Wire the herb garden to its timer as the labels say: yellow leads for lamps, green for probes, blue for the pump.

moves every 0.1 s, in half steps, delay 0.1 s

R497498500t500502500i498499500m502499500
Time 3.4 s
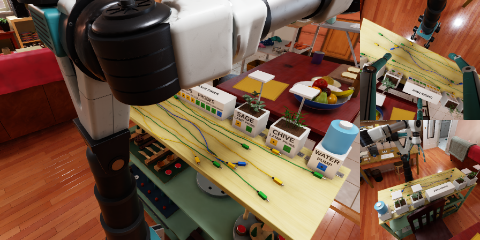C535 R510562427500600500437500578175t500404700i583548700m417548700e574503363

Rt500507500i493496501m507496501
Rt500525505i477487506m523487506
Rt500529506i475486506m525486506
Rt500529504i475485504m525485504
Rt500529502i475485502m525485502
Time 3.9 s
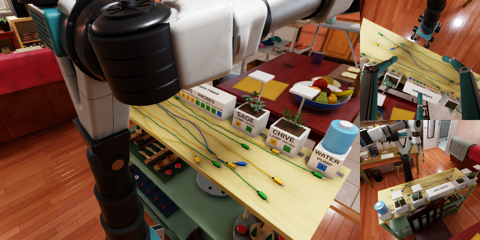C535 R511561426500600500437500578132t500428704i563536705m437536705e574503362

Rt500523499i475485500m525485500
Rt500518498i475486498m525486498
Rt500512496i475486496m525486496
Rt500511496i478487495m522487495
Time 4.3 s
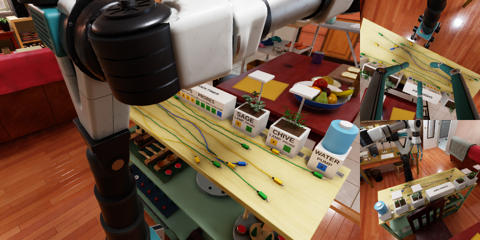C535 R511561426500600500437500578062t500460704i531518706m469518706e574503362

Rt500510496i484491495m516491495
Rt500506498
hold
hold
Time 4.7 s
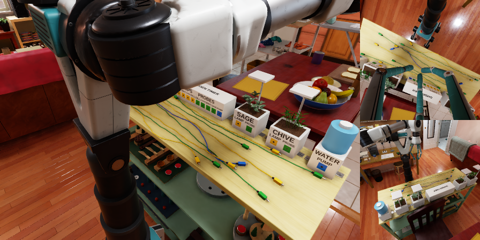C535 R511561426500600500437500578018t500473700i508505700m492505700e574503362

hold
hold
R493498501
hold
hold
hold
R496498501
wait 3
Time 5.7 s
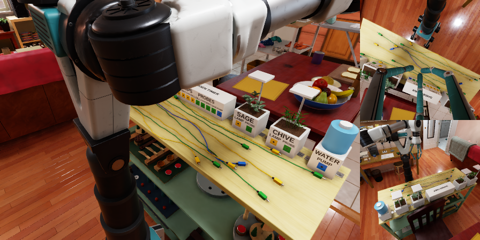C535 R510561427500600500437500578016t500473700i508504699m492504699e574503363

R496506501e503518500
R496522501e504540502
R496540501e505562503
R497558500e505576503
R497564500e505580503
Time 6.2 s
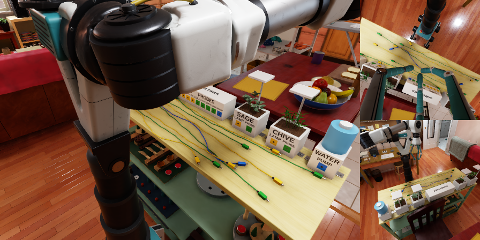C535 R510564427500600500437500578016t500473700i508504699m492504699e574507363

R497562500e505578503
R497554500e504568502
R497552500e504566502
R497556500e504570505
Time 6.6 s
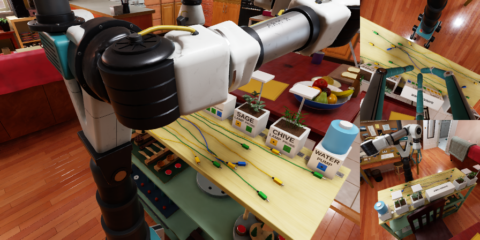C535 R510574427500600500437500578016t500473700i508504699m492504699e575519364

R497558500e504572505
R497560503e507576505
R496556501e507568505
R496548501e505562506
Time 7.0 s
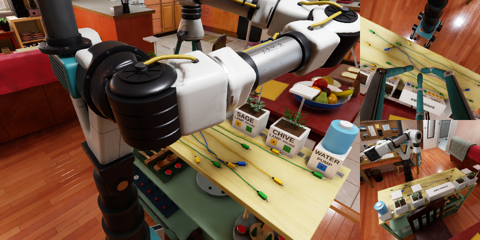C535 R510584427500600500437500578016t500473700i508504699m492504699e575530365

R497532500e505550506
R497516500e504532502
Re503518500
hold
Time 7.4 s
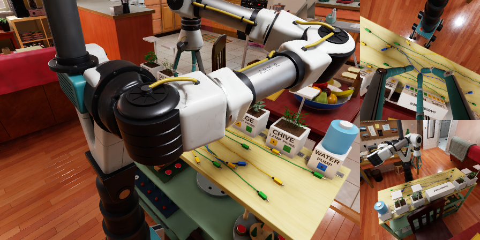C535 R510590427500600500437500578016t500473700i508504699m492504699e576539367

hold
hold
hold
B499504500
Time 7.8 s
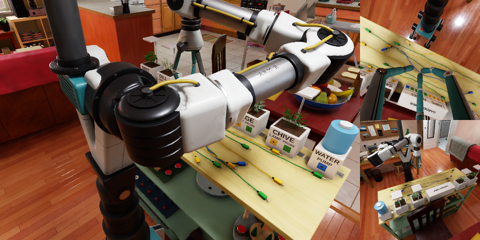C535 R510590427500600500437500578016t500473700i508504699m492504699e576539367

B498511501
B497521502
B496531503
B495540504
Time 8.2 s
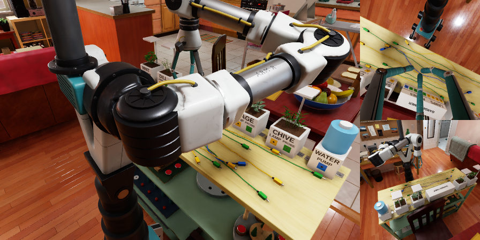C535 R508590428499600500437499577016t500473700i508504699m492504699e572539371

B494547505
B492554506
B491559506
B491563506
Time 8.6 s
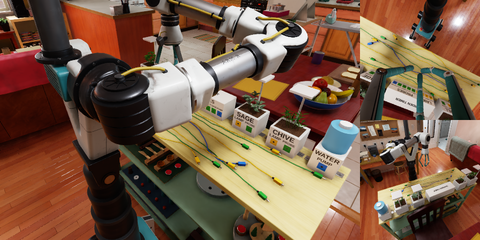C535 R491590444500600500436500577016t500473700i508504699m492504699e557539387

B491566507
B490569507
B490570507
B490570507
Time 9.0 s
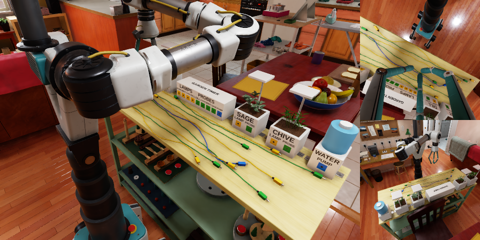C535 R469590464500600500434500575016t500473700i508504699m492504699e536539407

B490568507
B491564507
B492559506
B492553505
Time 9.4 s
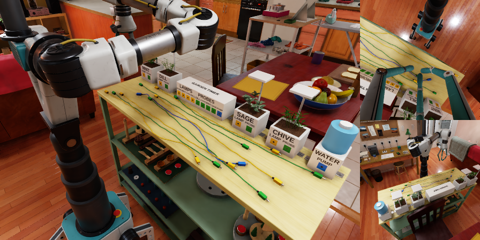C535 R444590484500600500433500574016t500473700i508504699m492504699e514539428

B493547505
R499498496 B494539504
B496530503
B497521502
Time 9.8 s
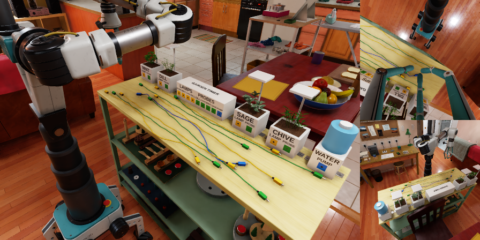C535 R427590498500600500432500573016t500473700i508504699m492504699e498539442

B499512501
hold
hold
hold
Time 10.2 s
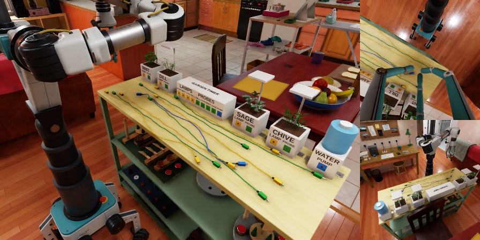C535 R422590502500600500431500573016t500473700i508504699m492504699e493539446

hold
hold
hold
B500500500
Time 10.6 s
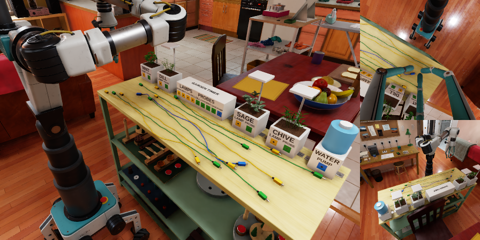C535 R423590501500600500431500573016t500473700i508504699m492504699e493539446

R496500505502502499500
R498502511504504502500
R501504519510508503500e508502487
R503506529513512505500e513506481
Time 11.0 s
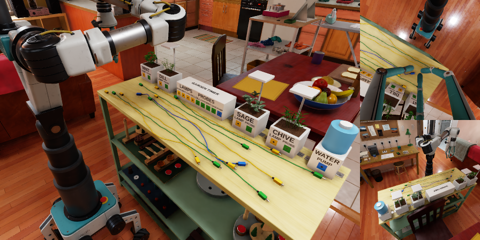C535 R423591502500600501432499573016t500473700i508504699m492504699e493539447

R508506539519514506500e514508478
R510506549523518508500e516508474
R514508558529520509500e522508465
R519506569534524510500e524512461
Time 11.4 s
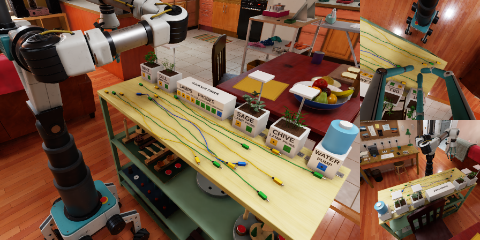C535 R424592508497599510437490577016t500473700i508504699m492504699e495540444

R524502576539524514500e525514456
R529496580544524513500e529516448
R534490584548524516500e530516442
R538482586553522517500e530518438
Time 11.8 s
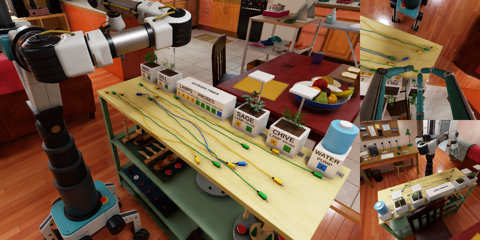C535 R428592521492595529449471581016t500473700i508504699m493504699e498541438

R539474583556520517500e531518432
R540464577559514517500e528518429
R537456567559510517500e530518421
R531448554560504516500e529524416
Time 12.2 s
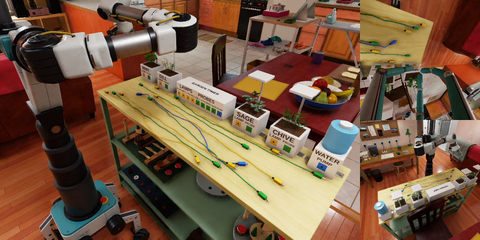C535 R434588536489582556462444574016t500473700i507504699m493504699e503543429

R522440538562496515500e525524414
R508432521564488511500e523524411
R492424503563478507500e521522407
R473420482563468500500e518522407
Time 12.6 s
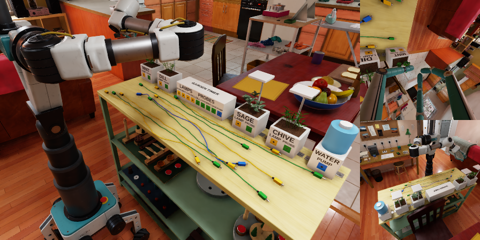C535 R439578545483558580469420551016t500474700i507504699m493504699e507546416

R456414462564458490500e513520410
R439412445566450478500e509522415
R422414427566444466500e506520422
R408422411568440450500e503520432
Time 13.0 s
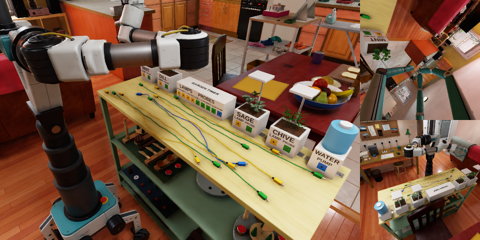C535 R433562542468529590459410514016t500474700i507504699m493504699e509549403

R400436396570436436500e503516434
R397458384571434423500
R399486378572434415500
R406518373571436406500e497514453
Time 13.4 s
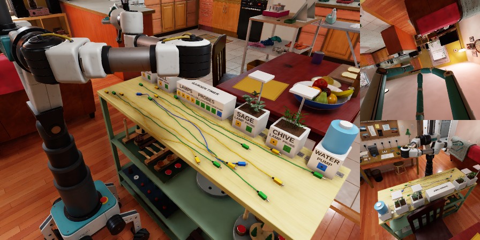C535 R417550526444510582437430466016t500474700i507504699m493504699e509550394

R420552375568438401500e498518452
R443588381561440396500e497514453
R467622391555442393500e496516456
R496642400548444391500e495512457
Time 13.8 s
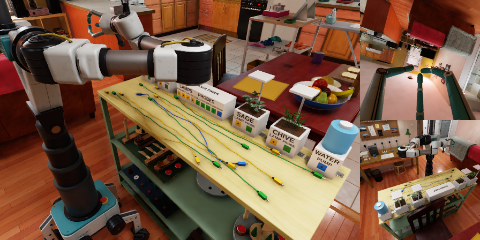C535 R403556505425517564434487426016t500474700i507504699m493504699e509551387

R525658414540448389500e496510456
R556664427532452389500e494506460
R584666439523458391500e494504460
R611660449517462393500e494504460
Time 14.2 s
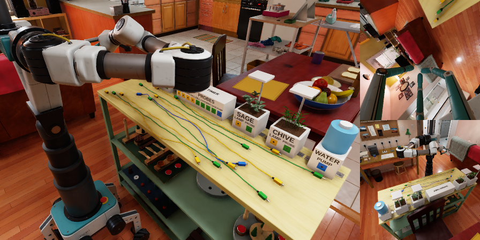C535 R405582489428547551465539415016t500474700i507504699m493504699e508553380

R634646457511466394500e494502463
R650630463506472398500e491500467
R662610467500476402500e492500471
R669590469496482407500e493500469
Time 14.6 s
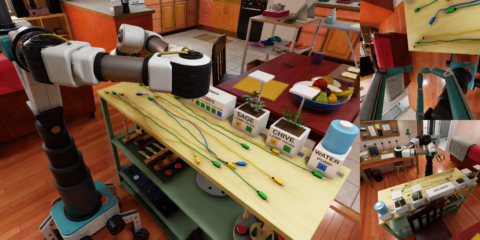C535 R426609481455577545510554416016t500474700i507504699m493504699e507554375

R671570473494486414500e492500471
R669550472491490418500e494500470
R661534472489494425500e494500475
R650518473489498432500e494500475
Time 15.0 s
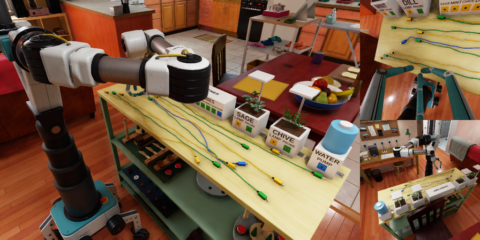C535 R456623476492591540541540418016t500474700i507504699m493504699e506554370

R637506472489500439500e493500476
R623498473488502445500e495498482
R608492473488504452500e496498481
R590488476488504459500e497500485
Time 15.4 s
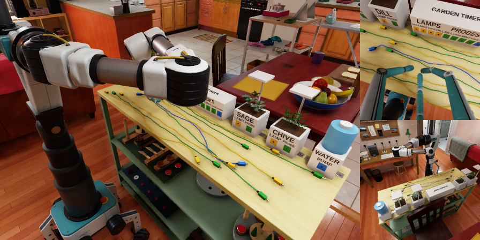C535 R481626471523591535552519417016t500474700i507504699m493504699e505554367

R574488480491504467500e496502483
R556488483493504473500e497502485
R540488487496504481500e495502486
R523490491496502488500
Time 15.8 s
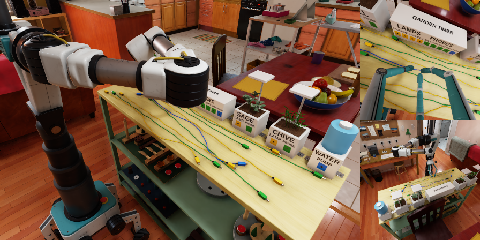C535 R496624467541586530553504415016t500474700i507504699m493504699e505554366

R512494496
hold
hold
hold
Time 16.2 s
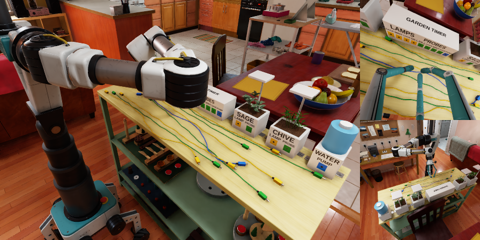C535 R500623466546584528552500415016t500473700i507504699m493504699e505554366

R497498500
R505498494500502500500
R517500483502504499500
R540502467502506499500
R562506449503510500500
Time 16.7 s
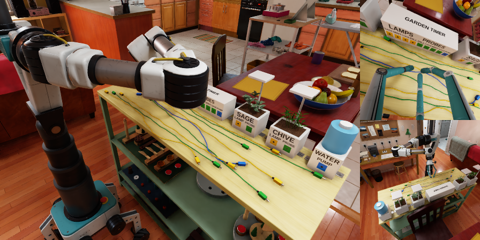C535 R501623465546584528552500414016t500473700i507504699m493504699e504554364

R587510432503514500500
R602512419504516502500
R612514412506518501500
R615514410506518501500
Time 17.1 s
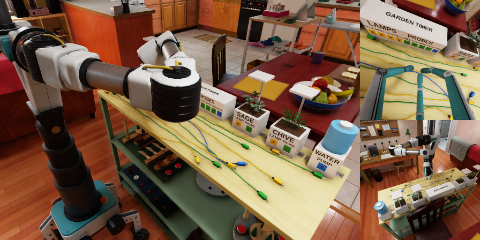C535 R514625455548584526546502411016t500473700i507504699m493504699e498554350

R615512410504518499500
R615514410504518499500
R617512409504518499500
R617512409504518499500
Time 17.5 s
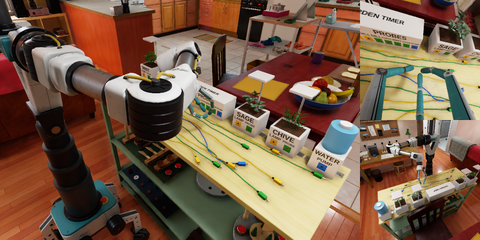C535 R532627441549584524537505407016t500474700i507504699m493504699e489554336

R617512408504518499500
R615512410504518499500
R615514410504518499500
R617512408506518498500
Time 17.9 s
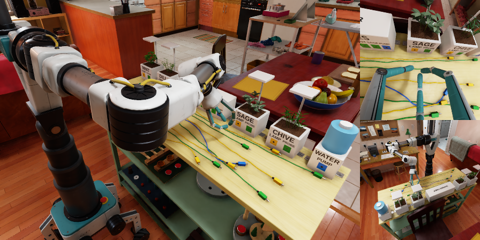C535 R552630426551583521528507404016t500473700i507504699m493504699e483553329

R617514408506520498500
R617512408506520498500
R615512410504520499500
R615512410504518499500
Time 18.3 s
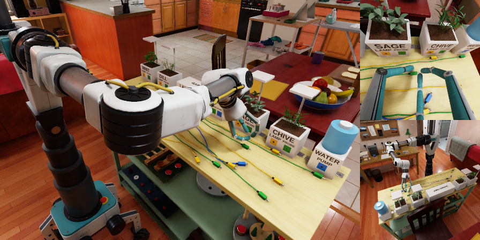C535 R571633411553583518517510402016t500473700i507504699m493504699e482553327

R615512410506518498500
R615514410505518497500
R615512410505518497500
R613512411503520498500
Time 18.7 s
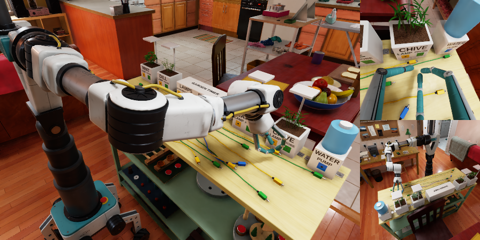C535 R590635397555582515508513401016t500473700i507504699m493504699e484553329

R602516419505522497500e537514542
R588518431505524497500e537514545
R563520451507526495500
R541518469505526497500
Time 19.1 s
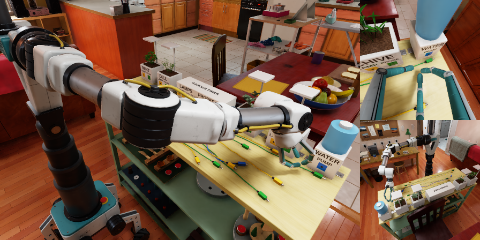C535 R607638383556582511496516401016t500473700i507504699m493504699e489556335

R519516485505522497500
R507512495503516498500
hold
R496500501502506499500
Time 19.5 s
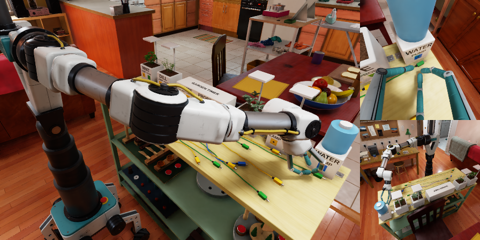C535 R613642379559581506484519403016t500474700i507504699m493504699e491557339

hold
R494496502
hold
hold
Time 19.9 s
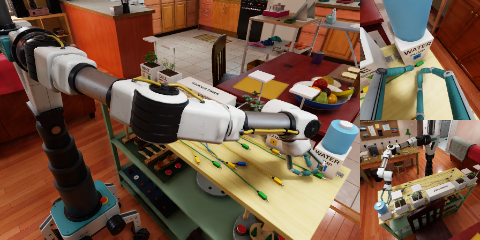C535 R613642379559581505482519404016t500473700i507504699m493504699e491557339

hold
hold
hold
R494494502
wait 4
R496498505493498497500
R496498508487494495500
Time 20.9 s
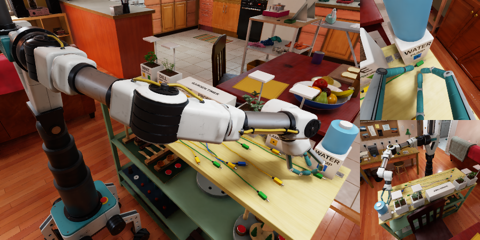C535 R613642379559580505482519404016t500473700i507504699m493504699e491557339

R496500515477488492500
R497500520468484489500
R499500523461482486500
R500500524459480483500
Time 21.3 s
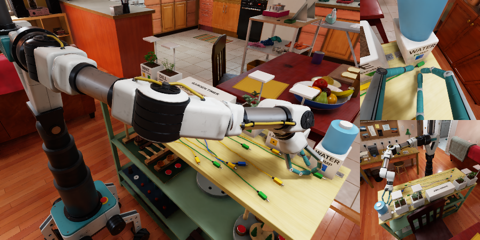C535 R613642380563578499489507401016t500474700i507504699m493504699e492557340

R499502523457478481500
R498504521459476480500
R497508520466478482500
R497512517472484485500
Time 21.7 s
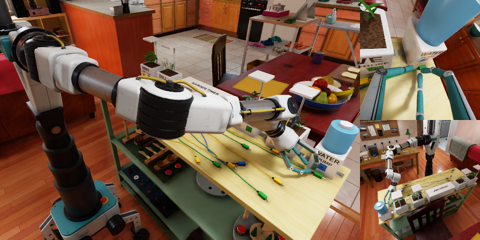C535 R614643383571570490501485401016t500474700i507504699m493504699e494557343

R497516510483490490500
R498520504
R497520502
R496516501
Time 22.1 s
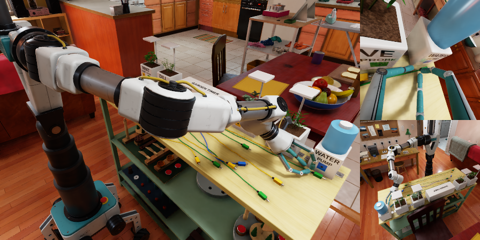C535 R615646385575565488506476403016t500473700i507504699m493504699e495558344

R495508496
R495502489
R493500476t500499500
R492500464t500499500
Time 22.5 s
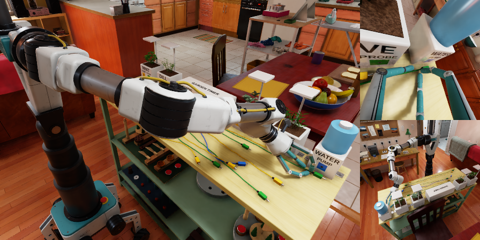C535 R615647384575565488506476403016t500474700i507504699m493504699e495559345

R489500456t500499500
R490500451
R489500449
R489500449t500501500
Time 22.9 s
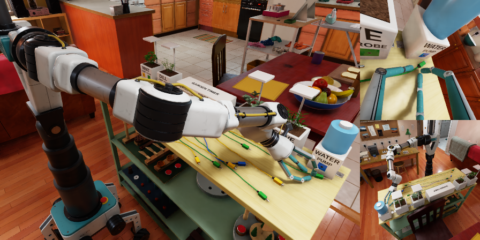C535 R614647378575565488506476403017t500472699i507504699m493504699e493558341

R489500449t500502500
R488500452t500503500
R491498460t500503500
R493498469
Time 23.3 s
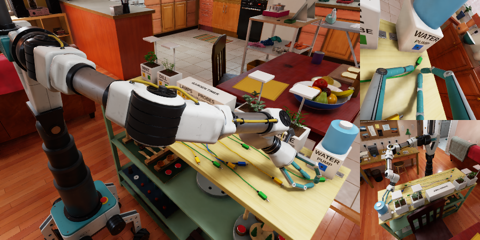C535 R612647371575565488506476403016t500474699i507504699m493504699e490557337

Rt500500501
Rt500498500
Rt500496500
Rt500495500
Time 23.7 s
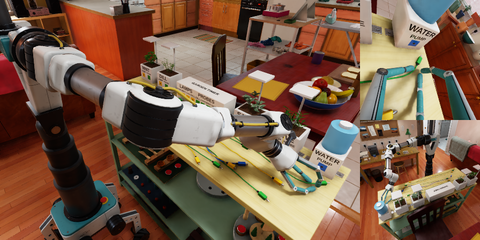C535 R612647368575565488506476403016t500474700i507504699m493504699e489557335

Rt500495500
hold
Rt500497501
R497494502t500498501
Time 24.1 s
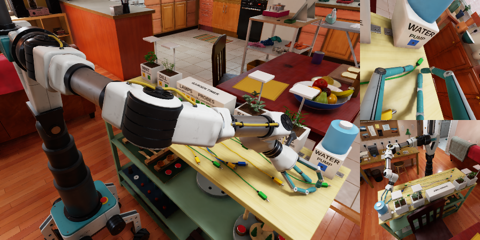C535 R612647367575565488505476403017t500472699i507504699m493504699e489557335

R497488502501500502500t500500502
R498480504505502507500t500501501
R498472504509506513500t500503501
R500470503515508519500t500502499
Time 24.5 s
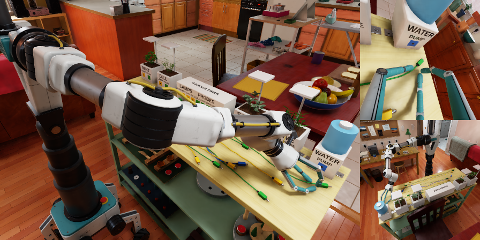C535 R612646367574566488505477403017t500472701i507504699m493504699e488557335

R501474504519510523500
R501478504521510527500t500499499
R502480506521510527500
R499482506519506521500
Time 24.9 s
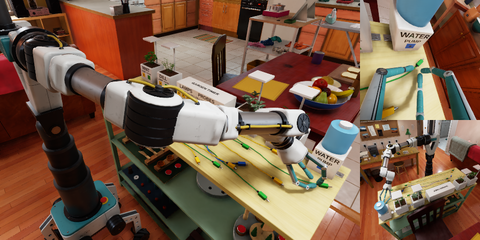C535 R612643368564576491502487401016t500473700i507504699m493504699e489556336

R499486506515504514500
hold
hold
hold
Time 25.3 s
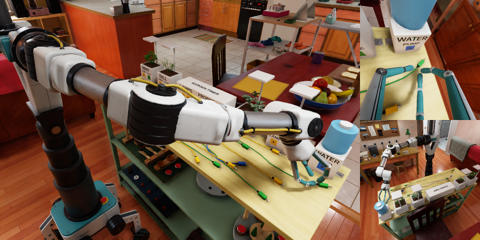C535 R612642369558582496500495400017t500473700i507504699m493504699e490556338

hold
R498496501500506500500
R503498500500512500500
R511498502500522500500
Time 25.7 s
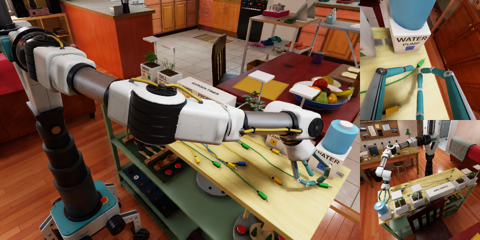C535 R612642369557582495499495400017t500473700i507504699m493504699e491556338

R520502503500532500500e535504554
R525504504500540500500
R528506505497542500500
R522510504497534500500
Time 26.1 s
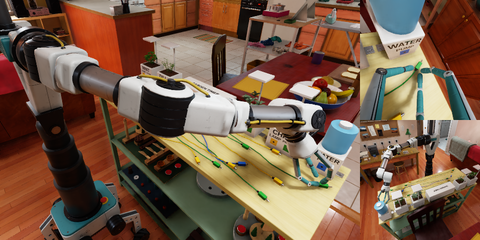C535 R616643369555582486482495402017t500473700i507504699m493504699e495557344

R516516501497524500500
R509520499500514500500
R503522498
R500518500
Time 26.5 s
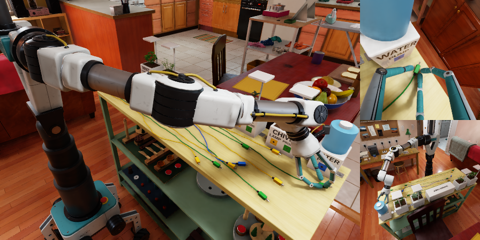C535 R619646368553582478469495405017t500473700i507504699m493504699e499558353

R497512500
hold
Rm498500501
Rm496500502
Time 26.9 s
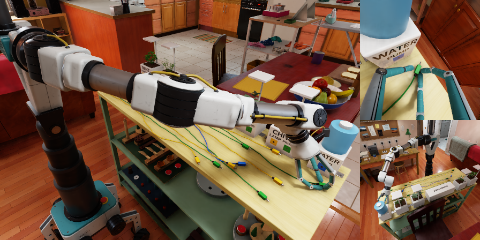C535 R619648368553582478469495405015t500473699i507504699m494504699e500559355

Rm494500503
Rm493500503
Rm491500504
Rt500505500i496498500m503497500
hold
R498502501t500505500i496498500
R497500500t500505500i496498500
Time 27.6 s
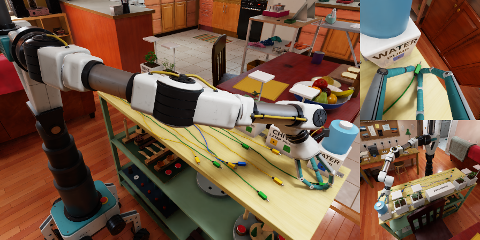C535 R619648368553582478469495405010t500477699i506503700m496503699e500559355

Rt500505500
Rt500501499i496499498
Rt500516494i478488488m521488489
Rt500532487i460478475m538478476
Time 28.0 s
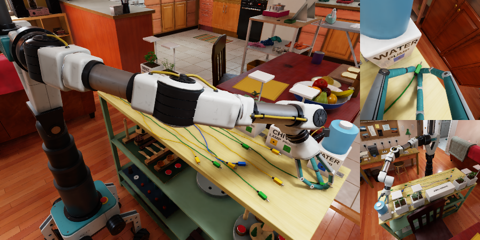C535 R620648368553582478469495405008t500479699i506503700m496502699e500559355

Rt500542480i449472462m549472463
Rt500540482i450472463
Rt500536484i453474467m545474468
Rt500528489i461478475m537478476
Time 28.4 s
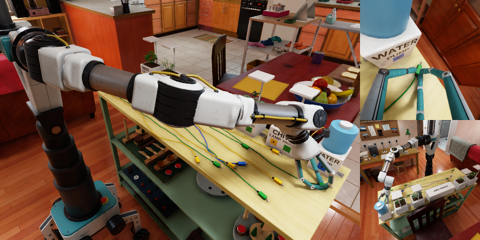C535 R620649368553582478469495405003t500483697i504502699m498502698e500560355

Rt500526490i463479477m535479478
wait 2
R496494501500498500500
R494488499499494498500
R494478499499488498500
R492468499500480500500
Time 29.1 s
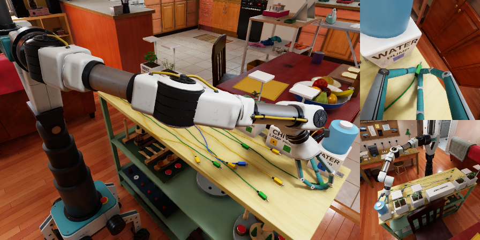C535 R620648368553582479470495405004t500483697i504502699m498502699e500559354

R485460503500472500500
R475454510500466500500
R462450522502460499500
R448450534502458499500
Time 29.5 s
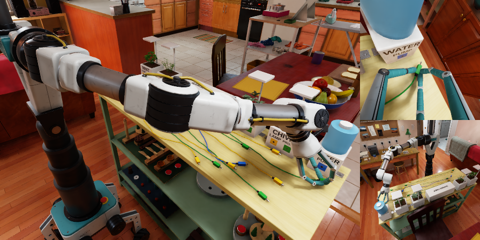C535 R618643369556582487485494401004t500483697i504502699m498502699e497558348

R436456545502454499500
R431462551500454500500
R430472557500452500500t500531488i458476473m540476474
R430480561500452500500t500535485i454474468m544474469
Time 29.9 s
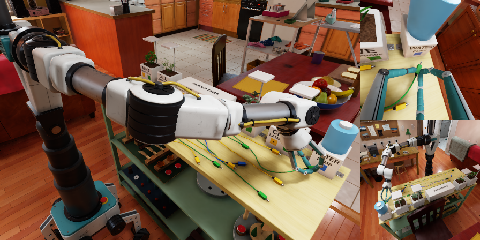C535 R609636377558581501509495401004t500483697i504502699m498502699e490555337

R433490561500452500500t500538482i450472463m548471464
R436498562500452500500t500532487i457476471m541475472
R445508561503452500500t500526490i463479477m535479478
R456518555503454500500
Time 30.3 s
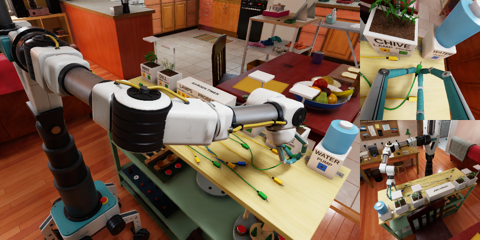C535 R599635387556581516535494406003t500484697i504502699m498502698e484554330

R475524544501458502500
R494526536500462500500
R505524528500470500500
R509518520502478499500
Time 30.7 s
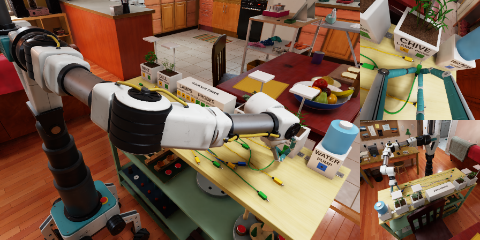C535 R595639395550582528555495417004t500483697i504502699m498502699e484555330

R508510514502486499500
hold
R501498504
hold
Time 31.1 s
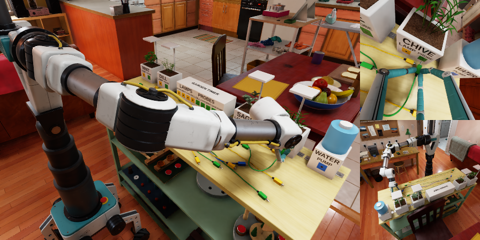C535 R597642398548581533562495421004t500483697i504502699m498502699e486556332

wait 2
R497496502
R501496504502498503500
R503496505505498504500
R507496507505498504500
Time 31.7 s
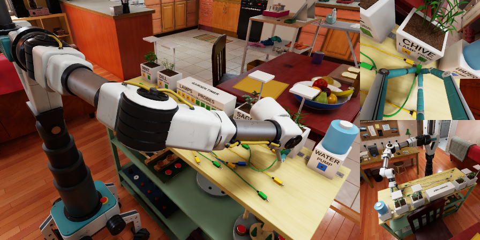C535 R597642398548581533562496422004t500483697i504502699m498502699e487556333

R507496507504498502500
R505496507
R503496508
R501496509
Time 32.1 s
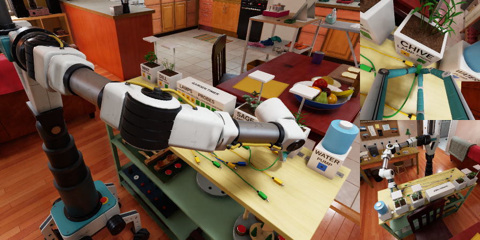C535 R599642399546581536563499422004t500483697i504502699m498502699e488557334

R503496508
hold
Rt500528489i460477475m538477476
Rt500532487i456475470m542475471
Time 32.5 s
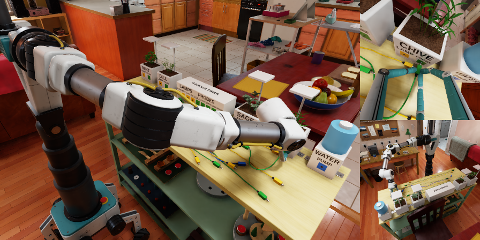C535 R600642400546581536563499422004t500483697i504502699m498503699e489557335

Rt500536484i452472465m546472466
Rt500538483i450471463m548471464
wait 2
R500494507
R502494510
R508494514
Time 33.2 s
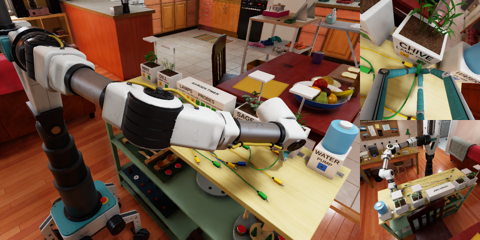C535 R600642400546582536563499423003t500484697i504502699m498502698e489557336

R508496514
R507496517
R509496520
R513496522
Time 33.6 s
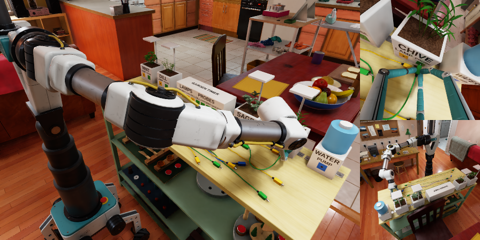C535 R601642401545582536563499422003t500484697i504502699m498503698e490557337

R514494524
R513496522
R516496526
hold
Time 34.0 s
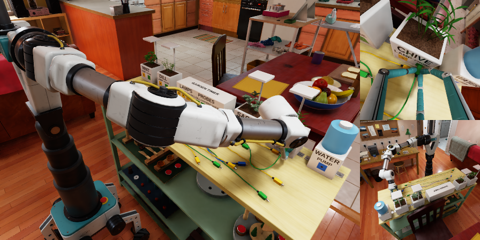C535 R602642402545582535563499423003t500484696i503503699m497502699e491558339

Ri452471464
hold
hold
hold
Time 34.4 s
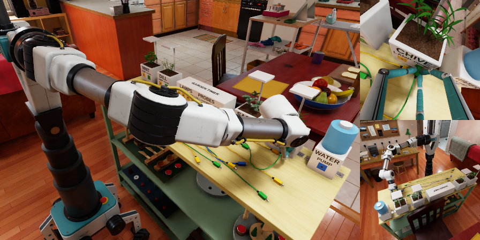C535 R602642402545582535563498423003t500484696i501503698m495502699e492558340

R505498514
R501498509
R497498502
R494498499
R494498499
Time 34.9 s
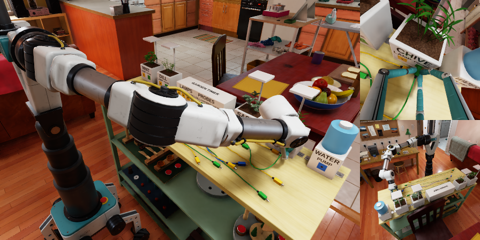C535 R602642402545582536563499423003t500484696i501503698m496502699e491558339

hold
hold
hold
Rt500492500i506502501m497502500
Rt500488500
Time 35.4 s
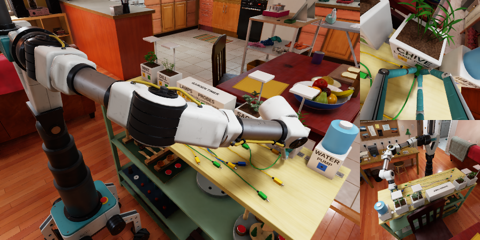C535 R602642402546581536563499423003t500484696i502503698m496502699e491558338

Rt500486500
Rt500491501
Rt500503501m498500501
Rt500508500
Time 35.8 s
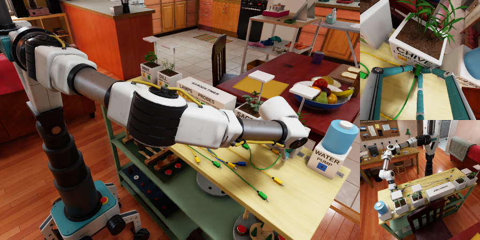C535 R602642402546581536563499422019t500470697i507505699m493505699e491558338

R496494501t500507500m499500500
hold
Rt500501500m501500500
Rt500501500
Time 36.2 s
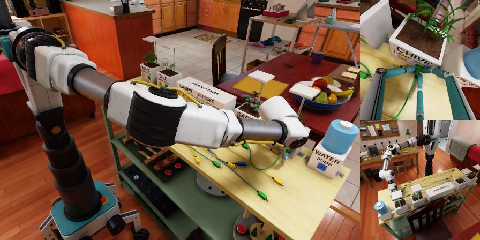C535 R602642402546581536563499422014t500478697i508505699m492505700e490558338

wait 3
R496492501
R494488499
R495478496
R491470494
R486464498
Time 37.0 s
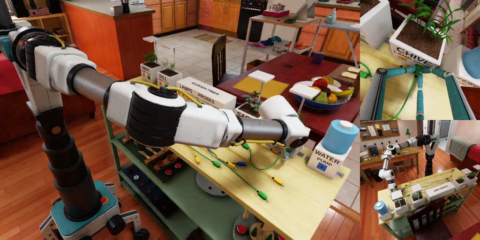C535 R602641402546581536563499422013t500479697i508505699m493505700e490558337

R476462504t500498501
R457466523499502498500t500496502
R439472542499502496500t500496502
R415480567500502493500
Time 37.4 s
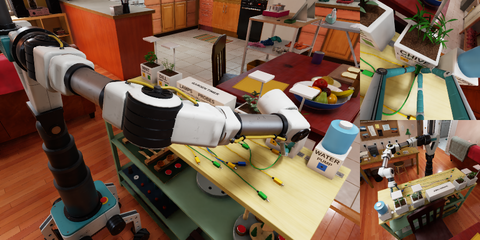C535 R599636402546581536563498422015t500477698i508505699m493505700e488556335

R399488583500502493500
R389494592499502491500t500499500
R384494596499502491500
R384496599499502491500
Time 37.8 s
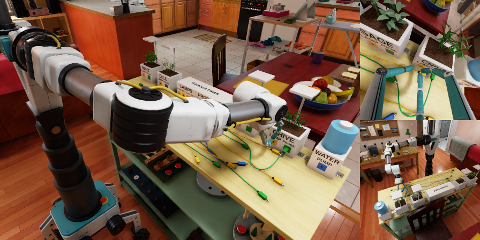C535 R586634413550579535562495421016t500474699i508505699m493505700e484554330

R386496599500502493500
R388496601500502493500
R390496604499502491500
R391496606499502491500e537504542
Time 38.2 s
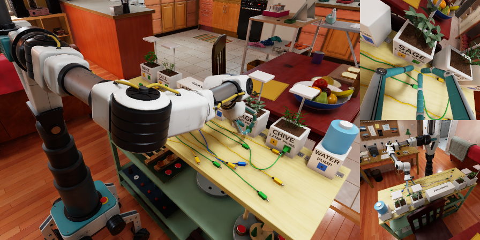C535 R568634429554577533561492421017t500474699i508505699m493505700e485554331

R394496606499502491500e544502552
R395496608499502491500
R397498607499502491500
R395498605497502492500
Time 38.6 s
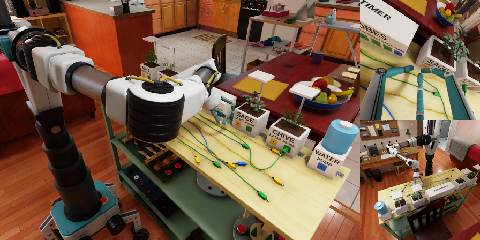C535 R552634446558575532559488420017t500474699i508505699m493505700e491555339

R394498606497502492500
R394498606499502491500e557512619
R394500606498502490500
R394502606498502490500
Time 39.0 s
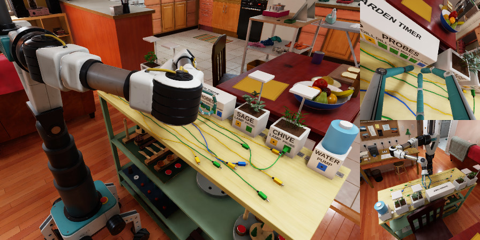C535 R536634463562573531558485420017t500474699i508505699m493505700e501557355

R393504605498502490500
R391506603499502491500
R391508603499502491500
R390510601499502491500e503532671
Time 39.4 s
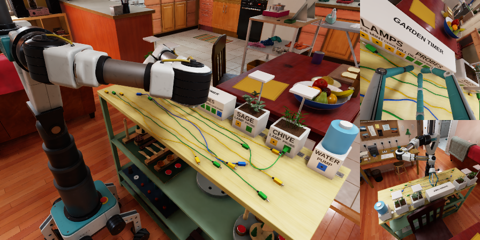C535 R520634479566569529556481420017t500473699i508505699m493505700e508560380

R392510600499502491500
R401512592499502491500e483524656
R415516577e476506639
R439520555498500494500e479494605
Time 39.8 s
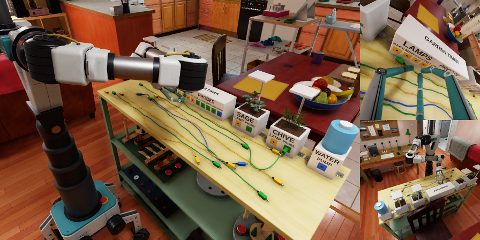C535 R503636495569567528554478419017t500473699i508505699m493505700e507566408

R459522536e485488569
R478518518e488488542
R490512507e495486521
Re499488508
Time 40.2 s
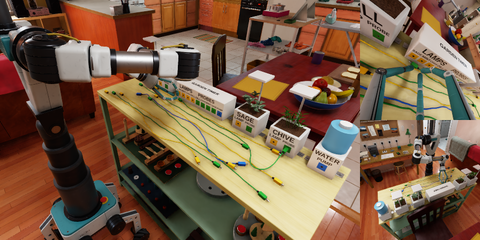C535 R495640503571565527554475419017t500473699i508505699m493505700e504565423

R497502500
hold
hold
hold
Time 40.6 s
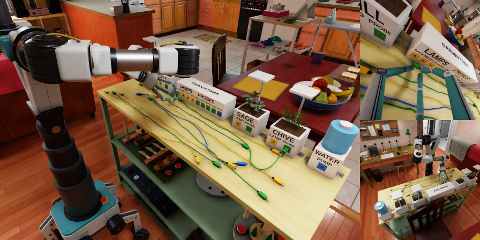C535 R495641503571565527554476419017t500473699i508505699m493505700e504563425

hold
R497500500
R499500498
hold
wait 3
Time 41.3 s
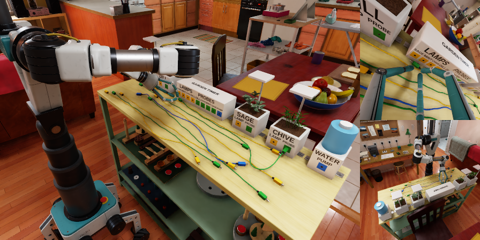C535 R495641503571565527554476419017t500473699i508505699m493505700e504563424

Re500514490
Re501532480
Re499552471
Re497564468
Re494568467
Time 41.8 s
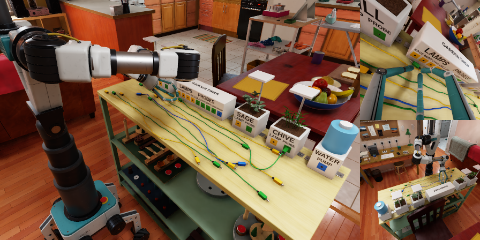C535 R495641503571565527554476419017t500473699i508505699m493505700e504567422

R498494501502498499500
R499488498502494499500
R502482496503484500500
R508482494504472502500
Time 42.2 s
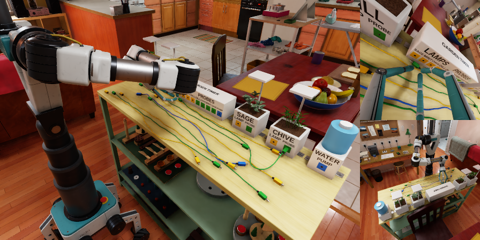C535 R495641503570565528554476420017t500473699i508505699m493505700e504575418

R515486490504462502500
R519496489505456504500
R522502487503454505500
R524504488503452505500
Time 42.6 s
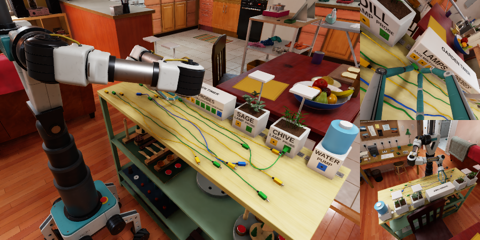C535 R497639502564565541568478430017t500473699i508505699m493505700e507571406

R525506487503450505500
R525508487505450507500
R526506489505450507500e491462382
R526506489503450508500
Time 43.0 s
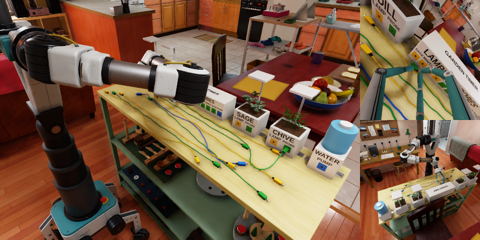C535 R501640502549566557585481450017t500473699i508505699m493505700e508566386

R528506490503450508500
R528506490503450508500
R526506492503452508500
R521506492503452508500
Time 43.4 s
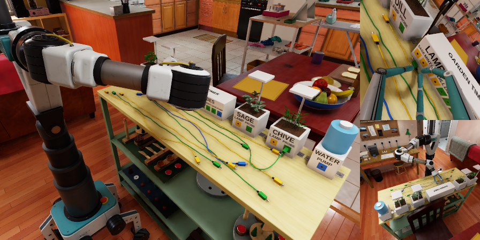C535 R504642500529567568596485475017t500473699i508505699m493505700e506560372

R522504497503458505500
R523502498505466504500
R524504500504474502500
R520510501503484500500
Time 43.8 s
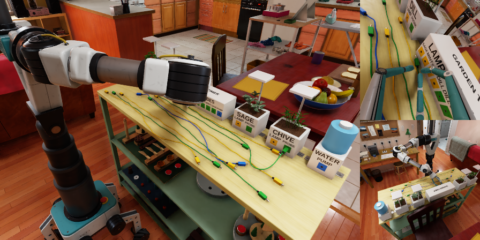C535 R506644499508568573599489498017t500473699i508505699m493505700e505553368

R511516502e497530492
R500518503502496499500e497534492
R494516502e497528492
R487508502e498516494
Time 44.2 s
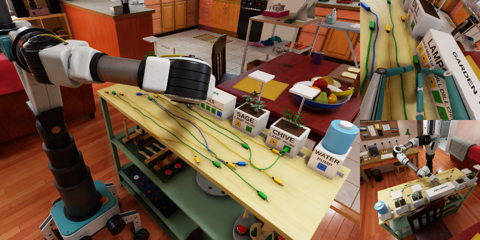C535 R509647500503567574599490505016t500473699i508504699m493505700e505555368

R481504501e499510498
R469500505m498499500e500506500
R457498505e500506500
R449498507m497497500e502500506
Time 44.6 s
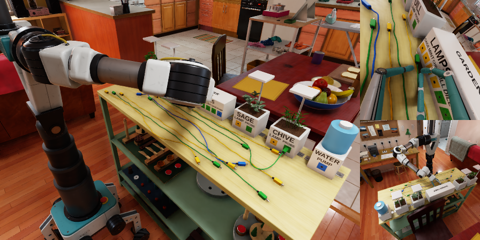C535 R508648500503567575599489505016t500473699i508504699m495506699e505556368

R446498506m498498500
R446498506
R447498505m499499500
R455498505
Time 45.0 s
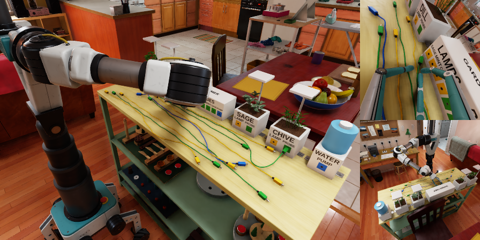C535 R500648500503566575599489506016t500473699i508504699m493505699e506556369

R466498504
R478498503
hold
hold
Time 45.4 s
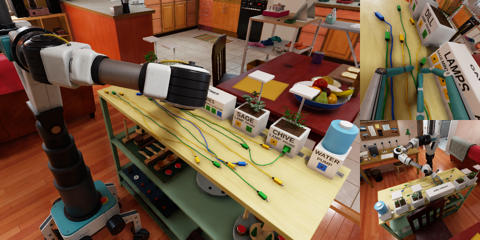C535 R495648501503567575599489505016t500474699i508504699m493505699e506558369

hold
hold
hold
hold
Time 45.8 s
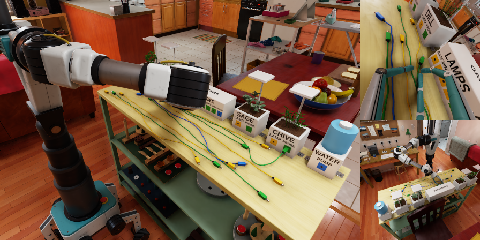C535 R495648501503567575599489505016t500474699i508504699m493505699e506558369

R491500501
hold
hold
hold
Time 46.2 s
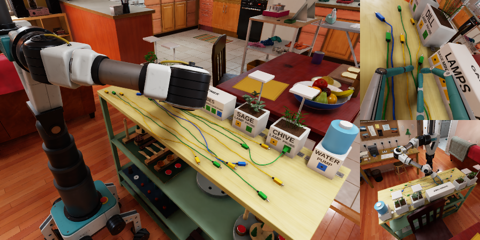C535 R494648501503567575599489505016t500474699i508504699m493505699e506559369

hold
R496494501
R496488501498498501500
R498478504491496501500
R501470509482494503500
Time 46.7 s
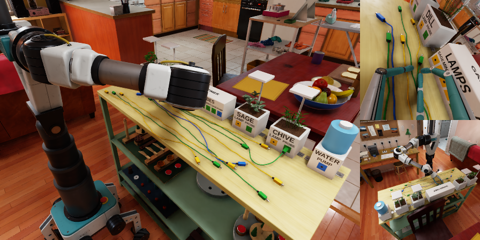C535 R494647501503567574599490506016t500474699i508504699m493505699e506558369

R503468515472490502500
R504470517468488503500e511456551
R503476515471488503500e509464545
R500482510477490502500
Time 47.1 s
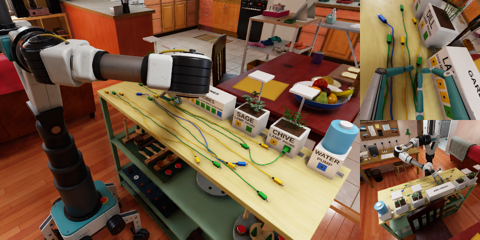C535 R495644502499575566599492511016t500474699i508504699m493504699e507552375

hold
R497494502493496500500
hold
hold
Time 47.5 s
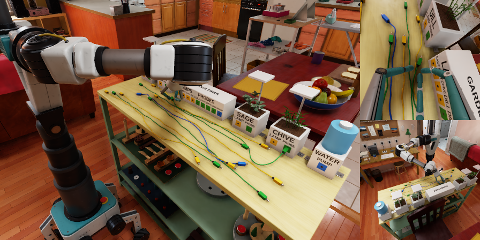C535 R495642503495582558599494516016t500474699i508504699m493504699e508548380

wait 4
R497496500
hold
hold
R496498508500498500500
R494502516500496500500
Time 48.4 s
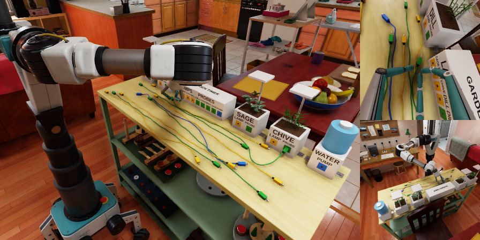C535 R495642503495582557598495517016t500474699i508504699m493504699e508548380

R490506531500494500500
R488510542500492500500
R488516542500492500500
R490520534
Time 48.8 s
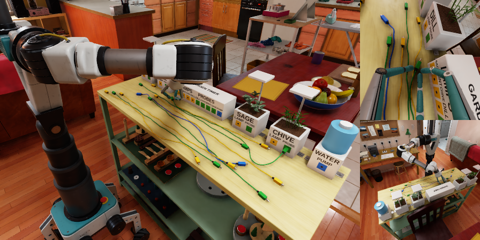C535 R494643508493582557598495520016t500474699i508504699m493504699e509549384

R492524520500496500500
R494522512
R496518505
R497512502
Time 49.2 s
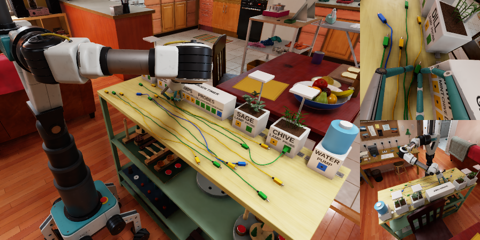C535 R493647511491582557597495522016t500474699i508504699m493504699e509552389

R496506501
Rm498501501
Rm496501502
Rt500499501m494501503
Rm492502504
Rt500498502m491502505
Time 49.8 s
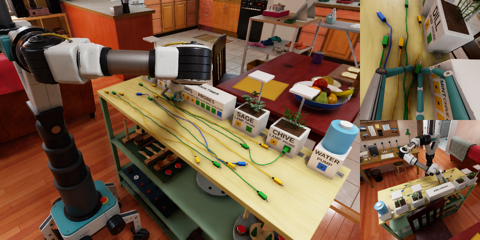C535 R493648511491582557597495522015t500474700i508504699m494504699e509553389

Rt500505500i496498500m503498501
Rt500507499m504497500
Rt500508499i496497500
Rt500506500i495497500m505496500
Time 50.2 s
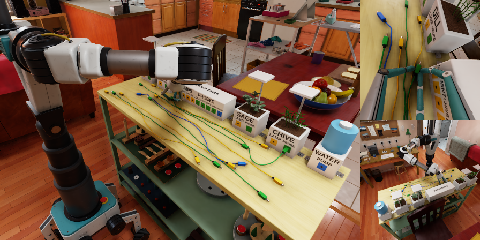C535 R493648511491582557597495522010t500478700i506503700m496503700e509553389

Rt500506500i494497500
Rt500501499i493497499m505497499
Rt500511497i485493494m513492494
Rt500528490i466482481m532481481
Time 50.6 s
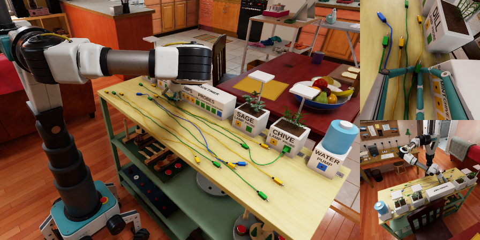C535 R493648511491582557597495522008t500479700i506502702m497502701e509553389

Rt500542481i450473464m548472465
R497498500499502498500t500545478i446471459m552470459
R497492500499506498500t500543479m551469460
R497482500500514500500
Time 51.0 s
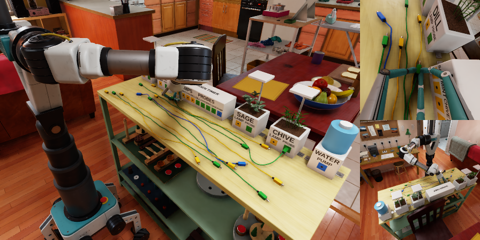C535 R493649511491582557597495522004t500484698i506502701m500503700e509553390

R495472496500520500500t500534486i452474468m543472469e499466496
R495462486500528500500t500529489i458477474m537475475
R496454473500534500500
R503452452500538500500
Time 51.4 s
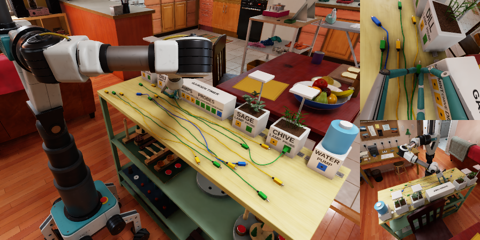C535 R494644510498582557599495511004t500484698i506502701m500503700e509548390

R509450433500542500500t500531487i456476471m539474472
R517454417499546498500t500530488i457477472m538474474
R526460411499548498500t500531487i456476471m539474472
R536470416499548498500t500535485i451474467m543471468
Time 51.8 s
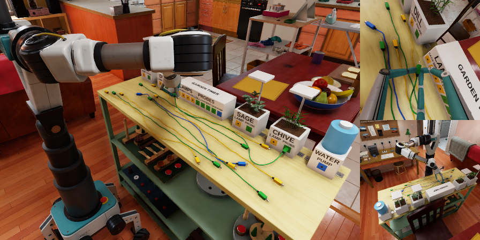C535 R497637500511582557599495488004t500484698i506502701m500503700e508543381

R545482422500548500500t500539482i447471461m547469463e483498427
R553488429500548500500t500538483i448472463m546470464
R557496431500548500500t500530488i456476472m538474474
R559500434499548498500t500529489i458477474m536475476
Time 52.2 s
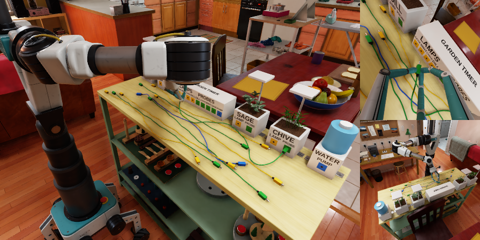C535 R505635487525582552593495462004t500485698i506502701m501503699e505542370

R558506437499548498500m536475475
R555512447499548498500
R551518457500546497500
R543524477500542497500
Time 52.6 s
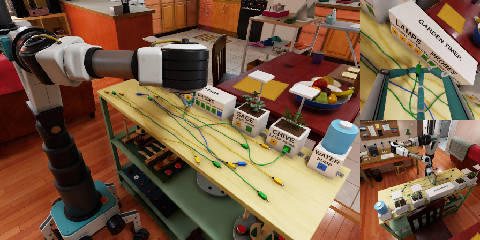C535 R516636476538582543580495440005t500484698i507502701m501503700e504544364

R534528493499538498500e513504540
R526524509500532500500
R516520513500524500500
R511512512
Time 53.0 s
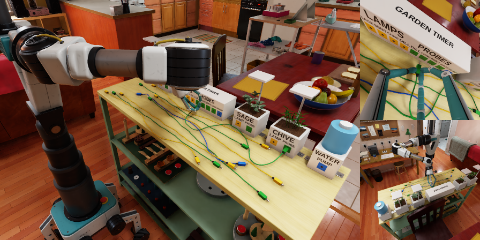C535 R522640475546581535566495425005t500484698i507502701m501503700e505545369

hold
hold
hold
R498498501
hold
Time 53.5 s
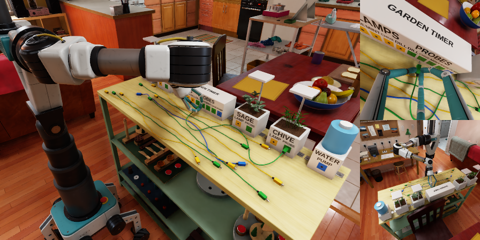C535 R523642476548581533562495422005t500484698i507502701m501503700e506545373

hold
hold
R497496502502508499500
R496496505503516500500
R496496508504524502500
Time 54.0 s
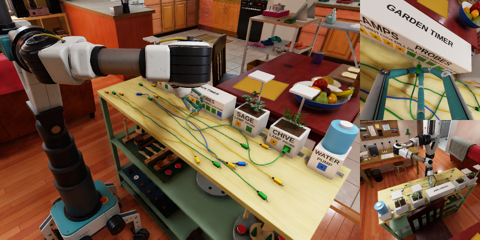C535 R524642476549581532561495421005t500484698i507502701m501503700e506545373

R497498510504528502500
R500498510504524502500
R501498509503516500500
R503496508
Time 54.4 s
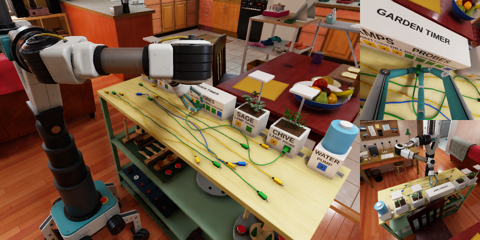C535 R524642477552581527550498413005t500484698i507502701m501503700e508546378

R505498507
R505498507500502500500
R503498505
Rt500531487i455476471m539474473
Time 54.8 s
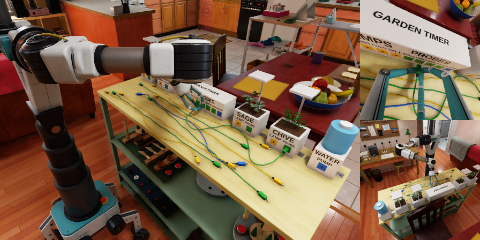C535 R525642478552581526548498412005t500484698i507502701m501503700e508546380

Rt500535484i451474466m543471468
Rt500539482i447471461m547469463
Rt500541481i445470459m549468461
hold
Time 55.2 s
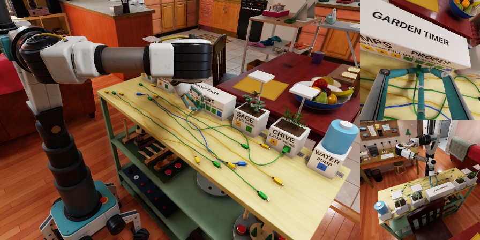C535 R525642478552581526547498412005t500485697i507502701m501504699e508546380

hold
R503498505
R506498508
R508498511
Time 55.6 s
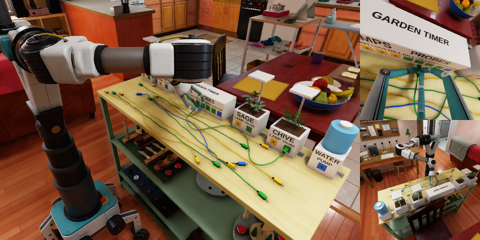C535 R525642478552581526547498412005t500485697i507502701m502504699e508546380

R509498513
R512496514
R513496515
R517496517t500539482
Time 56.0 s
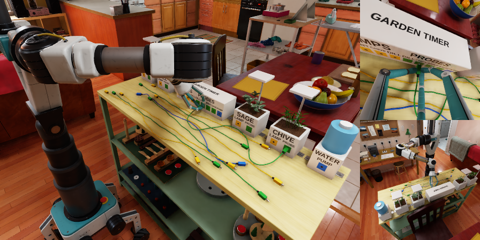C535 R526642479552582526547498412005t500486697i507502701m502505699e508546381

R518498519
R522498521e501496509
R523496523
Ri444470458m546467462
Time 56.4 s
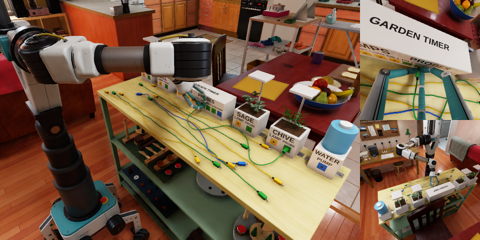C535 R528642481552582526548498412005t500486696i507503702m503505699e508546382

R513498508
hold
hold
R509498506
R504498502
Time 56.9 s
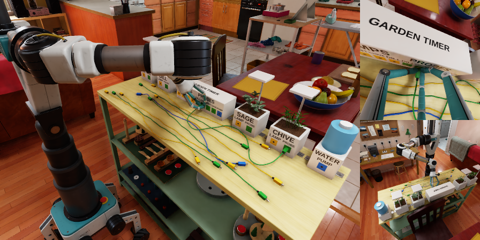C535 R528642481551582526547498412005t500487696i507503702m503505699e508546383

R502498499
R498498497
R498498497
hold
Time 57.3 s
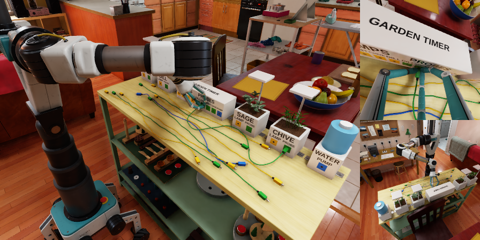C535 R528642481552581526547498412005t500486696i507502702m503505699e508546383

hold
hold
Rt500489500i500502497m489500501
Rt500485500
R499498498t500486500m490500501
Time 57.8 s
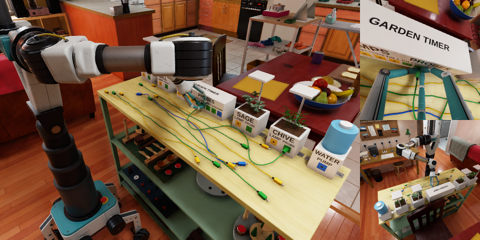C535 R528642481552581526547498412006t500485696i508502702m503505699e508546383

Rt500491501i500502500
Rt500503500m497499500
Rt500507500m496498500
Rt500507500m496498500
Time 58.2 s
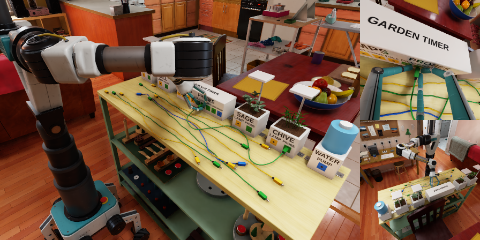C535 R528642480552581526547498412018t500471697i508504699m493505700e508546382

Rt500504500m497497500
Rm500497500
Rm502497500
Rm504498500
Rm505498499
Rm506498498
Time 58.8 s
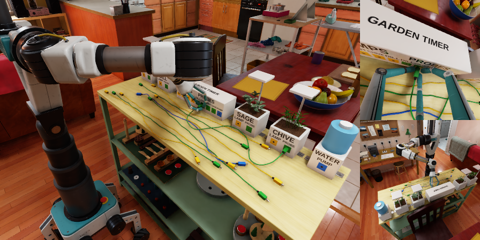C535 R528642480552581526547498412014t500478697i508504700m492504700e508546382

hold
R497498500500496500500m502499498
R495498496499490498500m498499499
R493498490497482500500m495499500
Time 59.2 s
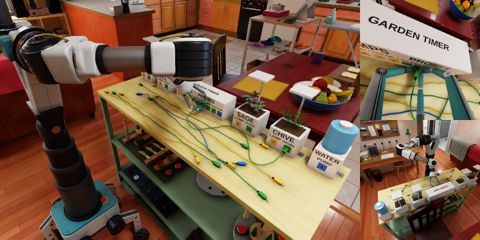C535 R528642480552581527548498412011t500479697i508505700m496504699e508546382

R491496487496472498500m492499501
R491496484494468499500m492500502
R492496486496470498500m494500502
R495496489497478500500t500501501m500501502
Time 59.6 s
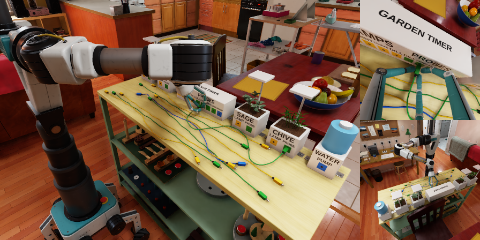C535 R527642479548582532560496420016t500478697i508505700m487504700e507546377

Rm504501500
Rm506500499
Rt500502500
Rt500502499
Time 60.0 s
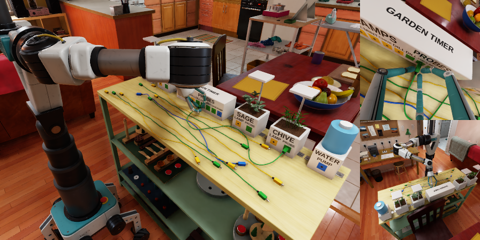C535 R526642478546582535566495425014t500478698i508505700m491505700e506546373

Rt500502498
Rt500496502i497498500m504498500
Rt500495503i495497500m505497500
Rt500495502m505497500
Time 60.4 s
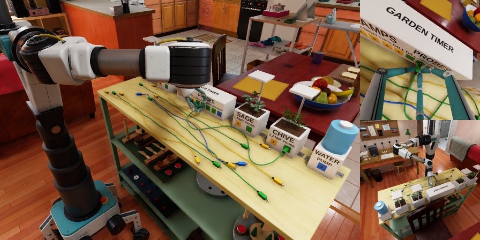C535 R526642478546582535566495425012t500477698i506504700m494503700e506546373

Rt500505499i493496497m508496497
Rt500521494i477487488m524487487
Rt500504500i497499499m503500499
Rt500506498i487495495m513494494
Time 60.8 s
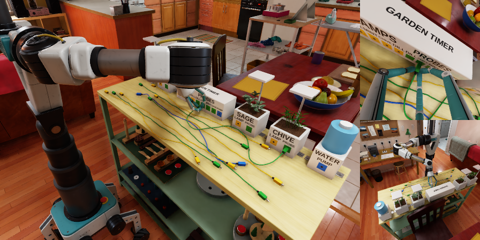C535 R526642478546582535566495425006t500480698i504501699m496500699e506546372

Rt500522492i468484483m532483482
Rt500538483i452474466m549473465
R498498501t500539482i450473463m551472462
R502498503
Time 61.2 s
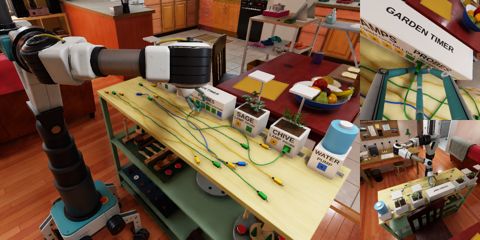C535 R526642478546582535566495425004t500482697i503501699m497501699e506546373

R503498505
hold
R503496505
hold
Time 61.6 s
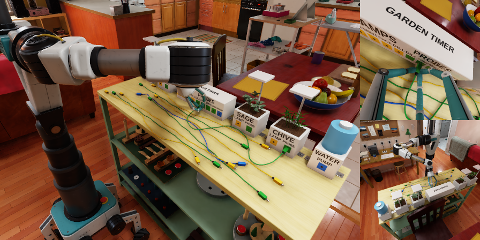C535 R527642478545582535566495425003t500483697i503501699m497501699e506546373

hold
R507496507
R510496510
R514496512
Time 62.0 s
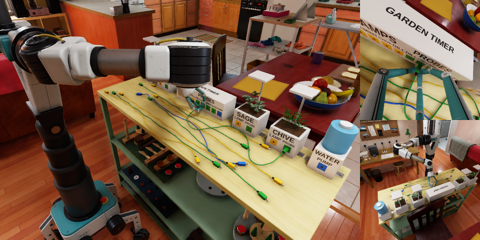C535 R527642478545582535566495425003t500483696i503501699m497501699e507546373

R516496516500500497500
R519496516
R520496518e502496510
R524496520e502496513
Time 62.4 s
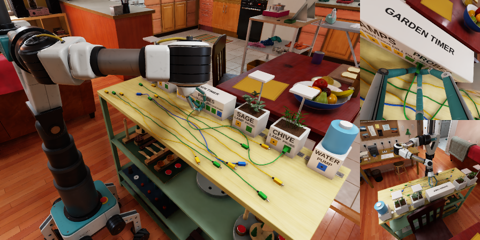C535 R527642479545582534566495425003t500483696i501502698m495501700e507546374

R525496522e504492512
R525498519i457472466m555472460e502496510
R527498520i458472467e503500508
hold
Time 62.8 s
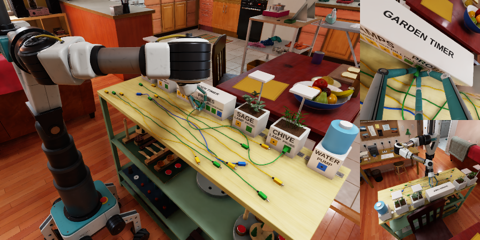C535 R529642481545582535567495426008t500484695i495502696m491500701e507545376

hold
hold
hold
R512498506
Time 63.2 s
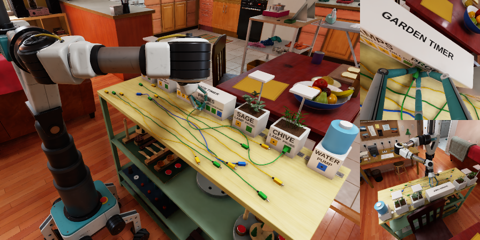C535 R529642482545582535567495426009t500484695i494503696m490500701e507545377

R508498501
R503498498
R498498494
hold
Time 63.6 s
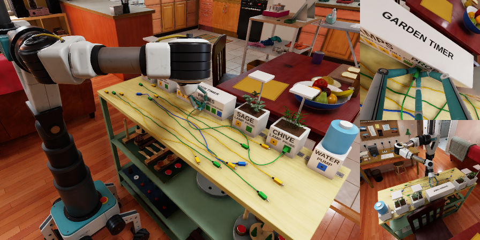C535 R529642481545582535567495426009t500484695i494503696m490500701e507545376

hold
hold
hold
Rt500496500i513502503m502504498
Rt500494500
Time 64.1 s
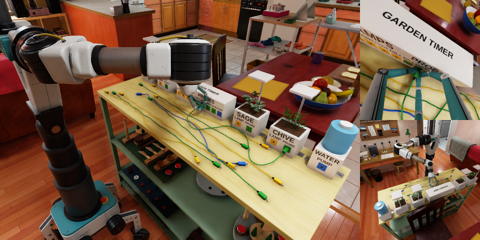C535 R529642481546582535566495425008t500484695i494502696m491500701e507545375

R500498497t500494500
Ri516502504
Rt500502500i521504505
Rt500504500i526506506m502501500
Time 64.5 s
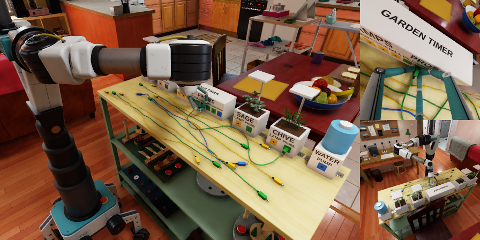C535 R529642480546582535566495425011t500477695i501502698m491504700e507545375

Rt500506500i527506506
Rt500508499i528506505
Rt500510499
Rt500511498i526503504
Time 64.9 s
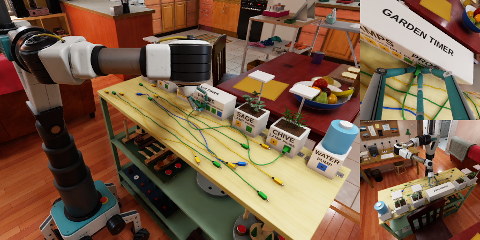C535 R528642480546582535566495425012t500480696i507505700m493505700e507545375

Rt500511497i525502503
Rt500511496i524500503
Rt500510495i523498502
Rt500509494i522497502
R510492503i522495502
R510490503t500508496i521494503
R507484503t500507498i521493503
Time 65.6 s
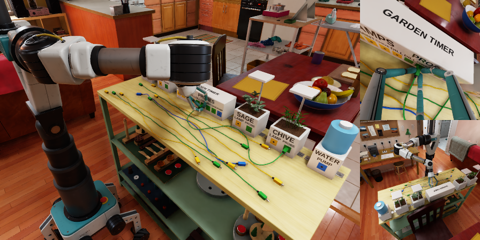C535 R528642480546582535565495424011t500482694i508505699m493505700e507546375

R506476501t500507500i520494504
R504468499t500507501i519495503
R503462498t500507502i517497503
R500462493i514503503
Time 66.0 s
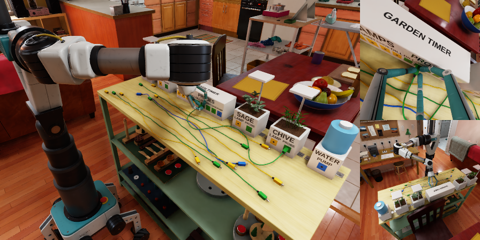C535 R528640479546582535566495425010t500484696i510499700m493505700e507545374

R494466487t500500501i511510503
R483472483t500495500i507516503
R477480477t500494499i501518501
R474486477i492511498
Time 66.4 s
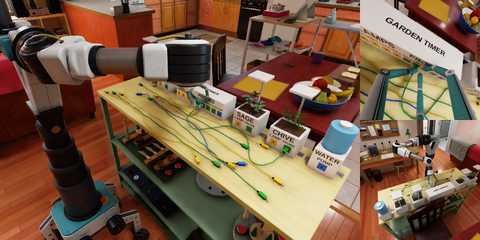C535 R527635477546582535566495425017t500484696i517510703m493505700e506544370

R476492480t500494502i491496498
R482496485t500493503i495489498
Rt500494503i498489499
Rt500496501i499494499
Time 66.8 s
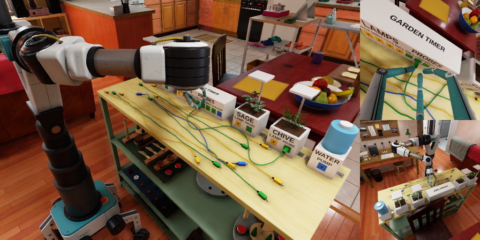C535 R524634474546582535566495425017t500477698i508508700m493505700e505544367

Rt500498501
hold
R496496501
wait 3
R496496501
hold
hold
B500504500
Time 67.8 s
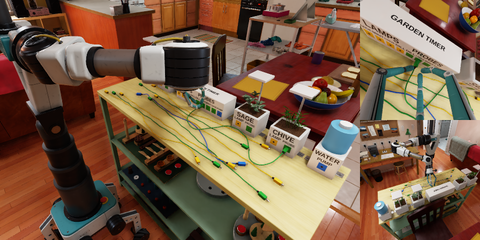C535 R524634474546582535566495425017t500474699i508505699m493505700e505544367

B500515500
B500528500
B500534500
B500528500
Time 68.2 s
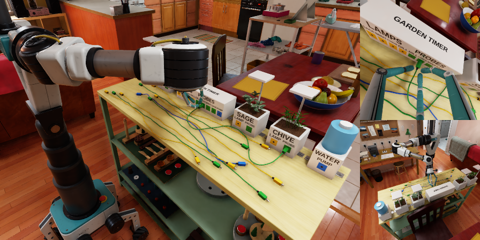C535 R521634477546582535566496425017t500474699i508505699m493505700e501544371

hold
hold
hold
hold
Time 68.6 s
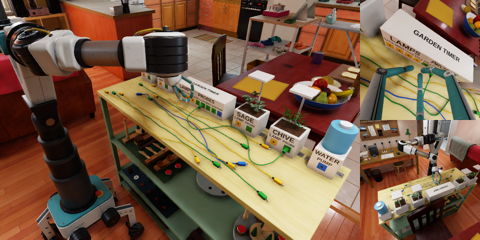C535 R513633486547582534566493425017t500474699i508505699m493505700e495544376

hold
hold
hold
R485496513499498498500 B500500500
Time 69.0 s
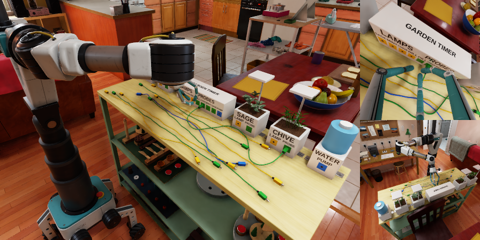C535 R516634482546582535566495425017t500474699i508505699m493505700e496544375

R479496519500494500500
R465496537500486500500
R447496557500476500500
R425494582499468498500
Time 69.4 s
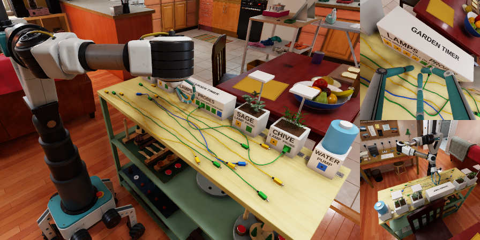C535 R513634485545582536568495427017t500474699i508505699m493505700e497544377

R411494596499464498500e517488583
R404496604499460498500e515484595
R401496606499460498500
R400496604499458498500
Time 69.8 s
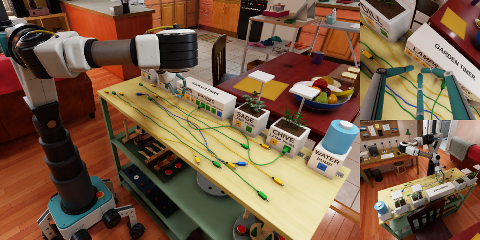C535 R501633499538582543580494440017t500474699i508505699m493505700e499542390

R400498604499458498500
R401500606499458498500e500500598
R403502609500458497500e494500602
R406508610500460497500e490500605
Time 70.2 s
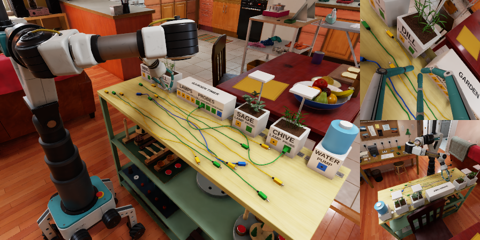C535 R485633517529582550591492460017t500474699i508505699m493505700e500541407

R412512611500460497500
R423518603500460497500
R436520589500458497500
R455522565502460499500
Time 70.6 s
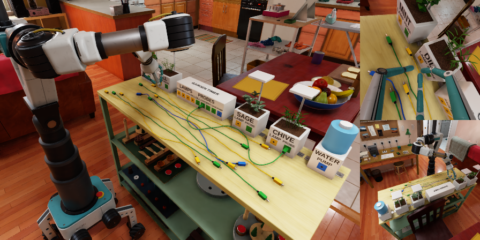C535 R470636534518582555598491481017t500474699i508505699m493505700e498541424

R470524541502464499500
R483520521502474499500
R492514510502482499500
R497508502
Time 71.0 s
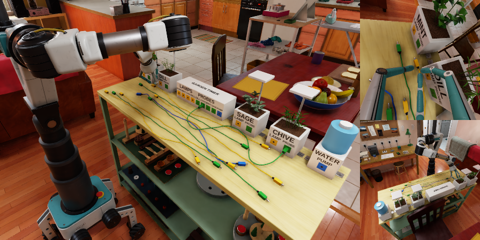C535 R464639543508582557599490501016t500474699i508505699m493505700e497544430

R498504501500494500500
hold
R497498500
hold
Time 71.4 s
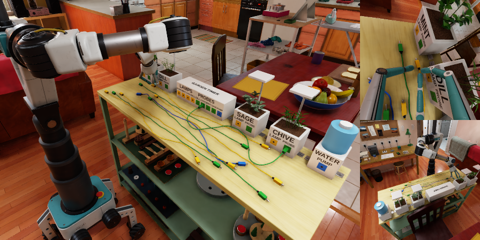C535 R464641544505581558599490506016t500474699i508505699m493505700e497545430

hold
R498498504500496500500
R499500508500490497500e498498504
R500504517499478496500
R500508524501466494500
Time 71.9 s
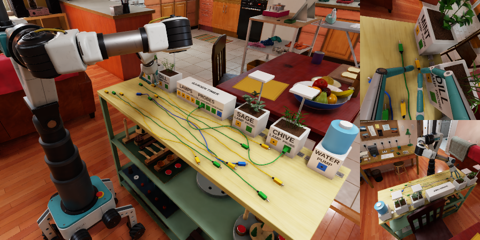C535 R464641544504582558599489508016t500474699i508505699m493505700e497545430

R502510530501460494500
R503512532503458493500
R503516529504466495500i503504502
R503520525502476496500i504508503
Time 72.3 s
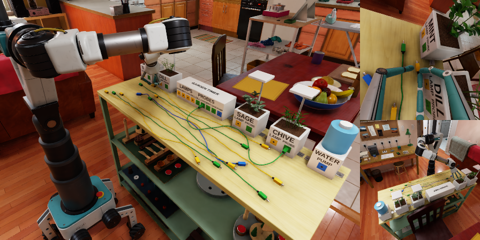C535 R463642548495581558595486527014t500474699i506501698m493505700e497546431

R497524517502486499500i503511503
R494524509i500508501
R493520505i498502499
R495516503i495494496m499501500
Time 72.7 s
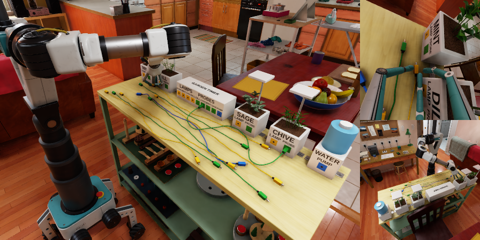C535 R463646551490581558592485537020t500474699i510511702m493504699e496551432

Ri493487494
Rt500499500i493483494
Rt500498500i499494499m499501500
Rt500497501i503504503m499502501
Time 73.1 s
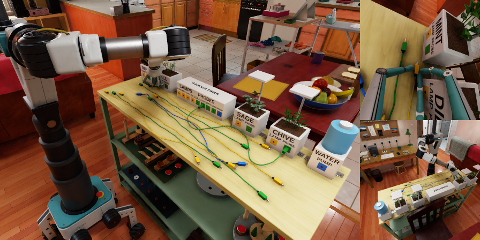C535 R463648552490581558592485537013t500474699i504499696m493504699e496552433

Ri507512506
Rt500497502m498503502
R497502500t500496502i501503501
R496498501i498497498m498504501
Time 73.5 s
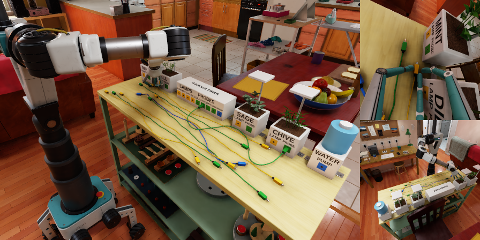C535 R463648552490581558592485537018t500474699i510508701m493504700e496552433

R494496502t500495501i495493496
R490492500t500494500i497496498m499504500
R488492496499502498500i500499500e500484500
R488492494499504498500t500498499i501502501m502502499
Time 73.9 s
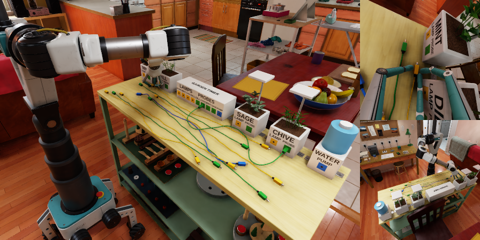C535 R463647552490581558592485537018t500471700i506502698m491505700e496552433

R490496492t500503499i501502501m502499499
R491504491500504500500t500504499m501497499
R497508492t500504500m500497500
R498508494
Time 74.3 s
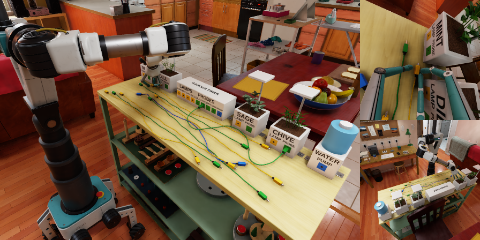C535 R461647551491581558592485536018t500471699i507504699m493506699e496549434

R499506496
hold
R499504498
hold
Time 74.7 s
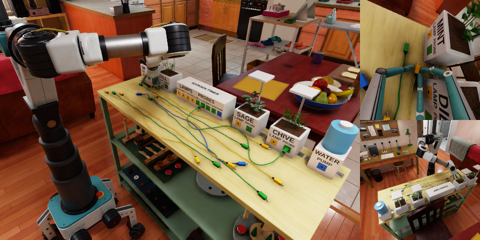C535 R461648550491581558592485535016t500474699i507504699m493505699e496550433

Rt500499501
hold
R499504498499498498500
R500504500499490498500t500498501
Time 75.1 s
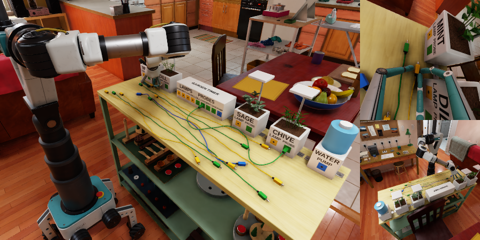C535 R461647550491581558593485535016t500474700i507504699m493504699e496550433

R500504503499480498500
R500504503499472498500t500497500
R500504503500468497500t500497500
R498504501502474499500
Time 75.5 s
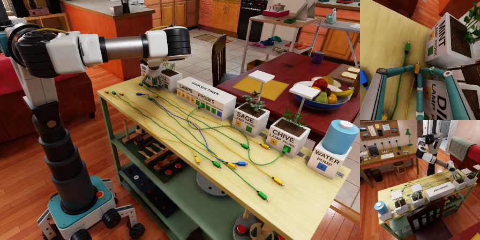C535 R461647551487581557589485542016t500474700i507504699m493504699e497553432

Rt500496500
hold
Rt500495501
hold
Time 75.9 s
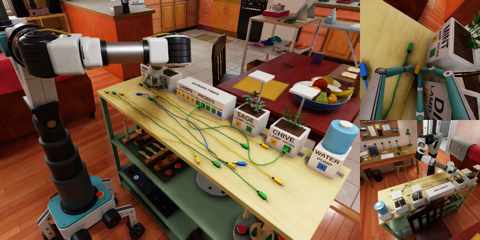C535 R461648551480580556584485551016t500473699i507504699m493504699e497557430

Rt500496502
Rt500504500i496498500m504498500
hold
R494504499499500498500t500505500i496497500m504497500
Rt500504500
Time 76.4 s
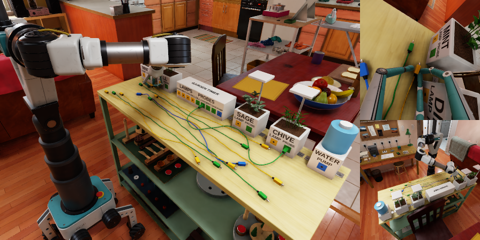C535 R461648551480580556584485552012t500475699i505503700m494503700e497558430

Rt500504500
Rt500505500m503499499
Rt500506499i490495496m510495496
Rt500522492i471484484m530484484
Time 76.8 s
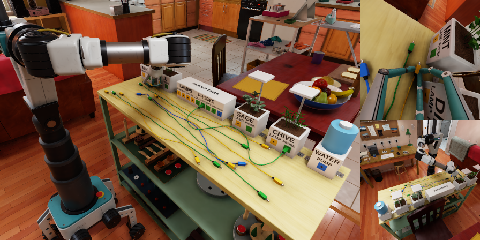C535 R461648551480581556584485552009t500479700i505502700m495502700e497557430

R498502501t500536483i454474468m546474468
R498498501499502498500t500540481i449472462m550472462
R497492500500506500500t500536484i452473465m548473465
R496482498500512500500t500528489i460477474m539477474
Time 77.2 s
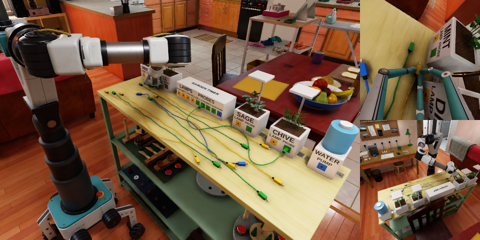C535 R461648551481581556584484551003t500483697i503502699m497502699e497557430

R495472493498520501500t500525490i463478476m537478476
R497462482498528501500e500436497
R500456466500536503500i462478476
R506454439500542503500
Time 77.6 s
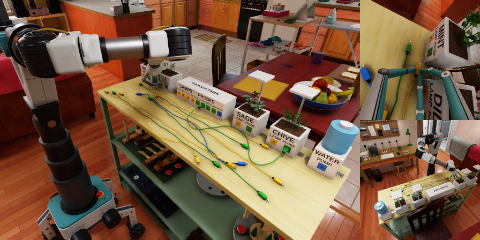C535 R461644549487581557590485542004t500483697i504502699m497502699e497552431

R512456413500546503500t500528489i460477474m539477474
R518458397498548504500t500532487i456475470m544475470
R525462392498548504500t500536484i452472465m548472465
R533468397498550504500t500538482i450471462m550471462
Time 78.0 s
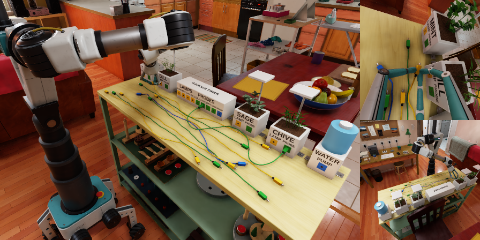C535 R465638536500581559597487519003t500483697i503502699m497502699e498540423

R543476404500550503500t500538483
R550486411500550503500t500535484i452472465m547472465e505498423
R559492417500550503500t500527489i460477474m539477474e503500424
R563496422500550503500t500525491i462478477m537478477
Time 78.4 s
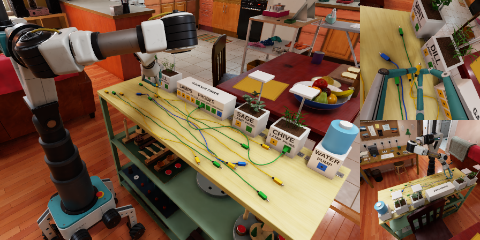C535 R473634521514581557599489492003t500483697i503502699m497502699e500538409

R565498425500550503500
R566498427501550502500i462478476m537478476
R569502427501550502500
R569504427501550502500e497514443
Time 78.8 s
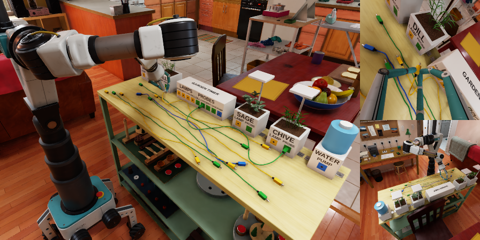C535 R485634508527581552593491465004t500483697i504502699m497502699e500539399

R570508429501550502500e496512449
R567512439501550502500e496512459
R560518450501548502500e497516478
R553522470501544502500e503516500
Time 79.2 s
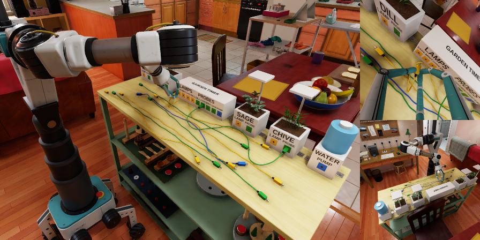C535 R497636497539581543581493441004t500483697i504502699m497502699e499541390

R542524490501540502500
R529524504501534502500
R521520512503526500500
R512512511502516499500
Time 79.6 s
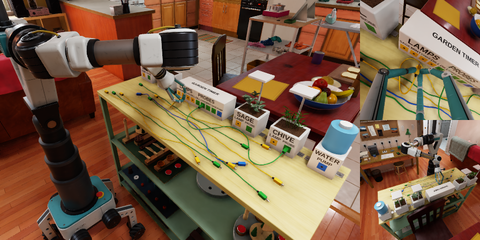C535 R504640494546581535566494425004t500483697i504502699m497502699e500544393

R506506508
hold
R500498503500502500500
hold
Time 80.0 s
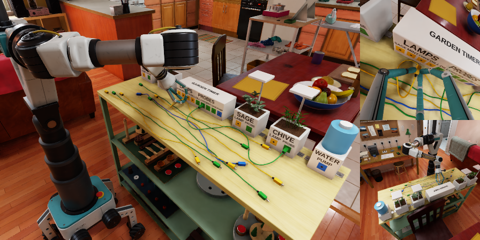C535 R506641495548581533562495422004t500483697i504502699m497502699e500545396

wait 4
R497498500
hold
hold
R500498503499502498500
R501498504498504497500
R503496508498508497500
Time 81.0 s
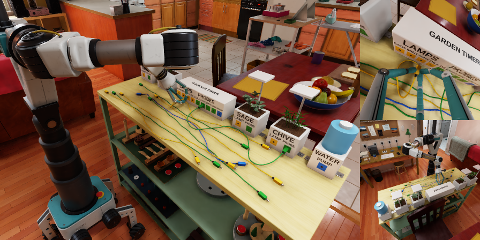C535 R506641495548581533562495422004t500483697i504502699m497502699e500545397

R504496509498508497500
R504496509498508497500
R504498509
R506498508
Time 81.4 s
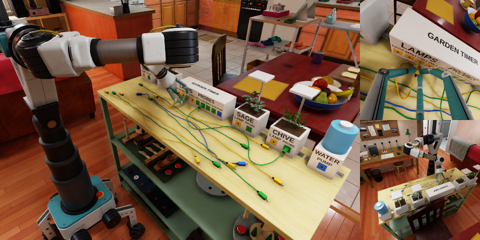C535 R507641496551581530559493419004t500483697i504502699m497502699e501545400

R505498507
R505496507500500500500
Rt500530488i458476472m542476472
R505498507t500534485i454473467m546473467
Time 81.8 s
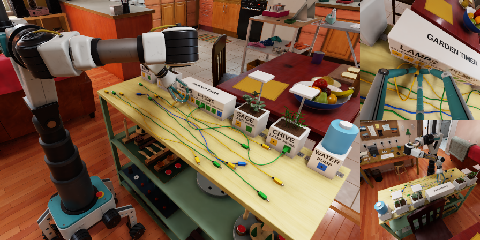C535 R508641497551581529558492419004t500483697i503502699m497502699e501545402

Rt500538483i450471462m550471462
hold
hold
R505498504
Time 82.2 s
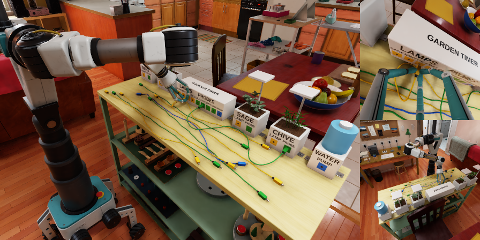C535 R508641498551581529558492419003t500484697i503502699m497502699e501545402

R506498505
R510498508
R511498509
R514498512
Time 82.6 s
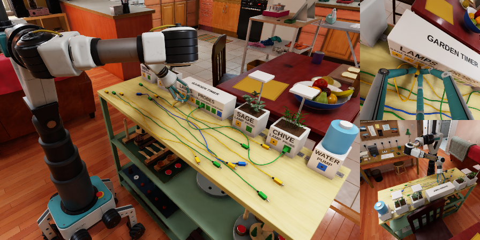C535 R509641498551581529558492419003t500484696i503502699m497502699e501545402

R515498514
R518498515
R516498513
R519496513t500536484
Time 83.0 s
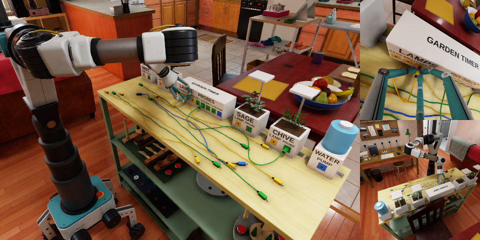C535 R510641499551581529558492419003t500484696i503503699m497502699e501545403

R520498515
R520498515i452470463
Ri453470464
hold
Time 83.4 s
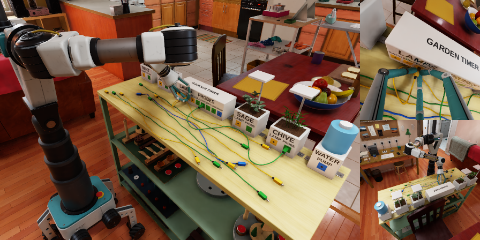C535 R510641500550582529558492419004t500484696i500503698m494502700e501545403

hold
Ri455470465
hold
R512498506
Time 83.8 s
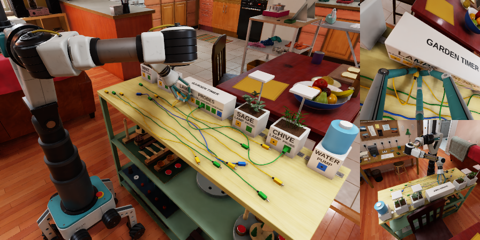C535 R510641500550581529559492419005t500485696i498503697m493502700e501545403

R508498504
R504500499
R499500496
R498500494
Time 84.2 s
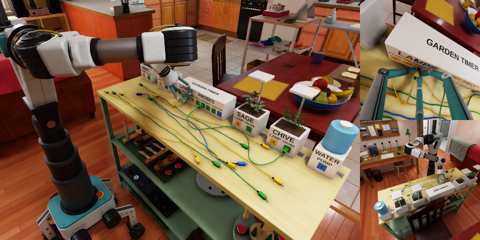C535 R510641500551581529559492419005t500485696i498504697m494502701e501545403

hold
hold
hold
Rt500506498i483486490m526487486
Rt500490500i509501502m499503499
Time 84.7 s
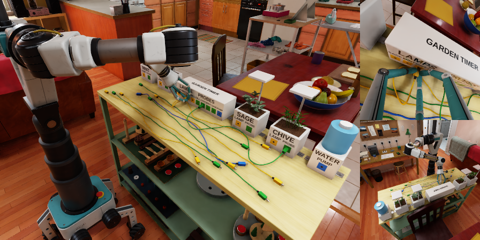C535 R510641500551581529558492419004t500484696i499503697m494502701e501545402

Rt500488500m499503499
Rt500489500
Rt500498501
Rt500505501i502501501
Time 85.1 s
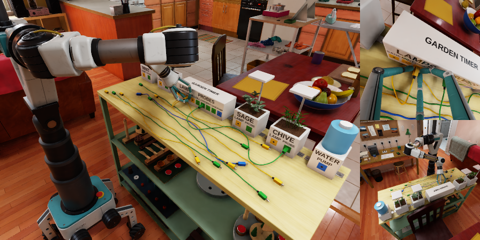C535 R511642499551581529558492419016t500471696i506504699m493504700e501545402

Rt500507501i503502501
Ri504502501
Rt500502500i504502502
Ri505501502
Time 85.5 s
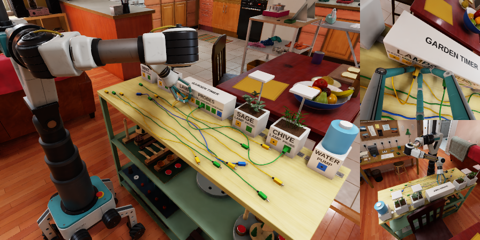C535 R511642499551581529558492419014t500477697i507505700m493504700e501545402

hold
Ri505500501
Ri505499501
Ri505498500
R498494501
R496492501500504497500i505498500e499494506
R494484499499508496500t500501500
R493476497499514491500t500502500
R495470489498520490500t500501500i503501502
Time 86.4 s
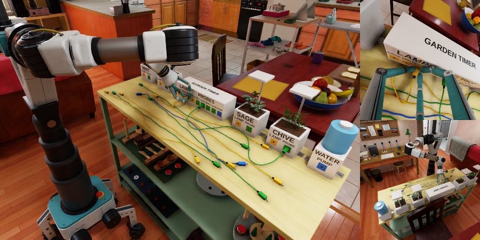C535 R510640499553580527556491417014t500478697i509503699m493504700e501544403

R502466479499524488500i501503503
R516468460499524488500t500499500i497504502
R535474434498522490500t500497501i496501499
R553482412497518492500t500496502
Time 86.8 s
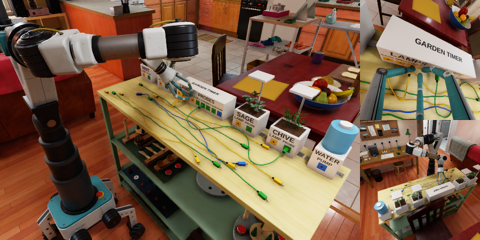C535 R512635495561577520545488411015t500478697i509506702m493504700e500543406

R567488394497514492500
R578490384498512494500t500498501i500499499e488498379
R583492381498510494500
R584494383498510494500t500499500
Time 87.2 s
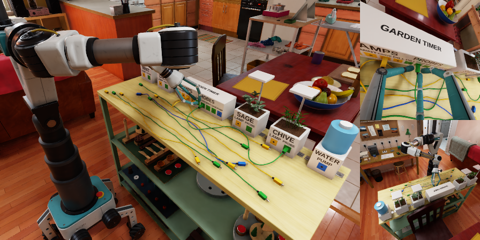C535 R524634478565575514537485408015t500474699i507505699m493504700e500543392

R588494385498510494500
R592494387498510494500
R593494386498510494500
R594494387497510495500
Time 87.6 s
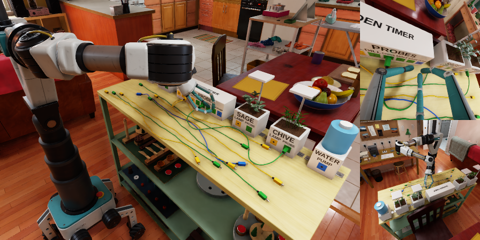C535 R538633459568573510532484407016t500474699i507504699m493504700e495544372

R592492387497510495500
R594492387498510494500
R593492386498510494500
R592492384498510494500
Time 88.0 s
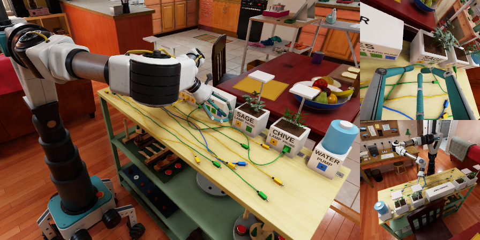C535 R554632441570571505526482405016t500474699i507504699m493504700e489548356

R589492384498510494500
R582496391498512494500
R573502402497514492500
R556508424494516492500
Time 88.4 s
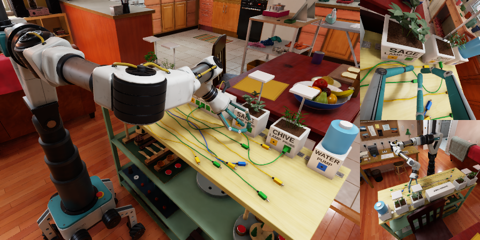C535 R569631422572570501520480404016t500474699i507504699m493504700e482551346

R540514450494518492500
R522514472494518492500
R509514489495516493500
R500508497497512492500e521490527
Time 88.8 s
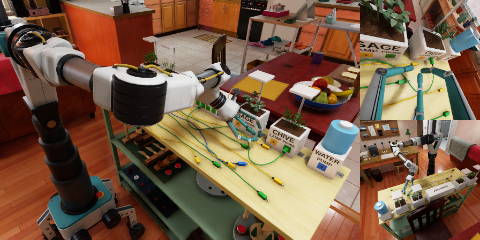C535 R576634414574567492510477403016t500474699i507504699m493504700e482552346

hold
hold
hold
R497498500
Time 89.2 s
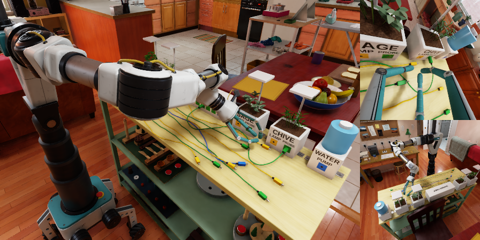C535 R576635413576564488506476403016t500474699i507504699m493504700e484550349

hold
R497498500501500502500
R500496500502504503500
R504496499508508504500
R511496502516514509500
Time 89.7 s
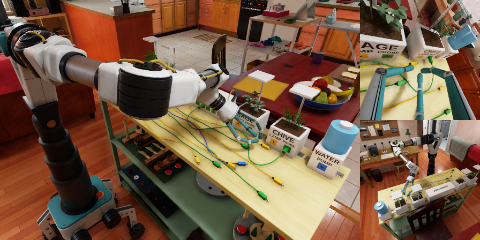C535 R576635413575565488505477403016t500474699i507504699m493504700e484550349

R518498502524522513500
R523498501530526515500
R527498500535528515500
R527498500536528514500
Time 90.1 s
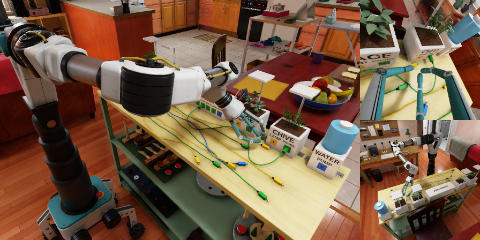C535 R579636413569572488495489401016t500474699i507504699m493504700e485550350

R529498499538528512500
R527502500538528512500
R526506499536524509500
R519520499529520507500
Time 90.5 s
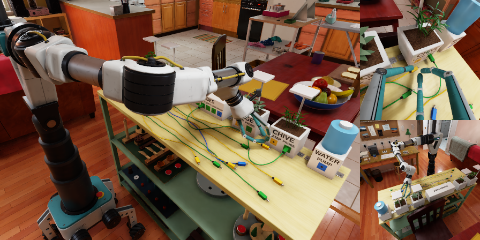C535 R583637414562578494479508403016t500474699i507504699m493504700e486550352

R512532499521512505500
R504540499511508502500
R500544500
R497540500
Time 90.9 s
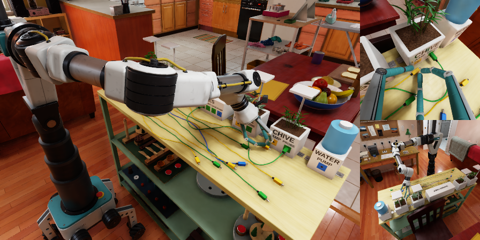C535 R586642414559580498472518406016t500474699i507504699m493504700e486551353

R496534501502500499500e510502515
R496524501
R497514502
hold
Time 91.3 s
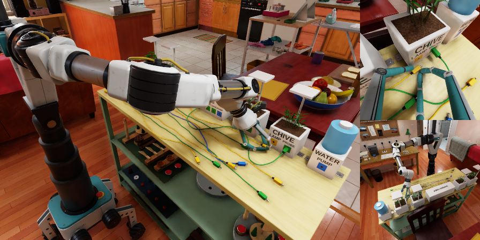C535 R586648414560580498471519406015t500474699i507504699m494504699e488551355

Rt500500501m497501501
Rm494501502
Rm492502503
Rm489503504
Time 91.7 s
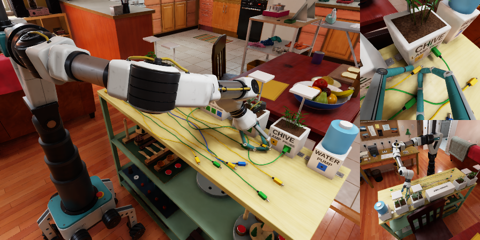C535 R586648414560580498471519406014t500474700i507504699m495504698e488551355

Rt500499499m487503504
Rt500506499i496498500m502498501
R497502500
Rt500504500i496498500m503498500
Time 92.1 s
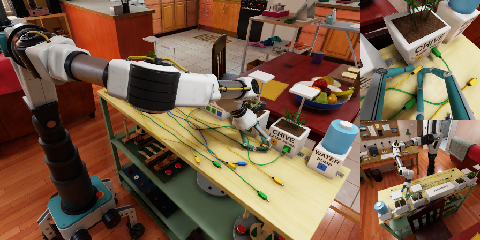C535 R586648414560580498471519406011t500476699i506504700m496503699e488551355

Rt500506498i490494495m508495496
Rt500522492i471483484m526484485
Rt500537484i455474469m543475470
Ri455475469m543476469
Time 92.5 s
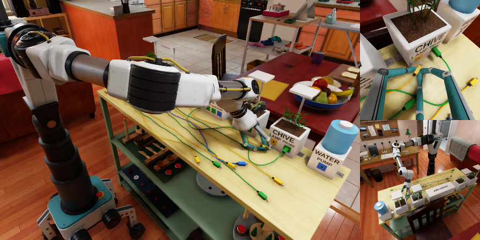C535 R586649414560580498471519406005t500481698i505502699m497501698e488551355

Rt500532487i457476471m542476471
Rt500524491i465480478m534480478
R496494498498498501500
R496488498498494501500m534480479
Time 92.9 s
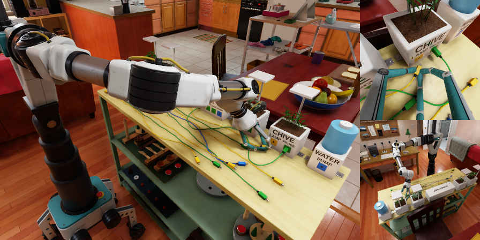C535 R586649414560580498471519406004t500482697i505502699m498502698e488551355

R496474498497488500500
R497458500496482501500
R496446498493474500500
R494442495493470500500
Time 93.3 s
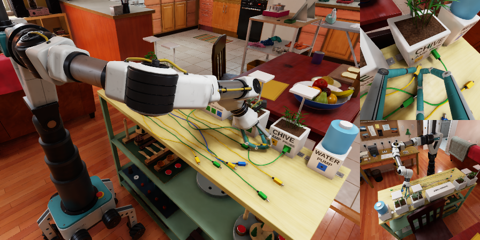C535 R586645414559581501478517404004t500482697i505502699m498502698e487551353

R491446484491464501500
R488456476490460500500
R488466472490456500500
R488480469489456498500
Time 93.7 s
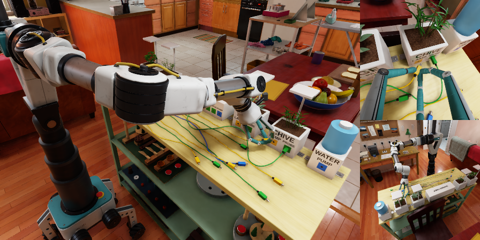C535 R585637412558581508497512401004t500482697i505502699m498502698e482551346

R491486470489454498500
R496492473489454498500
R500496476489452498500
R504500478489452495500
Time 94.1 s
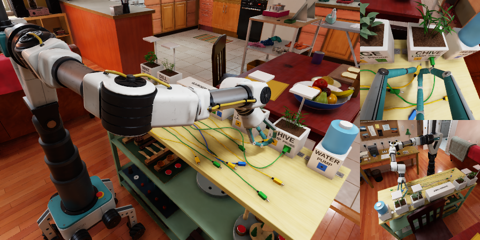C535 R584636408555582517522506403004t500482697i505502699m498502698e477553340

R506504484489454495500
R509508489491454494500
R513516498491458494500
R516520506493460493500
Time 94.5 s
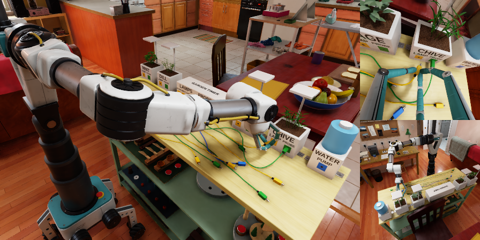C535 R585637406551582526546500411004t500482697i505502699m498502698e475554338

R518520512493468493500
R515518514494476495500
R511512512498484497500
hold
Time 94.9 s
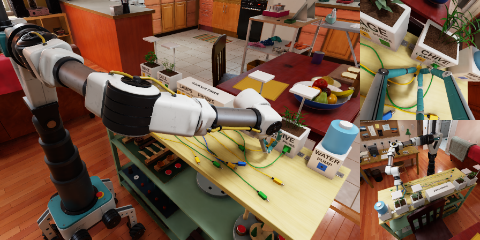C535 R588641407549581532560495420004t500482697i505502699m498502698e478554341

R501498504499496498500
R497496502
hold
hold
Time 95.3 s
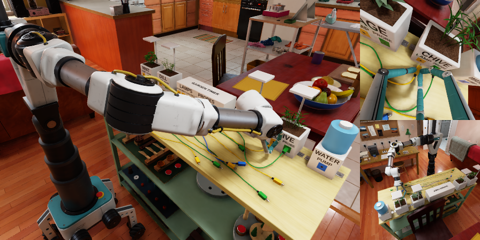C535 R589642408548581533562495422004t500482697i505502699m498502698e479554343

hold
R497496502500496500500
R501494504500492500500
R506494505500486500500
R507494507500482500500
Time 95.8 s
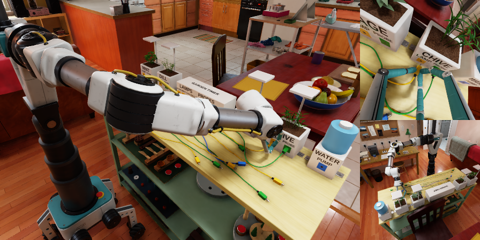C535 R590642409548581534564495423004t500482697i505502699m498502698e479554343

R507494510
R506494508500490500500
R504494509
R503494508
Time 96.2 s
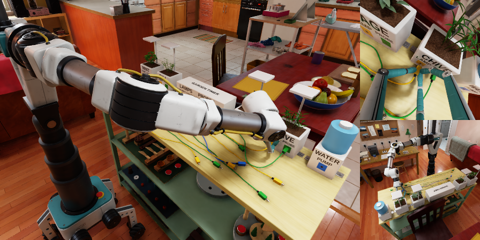C535 R591642410545581537569495428004t500482697i505502699m498502698e481555345

R504494509t500526490i462479476m536479476
Rt500530488i458476472m541476472
Rt500534485i454474467m545474467
Rt500536484i452473465m547473465
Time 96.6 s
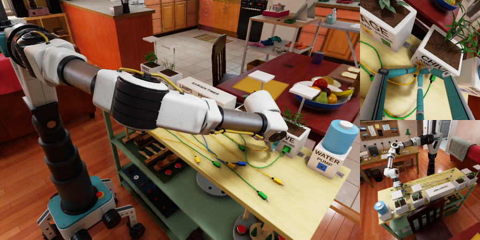C535 R592641410544582538570495429004t500483696i504502699m498502698e482555346

R501496509
hold
hold
hold
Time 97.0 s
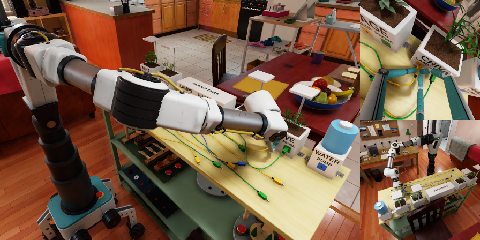C535 R592641410544582538571495429003t500484696i504502699m498502698e482555346

R502496506
R503494508
R505494511
R508494514
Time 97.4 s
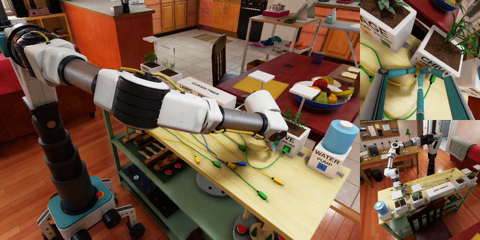C535 R592642411544582538571495429003t500484696i504502699m498502698e482555347

R509496516
R508496519502502499500
R509496520
R511496522
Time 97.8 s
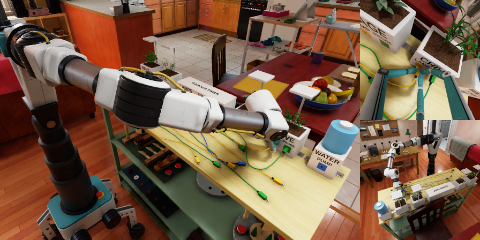C535 R593642411544582537570495429003t500484695i504503699m498503698e483555348

R513496522e519496523
R514496524
hold
hold
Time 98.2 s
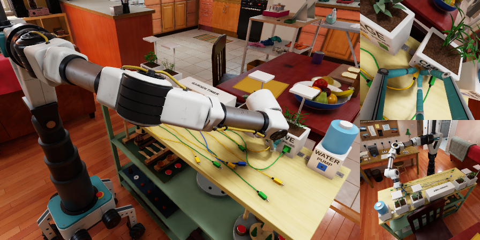C535 R594641413544581538570495429004t500484695i499503698m494502699e484554349

R505500511i461473469m554473461
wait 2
R503500505
R499500498
hold
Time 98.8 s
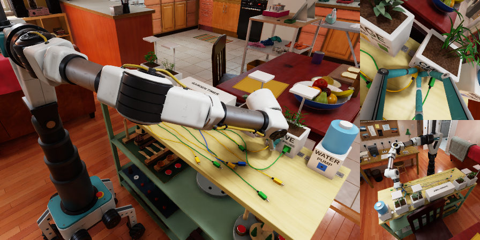C535 R594641413544581538570495429006t500485695i496503696m491501701e484554349

R499500498
hold
hold
Rt500492500i512507506m502507498
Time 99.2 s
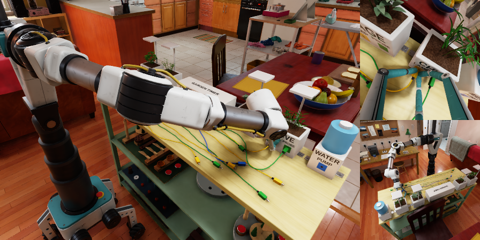C535 R594641413544581538570495429006t500485695i496502696m491501701e484554349

Rt500488500i517510507m503510496
Rt500485500i521512507m503510496
Rt500492501i523513506m503502499
Rt500504500i522513505m500495501
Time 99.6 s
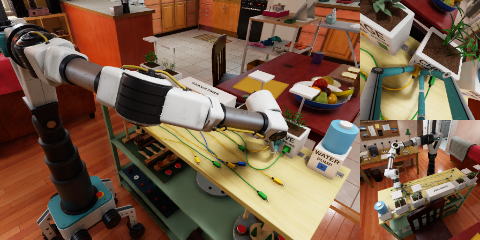C535 R594642412545581538570495429020t500472695i503507700m493511697e484554348

Rt500509500i520512505m500494502
Ri517508504
Rt500504500i516505503
Rt500503500i514502503
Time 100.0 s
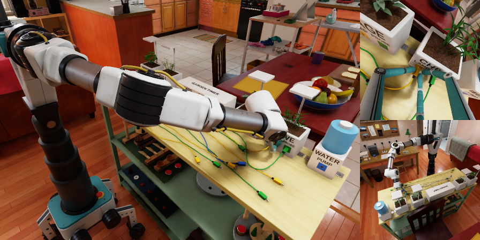C535 R594642412545581538570495428014t500479695i504510701m492505699e483554348

Rt500504500i512499502
Rt500505500i511497501
Rt500506500i509495501
Rt500506499i508493501
R500494507t500507497i508492500
R500492507t500506496i507492500
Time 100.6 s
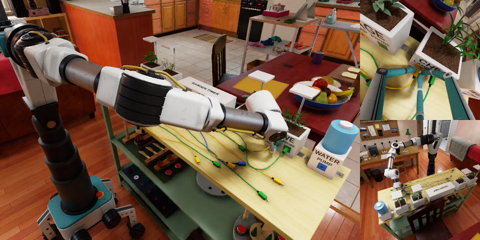C535 R594642412545581538570495428011t500480696i503507700m492504700e484554348

R499490506t500506496
R500482503i508496502
R497472500t500503498i509500503
R491464501t500501501i509504504
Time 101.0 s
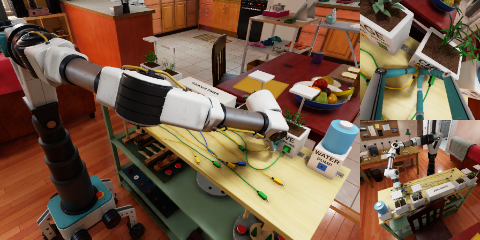C535 R594641412545581538570495428007t500483693i502502699m492504700e483554348

R482460505498496501500t500497503i509510504
R463462521498492501500i507513503
R443468540498486501500i503512501
R420478561500480500500t500499500i499505499
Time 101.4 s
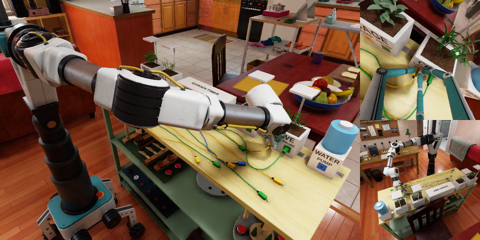C535 R592636412544581538571495430014t500481695i507510702m492505700e482553346

R403486578500474500500i494495496
R393492587500472500500t500498501i496491497
R387492594500470500500t500496503i500491499
R386494595500470500500t500495503i503494501
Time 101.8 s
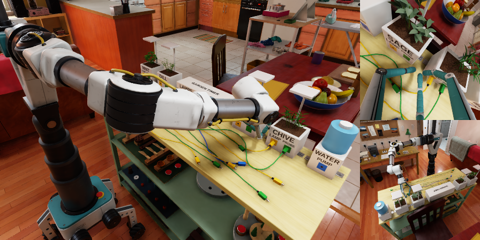C535 R579634424539581543579495439014t500480696i504510699m492505700e479554342

R385494598500470500500t500496502
R385496598500470503500t500497501
R385496598500472503500i501500500
R388496598501470502500
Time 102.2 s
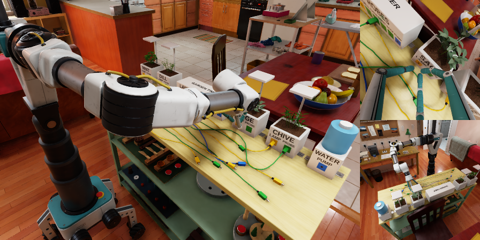C535 R561634439532581549588494452015t500474699i507505700m492505700e478554341

R389496600500470500500
R393494602500470500500e525490529
R395496605500470500500e532488539
R397496607500470500500e537484545
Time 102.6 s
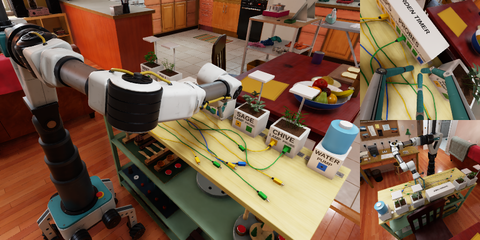C535 R543634455524582553594494467016t500474699i507505700m492505700e480553343

R397496607500470500500e537484552
R397496607500470500500e539482558
R395498605501470502500
R397498607501470502500
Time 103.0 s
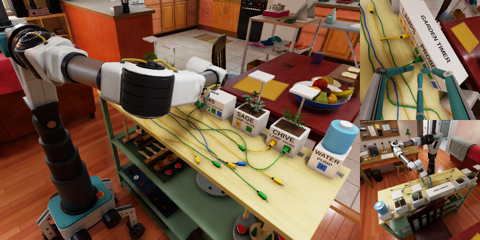C535 R527633472515582556598494482017t500474699i507505700m492505700e486550352

R395498608500472500500
R397496607500472500500
R395498608500470500500e539482595
R397498607500470500500
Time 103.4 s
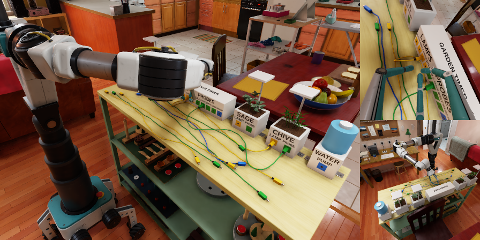C535 R510634489506582557600494498017t500474699i507505700m492505700e492547364

R397498607500470500500
R395500605500472500500
R394504603500472500500
R394506603500470500500e518502617
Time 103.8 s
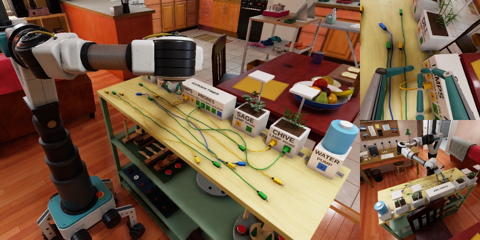C535 R494634507496582557599495514017t500474699i507505700m492505700e498544381

R393508605500470500500e513504613
R393508605500470500500e507508622
R391508603501472502500e501512619
R391510603501472502500
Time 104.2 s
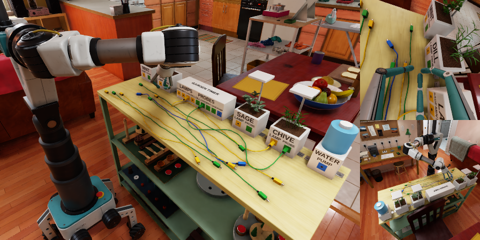C535 R477635523487582556595495530017t500474699i507505700m492505700e501544401

R394508603503472500500
R398512596502470499500
R410514588502468499500
R429516569500468500500
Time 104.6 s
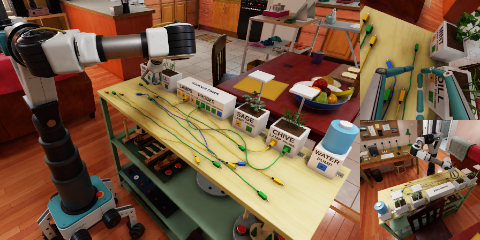C535 R460637539478582553589495545017t500474699i507505700m492505700e499547421

R451520549500468500500
R471520528500472500500
R485516513502480499500
R493510505503486500500
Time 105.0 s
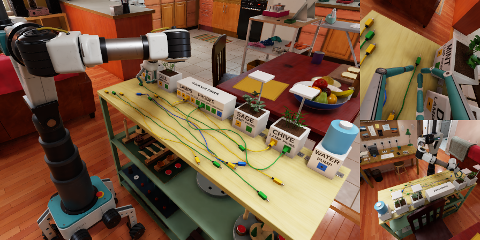C535 R450640548469582548580495560017t500474699i507505700m492505700e496554432

hold
hold
hold
hold
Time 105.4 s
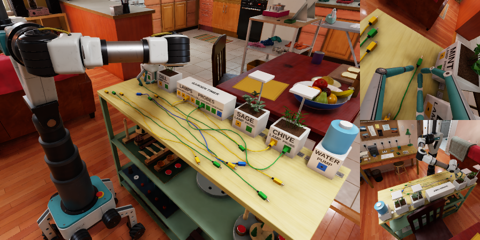C535 R450642549466582547576495564017t500474699i507505700m492505700e496558432

hold
R492500506
R488502514
R477506526e490500534
R472510534499500498500e487504541
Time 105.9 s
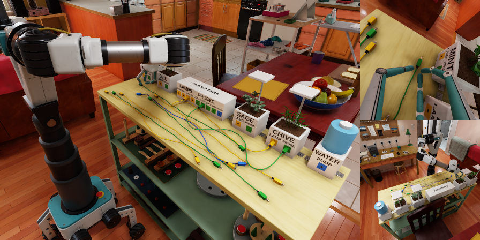C535 R449642550466582547576495565017t500474699i507505700m492505700e496558433

R471516532e486508539
R477522526e487518531
R484524516e491520519
R491524509e494520512
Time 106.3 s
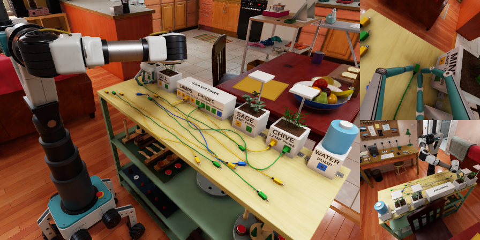C535 R445645555466582546576495565017t500474699i507505700m492505700e494558439

R495518503e496516508
R496514501e498512501
hold
Rm498500500
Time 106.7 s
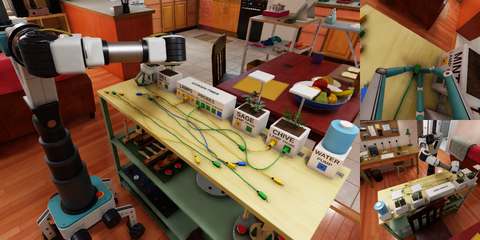C535 R445648556466582546576495564015t500474699i507505700m494504699e493560441

Rm496500502
R496502501t500499501m494500502
Rm492499503
Rt500498501m490500503
Rt500505500i495497500m503498501
Rt500506499
Rt500506499m504498500
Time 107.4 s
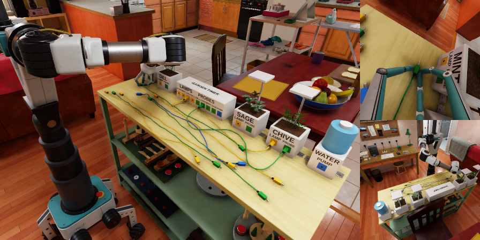C535 R445648556466582547576495564012t500475700i506504700m495503700e493560441

Rt500506500i496498499
hold
Rt500507498i487493494m510494496
Rt500522491i468482482m529483483
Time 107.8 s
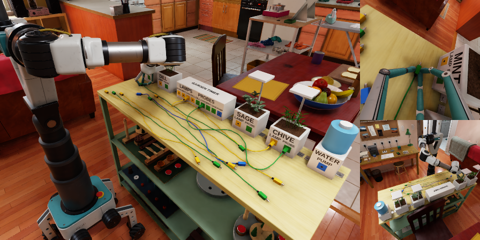C535 R444648556466582547576495564008t500480700i506503701m496503700e493560441

Rt500536483i452473467m545473468
Rt500540481i448471461m549471463
R497496500500502500500t500536484i451473465m546473467
R497490500500506500500t500527489i459477474m537477476
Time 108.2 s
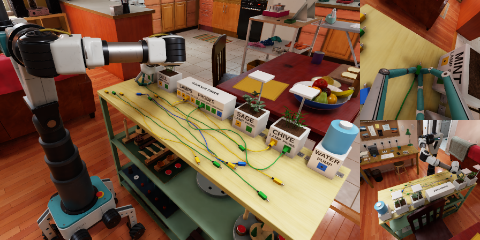C535 R444649556466582546576495564003t500484697i504502700m498502699e493561441

R496480498500512500500t500525490i461478475m536478477
R497470495500520500500
R506462484500528500500m536478477
R516460467500532500500
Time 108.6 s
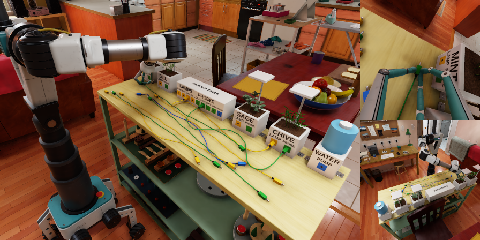C535 R445646556470582549581495559004t500483697i505502700m498502699e493558441

R536460443500536500500
R553464422500538500500e519418430
R566466402500540500500e522418409
R573466392500540500500t500528489i458477473m538477475
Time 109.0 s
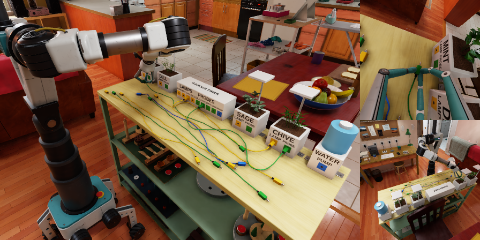C535 R452640547480582554591495542004t500483697i505502700m498502699e496546434

R577468387500540500500t500532486i454474468m542474470
R580472388498540501500t500536484i450472464m546472466e517478371
R581478389498542501500t500535485i451472465m545473467e513496369
R585484391497542500500t500530488i455475470m541475472
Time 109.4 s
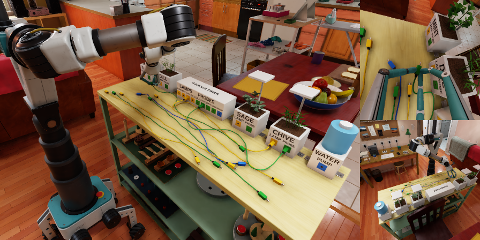C535 R465636530492581558598495521003t500484697i504502700m498502699e499535417

R588490392499542498500t500525490i461478475m535478477
R589494394499542498500t500528489i459477473m538477475
R590496395500542500500t500526490i461478475m536478477e490532370
R593498396500542500500e483534368
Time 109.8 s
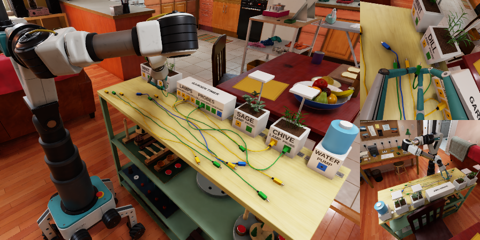C535 R481634512506581558600495498004t500483697i505502700m498502699e499536396

R593498396500542500500
R593498396499542498500
R593498396499542498500
R591500397499542498500
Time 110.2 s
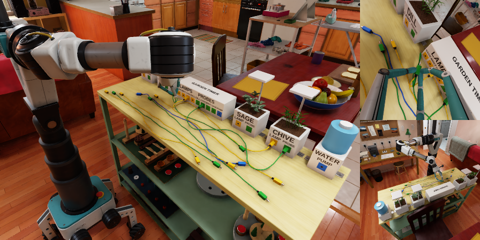C535 R497634495518581555597495475004t500483697i505502700m498502699e496541376

R593502396499542498500e461526403
R594504397499542498500e459520414
R594506397500542500500
R594508400500542500500
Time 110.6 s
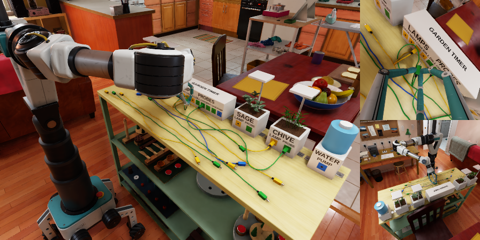C535 R513635478531581550588495454004t500483697i505502700m498502699e491545360

R587512412500542500500
R579514428499540498500
R566520454499540498500
R550522477499536498500
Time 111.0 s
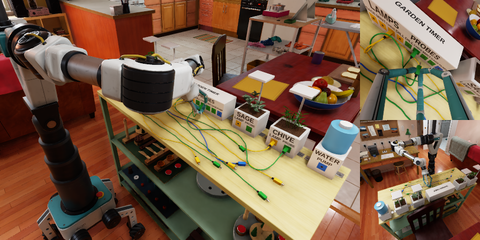C535 R528637464541581542576495435004t500483697i505502700m498502699e485549351

R535522498499530498500
R521518509499524498500
R511512512
R506504508
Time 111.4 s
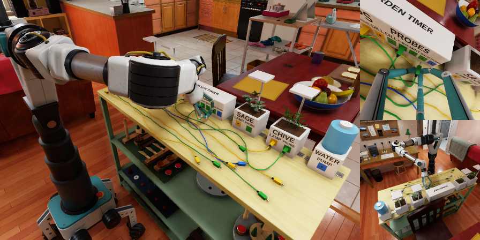C535 R535641463547581534564495424004t500483697i505502700m498502699e488548355

R501500504500504500500
hold
hold
hold
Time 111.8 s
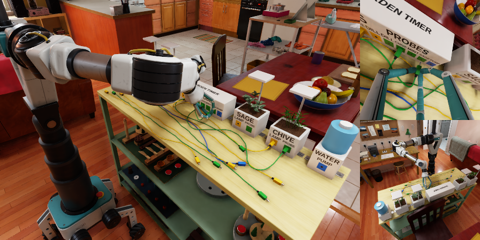C535 R536642463548581533562495422004t500483697i505502700m498502699e489548358

R500498503503502500500
R501498504504504502500
R503498508504506502500e505494507
R505496511505506504500
R507496510
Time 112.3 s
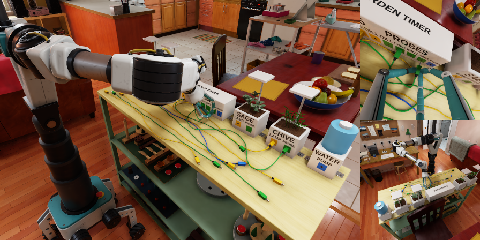C535 R536642464548581533561496421004t500483697i505502700m498502699e490548359

R506496508
R505498507
R505496507
R505496507
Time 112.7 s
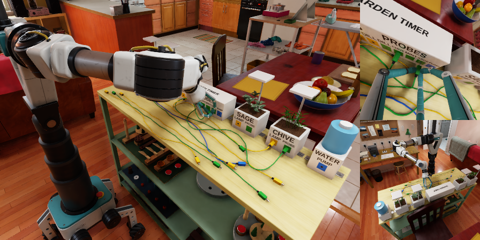C535 R537642465547581534560499420004t500483697i505502700m498502699e490547360

R505496507
Rt500530488i456475471m540475473
Rt500534485i452473466m544473468
Rt500537483i448471461m548471463
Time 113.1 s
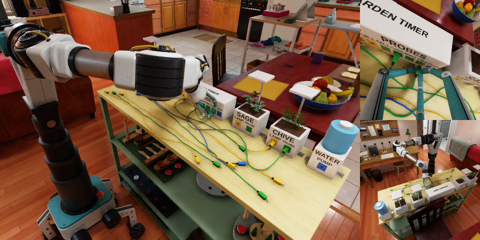C535 R538642466547582533560499420004t500483697i504502700m498502699e491547361

hold
hold
R501496504
R502498506
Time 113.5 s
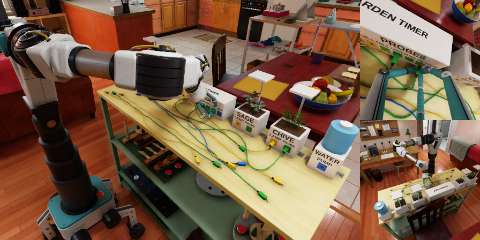C535 R538642466547581534560499420003t500484697i504502700m499503698e491547361

R506498508
R508498511
R510496515m548470464
R513496515
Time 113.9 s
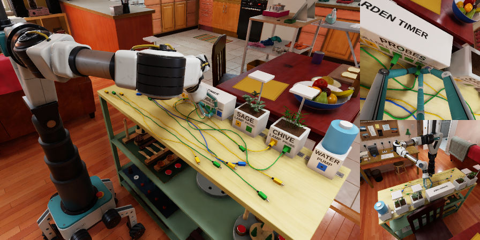C535 R539642467547582533560498420003t500484696i504502700m498503699e491546362

R514496517
R517496517
R516496516
R518496519
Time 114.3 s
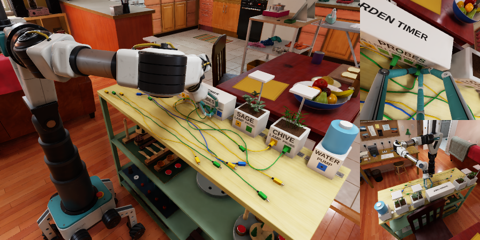C535 R540642468547582533560498420003t500485696i504503700m498503699e492546363

Rm549470463
Ri451470462
hold
hold
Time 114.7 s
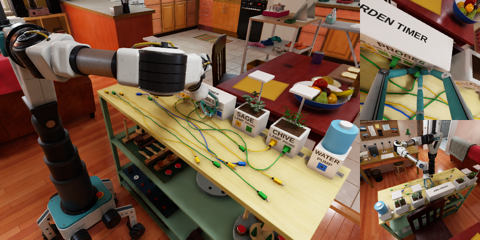C535 R540642469547582533560498420003t500485696i501504699m495503699e493546365

hold
R509498509
R505498504
R500498500
R498498497502502499500
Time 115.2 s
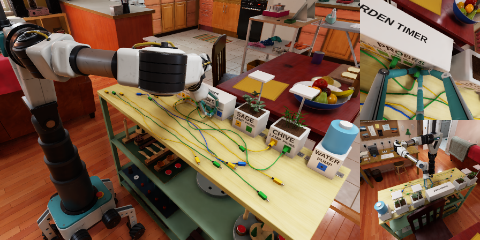C535 R540642469547582533560498420004t500485696i501504699m495503700e493546364

Rm552470462
hold
hold
Rt500505497i479485487m524486487
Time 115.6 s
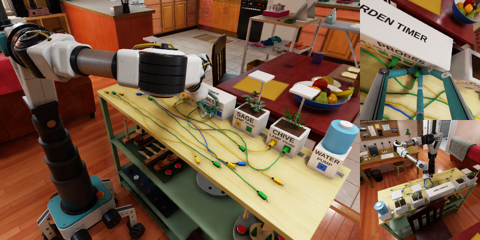C535 R540642468547582534560499420003t500485696i501503699m495503700e492546363

Rt500490500i506501500m497501500
Rt500488500
Rt500489501
Rt500500501i505502501
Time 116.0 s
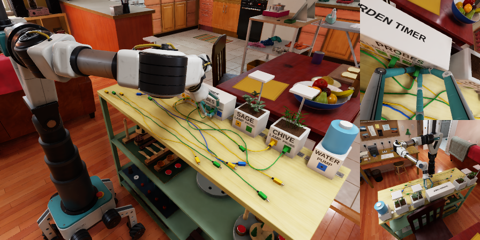C535 R541642468547581534559499419012t500476696i504503699m493503699e492547363

Rt500507500i508502502
Rt500508500i510501503
Ri512501504
Rt500502500i513500504
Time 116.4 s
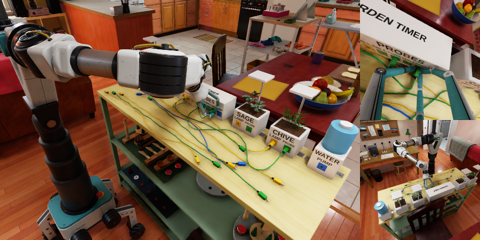C535 R540642468547581534559499419013t500478696i506505699m492504700e492547363

R498496501i513500503
Ri513499503
Ri513499502
hold
Rt500501499i512499501
R500494503t500502499
R500490503500504500500i510499501
R498482501500510500500t500502499i509500502
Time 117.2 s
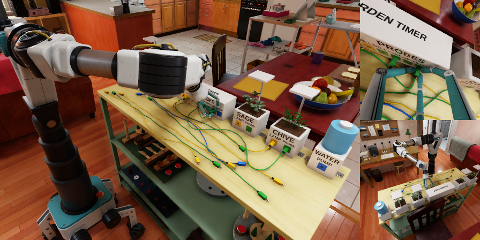C535 R540642468547582533559499419012t500480696i509504699m492504700e492547363

R497472500499518498500t500502500i508500503
R497466495499526498500t500502500i506502504
R495460489499532498500t500501501i504502504e502482513
R499462481499538498500t500499501i500503502
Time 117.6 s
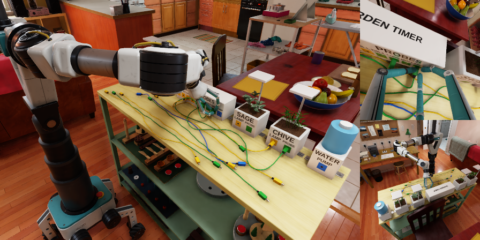C535 R540638467550582528551498414013t500482696i511504701m492504700e492546364

R505470469499544498500i495502499
R510480459499548498500t500496501i494499497
R514486451500550500500t500494502
R517490447498552501500t500494502
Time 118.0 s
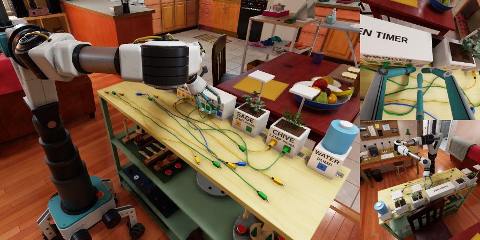C535 R542634461556581516529498404013t500479697i508506701m492504700e493543367

R520494445498552501500
R521494443497552500500t500498501
R523494445497552500500
R521494443497552500500e507494520
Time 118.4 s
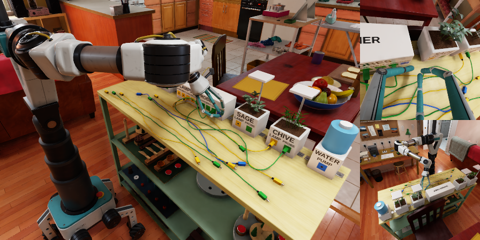C535 R545633451558582499501498400016t500474699i507505700m492504700e494543369

R521494443497552500500
R523494442497552500500
R524494444498552501500
R524494444500552500500
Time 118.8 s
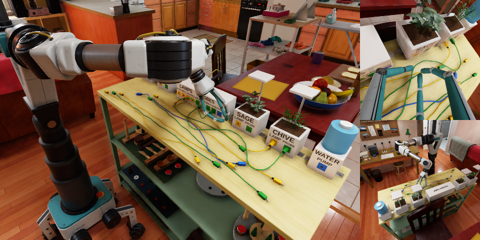C535 R549633441555582482473496404016t500474699i507505700m492504700e495542372

R524494444500552500500
R526494443497552500500
R526494443497552500500
R524498447498552501500
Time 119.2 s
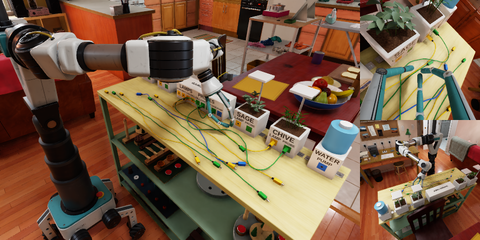C535 R553633431547582467447496415016t500474699i507505700m492504700e496543374

R521502453498550501500
R517508461500546500500
R513512474500542500500
R509516484499534498500e510506532
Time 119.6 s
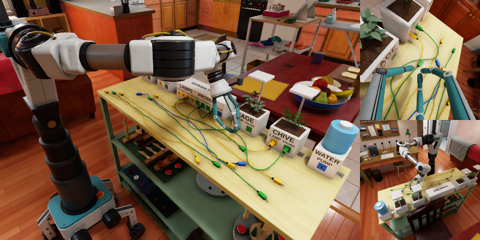C535 R556634423535582455426495433016t500474699i507505700m492504700e497544377

R503514493500526500500
hold
R497504500500508500500
hold
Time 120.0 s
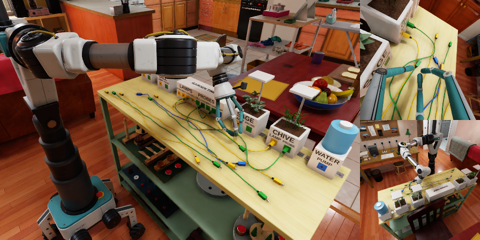C535 R557636421529582450418495444016t500474699i507505700m492504700e498544382

hold
hold
hold
R503496493500504500500
R507498485500508500500
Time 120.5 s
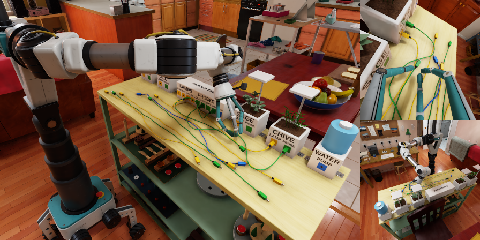C535 R557636421528582450417495445016t500474699i507505700m492504700e498544383

R517504471500516500500
R524510464500522500500
R522524465500522500500
R516536474500516500500
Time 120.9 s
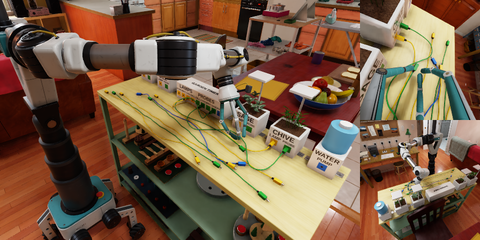C535 R560638417524582448412495452016t500474699i507505700m492504700e498545383

R507544485
R501542494
R499538498
R497530500
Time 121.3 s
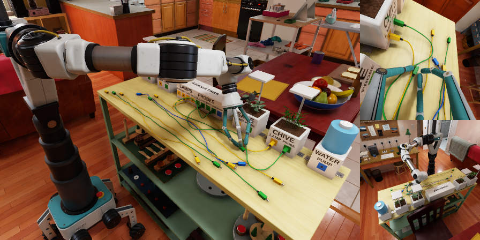C535 R561644414521582446410494457016t500474699i507505700m492504700e499549385

R497522500
R497512500
hold
hold
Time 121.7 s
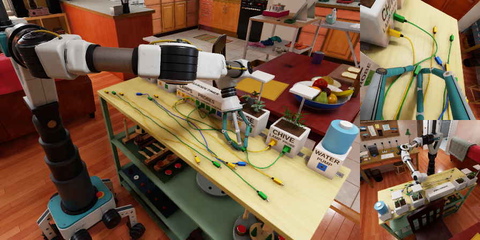C535 R561648414521582447410495457015t500474699i507505700m494504699e499550386

Rm497501501
Rt500499500m496501502
Rm494501503
Rm492501503
Rt500504500i495496499m503497500
hold
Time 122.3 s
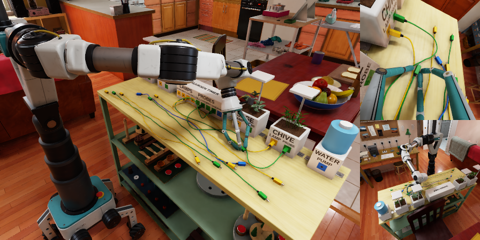C535 R561648414521582447410495457015t500474699i507505700m494504699e499551386

Rt500504500m503497500
Rt500504500i494498499m504498500
Rt500504500i494498499m504498500
Rt500505500i493497499m505497500
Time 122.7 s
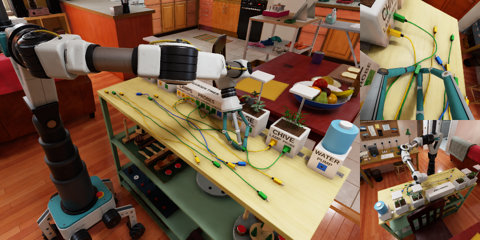C535 R561648414521582447410495457009t500478699i506502701m496502700e499551386

Rt500505500
Rt500516495i477489489m520488490
Rt500532487i458478474m538478475
R496496498500498500500t500544478i445470458m552470459
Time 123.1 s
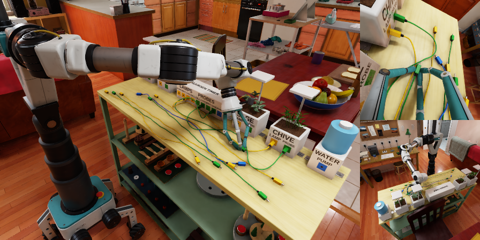C535 R561648414521582447410495457005t500481699i505501701m498501700e499551386

R494490499500496500500i446471459m551470460
R494474499500488500500t500540481i446471460m549470462
R494460499500482500500t500531487i454475469m541473471
R494448499500472500500t500527490i458477474m537475476
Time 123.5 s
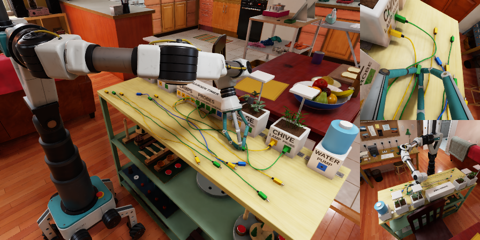C535 R561647414523582447412495453004t500485697i505502701m500504699e499550385

R493442500499466498500
R493448500499460498500
R493458505499456498500
R495472506498454501500
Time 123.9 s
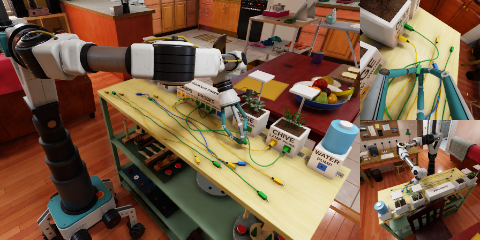C535 R562639414533582453422495438004t500484697i506502701m499503700e497546377

R496480508498450501500
R497488507500450500500e479496449
R497490507500448500500
R497492507500448500500
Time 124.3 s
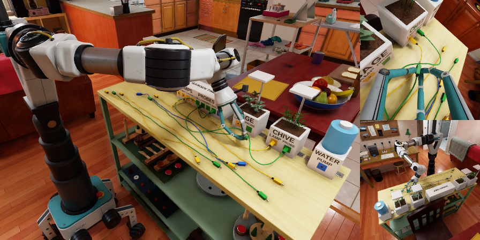C535 R562636416544582463441495419004t500484697i506502701m499503700e494545369

R497494507500448500500
R497496507500448500500
R497496507502448499500
R497496507502448499500
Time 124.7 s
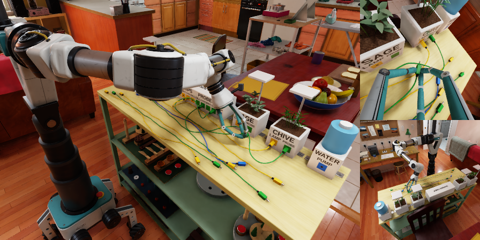C535 R563636418553582476467494406004t500484697i506502701m499503700e490546360

R499494506502448499500
R500496507499448498500
R500496507499448498500
R502498506500448497500
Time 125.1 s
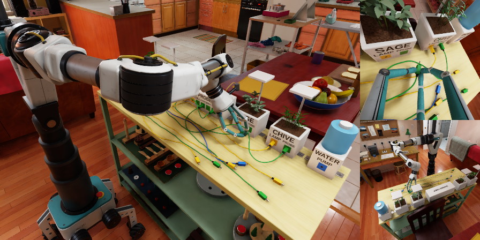C535 R564636420557582493495495400004t500484697i506502701m499503700e485549350

R501498504502448499500
R501498504502448499500
R502500506500450500500
R506504508500450500500
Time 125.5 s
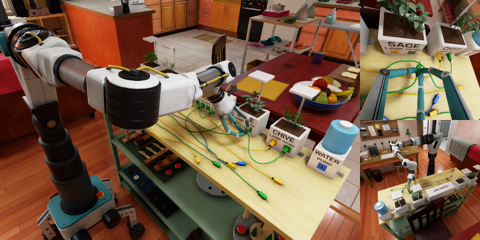C535 R564636422557581509523495403004t500484697i505502701m499503700e479552342

R507508510500450500500
R512514511502452499500
R515518514502454499500
R519520516502462499500
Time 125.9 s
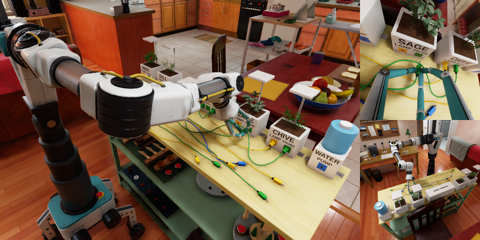C535 R566638425553582524548495412004t500484697i505502701m499503700e476553339

R519520516502470499500
R514514512
R507506510500490497500
hold
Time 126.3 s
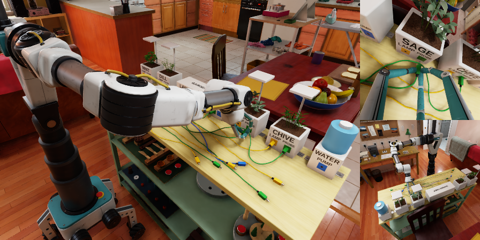C535 R569641428548581532561495421004t500484697i506502701m499503700e477553340

hold
hold
R498496504501506502500
R499496506502512503500
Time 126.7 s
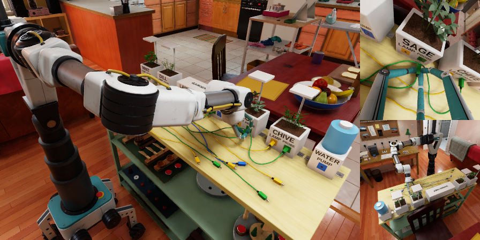C535 R569642428549581533562495422004t500484697i506502701m499503700e477553340

R500496510505520504500
R501498512505524504500
R501498512
R501498509501512502500
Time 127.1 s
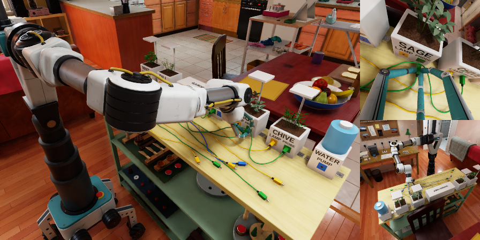C535 R570642429550581530554498416004t500484697i506502701m499503700e479553342

R503496508
R503496508
R503496508
R503496508t500530488i456475471m540474473
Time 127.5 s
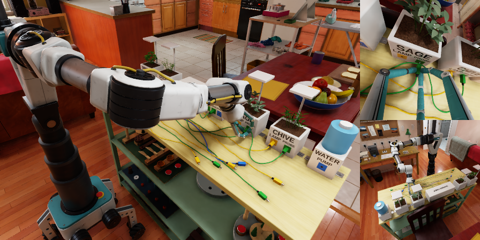C535 R570642430551581528551498414004t500484697i505502701m499503700e480552344

Rt500534486i451473466m544472468
Rt500537483i447471461m548469463
Rt500539482i445469459m550468461
hold
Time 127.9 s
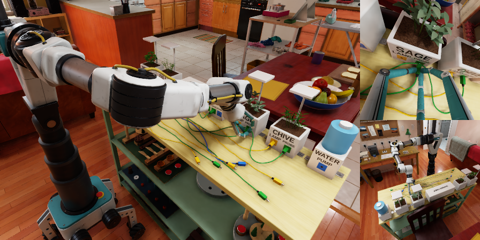C535 R571642431551581528551498414003t500484697i505502701m499503700e481552345

hold
R501496504
R503496508
R505496511
R506496513
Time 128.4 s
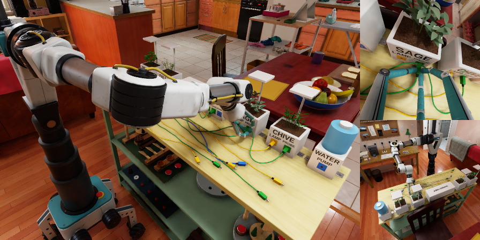C535 R571642431551582528551498414003t500485697i505502701m500504700e481552345

R509496516
R510496518
R514496520i446469459
R514496520
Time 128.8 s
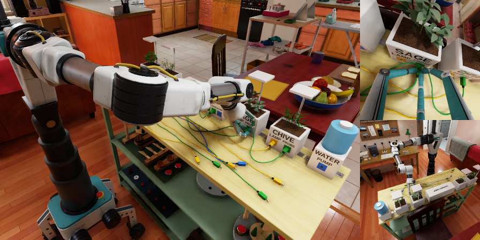C535 R572642432550582528551498414003t500485696i505503701m499504700e482552346

R515496521
R518496522
R518496522
hold
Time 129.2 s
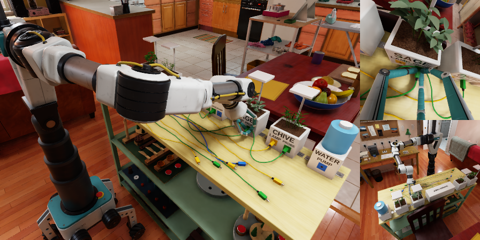C535 R574642433550582528551498414003t500486696i504504701m499505700e484552348

hold
hold
R506498508
R503498505
R500498500
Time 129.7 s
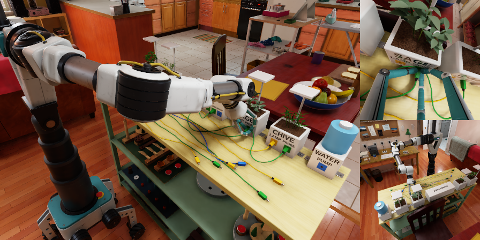C535 R573642433550582528551498414003t500486696i504504701m499505700e484552349

R499498498
R497498500
R497498500
hold
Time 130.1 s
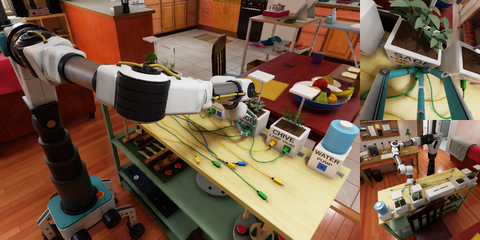C535 R573642433551581528551498414003t500486696i505503701m500505700e483552348

hold
Rt500508496i472483483m523482485
Rt500486500i502501498m493500500
Rt500485500
Rt500485500i502503499
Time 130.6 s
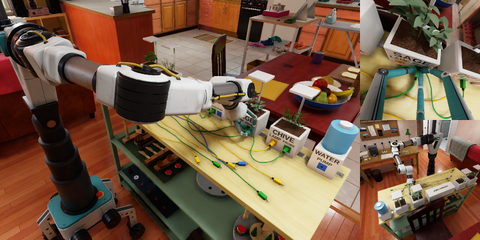C535 R574642433551581528551498414006t500481696i505501700m498503699e483552347

Rt500496501
Rt500503502i504503501m498499500
Rt500506502i502501501
Rm498498499
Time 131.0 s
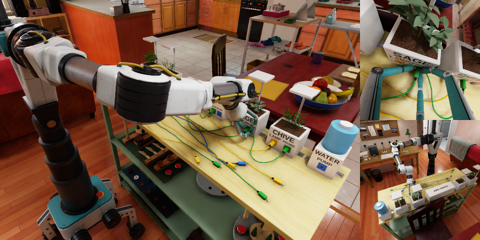C535 R574642433551581528551498414017t500472696i506504699m493505700e483552347

Rt500504500m498496499
Ri501499500m499495498
Rm500494499
Rm501494499
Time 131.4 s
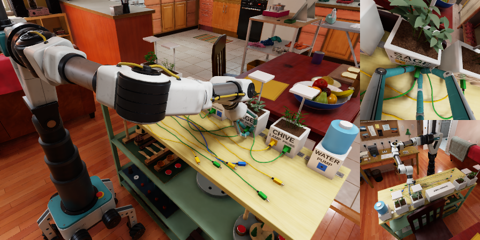C535 R574642433551581528551498414015t500476698i506504699m491505699e483552347

Rm502494500
Rm503495500
R496496501500498500500m504496501
R494496499500494500500m504497500
R495496496499490498500
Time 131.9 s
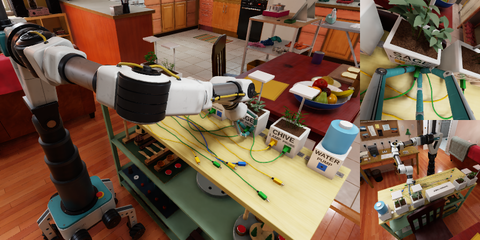C535 R574642433551581528551498414013t500477697i507504699m493503700e483552347

R493496493497484500500m502498497
R490496490496480498500m500500496
R490496490496478498500m496502497
R491496491m494502498
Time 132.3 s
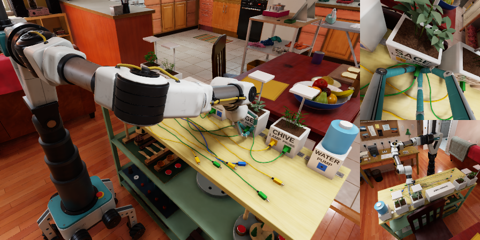C535 R573642432549582531557497418012t500477697i507504699m495503698e482552346

Rm494502501
Rt500499500m499500502
R497496500500498500500t500498501m502499502
Rt500497501m504499501
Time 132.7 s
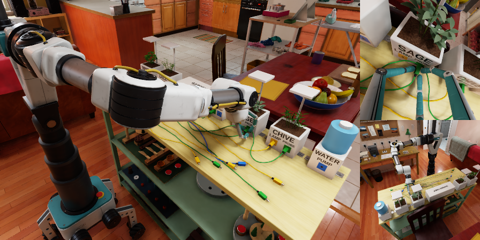C535 R572642431547582533562496422016t500477697i507504699m489506698e481553345

Rt500498502
R496498501
hold
R496496501t500499500
R493494497
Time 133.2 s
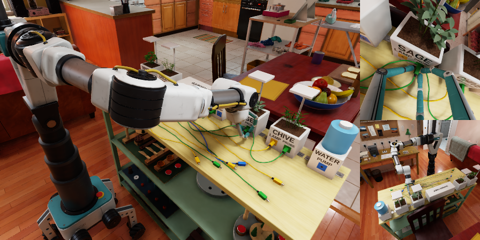C535 R573642431547582534563496422016t500474700i507504699m493505699e481553344

R492494496
hold
R493496497
hold
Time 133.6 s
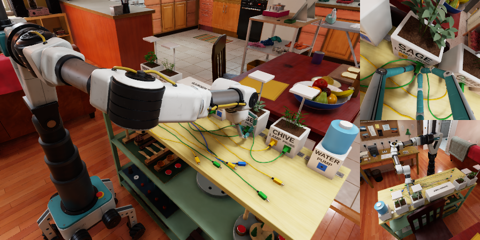C535 R572641430547582534563496422016t500473700i507504699m493505699e480553344

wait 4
R494496502
hold
hold
hold
Rt500504500i497498500m503498500
Rt500505500i496498500
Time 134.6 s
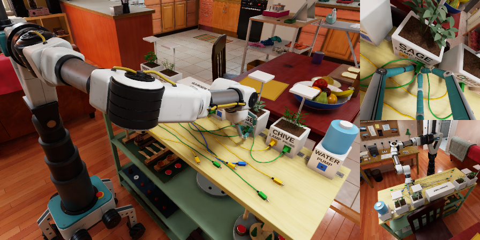C535 R572641430547582534563496422016t500473700i507504699m493505699e480553344

Rt500505500i496498500m504498500
Rt500505500i496498500m504498500
Rt500505500
Rt500507498i490495496m509495496
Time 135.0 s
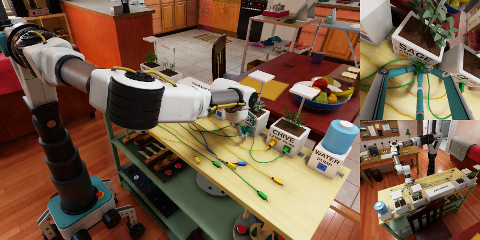C535 R572641430547582534563496422009t500479700i505503700m495503700e480553344

Rt500522491i471483483m528484484
Rt500537483i455474468m545474469
R498496501t500541480i450471462m549472463
R501496504
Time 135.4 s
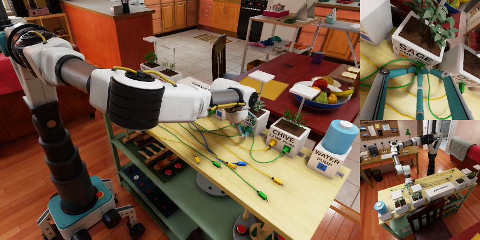C535 R572642431547582534563496422004t500482698i504502699m497502699e480553344

R502496506
Rt500538482
hold
hold
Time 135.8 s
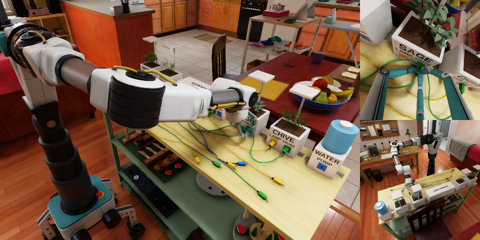C535 R572642431547582534563496422003t500484697i503502699m497503699e481553344

R506496508
R508496511
R512494514i451471463
R514494517
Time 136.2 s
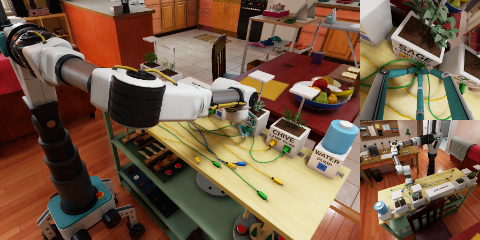C535 R572642431546582533563496422003t500484697i503503699m497503699e481553345

R517494520
R519494523
R520494525
R514498517
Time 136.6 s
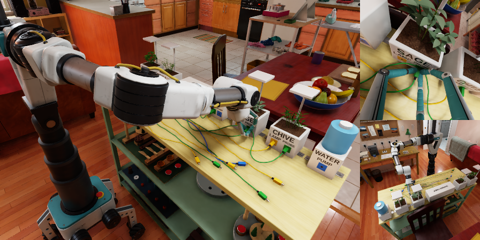C535 R574642433546582533563496423003t500485696i502504699m496503699e482552347

R515496519t500536484
R518496522
hold
hold
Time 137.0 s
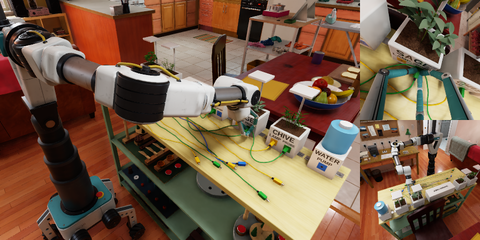C535 R574641434546582533563496422005t500486696i498504698m493503700e483552348

Rm554471462
Ri460469466m556471460
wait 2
R509500509
R503500505
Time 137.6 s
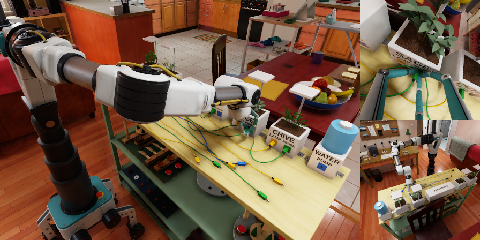C535 R575641434546582534563496423008t500487695i494505697m490502701e484552349

R498500501
R496500498
R496500498
hold
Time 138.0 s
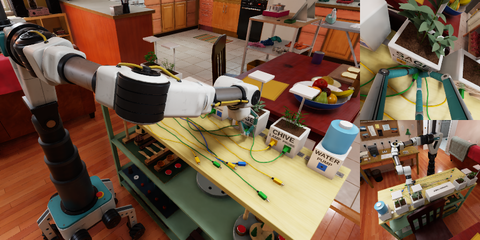C535 R575641434547582534563496423007t500487695i495505697m490502701e483552348

hold
hold
Rt500492500i513499503m504504497
Rt500488500m505506496
Rt500485501
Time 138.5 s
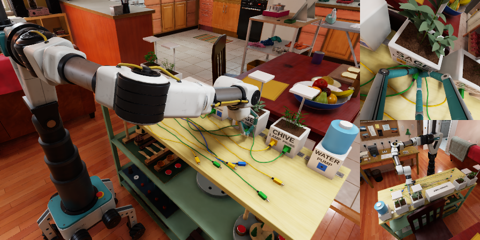C535 R575641434547581534563496423008t500486695i496505697m490502701e483552347

Rt500492501i517499503m503502499
Rt500504501i521500504m501497501
Rt500509500i526500504
Rt500508499i528501504
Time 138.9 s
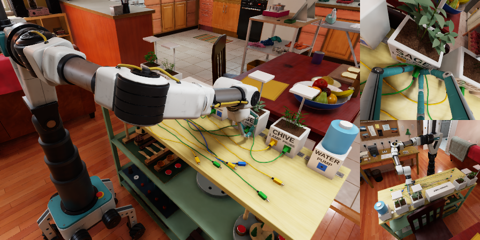C535 R574642433547582533563496422015t500474696i504504699m492507699e482553347

Rt500505499i528501504m500499500
Rt500507498i528501504
Rt500509498i528502505
Rt500510498i527501505
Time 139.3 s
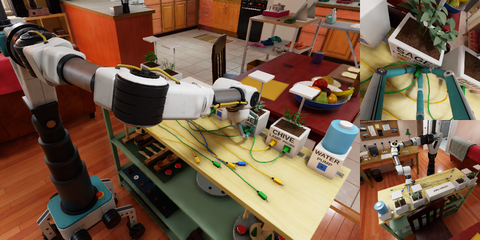C535 R574642432547582533562496422012t500481695i508504699m493505699e482553346

Rt500510498i525501505
Ri524500505
Rt500508497i524499504m500499500
R505490507t500506497i523497505m500498501
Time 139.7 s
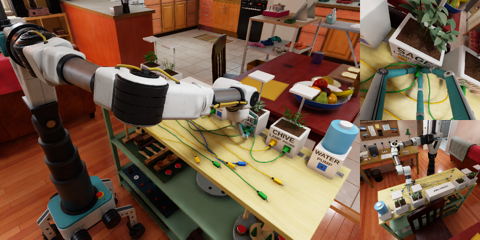C535 R573642433547582533562496422010t500484696i508505700m493505699e482553346

R502492506499496498500t500505497i523496504m500497501
R498492501t500504497i523495504m500496500
R495492496499492498500t500504498i523495503
R491492494499492498500t500503499m501497498
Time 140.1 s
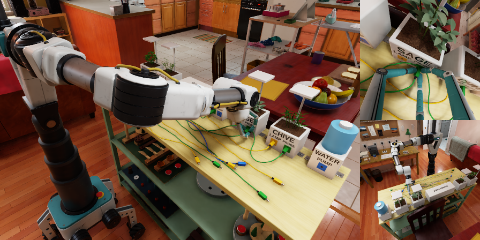C535 R573642432547582534563496422010t500483694i508504700m492504701e482553346

R490492492499492498500
hold
Rt500501501i490502497m500503500
R496494501t500501502i482504494m500504500
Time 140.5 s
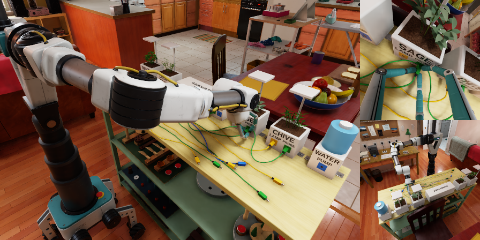C535 R572642431546582535566495425015t500482694i515502701m493503699e481553344

Rt500502502i478505493m500505500
Ri496500499m500501500
Rt500503500i505498502m502498500
Rt500503498i507497503
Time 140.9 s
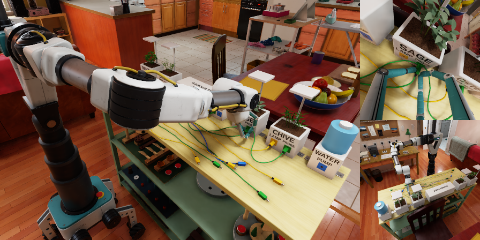C535 R572641431546582535566495425013t500482697i499507697m490508700e480553344

Rt500504496i505499502
Rt500503495i506499502
R497496500t500491504i501499500m503497500
Rt500489506m504496500
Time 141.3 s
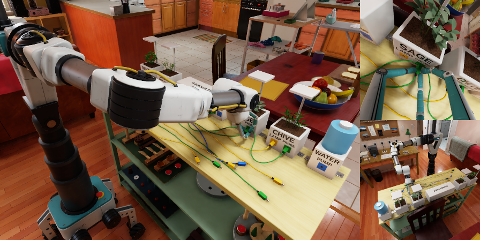C535 R572642431546582535566495425010t500483694i507505700m493505700e480553344

Rt500490505m505497500
Rt500508498i486492494m513493494
Rt500527491i467481482m530482481
Rt500540483i453474467m545474466
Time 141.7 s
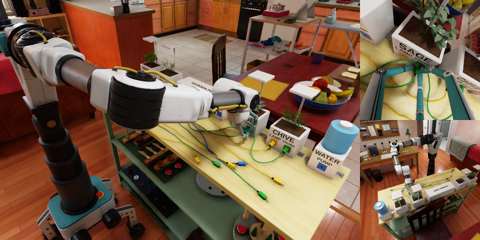C535 R573642431546582535566495425011t500474699i506503699m497502700e480553344

Rt500537484i452474466m548474464
R494496502t500536485i452474466
Rt500534486i453474468m548474465
R493496500t500527490i461479476m540478473
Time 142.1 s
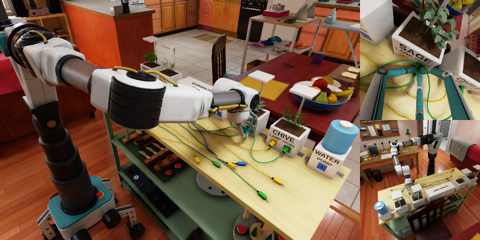C535 R573641431546582535566495425003t500482696i503501697m497500699e480553344

R492496499t500523492i466481480m536481477
R488496494
R483498490498500501500t500527490i461479476m541478473
R476498483495500506500t500531488i457476471m545475468
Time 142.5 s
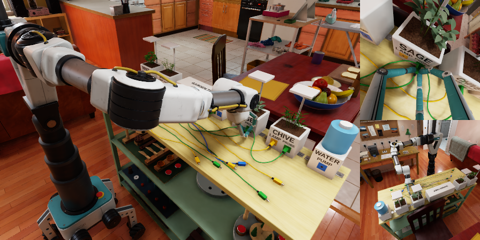C535 R572641431546582535566495425004t500481696i503501697m497501699e480553344

R470500477489500512500t500535485i453474466m549473463
R470498475485500518500
R472500478481500521500t500527490i461479475m542478472
R475500478482502520500t500523493i466481480m537481477
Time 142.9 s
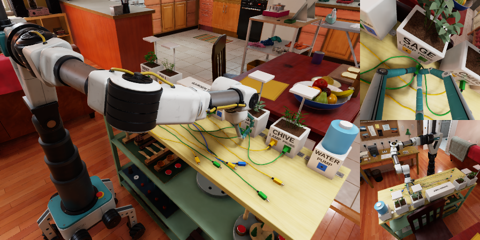C535 R569642427542585531566495425003t500482696i502500697m496500699e479553343

R479500483484502516500
R483498490491502511500
R489496495495500506500
hold
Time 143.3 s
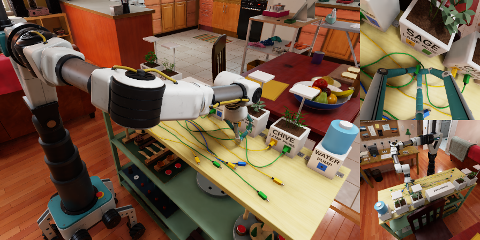C535 R565643424534591523566495425004t500481697i503500697m496500699e481552344

hold
hold
hold
R496498501497500502500
R496498501493500507500
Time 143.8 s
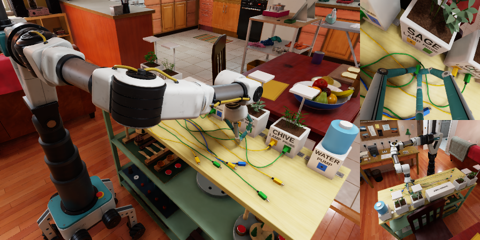C535 R564643424532592523566495425004t500481697i503500697m496500699e481552345

R494498499486502515500
R493496497481502521500
R493496497475502527500
R490496497473502528500
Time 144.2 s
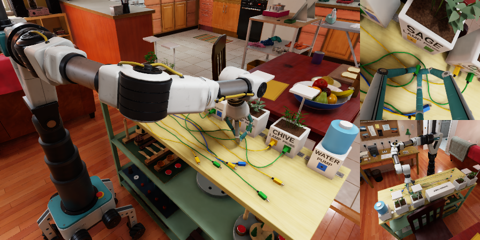C535 R564644423525596515566495425004t500481697i503500697m496500699e484552349

R488496494475502527500
R484496491478502525500
R480494485
R476494480490500510500
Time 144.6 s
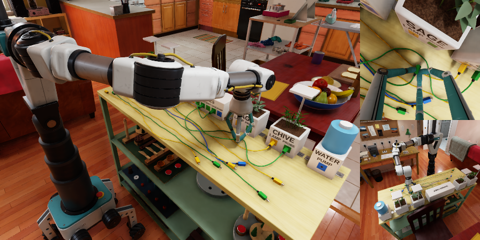C535 R561644421510599502566495425004t500481697i503500697m496500699e490550358

R477496482
R481496484
hold
R492496496
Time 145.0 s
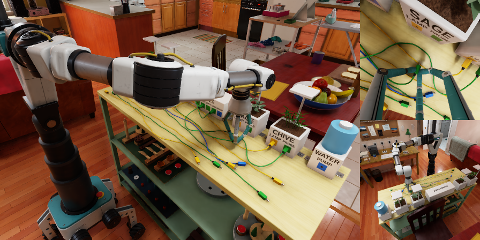C535 R558644418507600499566495425004t500481697i503500697m496500699e490550358

hold
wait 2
R497494500503500498500
R497492500507502493500
R497488500512502486500
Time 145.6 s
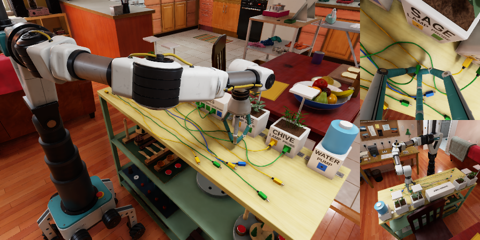C535 R558644418508600499567495426004t500481697i503500697m496500699e489550357

R496484501518502480500
R497480502525502473500
R499480506529502468500
R504484509531502464500
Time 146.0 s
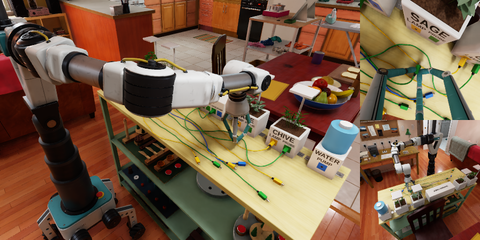C535 R559642418517598508565495424004t500481697i503500697m496500699e485551350

R509490516531500464500
R515496521529502465500
R517500525528502466500
R520502528522502472500
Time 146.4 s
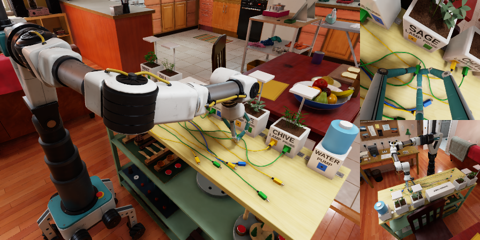C535 R562640421536591523563495423004t500481697i503500697m496500699e477553340

R521506529517500479500
R521508527511500488500
R519508523507500493500
R514504517
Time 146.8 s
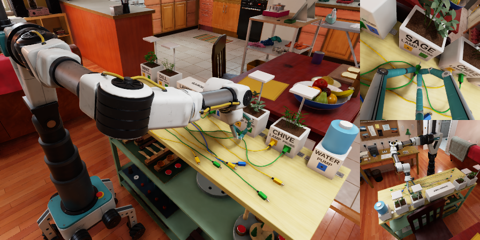C535 R566641426547582532562495422004t500481697i503500697m496500699e476554339

hold
R502498506
hold
hold
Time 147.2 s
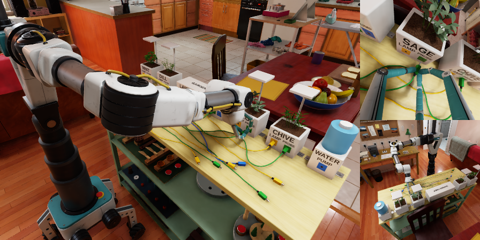C535 R569641428548581533562495422004t500481697i503500697m496500699e477554340

hold
R498496501500496500500
R501496502499492498500
R507496503499488498500
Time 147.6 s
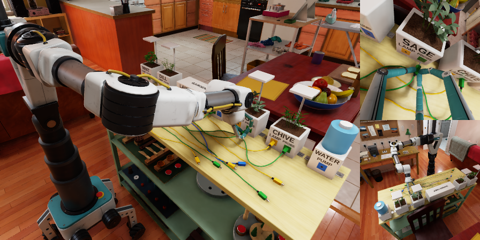C535 R569641428548581533563495422004t500481697i503500697m496500699e478554341

R511496505497486500500
R509496506497490500500
R507496507
R504496509
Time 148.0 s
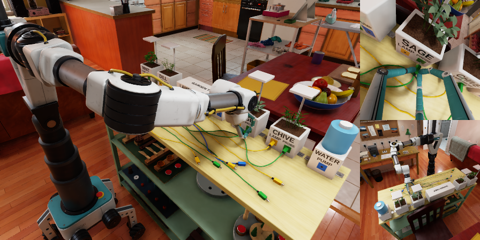C535 R571641429546582535567494426004t500481697i503500697m496500699e478554342

R505496507
R506496508t500528489i462479475m542478472
Rt500526491i464480478m539479475
Rt500530488i460478473m544477470
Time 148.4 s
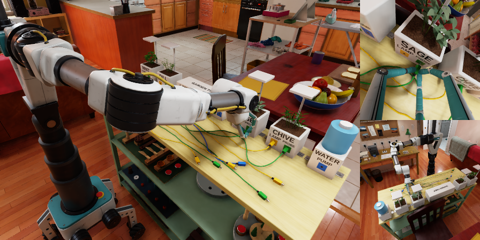C535 R572641430546582535568493427004t500481696i502500697m496500699e479554343

Rt500533486i456476469m548475465
R501498504t500535485i454474467m550473463
Ri454474467
hold
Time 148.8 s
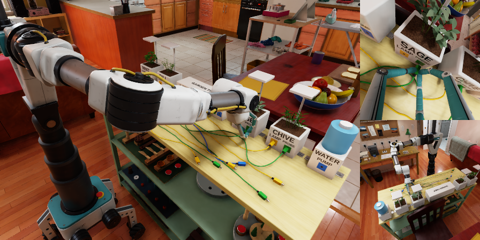C535 R572641430546582535568493427003t500483695i502501697m496501700e480554343

hold
R502498506
R504498509
R506498513502500499500
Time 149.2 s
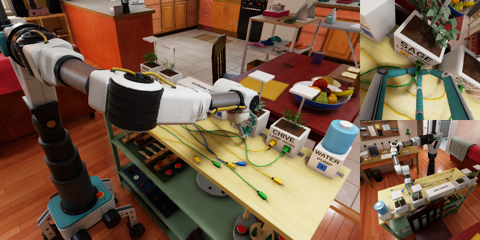C535 R572641430546582535568493427002t500483695i501501697m495501700e480554343

R506498513
R508496514t500533487m551473462
R511496516
R514496520t500532487m552473461
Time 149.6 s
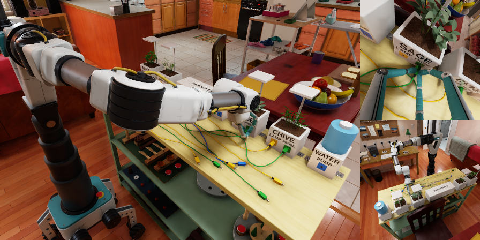C535 R573641431546582536568494427003t500483695i500501697m494501700e481554344

R515496521e518494522
R516498523
R516500523t500533486m553473461
R513500518
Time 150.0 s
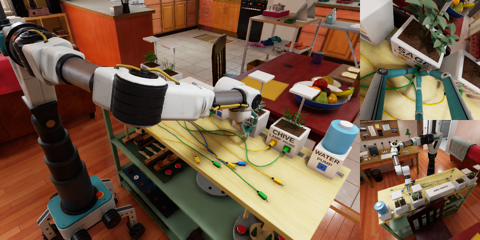C535 R574641432545582536568494427005t500484695i497501696m492500700e482553346

hold
Rt500532487i460474469
Rm555473461
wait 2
R507502510
R503502505
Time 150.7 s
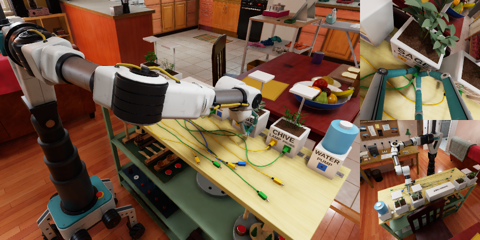C535 R574641433545582536568494427007t500484694i495501696m491500700e483553347

R500502500
R498502497
R496502498
R496502498
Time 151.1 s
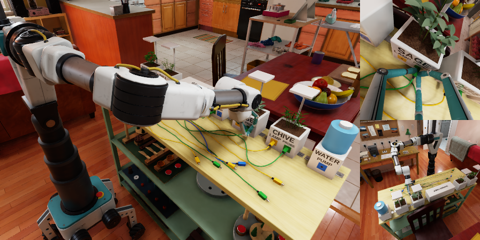C535 R574641433546581536568494427007t500484694i496501696m491500700e482553346

hold
hold
Rt500502499i489490493m528489486
Rt500495500i512503504m503510497
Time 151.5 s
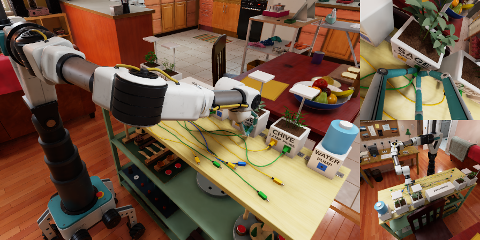C535 R574641433546581536568494427006t500484694i496501696m491500700e482553346

Rt500494500
Rm501506499
Rt500501500i508505502m498498501
Rt500503500i512507503m499496501
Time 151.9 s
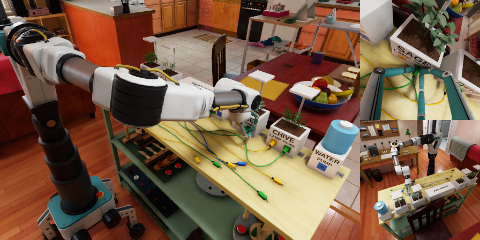C535 R574641432546581536568494427012t500478695i504502698m493508698e482553346

Rt500504500i515509504m500497501
Rt500506500i517510505
Rt500508499i518509504
Rt500508499i518506504
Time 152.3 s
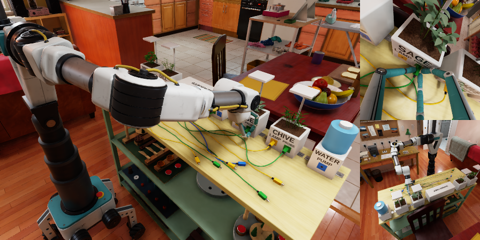C535 R574642432546581536568494427012t500481695i507507700m493505700e481553345

Rt500508498i518502503
Ri518499503
Rt500506497i517495502
Rt500506496i517492502
R504494502t500505496i516490501
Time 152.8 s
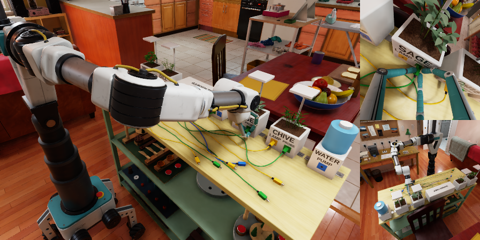C535 R574642432546581536568494427012t500482695i508506700m493505700e481553345

R501490502497502500500t500506496i516489501
R500484503497508500500t500506498i514491501
R498474501497516500500t500507499i512495501
R496466498498524501500t500507501i508502502
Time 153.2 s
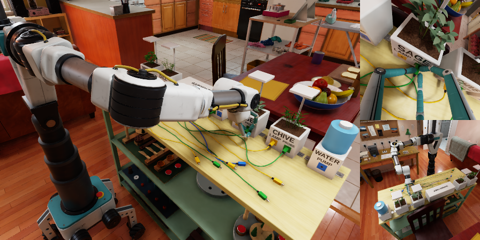C535 R574641431547581534566494425012t500483693i511497699m493505700e481553345

R497460492500530500500t500505503i505511503
R496462483500536500500t500499504i501519503
R497468471500540500500t500495502i497520502
R496476459498544501500t500493500i493507499
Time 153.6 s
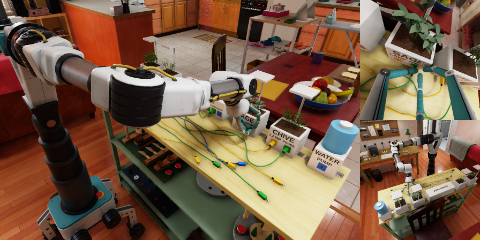C535 R574636429552581526553494415013t500486696i513511702m493505700e481552344

R497482451500546500500t500492501i496493498
R498490445500548500500t500492502i498488498
R500492444499550498500t500494503i500491499
R500494441500550500500
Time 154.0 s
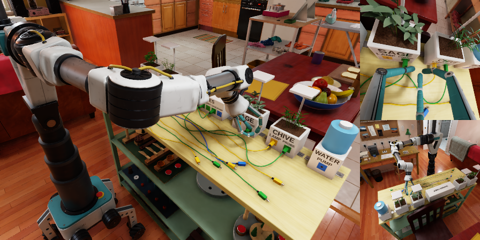C535 R574634421556582513530494405016t500476698i508507700m493505700e480551343

R500494441500550500500t500498501
R500494441500550500500
R501494443500550500500
R501494443498550501500
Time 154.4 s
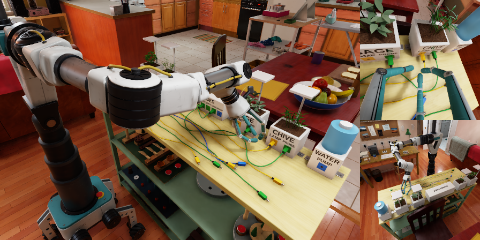C535 R575633410558582498503495400017t500474699i508505700m493505700e480551343

R503494442498550501500
R503494442498548501500
R503494442499548498500
R503494442499548498500
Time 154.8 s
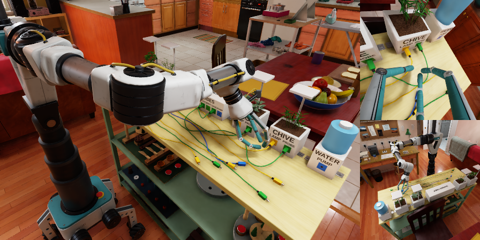C535 R576633400554582482476494403017t500474699i508505700m493505700e481551345

R503494442499550498500
R503494442500550500500
R505494441500550500500
R505496445500548500500
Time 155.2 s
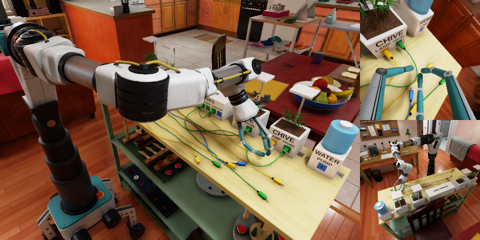C535 R576633390548582468451494413017t500474699i508505700m493505700e483551348

R504502451500548500500
R504508463500544500500
R502514474500540500500
R501514487499532498500
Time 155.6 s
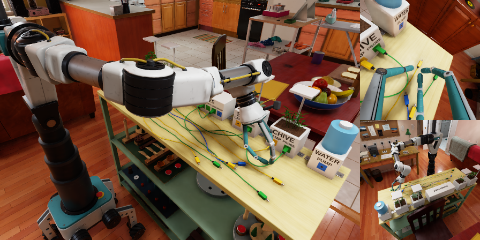C535 R577634381538582457431495428017t500474699i508505700m493505700e486550352

R498514494499524498500
Re516488530
R497502500500508500500
Re510486515
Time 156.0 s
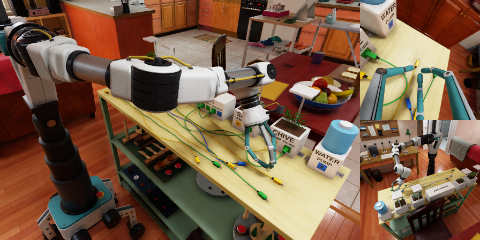C535 R577636380532582452422495438017t500474699i508505700m493505700e489551356

hold
hold
hold
hold
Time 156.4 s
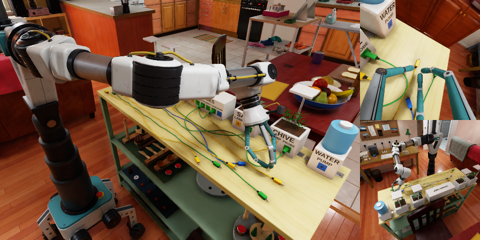C535 R577636380532582452421494439017t500474699i508505700m493505700e489549358

hold
R500498493500498500500
R506500484500496500500
R515504470500492500500
R523510460500490500500
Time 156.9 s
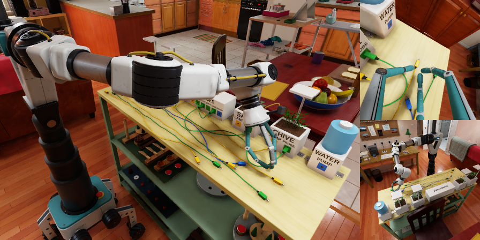C535 R577636379532582452422494438017t500474699i508505700m493505700e489549357

R522522462
R517534471500494497500
R508542487
R501544494
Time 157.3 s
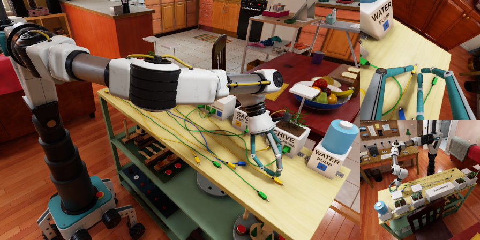C535 R581640373534582454424494435017t500474699i508505700m493505700e488550356

R497538500500498500500
R496532501
R496522501
R496514498
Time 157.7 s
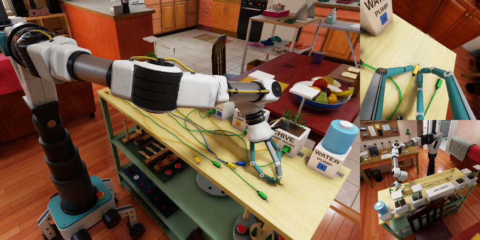C535 R582647373535582454425495434017t500474699i508505700m493505700e489552357

hold
Rm497500501
Rm495500501
Rt500499501m493501502
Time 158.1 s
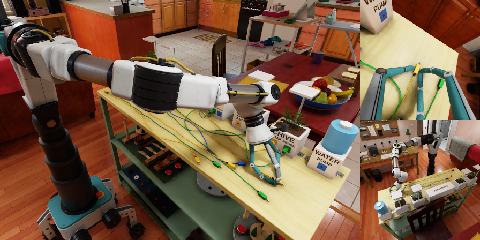C535 R582648373535582454425495434015t500474699i508505700m495504699e489552358

R497500500m491501503
Rm489501503
Rt500505500i495497500m503498501
Rt500506500
Rt500506500i495497500
Rt500506500m502498500
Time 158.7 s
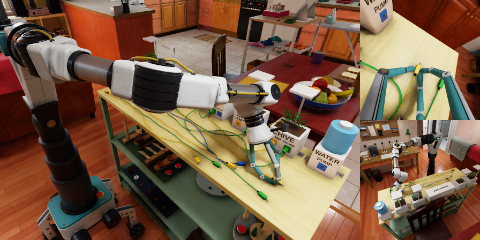C535 R582648373535582454425495434010t500478700i506503701m496503700e489552358

Rt500506500
Rt500508498i488494495m509494496
Rt500523491i469482483m529483484
Rt500538482i453473467m545473468
Rt500542479i448471460m550471462
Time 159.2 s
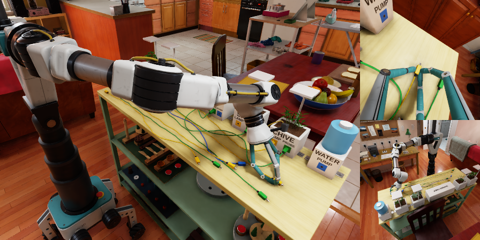C535 R582648373535582454425495434005t500482699i505502700m497502700e489552358

R494492499500498500500
R494484499500494500500t500532486i455474469m542474471
R494470499500486500500t500526490i460477475m535476477
R494456499500480500500
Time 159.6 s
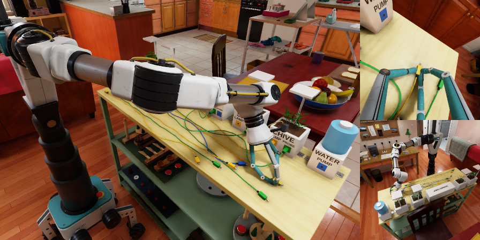C535 R582648373535582455426495433004t500485697i505503700m499504699e489552357

R489446508500474500500
R483442521500470500500
R472448547500468500500
R461460574499466498500
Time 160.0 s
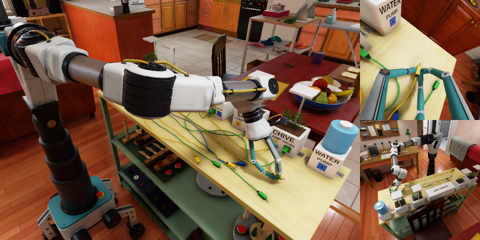C535 R581641374541582460435495424004t500484698i505503700m498503699e485551350

R451470600499466498500
R442480619500468500500
R437484627500470500500
R435488631500470500500
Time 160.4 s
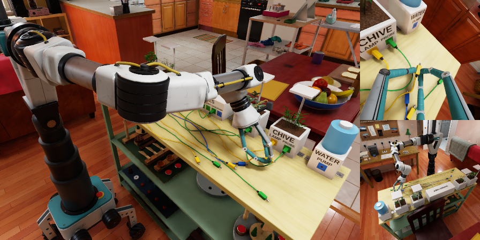C535 R576636388548581467450495413004t500484698i505503700m498503699e483551347

R433488630500468500500e522488531
R429490628500468500500e523484533
R422490626500468500500
R417492622500468500500
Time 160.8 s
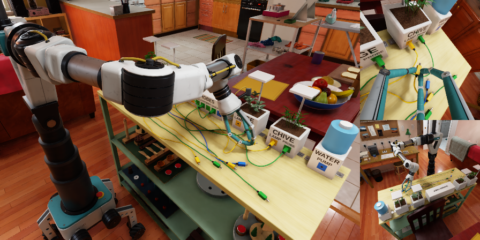C535 R566635409553581476466495406004t500484698i505503700m498503699e486549352

R409494618501468502500
R406496613501468502500
R402498611501466502500
R402498611500466500500e524490544
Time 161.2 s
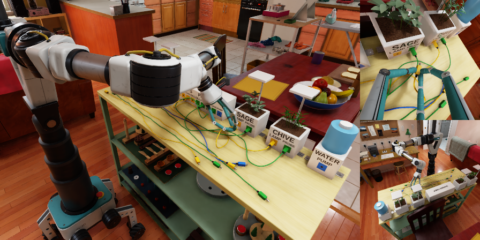C535 R553634429556581486483495402004t500484698i505503700m498503699e489548357

R402498611500466500500e525484553
R402496611500468500500
R402498611500468500500
R402500611500468500500
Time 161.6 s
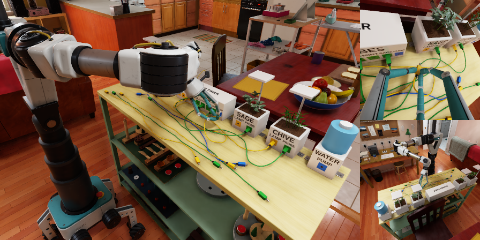C535 R538634447558581496501495400004t500484698i505503700m498503699e493546366

R403500609501466502500
R403502609501466502500e522494580
R403502609501466502500e519490587
R403504609500466500500
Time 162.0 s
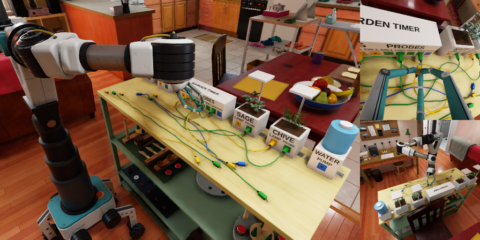C535 R523634466558581507519495402004t500484698i505503700m498503699e497545379

R402504611500466500500
R403506609500466500500
R413510602501466502500
R429512594503466500500e502504572
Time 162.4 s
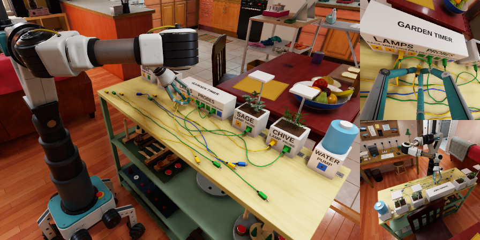C535 R508635484555581517537494407004t500484698i505503700m498503699e500544396

R454520574503466500500
R479524557502466499500
R498524538500470500500
R507518524500476500500
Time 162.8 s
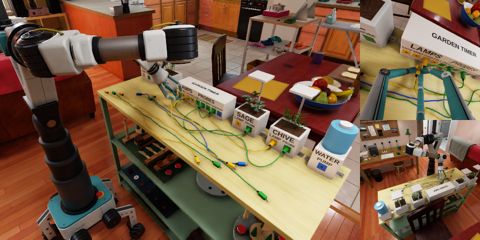C535 R499639498551581527553495416004t500484698i505503700m498503699e501544406

R508512514
R506506508502492499500
hold
hold
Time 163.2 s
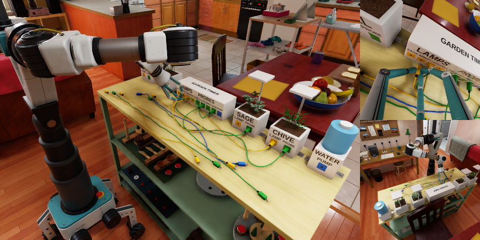C535 R500641502548581533562495422004t500484698i505503700m498503699e501545405

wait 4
R497498500
hold
hold
R498498501500504500500
R499498506501510502500
R500498510501514502500
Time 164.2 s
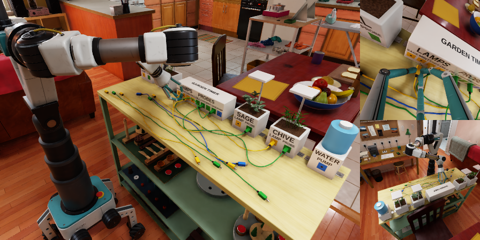C535 R500642502548581533562495422004t500484698i505503700m498503699e501546405

R502498513501516502500
R504498512
R505496511500508500500
R506496508
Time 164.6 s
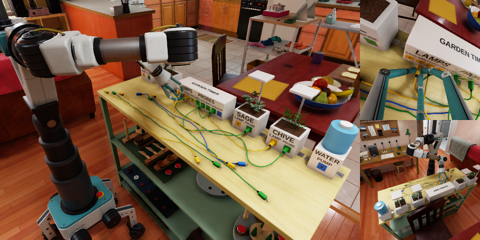C535 R501642503550581530556496417004t500484698i505503700m498503699e501546409

R505496507
R505498507
R505498507502500499500t500531487i456475470m541474472
Rt500535484i452472465m545472467
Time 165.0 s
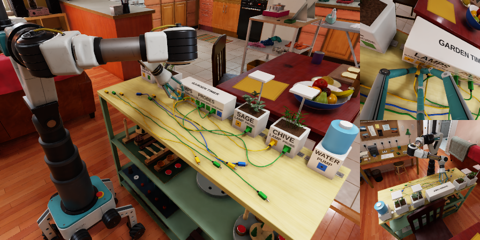C535 R502642504550582529555496416004t500484698i504503700m498503699e501547410

Rt500539482i448470461m549470463
hold
hold
R503498505
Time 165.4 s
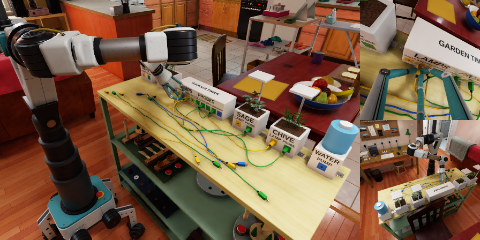C535 R502642504550581529555496416003t500485697i504503700m499504699e501547410

R506498505
R509498509
R510498510
R512498511
R515498514
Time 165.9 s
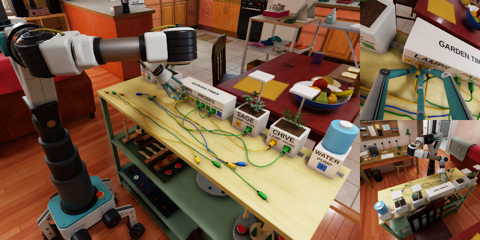C535 R502642505550581529555496416003t500485697i504503700m498504699e501547410

R518498515t500537483
R515500514
R516498513
R518498515
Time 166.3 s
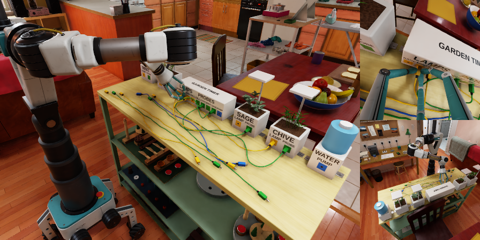C535 R503642506550582529555496416003t500485697i504503700m498504699e500547410

R518498515
Rt500537483
hold
hold
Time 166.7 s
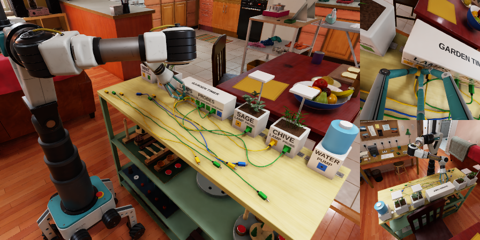C535 R504642506550582529555496417003t500486696i503504700m498505699e500547411

R510498508
R507498503
R502498499
R498498497
R498498497
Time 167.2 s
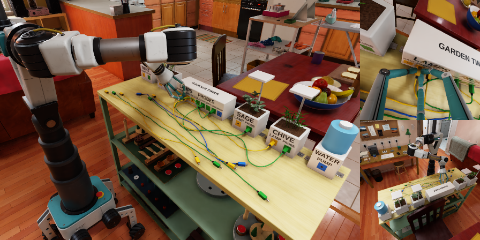C535 R503642506550582529555496417003t500486696i504504700m498504699e500547410

hold
hold
R499498498
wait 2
Rt500489500i503501499m494500500
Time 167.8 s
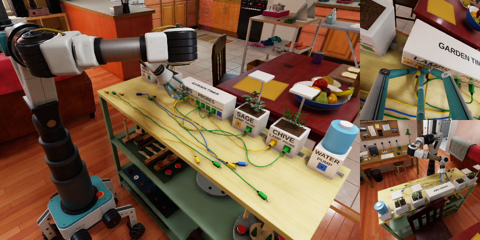C535 R503642506550581530555497416003t500486696i504503700m498504699e501547410

Rt500485500
Rt500485500
Rt500491501
R496498501t500503501i501500500m498500501
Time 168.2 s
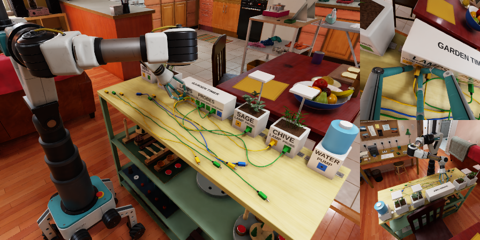C535 R504642505550581529555496416018t500470696i507504699m493505699e501547410

Rt500508501m497499501
Rm497498501
Rt500504500m499497500
Rm501497500
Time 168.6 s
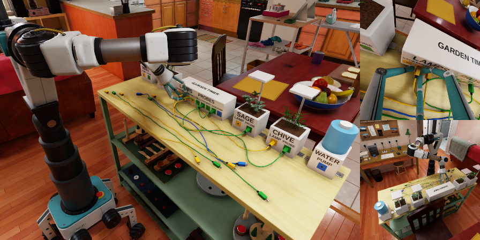C535 R504642505550581529555496416015t500477698i507504699m491505700e501547410

Rm503497499
Rm504497498
Rm504497497
Rm504497497
hold
R496494501
R494492499m500498500
R495484496m498498501
R494474495m497498502
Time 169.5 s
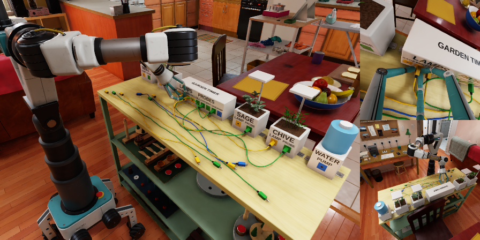C535 R504642505550581529555496416013t500478697i507504699m494504699e501547410

R493466493500498500500m496497502e499480484
R490462492500494500500
R484464494500486500500m501498499
R478472496500478500500m503500498
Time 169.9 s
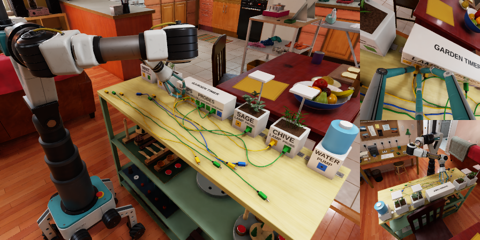C535 R503637504550581530556497417015t500478697i508504699m489502701e500544408

R474480498500468500500t500498501m503502498
R470488502498458501500t500497501
R466492504499452498500t500497501m500501500
R464494508499450498500t500498501
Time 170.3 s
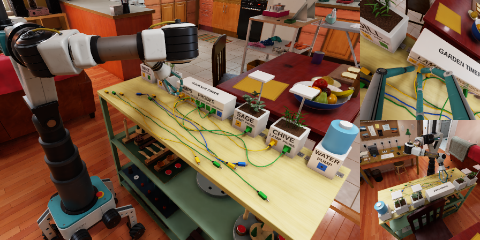C535 R498634505544581538570496429015t500476698i508504699m493504699e500542402

R462494509500450500500t500498501
R462494509500448500500e498494455
R462494509500448500500
R462494509500448500500
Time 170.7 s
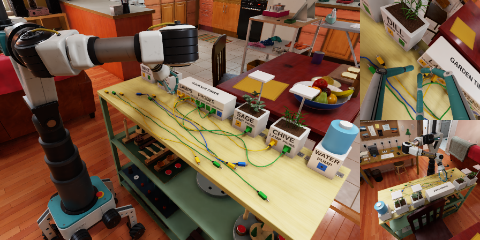C535 R492634507532581549587496451016t500474699i508504699m492504699e500542396

R465494510500448500500
R465496510500448500500
R466496511500448500500
R465496512500450500500
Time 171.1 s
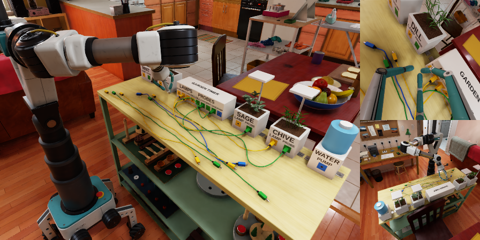C535 R486633509517582555597495477016t500474699i508504699m492504699e499541391

R465494512500448500500
R463494514500448500500
R465494512500448500500e501508494
R465496512502448499500
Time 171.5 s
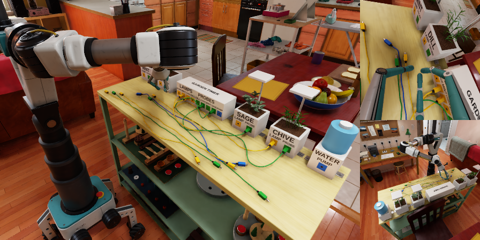C535 R480633511501582557600495505016t500474699i508504699m492504699e499542389

R466498514502448499500
R469504512502450499500
R475508510502452499500
R483514507500456500500
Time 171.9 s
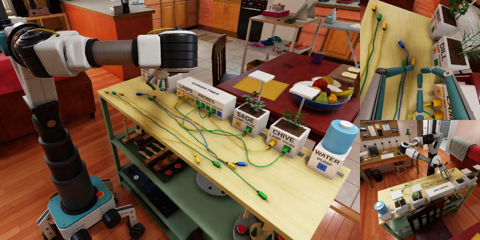C535 R474633513485582555595495532016t500474699i508504699m492504699e500544390

R489516505500464500500
R493514505500474500500
R496510501502484499500
hold
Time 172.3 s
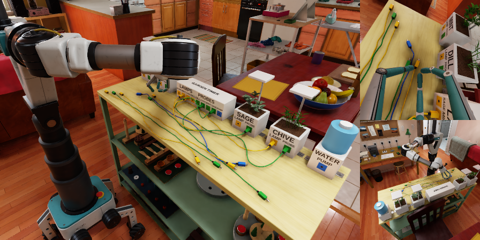C535 R472636513475582551587495550016t500474699i508504699m492504699e500550391

hold
hold
hold
R494500509500498500500
R488500518500496500500
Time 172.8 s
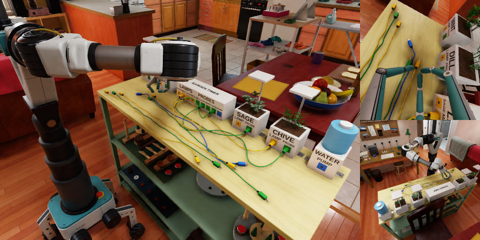C535 R472636513474582551586495552016t500474699i508504699m492504699e500551391

R481506533500492500500
R477512540500490500500e504508544
R478526538500490500500
R484536526
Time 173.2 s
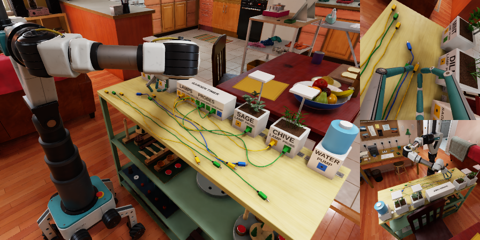C535 R469638518472582550583495555016t500474699i508504699m492504699e501552396

R489544512
R493544505
R496538501
R496532501
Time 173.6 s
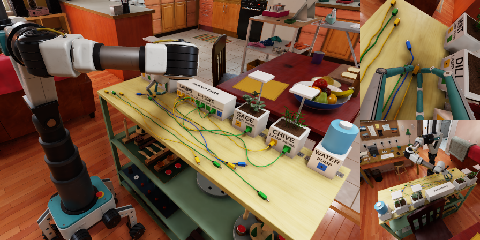C535 R468645520471582550582495557016t500474699i508504699m492504699e501555401

R498522501
R498514501
hold
Rm498502501
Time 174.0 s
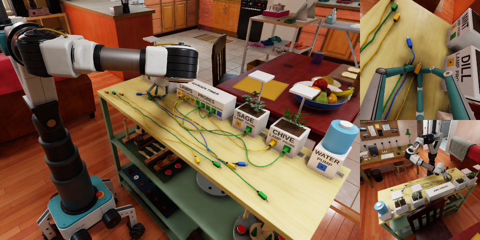C535 R468648520471582550582495557015t500473699i508504699m494503699e501557402

Rm497502502
Rm496503503
Rm494504504
Rm492504504
Rt500505500i496498500m503497500
R496504501m504497500
Rt500505500i495498500m504497500
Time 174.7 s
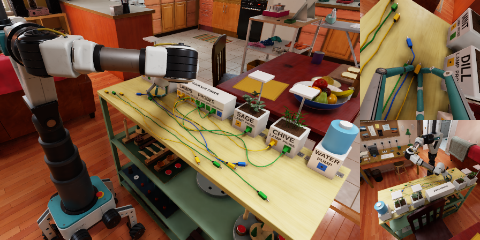C535 R468648520471582550582495557013t500474699i507504700m495504699e501557402

Rt500505500i494497499m504497500
Ri493497499m505497500
Rt500501500i496499499m502499499
Rt500516495i477489489m520488489
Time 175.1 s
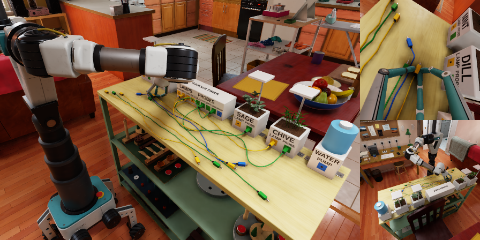C535 R468648520471582550582495557008t500479700i507502701m497502700e501557402

Rt500531487i459478474m538478475
R497500500t500542480i447471460m550471461
R497494500499502498500i448472461
R496486498499506498500
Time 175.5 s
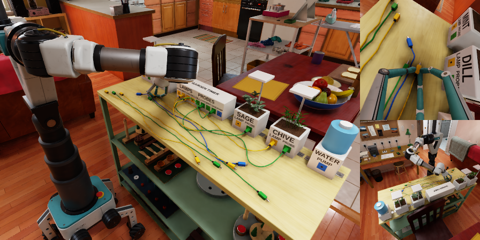C535 R468649520471582550582495557004t500483697i505501700m499501699e501558402

R494470499500512500500t500531488i455476470m541474471
R493456500500520500500t500525491i461479476m535477477
R488446504500530500500e501444494
R482442513500536500500t500526490e500428510
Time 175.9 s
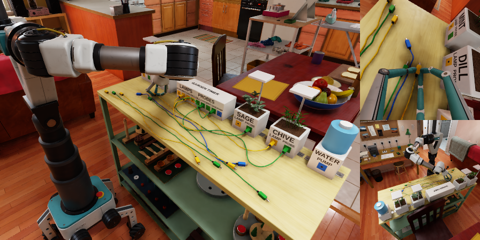C535 R468646520473582551585495552004t500483697i505502700m499502699e501554401

R471448525500542500500e496420537
R459458539500544500500t500528489i458478473m538476474
R447470550500548500500t500532487i454475469m543474470
R441478559500550500500t500528489i458478473m538476474
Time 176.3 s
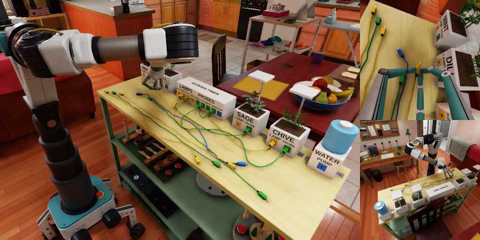C535 R465638524485582556594495533004t500483697i505502700m499502699e500542406

R440484564500552500500t500532487i454475469m542474470
R439486567500554500500t500536484i450473464m546471465
R438490568500554500500t500535485i451473465m545472466
R437492571502554499500t500527490i459478474m537477475
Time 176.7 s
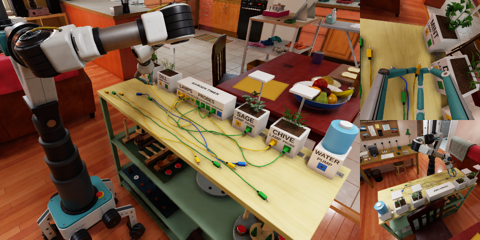C535 R457635533500582557600495507004t500483697i505501700m499502699e497535424

R437494571502554499500t500526490i460479475m536478476e453512631
R437496571502554499500e443514631
R437498571502552499500
R436502569502552499500
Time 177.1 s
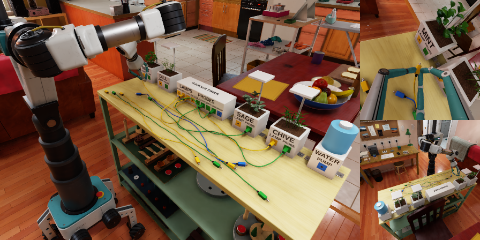C535 R449634544517582555597495478004t500483697i506501700m499502699e490536445

R436504569502552499500
R436508569502552499500
R442512567502552499500
R452516563502550499500
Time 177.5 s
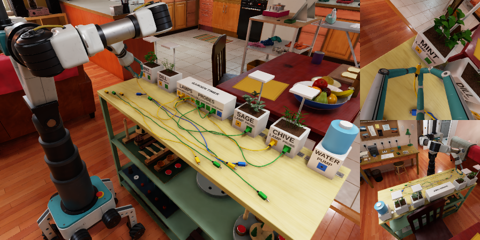C535 R441635555532582548587494451004t500483697i506501700m499502699e478540465

R469520553502546499500
R485524545502542499500
R500524534502534499500
R507522527502526499500
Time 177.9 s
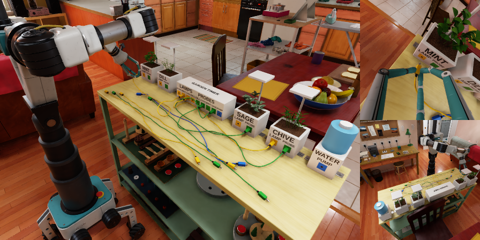C535 R436639564544581538571494430004t500483697i506501700m499502699e464546479

R509514516
R506508508500508500500
hold
hold
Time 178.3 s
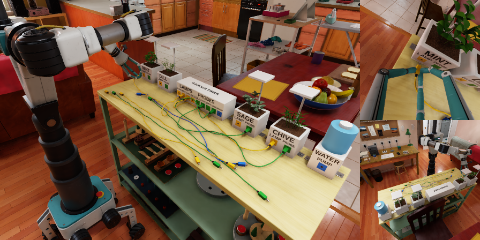C535 R438642567548581533563494422004t500483697i506501700m499502699e460549482

R498498501
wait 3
R497498502502504499500
R499498506502510499500
R500498510499516498500
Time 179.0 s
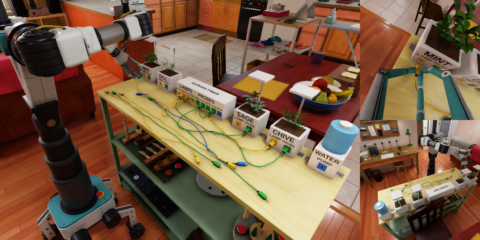C535 R438642567548581533562495422004t500483697i506501700m499502699e459550483

R502496513499518498500
R502498513
R504498509
R505498507
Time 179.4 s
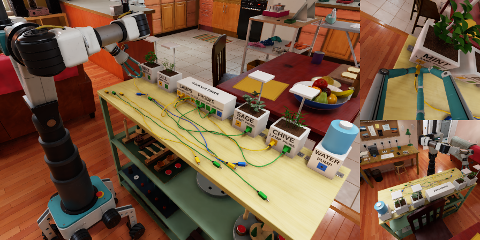C535 R439642569551581528555494417004t500483697i506501700m499502699e456551485

R506496505500502500500
R505498507
R505498507t500528489i458478473m538476474
Rt500532487i454475469m543474470
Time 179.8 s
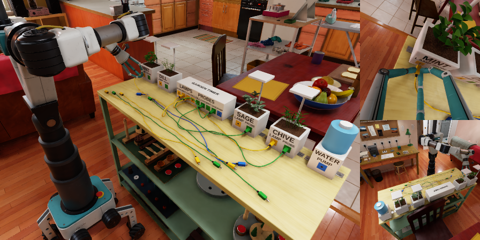C535 R439642570552581527554494416004t500483697i505502700m499502699e455551485

R502498503502500499500t500536484i450472464m547471465
Rt500538483i448471461m549470462
Rt500537483
hold
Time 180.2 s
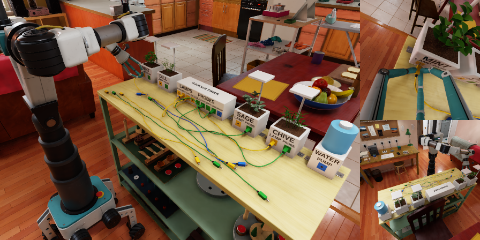C535 R439642570552581527554494416003t500484697i505502700m499503699e455551485

hold
R505498504
R507498507
R510498508
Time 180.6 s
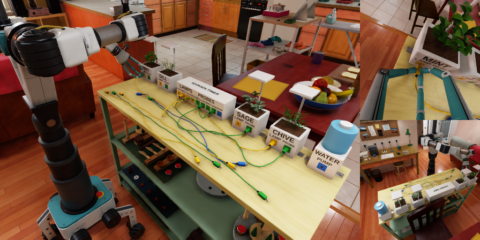C535 R439642570552581528554494416003t500484696i505502700m499503699e455551485

R512498511
R512498511
R515498511
R516498513
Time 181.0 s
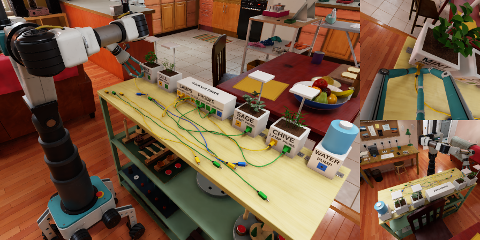C535 R440642570551581527554494416003t500485696i505502700m499503699e455551485

R520498515
R518500515
R519498513
hold
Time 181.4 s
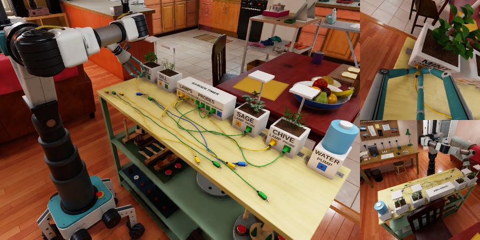C535 R441642571551582527554494416003t500485696i505503700m499503699e455552485

hold
hold
R513498508
R507498503
R502498499
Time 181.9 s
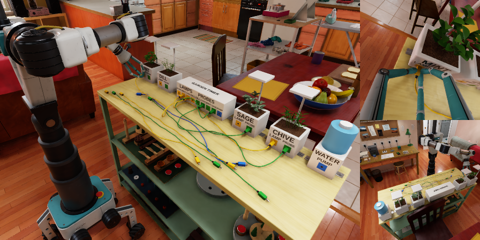C535 R441642571551582527555494416003t500485696i504503700m498504699e455552485

R498498497
R496498498
hold
hold
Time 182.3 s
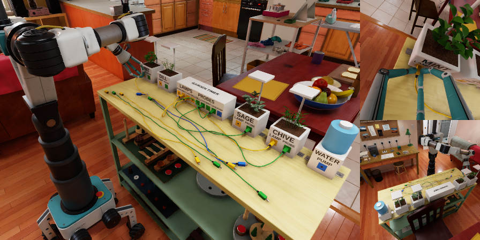C535 R441642571552581528554494416003t500485696i505503700m499503699e455552485

Rt500533486i452472465m546471466
Rt500526491i460477474m538475475
Rt500524491i461478475m536476476
Rt500492500i503502499m494501500
Rt500489499
Rt500487499
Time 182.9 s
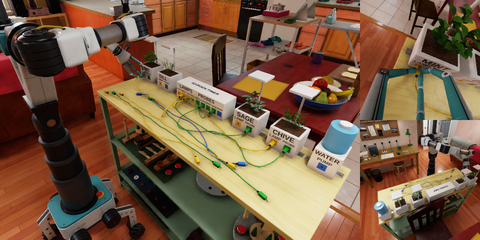C535 R441642571552581528554494416005t500483696i505503700m498503700e455551485

Rt500496500m496500500
Rt500505500m496499500
Rt500508500m495497500
Rt500505500m497496500
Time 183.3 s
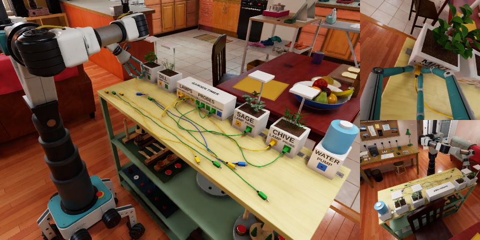C535 R441642571552581528554494416017t500475696i508505699m492506699e455551485

Rm499495500
Rt500501501m502495500
R497498500m504495500
Rm506495499
Rm507495498
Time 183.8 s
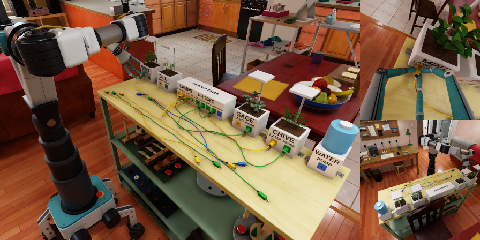C535 R441642571552581528554494416013t500480696i508505699m491504701e455551485

Rm507496497
Rm505497496
Rm502497496
R497494500m498498497
R496490498m495498499
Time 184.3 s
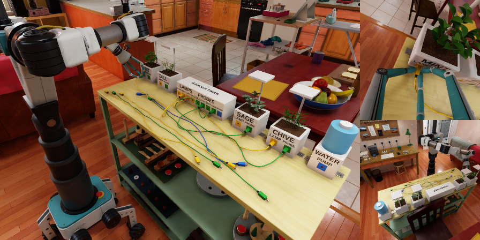C535 R441642571552581528554494416010t500480696i508505699m496504698e455551485

R494482495t500501499m492498501
R493476493m492498504
R490470490m495497504
R489466488m502498503
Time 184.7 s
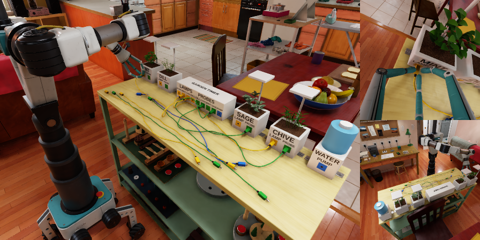C535 R441639570552581528554494416015t500481696i508505699m486503700e456550485

R486470483t500497501m505501500
R483474480t500495502m505502498
R482484481t500494503m503502498
R484490484
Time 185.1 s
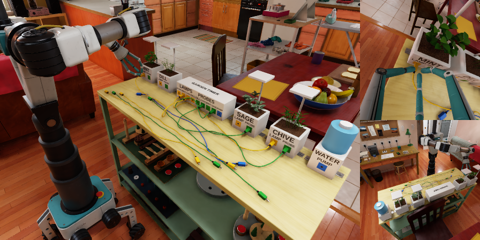C535 R439635568552581528554494416015t500477697i508505699m491504700e457547484

hold
R492496496t500499501
hold
hold
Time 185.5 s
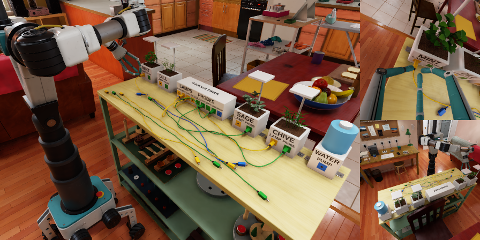C535 R437634566552581528554494416017t500474699i508505699m492504700e457546484

hold
B500499500
B500490500
B500475500
B500460500
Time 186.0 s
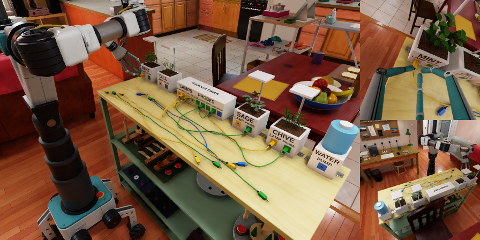C535 R438634565552581527554493416017t500474699i508505699m492504700e458546483

B500451500
B500452500
B500462500
B500479500
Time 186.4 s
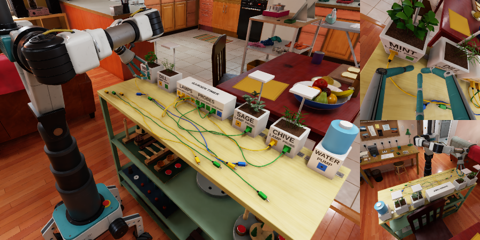C535 R454634549552581528554495416017t500474699i508505699m492504700e472546469

hold
hold
hold
hold
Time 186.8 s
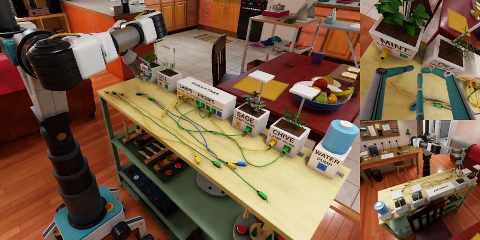C535 R454634548552581528554494416017t500474699i508505699m492504700e473547467

hold
hold
hold
hold
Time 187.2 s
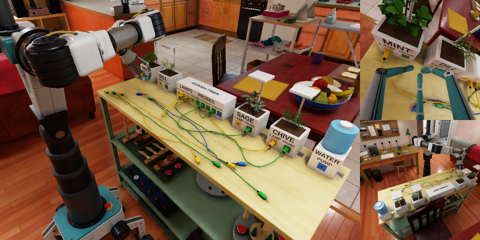C535 R454634548552581528554494416017t500474699i508505699m492504700e474546466

hold
hold
R496498498500496500500 B500500500
R498498494500492500500
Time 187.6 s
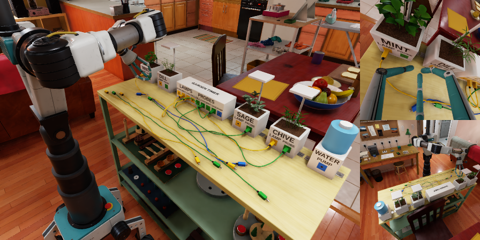C535 R455634548552581528554494416017t500474699i508505699m492504700e474546466

R500498490500482500500
R501496484500472500500
R501496480500462500500
R501496477500456500500
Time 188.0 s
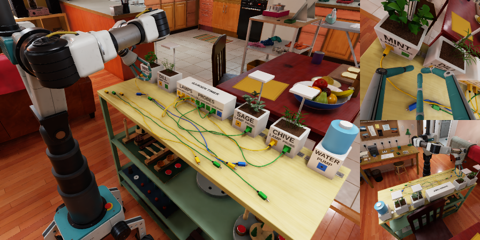C535 R455634547549581533562494422017t500474699i508505699m492504700e478545464

R502496474500452500500
R502496474500452500500
R502496474500450500500
R502496474500450500500
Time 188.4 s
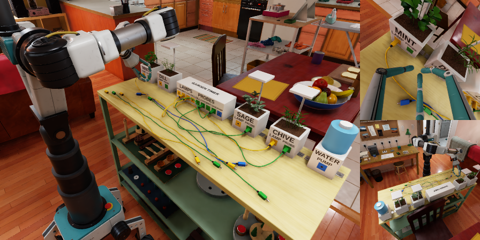C535 R455634544539581544580494441017t500474699i508505699m492504700e486542456

R502496474498450501500
R502496474498450501500
R503496476498450501500
R504496478500450500500
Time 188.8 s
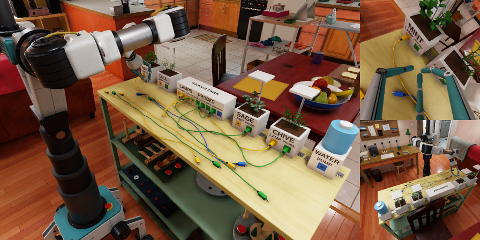C535 R454633540525581553593494465017t500474699i508505699m492504700e495540446

R504496478500450500500
R502498479500450500500
R502498479500450500500e538490439
R502498479498450501500
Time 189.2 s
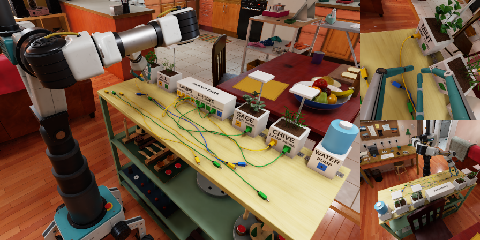C535 R454633537510581558599494492017t500474699i508505699m492504700e503540436

R502498479498450501500
R503494480500452500500
R503494480500450500500
R502496482500450500500e525516448
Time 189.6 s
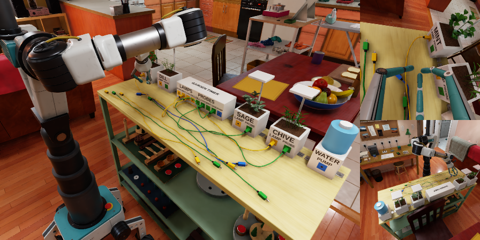C535 R454633533494582557598494519017t500474699i508505699m492504700e507539428

R503496483500450500500
R503496483500450500500
R503498483500450500500
R503498483501450502500
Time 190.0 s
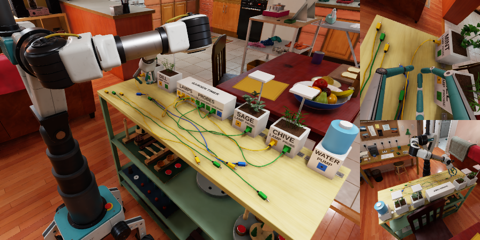C535 R454633530479582553589495544017t500474699i508505699m492504700e511541421

R503498483501450502500
R502496482501448502500
R500496483502448499500
R501496484502448499500
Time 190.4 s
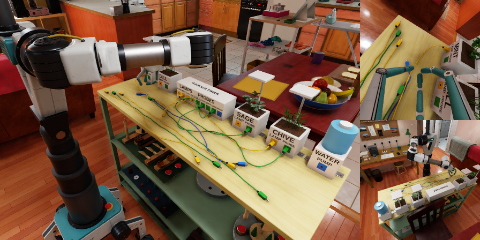C535 R454633527464582545574495567017t500474699i508505699m492504700e513551415

R500500486502450499500
R499506488500452500500
R498512494500456500500e491532519
R498518497500462500500
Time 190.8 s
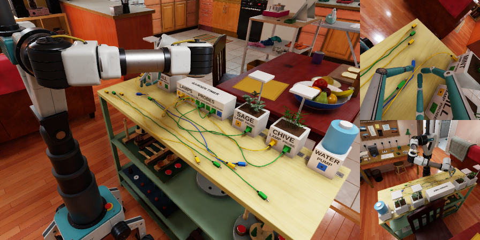C535 R454633524454582534553495584017t500474699i508505699m492504700e513558415

R499516498500472500500
R497514500500480500500
hold
hold
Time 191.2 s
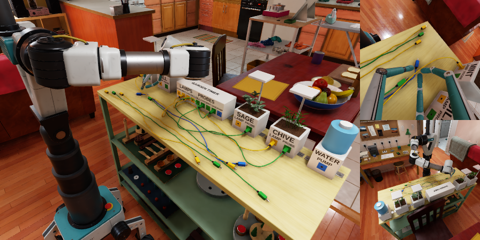C535 R454636523449582527540495592017t500474699i508505699m492504700e512562418

hold
hold
R488500504500502500500
R477502506500506500500
R462508509500510500500
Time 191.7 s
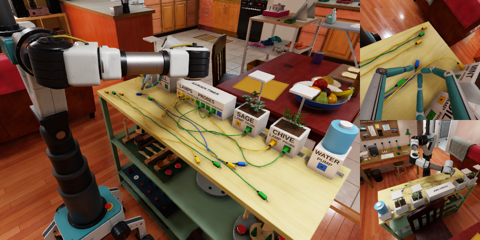C535 R453636524448581526539495592017t500474699i508505699m492504700e511563419

R453514513499514498500
R458528513499512498500
R468538510
R482544505
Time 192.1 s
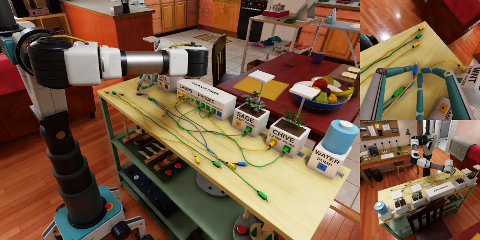C535 R447639526451582529544495589017t500474699i508505699m492504700e510563421

R488540501500502500500
R490532497502502499500
R491522494502504499500
R493514490
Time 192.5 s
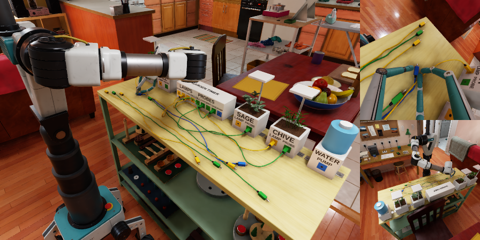C535 R445645526451582530546495589017t500474699i508505699m493505700e509566422

R495510489500504500500m500499500e505500489
R499508491
R500508493
R499506496500502500500
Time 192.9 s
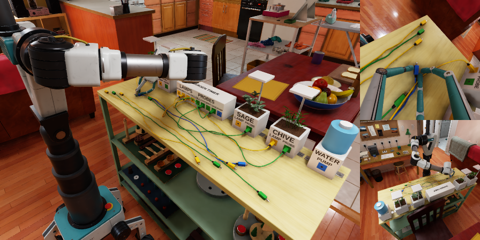C535 R445647525452582531547495588016t500474699i508505699m493505699e510567421

R500506497
hold
hold
hold
R498502501500494500500t500499500
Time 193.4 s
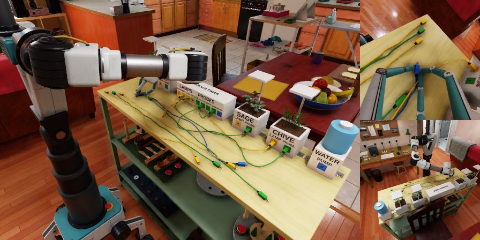C535 R445648524452582532548495587015t500474699i508505699m496505699e510567420

R498502501500488500500
R498502501500482500500
R498502501500480500500m497500501
hold
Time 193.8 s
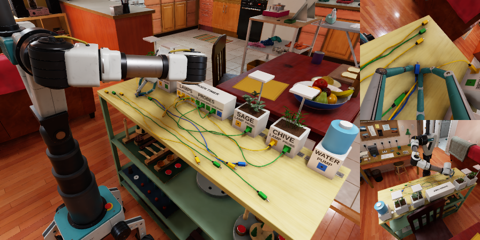C535 R446648524450582529544495590015t500473699i508505699m496505699e510568421

Rt500499501
hold
hold
R494502499499498498500
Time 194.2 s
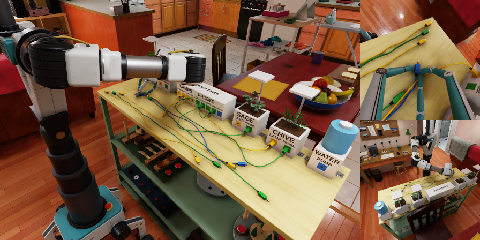C535 R446648524448581527539495592015t500473700i508505699m495504699e509569422

Rt500499500
hold
R497502500
Rt500505500i496498500m502497501
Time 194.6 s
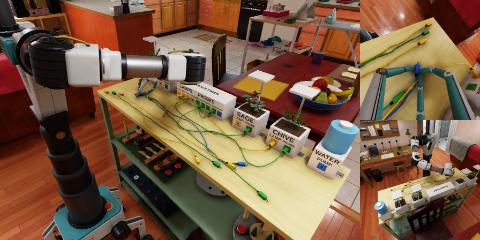C535 R445648524449582526538495592015t500474700i508505699m495504699e509569423

hold
Rt500506500i496498500m503497500
Rt500506500i495497500m504496500
Rt500501500i494497500m505496500
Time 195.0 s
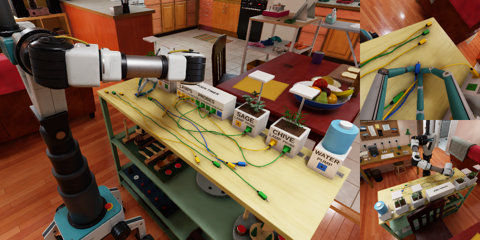C535 R446648524448582526538495592010t500478700i507503700m497503700e509569423

Ri493497499
Rt500509498i487494495m510493495
Rt500526491i468483482m529482482
R494502499500500500500t500541482i452474466m546473466
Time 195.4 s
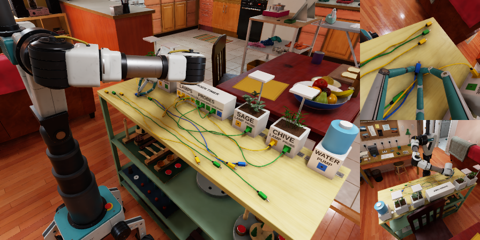C535 R446648524448582526538495592007t500480700i506501701m498502701e509569423

R496498501500502500500t500544479i447472460m551470460
R497492500500506500500
R499480498500514500500t500534485i453475468m542473469
R501470494500522500500t500529489i459478475m536476476
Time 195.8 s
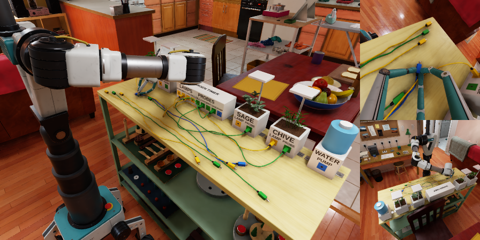C535 R445648524449582526539495592004t500484698i506501701m500503699e509569422

R512462489500530500500
R525460480500538500500
R550460467500542500500i459478474e530452428
R572464457500546500500e531450412
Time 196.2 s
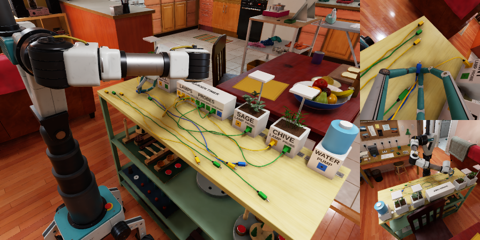C535 R448643523454582535554495584004t500483698i506501701m500503700e512564418

R588468448500548500500
R597470444500550500500
R600472440500550500500
R600472440500552500500
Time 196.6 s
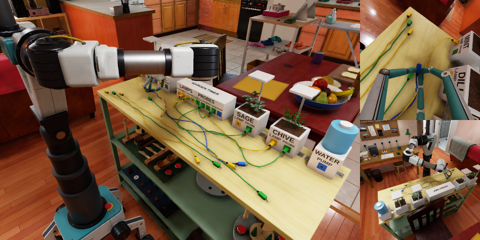C535 R463638515465582546574495567004t500483698i506501701m500503700e516556403

R594476436500552500500e508460399
R591482434500552500500e503464400
R584486429500550500500t500531487i456477472m539475473e499466401
R581492424500550500500t500529488i459478474m536476475
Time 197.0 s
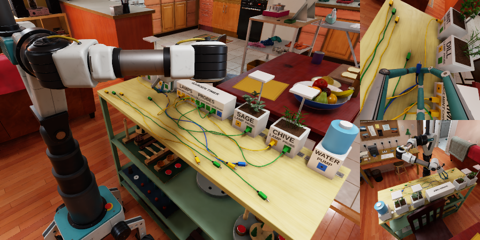C535 R480635506479581554590495543004t500483698i506501701m500503700e518550387

R580496422500552500500
R577498422500552500500t500531487i457477472m539475473
R577498422499552498500t500535485i452475467m543472469
R577498422499552498500t500531487i456477472m539475473
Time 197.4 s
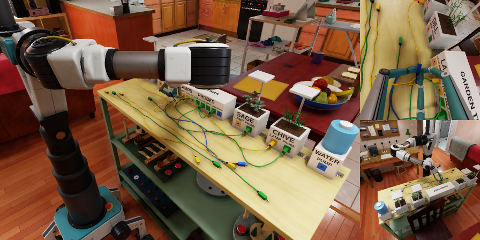C535 R494634494495581558599495516004t500484698i506501701m500503699e517546372

R575496423499552498500t500535485i452474467m543472469e480496423
R575498423500552500500t500531488i456477472m538475474e479496424
R576498424500552500500t500530488i458478473m537476474
R578502423500552500500t500529489i459478474m536476476
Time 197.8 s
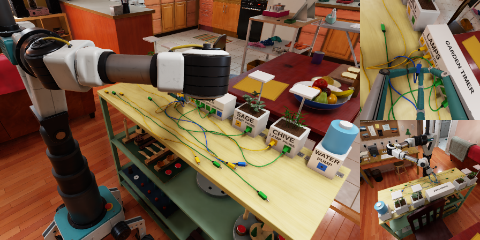C535 R508634481512581557599495487004t500484698i506501701m500503700e514545359

R576502424500552500500
R578504426499552498500
R576506424499552498500
R578506426499550498500
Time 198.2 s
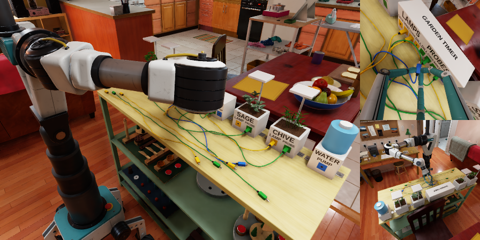C535 R522635469527581552592495460004t500483698i506501701m500503700e511547348

R573508434500550500500
R569512445500550500500
R556520465500548500500e506498513
R547524487499542498500e516496533
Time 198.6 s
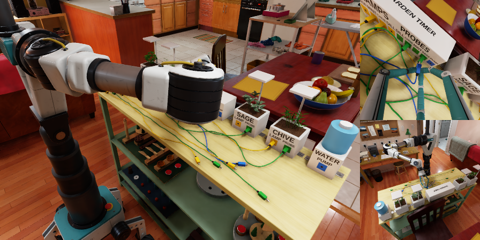C535 R535637458540581543577496437004t500484698i506501701m500503700e508548343

R532522504499534498500
R522520511499526498500
R512512511
R506506508500510500500
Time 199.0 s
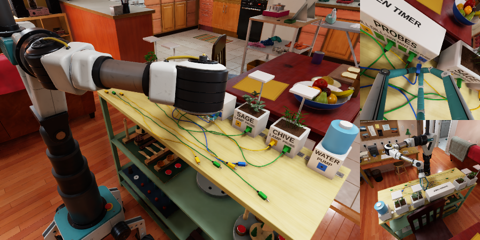C535 R541641457547581534564495424004t500484698i506501701m500503700e511548349

hold
hold
hold
hold
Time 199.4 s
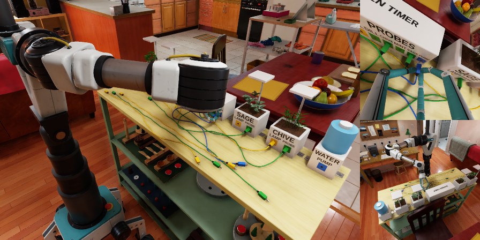C535 R542642458548581533562495422004t500484698i506501701m500503700e512548352

R497498502500506500500
R498498504503512500500
R497498507505520504500
R497498507506524505500
R500496507505520504500
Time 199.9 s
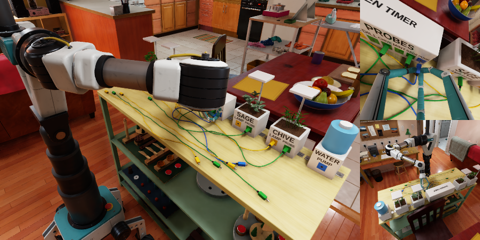C535 R542642458549581531558496419004t500484698i506501701m500503700e513548353

R500498507
R505498507
R505498507
R505496507
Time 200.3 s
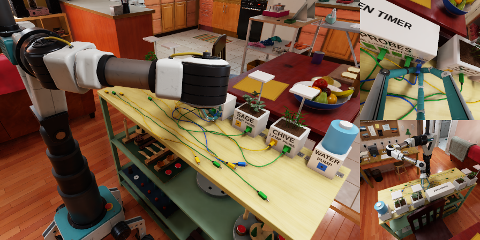C535 R543642459550582529551499414004t500484698i506501701m500503700e514549356

R505496507t500533486i454476470m541473471
R505496507t500537484i450473465m545471466
Rt500540481i446471460m549469461
hold
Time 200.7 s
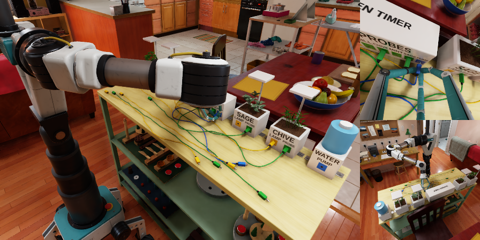C535 R543642459550582528551499414004t500484697i506502701m500503699e514549356

hold
hold
R501496504
R498496501
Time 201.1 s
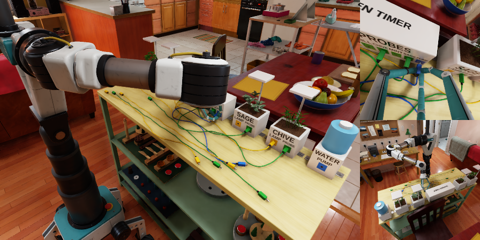C535 R543642459550582528551499414004t500485697i506502701m501504699e514549356

R496498498
R492500496
R493502497
R497502500t500536484i449472463m544469465
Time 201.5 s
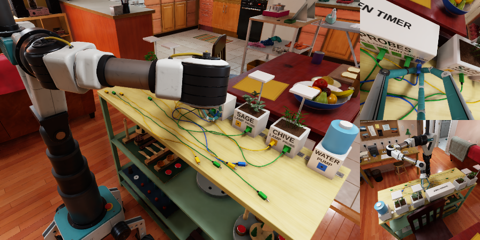C535 R543642459550582529551499414005t500485697i507502701m502504699e514549356

R502500503t500528489i456477472m536474474
R505500507t500527490i458478474m535475476
R503498508
R503498508
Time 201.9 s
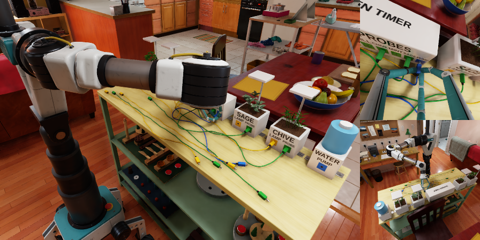C535 R543643459550582529550499414005t500485697i507502701m501504699e514549356

Rt500532487i454475469m540472471
R502496506t500536484i450473464m544470466
Rt500539482i446470460m548468462
hold
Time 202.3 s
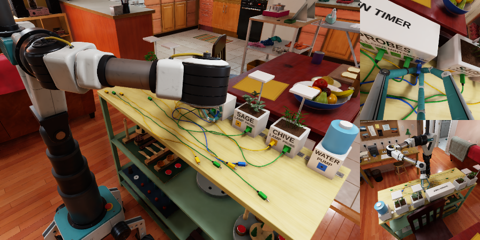C535 R544643459550582528550499414004t500485697i506502701m501504699e514549357

Ri446470459
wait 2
R503496508
R504496509
R506496513
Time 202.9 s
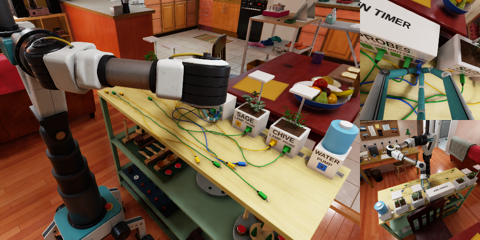C535 R544643459550582528550499414004t500485697i506502701m501504699e514549357

R509496513
R510496515
R511496516
R514496517
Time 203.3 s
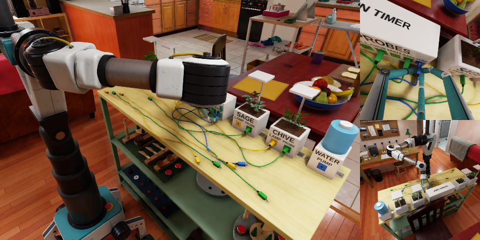C535 R544643460550582528551499414004t500486696i506503701m501505699e514549358

R517496520
R519494521
R519494521
hold
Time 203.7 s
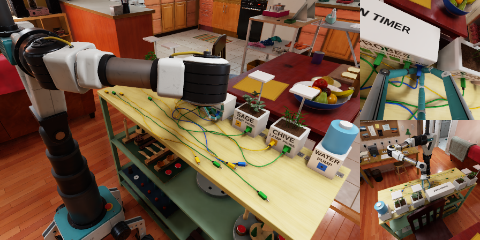C535 R545643462550582528551499414005t500487696i507503701m502505699e515549359

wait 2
R506498505
R504498502e499496498
R500498500
R499498498
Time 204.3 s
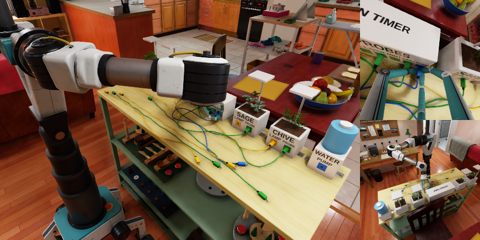C535 R545643462550582528551499414005t500486696i507503701m502505699e515549359

R499498498
hold
hold
Rt500508496i472485484m520482486
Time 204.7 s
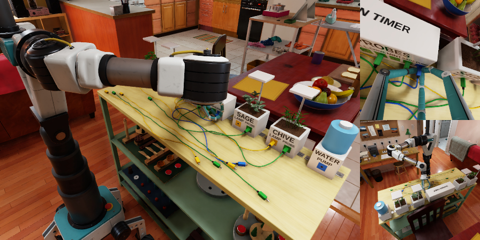C535 R545643461550582529551499414005t500486696i507503701m503505699e515548359

Rt500486500i500502498m490499501
Rt500485500i500502498
Rt500485500
Rt500493501
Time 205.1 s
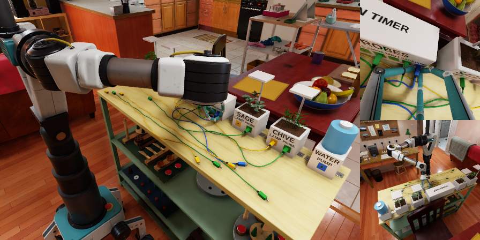C535 R546643461550581529550499414013t500476695i507503699m494504699e515548359

Rt500498503
Rt500504504
Rt500508504
Rt500510502
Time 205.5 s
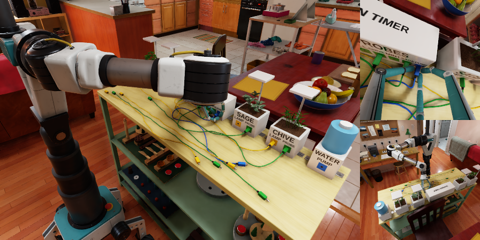C535 R546643461550581529551499414014t500477698i507504699m493504700e515548359

Rt500507499
Rt500503496m499499500
Rt500495496m498498499
Rt500492496m498497499
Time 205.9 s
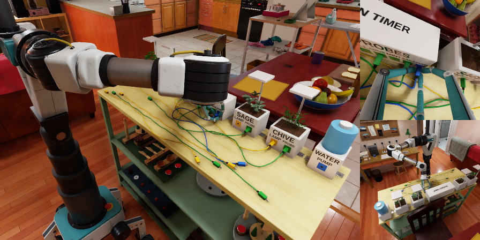C535 R546643462550581529551499414011t500481697i507504700m493506700e515548359

Rt500493496m498496499
Rt500499499m500496499
R496496501t500503502m501498500
R494492499t500508504m502499500
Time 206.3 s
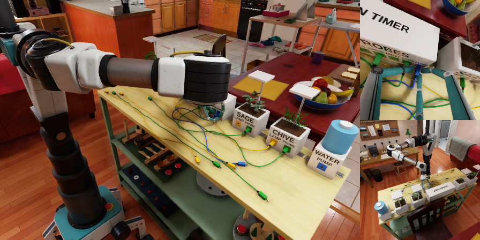C535 R546643461550581529550499414015t500476694i507504700m491503699e515548359

R494488499t500505504m503500501
R495480496t500502501m504501501
R495472493t500500499m504500500
R495464489t500499497
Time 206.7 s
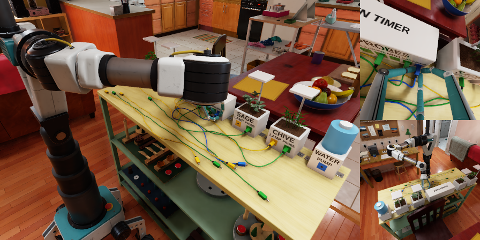C535 R545641461550581529551499414011t500480698i507504700m494505700e514548358

R495460482500502500500t500499496m499499499
R496462463500506500500t500498499m498500499
R499468442499510498500t500496503
R501478414496516498500t500496504m498500500
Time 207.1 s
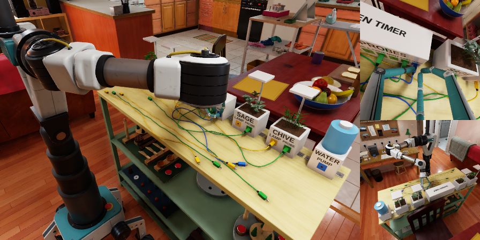C535 R545636457551581528549499413012t500478695i507504700m494504699e513547354

R503486393496522498500t500497503
R507492378494526499500e457512411
R507494371494526499500t500499501e451512405
R506496366493526497500
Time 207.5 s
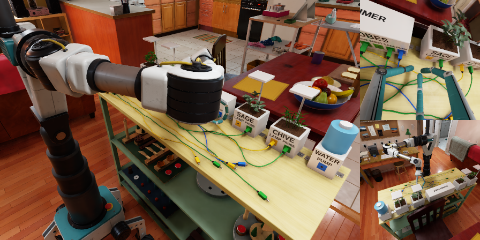C535 R546634440554581520539497408016t500474699i507504700m493504699e508548342

R506498366493528497500
R508500365493528497500
R509502367494528499500
R509508367493528500500
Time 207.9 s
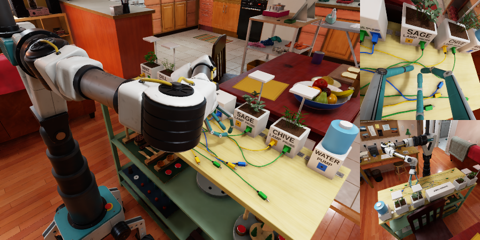C535 R548634418557581510525494403016t500474699i507504700m493504699e499551327

R507512371493526500500
R506518386494524499500
R504522404494520499500
R502524433497514500500
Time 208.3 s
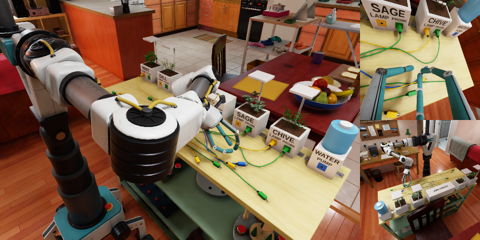C535 R550636397558582499511491401016t500474699i507504700m493504699e488555315

R502524457497510500500
R499520478
R499514491
hold
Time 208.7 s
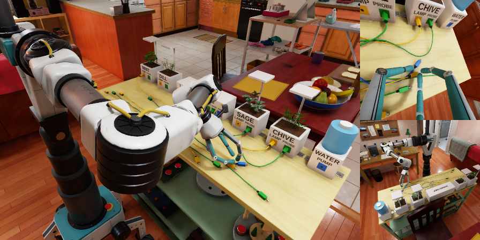C535 R551640390558581495506490401016t500474699i507504700m493504699e484556311

hold
hold
hold
R502498499500494500500
R508502497503488500500
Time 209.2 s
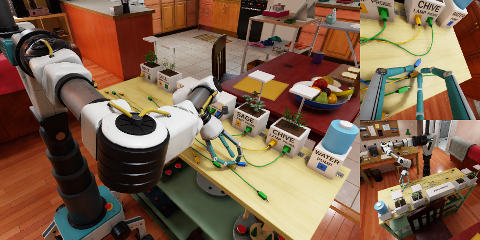C535 R551641390558581495506490401016t500474699i507504700m493504699e484556312

R518506495506480501500
R527510493507472500500e458514471
R533514494507470500500
R530516494507472500500
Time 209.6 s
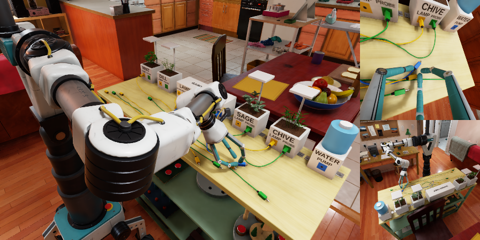C535 R554643389557582503517492402016t500474699i507504700m493504699e481556309

R524516496
R517516496503490500500
R509514496
R503514498500496500500
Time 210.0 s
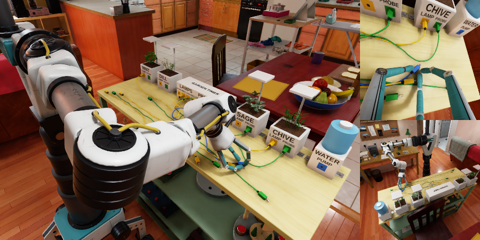C535 R558646389556582511527495404016t500474699i507504700m493504699e477557306

R498512497
R496512498
R494508499
hold
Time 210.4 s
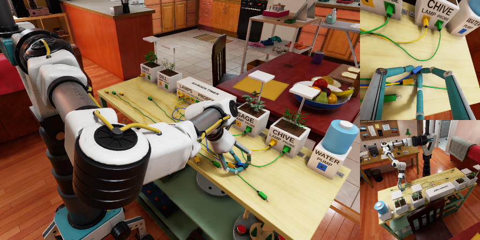C535 R558648389556582512528495404016t500473699i507504700m493504699e477557306

R494502502m498501501
R496502501m496501502
Rt500499500m495501502
Rm493500503
Rm491500504
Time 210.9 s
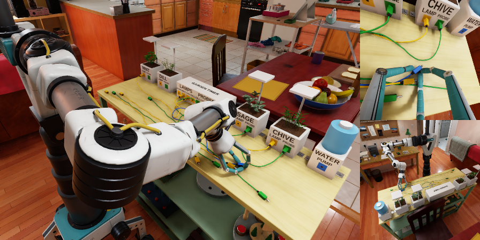C535 R558648389556582512528495404015t500474699i507504700m494505699e477557306

Rt500498501m489500504
Rt500499501m487500504
R497500500500502500500t500501500m485500503
R496500501500504500500m484500503
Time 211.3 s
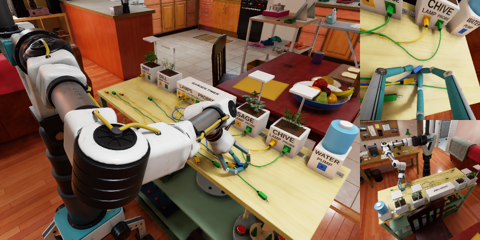C535 R558648389557582512528495404016t500472700i507504700m494504700e477557306

R496500501500508500500m483500503
R494500502500512500500m483501503
R493502500
Rm486503503
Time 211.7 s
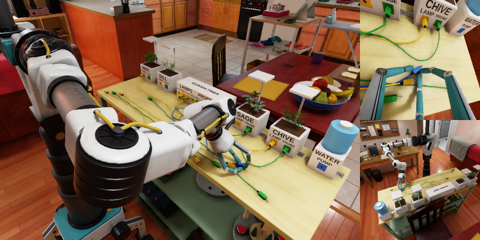C535 R558648389557581510525495403017t500473700i507504700m491503699e478557307

R493504500500504503500m488503503
Rm490504504
Rm491504504
Rm492504504
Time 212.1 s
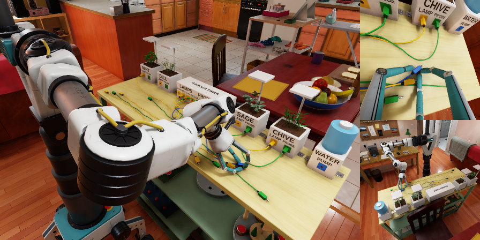C535 R558648389557582509522495403017t500473700i507504700m491504699e479557308

R498498501500500500500m492504504
Rm493504504
hold
R499500498m494503503
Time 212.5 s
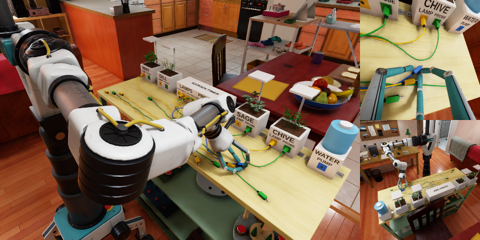C535 R558647389557582509522495403017t500473700i507504700m491505701e479557308

Rm496502501
Rm497501500
Rm498501499
R497502500m499501498
R496502501500502500500m500501498
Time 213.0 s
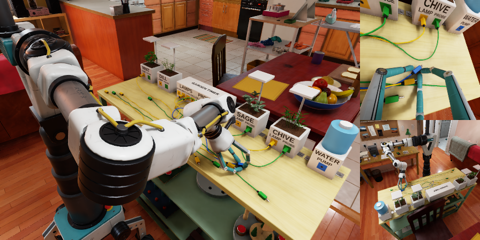C535 R558648389557582508522495403017t500473700i507504700m492504699e479557308

R496502501m500501499
R494502499m501500501
R494502499500502500500m501499503
Rm502498504
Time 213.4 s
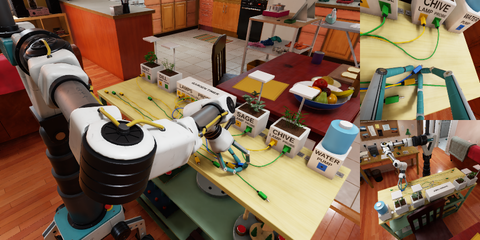C535 R558648389557582508521495402016t500473700i507504700m493505698e479557308

Rm500497504
Rm496498503
Rm491500502
Rm486502500
Rm487501498
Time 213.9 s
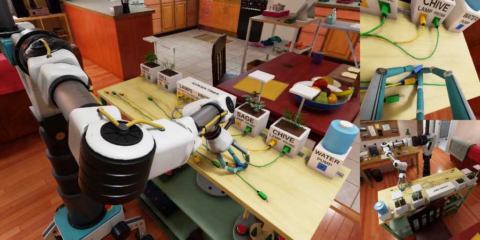C535 R557648388557582508520495402014t500473700i508504700m497503701e479557308

Rt500505500i495497500m502499500
Rm502500501
Rt500505500i495497500m502500502
Rt500501500i497499499
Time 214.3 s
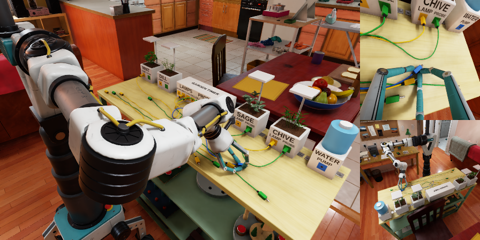C535 R557648389557582508520495402011t500476700i506503700m495502699e479557308

Rt500517495i479488489m519489491
Rt500533487i461477475m537479477
Rt500542480i450471462m548473464
Rt500539482
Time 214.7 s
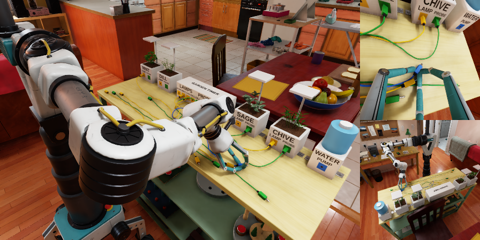C535 R557649389557582508520495402005t500481698i504502699m497501698e479557308

Rt500531487i457475471m541477473
R498496501t500525491i463478477m535480479
R498492501
R498484501
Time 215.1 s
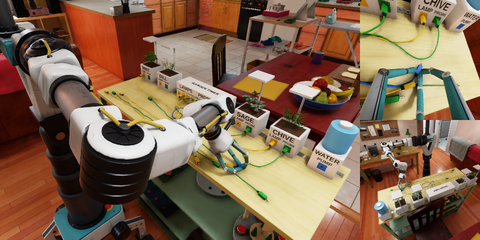C535 R558649388557582508520495402004t500483697i504503699m497502698e479557308

R500472500
R508462497500498500500
R524452493500494500500
R552448483500488500500
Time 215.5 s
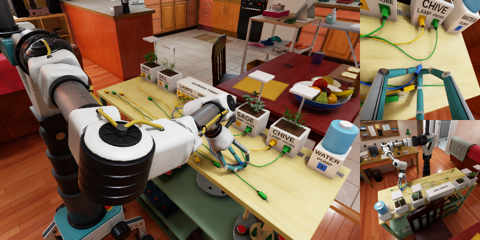C535 R558646388557582508521495402004t500483697i504503699m497502698e479557307

R580444475499480498500
R604450466500476497500e496502498
R622456461500472497500e510500508
R632468459502470499500e525498519
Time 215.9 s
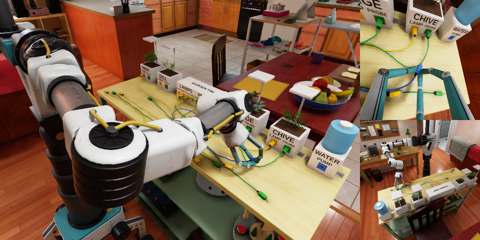C535 R569638385556582512529495404004t500483697i504503699m497502698e477556306

R638480457502468499500e542494532
R641492457500466497500e554492543
R643498453500466497500
R638506457499468496500
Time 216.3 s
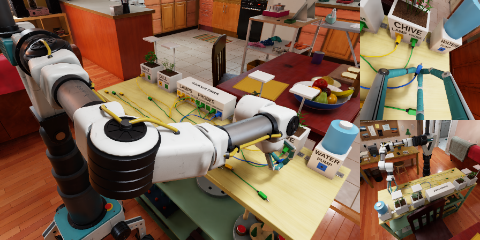C535 R590635380552582522545496411004t500483697i504503699m497502698e483556310

R628510464501472494500
R609516475501478494500t500527489i460477474m537478476
R585520489501484494500t500532487i456474470m541476472
R559520500t500535485i452472465m546473467
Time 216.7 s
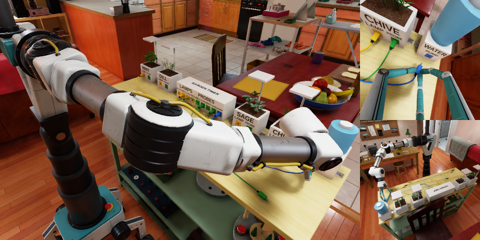C535 R611638374548582531559496419004t500483697i504503699m497502698e494554321

R535518512t500528490i460476474m538478476
R518512512t500525491i463478477m535480479
R505506511
R500500507m535480478
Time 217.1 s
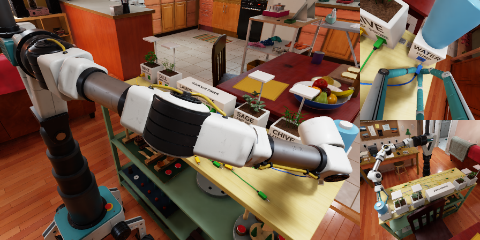C535 R620641375548581533562495422004t500483697i504503699m497502698e500555329

hold
hold
hold
hold
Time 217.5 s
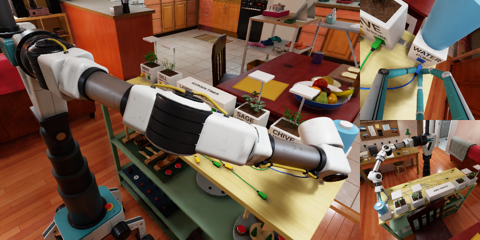C535 R620642376548581533562495422004t500483697i504503699m497502698e501556330

R497496502501494502500
R500496503502488503500
R503496505503480505500
R505496507506478505500
R506496508505482504500
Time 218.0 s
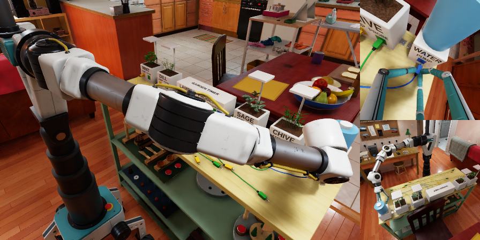C535 R621642376545582536566497425004t500483697i504503699m497502698e502556332

R503496508
R501494509e517506527
R501492509
R502494510t500530488i458475472m540477474
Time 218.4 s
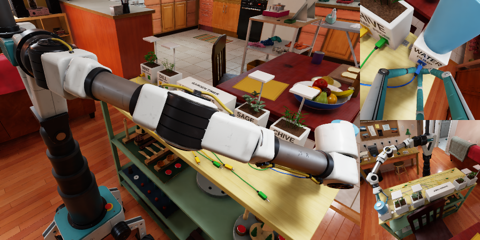C535 R622642377540582541572500430004t500483697i504503699m497502698e505558336

R502494510t500534486i454473468m544475470
Rt500537483i450471463m548473465
Ri451471463
hold
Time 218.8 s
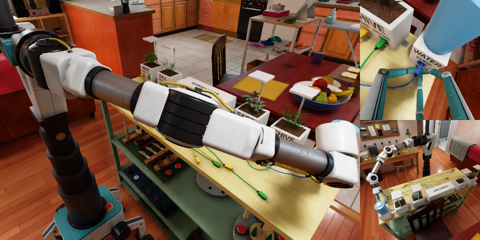C535 R622642378540582542572500431003t500483697i503502699m497501698e505558337

hold
R500496507
R502496510
R504496512
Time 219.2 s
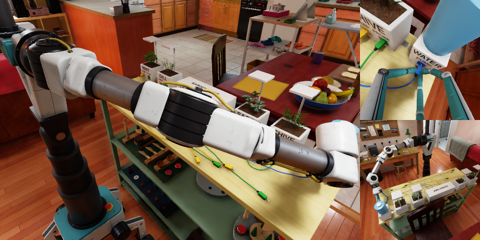C535 R622642378540582541572500431003t500484696i503503699m497502698e505558338

R506496515
R507494517
R508494519
R508496519t500536484
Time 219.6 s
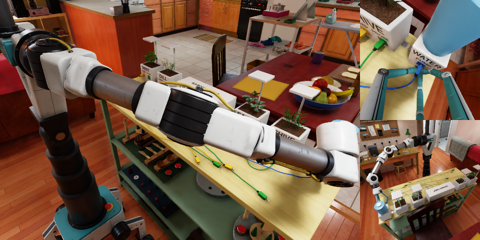C535 R623642379540582541572500431003t500484696i503503699m497502698e506558339

R507496520
R509498523
R509498523
R509498523
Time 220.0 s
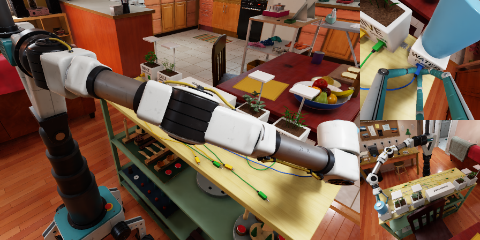C535 R624642379540582541572500431003t500483696i501502699m496501698e507559340

hold
Rm551473464
Ri455471465
hold
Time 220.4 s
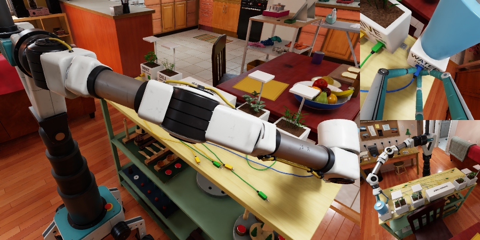C535 R624642380540582541572499431004t500483696i499502698m493501699e507559341

hold
R502500513
R499500508
R497500502
R494500499
hold
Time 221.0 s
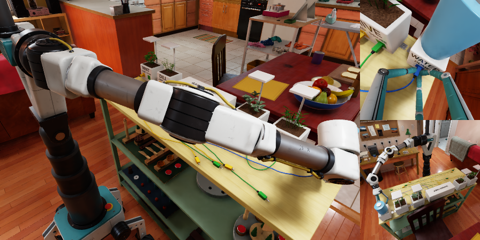C535 R624642380540582541572500431004t500483696i499502698m493501699e507559341

hold
hold
Rt500506497i483487490m523489489
Rt500490500i508502502m499504501
Rt500488500m499504501
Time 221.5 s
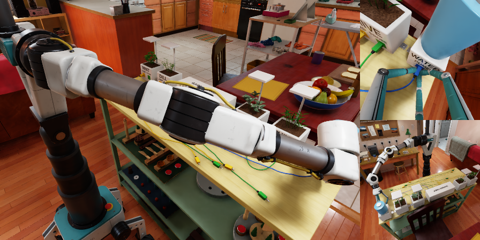C535 R624642380541581542572500431005t500482696i500502698m494500699e507559340

Rt500489500i506503501
Rt500499500i509504501
Rt500506500i513505502
R495494503t500508500i516506503
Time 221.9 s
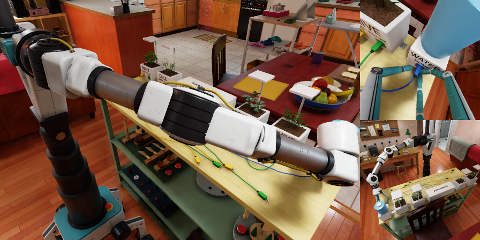C535 R624642379541581542572500430016t500470696i504503698m492504700e507559340

Rt500505500i519506504
Ri519506505
Ri519505505
Ri517503505
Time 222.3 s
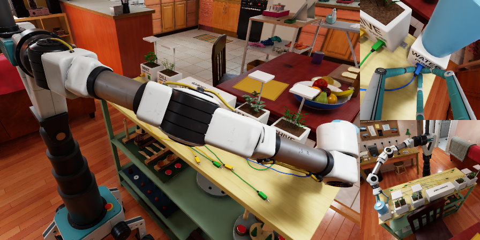C535 R624643379541581542572500430014t500478696i508505699m492505700e506559339

Ri515502504
Rt500501500i512501503
Ri511501502
R497490507t500502500i509500501
R497488507t500503500i508500500
R495480503i507499499
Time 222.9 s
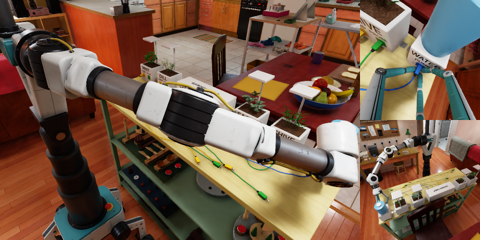C535 R624643379541581542572500430014t500478696i508505701m492505700e506559339

R496472501t500503500
R492464499
R484458499t500501500i509501502
R469460507498502501500t500500499i508503503
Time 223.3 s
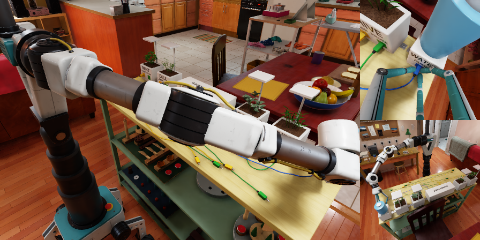C535 R624640379541581542572500430012t500480697i508503698m492505700e506557338

R446464521t500498500i504504504
R423472540497504500500i498504503
R402482559496504498500t500497501i493500499
R393488577498506497500t500496502i494497498
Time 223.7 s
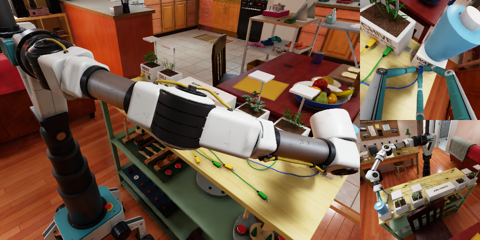C535 R618635381541582540571499429017t500480697i514507703m492505700e501554331

R392492593498506497500t500496502i496497497
R398496601496506498500t500497502
R407502604496506498500t500498501
R421508597
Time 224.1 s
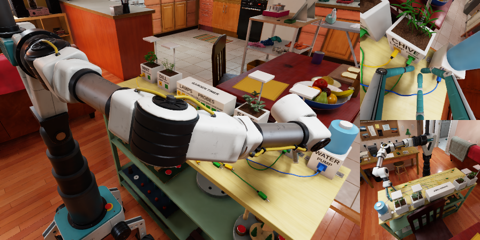C535 R602634394544582537568496427016t500475699i507505700m492505700e495554322

R440516581499504498500
R460522558
R479526537
R491526521
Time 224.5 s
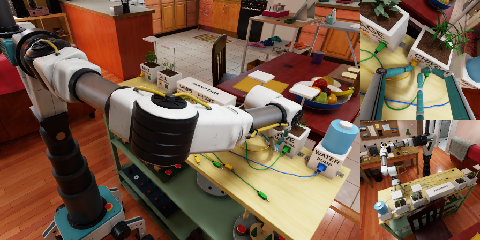C535 R592637407546582535566495425016t500474699i507504699m492505700e495553323

R498522511
R499516506
R500510503
hold
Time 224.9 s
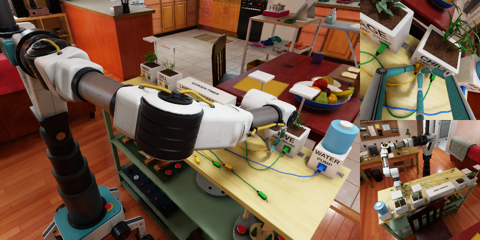C535 R591641410546582535566495425016t500474699i507504699m492505700e497553325

hold
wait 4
R494494502
hold
hold
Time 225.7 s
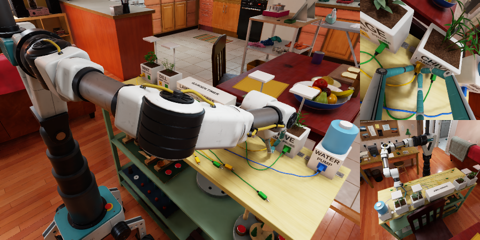C535 R592642410546582535566495425016t500474699i507505699m492505700e498553325

hold
Rt500503500i498498500m503498500
Rt500505500i496497500m505497500
hold
Rt500505500i500500499m501499499
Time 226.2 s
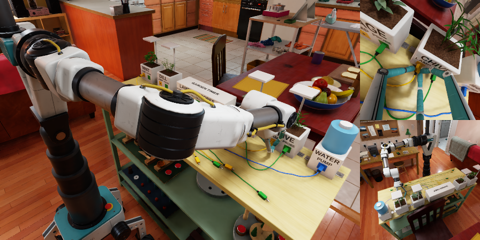C535 R591642410546582535566495425011t500477699i506503700m494503701e497553325

Rt500507498i490495496m511493495
Rt500523492i470483484m531482483
Rt500537483i455474469m547473467
Rt500540481i451472464m551471461
R497498502t500537483m552470461
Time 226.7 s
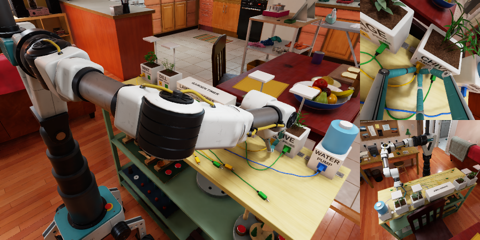C535 R592641410546582535566495425004t500483698i503502698m496503700e497553325

R498498504t500534485m551469461
R500498507m551470462
R504498509t500535485
R506498513e514494517
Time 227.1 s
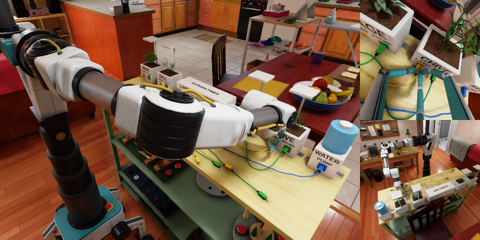C535 R592641411546582535566495425003t500485696i502502698m496503700e498553326

R508498514e515494518
R510498518500500500500e515492518
R513498518m552469461
R514498520
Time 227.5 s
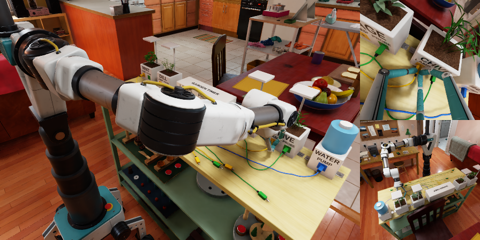C535 R592641411545582535566495425003t500486696i501503698m495504700e499552327

R515498521t500535485i455471466
R515500521
hold
Rt500534485
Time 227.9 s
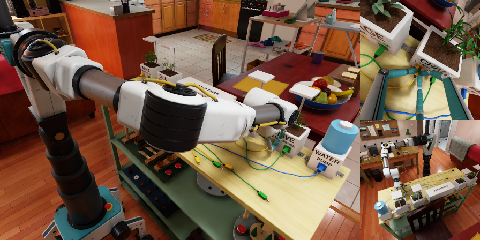C535 R593641412545582534566495425004t500486695i498503697m493503701e500552328

hold
hold
R506500513
R501500509
R498500504
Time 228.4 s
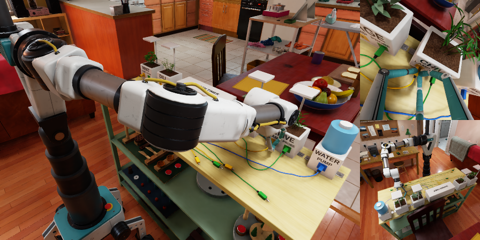C535 R593641412545582535567495426005t500487695i497503697m492503701e500552329

R493500500
R493500500
hold
hold
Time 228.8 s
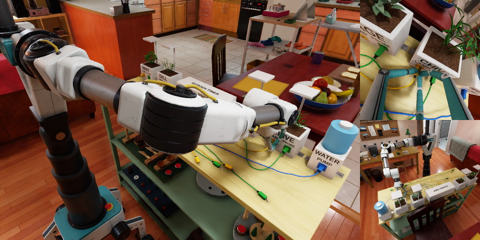C535 R593641412545582535566495425004t500487695i497503697m492503701e499552327

hold
Rt500492500i510501502m500501498
Rt500488500
Rt500485500
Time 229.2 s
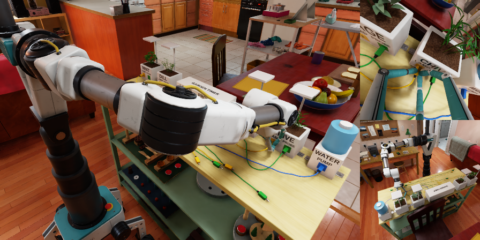C535 R592641412546582535566495425006t500484695i500503697m492504701e499552327

Rt500492501i506501502
Rt500504500i506501502
Rt500509500i505500502m500498500
Rm500497500
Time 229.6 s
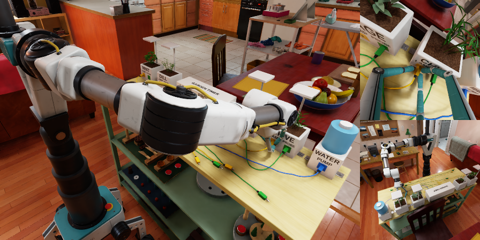C535 R592642412546582535566495425016t500477695i509505700m492505700e499552327

Rt500504500i501498501m500496500
Ri499498499m501496499
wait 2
R492496499500496500500i497500499m501501500
R489496495500490500500t500502500i496501499m502501499
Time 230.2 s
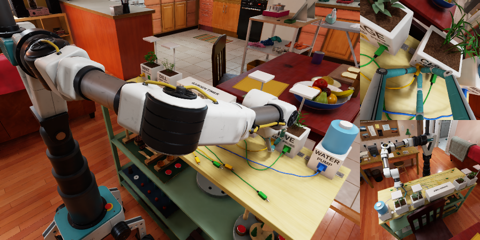C535 R592642412546582535566495425012t500482695i509504700m492504700e499552327

R488498489500482500500i495501498m502501499
R485498486500476500500
R485498486500476500500t500499500i498498499m501497499
R486496488500478500500i501496501m500496500
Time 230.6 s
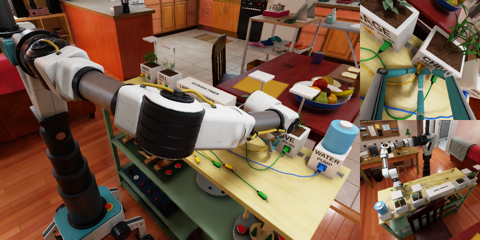C535 R591642411542582539573495432010t500483695i505506698m493506699e497553325

hold
Ri503498501m499501501
Ri502497500
Ri502495499
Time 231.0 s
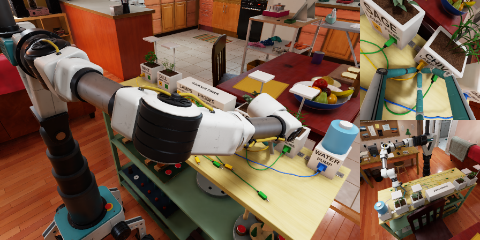C535 R590642409539582542578495438011t500482695i508506700m493503700e496554324

Ri501494498
R496496501i500493498
Rt500495504i499500500m504498500
Rt500496504m505497500
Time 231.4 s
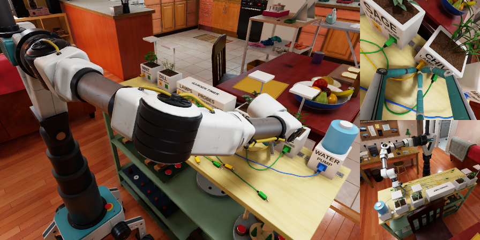C535 R590642409539582542578495438011t500482695i509504699m493504700e496554324

Rt500498503
Rt500503501
Rt500504500
Rt500505500i500499500
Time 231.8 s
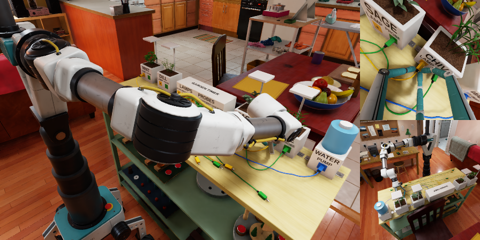C535 R590642409539582542578495438010t500480700i509505700m497502700e496554324

Rt500505500
Rt500505500
Rt500510496i485491493m515492493
Rt500525489i466479481m534481480
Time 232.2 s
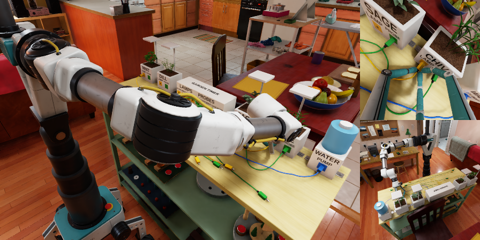C535 R590642409539582542578495438007t500485700i509506700m497502700e496554324

Ri469480483m531482482
Rt500518494i480485490m525487487
Rt500516495i480484489m527487486
R497496502t500517494i478483487m528486484
Rt500518493i477482486m530485483
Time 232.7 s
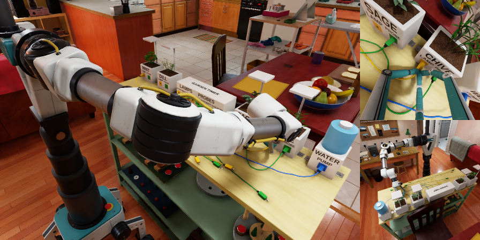C535 R590642409539582542578495438000t500490697i500506698m499498699e496554324

Rt500519493i476480485m531484482
Rt500520492i476479484m532484481
R498496504t500521491i475478483m533483480
R500496507t500522491i474477482m534482479
R504496509t500523490i474476481m535482477
Rt500524490i473475481m537481477
Rt500525489i472475479m538481475
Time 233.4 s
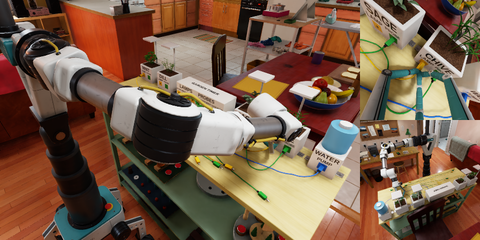C535 R590642409538582542578495438001t500490697i496507697m499498699e496554324

Rt500527489i471474479m539480475
Rt500528488i471474478m540480473
Rt500529487i470473477m541479472
Ri469472476m542478471
R504496512t500530486i469471475m543478470
R505496514t500531486i468471474m544477469
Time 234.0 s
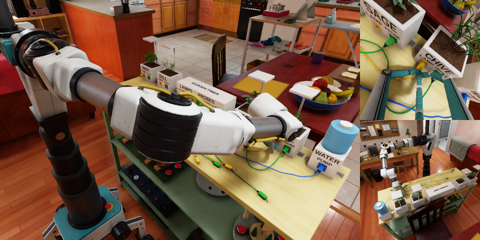C535 R590642409538582542578495438002t500490696i494507697m499498699e497554324

R507496517t500533485i474469475m545477467
R511496519t500534484i473468474m546476466
R513494522i473468473m547475465
R514494524t500536483i473467473m548475464
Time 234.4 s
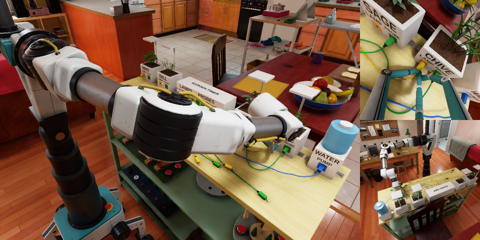C535 R590642409538583541578495438007t500490696i486509694m499498699e497553325

R517494527i472467472m549474463
R519494531t500537482
R522494531i473466472m550474462
R524494534
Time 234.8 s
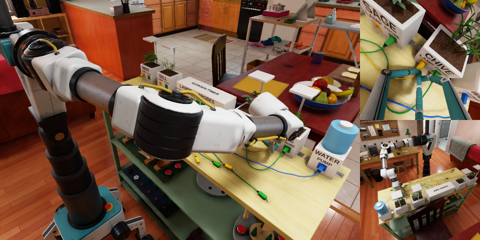C535 R590642409537583541578495438008t500490696i484509694m499498699e498553326

hold
hold
R523494536
hold
hold
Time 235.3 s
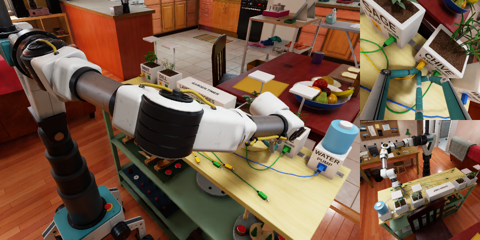C535 R590642409537584541579496438009t500489696i483509693m499497698e498553326

R514494527
R505494518
R495494511
R488494504
R487494502
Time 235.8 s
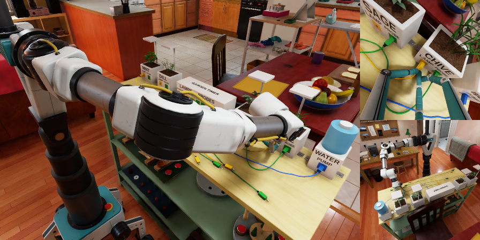C535 R590642409538583541578495438009t500489696i483509693m499497699e497553325

hold
hold
hold
Rt500508495i503482496m523489486
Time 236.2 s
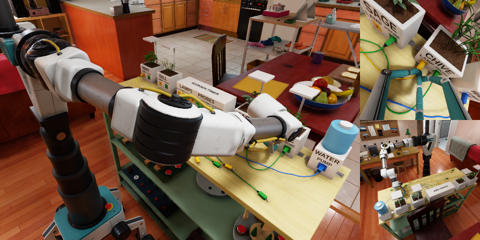C535 R590642409539582542578495438008t500490696i483510693m500498699e496554324

Rt500487500i525495506m492506501
Rt500488499
Rt500484501i518495504m487512502
Rt500489502m493507502
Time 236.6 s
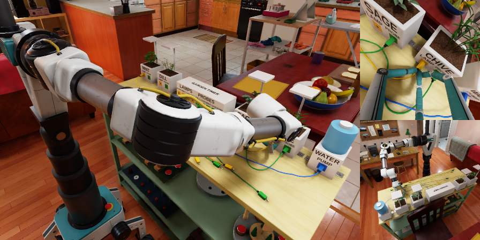C535 R589642409539582542578495438007t500481695i503508699m498499698e496554323

Rt500497502i502498500m499501500
Rt500503502i502496500m502498500
Rt500505501i502495500
Ri502494500m501499500
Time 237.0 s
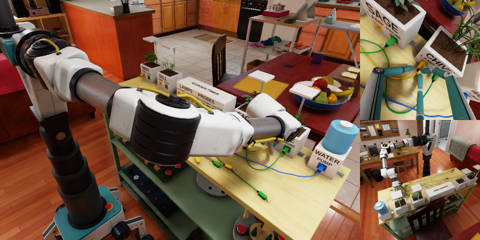C535 R589642409539582542578495438018t500473697i508505699m491505699e496554323

Ri502493500
Ri501493500
hold
Ri500494500
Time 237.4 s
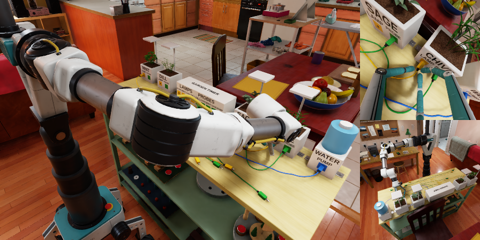C535 R589642409539582542578495438015t500476698i508504700m492505700e496554323

Ri499495499
R493494505500502500500i499496498
R493490505500504500500
R492484503500510500500i499497497
R490474502500516500500
R486468498500526500500i499498498
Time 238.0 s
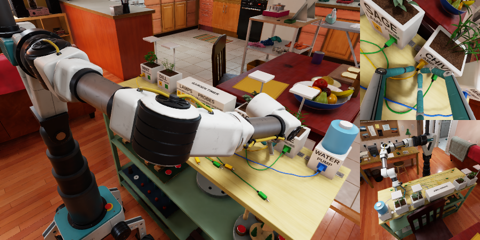C535 R589641409540582541577495436014t500476698i507504699m492505700e495554323

R481466491500534500500i500501501
R476470480500542500500t500499501
R471476469500548500500t500498502i501502502
R468480464499550498500
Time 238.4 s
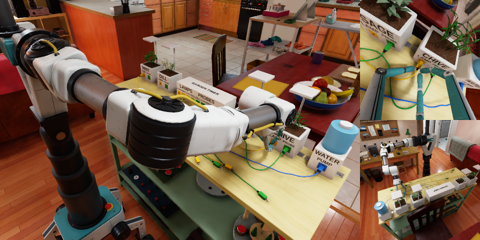C535 R587637407546582534565495424014t500476698i507503698m492505700e493554320

R465482461499552498500t500499501
R465484461500552500500t500499500
R467486460500552500500
R467490460500554500500
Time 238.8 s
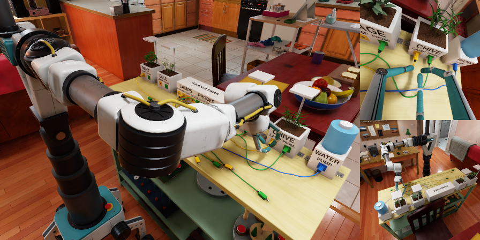C535 R583634401554582521542495410016t500474700i508504699m492505700e490554317

R465492461500552500500
R465494461500552500500
R465496461498552501500
R467496460498552501500
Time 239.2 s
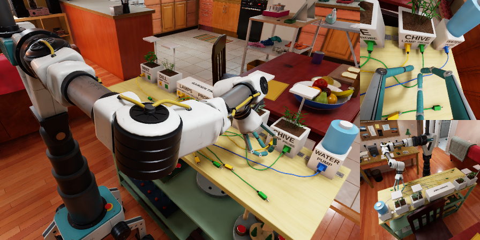C535 R578633393557582505515496401017t500473699i508504699m492505700e489554316

R467496460497552500500
R468496461499552498500
R467498460499552498500
R467500460500552500500
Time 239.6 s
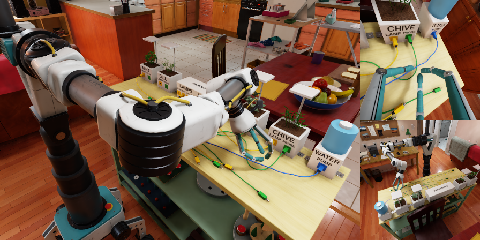C535 R573633385556582488487495401017t500473699i508504699m492505700e491553317

R467502460500552500500
R468504461500552500500
R470508460498552501500
R470510460498552501500
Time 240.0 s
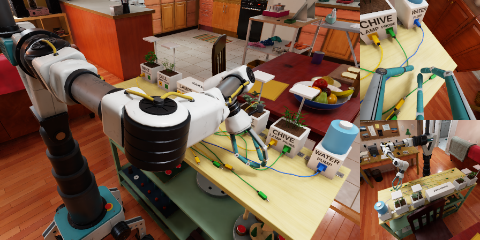C535 R568634378551582473459495409017t500473699i508504699m492505700e493553320

R471512459498552501500
R472514461500552500500
R475518464499550498500
R480520472500548500500e524494527
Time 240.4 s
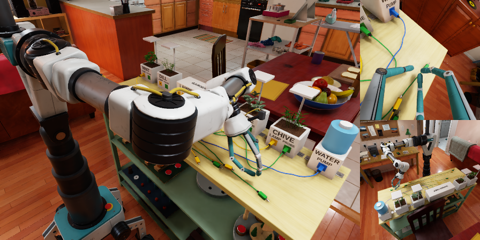C535 R563636371541582460435495424017t500473699i508504699m492505700e495552323

R486522483500542500500e527492532
R493520490500536500500e526492530
R495516496500524500500e521494527
R496510498500516500500
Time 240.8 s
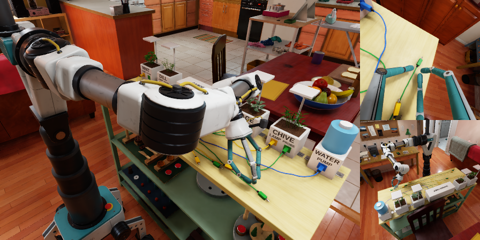C535 R560640366530582451419495442017t500473699i508504699m492505700e499551327

hold
hold
hold
hold
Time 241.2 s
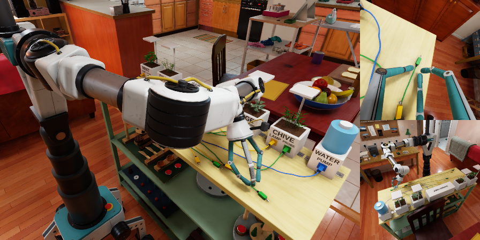C535 R560642366526582449415495448017t500473699i508504699m492505700e500551329

hold
hold
R500498500
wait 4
R501498494
R507500485
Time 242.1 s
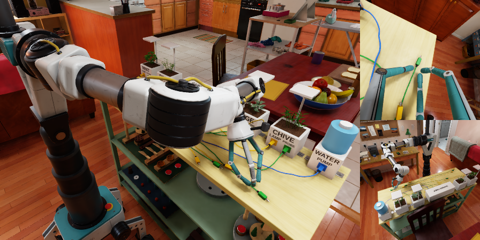C535 R560642366526582449415495448017t500473699i508504699m492505700e501551329

R515504472
R522510465500498500500
R520516466
R518520473
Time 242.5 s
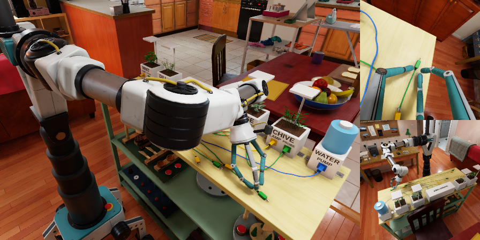C535 R563643363526582449415495448017t500473699i508504699m492505700e500551328

R510522483
R505522489
R499518496
R499512498
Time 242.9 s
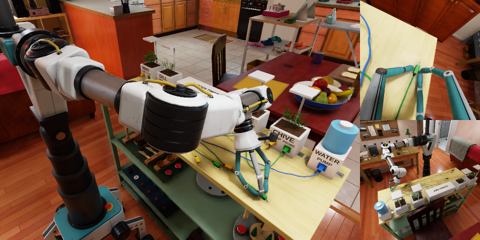C535 R565647359526582449415494447017t500473699i508504699m492505700e499552328

hold
R497502500m498500501
Rm496500502
Rm494499502
Rt500499501m492499503
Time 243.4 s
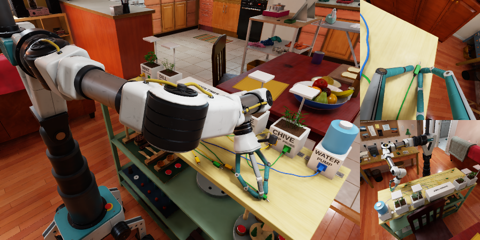C535 R565648359527582449415495447015t500474699i508504699m495504699e500552328

Rm490499503
Rt500505500i496498500m503497500
Rm503497500
Rt500506499i496498500
Rt500505500i496499500
Rt500505500m502499500
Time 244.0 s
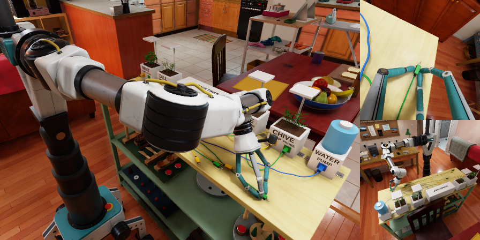C535 R566648359527582449415495447010t500477699i506502700m496502699e500552328

Rt500507498i489495495m509495496
Rt500523491i469483483m528483484
Rt500537483i453474467m545474468
Rt500540481i450472462m549472463
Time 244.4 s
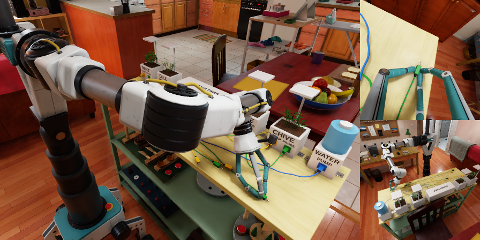C535 R566648359527582449415495447005t500481699i505502700m497502699e500552328

R496496498500498500500t500537483i451473464m547472465
R496490498500494500500t500529488i459477473m538476474
R496480501499488498500t500525491i462479477m535478478
R494472502499482498500
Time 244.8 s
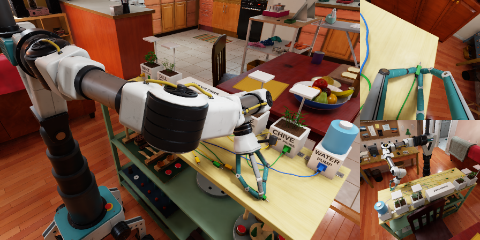C535 R565648359527582450416495446003t500484697i504502700m498503698e499552327

R493464515500474500500
R490460531500468500500t500526490i462479476
R486460561500466500500
R483464588500464500500
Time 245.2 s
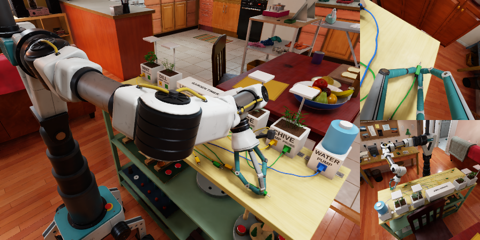C535 R565644361533582453423495436004t500483697i504502700m498503699e496553324

R482466613499464498500
R480470629500464500500
R476472637500464500500
R476472639500464500500e545478568
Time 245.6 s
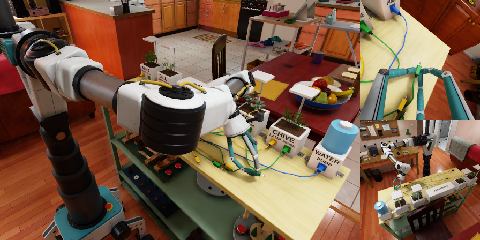C535 R564639377542582461437495422004t500483697i504502700m498503699e499551328

R470476638500462500500e541476569
R463478636500460500500
R449482629500458500500
R435488624500458500500
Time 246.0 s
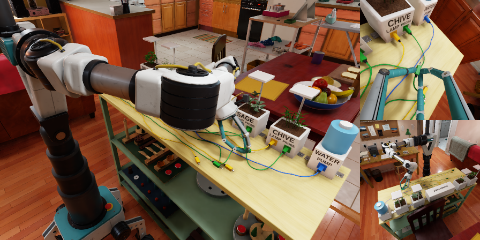C535 R560635399549582470455495411004t500483697i505502700m498503699e506548339

R423492617502456499500
R418494616502454499500e523488554
R412496615503454500500e524484559
R411498614501454502500t500528489i460477474m538477475
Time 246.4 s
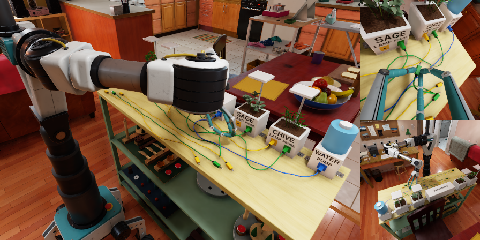C535 R550634420555581482477495403004t500483697i504502700m498503699e511546348

R411498614500454500500
R411500614500454500500
R411500614500454500500t500526490i462479476m535478478
R412502615501454502500e516492582
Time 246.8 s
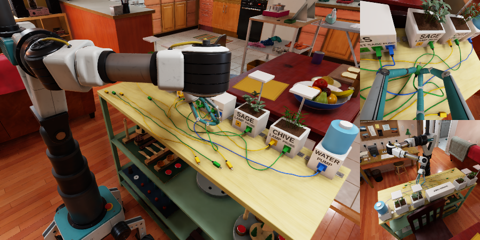C535 R537634439558581497502495400004t500483697i505502700m498503699e515543361

R414504614501454502500
R416506613500454500500
R419510608500454500500
R426512603502454499500
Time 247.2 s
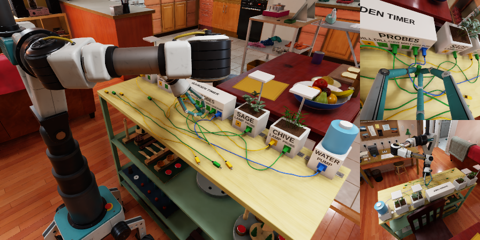C535 R523635458557582511527495404004t500483697i505502700m498503699e517542376

R444516591503454500500e500504549
R466520573503456500500
R492524555500462500500
R510522542500470500500
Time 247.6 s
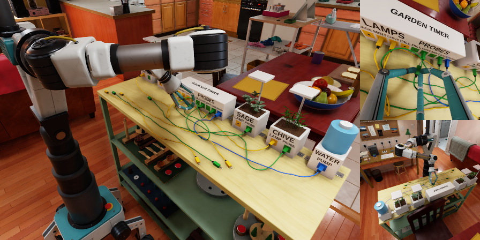C535 R514638474552581525550495414004t500483697i505502700m498503699e518543386

R519516531500480500500
R522510524
R516504516502494499500
R510500510
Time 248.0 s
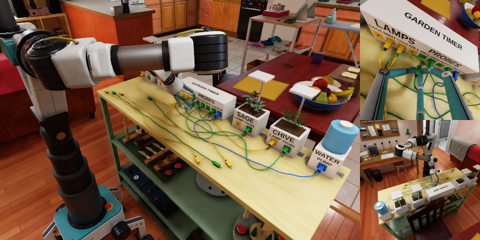C535 R516641481548581532561495421004t500483697i505502700m498503699e518544386

hold
R500498503
hold
hold
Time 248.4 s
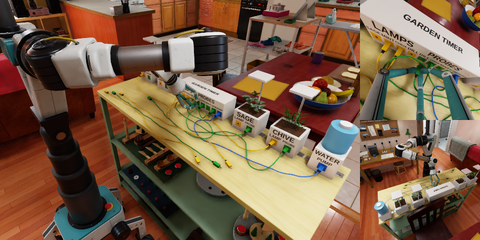C535 R517641482548581533562495422004t500483697i505502700m498503699e518544386

hold
R500498503501502502500
R501498504
R505498507503504505500
R506500508505504504500
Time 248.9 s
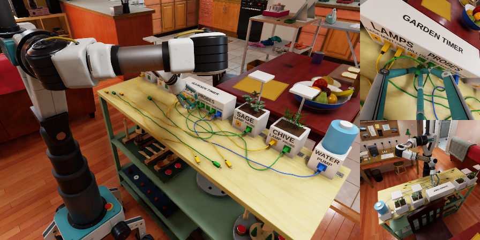C535 R518642483548581533562496421004t500483697i505502700m498503699e518544386

R507500510505504504500
R506498508
R506496508
R506496508
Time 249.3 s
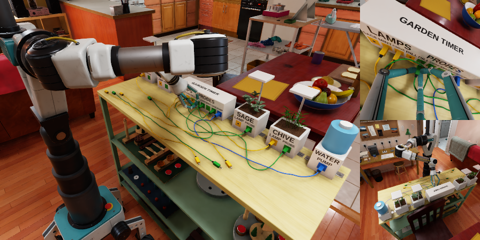C535 R519642484547582534560499420004t500483697i505502700m498503699e518545386

R503498508
R502498506
Rt500528488i460477474m538477475
Rt500532486i456475470m542474471
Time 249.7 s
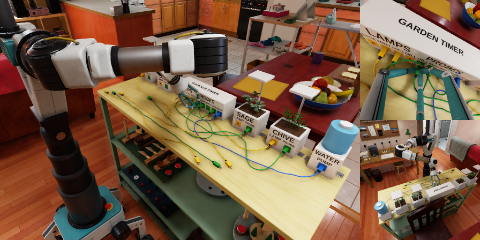C535 R520642485547582534560499420004t500483697i504502700m498503699e518545386

Rt500536484i452472465m546472466
Rt500538483i450471463m548471464
hold
Ri450471462
R501496504
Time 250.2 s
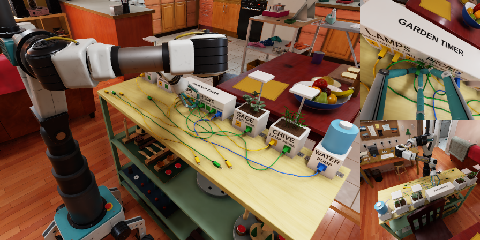C535 R520642485547582534560499420003t500484697i504502700m498503698e518545386

R505496507
R507496510
R510498510
R509498513
R512498514
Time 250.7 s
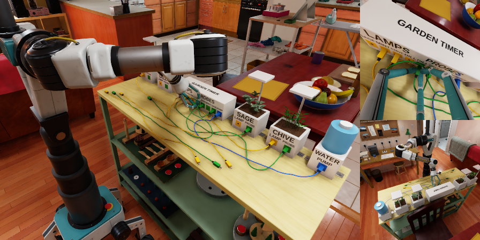C535 R521642485547582534560499420003t500484697i504502699m498503698e518545386

R513498515t500537483
R516498516
R517498517e499494508
R516498516e499492508
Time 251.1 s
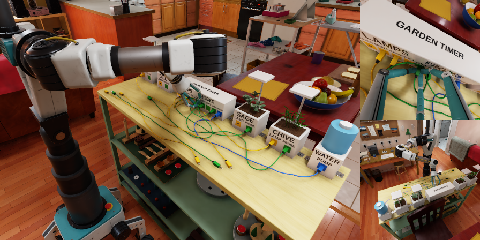C535 R522642487546582534560499420003t500484697i504503699m498503698e518545387

R517498517e499494508
Re500502503
Ri451470463
hold
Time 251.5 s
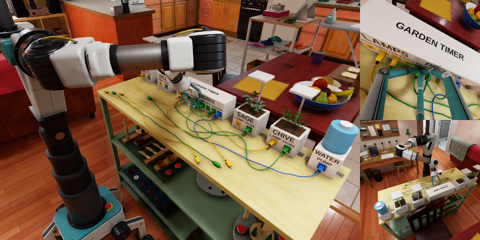C535 R522642487546582534560499420003t500485696i502503699m496504699e518544388

hold
R510498508
R505498504
R500498500
R496498498500502497500
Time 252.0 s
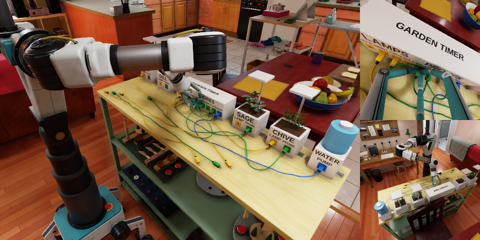C535 R522642487546582534560499420003t500485696i502503699m496503699e518544388

R496498498
hold
hold
hold
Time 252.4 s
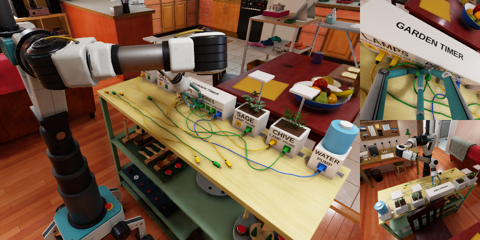C535 R522642487547581534560499420003t500485696i503503699m497503699e518545388

Rt500492501i505501501m496501501
Rt500488501
R497498500t500486500
Rt500492500
Rt500503500i504501500m498500500
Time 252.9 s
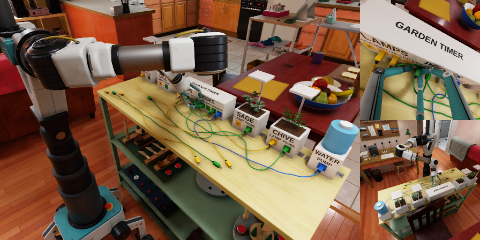C535 R522642487547581534560499420016t500471697i506504699m493505700e518545388

Rt500508500i505501500
Rt500507500i506501500m498499499
Rm500499500
Ri501500501m501499500
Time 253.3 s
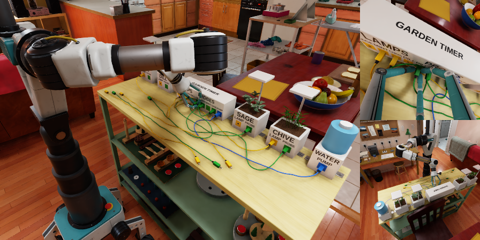C535 R522642487547581534560499420014t500479697i508505699m492505699e518545388

Rt500501500i500500501m502499500
Ri499500501
Rm502498499
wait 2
R496494498500498500500
R495490496500496500500
R493482493500490500500m500498500
R489474488500486500500m499498500
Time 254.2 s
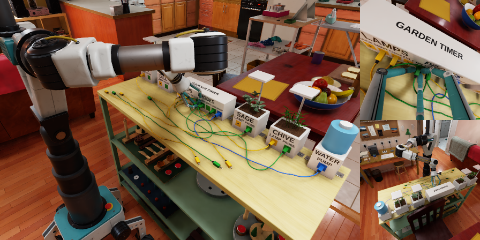C535 R522642486547581534560499420011t500480697i507504699m493504699e518544387

R487466485500480500500
R485462482500478500500m499498500
R481460484500474500500t500499500m499500500
R475464488500470500500t500497502m500501500
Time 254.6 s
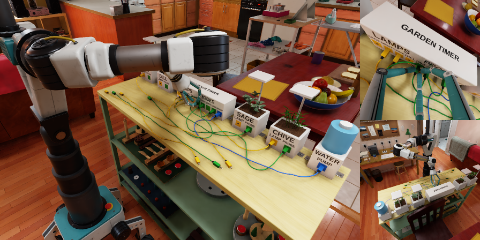C535 R520637485544581538568499426012t500480697i507505700m492503699e518542381

R467472499499466498500t500495502m501502500
R454480508499462498500t500496502
R445488519499456498500t500497501e497492485
R437492525499452498500e498490490
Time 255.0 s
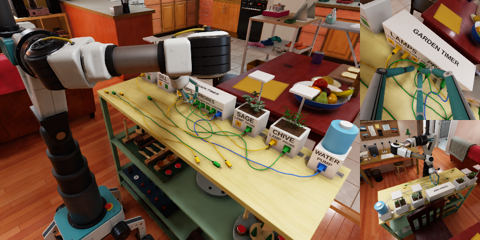C535 R515633484537581545579498439015t500475699i507505700m492504700e517540374

R435496529500452500500e498492501
R431498531500450500500
R433498533500450500500
R433498533499450498500
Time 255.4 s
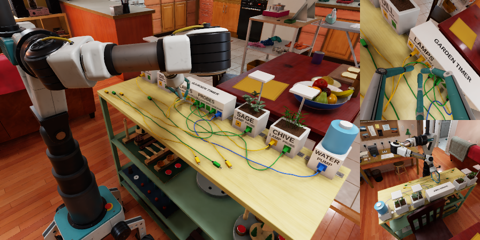C535 R505632489524581553592497462016t500474699i507505700m493505700e517539374

R434498532499450498500
R433498533500450500500
R433498533500450500500
R433498533500452500500e501496526
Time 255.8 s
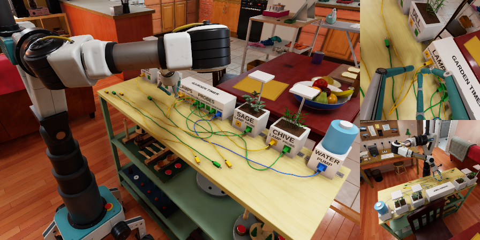C535 R494632494510582557599496489016t500474699i507505700m493505700e517538377

R434498534502452499500
R432498535502450499500
R434498534502450499500
R434500534500450500500
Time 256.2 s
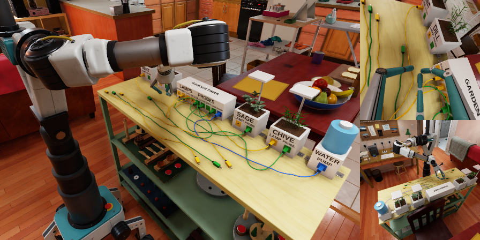C535 R482632500495582557599496515016t500474699i507505700m493505700e517538383

R440502532500452500500
R446508528502452499500
R462514519502456499500
R475518513502462499500
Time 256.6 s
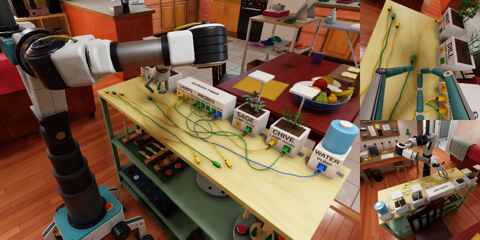C535 R472633505480582553591496541016t500474699i507505700m493505700e518541389

R487516506502472499500
R492512503502480499500
R496508501
R496502501500494500500
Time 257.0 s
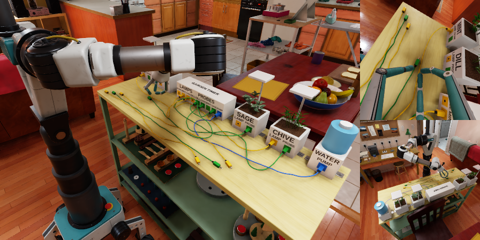C535 R469636506471582550582495556016t500474699i507505700m493505700e518547391

hold
hold
R497498500
hold
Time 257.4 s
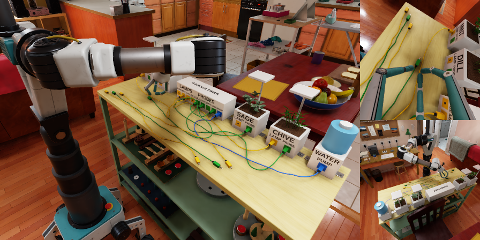C535 R469636506470582549581495559016t500474699i507505700m493505700e518548391

hold
R490500507e501494504
R484500516500502500500
R472504530500504500500
R463510538500506500500
R463524538
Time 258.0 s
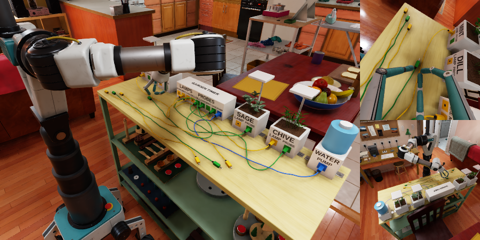C535 R467637508470582549581495558016t500474699i507505700m493505700e518547394

R471536528
R480544517
R489544508
R492536503
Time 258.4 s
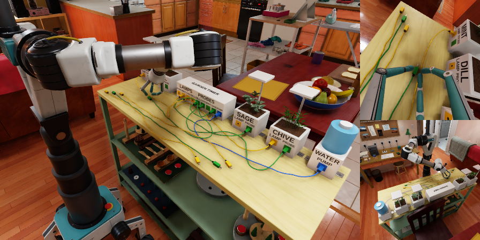C535 R462641513471582550583495556016t500474699i507505700m493505700e517548402

R494528502499502498500
R494520499
R495516496
R498510497
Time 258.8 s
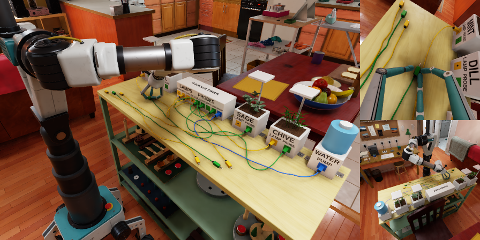C535 R462647514471582550583495556016t500474699i507505700m493505700e516551404

R498506497
R499504498m498500501
Rm496499501
Rm494499502
Rt500499501m492499503
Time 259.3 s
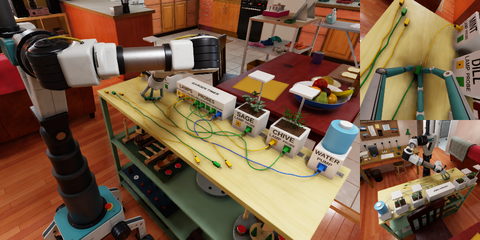C535 R462648513471582550583495556015t500474699i507505700m495504699e517552404

Rm490499503
Rt500499501m488500503
Rt500506500i496497500m503497500
hold
Rt500507499i495497500
Rt500507499i494497499m505498500
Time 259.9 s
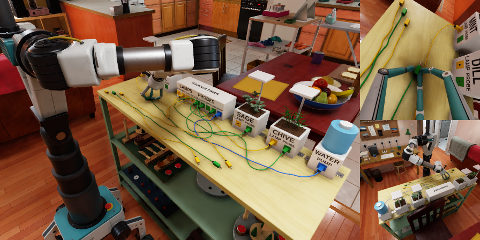C535 R462648513471582550583495556010t500477700i506503700m496502700e516552404

Rt500502500i493497499m505498500
Rt500508498i488494495m510495496
Rt500524491i468483482m528484483
Rt500539482i452474466m544475468
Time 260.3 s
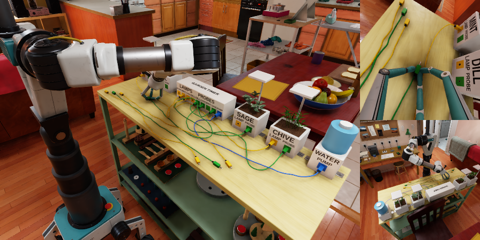C535 R462648513471582550583495556006t500480700i505501701m497501700e517552404

R497500500t500542480i448472461m549472463
R497494500502502499500m548472463
R497486500502506499500t500533486i454475469m541475471
R494470499502514499500t500527490i460478475m534478477e499464498
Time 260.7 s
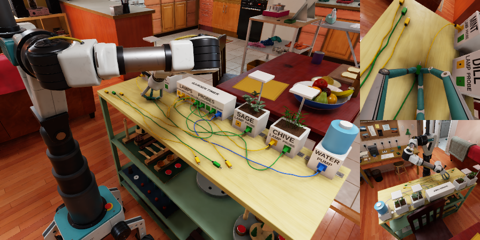C535 R462649513472582550583495555003t500484697i505502700m499503699e516552404

R494456499500522500500e497444502
R493446500500530500500m535478477
R493446500500534500500
R496452505500540500500
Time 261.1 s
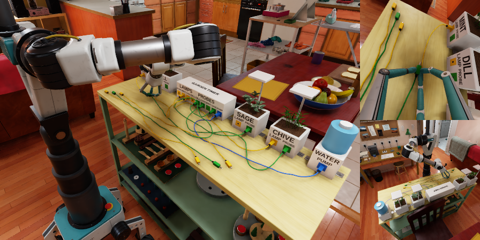C535 R462642513478582553589495545004t500483697i505502701m499503699e516544405

R500462507499544498500t500530488i458477472m537477475
R501474512500548500500
R503482515500550500500e490488531
R504488517500552500500t500527490i460478475m535478477e489496537
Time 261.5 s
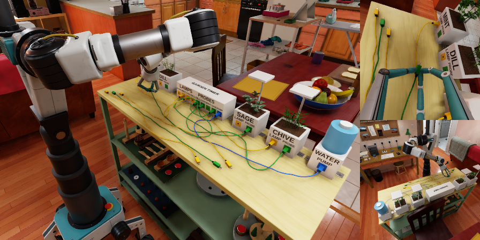C535 R463637514491582557597495523004t500483697i505502700m499503699e514536408

R505490518500552500500
R504492517500552500500
R504492517502552499500
R504494517502552499500
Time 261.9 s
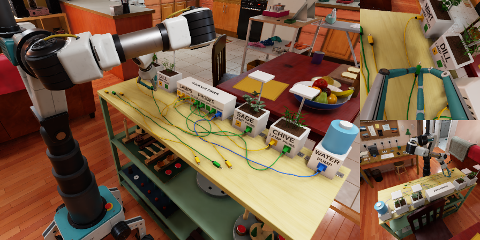C535 R466635517507582557600495495004t500483697i505502701m499503699e512536414

R503498518502552499500
R504498519500552500500
R505500518500552500500
R505502518500552497500
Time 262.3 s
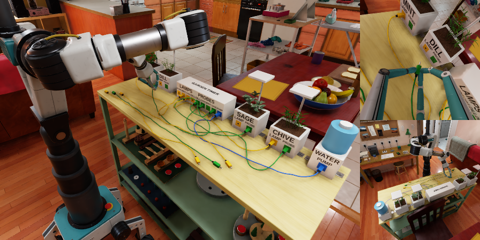C535 R468635520523582553594495467004t500483697i505502701m499503699e509539423

R505504518500552497500
R505508521500552497500
R508512521502550499500e465518561
R512518524502546499500
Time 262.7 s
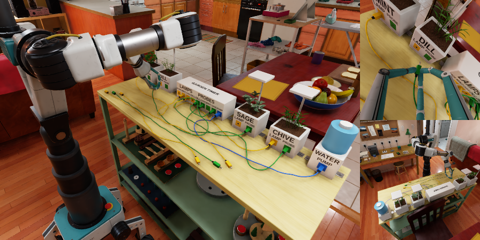C535 R470636522537582544581495442004t500483697i505502701m499503699e504542434

R514522524502542499500
R516524523500534500500
R514520520500526500500
R509514513
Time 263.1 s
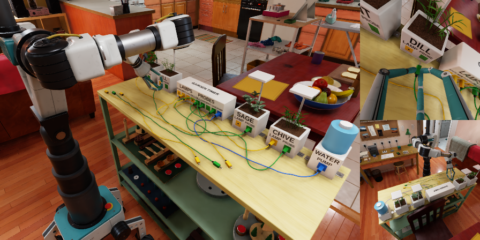C535 R474640525546581535566495425004t500483697i505502701m499503699e499545442

R504506509
hold
hold
hold
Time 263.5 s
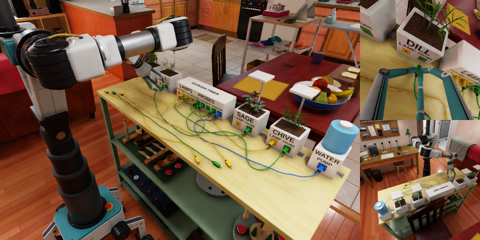C535 R475642527548581533563495422004t500483697i505502701m499503699e498547445

hold
R500498503503504500500
R502498503504508502500
R506498508505512504500
R507498510505514504500
R507498510505512504500
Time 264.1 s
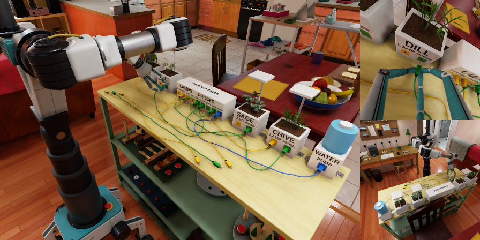C535 R475642527548581533560497420004t500483697i505502701m499503699e498548445

R506500508
R505498507
R505498507
R503498508
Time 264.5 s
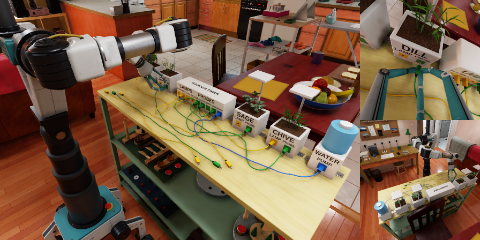C535 R477642529548582532556499417004t500483697i505502701m499503699e498549445

R503498508
Rt500532487i456476470m539475473
Rt500535484i452473465m544473468
Rt500539482i448471461m548471463
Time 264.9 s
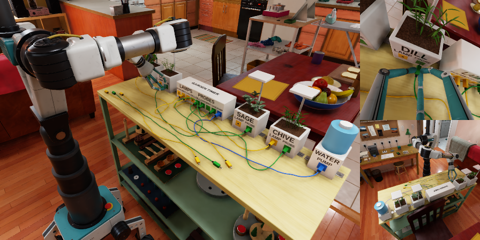C535 R477642529548582532556499417004t500483697i505502700m499503699e498549445

hold
hold
R503498505
R507498507
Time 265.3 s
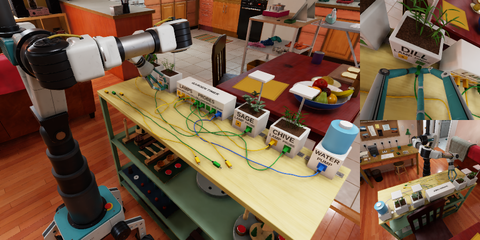C535 R477642529548582532556500417003t500484697i505502700m499503699e498549445

R509498509
R509498509
R511498512
R515498514
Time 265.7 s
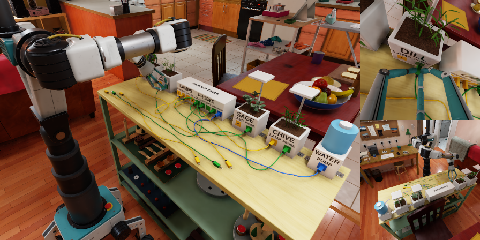C535 R478642530548582532556499417003t500485697i505502700m499503699e498549445

R518498515
R519498516t500537483
R519498516
R520496515
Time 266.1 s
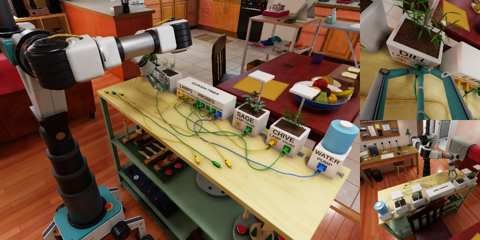C535 R479642531548582532556499417003t500485696i504503700m498504699e498549445

hold
R519498513
hold
hold
R513498508
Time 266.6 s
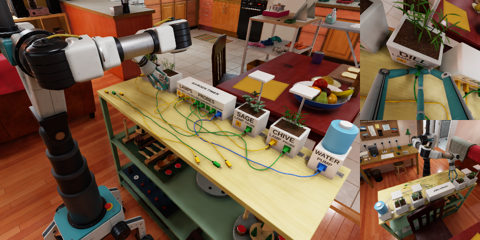C535 R480642532547582532557499418003t500486696i503504700m497504699e498549444

R507498503
R502498499
R498498497
R498498497
hold
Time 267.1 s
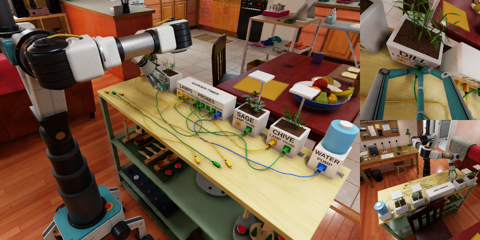C535 R479642531548582532556500417003t500485696i503503700m498504699e498549444

hold
hold
Rt500489500i504501499m495501500
Rt500485500
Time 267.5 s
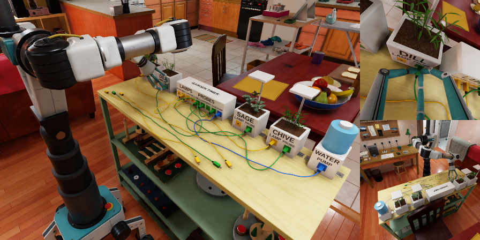C535 R479642531548582532556500417003t500485696i504503700m498504699e498549444

Rt500485499
Rt500492501
Rt500502502
Rt500506502
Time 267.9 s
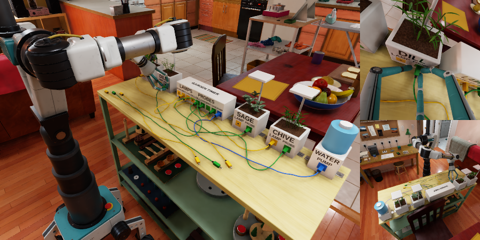C535 R480642531548581532556500417019t500469696i508504699m493505699e498549444

hold
hold
Rt500501500
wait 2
R494494499
R495490496
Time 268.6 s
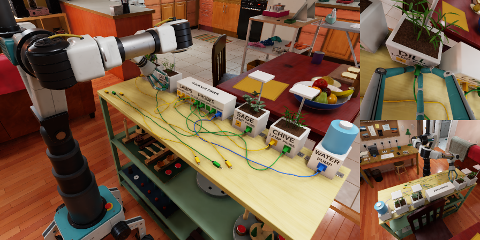C535 R480642531548581532556500417015t500476698i508504699m493505699e498549445

R494480495
R496472491m499499500
R497464482500504500500m499498501
R504464471500508500500
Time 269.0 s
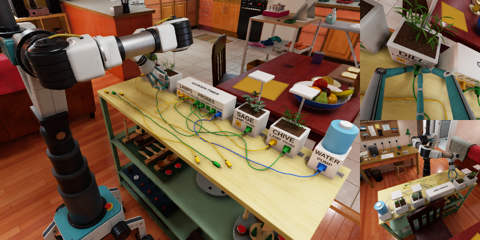C535 R479639530548581532556500417015t500476698i508504699m493505699e498548444

R516468447499518498500t500499501
R530476425499528498500m501501499
R545484400497538500500t500499501
R553490384497544500500t500499501
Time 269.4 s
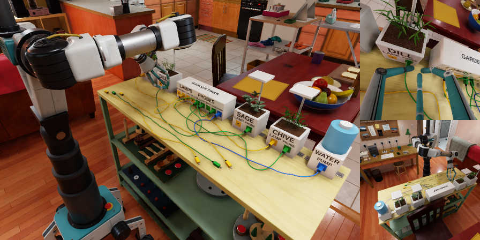C535 R483634521551581527547499412015t500475699i508504699m493504700e501545440

R559494375497548500500e537494438
R561496371497550500500e536494433
R562496369497552500500
R563496370499552498500
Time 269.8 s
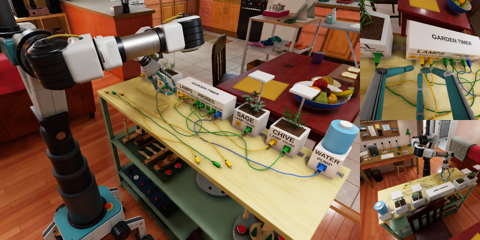C535 R493634501556582512523499403016t500474699i508504699m493504699e506544431

R563498370497552500500
R563498370497550500500
R563498370497550500500
R563498370497550500500
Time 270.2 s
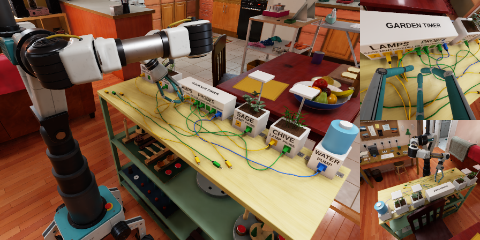C535 R503634479557582496495498400016t500474699i508504699m493504699e512544418

R565498369497552500500
R566498371497552500500e522500392
R566498371497552500500
R566498371498550501500
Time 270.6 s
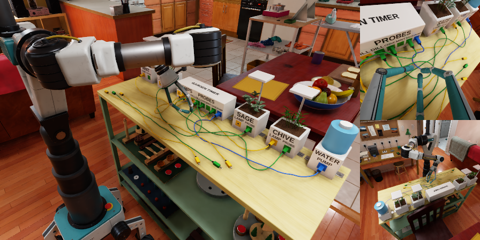C535 R514634457554582479468497405016t500474699i508504699m493504699e517545401

R566500371498550501500
R567504370498550501500
R567508370497550500500
R567510370497550500500
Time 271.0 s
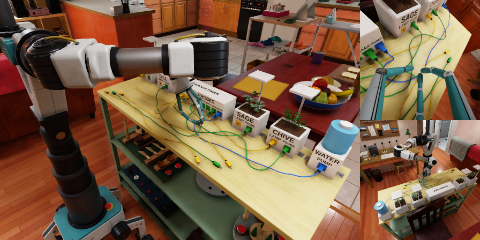C535 R524634435545582465443496418016t500474699i508504699m493504699e518546383

R566512371497550500500e486510393
R566512371498550501500e481508396
R559516383500550500500e481508413
R551518398500548500500
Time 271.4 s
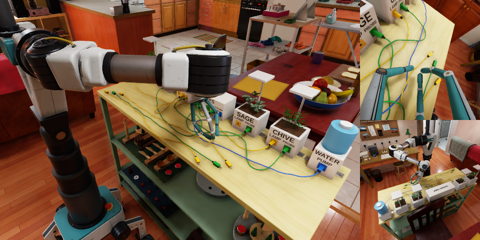C535 R535637414533582453423495436016t500474699i508504699m493504699e516548366

R539522426500544500500
R526522453497538500500
R514518475497528500500
R506512491499520498500
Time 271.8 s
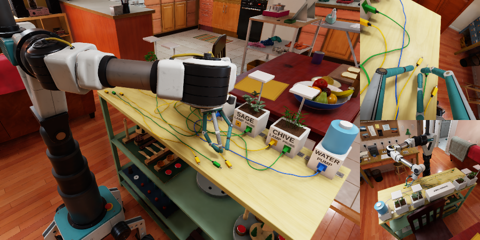C535 R540640401521582447410495457016t500474699i508504699m493504699e514549357

R500506497
R497502500
hold
hold
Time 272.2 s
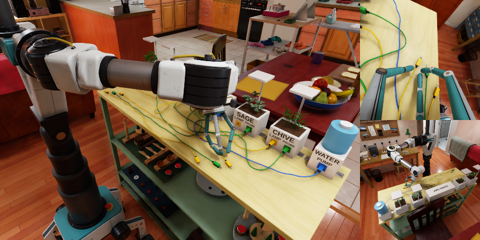C535 R541642400518582445407495463016t500474699i508504699m493504699e514550358

R501500494500502500500
R504502485500504500500
R509506471500510500500
R512510465500512500500
R513516466500512500500
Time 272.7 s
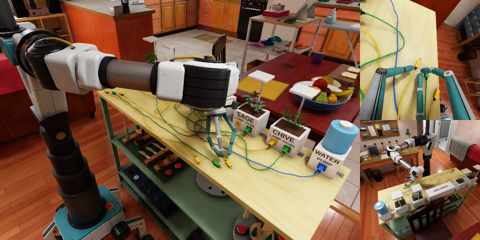C535 R542643398516582445406495466016t500474699i508504699m493504699e514551357

R509520474
R505522482500504500500
R500522490
R498518494
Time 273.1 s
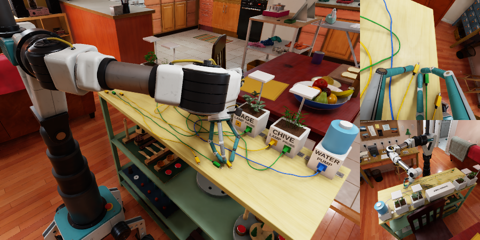C535 R544646394513582444405495470016t500474699i508504699m493504699e513552355

R499512498
hold
R497502500m497500502
Rt500499500m496499502
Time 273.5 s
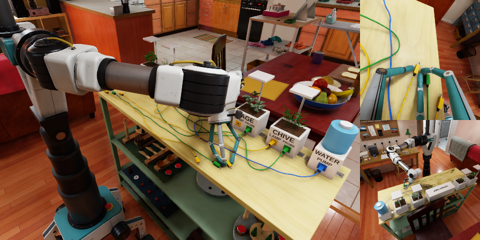C535 R544648393513582444405495470015t500474699i508504699m494505698e513553355

Rt500498500m494499503
Rt500498501m492500504
Rt500498501m490500504
Rt500505500i496498500m503497500
Rt500506500
Ri496498500
Rt500505500i496498500m502499500
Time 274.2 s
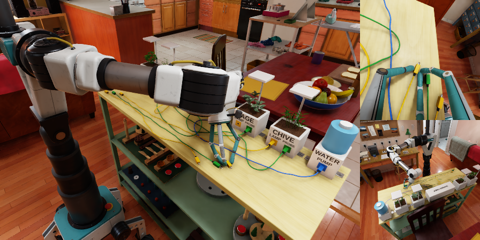C535 R544648394514582444405495470011t500476700i507503700m496502700e513553355

Rt500506500
Rt500506500i496499499
Rt500516495i479489490m519489491
Rt500531487i461479476m537479477
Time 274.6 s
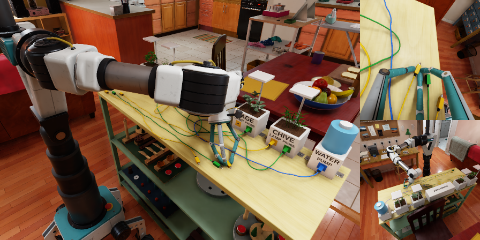C535 R544648394514582444405496470008t500479700i506502701m496502700e513553355

Rt500542479i448471461m550471462
R496496498498498501500
R494490499500494500500m549470462
R494480499500486500500t500536484i451472464m547471465
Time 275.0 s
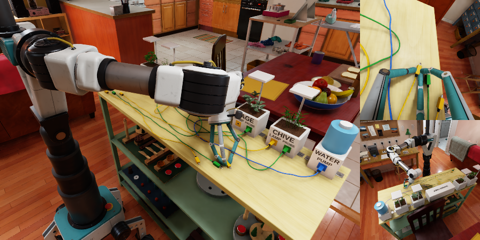C535 R544649393514582444405495470003t500484697i505502700m498503699e513553355

R496470501500480500500t500528489i458476473m539475474
R500462510500472500500t500526490i461478475m536477476
R508460521500464500500
R518462539500458500500
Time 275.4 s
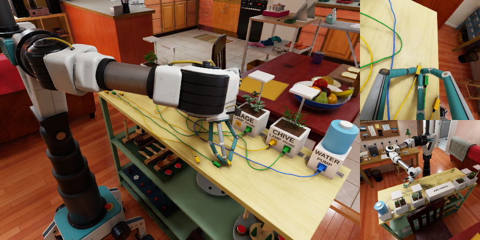C535 R544645394519582445408495461004t500484697i505503700m498503699e513552352

R528464554500454500500
R534468566500450500500e507482524
R539470573499450498500e509480530
R540472575499448498500
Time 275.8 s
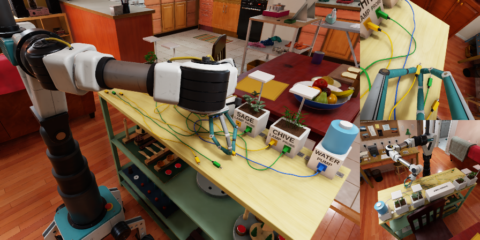C535 R549640401531582452420495440004t500484697i505503700m498503699e513549354

R535474571499448498500
R528478561500448500500
R516482550502448499500
R506488540502448499500
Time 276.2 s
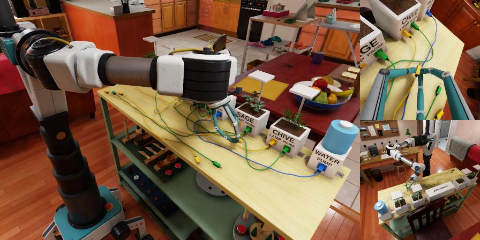C535 R556636413544581462440494420004t500484697i505503700m498503699e514546358

R500490532502448499500
R494492526500448500500
R493494525500448500500
R492494523500448500500
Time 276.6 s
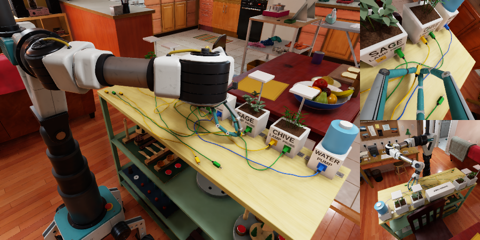C535 R558635420553582476465495406004t500484697i505503700m498503699e513546353

R492496523502450499500
R492496523502450499500
R493498525502450499500
R494500523500448500500
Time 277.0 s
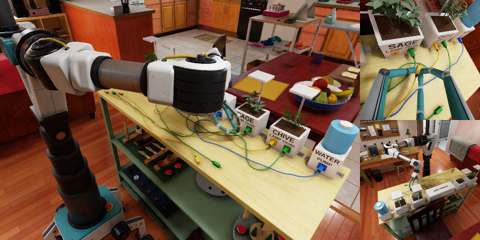C535 R557635425557582492493495400004t500484697i505503700m498503699e510547346

R494502523500448500500
R494504523500448500500
R494506523502448499500e477506457
R497508524502450499500
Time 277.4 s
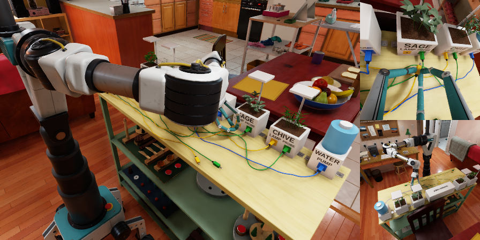C535 R557635430557582508521495402004t500484697i505503700m498503699e507548339

R503510525502450499500
R509516523502454499500
R515522521502456499500
R515524521500464500500
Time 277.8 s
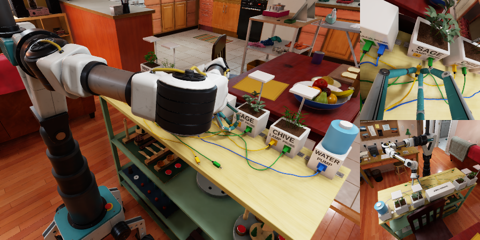C535 R557637434553581523547495412004t500484697i505503700m498503699e504549334

R517520517500474500500
R512514514500484500500
R506508508
hold
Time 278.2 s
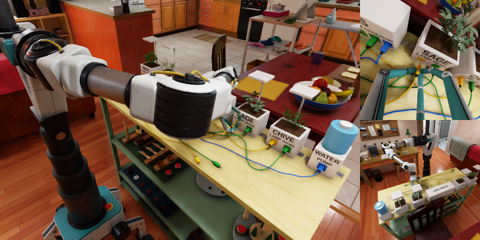C535 R560641438548581532561495421004t500484697i505503700m498503699e504550334

hold
hold
R498496504
R500496507500504500500
R502496510500506500500
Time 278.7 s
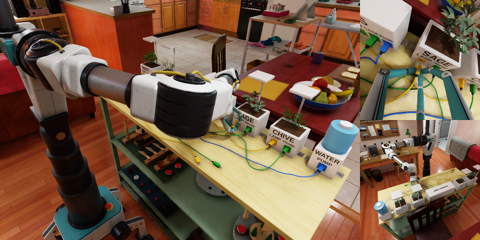C535 R560642439548581533562495422004t500484697i505503700m498503699e504550334

R504496512502508499500
R505496511
R506496508500504500500
R505496507
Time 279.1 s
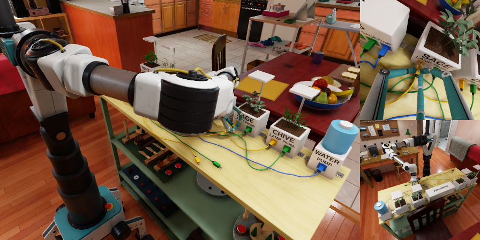C535 R561642440549581532559495420004t500484697i505503700m498503699e505550337

R505496507500502500500
R503496508t500528489i459476473m539476474
R503496508t500532486i454474468m543473469
Rt500536484i450471464m547471465
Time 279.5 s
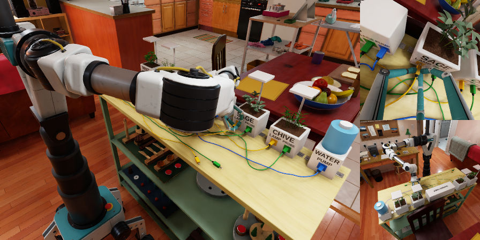C535 R562642441549581531558496419004t500484697i504503700m498503699e506550338

Rt500538482i449470461m549470462
hold
hold
R502496506t500537483
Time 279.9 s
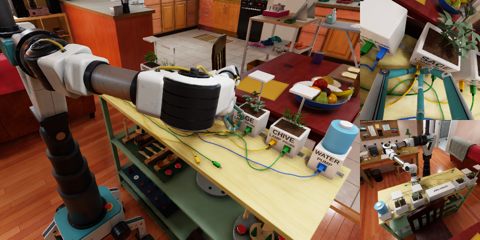C535 R562642441549581531558496419003t500485697i504503700m498503699e506550338

R506496508
R507496510
R509496513
R510496515
R513496515
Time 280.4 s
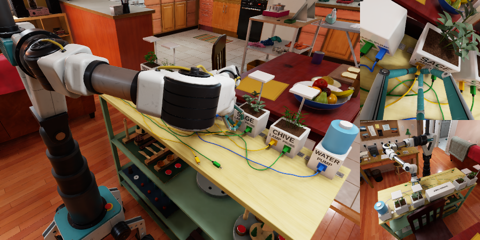C535 R563642441549582531558495419003t500485697i504503700m498503699e507549339

R513498515
R512496514
R514496517i449470462
R515496518
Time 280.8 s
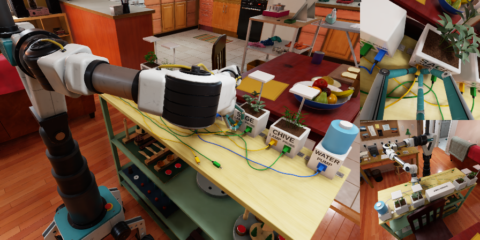C535 R564642442549582530558495419003t500485697i504503700m498503699e507549340

Rt500537483
hold
hold
hold
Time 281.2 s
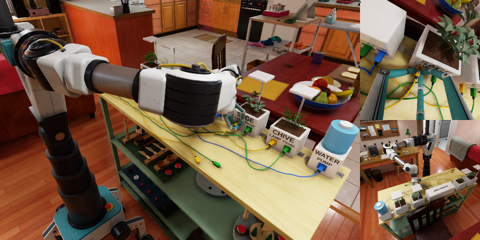C535 R564642443549582530558495419003t500486696i502504699m496504700e508549341

R509496509
R503496505
R500496500
R498496497
R496496498
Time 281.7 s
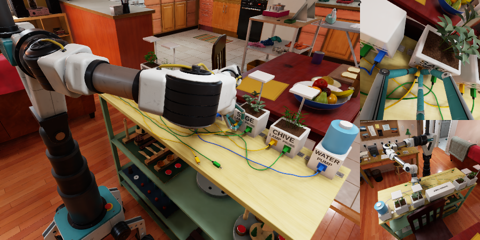C535 R564642443549582531558495419003t500485696i502504700m497504700e507549341

hold
hold
hold
Rt500489500i505501500m496501500
Rt500485500
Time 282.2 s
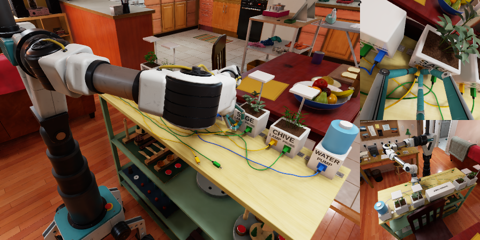C535 R564642443549581531558496419003t500485696i503504700m497504700e507550340

Rt500485500m496501500
Rt500492501
Rt500504501m497499500
Rt500507501
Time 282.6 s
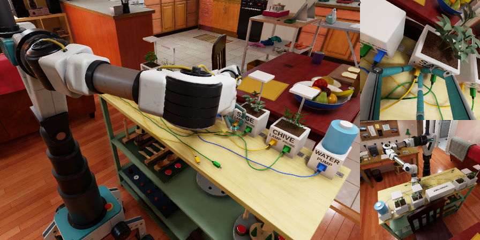C535 R564641443550581531558496419019t500469696i507505700m493505700e507550340

Rt500507500m498497500
hold
Rm500496499
Rm502496499
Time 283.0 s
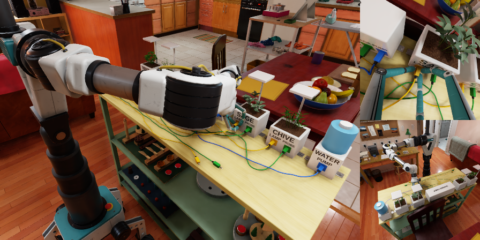C535 R564642442549581531558496419014t500478697i508505700m492504700e507550340

Rm503496499
Rm504496499
hold
Rm504497498
R496496501m503497498
R497492500
R496484498m501497499
R494474495m499497499
R488468494500498500500m498498500
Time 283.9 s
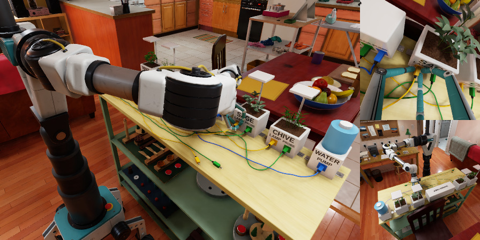C535 R564641442549581531558496419013t500478697i508505700m494504699e507550339

R480464497500496500500m497498500
R464466508500490500500
R442470526500482500500t500499501m499501501e495494489
R420480539500472500500t500498502m501502501e497492495
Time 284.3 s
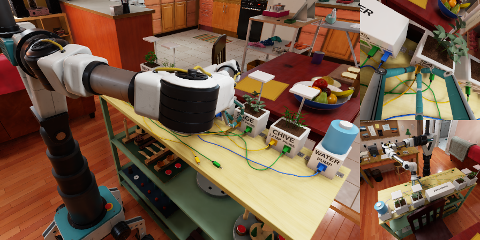C535 R561636442548581533561496421014t500478697i508505700m491502699e505549337

R399488554500464500500t500497502
R386492563500458500500
R378496571500456500500t500498501
R377496572500454500500
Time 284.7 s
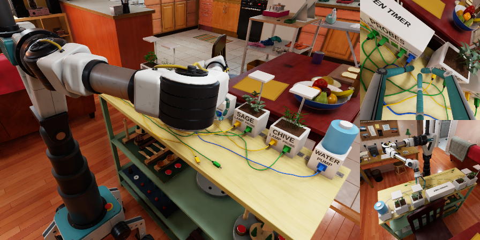C535 R545634451542581541575495434016t500475699i508505700m492504700e505548337

R375496573500454500500
R377496572500456500500e520490539
R375496573500456500500
R377498572498456501500
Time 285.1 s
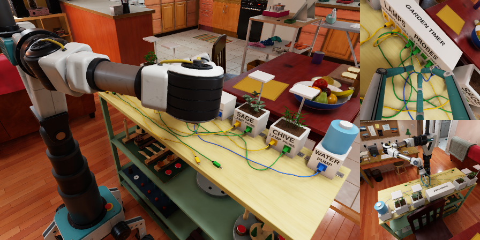C535 R525634463530581550589495454017t500473700i508505700m492504700e508547342

R375498573498454501500
R378498573500454500500
R376498574500454500500e526492575
R376498575500454500500e526488582
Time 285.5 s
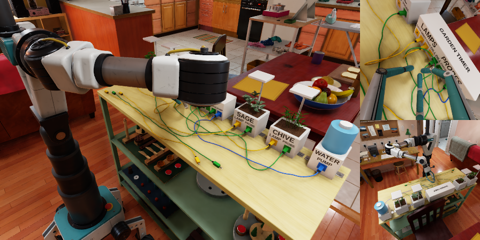C535 R505634475517582555597495477017t500473700i508505700m492504700e512545353

R376498575500456500500e523486592
R378498573500456500500e519486597
R376498574500456500500
R378500573500454500500
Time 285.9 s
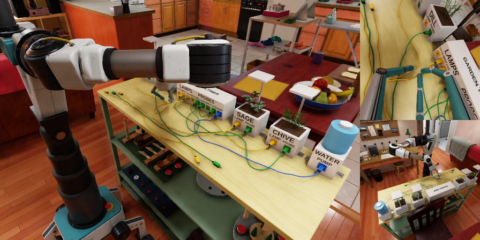C535 R485634488504582558600494502017t500473700i508505700m492504700e516543368

R376500575501454502500
R378502576501454502500e500500612
R376506575500456500500e495502618
R378508576500456500500e487506624
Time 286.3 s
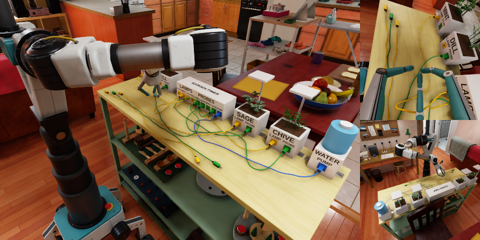C535 R465634500489582557596495526017t500473700i508505700m492504700e518542387

R378510576500456500500e481508623
R378512576500456500500
R378512576500456500500
R384514572501456502500
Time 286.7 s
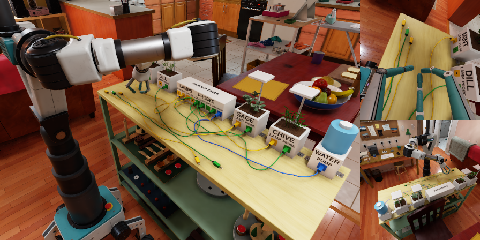C535 R445636511476582552587495549017t500473700i508505700m492504700e515543408

R397516565501456502500
R421520551501458502500
R446522535503462500500
R468520520503468500500
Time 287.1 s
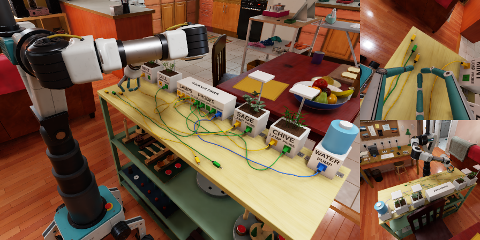C535 R429639521464582544573495568017t500473700i508505700m492504700e510549424

R482516510502476499500
R492510503500484500500
hold
hold
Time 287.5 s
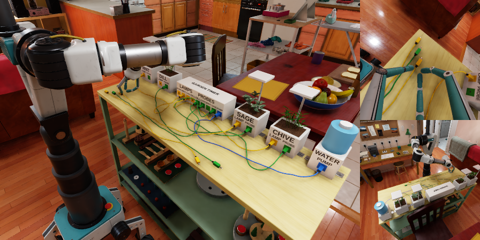C535 R426642523459582540564495577017t500473700i508505700m492504700e509555427

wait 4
R497500500
hold
hold
R491502504500504500500
R482504510500510500500e491486519
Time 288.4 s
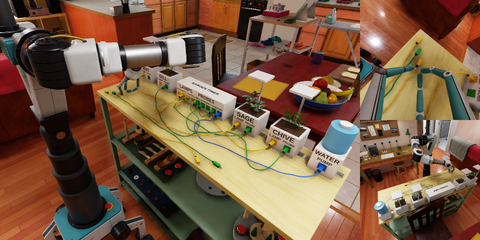C535 R426642522458582539563495577017t500473700i508505700m492504700e509556427

R471508518502518499500
R463510524502522499500
R465518520500520500500
R472522515500514500500
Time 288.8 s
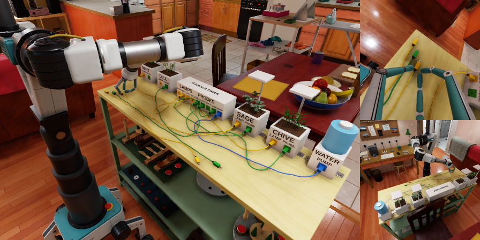C535 R423644526462582543570495571017t500473700i508505700m492504700e506553432

R482526510
R487524506500504500500
R492518503
R494512502
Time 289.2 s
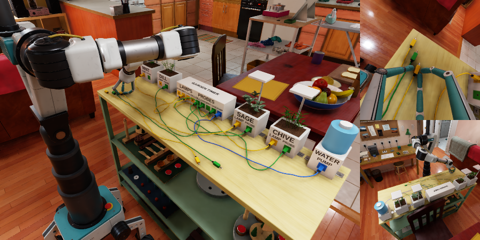C535 R420648527464582545573495568017t500473700i508505700m492504700e504553436

Rm499500500
Rm497501501
Rm494501501
Rt500499500m493502502
Rm491502502
Rt500498500m489502503
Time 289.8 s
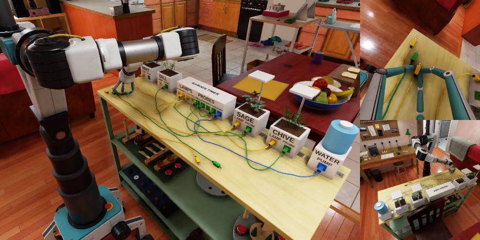C535 R420648527464582545573495568015t500474699i508505700m494504699e503554437

Rt500504500i495497500m502498501
hold
Ri495497500
Rt500505500i494497499m503498500
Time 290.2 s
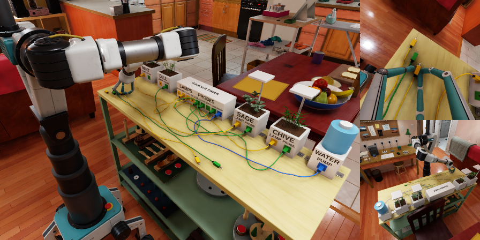C535 R420648527464581545573495568011t500476699i506503700m496503699e503554437

Ri493497499m504497500
Rt500505500i497499499m502498500
Rt500508497i486493493m510494495
Rt500524491i467482481m529483483
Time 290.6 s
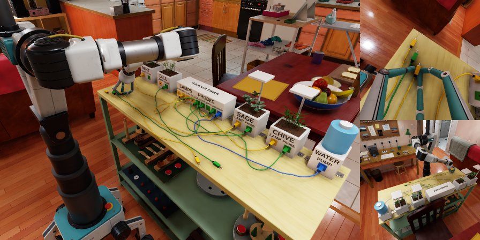C535 R420648527464581545573495568008t500479700i506502701m496502700e503554437

Rt500538483i451473465m545474468
R500498500500504497500t500540481i447471460m548472463
R500492500499508498500m548472464
R497482500500514500500t500531487i454475469m540476473
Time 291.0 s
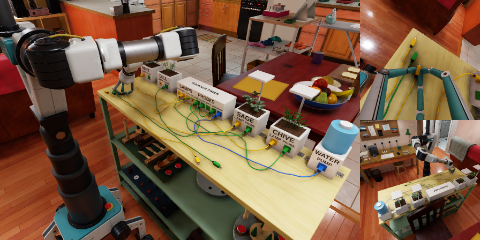C535 R420649528464582545574495567003t500483697i504501700m499502698e503554437

R499472498500522500500t500525491i460478475m534479479
R512462499502530499500
R532456500502536499500e505454489
R561456504500542500500e515460472
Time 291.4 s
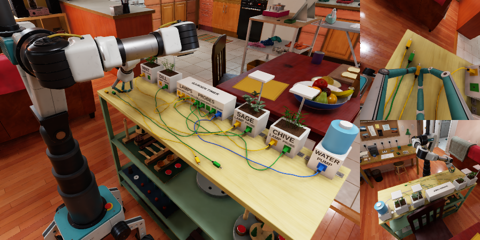C535 R421645528470582549582495558004t500483697i505501700m499502698e503550437

R588458504500546500500
R608462505500550500500
R616464502499550498500
R613468497499552498500
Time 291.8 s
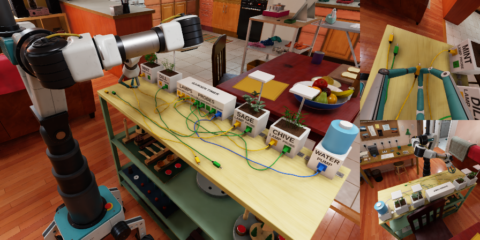C535 R436638529483581555593495535004t500483697i505501700m499502698e506544432

R604474488500552500500
R590484476502552499500
R581490465502550499500e519494457
R573494458500550497500e515494465
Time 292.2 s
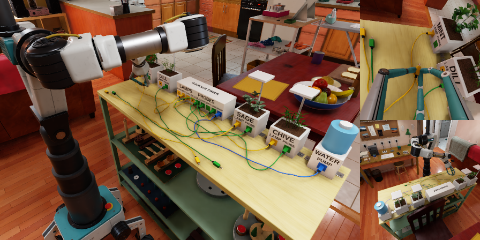C535 R454635527499582558600495508004t500483697i505501700m499502698e509542424

R569496456499552498500e514498468
R567498453499552498500e510502473
R567498453500552500500e511504470
R566502451502552499500e510508473
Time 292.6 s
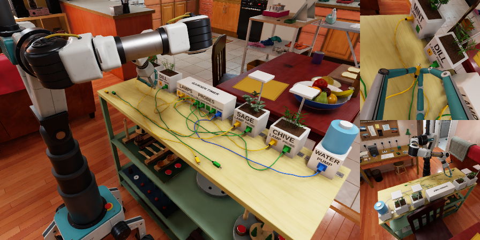C535 R467634519516582556598495480004t500483697i505501700m499502698e511541419

R565502454502552499500e510510476
R565508454499552498500e509512481
R566508458499552498500e509512484
R564510462499550498500e503512493
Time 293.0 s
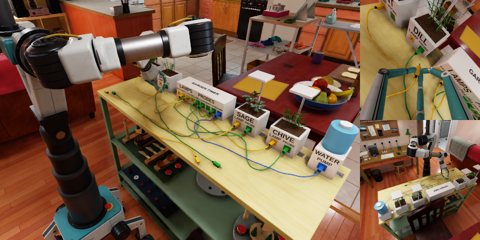C535 R479635512531581550588495453004t500483697i505501700m499502698e513543415

R559514469499550498500e501514502
R549520483499546498500
R540526498500542500500
R529524509502534499500
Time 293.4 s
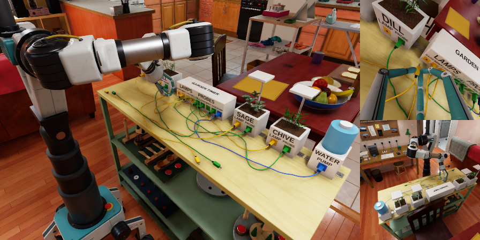C535 R490638506543581539573495432004t500483697i505501700m499502698e513545416

R520520515500526497500
R512512514500516497500
R507506510
hold
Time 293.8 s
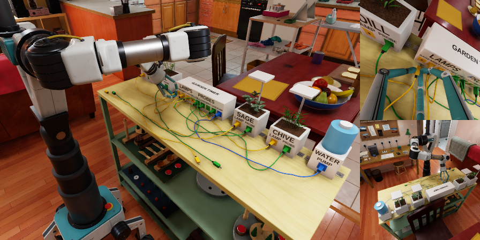C535 R494641508548581533563495422004t500483697i505501700m499502698e511548420

hold
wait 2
R498498501500504500500
R501498504501506502500
R504498509501512502500
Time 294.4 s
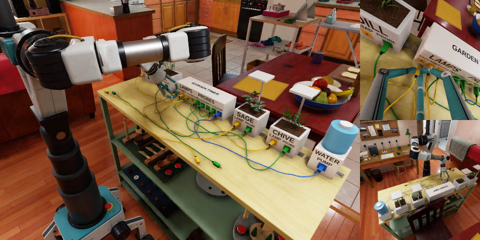C535 R494642508549581533562495422004t500483697i505501700m499502698e511549421

R506498513501514502500
R506498513
R505496511500508500500
R506496508
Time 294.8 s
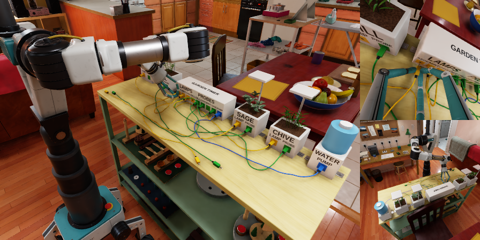C535 R496642510550581530557496418004t500483697i505501700m499502698e510550423

R506496508
R506498508
R505498507t500528489i458477472m537477476
Rt500532487i454474468m541475472
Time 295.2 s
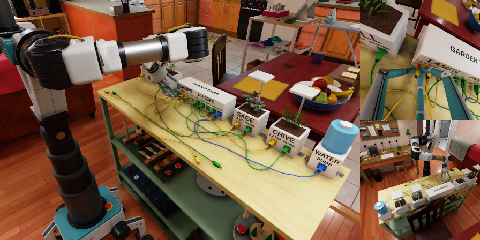C535 R496642511550581529555495417004t500483697i504502700m498502698e510550424

Rt500536484i450472463m545473467
R503498505502500499500t500537483i448471461m547471465
hold
hold
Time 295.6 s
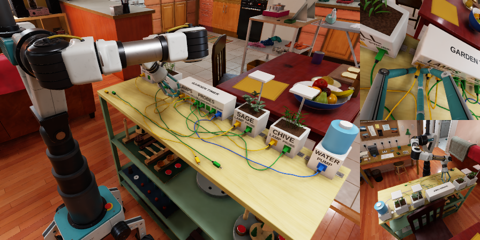C535 R497642511550581529555495417003t500484697i504502700m499503698e510550424

hold
R505498504
R507498507
R510498508
R512498511
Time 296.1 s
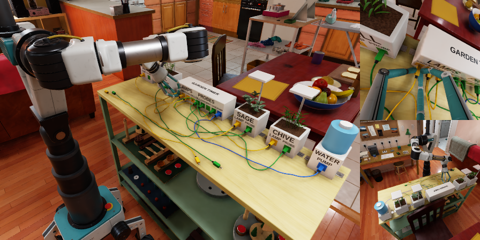C535 R497642511550581529555496417003t500484696i504502700m499503698e510550424

R514498512
R516498513
R518500515
R516500513
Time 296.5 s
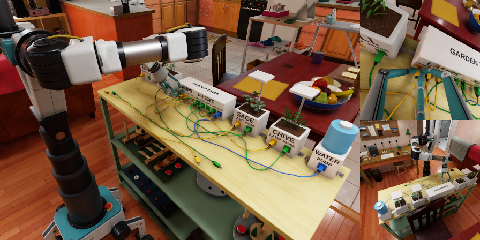C535 R498642512550581529556496417003t500484696i504502700m499503698e510550424

R518498515
R520498515
Rt500536484
hold
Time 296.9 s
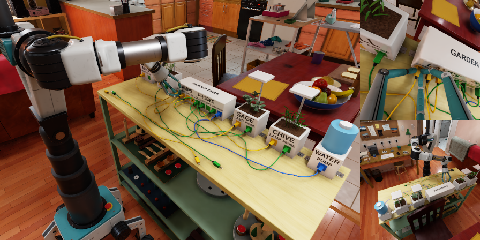C535 R498642513550582529556496417003t500485696i503503700m498503698e510550424

hold
hold
R512498506
R507498503
R502498499
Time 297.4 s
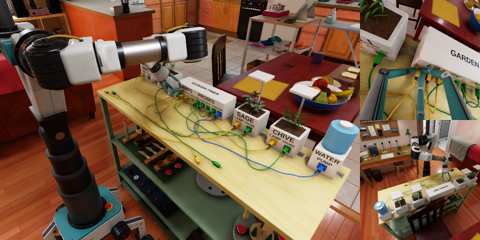C535 R498642513550582529556496417003t500485696i503503700m498504698e510550424

R498498497
R498498497
hold
hold
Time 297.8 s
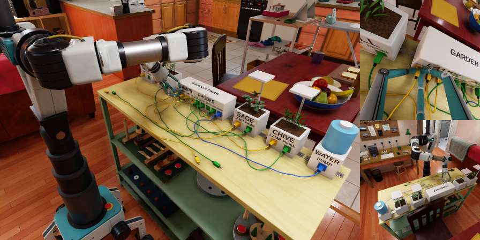C535 R498642512550581530556496417003t500485696i504502700m498503698e510550424

hold
Rt500492500i504502499m494501501
Rt500488500
Rt500486500i503502499
Rt500492501
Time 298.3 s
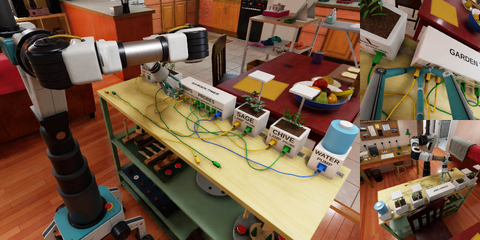C535 R498642512551581529555496417013t500475696i507503699m494504699e510550424

Rt500503501
Rt500508500
Rt500507500
hold
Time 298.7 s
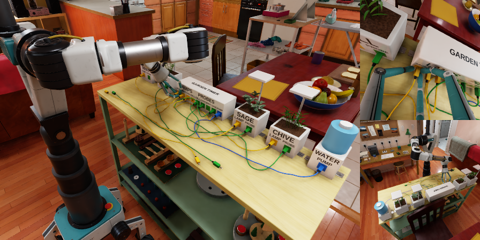C535 R498642512551581529555496417014t500477697i507504699m493504699e510550424

hold
R496494498
R496490498
R495480493
R494472492
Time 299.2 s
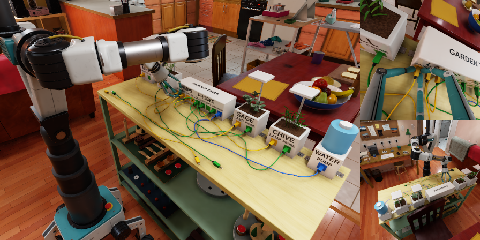C535 R498641512551581529555496417013t500479697i507504699m493505699e510550424

R489466491500496500500
R481464491500492500500t500498501
R468470496500484500500t500497502e504476488
R453476499499476498500t500496502
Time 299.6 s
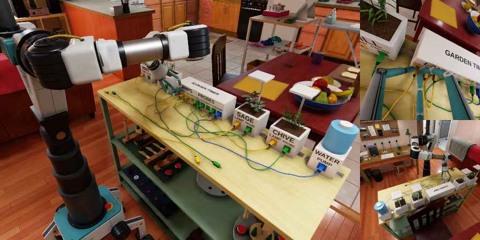C535 R497637511550581530557496418013t500478697i507504699m493504699e511547422

R436484503499466498500
R423490505500458500500
R417494507498454501500
R415496508498452501500
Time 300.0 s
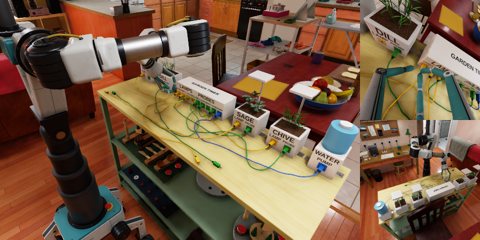C535 R488634512545581538569495428015t500474699i507504699m493504699e511544422

R416496510500452500500
R415498511500452500500
R416498510500452500500
R415498511500452500500
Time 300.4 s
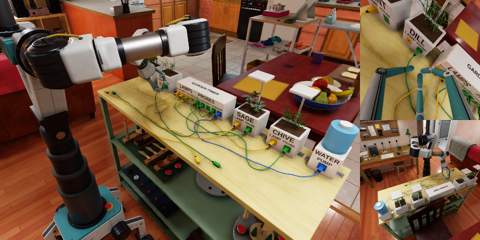C535 R475634514533581548585495448015t500474699i507504699m493504699e511544422

R415498511500450500500e496490505
R415498511500450500500
R415498511500450500500
R415498511498452501500
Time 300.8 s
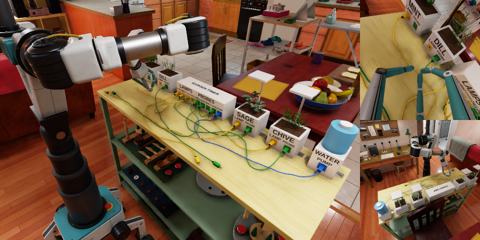C535 R461634516520581555596495473015t500474699i507504699m493504699e510542423

R416498513498452501500
R416500513500452500500
R416502513500452500500
R416506513500452500500
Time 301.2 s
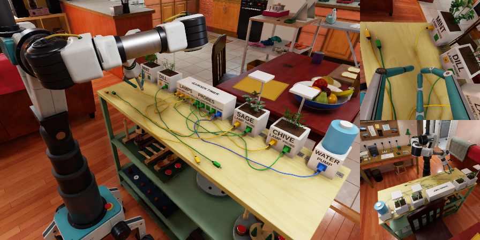C535 R446634518505582558600495499015t500474699i507504699m493504699e509542426

R416508513500452500500
R417512514500450500500e485498528
R417512514500450500500e481492533
R417514514500450500500
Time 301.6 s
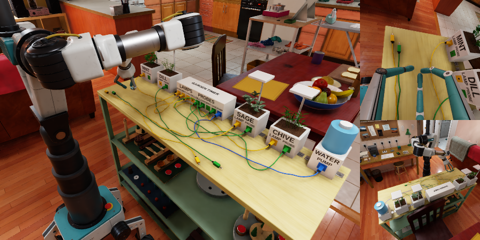C535 R433635520490582557597495526015t500474699i507504699m493504699e506542431

R426518513500452500500
R438520512500454500500
R455522509500458500500
R471522508500464500500
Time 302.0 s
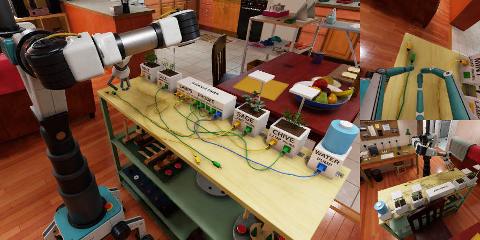C535 R420638522475582552586494550015t500474699i507504699m493504699e503541437

R485520506500472500500
R492514503501480502500
hold
R497504500
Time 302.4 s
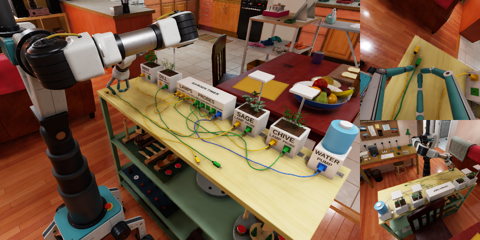C535 R416642523467582546576495564015t500474699i507504699m493504699e502543438

hold
hold
hold
R492500506
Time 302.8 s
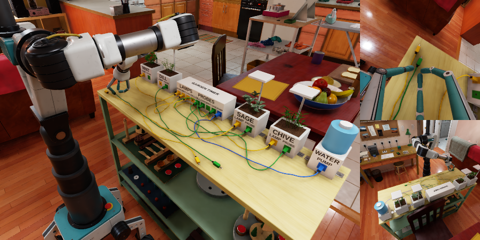C535 R416642522465582546575495566015t500474699i507504699m493504699e502544438

R485502513499502498500
R474506523
R467510530500504500500e475506534
R471516528
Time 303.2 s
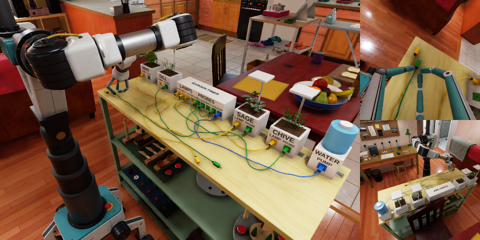C535 R414643525466582546575495566015t500474699i507504699m493504699e501545440

R476522522
R483526514
R490524510
R493518505
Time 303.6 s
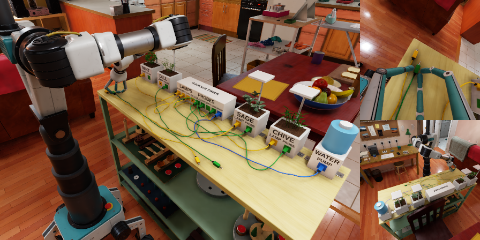C535 R410647528466582546576495565015t500474699i507504699m493504699e497547445

R496514501
hold
Rt500499501m497500502
Rt500498501m495500503
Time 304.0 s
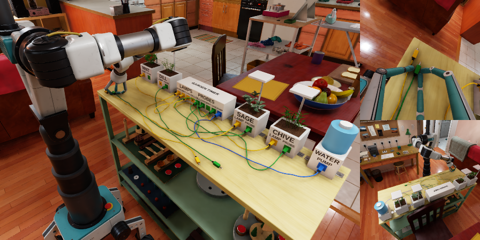C535 R410648529466581547576495565014t500474699i507504699m495504698e497548446

Rt500497502m493500504
Rt500496501m491501504
R496504501499500498500t500496501m489502504
Rm487503503
Rm485504503
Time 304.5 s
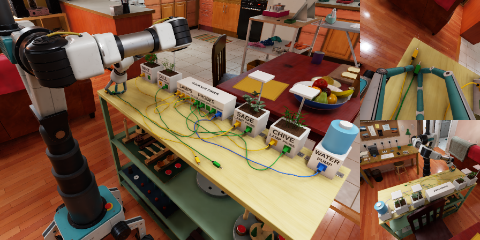C535 R410648529466581547576495565015t500472700i507504699m495503700e497548446

Rt500507499i496498500m504497500
Rm504498500
Ri496498500
Rt500505500i495498500m504497500
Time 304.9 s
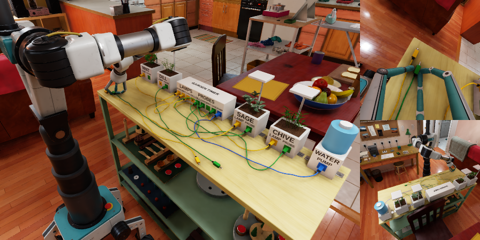C535 R410648529466582547576495565011t500476700i506503700m496503700e496548446

Ri494497499m504497500
Rt500505500i493497499m505497500
Rt500513495i480490490m517490491
Rt500529488i462480476m535480477
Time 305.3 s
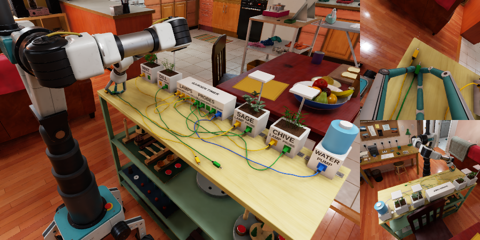C535 R410648529466582546576495565008t500479700i506502701m497502700e497548446

Rt500542480i447471460m550471461
R497500500500502500500t500540481i448472461m549472462
R497496500502506499500t500539482
R497486500500510500500t500531488i455476470m540475472
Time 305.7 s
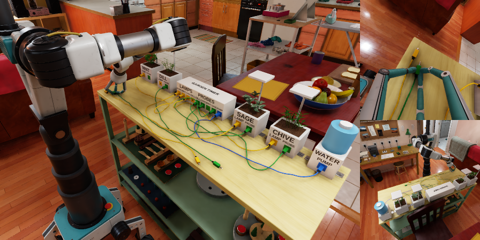C535 R410649529466582546576495564003t500483697i505501700m500502699e496549446

R496476498499518498500t500526490i460479475m534478477
R498466501499526498500
R502462503500534500500
R511460512502540499500
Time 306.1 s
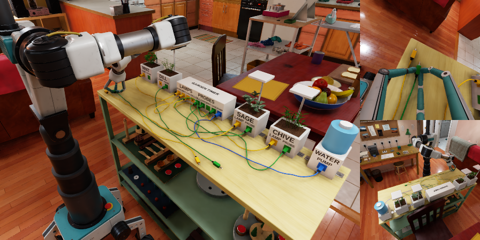C535 R410646529470582549581495558004t500483697i506501700m499502699e496547446

R518460519502544499500e493488507
R526462526502546499500e489484512
R531466530502548499500
R535472532500550500500
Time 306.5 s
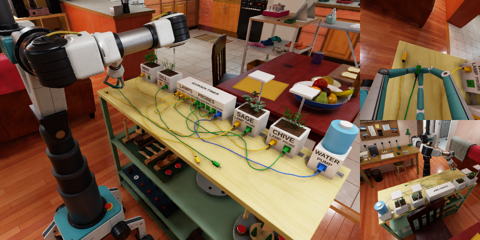C535 R414640531482582555592495538004t500483697i506501700m499502699e495545448

R535476532500550500500
R533480533500550500500
R533486533502550499500
R533490533502550499500
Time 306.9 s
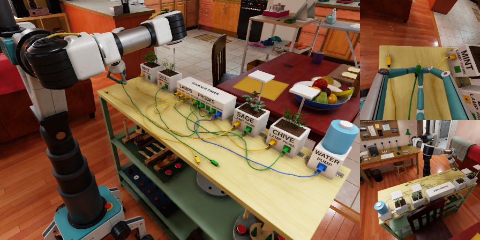C535 R421636537497582557599495512004t500483697i506501700m499502699e492544450

R536492534500550497500
R534494535502550499500
R534494535502550499500
R534498535500550500500
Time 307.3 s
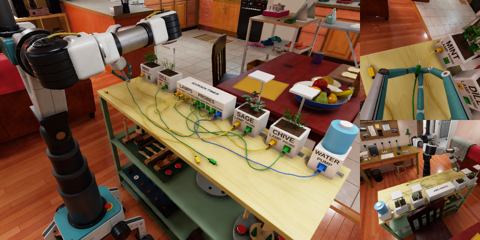C535 R428635542513582556599495485004t500483697i506501700m499502699e488545455

R534500535500550500500
R535504536500550500500
R535506536500550497500
R535510536500550497500
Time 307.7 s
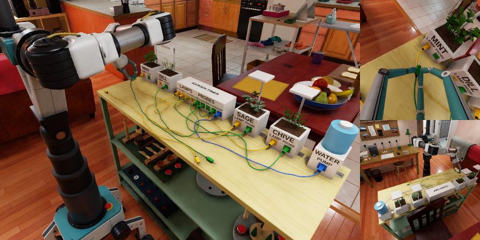C535 R435635547528582551591495458004t500483697i506501700m499502699e482547460

R532514536502550499500
R530518535502546499500
R529522534502542499500
R525524529502536499500
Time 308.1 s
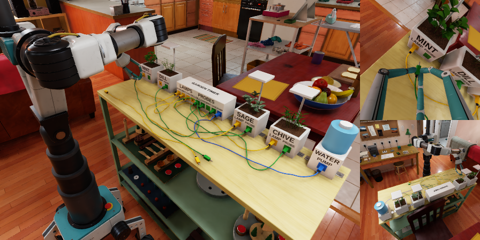C535 R441637553541581541576495435004t500483697i506501700m499502699e475550466

R519522523502528499500
R514516517502518499500
R507510510
R503504505500504500500
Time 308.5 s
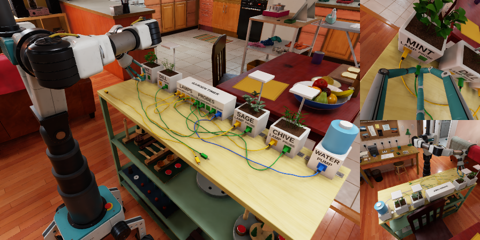C535 R446641556548581534564495423004t500483697i506501700m499502699e469554469

hold
hold
hold
R500498503503506500500
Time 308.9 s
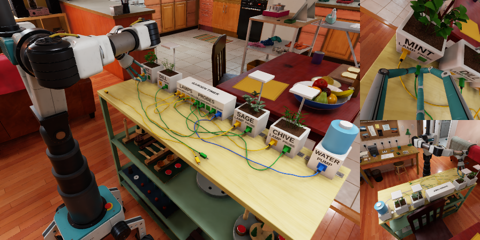C535 R446642557548581533562495422004t500483697i506501700m499502699e468555470

R501498504504512502500
R503498508505520504500
R505498511505522504500
R507498510505518504500
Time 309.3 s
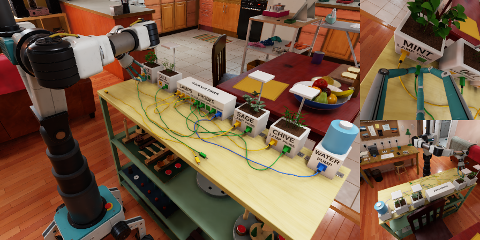C535 R447642558549581532558497419004t500483697i506501700m499502699e467556470

R506498508
R506498505
R506498505
R505498507
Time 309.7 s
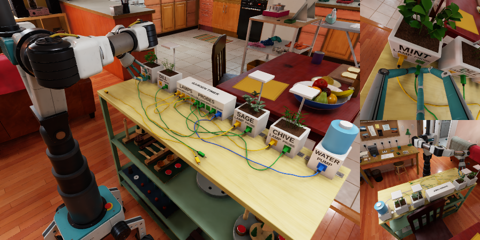C535 R448642559550581530552499414004t500483697i506501700m499502699e466556471

hold
R503498505t500530488i456476470m539475472
Rt500534486i452474466m544473468
Rt500538483i448471461m548470463
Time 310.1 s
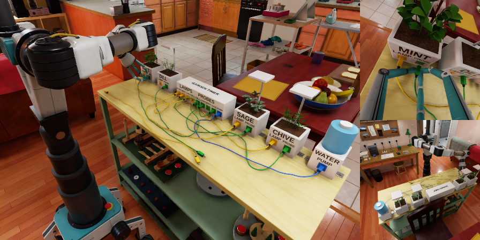C535 R449642560550582529552499414004t500483697i505502700m499503699e465557471

hold
hold
R505498504
R507498507
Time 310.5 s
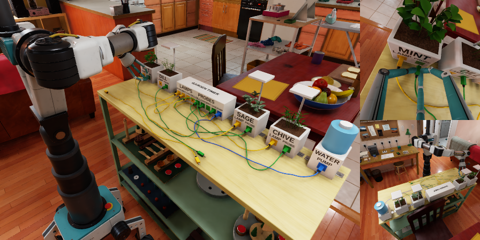C535 R449642560550582529552499414003t500484697i505502700m499503699e465557471

R510498508
R511498509
R512498511
R516498513
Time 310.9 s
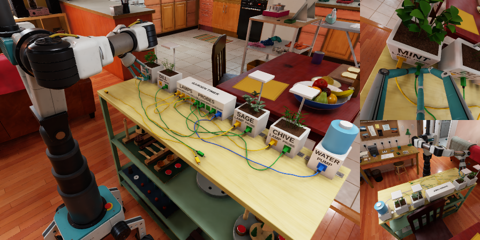C535 R449642560550582529552499414003t500484697i505502700m499503699e465557471

R519500513
R520500515
R523500516t500536484
R520498515
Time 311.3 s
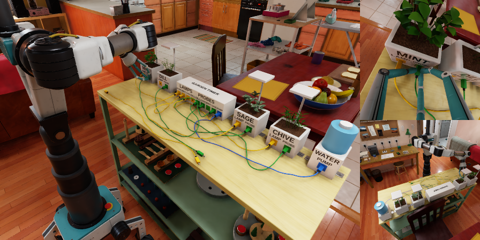C535 R451642561549582529552499415003t500485696i505502700m499503699e465557471

hold
Rt500536484
hold
hold
R515498507
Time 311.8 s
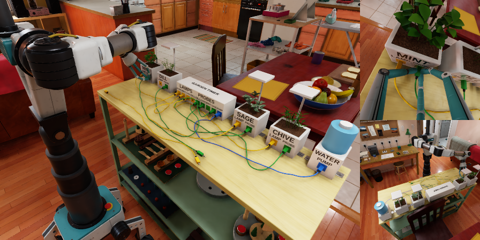C535 R451642562549582529552499415003t500486696i504503700m498504699e465557471

R508498501
R502498499
R498498497
hold
hold
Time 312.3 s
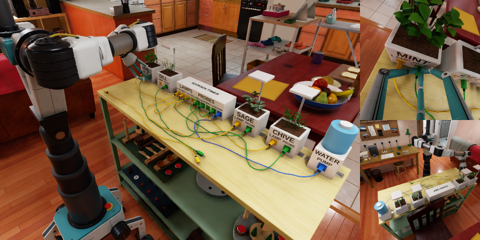C535 R451642562550582530552499415003t500485696i504503700m499504699e465557471

hold
Rt500506497i476486486m521485487
Rt500490500i503502499m494501500
R499498498t500487500
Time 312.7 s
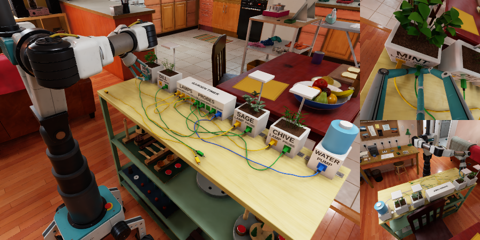C535 R451642561550581529552499414005t500483696i505502700m498503699e465557471

Rt500488501
Rt500498501m497500501
Rt500506501m497499501
Rt500508500m497497501
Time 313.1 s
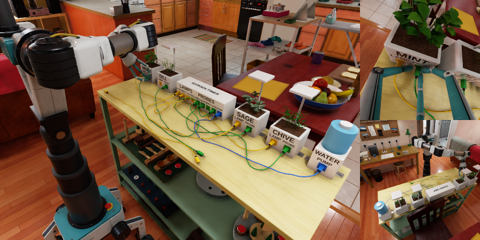C535 R451642561550581530552499414017t500472697i507505699m493505700e466557471

hold
Rm499496499
Rt500501500m500496498
Rm502496498
Rm503496498
Rm504496498
Rm505497498
R497496500500502500500m505497499
R497492500500504500500
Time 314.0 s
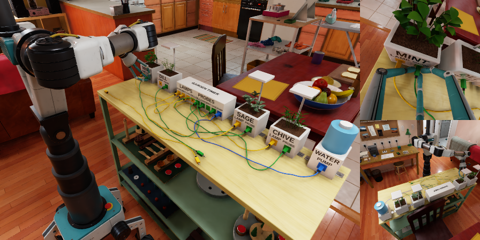C535 R451642561550581530552499414012t500479697i507505699m493504699e466557471

R496484498500510500500m502497500
R495476496499516498500m500497500
R495468489499524498500m498498501
R496464481499530498500m496498500
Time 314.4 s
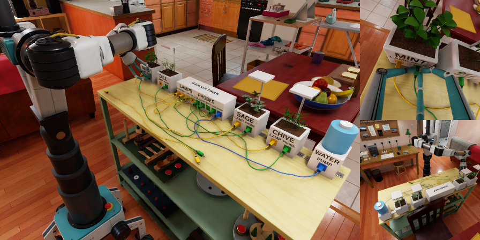C535 R451640561552581526547499412011t500479697i507505699m494504700e464556472

R505466462500532500500m495500500
R519472440500532500500t500498501m499502500
R534480413497530500500t500496502m501502500
R543488391497528500500t500495502
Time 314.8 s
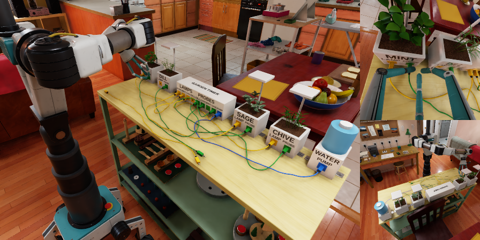C535 R452635554555581517531499405014t500478697i507505699m491503700e463554472

R550492377497526500500
R555494369497526500500t500498501m501500500
R556496368498526501500
R556496368497526500500e578480440
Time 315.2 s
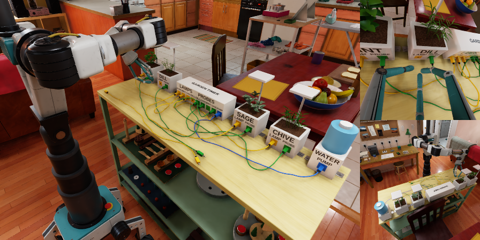C535 R461634534557582509517498402016t500474699i507505699m492504700e475552465

R555496366497528500500e571466441
R555496366497528500500e566450437
R555498366497528500500e563448434
R555498366497526500500e564462428
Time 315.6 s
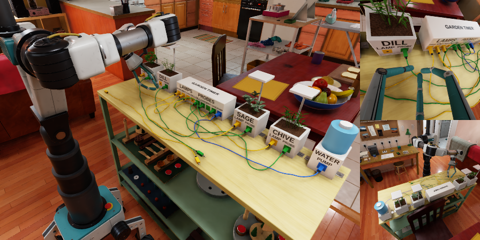C535 R470634513558582500503498400016t500474699i507505699m493504700e488547456

R553498367497526500500e564470424
R555498369497526500500e558462425
R556496371498528501500e553464419
R553498367498528501500e556472412
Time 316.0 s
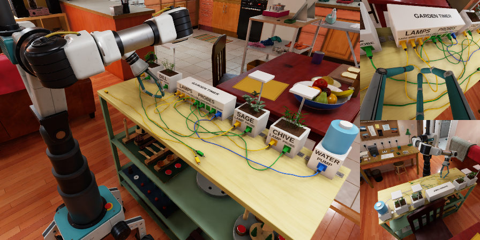C535 R479634491557581492489498401016t500474699i507505699m493504700e497540444

R556496368498528501500e557484404
R555498366497526500500e554492399
R556500368497526500500
R555500369497526500500
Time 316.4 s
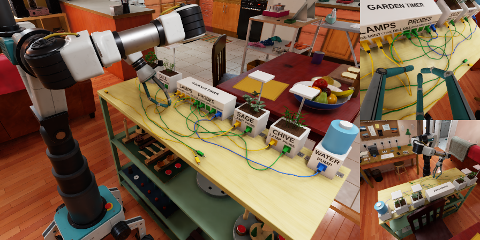C535 R488634469555582483475497403016t500474699i507505699m493504700e506537429

R555502369497526500500
R555506369498526501500
R555508369498526501500
R555510369498526501500e525504358
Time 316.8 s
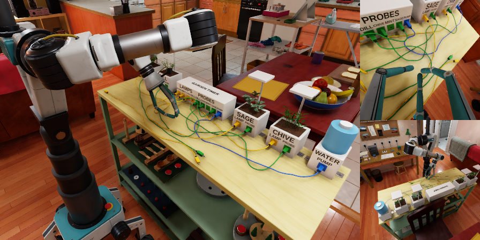C535 R498634448552582475461497408016t500474699i507505699m493504700e514537410

R555510369497526500500e517504356
R553512370497526500500
R551514378497528500500
R545516390498530501500
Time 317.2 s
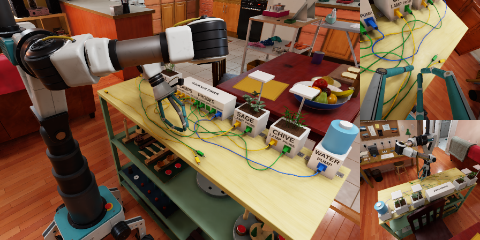C535 R507637426547582468449496414016t500474699i507505699m493504700e517537387

R536518416500530500500
R524520444500530500500
R514520468497526500500
R505516487497520500500
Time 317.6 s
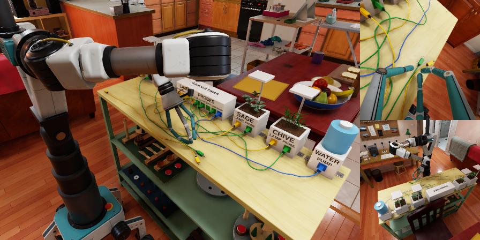C535 R512640413541582460435495424016t500474699i507505699m493504700e516541370

R501510494497514500500
hold
hold
hold
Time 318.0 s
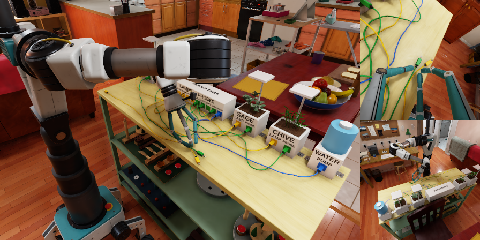C535 R513642411538582456430494429016t500474699i507505699m493504700e517542370

R497498502
hold
R498498501
R504500495502502499500
R511502488
R524506478500506500500
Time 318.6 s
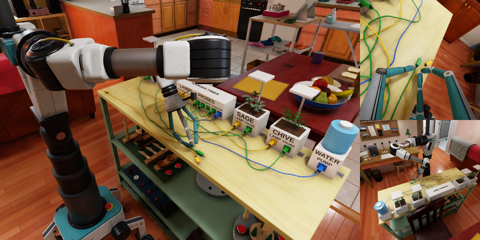C535 R513642411538582456429495429016t500474699i507505699m493504700e517542370

R531510471500508500500
R530516474
R522518479
R516516489500502500500
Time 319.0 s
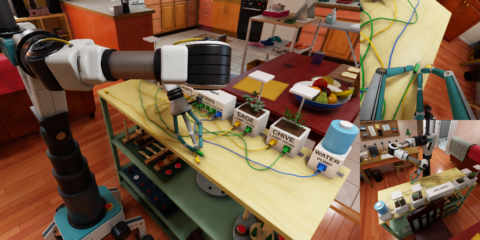C535 R518644407536582455427495432016t500474699i507505699m493504700e516544365

R509514496500504500500
R507510503
R505508507500504500500
R503506508
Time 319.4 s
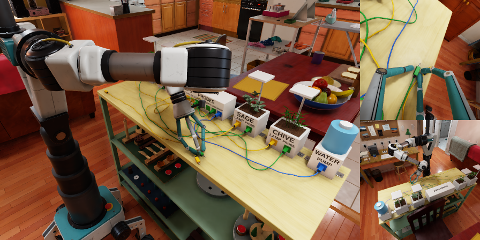C535 R520647406535582454426494433016t500474699i507505699m493504700e516545364

R500508507
R497506507
R498506504
hold
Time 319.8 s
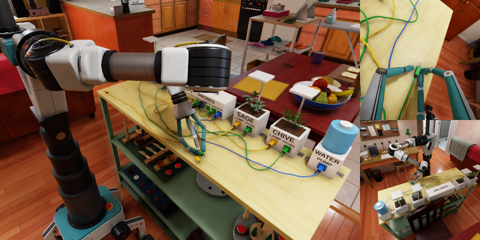C535 R520648407534582454425494434015t500474699i508505699m496506699e516545366

hold
R496500501t500499500
R494498502t500498501
R491498501
R491498501t500498501
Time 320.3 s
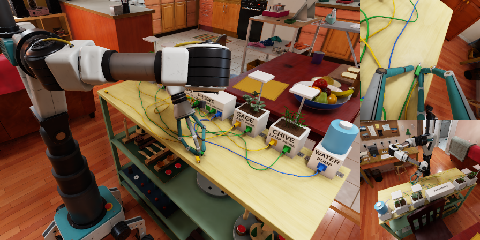C535 R520648407535582454425495434015t500473699i508505699m497506699e516546366

R490502500
R490504500
R491504501500500500500t500501499
R493504500t500502498
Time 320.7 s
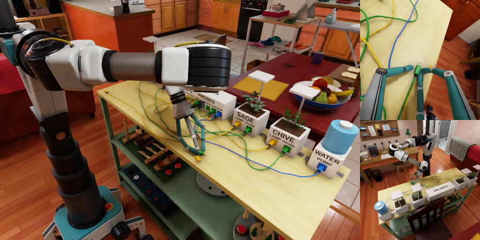C535 R519648407535582454425495434016t500472700i508505699m496504699e516546366

Rt500504498
Rt500504499
Rt500503501
Rt500500502
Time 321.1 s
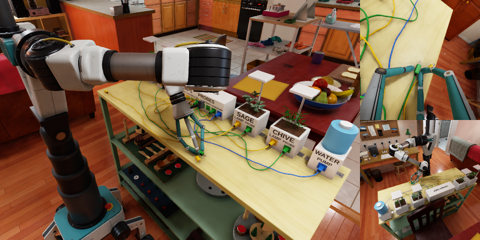C535 R519648407535582454425495434013t500475698i509505700m498503698e516546367

Rt500501501i495498500m500498502
Rt500504500
Ri495497500m502497501
Rt500504500i493497499m503497500
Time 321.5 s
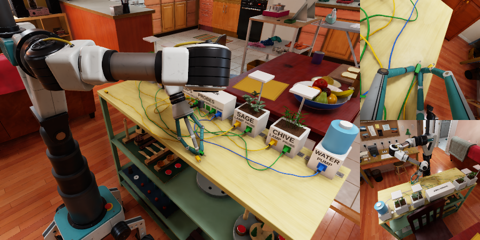C535 R519648408535582454425495434010t500478699i508504701m498503699e516546367

Rt500499500i492497499
Ri491496498m503497500
Rt500508498i487493494m509493496
Rt500525491i467483481m528483483
Rt500539483i451474465m544474467
R499498498500498500500t500542480i446472460m549471462
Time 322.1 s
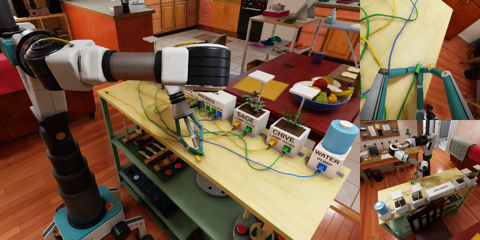C535 R519648408535582454425495434005t500481699i507501701m499501699e516546366

R496494498500496500500
R496484498500488500500t500534486i451475467m541473470
R494474499500482500500t500526490i458479474m533477477
R500464510499474498500m533477478
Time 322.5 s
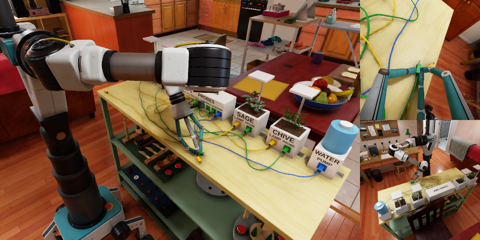C535 R519648407535582455427495432005t500484697i507501701m502503698e516546366

R507458524499468498500
R521458551499462498500
R533458575500460500500e502468523
R543460597500458500500
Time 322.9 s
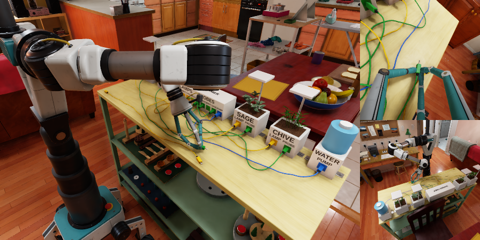C535 R521642411542582461438495422005t500484697i508501701m502503698e516543364

R550462609500456500500
R544466611502454499500
R536470604502454499500
R520478591502454499500
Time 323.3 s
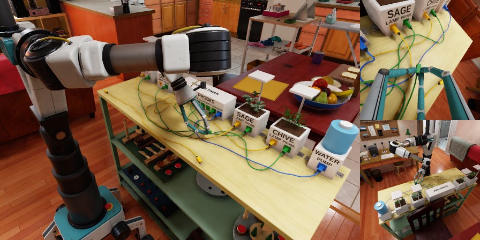C535 R529637427550582472458494409005t500484697i508501701m502503698e516538372

R507484576500452497500
R494490565500452497500e499484508
R484494558502450499500
R482496554500450500500
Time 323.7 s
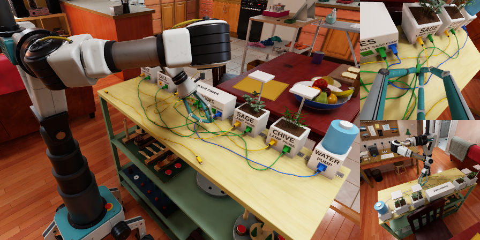C535 R532634442556581486483495402005t500484697i508501701m502503698e516535377

R481498553500452500500
R481500553500452500500
R480504551502452499500
R482506551502450499500
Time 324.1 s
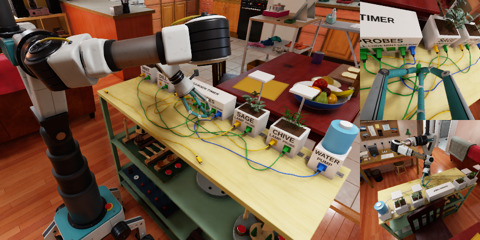C535 R529634451558581501510495401005t500484697i508501701m502503698e516534377

R482508551502450499500
R486510549500452500500
R492514547500454500500e500502486
R500520542500456500500
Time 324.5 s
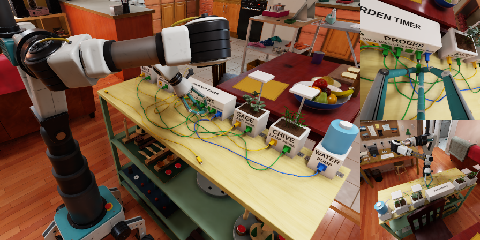C535 R527636461556581517536495407005t500484697i508501701m502503698e516534376

R507524534502458499500e499518471
R513526525502466499500e500530466
R515520518502474499500e500536466
R512512514500484500500
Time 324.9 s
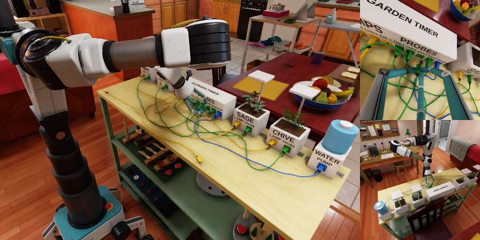C535 R527640467551581529556495418005t500484697i508501701m502503698e516536373

R506506508
R502500506
hold
hold
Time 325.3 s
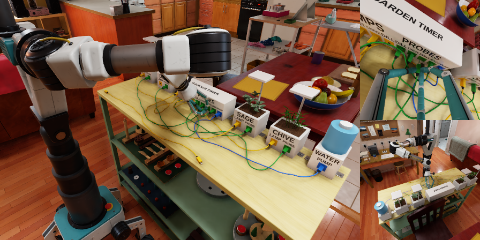C535 R529642469548581533562495422005t500484697i508501701m502503698e516539371

R497498500
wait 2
R496498501503506500500
R497498502504514502500
R496498505504524502500
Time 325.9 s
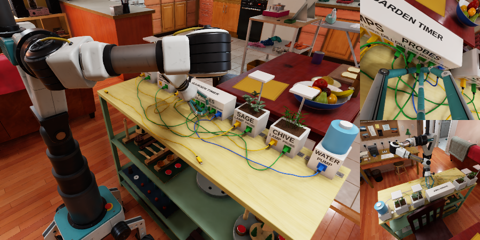C535 R529642469548581533561495421005t500484697i508501701m502503698e516539371

R496498508505530504500
R499498508504526502500
R500498510504518502500
R503498508
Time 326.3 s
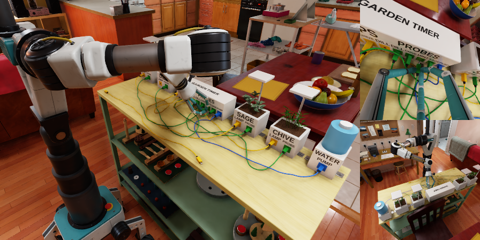C535 R530642470551581528550498414005t500484697i508501701m502503698e517540376

R505498507
R505498507
R502498506
hold
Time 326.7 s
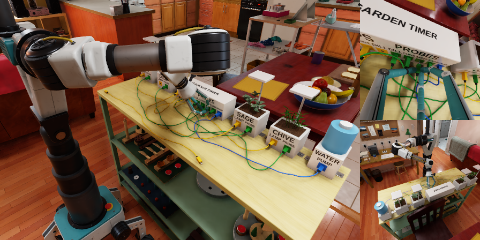C535 R530642471552581527547499412005t500484697i507501701m502503698e517541377

R501496504t500531488i453476470m538474473
Rt500534485i449474464m542472468
Rt500538483i445471460m546469464
R500498503
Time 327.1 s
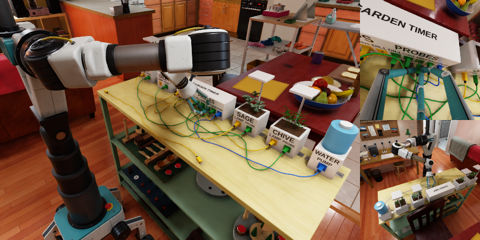C535 R531642471552581527547499412005t500484697i507501701m502503698e517541378

hold
R501498504
R502498506
R506498508
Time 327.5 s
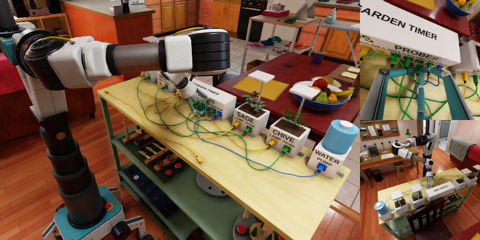C535 R531642471552581527547499412005t500484697i507501701m503503698e517541378

R508498511
R508498511
R511498512
R513498515
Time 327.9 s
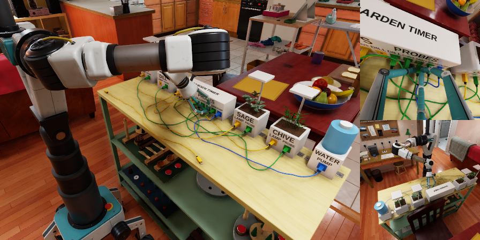C535 R531642472552581527547499412005t500484697i507501701m503503698e517541378

R514498517m545469464
R515498518
R516498516
R517498517
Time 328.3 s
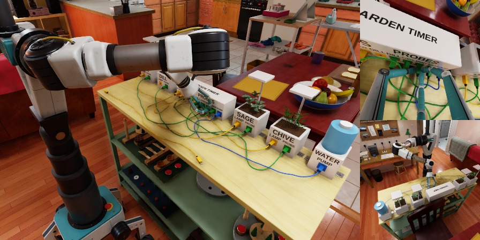C535 R532642473551582526547499412005t500485696i507502701m502504698e517541379

hold
hold
hold
hold
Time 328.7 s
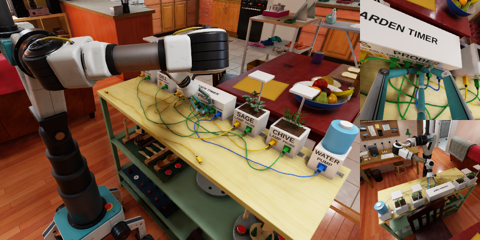C535 R533642474551582526547499412005t500486696i507502701m502504698e517541380

R510498508
R505496504
R500496500e499494496
R498496497e500496493
R496496498
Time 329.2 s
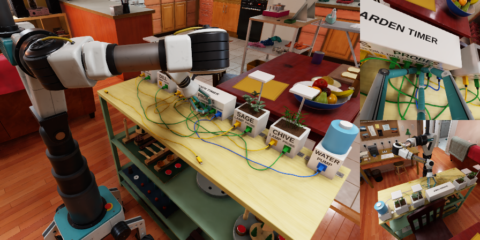C535 R533642474551582527547499412005t500485696i507502701m503504698e517541379

R496496498i445471459
hold
hold
Rt500507497i472487484m518484488
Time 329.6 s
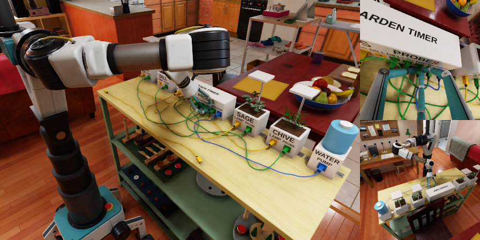C535 R533642473552581527547499412005t500485696i508502701m503504698e517540379

Rt500490500i500503498m489501501
Rt500487500
Rt500489500m492502502
R496498501t500498500m496500501
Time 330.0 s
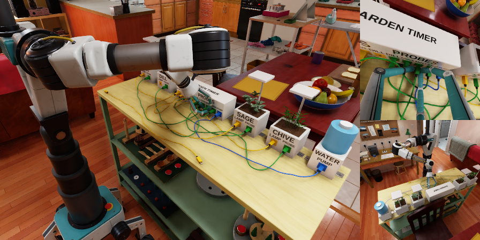C535 R533642473552581527547499412014t500475696i507504699m494505699e517540379

Rt500505501m497499501
Rt500510502m499500500
Rt500510501m500499500
Rt500503500
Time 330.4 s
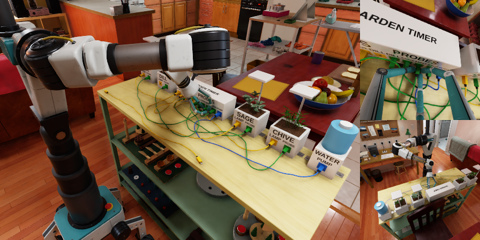C535 R533642473552581527547499412012t500481697i508504699m492506700e517540379

Rt500500498m501496500
Rt500498497m501494499
Rt500498497m501493499
Rm501493498
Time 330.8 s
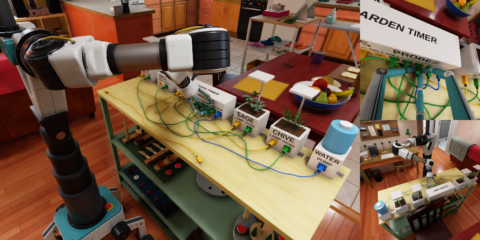C535 R533642473552581527547499412012t500480695i508505699m493505700e517540379

hold
R496496501500502500500t500501501m500494498
R496492501500504500500t500501502m499496499
R493484500499510498500t500502503m499497499
R493476497499516498500t500503503m499498500
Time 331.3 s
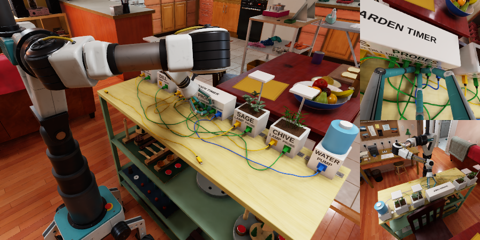C535 R533642473552581526546499411012t500479695i508505699m493503699e517540379

R492468496499524498500t500505502m501499500
R492462489500530500500t500505500m503500500
R489464478500534500500t500504497m505502500
R486468466500538500500t500496499m502502500
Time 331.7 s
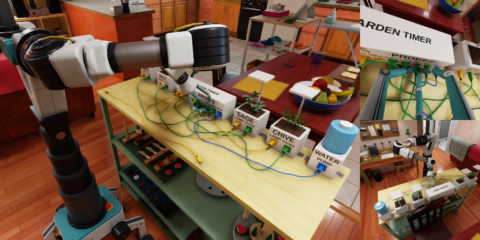C535 R532638472555581520536499407010t500483698i508505699m492503699e517539382

R480478451497542500500t500492501m499501500
R478486437497546500500t500492502e499492506
R475492430497548500500t500495502e500496500
R475494422497548500500t500497501
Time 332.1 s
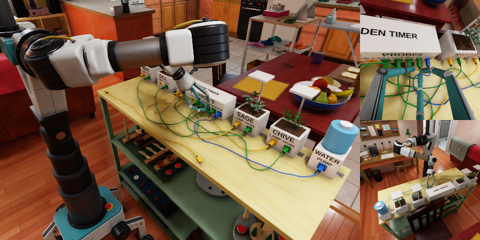C535 R530634464558581507515498401014t500477698i508505699m493504699e517538384

R474496421497548500500
R475496420497550500500t500499500
R474496421498550501500
R475496422498550501500
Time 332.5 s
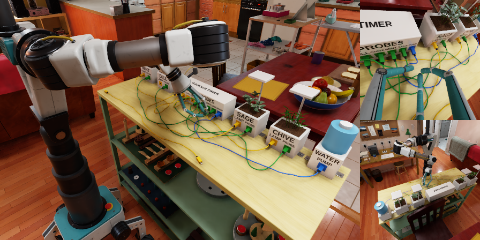C535 R527634451557581491489498401016t500474699i508505699m493504699e517538383

R476498421498548501500
R476498421497548500500
R478498420497548500500
R476500421498548501500e499510467
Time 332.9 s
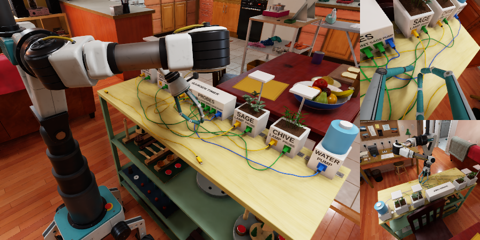C535 R523634437553582476463497407016t500474699i508505699m493504699e517540379

R478504420498548501500
R478508420498548501500
R478510420498550501500
R478514420498550501500
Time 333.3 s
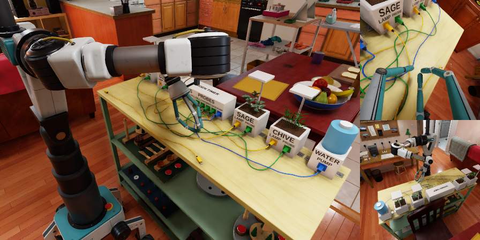C535 R519634424544582463440496420016t500474699i508505699m493504699e517542374

R480518423498548501500
R483520434498548501500
R488522448498544501500
R492524464500540500500
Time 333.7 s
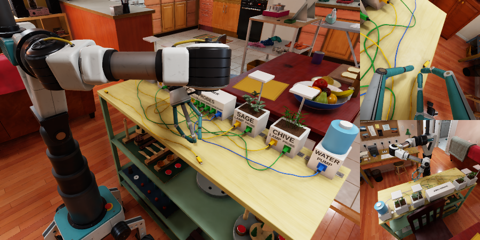C535 R515637411532582452421495439016t500474699i508505699m493504699e516545366

R495522482500532500500
R497518492500524500500
hold
R497504500500508500500
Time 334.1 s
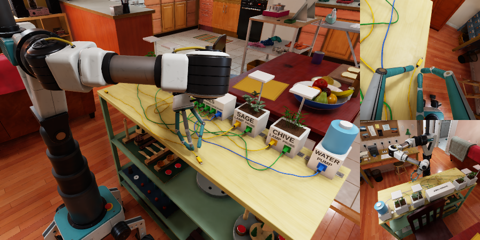C535 R514641406522582447410495456016t500474699i508505699m493504699e516548364

R497500500
hold
hold
R500500493500502500500
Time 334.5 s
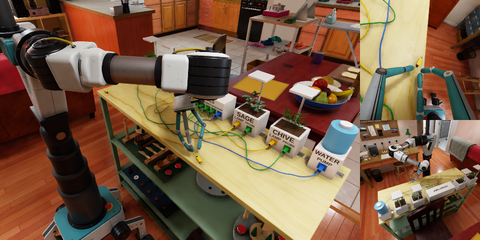C535 R514642405520582446409495459016t500474699i508505699m493504699e516549364

R504502485500504500500
R509506471500510500500
R514510464500514500500e490502465
R512516465
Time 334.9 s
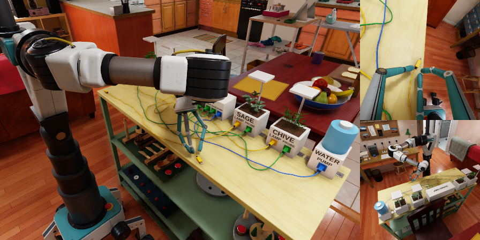C535 R515643403518582445408495462016t500474699i508505699m493504699e515549362

R509520474500508500500
R503524483
R501524492
R499518496
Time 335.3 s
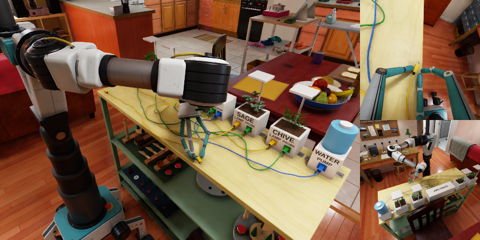C535 R517647399515582445406494466016t500474699i508505699m493504699e515550359

R499512498
hold
Rm496500502
Rt500499501m494500502
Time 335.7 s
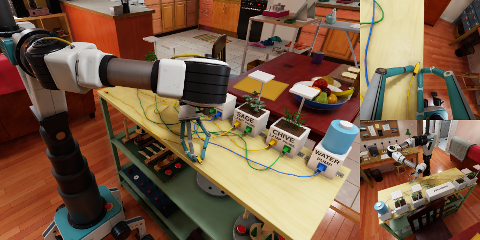C535 R517648398515582445406495466015t500474699i508505699m495504699e515550359

R497502500500500500500t500498501m492500503
Rt500497502m490500504
Rm488500504
Rt500505500i496498500m503497500
Rt500507499
Ri496498500
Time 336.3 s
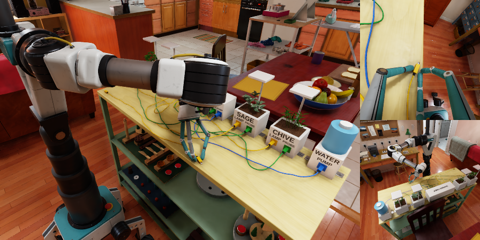C535 R517648398516582445406495466014t500474700i507504699m495504699e515550359

Rt500506500i496498500
Rt500505500m502499500
Rt500508498i488494495m510494496
Rt500524490i469483482m529483483
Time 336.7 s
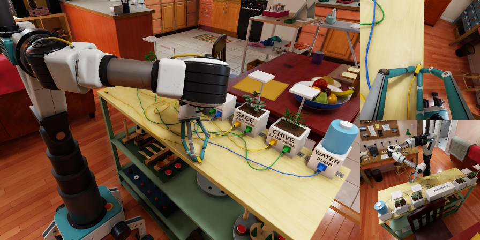C535 R517648398516582445406495466009t500479700i506503701m496502700e515550359

Rt500538482i453474466m545474467
Rt500540480i450472462m549472463
R496496498500498500500t500539482m548472464
R494490499500494500500t500535485i453474467m545473468
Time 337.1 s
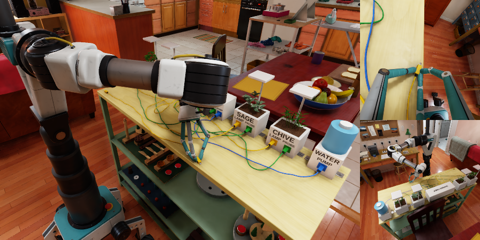C535 R517649398515582445406495466003t500483697i504502699m498502698e515551359

R496480501500486500500t500527490i461478475m536478476
R495470503500480500500t500525491i463479477m535478478
R498464518500472500500
R502460535500466500500t500526490
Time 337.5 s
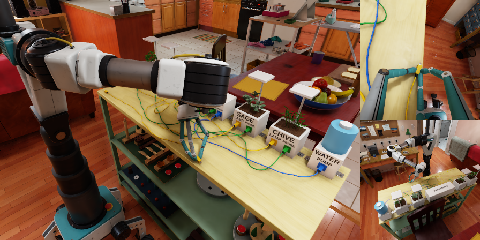C535 R517647398518582446408495461004t500483697i504502700m498502698e514550358

R512460565499458498500
R518462592499454498500e514476566
R523464616499452498500e516474586
R526468628500452500500e514472593
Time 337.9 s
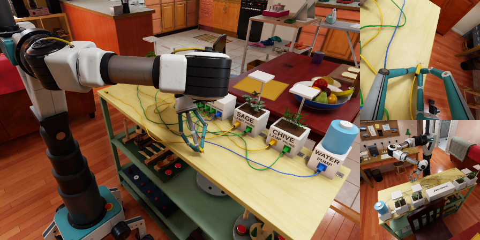C535 R519641407530582451418495443004t500483697i504502700m498502699e516547363

R525470629500452500500e510474588
R522472626500450500500e507474580
R510474615502450499500
R496482603502450499500
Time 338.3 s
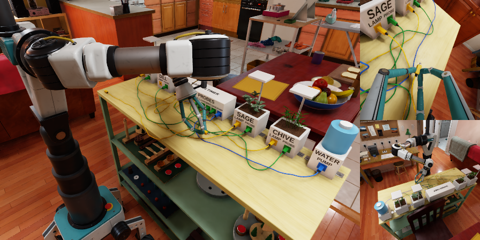C535 R525636427541582460436494423004t500483697i504502700m498502699e518542378

R480488587502450499500
R471492577500450500500
R463496570500450500500
R462496568502450499500
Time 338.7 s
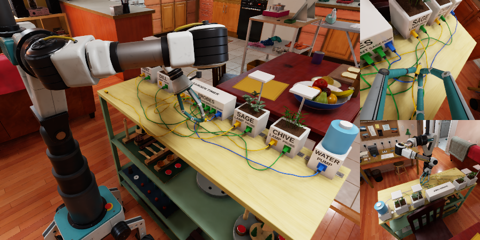C535 R524634444551582473459495409004t500483697i504502700m498502699e517540388

R461498566502450499500
R461498566502450499500
R460498565500450500500
R461500566500450500500e496488525
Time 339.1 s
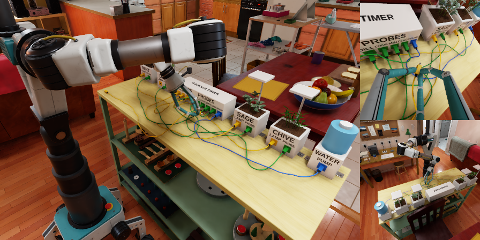C535 R519634455557581488486495401004t500483697i504502700m498502699e517539393

R463502565500450500500
R463504565500450500500
R463506565500450500500
R463506565500450500500
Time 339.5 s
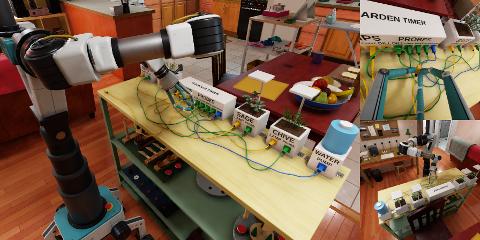C535 R513635467558581503513495401004t500483697i504502700m498502699e516537398

R466508563502450499500
R471510560502452499500
R484516553502454499500
R496522547500456500500
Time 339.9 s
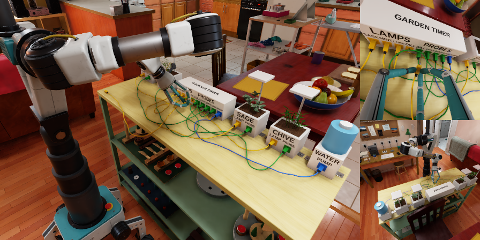C535 R508636478555581519539495408004t500483697i504502700m498502699e516537401

R512524538500462500500e506508477
R520522532500470500500e504504478
R524516527501480502500
R521510522
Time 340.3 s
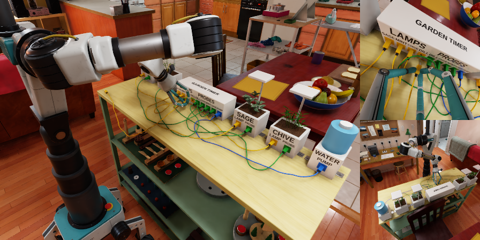C535 R509640486550581530558494419004t500483697i504502700m498502699e516538400

R516502516
R507500510502498499500
hold
R500498503
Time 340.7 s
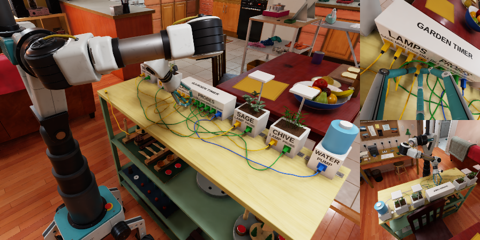C535 R512642489548581533562495422004t500483697i504502700m498502699e516538398

hold
hold
hold
R500496503
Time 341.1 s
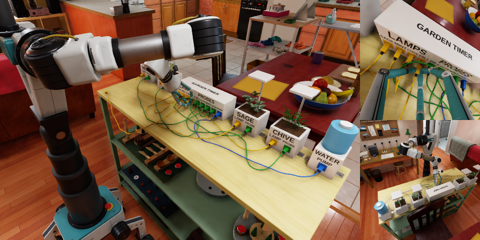C535 R512642489548581533562495422004t500483697i504502700m498502699e516539399

R501496504
R503496508
R504498509
R504498509
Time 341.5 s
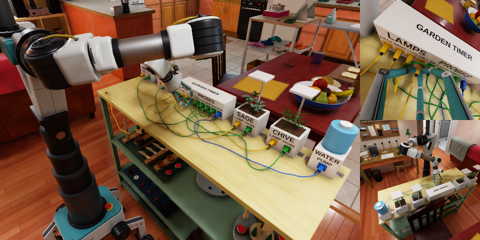C535 R513642490548581533562495422004t500483697i504502700m498502699e516539399

R504498509
R505496507
R505496507
R505496507500500500500
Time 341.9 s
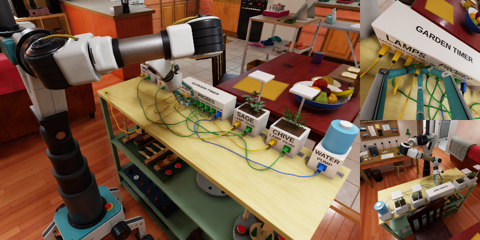C535 R514642491548581533562495422004t500483697i504502700m498502699e516539399

R505498507t500530487i458477472m540476473
Rt500534485i454474468m544474469
Rt500538483i451472463m548471464
Rm548471464
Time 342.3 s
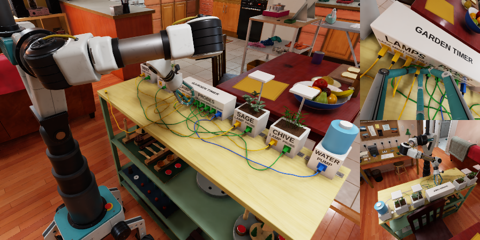C535 R514642491548581533562495422003t500484697i504502699m498502698e516539399

hold
hold
R502496506
R506496508
R507496510
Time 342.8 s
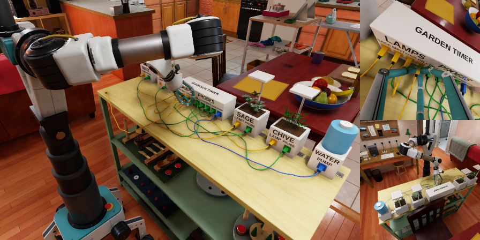C535 R514642492548581533562495422003t500484697i504502699m498503698e516539399

R510498510t500537483
R511498512
R513498515
R516498516i451471463
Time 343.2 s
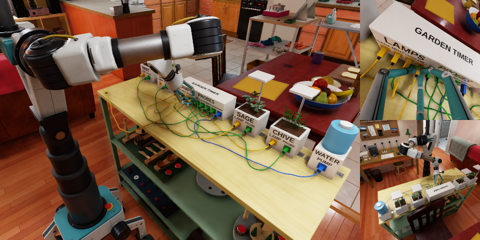C535 R515642492548582533562495422003t500484696i504503699m498503698e516539400

R515498514
R515498514
R516498516
R516498516
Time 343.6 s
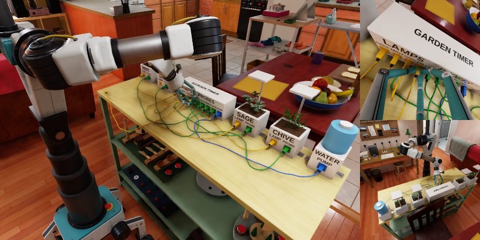C535 R515642493547582533563495422003t500484696i503503699m497503699e516539400

R518498515
hold
Ri453471464
hold
R514498512
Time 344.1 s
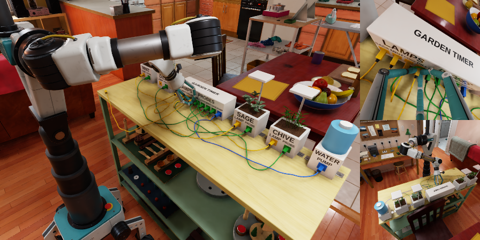C535 R516642493547582533563495422003t500484696i502503698m496503699e516539400

R511498509
R506498505
R502498503
R497498500
R496498498
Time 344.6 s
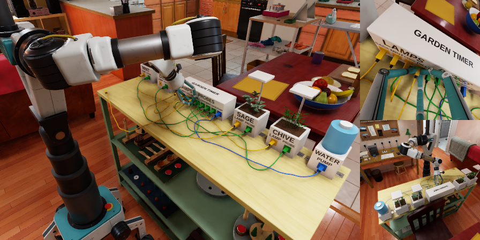C535 R516642493547582533563495422003t500484696i502503698m496503699e516539400

hold
hold
hold
Rt500506497i481487489m522487488
Rt500490500i505501501m496502500
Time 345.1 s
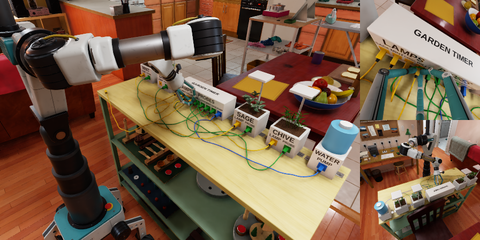C535 R516642493548581533562495422003t500484696i502503698m496503699e516539400

R497498500t500487500
Rt500488501m497502501
Rt500498501i502501501
Rt500504502i503501501
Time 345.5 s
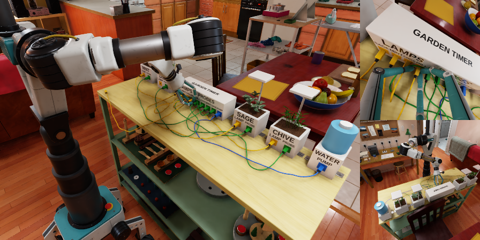C535 R516642493548581533562495422015t500474696i506504699m493504699e516539400

Rt500509502i502501500
Ri501500500
Rt500502500
Rt500498498
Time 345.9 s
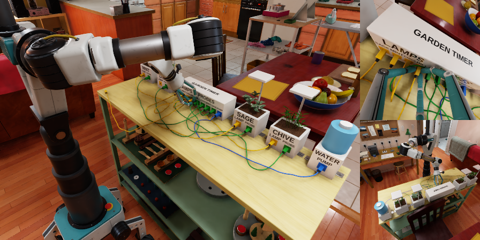C535 R516642493548581533562495422012t500481698i508505700m493505700e516539400

Rt500496497m500499499
Rt500497498
Rt500499500
Rt500501501m499499500
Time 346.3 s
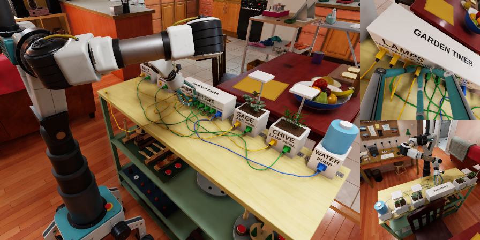C535 R516642493548581533562495422014t500478696i508505700m493504699e516539400

R494498499m499499501
R492496496
R486494490m500499502
R479488483500498500500m500499501e500490490
R473480475500494500500m501499500
R468472471500486500500m501500498
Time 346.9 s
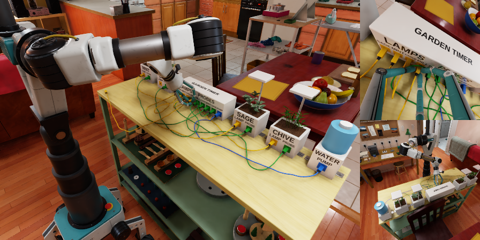C535 R514641492548581533562495422014t500478697i508505700m492504701e516539399

R463464472500478500500t500498502i499500500
R457458477500468500500t500497502
R446462489497460500500t500497502
R427470504497454500500t500498501
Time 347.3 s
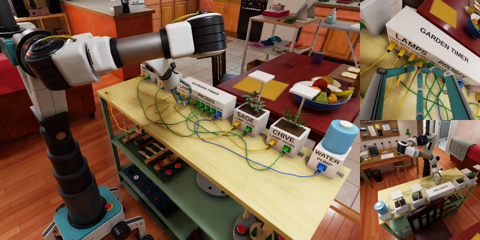C535 R509637488544581538570495429014t500476698i508505700m493504699e517535393

R406482522498452501500t500498501e497484502
R389492536500452500500e496486529
R377498544500452500500e493490553
R370502547500452500500e492496565
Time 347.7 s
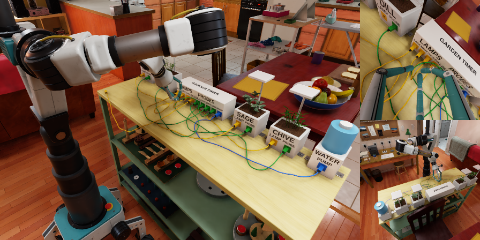C535 R496633490533581547586495449016t500474700i507505700m493504699e516532392

R371502549500452500500e489498568
R368502549500452500500e486498574
R369500550500450500500e485496572
R369500550500450500500e481498574
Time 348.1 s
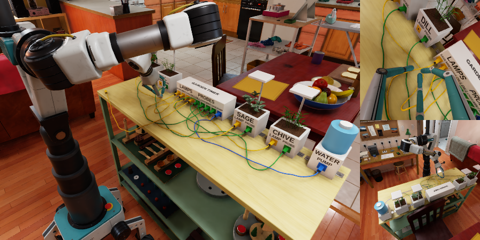C535 R475634499520581554596494473016t500474700i507504700m493504699e514531404

R370498552500452500500e478496577
R370498552500452500500e471494581
R369500550500452503500e465496583
R370502552500452503500e461496584
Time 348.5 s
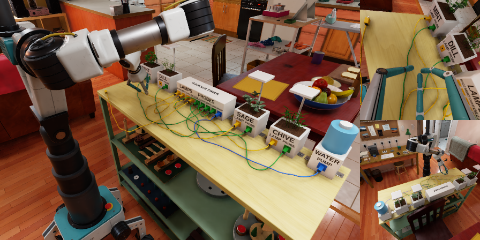C535 R453634507505582558600494499016t500474700i507504700m493504699e510531418

R372504551501452502500e457498584
R370508552500452500500
R370512552500450500500
R371514554500450500500
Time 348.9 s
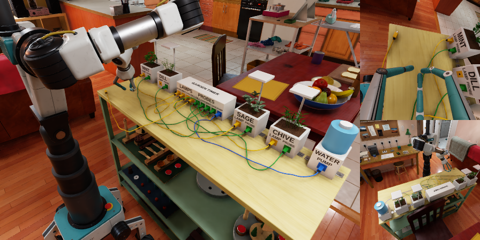C535 R432635515490582557597495525016t500474700i507504700m493504699e503530432

R379518551501452502500e440506581
R395520545501454502500
R416524534500456500500
R444524525500460500500
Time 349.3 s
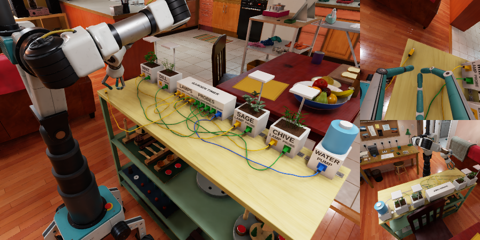C535 R412638523475582552587495550016t500474700i507504700m493504699e493530446

R469522515500468500500
R484516509501476502500
R493512505
hold
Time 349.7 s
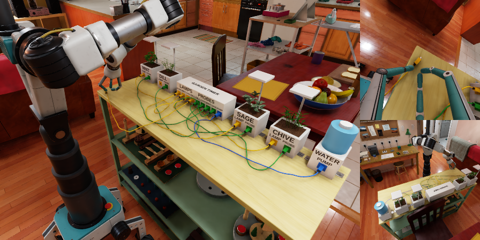C535 R404641526466582546575495566016t500474700i507504700m493504699e489531451

R497502500
hold
hold
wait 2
R496500498
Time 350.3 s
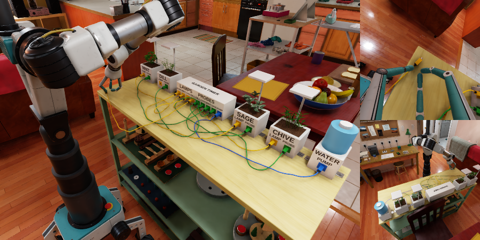C535 R404642526464582545574495568016t500474700i507505700m493504699e490532451

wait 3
R493498500500504500500
R490496502500510500500
R480494507500522500500e473488521
R472494510499532498500e471500528
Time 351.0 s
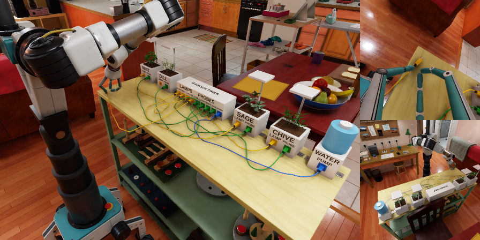C535 R404642526465582546575495566016t500474700i507505700m493504699e489532452

R466492514499540498500e465510534
R464490515502542499500
R470490516502538499500
R478490513503528500500
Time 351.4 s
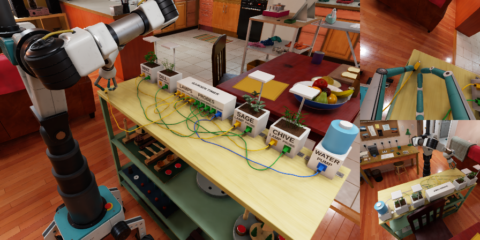C535 R400642528474582551586495551016t500474700i507505700m493504699e484533456

R486494508502518499500
hold
hold
hold
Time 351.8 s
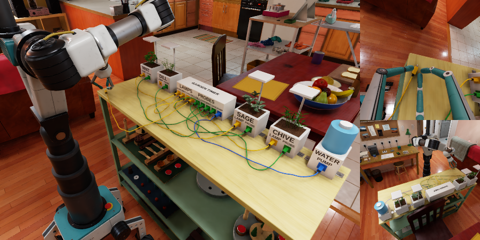C535 R398640530481582554591495540016t500474700i507505700m493504699e481535459

R497498500500500500500
hold
R497500500500500503500
R499502498497500507500
R503508498495498511500
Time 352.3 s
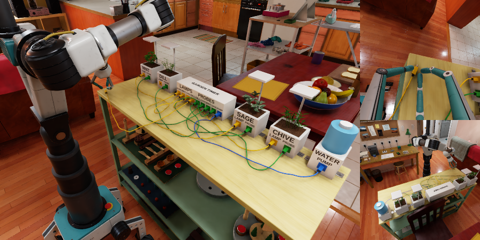C535 R398640530481582554592495540016t500474700i507505700m493504699e481535459

R505514497493498515500
R504520499495498513500
R500522500496498512500
R497524502
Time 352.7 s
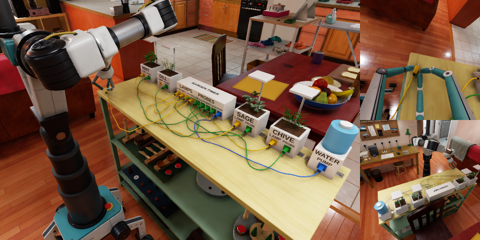C535 R398642529475582552591502540016t500474700i507505700m493504699e484537457

R496524505
R495520503
R497514502
R496508501
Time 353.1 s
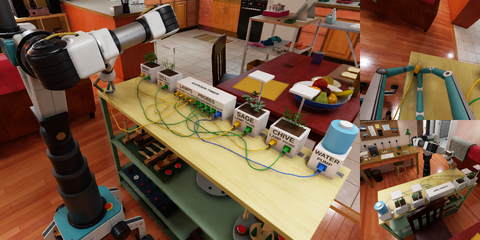C535 R398646530472581551591505541016t500474700i507505700m493504699e485541457

R497504500
hold
hold
hold
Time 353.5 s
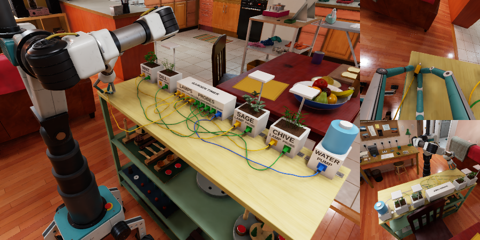C535 R398648530472581551591506541016t500474700i507505700m493504699e485542457

hold
hold
R498498501
hold
hold
R498498501
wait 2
Rt500506500i495497500m504498501
hold
Rt500506500m504498500
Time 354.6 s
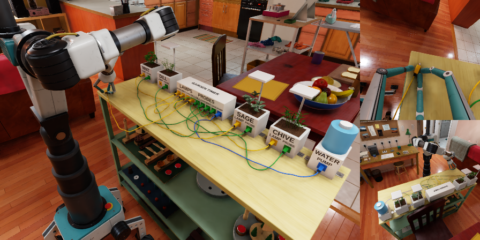C535 R398647530472581551591505541014t500475700i506504700m493504699e485542457

Rt500506500m504498499
Rt500509497i488493494m513493494
Rt500524490i468482482m532482482
Rt500538481i453473466m547473466
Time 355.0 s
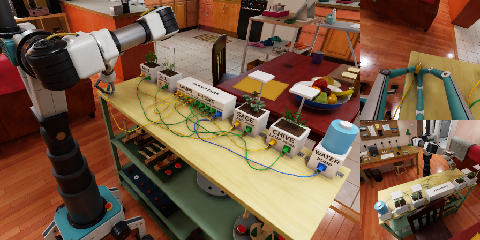C535 R398647530472581551591505541007t500481700i505503700m495503700e485542457

Rt500540480i450471462m551471462
Rt500538482
R497496500499504498500t500535484
R497490500499508498500t500533486m551468461
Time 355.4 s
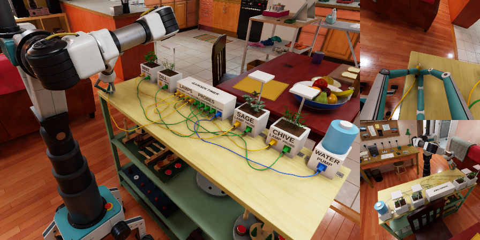C535 R398647530472581551591505541002t500488695i502504699m496505701e485542457

R497480500500516497500
R504470499502524499500
R519462499500532497500
R539456500502538496500
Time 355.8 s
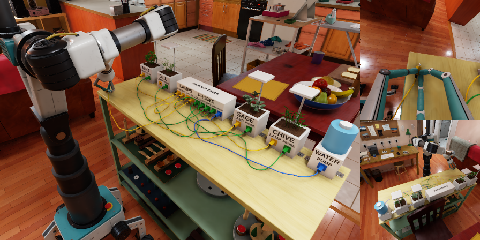C535 R399645530477582553594505534002t500488695i502504699m496505701e485542457

R560454502502542496500m551467460
R578456504502546496500e518472477
R588462504499548496500e517470479
R595468507499550496500
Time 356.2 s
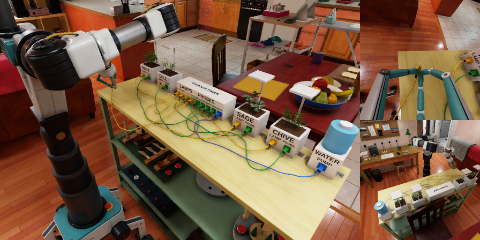C535 R408638531490581557599503513002t500488695i502504699m496505701e487539455

R597478505499550496500
R598488507499550496500t500532487m552467459
R599494506501550494500
R598498507499550496500
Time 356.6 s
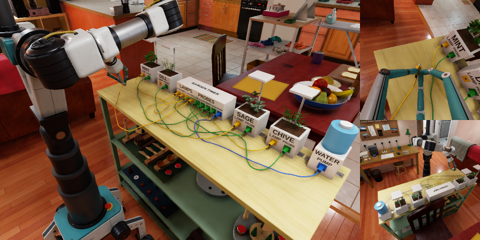C535 R425634532507582557599501486002t500488695i502503699m496505701e490536452

R598500507499550496500m551468461
R599502509499550496500
R599506509498550494500
R595510509498548494500e501504504
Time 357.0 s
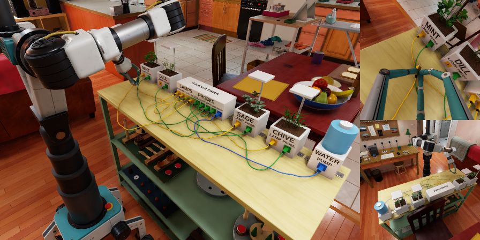C535 R442634533524581553591499460002t500488695i502503699m496505701e492536450

R588514511497548495500
R579518515498546497500
R564522518498544497500
R548526520498538497500
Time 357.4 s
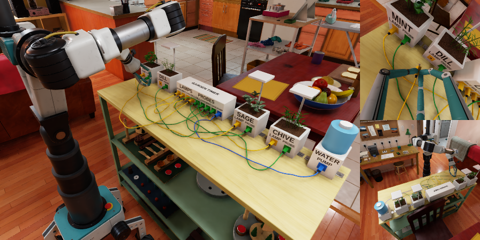C535 R458637534539581543578497437002t500488695i502503699m496505701e491538451

R532524521499532496500
R518520519500522497500
R510510515500514497500
R506504508
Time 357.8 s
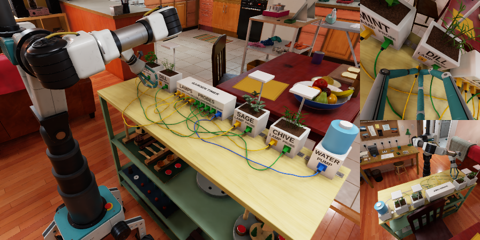C535 R466641536547581534564495424002t500488695i502503699m496505701e488542455

R502500503
R500498500500500500500
R497498500
hold
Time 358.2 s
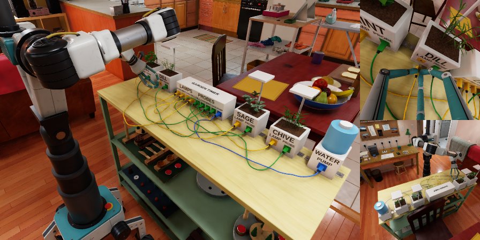C535 R467642537549581533562495422002t500488695i502503699m496505701e487543456

hold
Rt500492500i492493495m511491493
Rt500485500i506501500m497499499
Rt500486500
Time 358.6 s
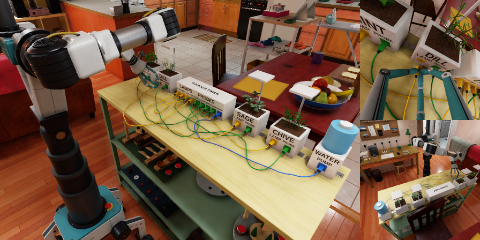C535 R467642537548581533562495422003t500485696i502502699m495504701e487543456

Rt500490499
Rt500499502
Rt500503503
Rt500504503
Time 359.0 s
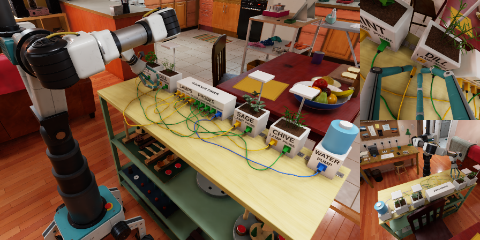C535 R467642537548581533562495422018t500470696i507504699m493504700e487543456

hold
Rt500500501
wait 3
R497494500
R497486500
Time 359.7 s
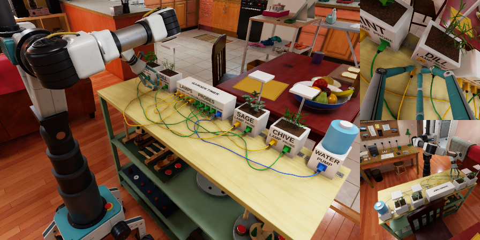C535 R467642537548581533562495422016t500474699i508504699m493504700e487543456

R491478494
R484472487500496500500
R470474477498494501500
R461478469498492501500
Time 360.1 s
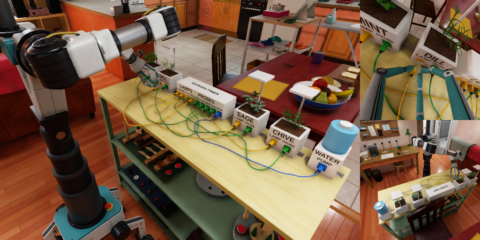C535 R466639536548581533563495422016t500474699i508504699m493504700e487541455

R461486469498492501500
R467490474498492501500
R479494483
hold
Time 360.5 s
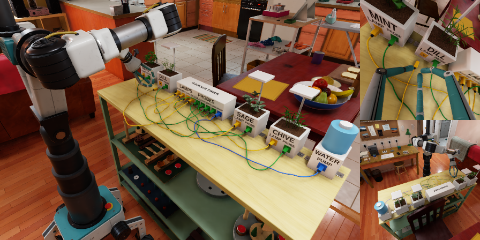C535 R460636532546582535566495425016t500474699i508504699m493504700e488539454

R493498497
hold
hold
R503500505
R511502512
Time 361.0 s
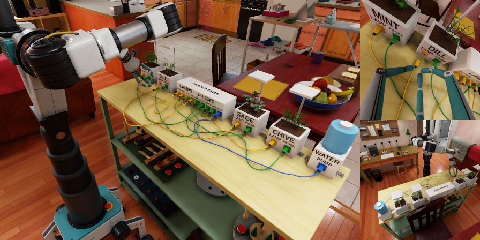C535 R459636531545582535567495426016t500474699i508504699m493504700e488539454

R521508522
R528514529
R524526527
R517538520
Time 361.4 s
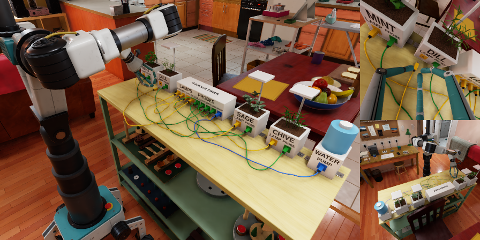C535 R463638534545582535567495426016t500474699i508504699m493504700e488540454

R507544510
R502544503
R498538501
R497530500
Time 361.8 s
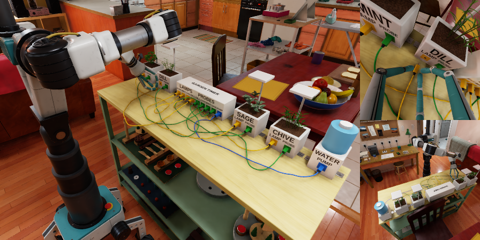C535 R465645536545582535567495426016t500474699i508504699m493504700e488544455

R497522500
R497514500
hold
Rm496501501
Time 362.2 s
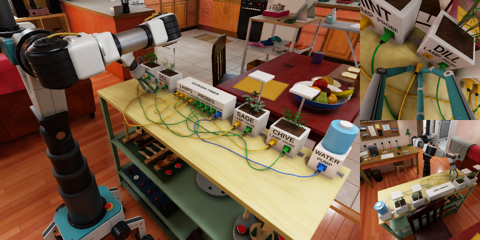C535 R464648536545582535567495426015t500474699i508504699m495504699e488547455

Rt500499501m494501502
Rm492501502
Rt500498501m490501503
R500504500t500497501m488501503
R500502500m487501504
R501500502t500496500m485502504
R501500502
R504500502t500502499m499502501
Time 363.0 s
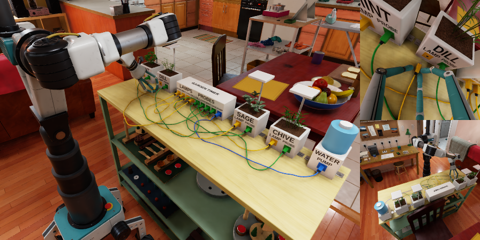C535 R465648536545582535567495426018t500471700i508504699m493504699e488547455

R504504502m499502501
R504506502m500503502
Rm498503502
Rm495503503
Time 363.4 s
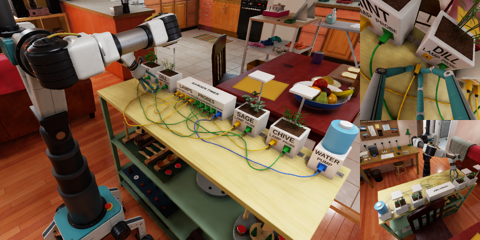C535 R465648537545582535567495426015t500474699i508504699m495505699e488547455

R497498500t500500501m493503503
Rm490502503
Rt500499501m488502503
R497500500m486502503
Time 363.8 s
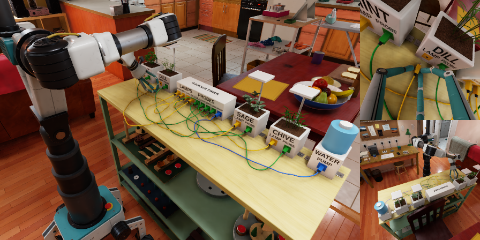C535 R465648537545582535567495426015t500473700i508504699m494505699e488547455

Rm485502503
Rt500500499m485501503
Rm485501503
hold
R497504500
Rm487501504
R499506498m488501504
Rm489501505
Rm491501505
Rm491502504
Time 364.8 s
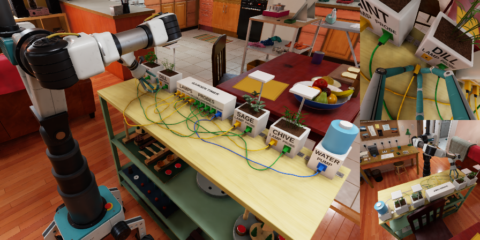C535 R466648537546582535567495426017t500473699i508504699m492504699e488547455

Rm491502504
Rm490503503
Rm489504503
Rm489505502
Rt500503500i497499500m504498500
Rt500504500i496498500
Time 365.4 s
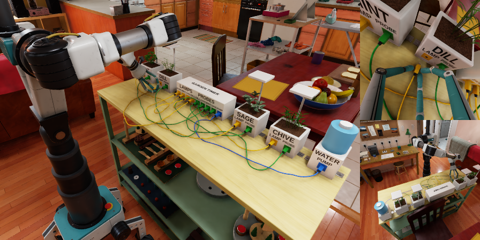C535 R465648537545582535567495426016t500473699i508504699m493504699e488547455

Rt500504500
Rt500504500i496498500m502498500
Rt500504501
Rt500504500
Rt500505500
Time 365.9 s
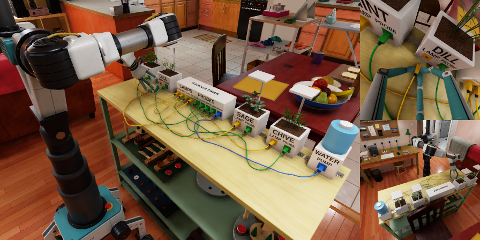C535 R466648537545582535567495426009t500478700i506503701m496502700e488547455

Rt500511496i483491492m515492493
Rt500527489i465481479m533481480
R500498500t500540481i450472463m548472464
R498492501t500539481i450472463m549472464
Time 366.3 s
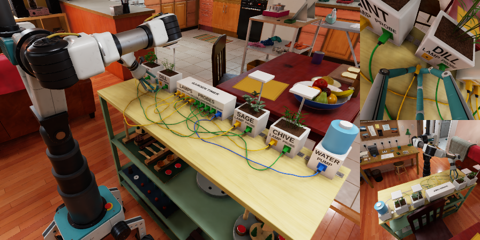C535 R466648537545582535567495426005t500482698i505502700m497502699e488547455

R497478500t500530487i458476472m540476473
R497464500t500525490i462478476m536478477
R495452496
R491446494502502499500
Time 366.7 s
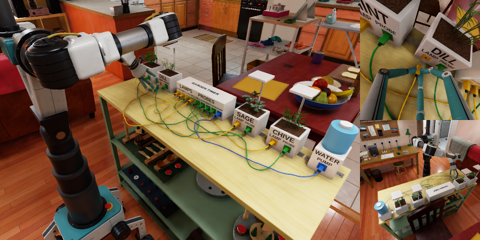C535 R466646537545582535567495426004t500484697i505502700m498503699e488546455

R489452491502506499500
R489466491502508499500
R492488496500510497500
R500506503499508498500
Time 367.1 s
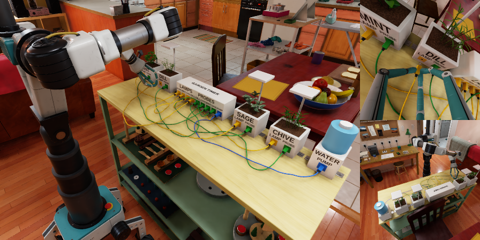C535 R465639536546582535565495424004t500483697i505502700m498503699e489542454

R504516509
R511518512500504500500
R510514510
hold
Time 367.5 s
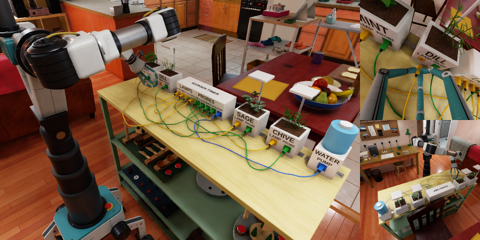C535 R466641536548581533562495422004t500483697i505502700m498503699e487543455

hold
R500498503
R498498501
hold
hold
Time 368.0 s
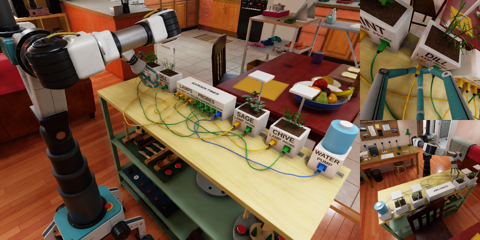C535 R467642537548581533562495422004t500483697i505502700m498503699e487544455

R500498503
R501498504500502500500
R503498508503504500500
R504498509503506500500
R505498511
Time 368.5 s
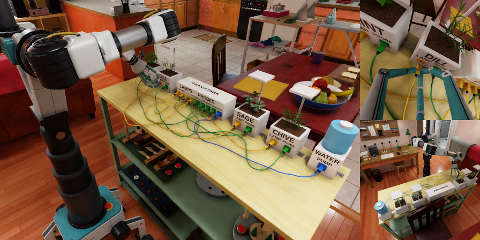C535 R467642538548581532561495421004t500483697i505502700m498503699e487544456

R504498509500504500500
R506498508
R505498507
R505498507t500528489i460477474m538477475
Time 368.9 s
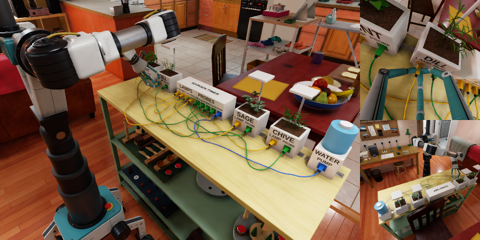C535 R468642539549581532559496420004t500483697i504502700m498503699e487545456

R505498507t500532487i455474470m543474471
Rt500536485i451472465m547472466
Rt500537483i450471462m549471463
R503498505
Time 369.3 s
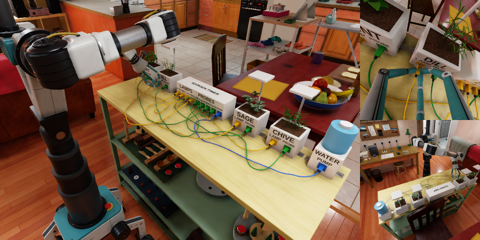C535 R469642540549581532559496420003t500484697i504503699m498503699e487545456

hold
hold
R505498507
R507498507
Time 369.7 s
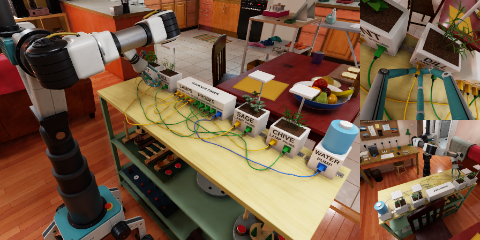C535 R469642540549582532559496420003t500484696i504503699m498503699e487545456

R509498509
R511498509
R515500511
R516500513m549470463
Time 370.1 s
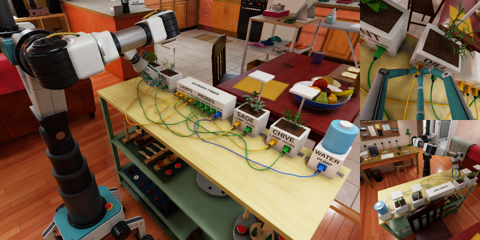C535 R469642540548582532560496420003t500485696i504503699m498503699e487545456

R518500515
R516500513
R519498513
R520498515
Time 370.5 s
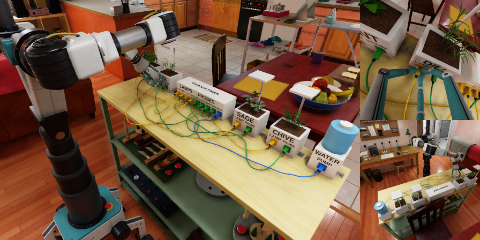C535 R470642541548582531560496420003t500485696i503503699m497503699e487545456

Ri451470463
hold
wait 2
R512498506
R507498503
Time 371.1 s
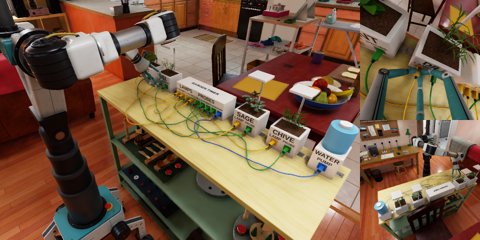C535 R471642541548582532560496420003t500485696i501504698m496503700e487545456

R501500502
R499500498
R497498500
R499498498
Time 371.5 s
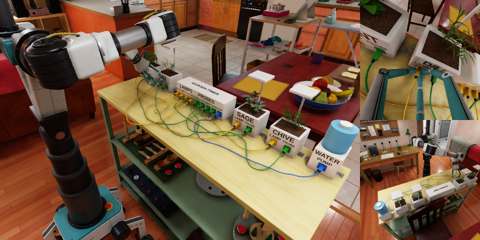C535 R470642541548582532560496420003t500485696i502503699m496503700e487545456

hold
hold
hold
Rt500492500i505501501m496501500
Rt500488500
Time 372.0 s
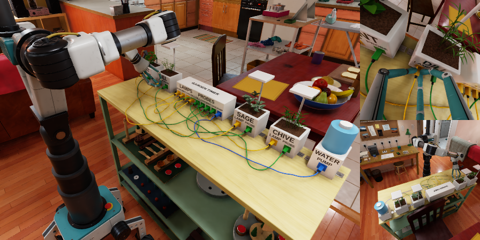C535 R470642541549581532560496420003t500484696i502503699m496503700e487545456

Rt500486500
Rt500492501i502501500
Rt500503501
Rt500508501
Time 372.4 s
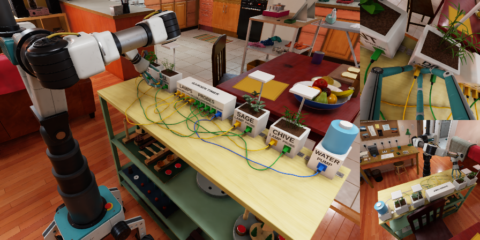C535 R471642541549581532559496420018t500471696i507504699m493504700e487545456

Rt500507500
Rt500504500
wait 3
R496496501
R496492498m500500499
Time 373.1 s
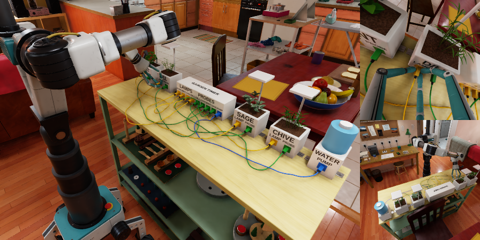C535 R471642541549581532559496420012t500480697i507505699m492504700e487545456

R495482496
R494474492m500499499
R494464487
R493458480m501498501
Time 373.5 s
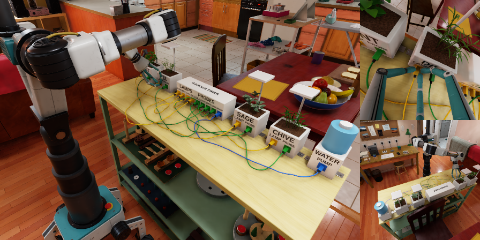C535 R470639540549581532559496420012t500480697i507505699m492505699e487544455

R495448465500498503500t500498500m501500501
R494442446500496503500t500496501
R495432423499494506500t500496502m500501500
R492426405497492507500t500497502
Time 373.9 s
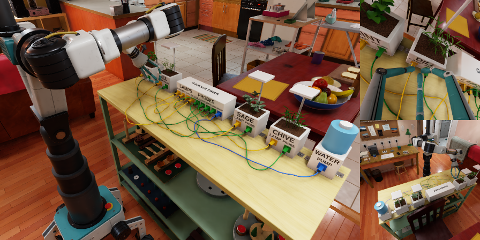C535 R470631535547582533561497420014t500477698i507505699m493504700e491539452

R494422394497492507500t500498501
R492420388496492508500e549440410
R494418387496492508500
R492420388496490508500
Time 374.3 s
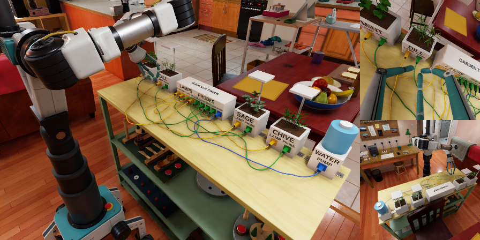C535 R469619518542584534564499423016t500474699i507505699m493504700e499530439

R493426395497492507500
R493434407496492505500
R494448429
R496462452497496502500
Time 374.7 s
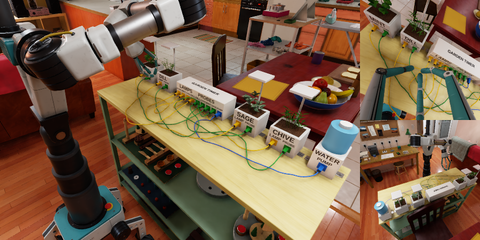C535 R468608502538586535568500427016t500474699i507505699m493504700e505522423

R496478473
hold
hold
hold
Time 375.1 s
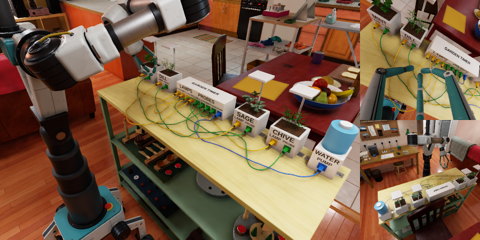C535 R467605497536586535569500428016t500474699i507505699m493504700e507520417

hold
hold
hold
hold
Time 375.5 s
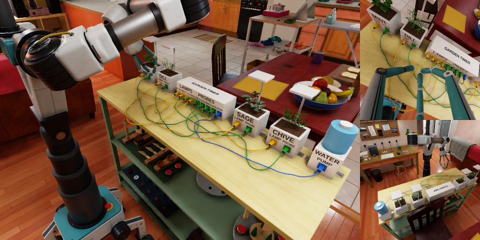C535 R467605497536587534569500428016t500474699i507505699m493504700e507520417

hold
hold
hold
hold
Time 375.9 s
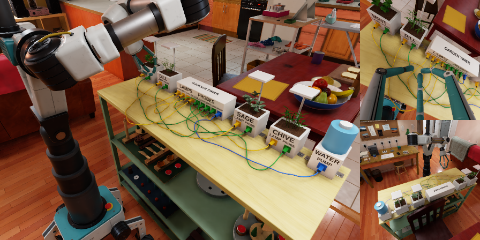C535 R467605497536587534569500428016t500474699i507505699m493504700e507520417

done
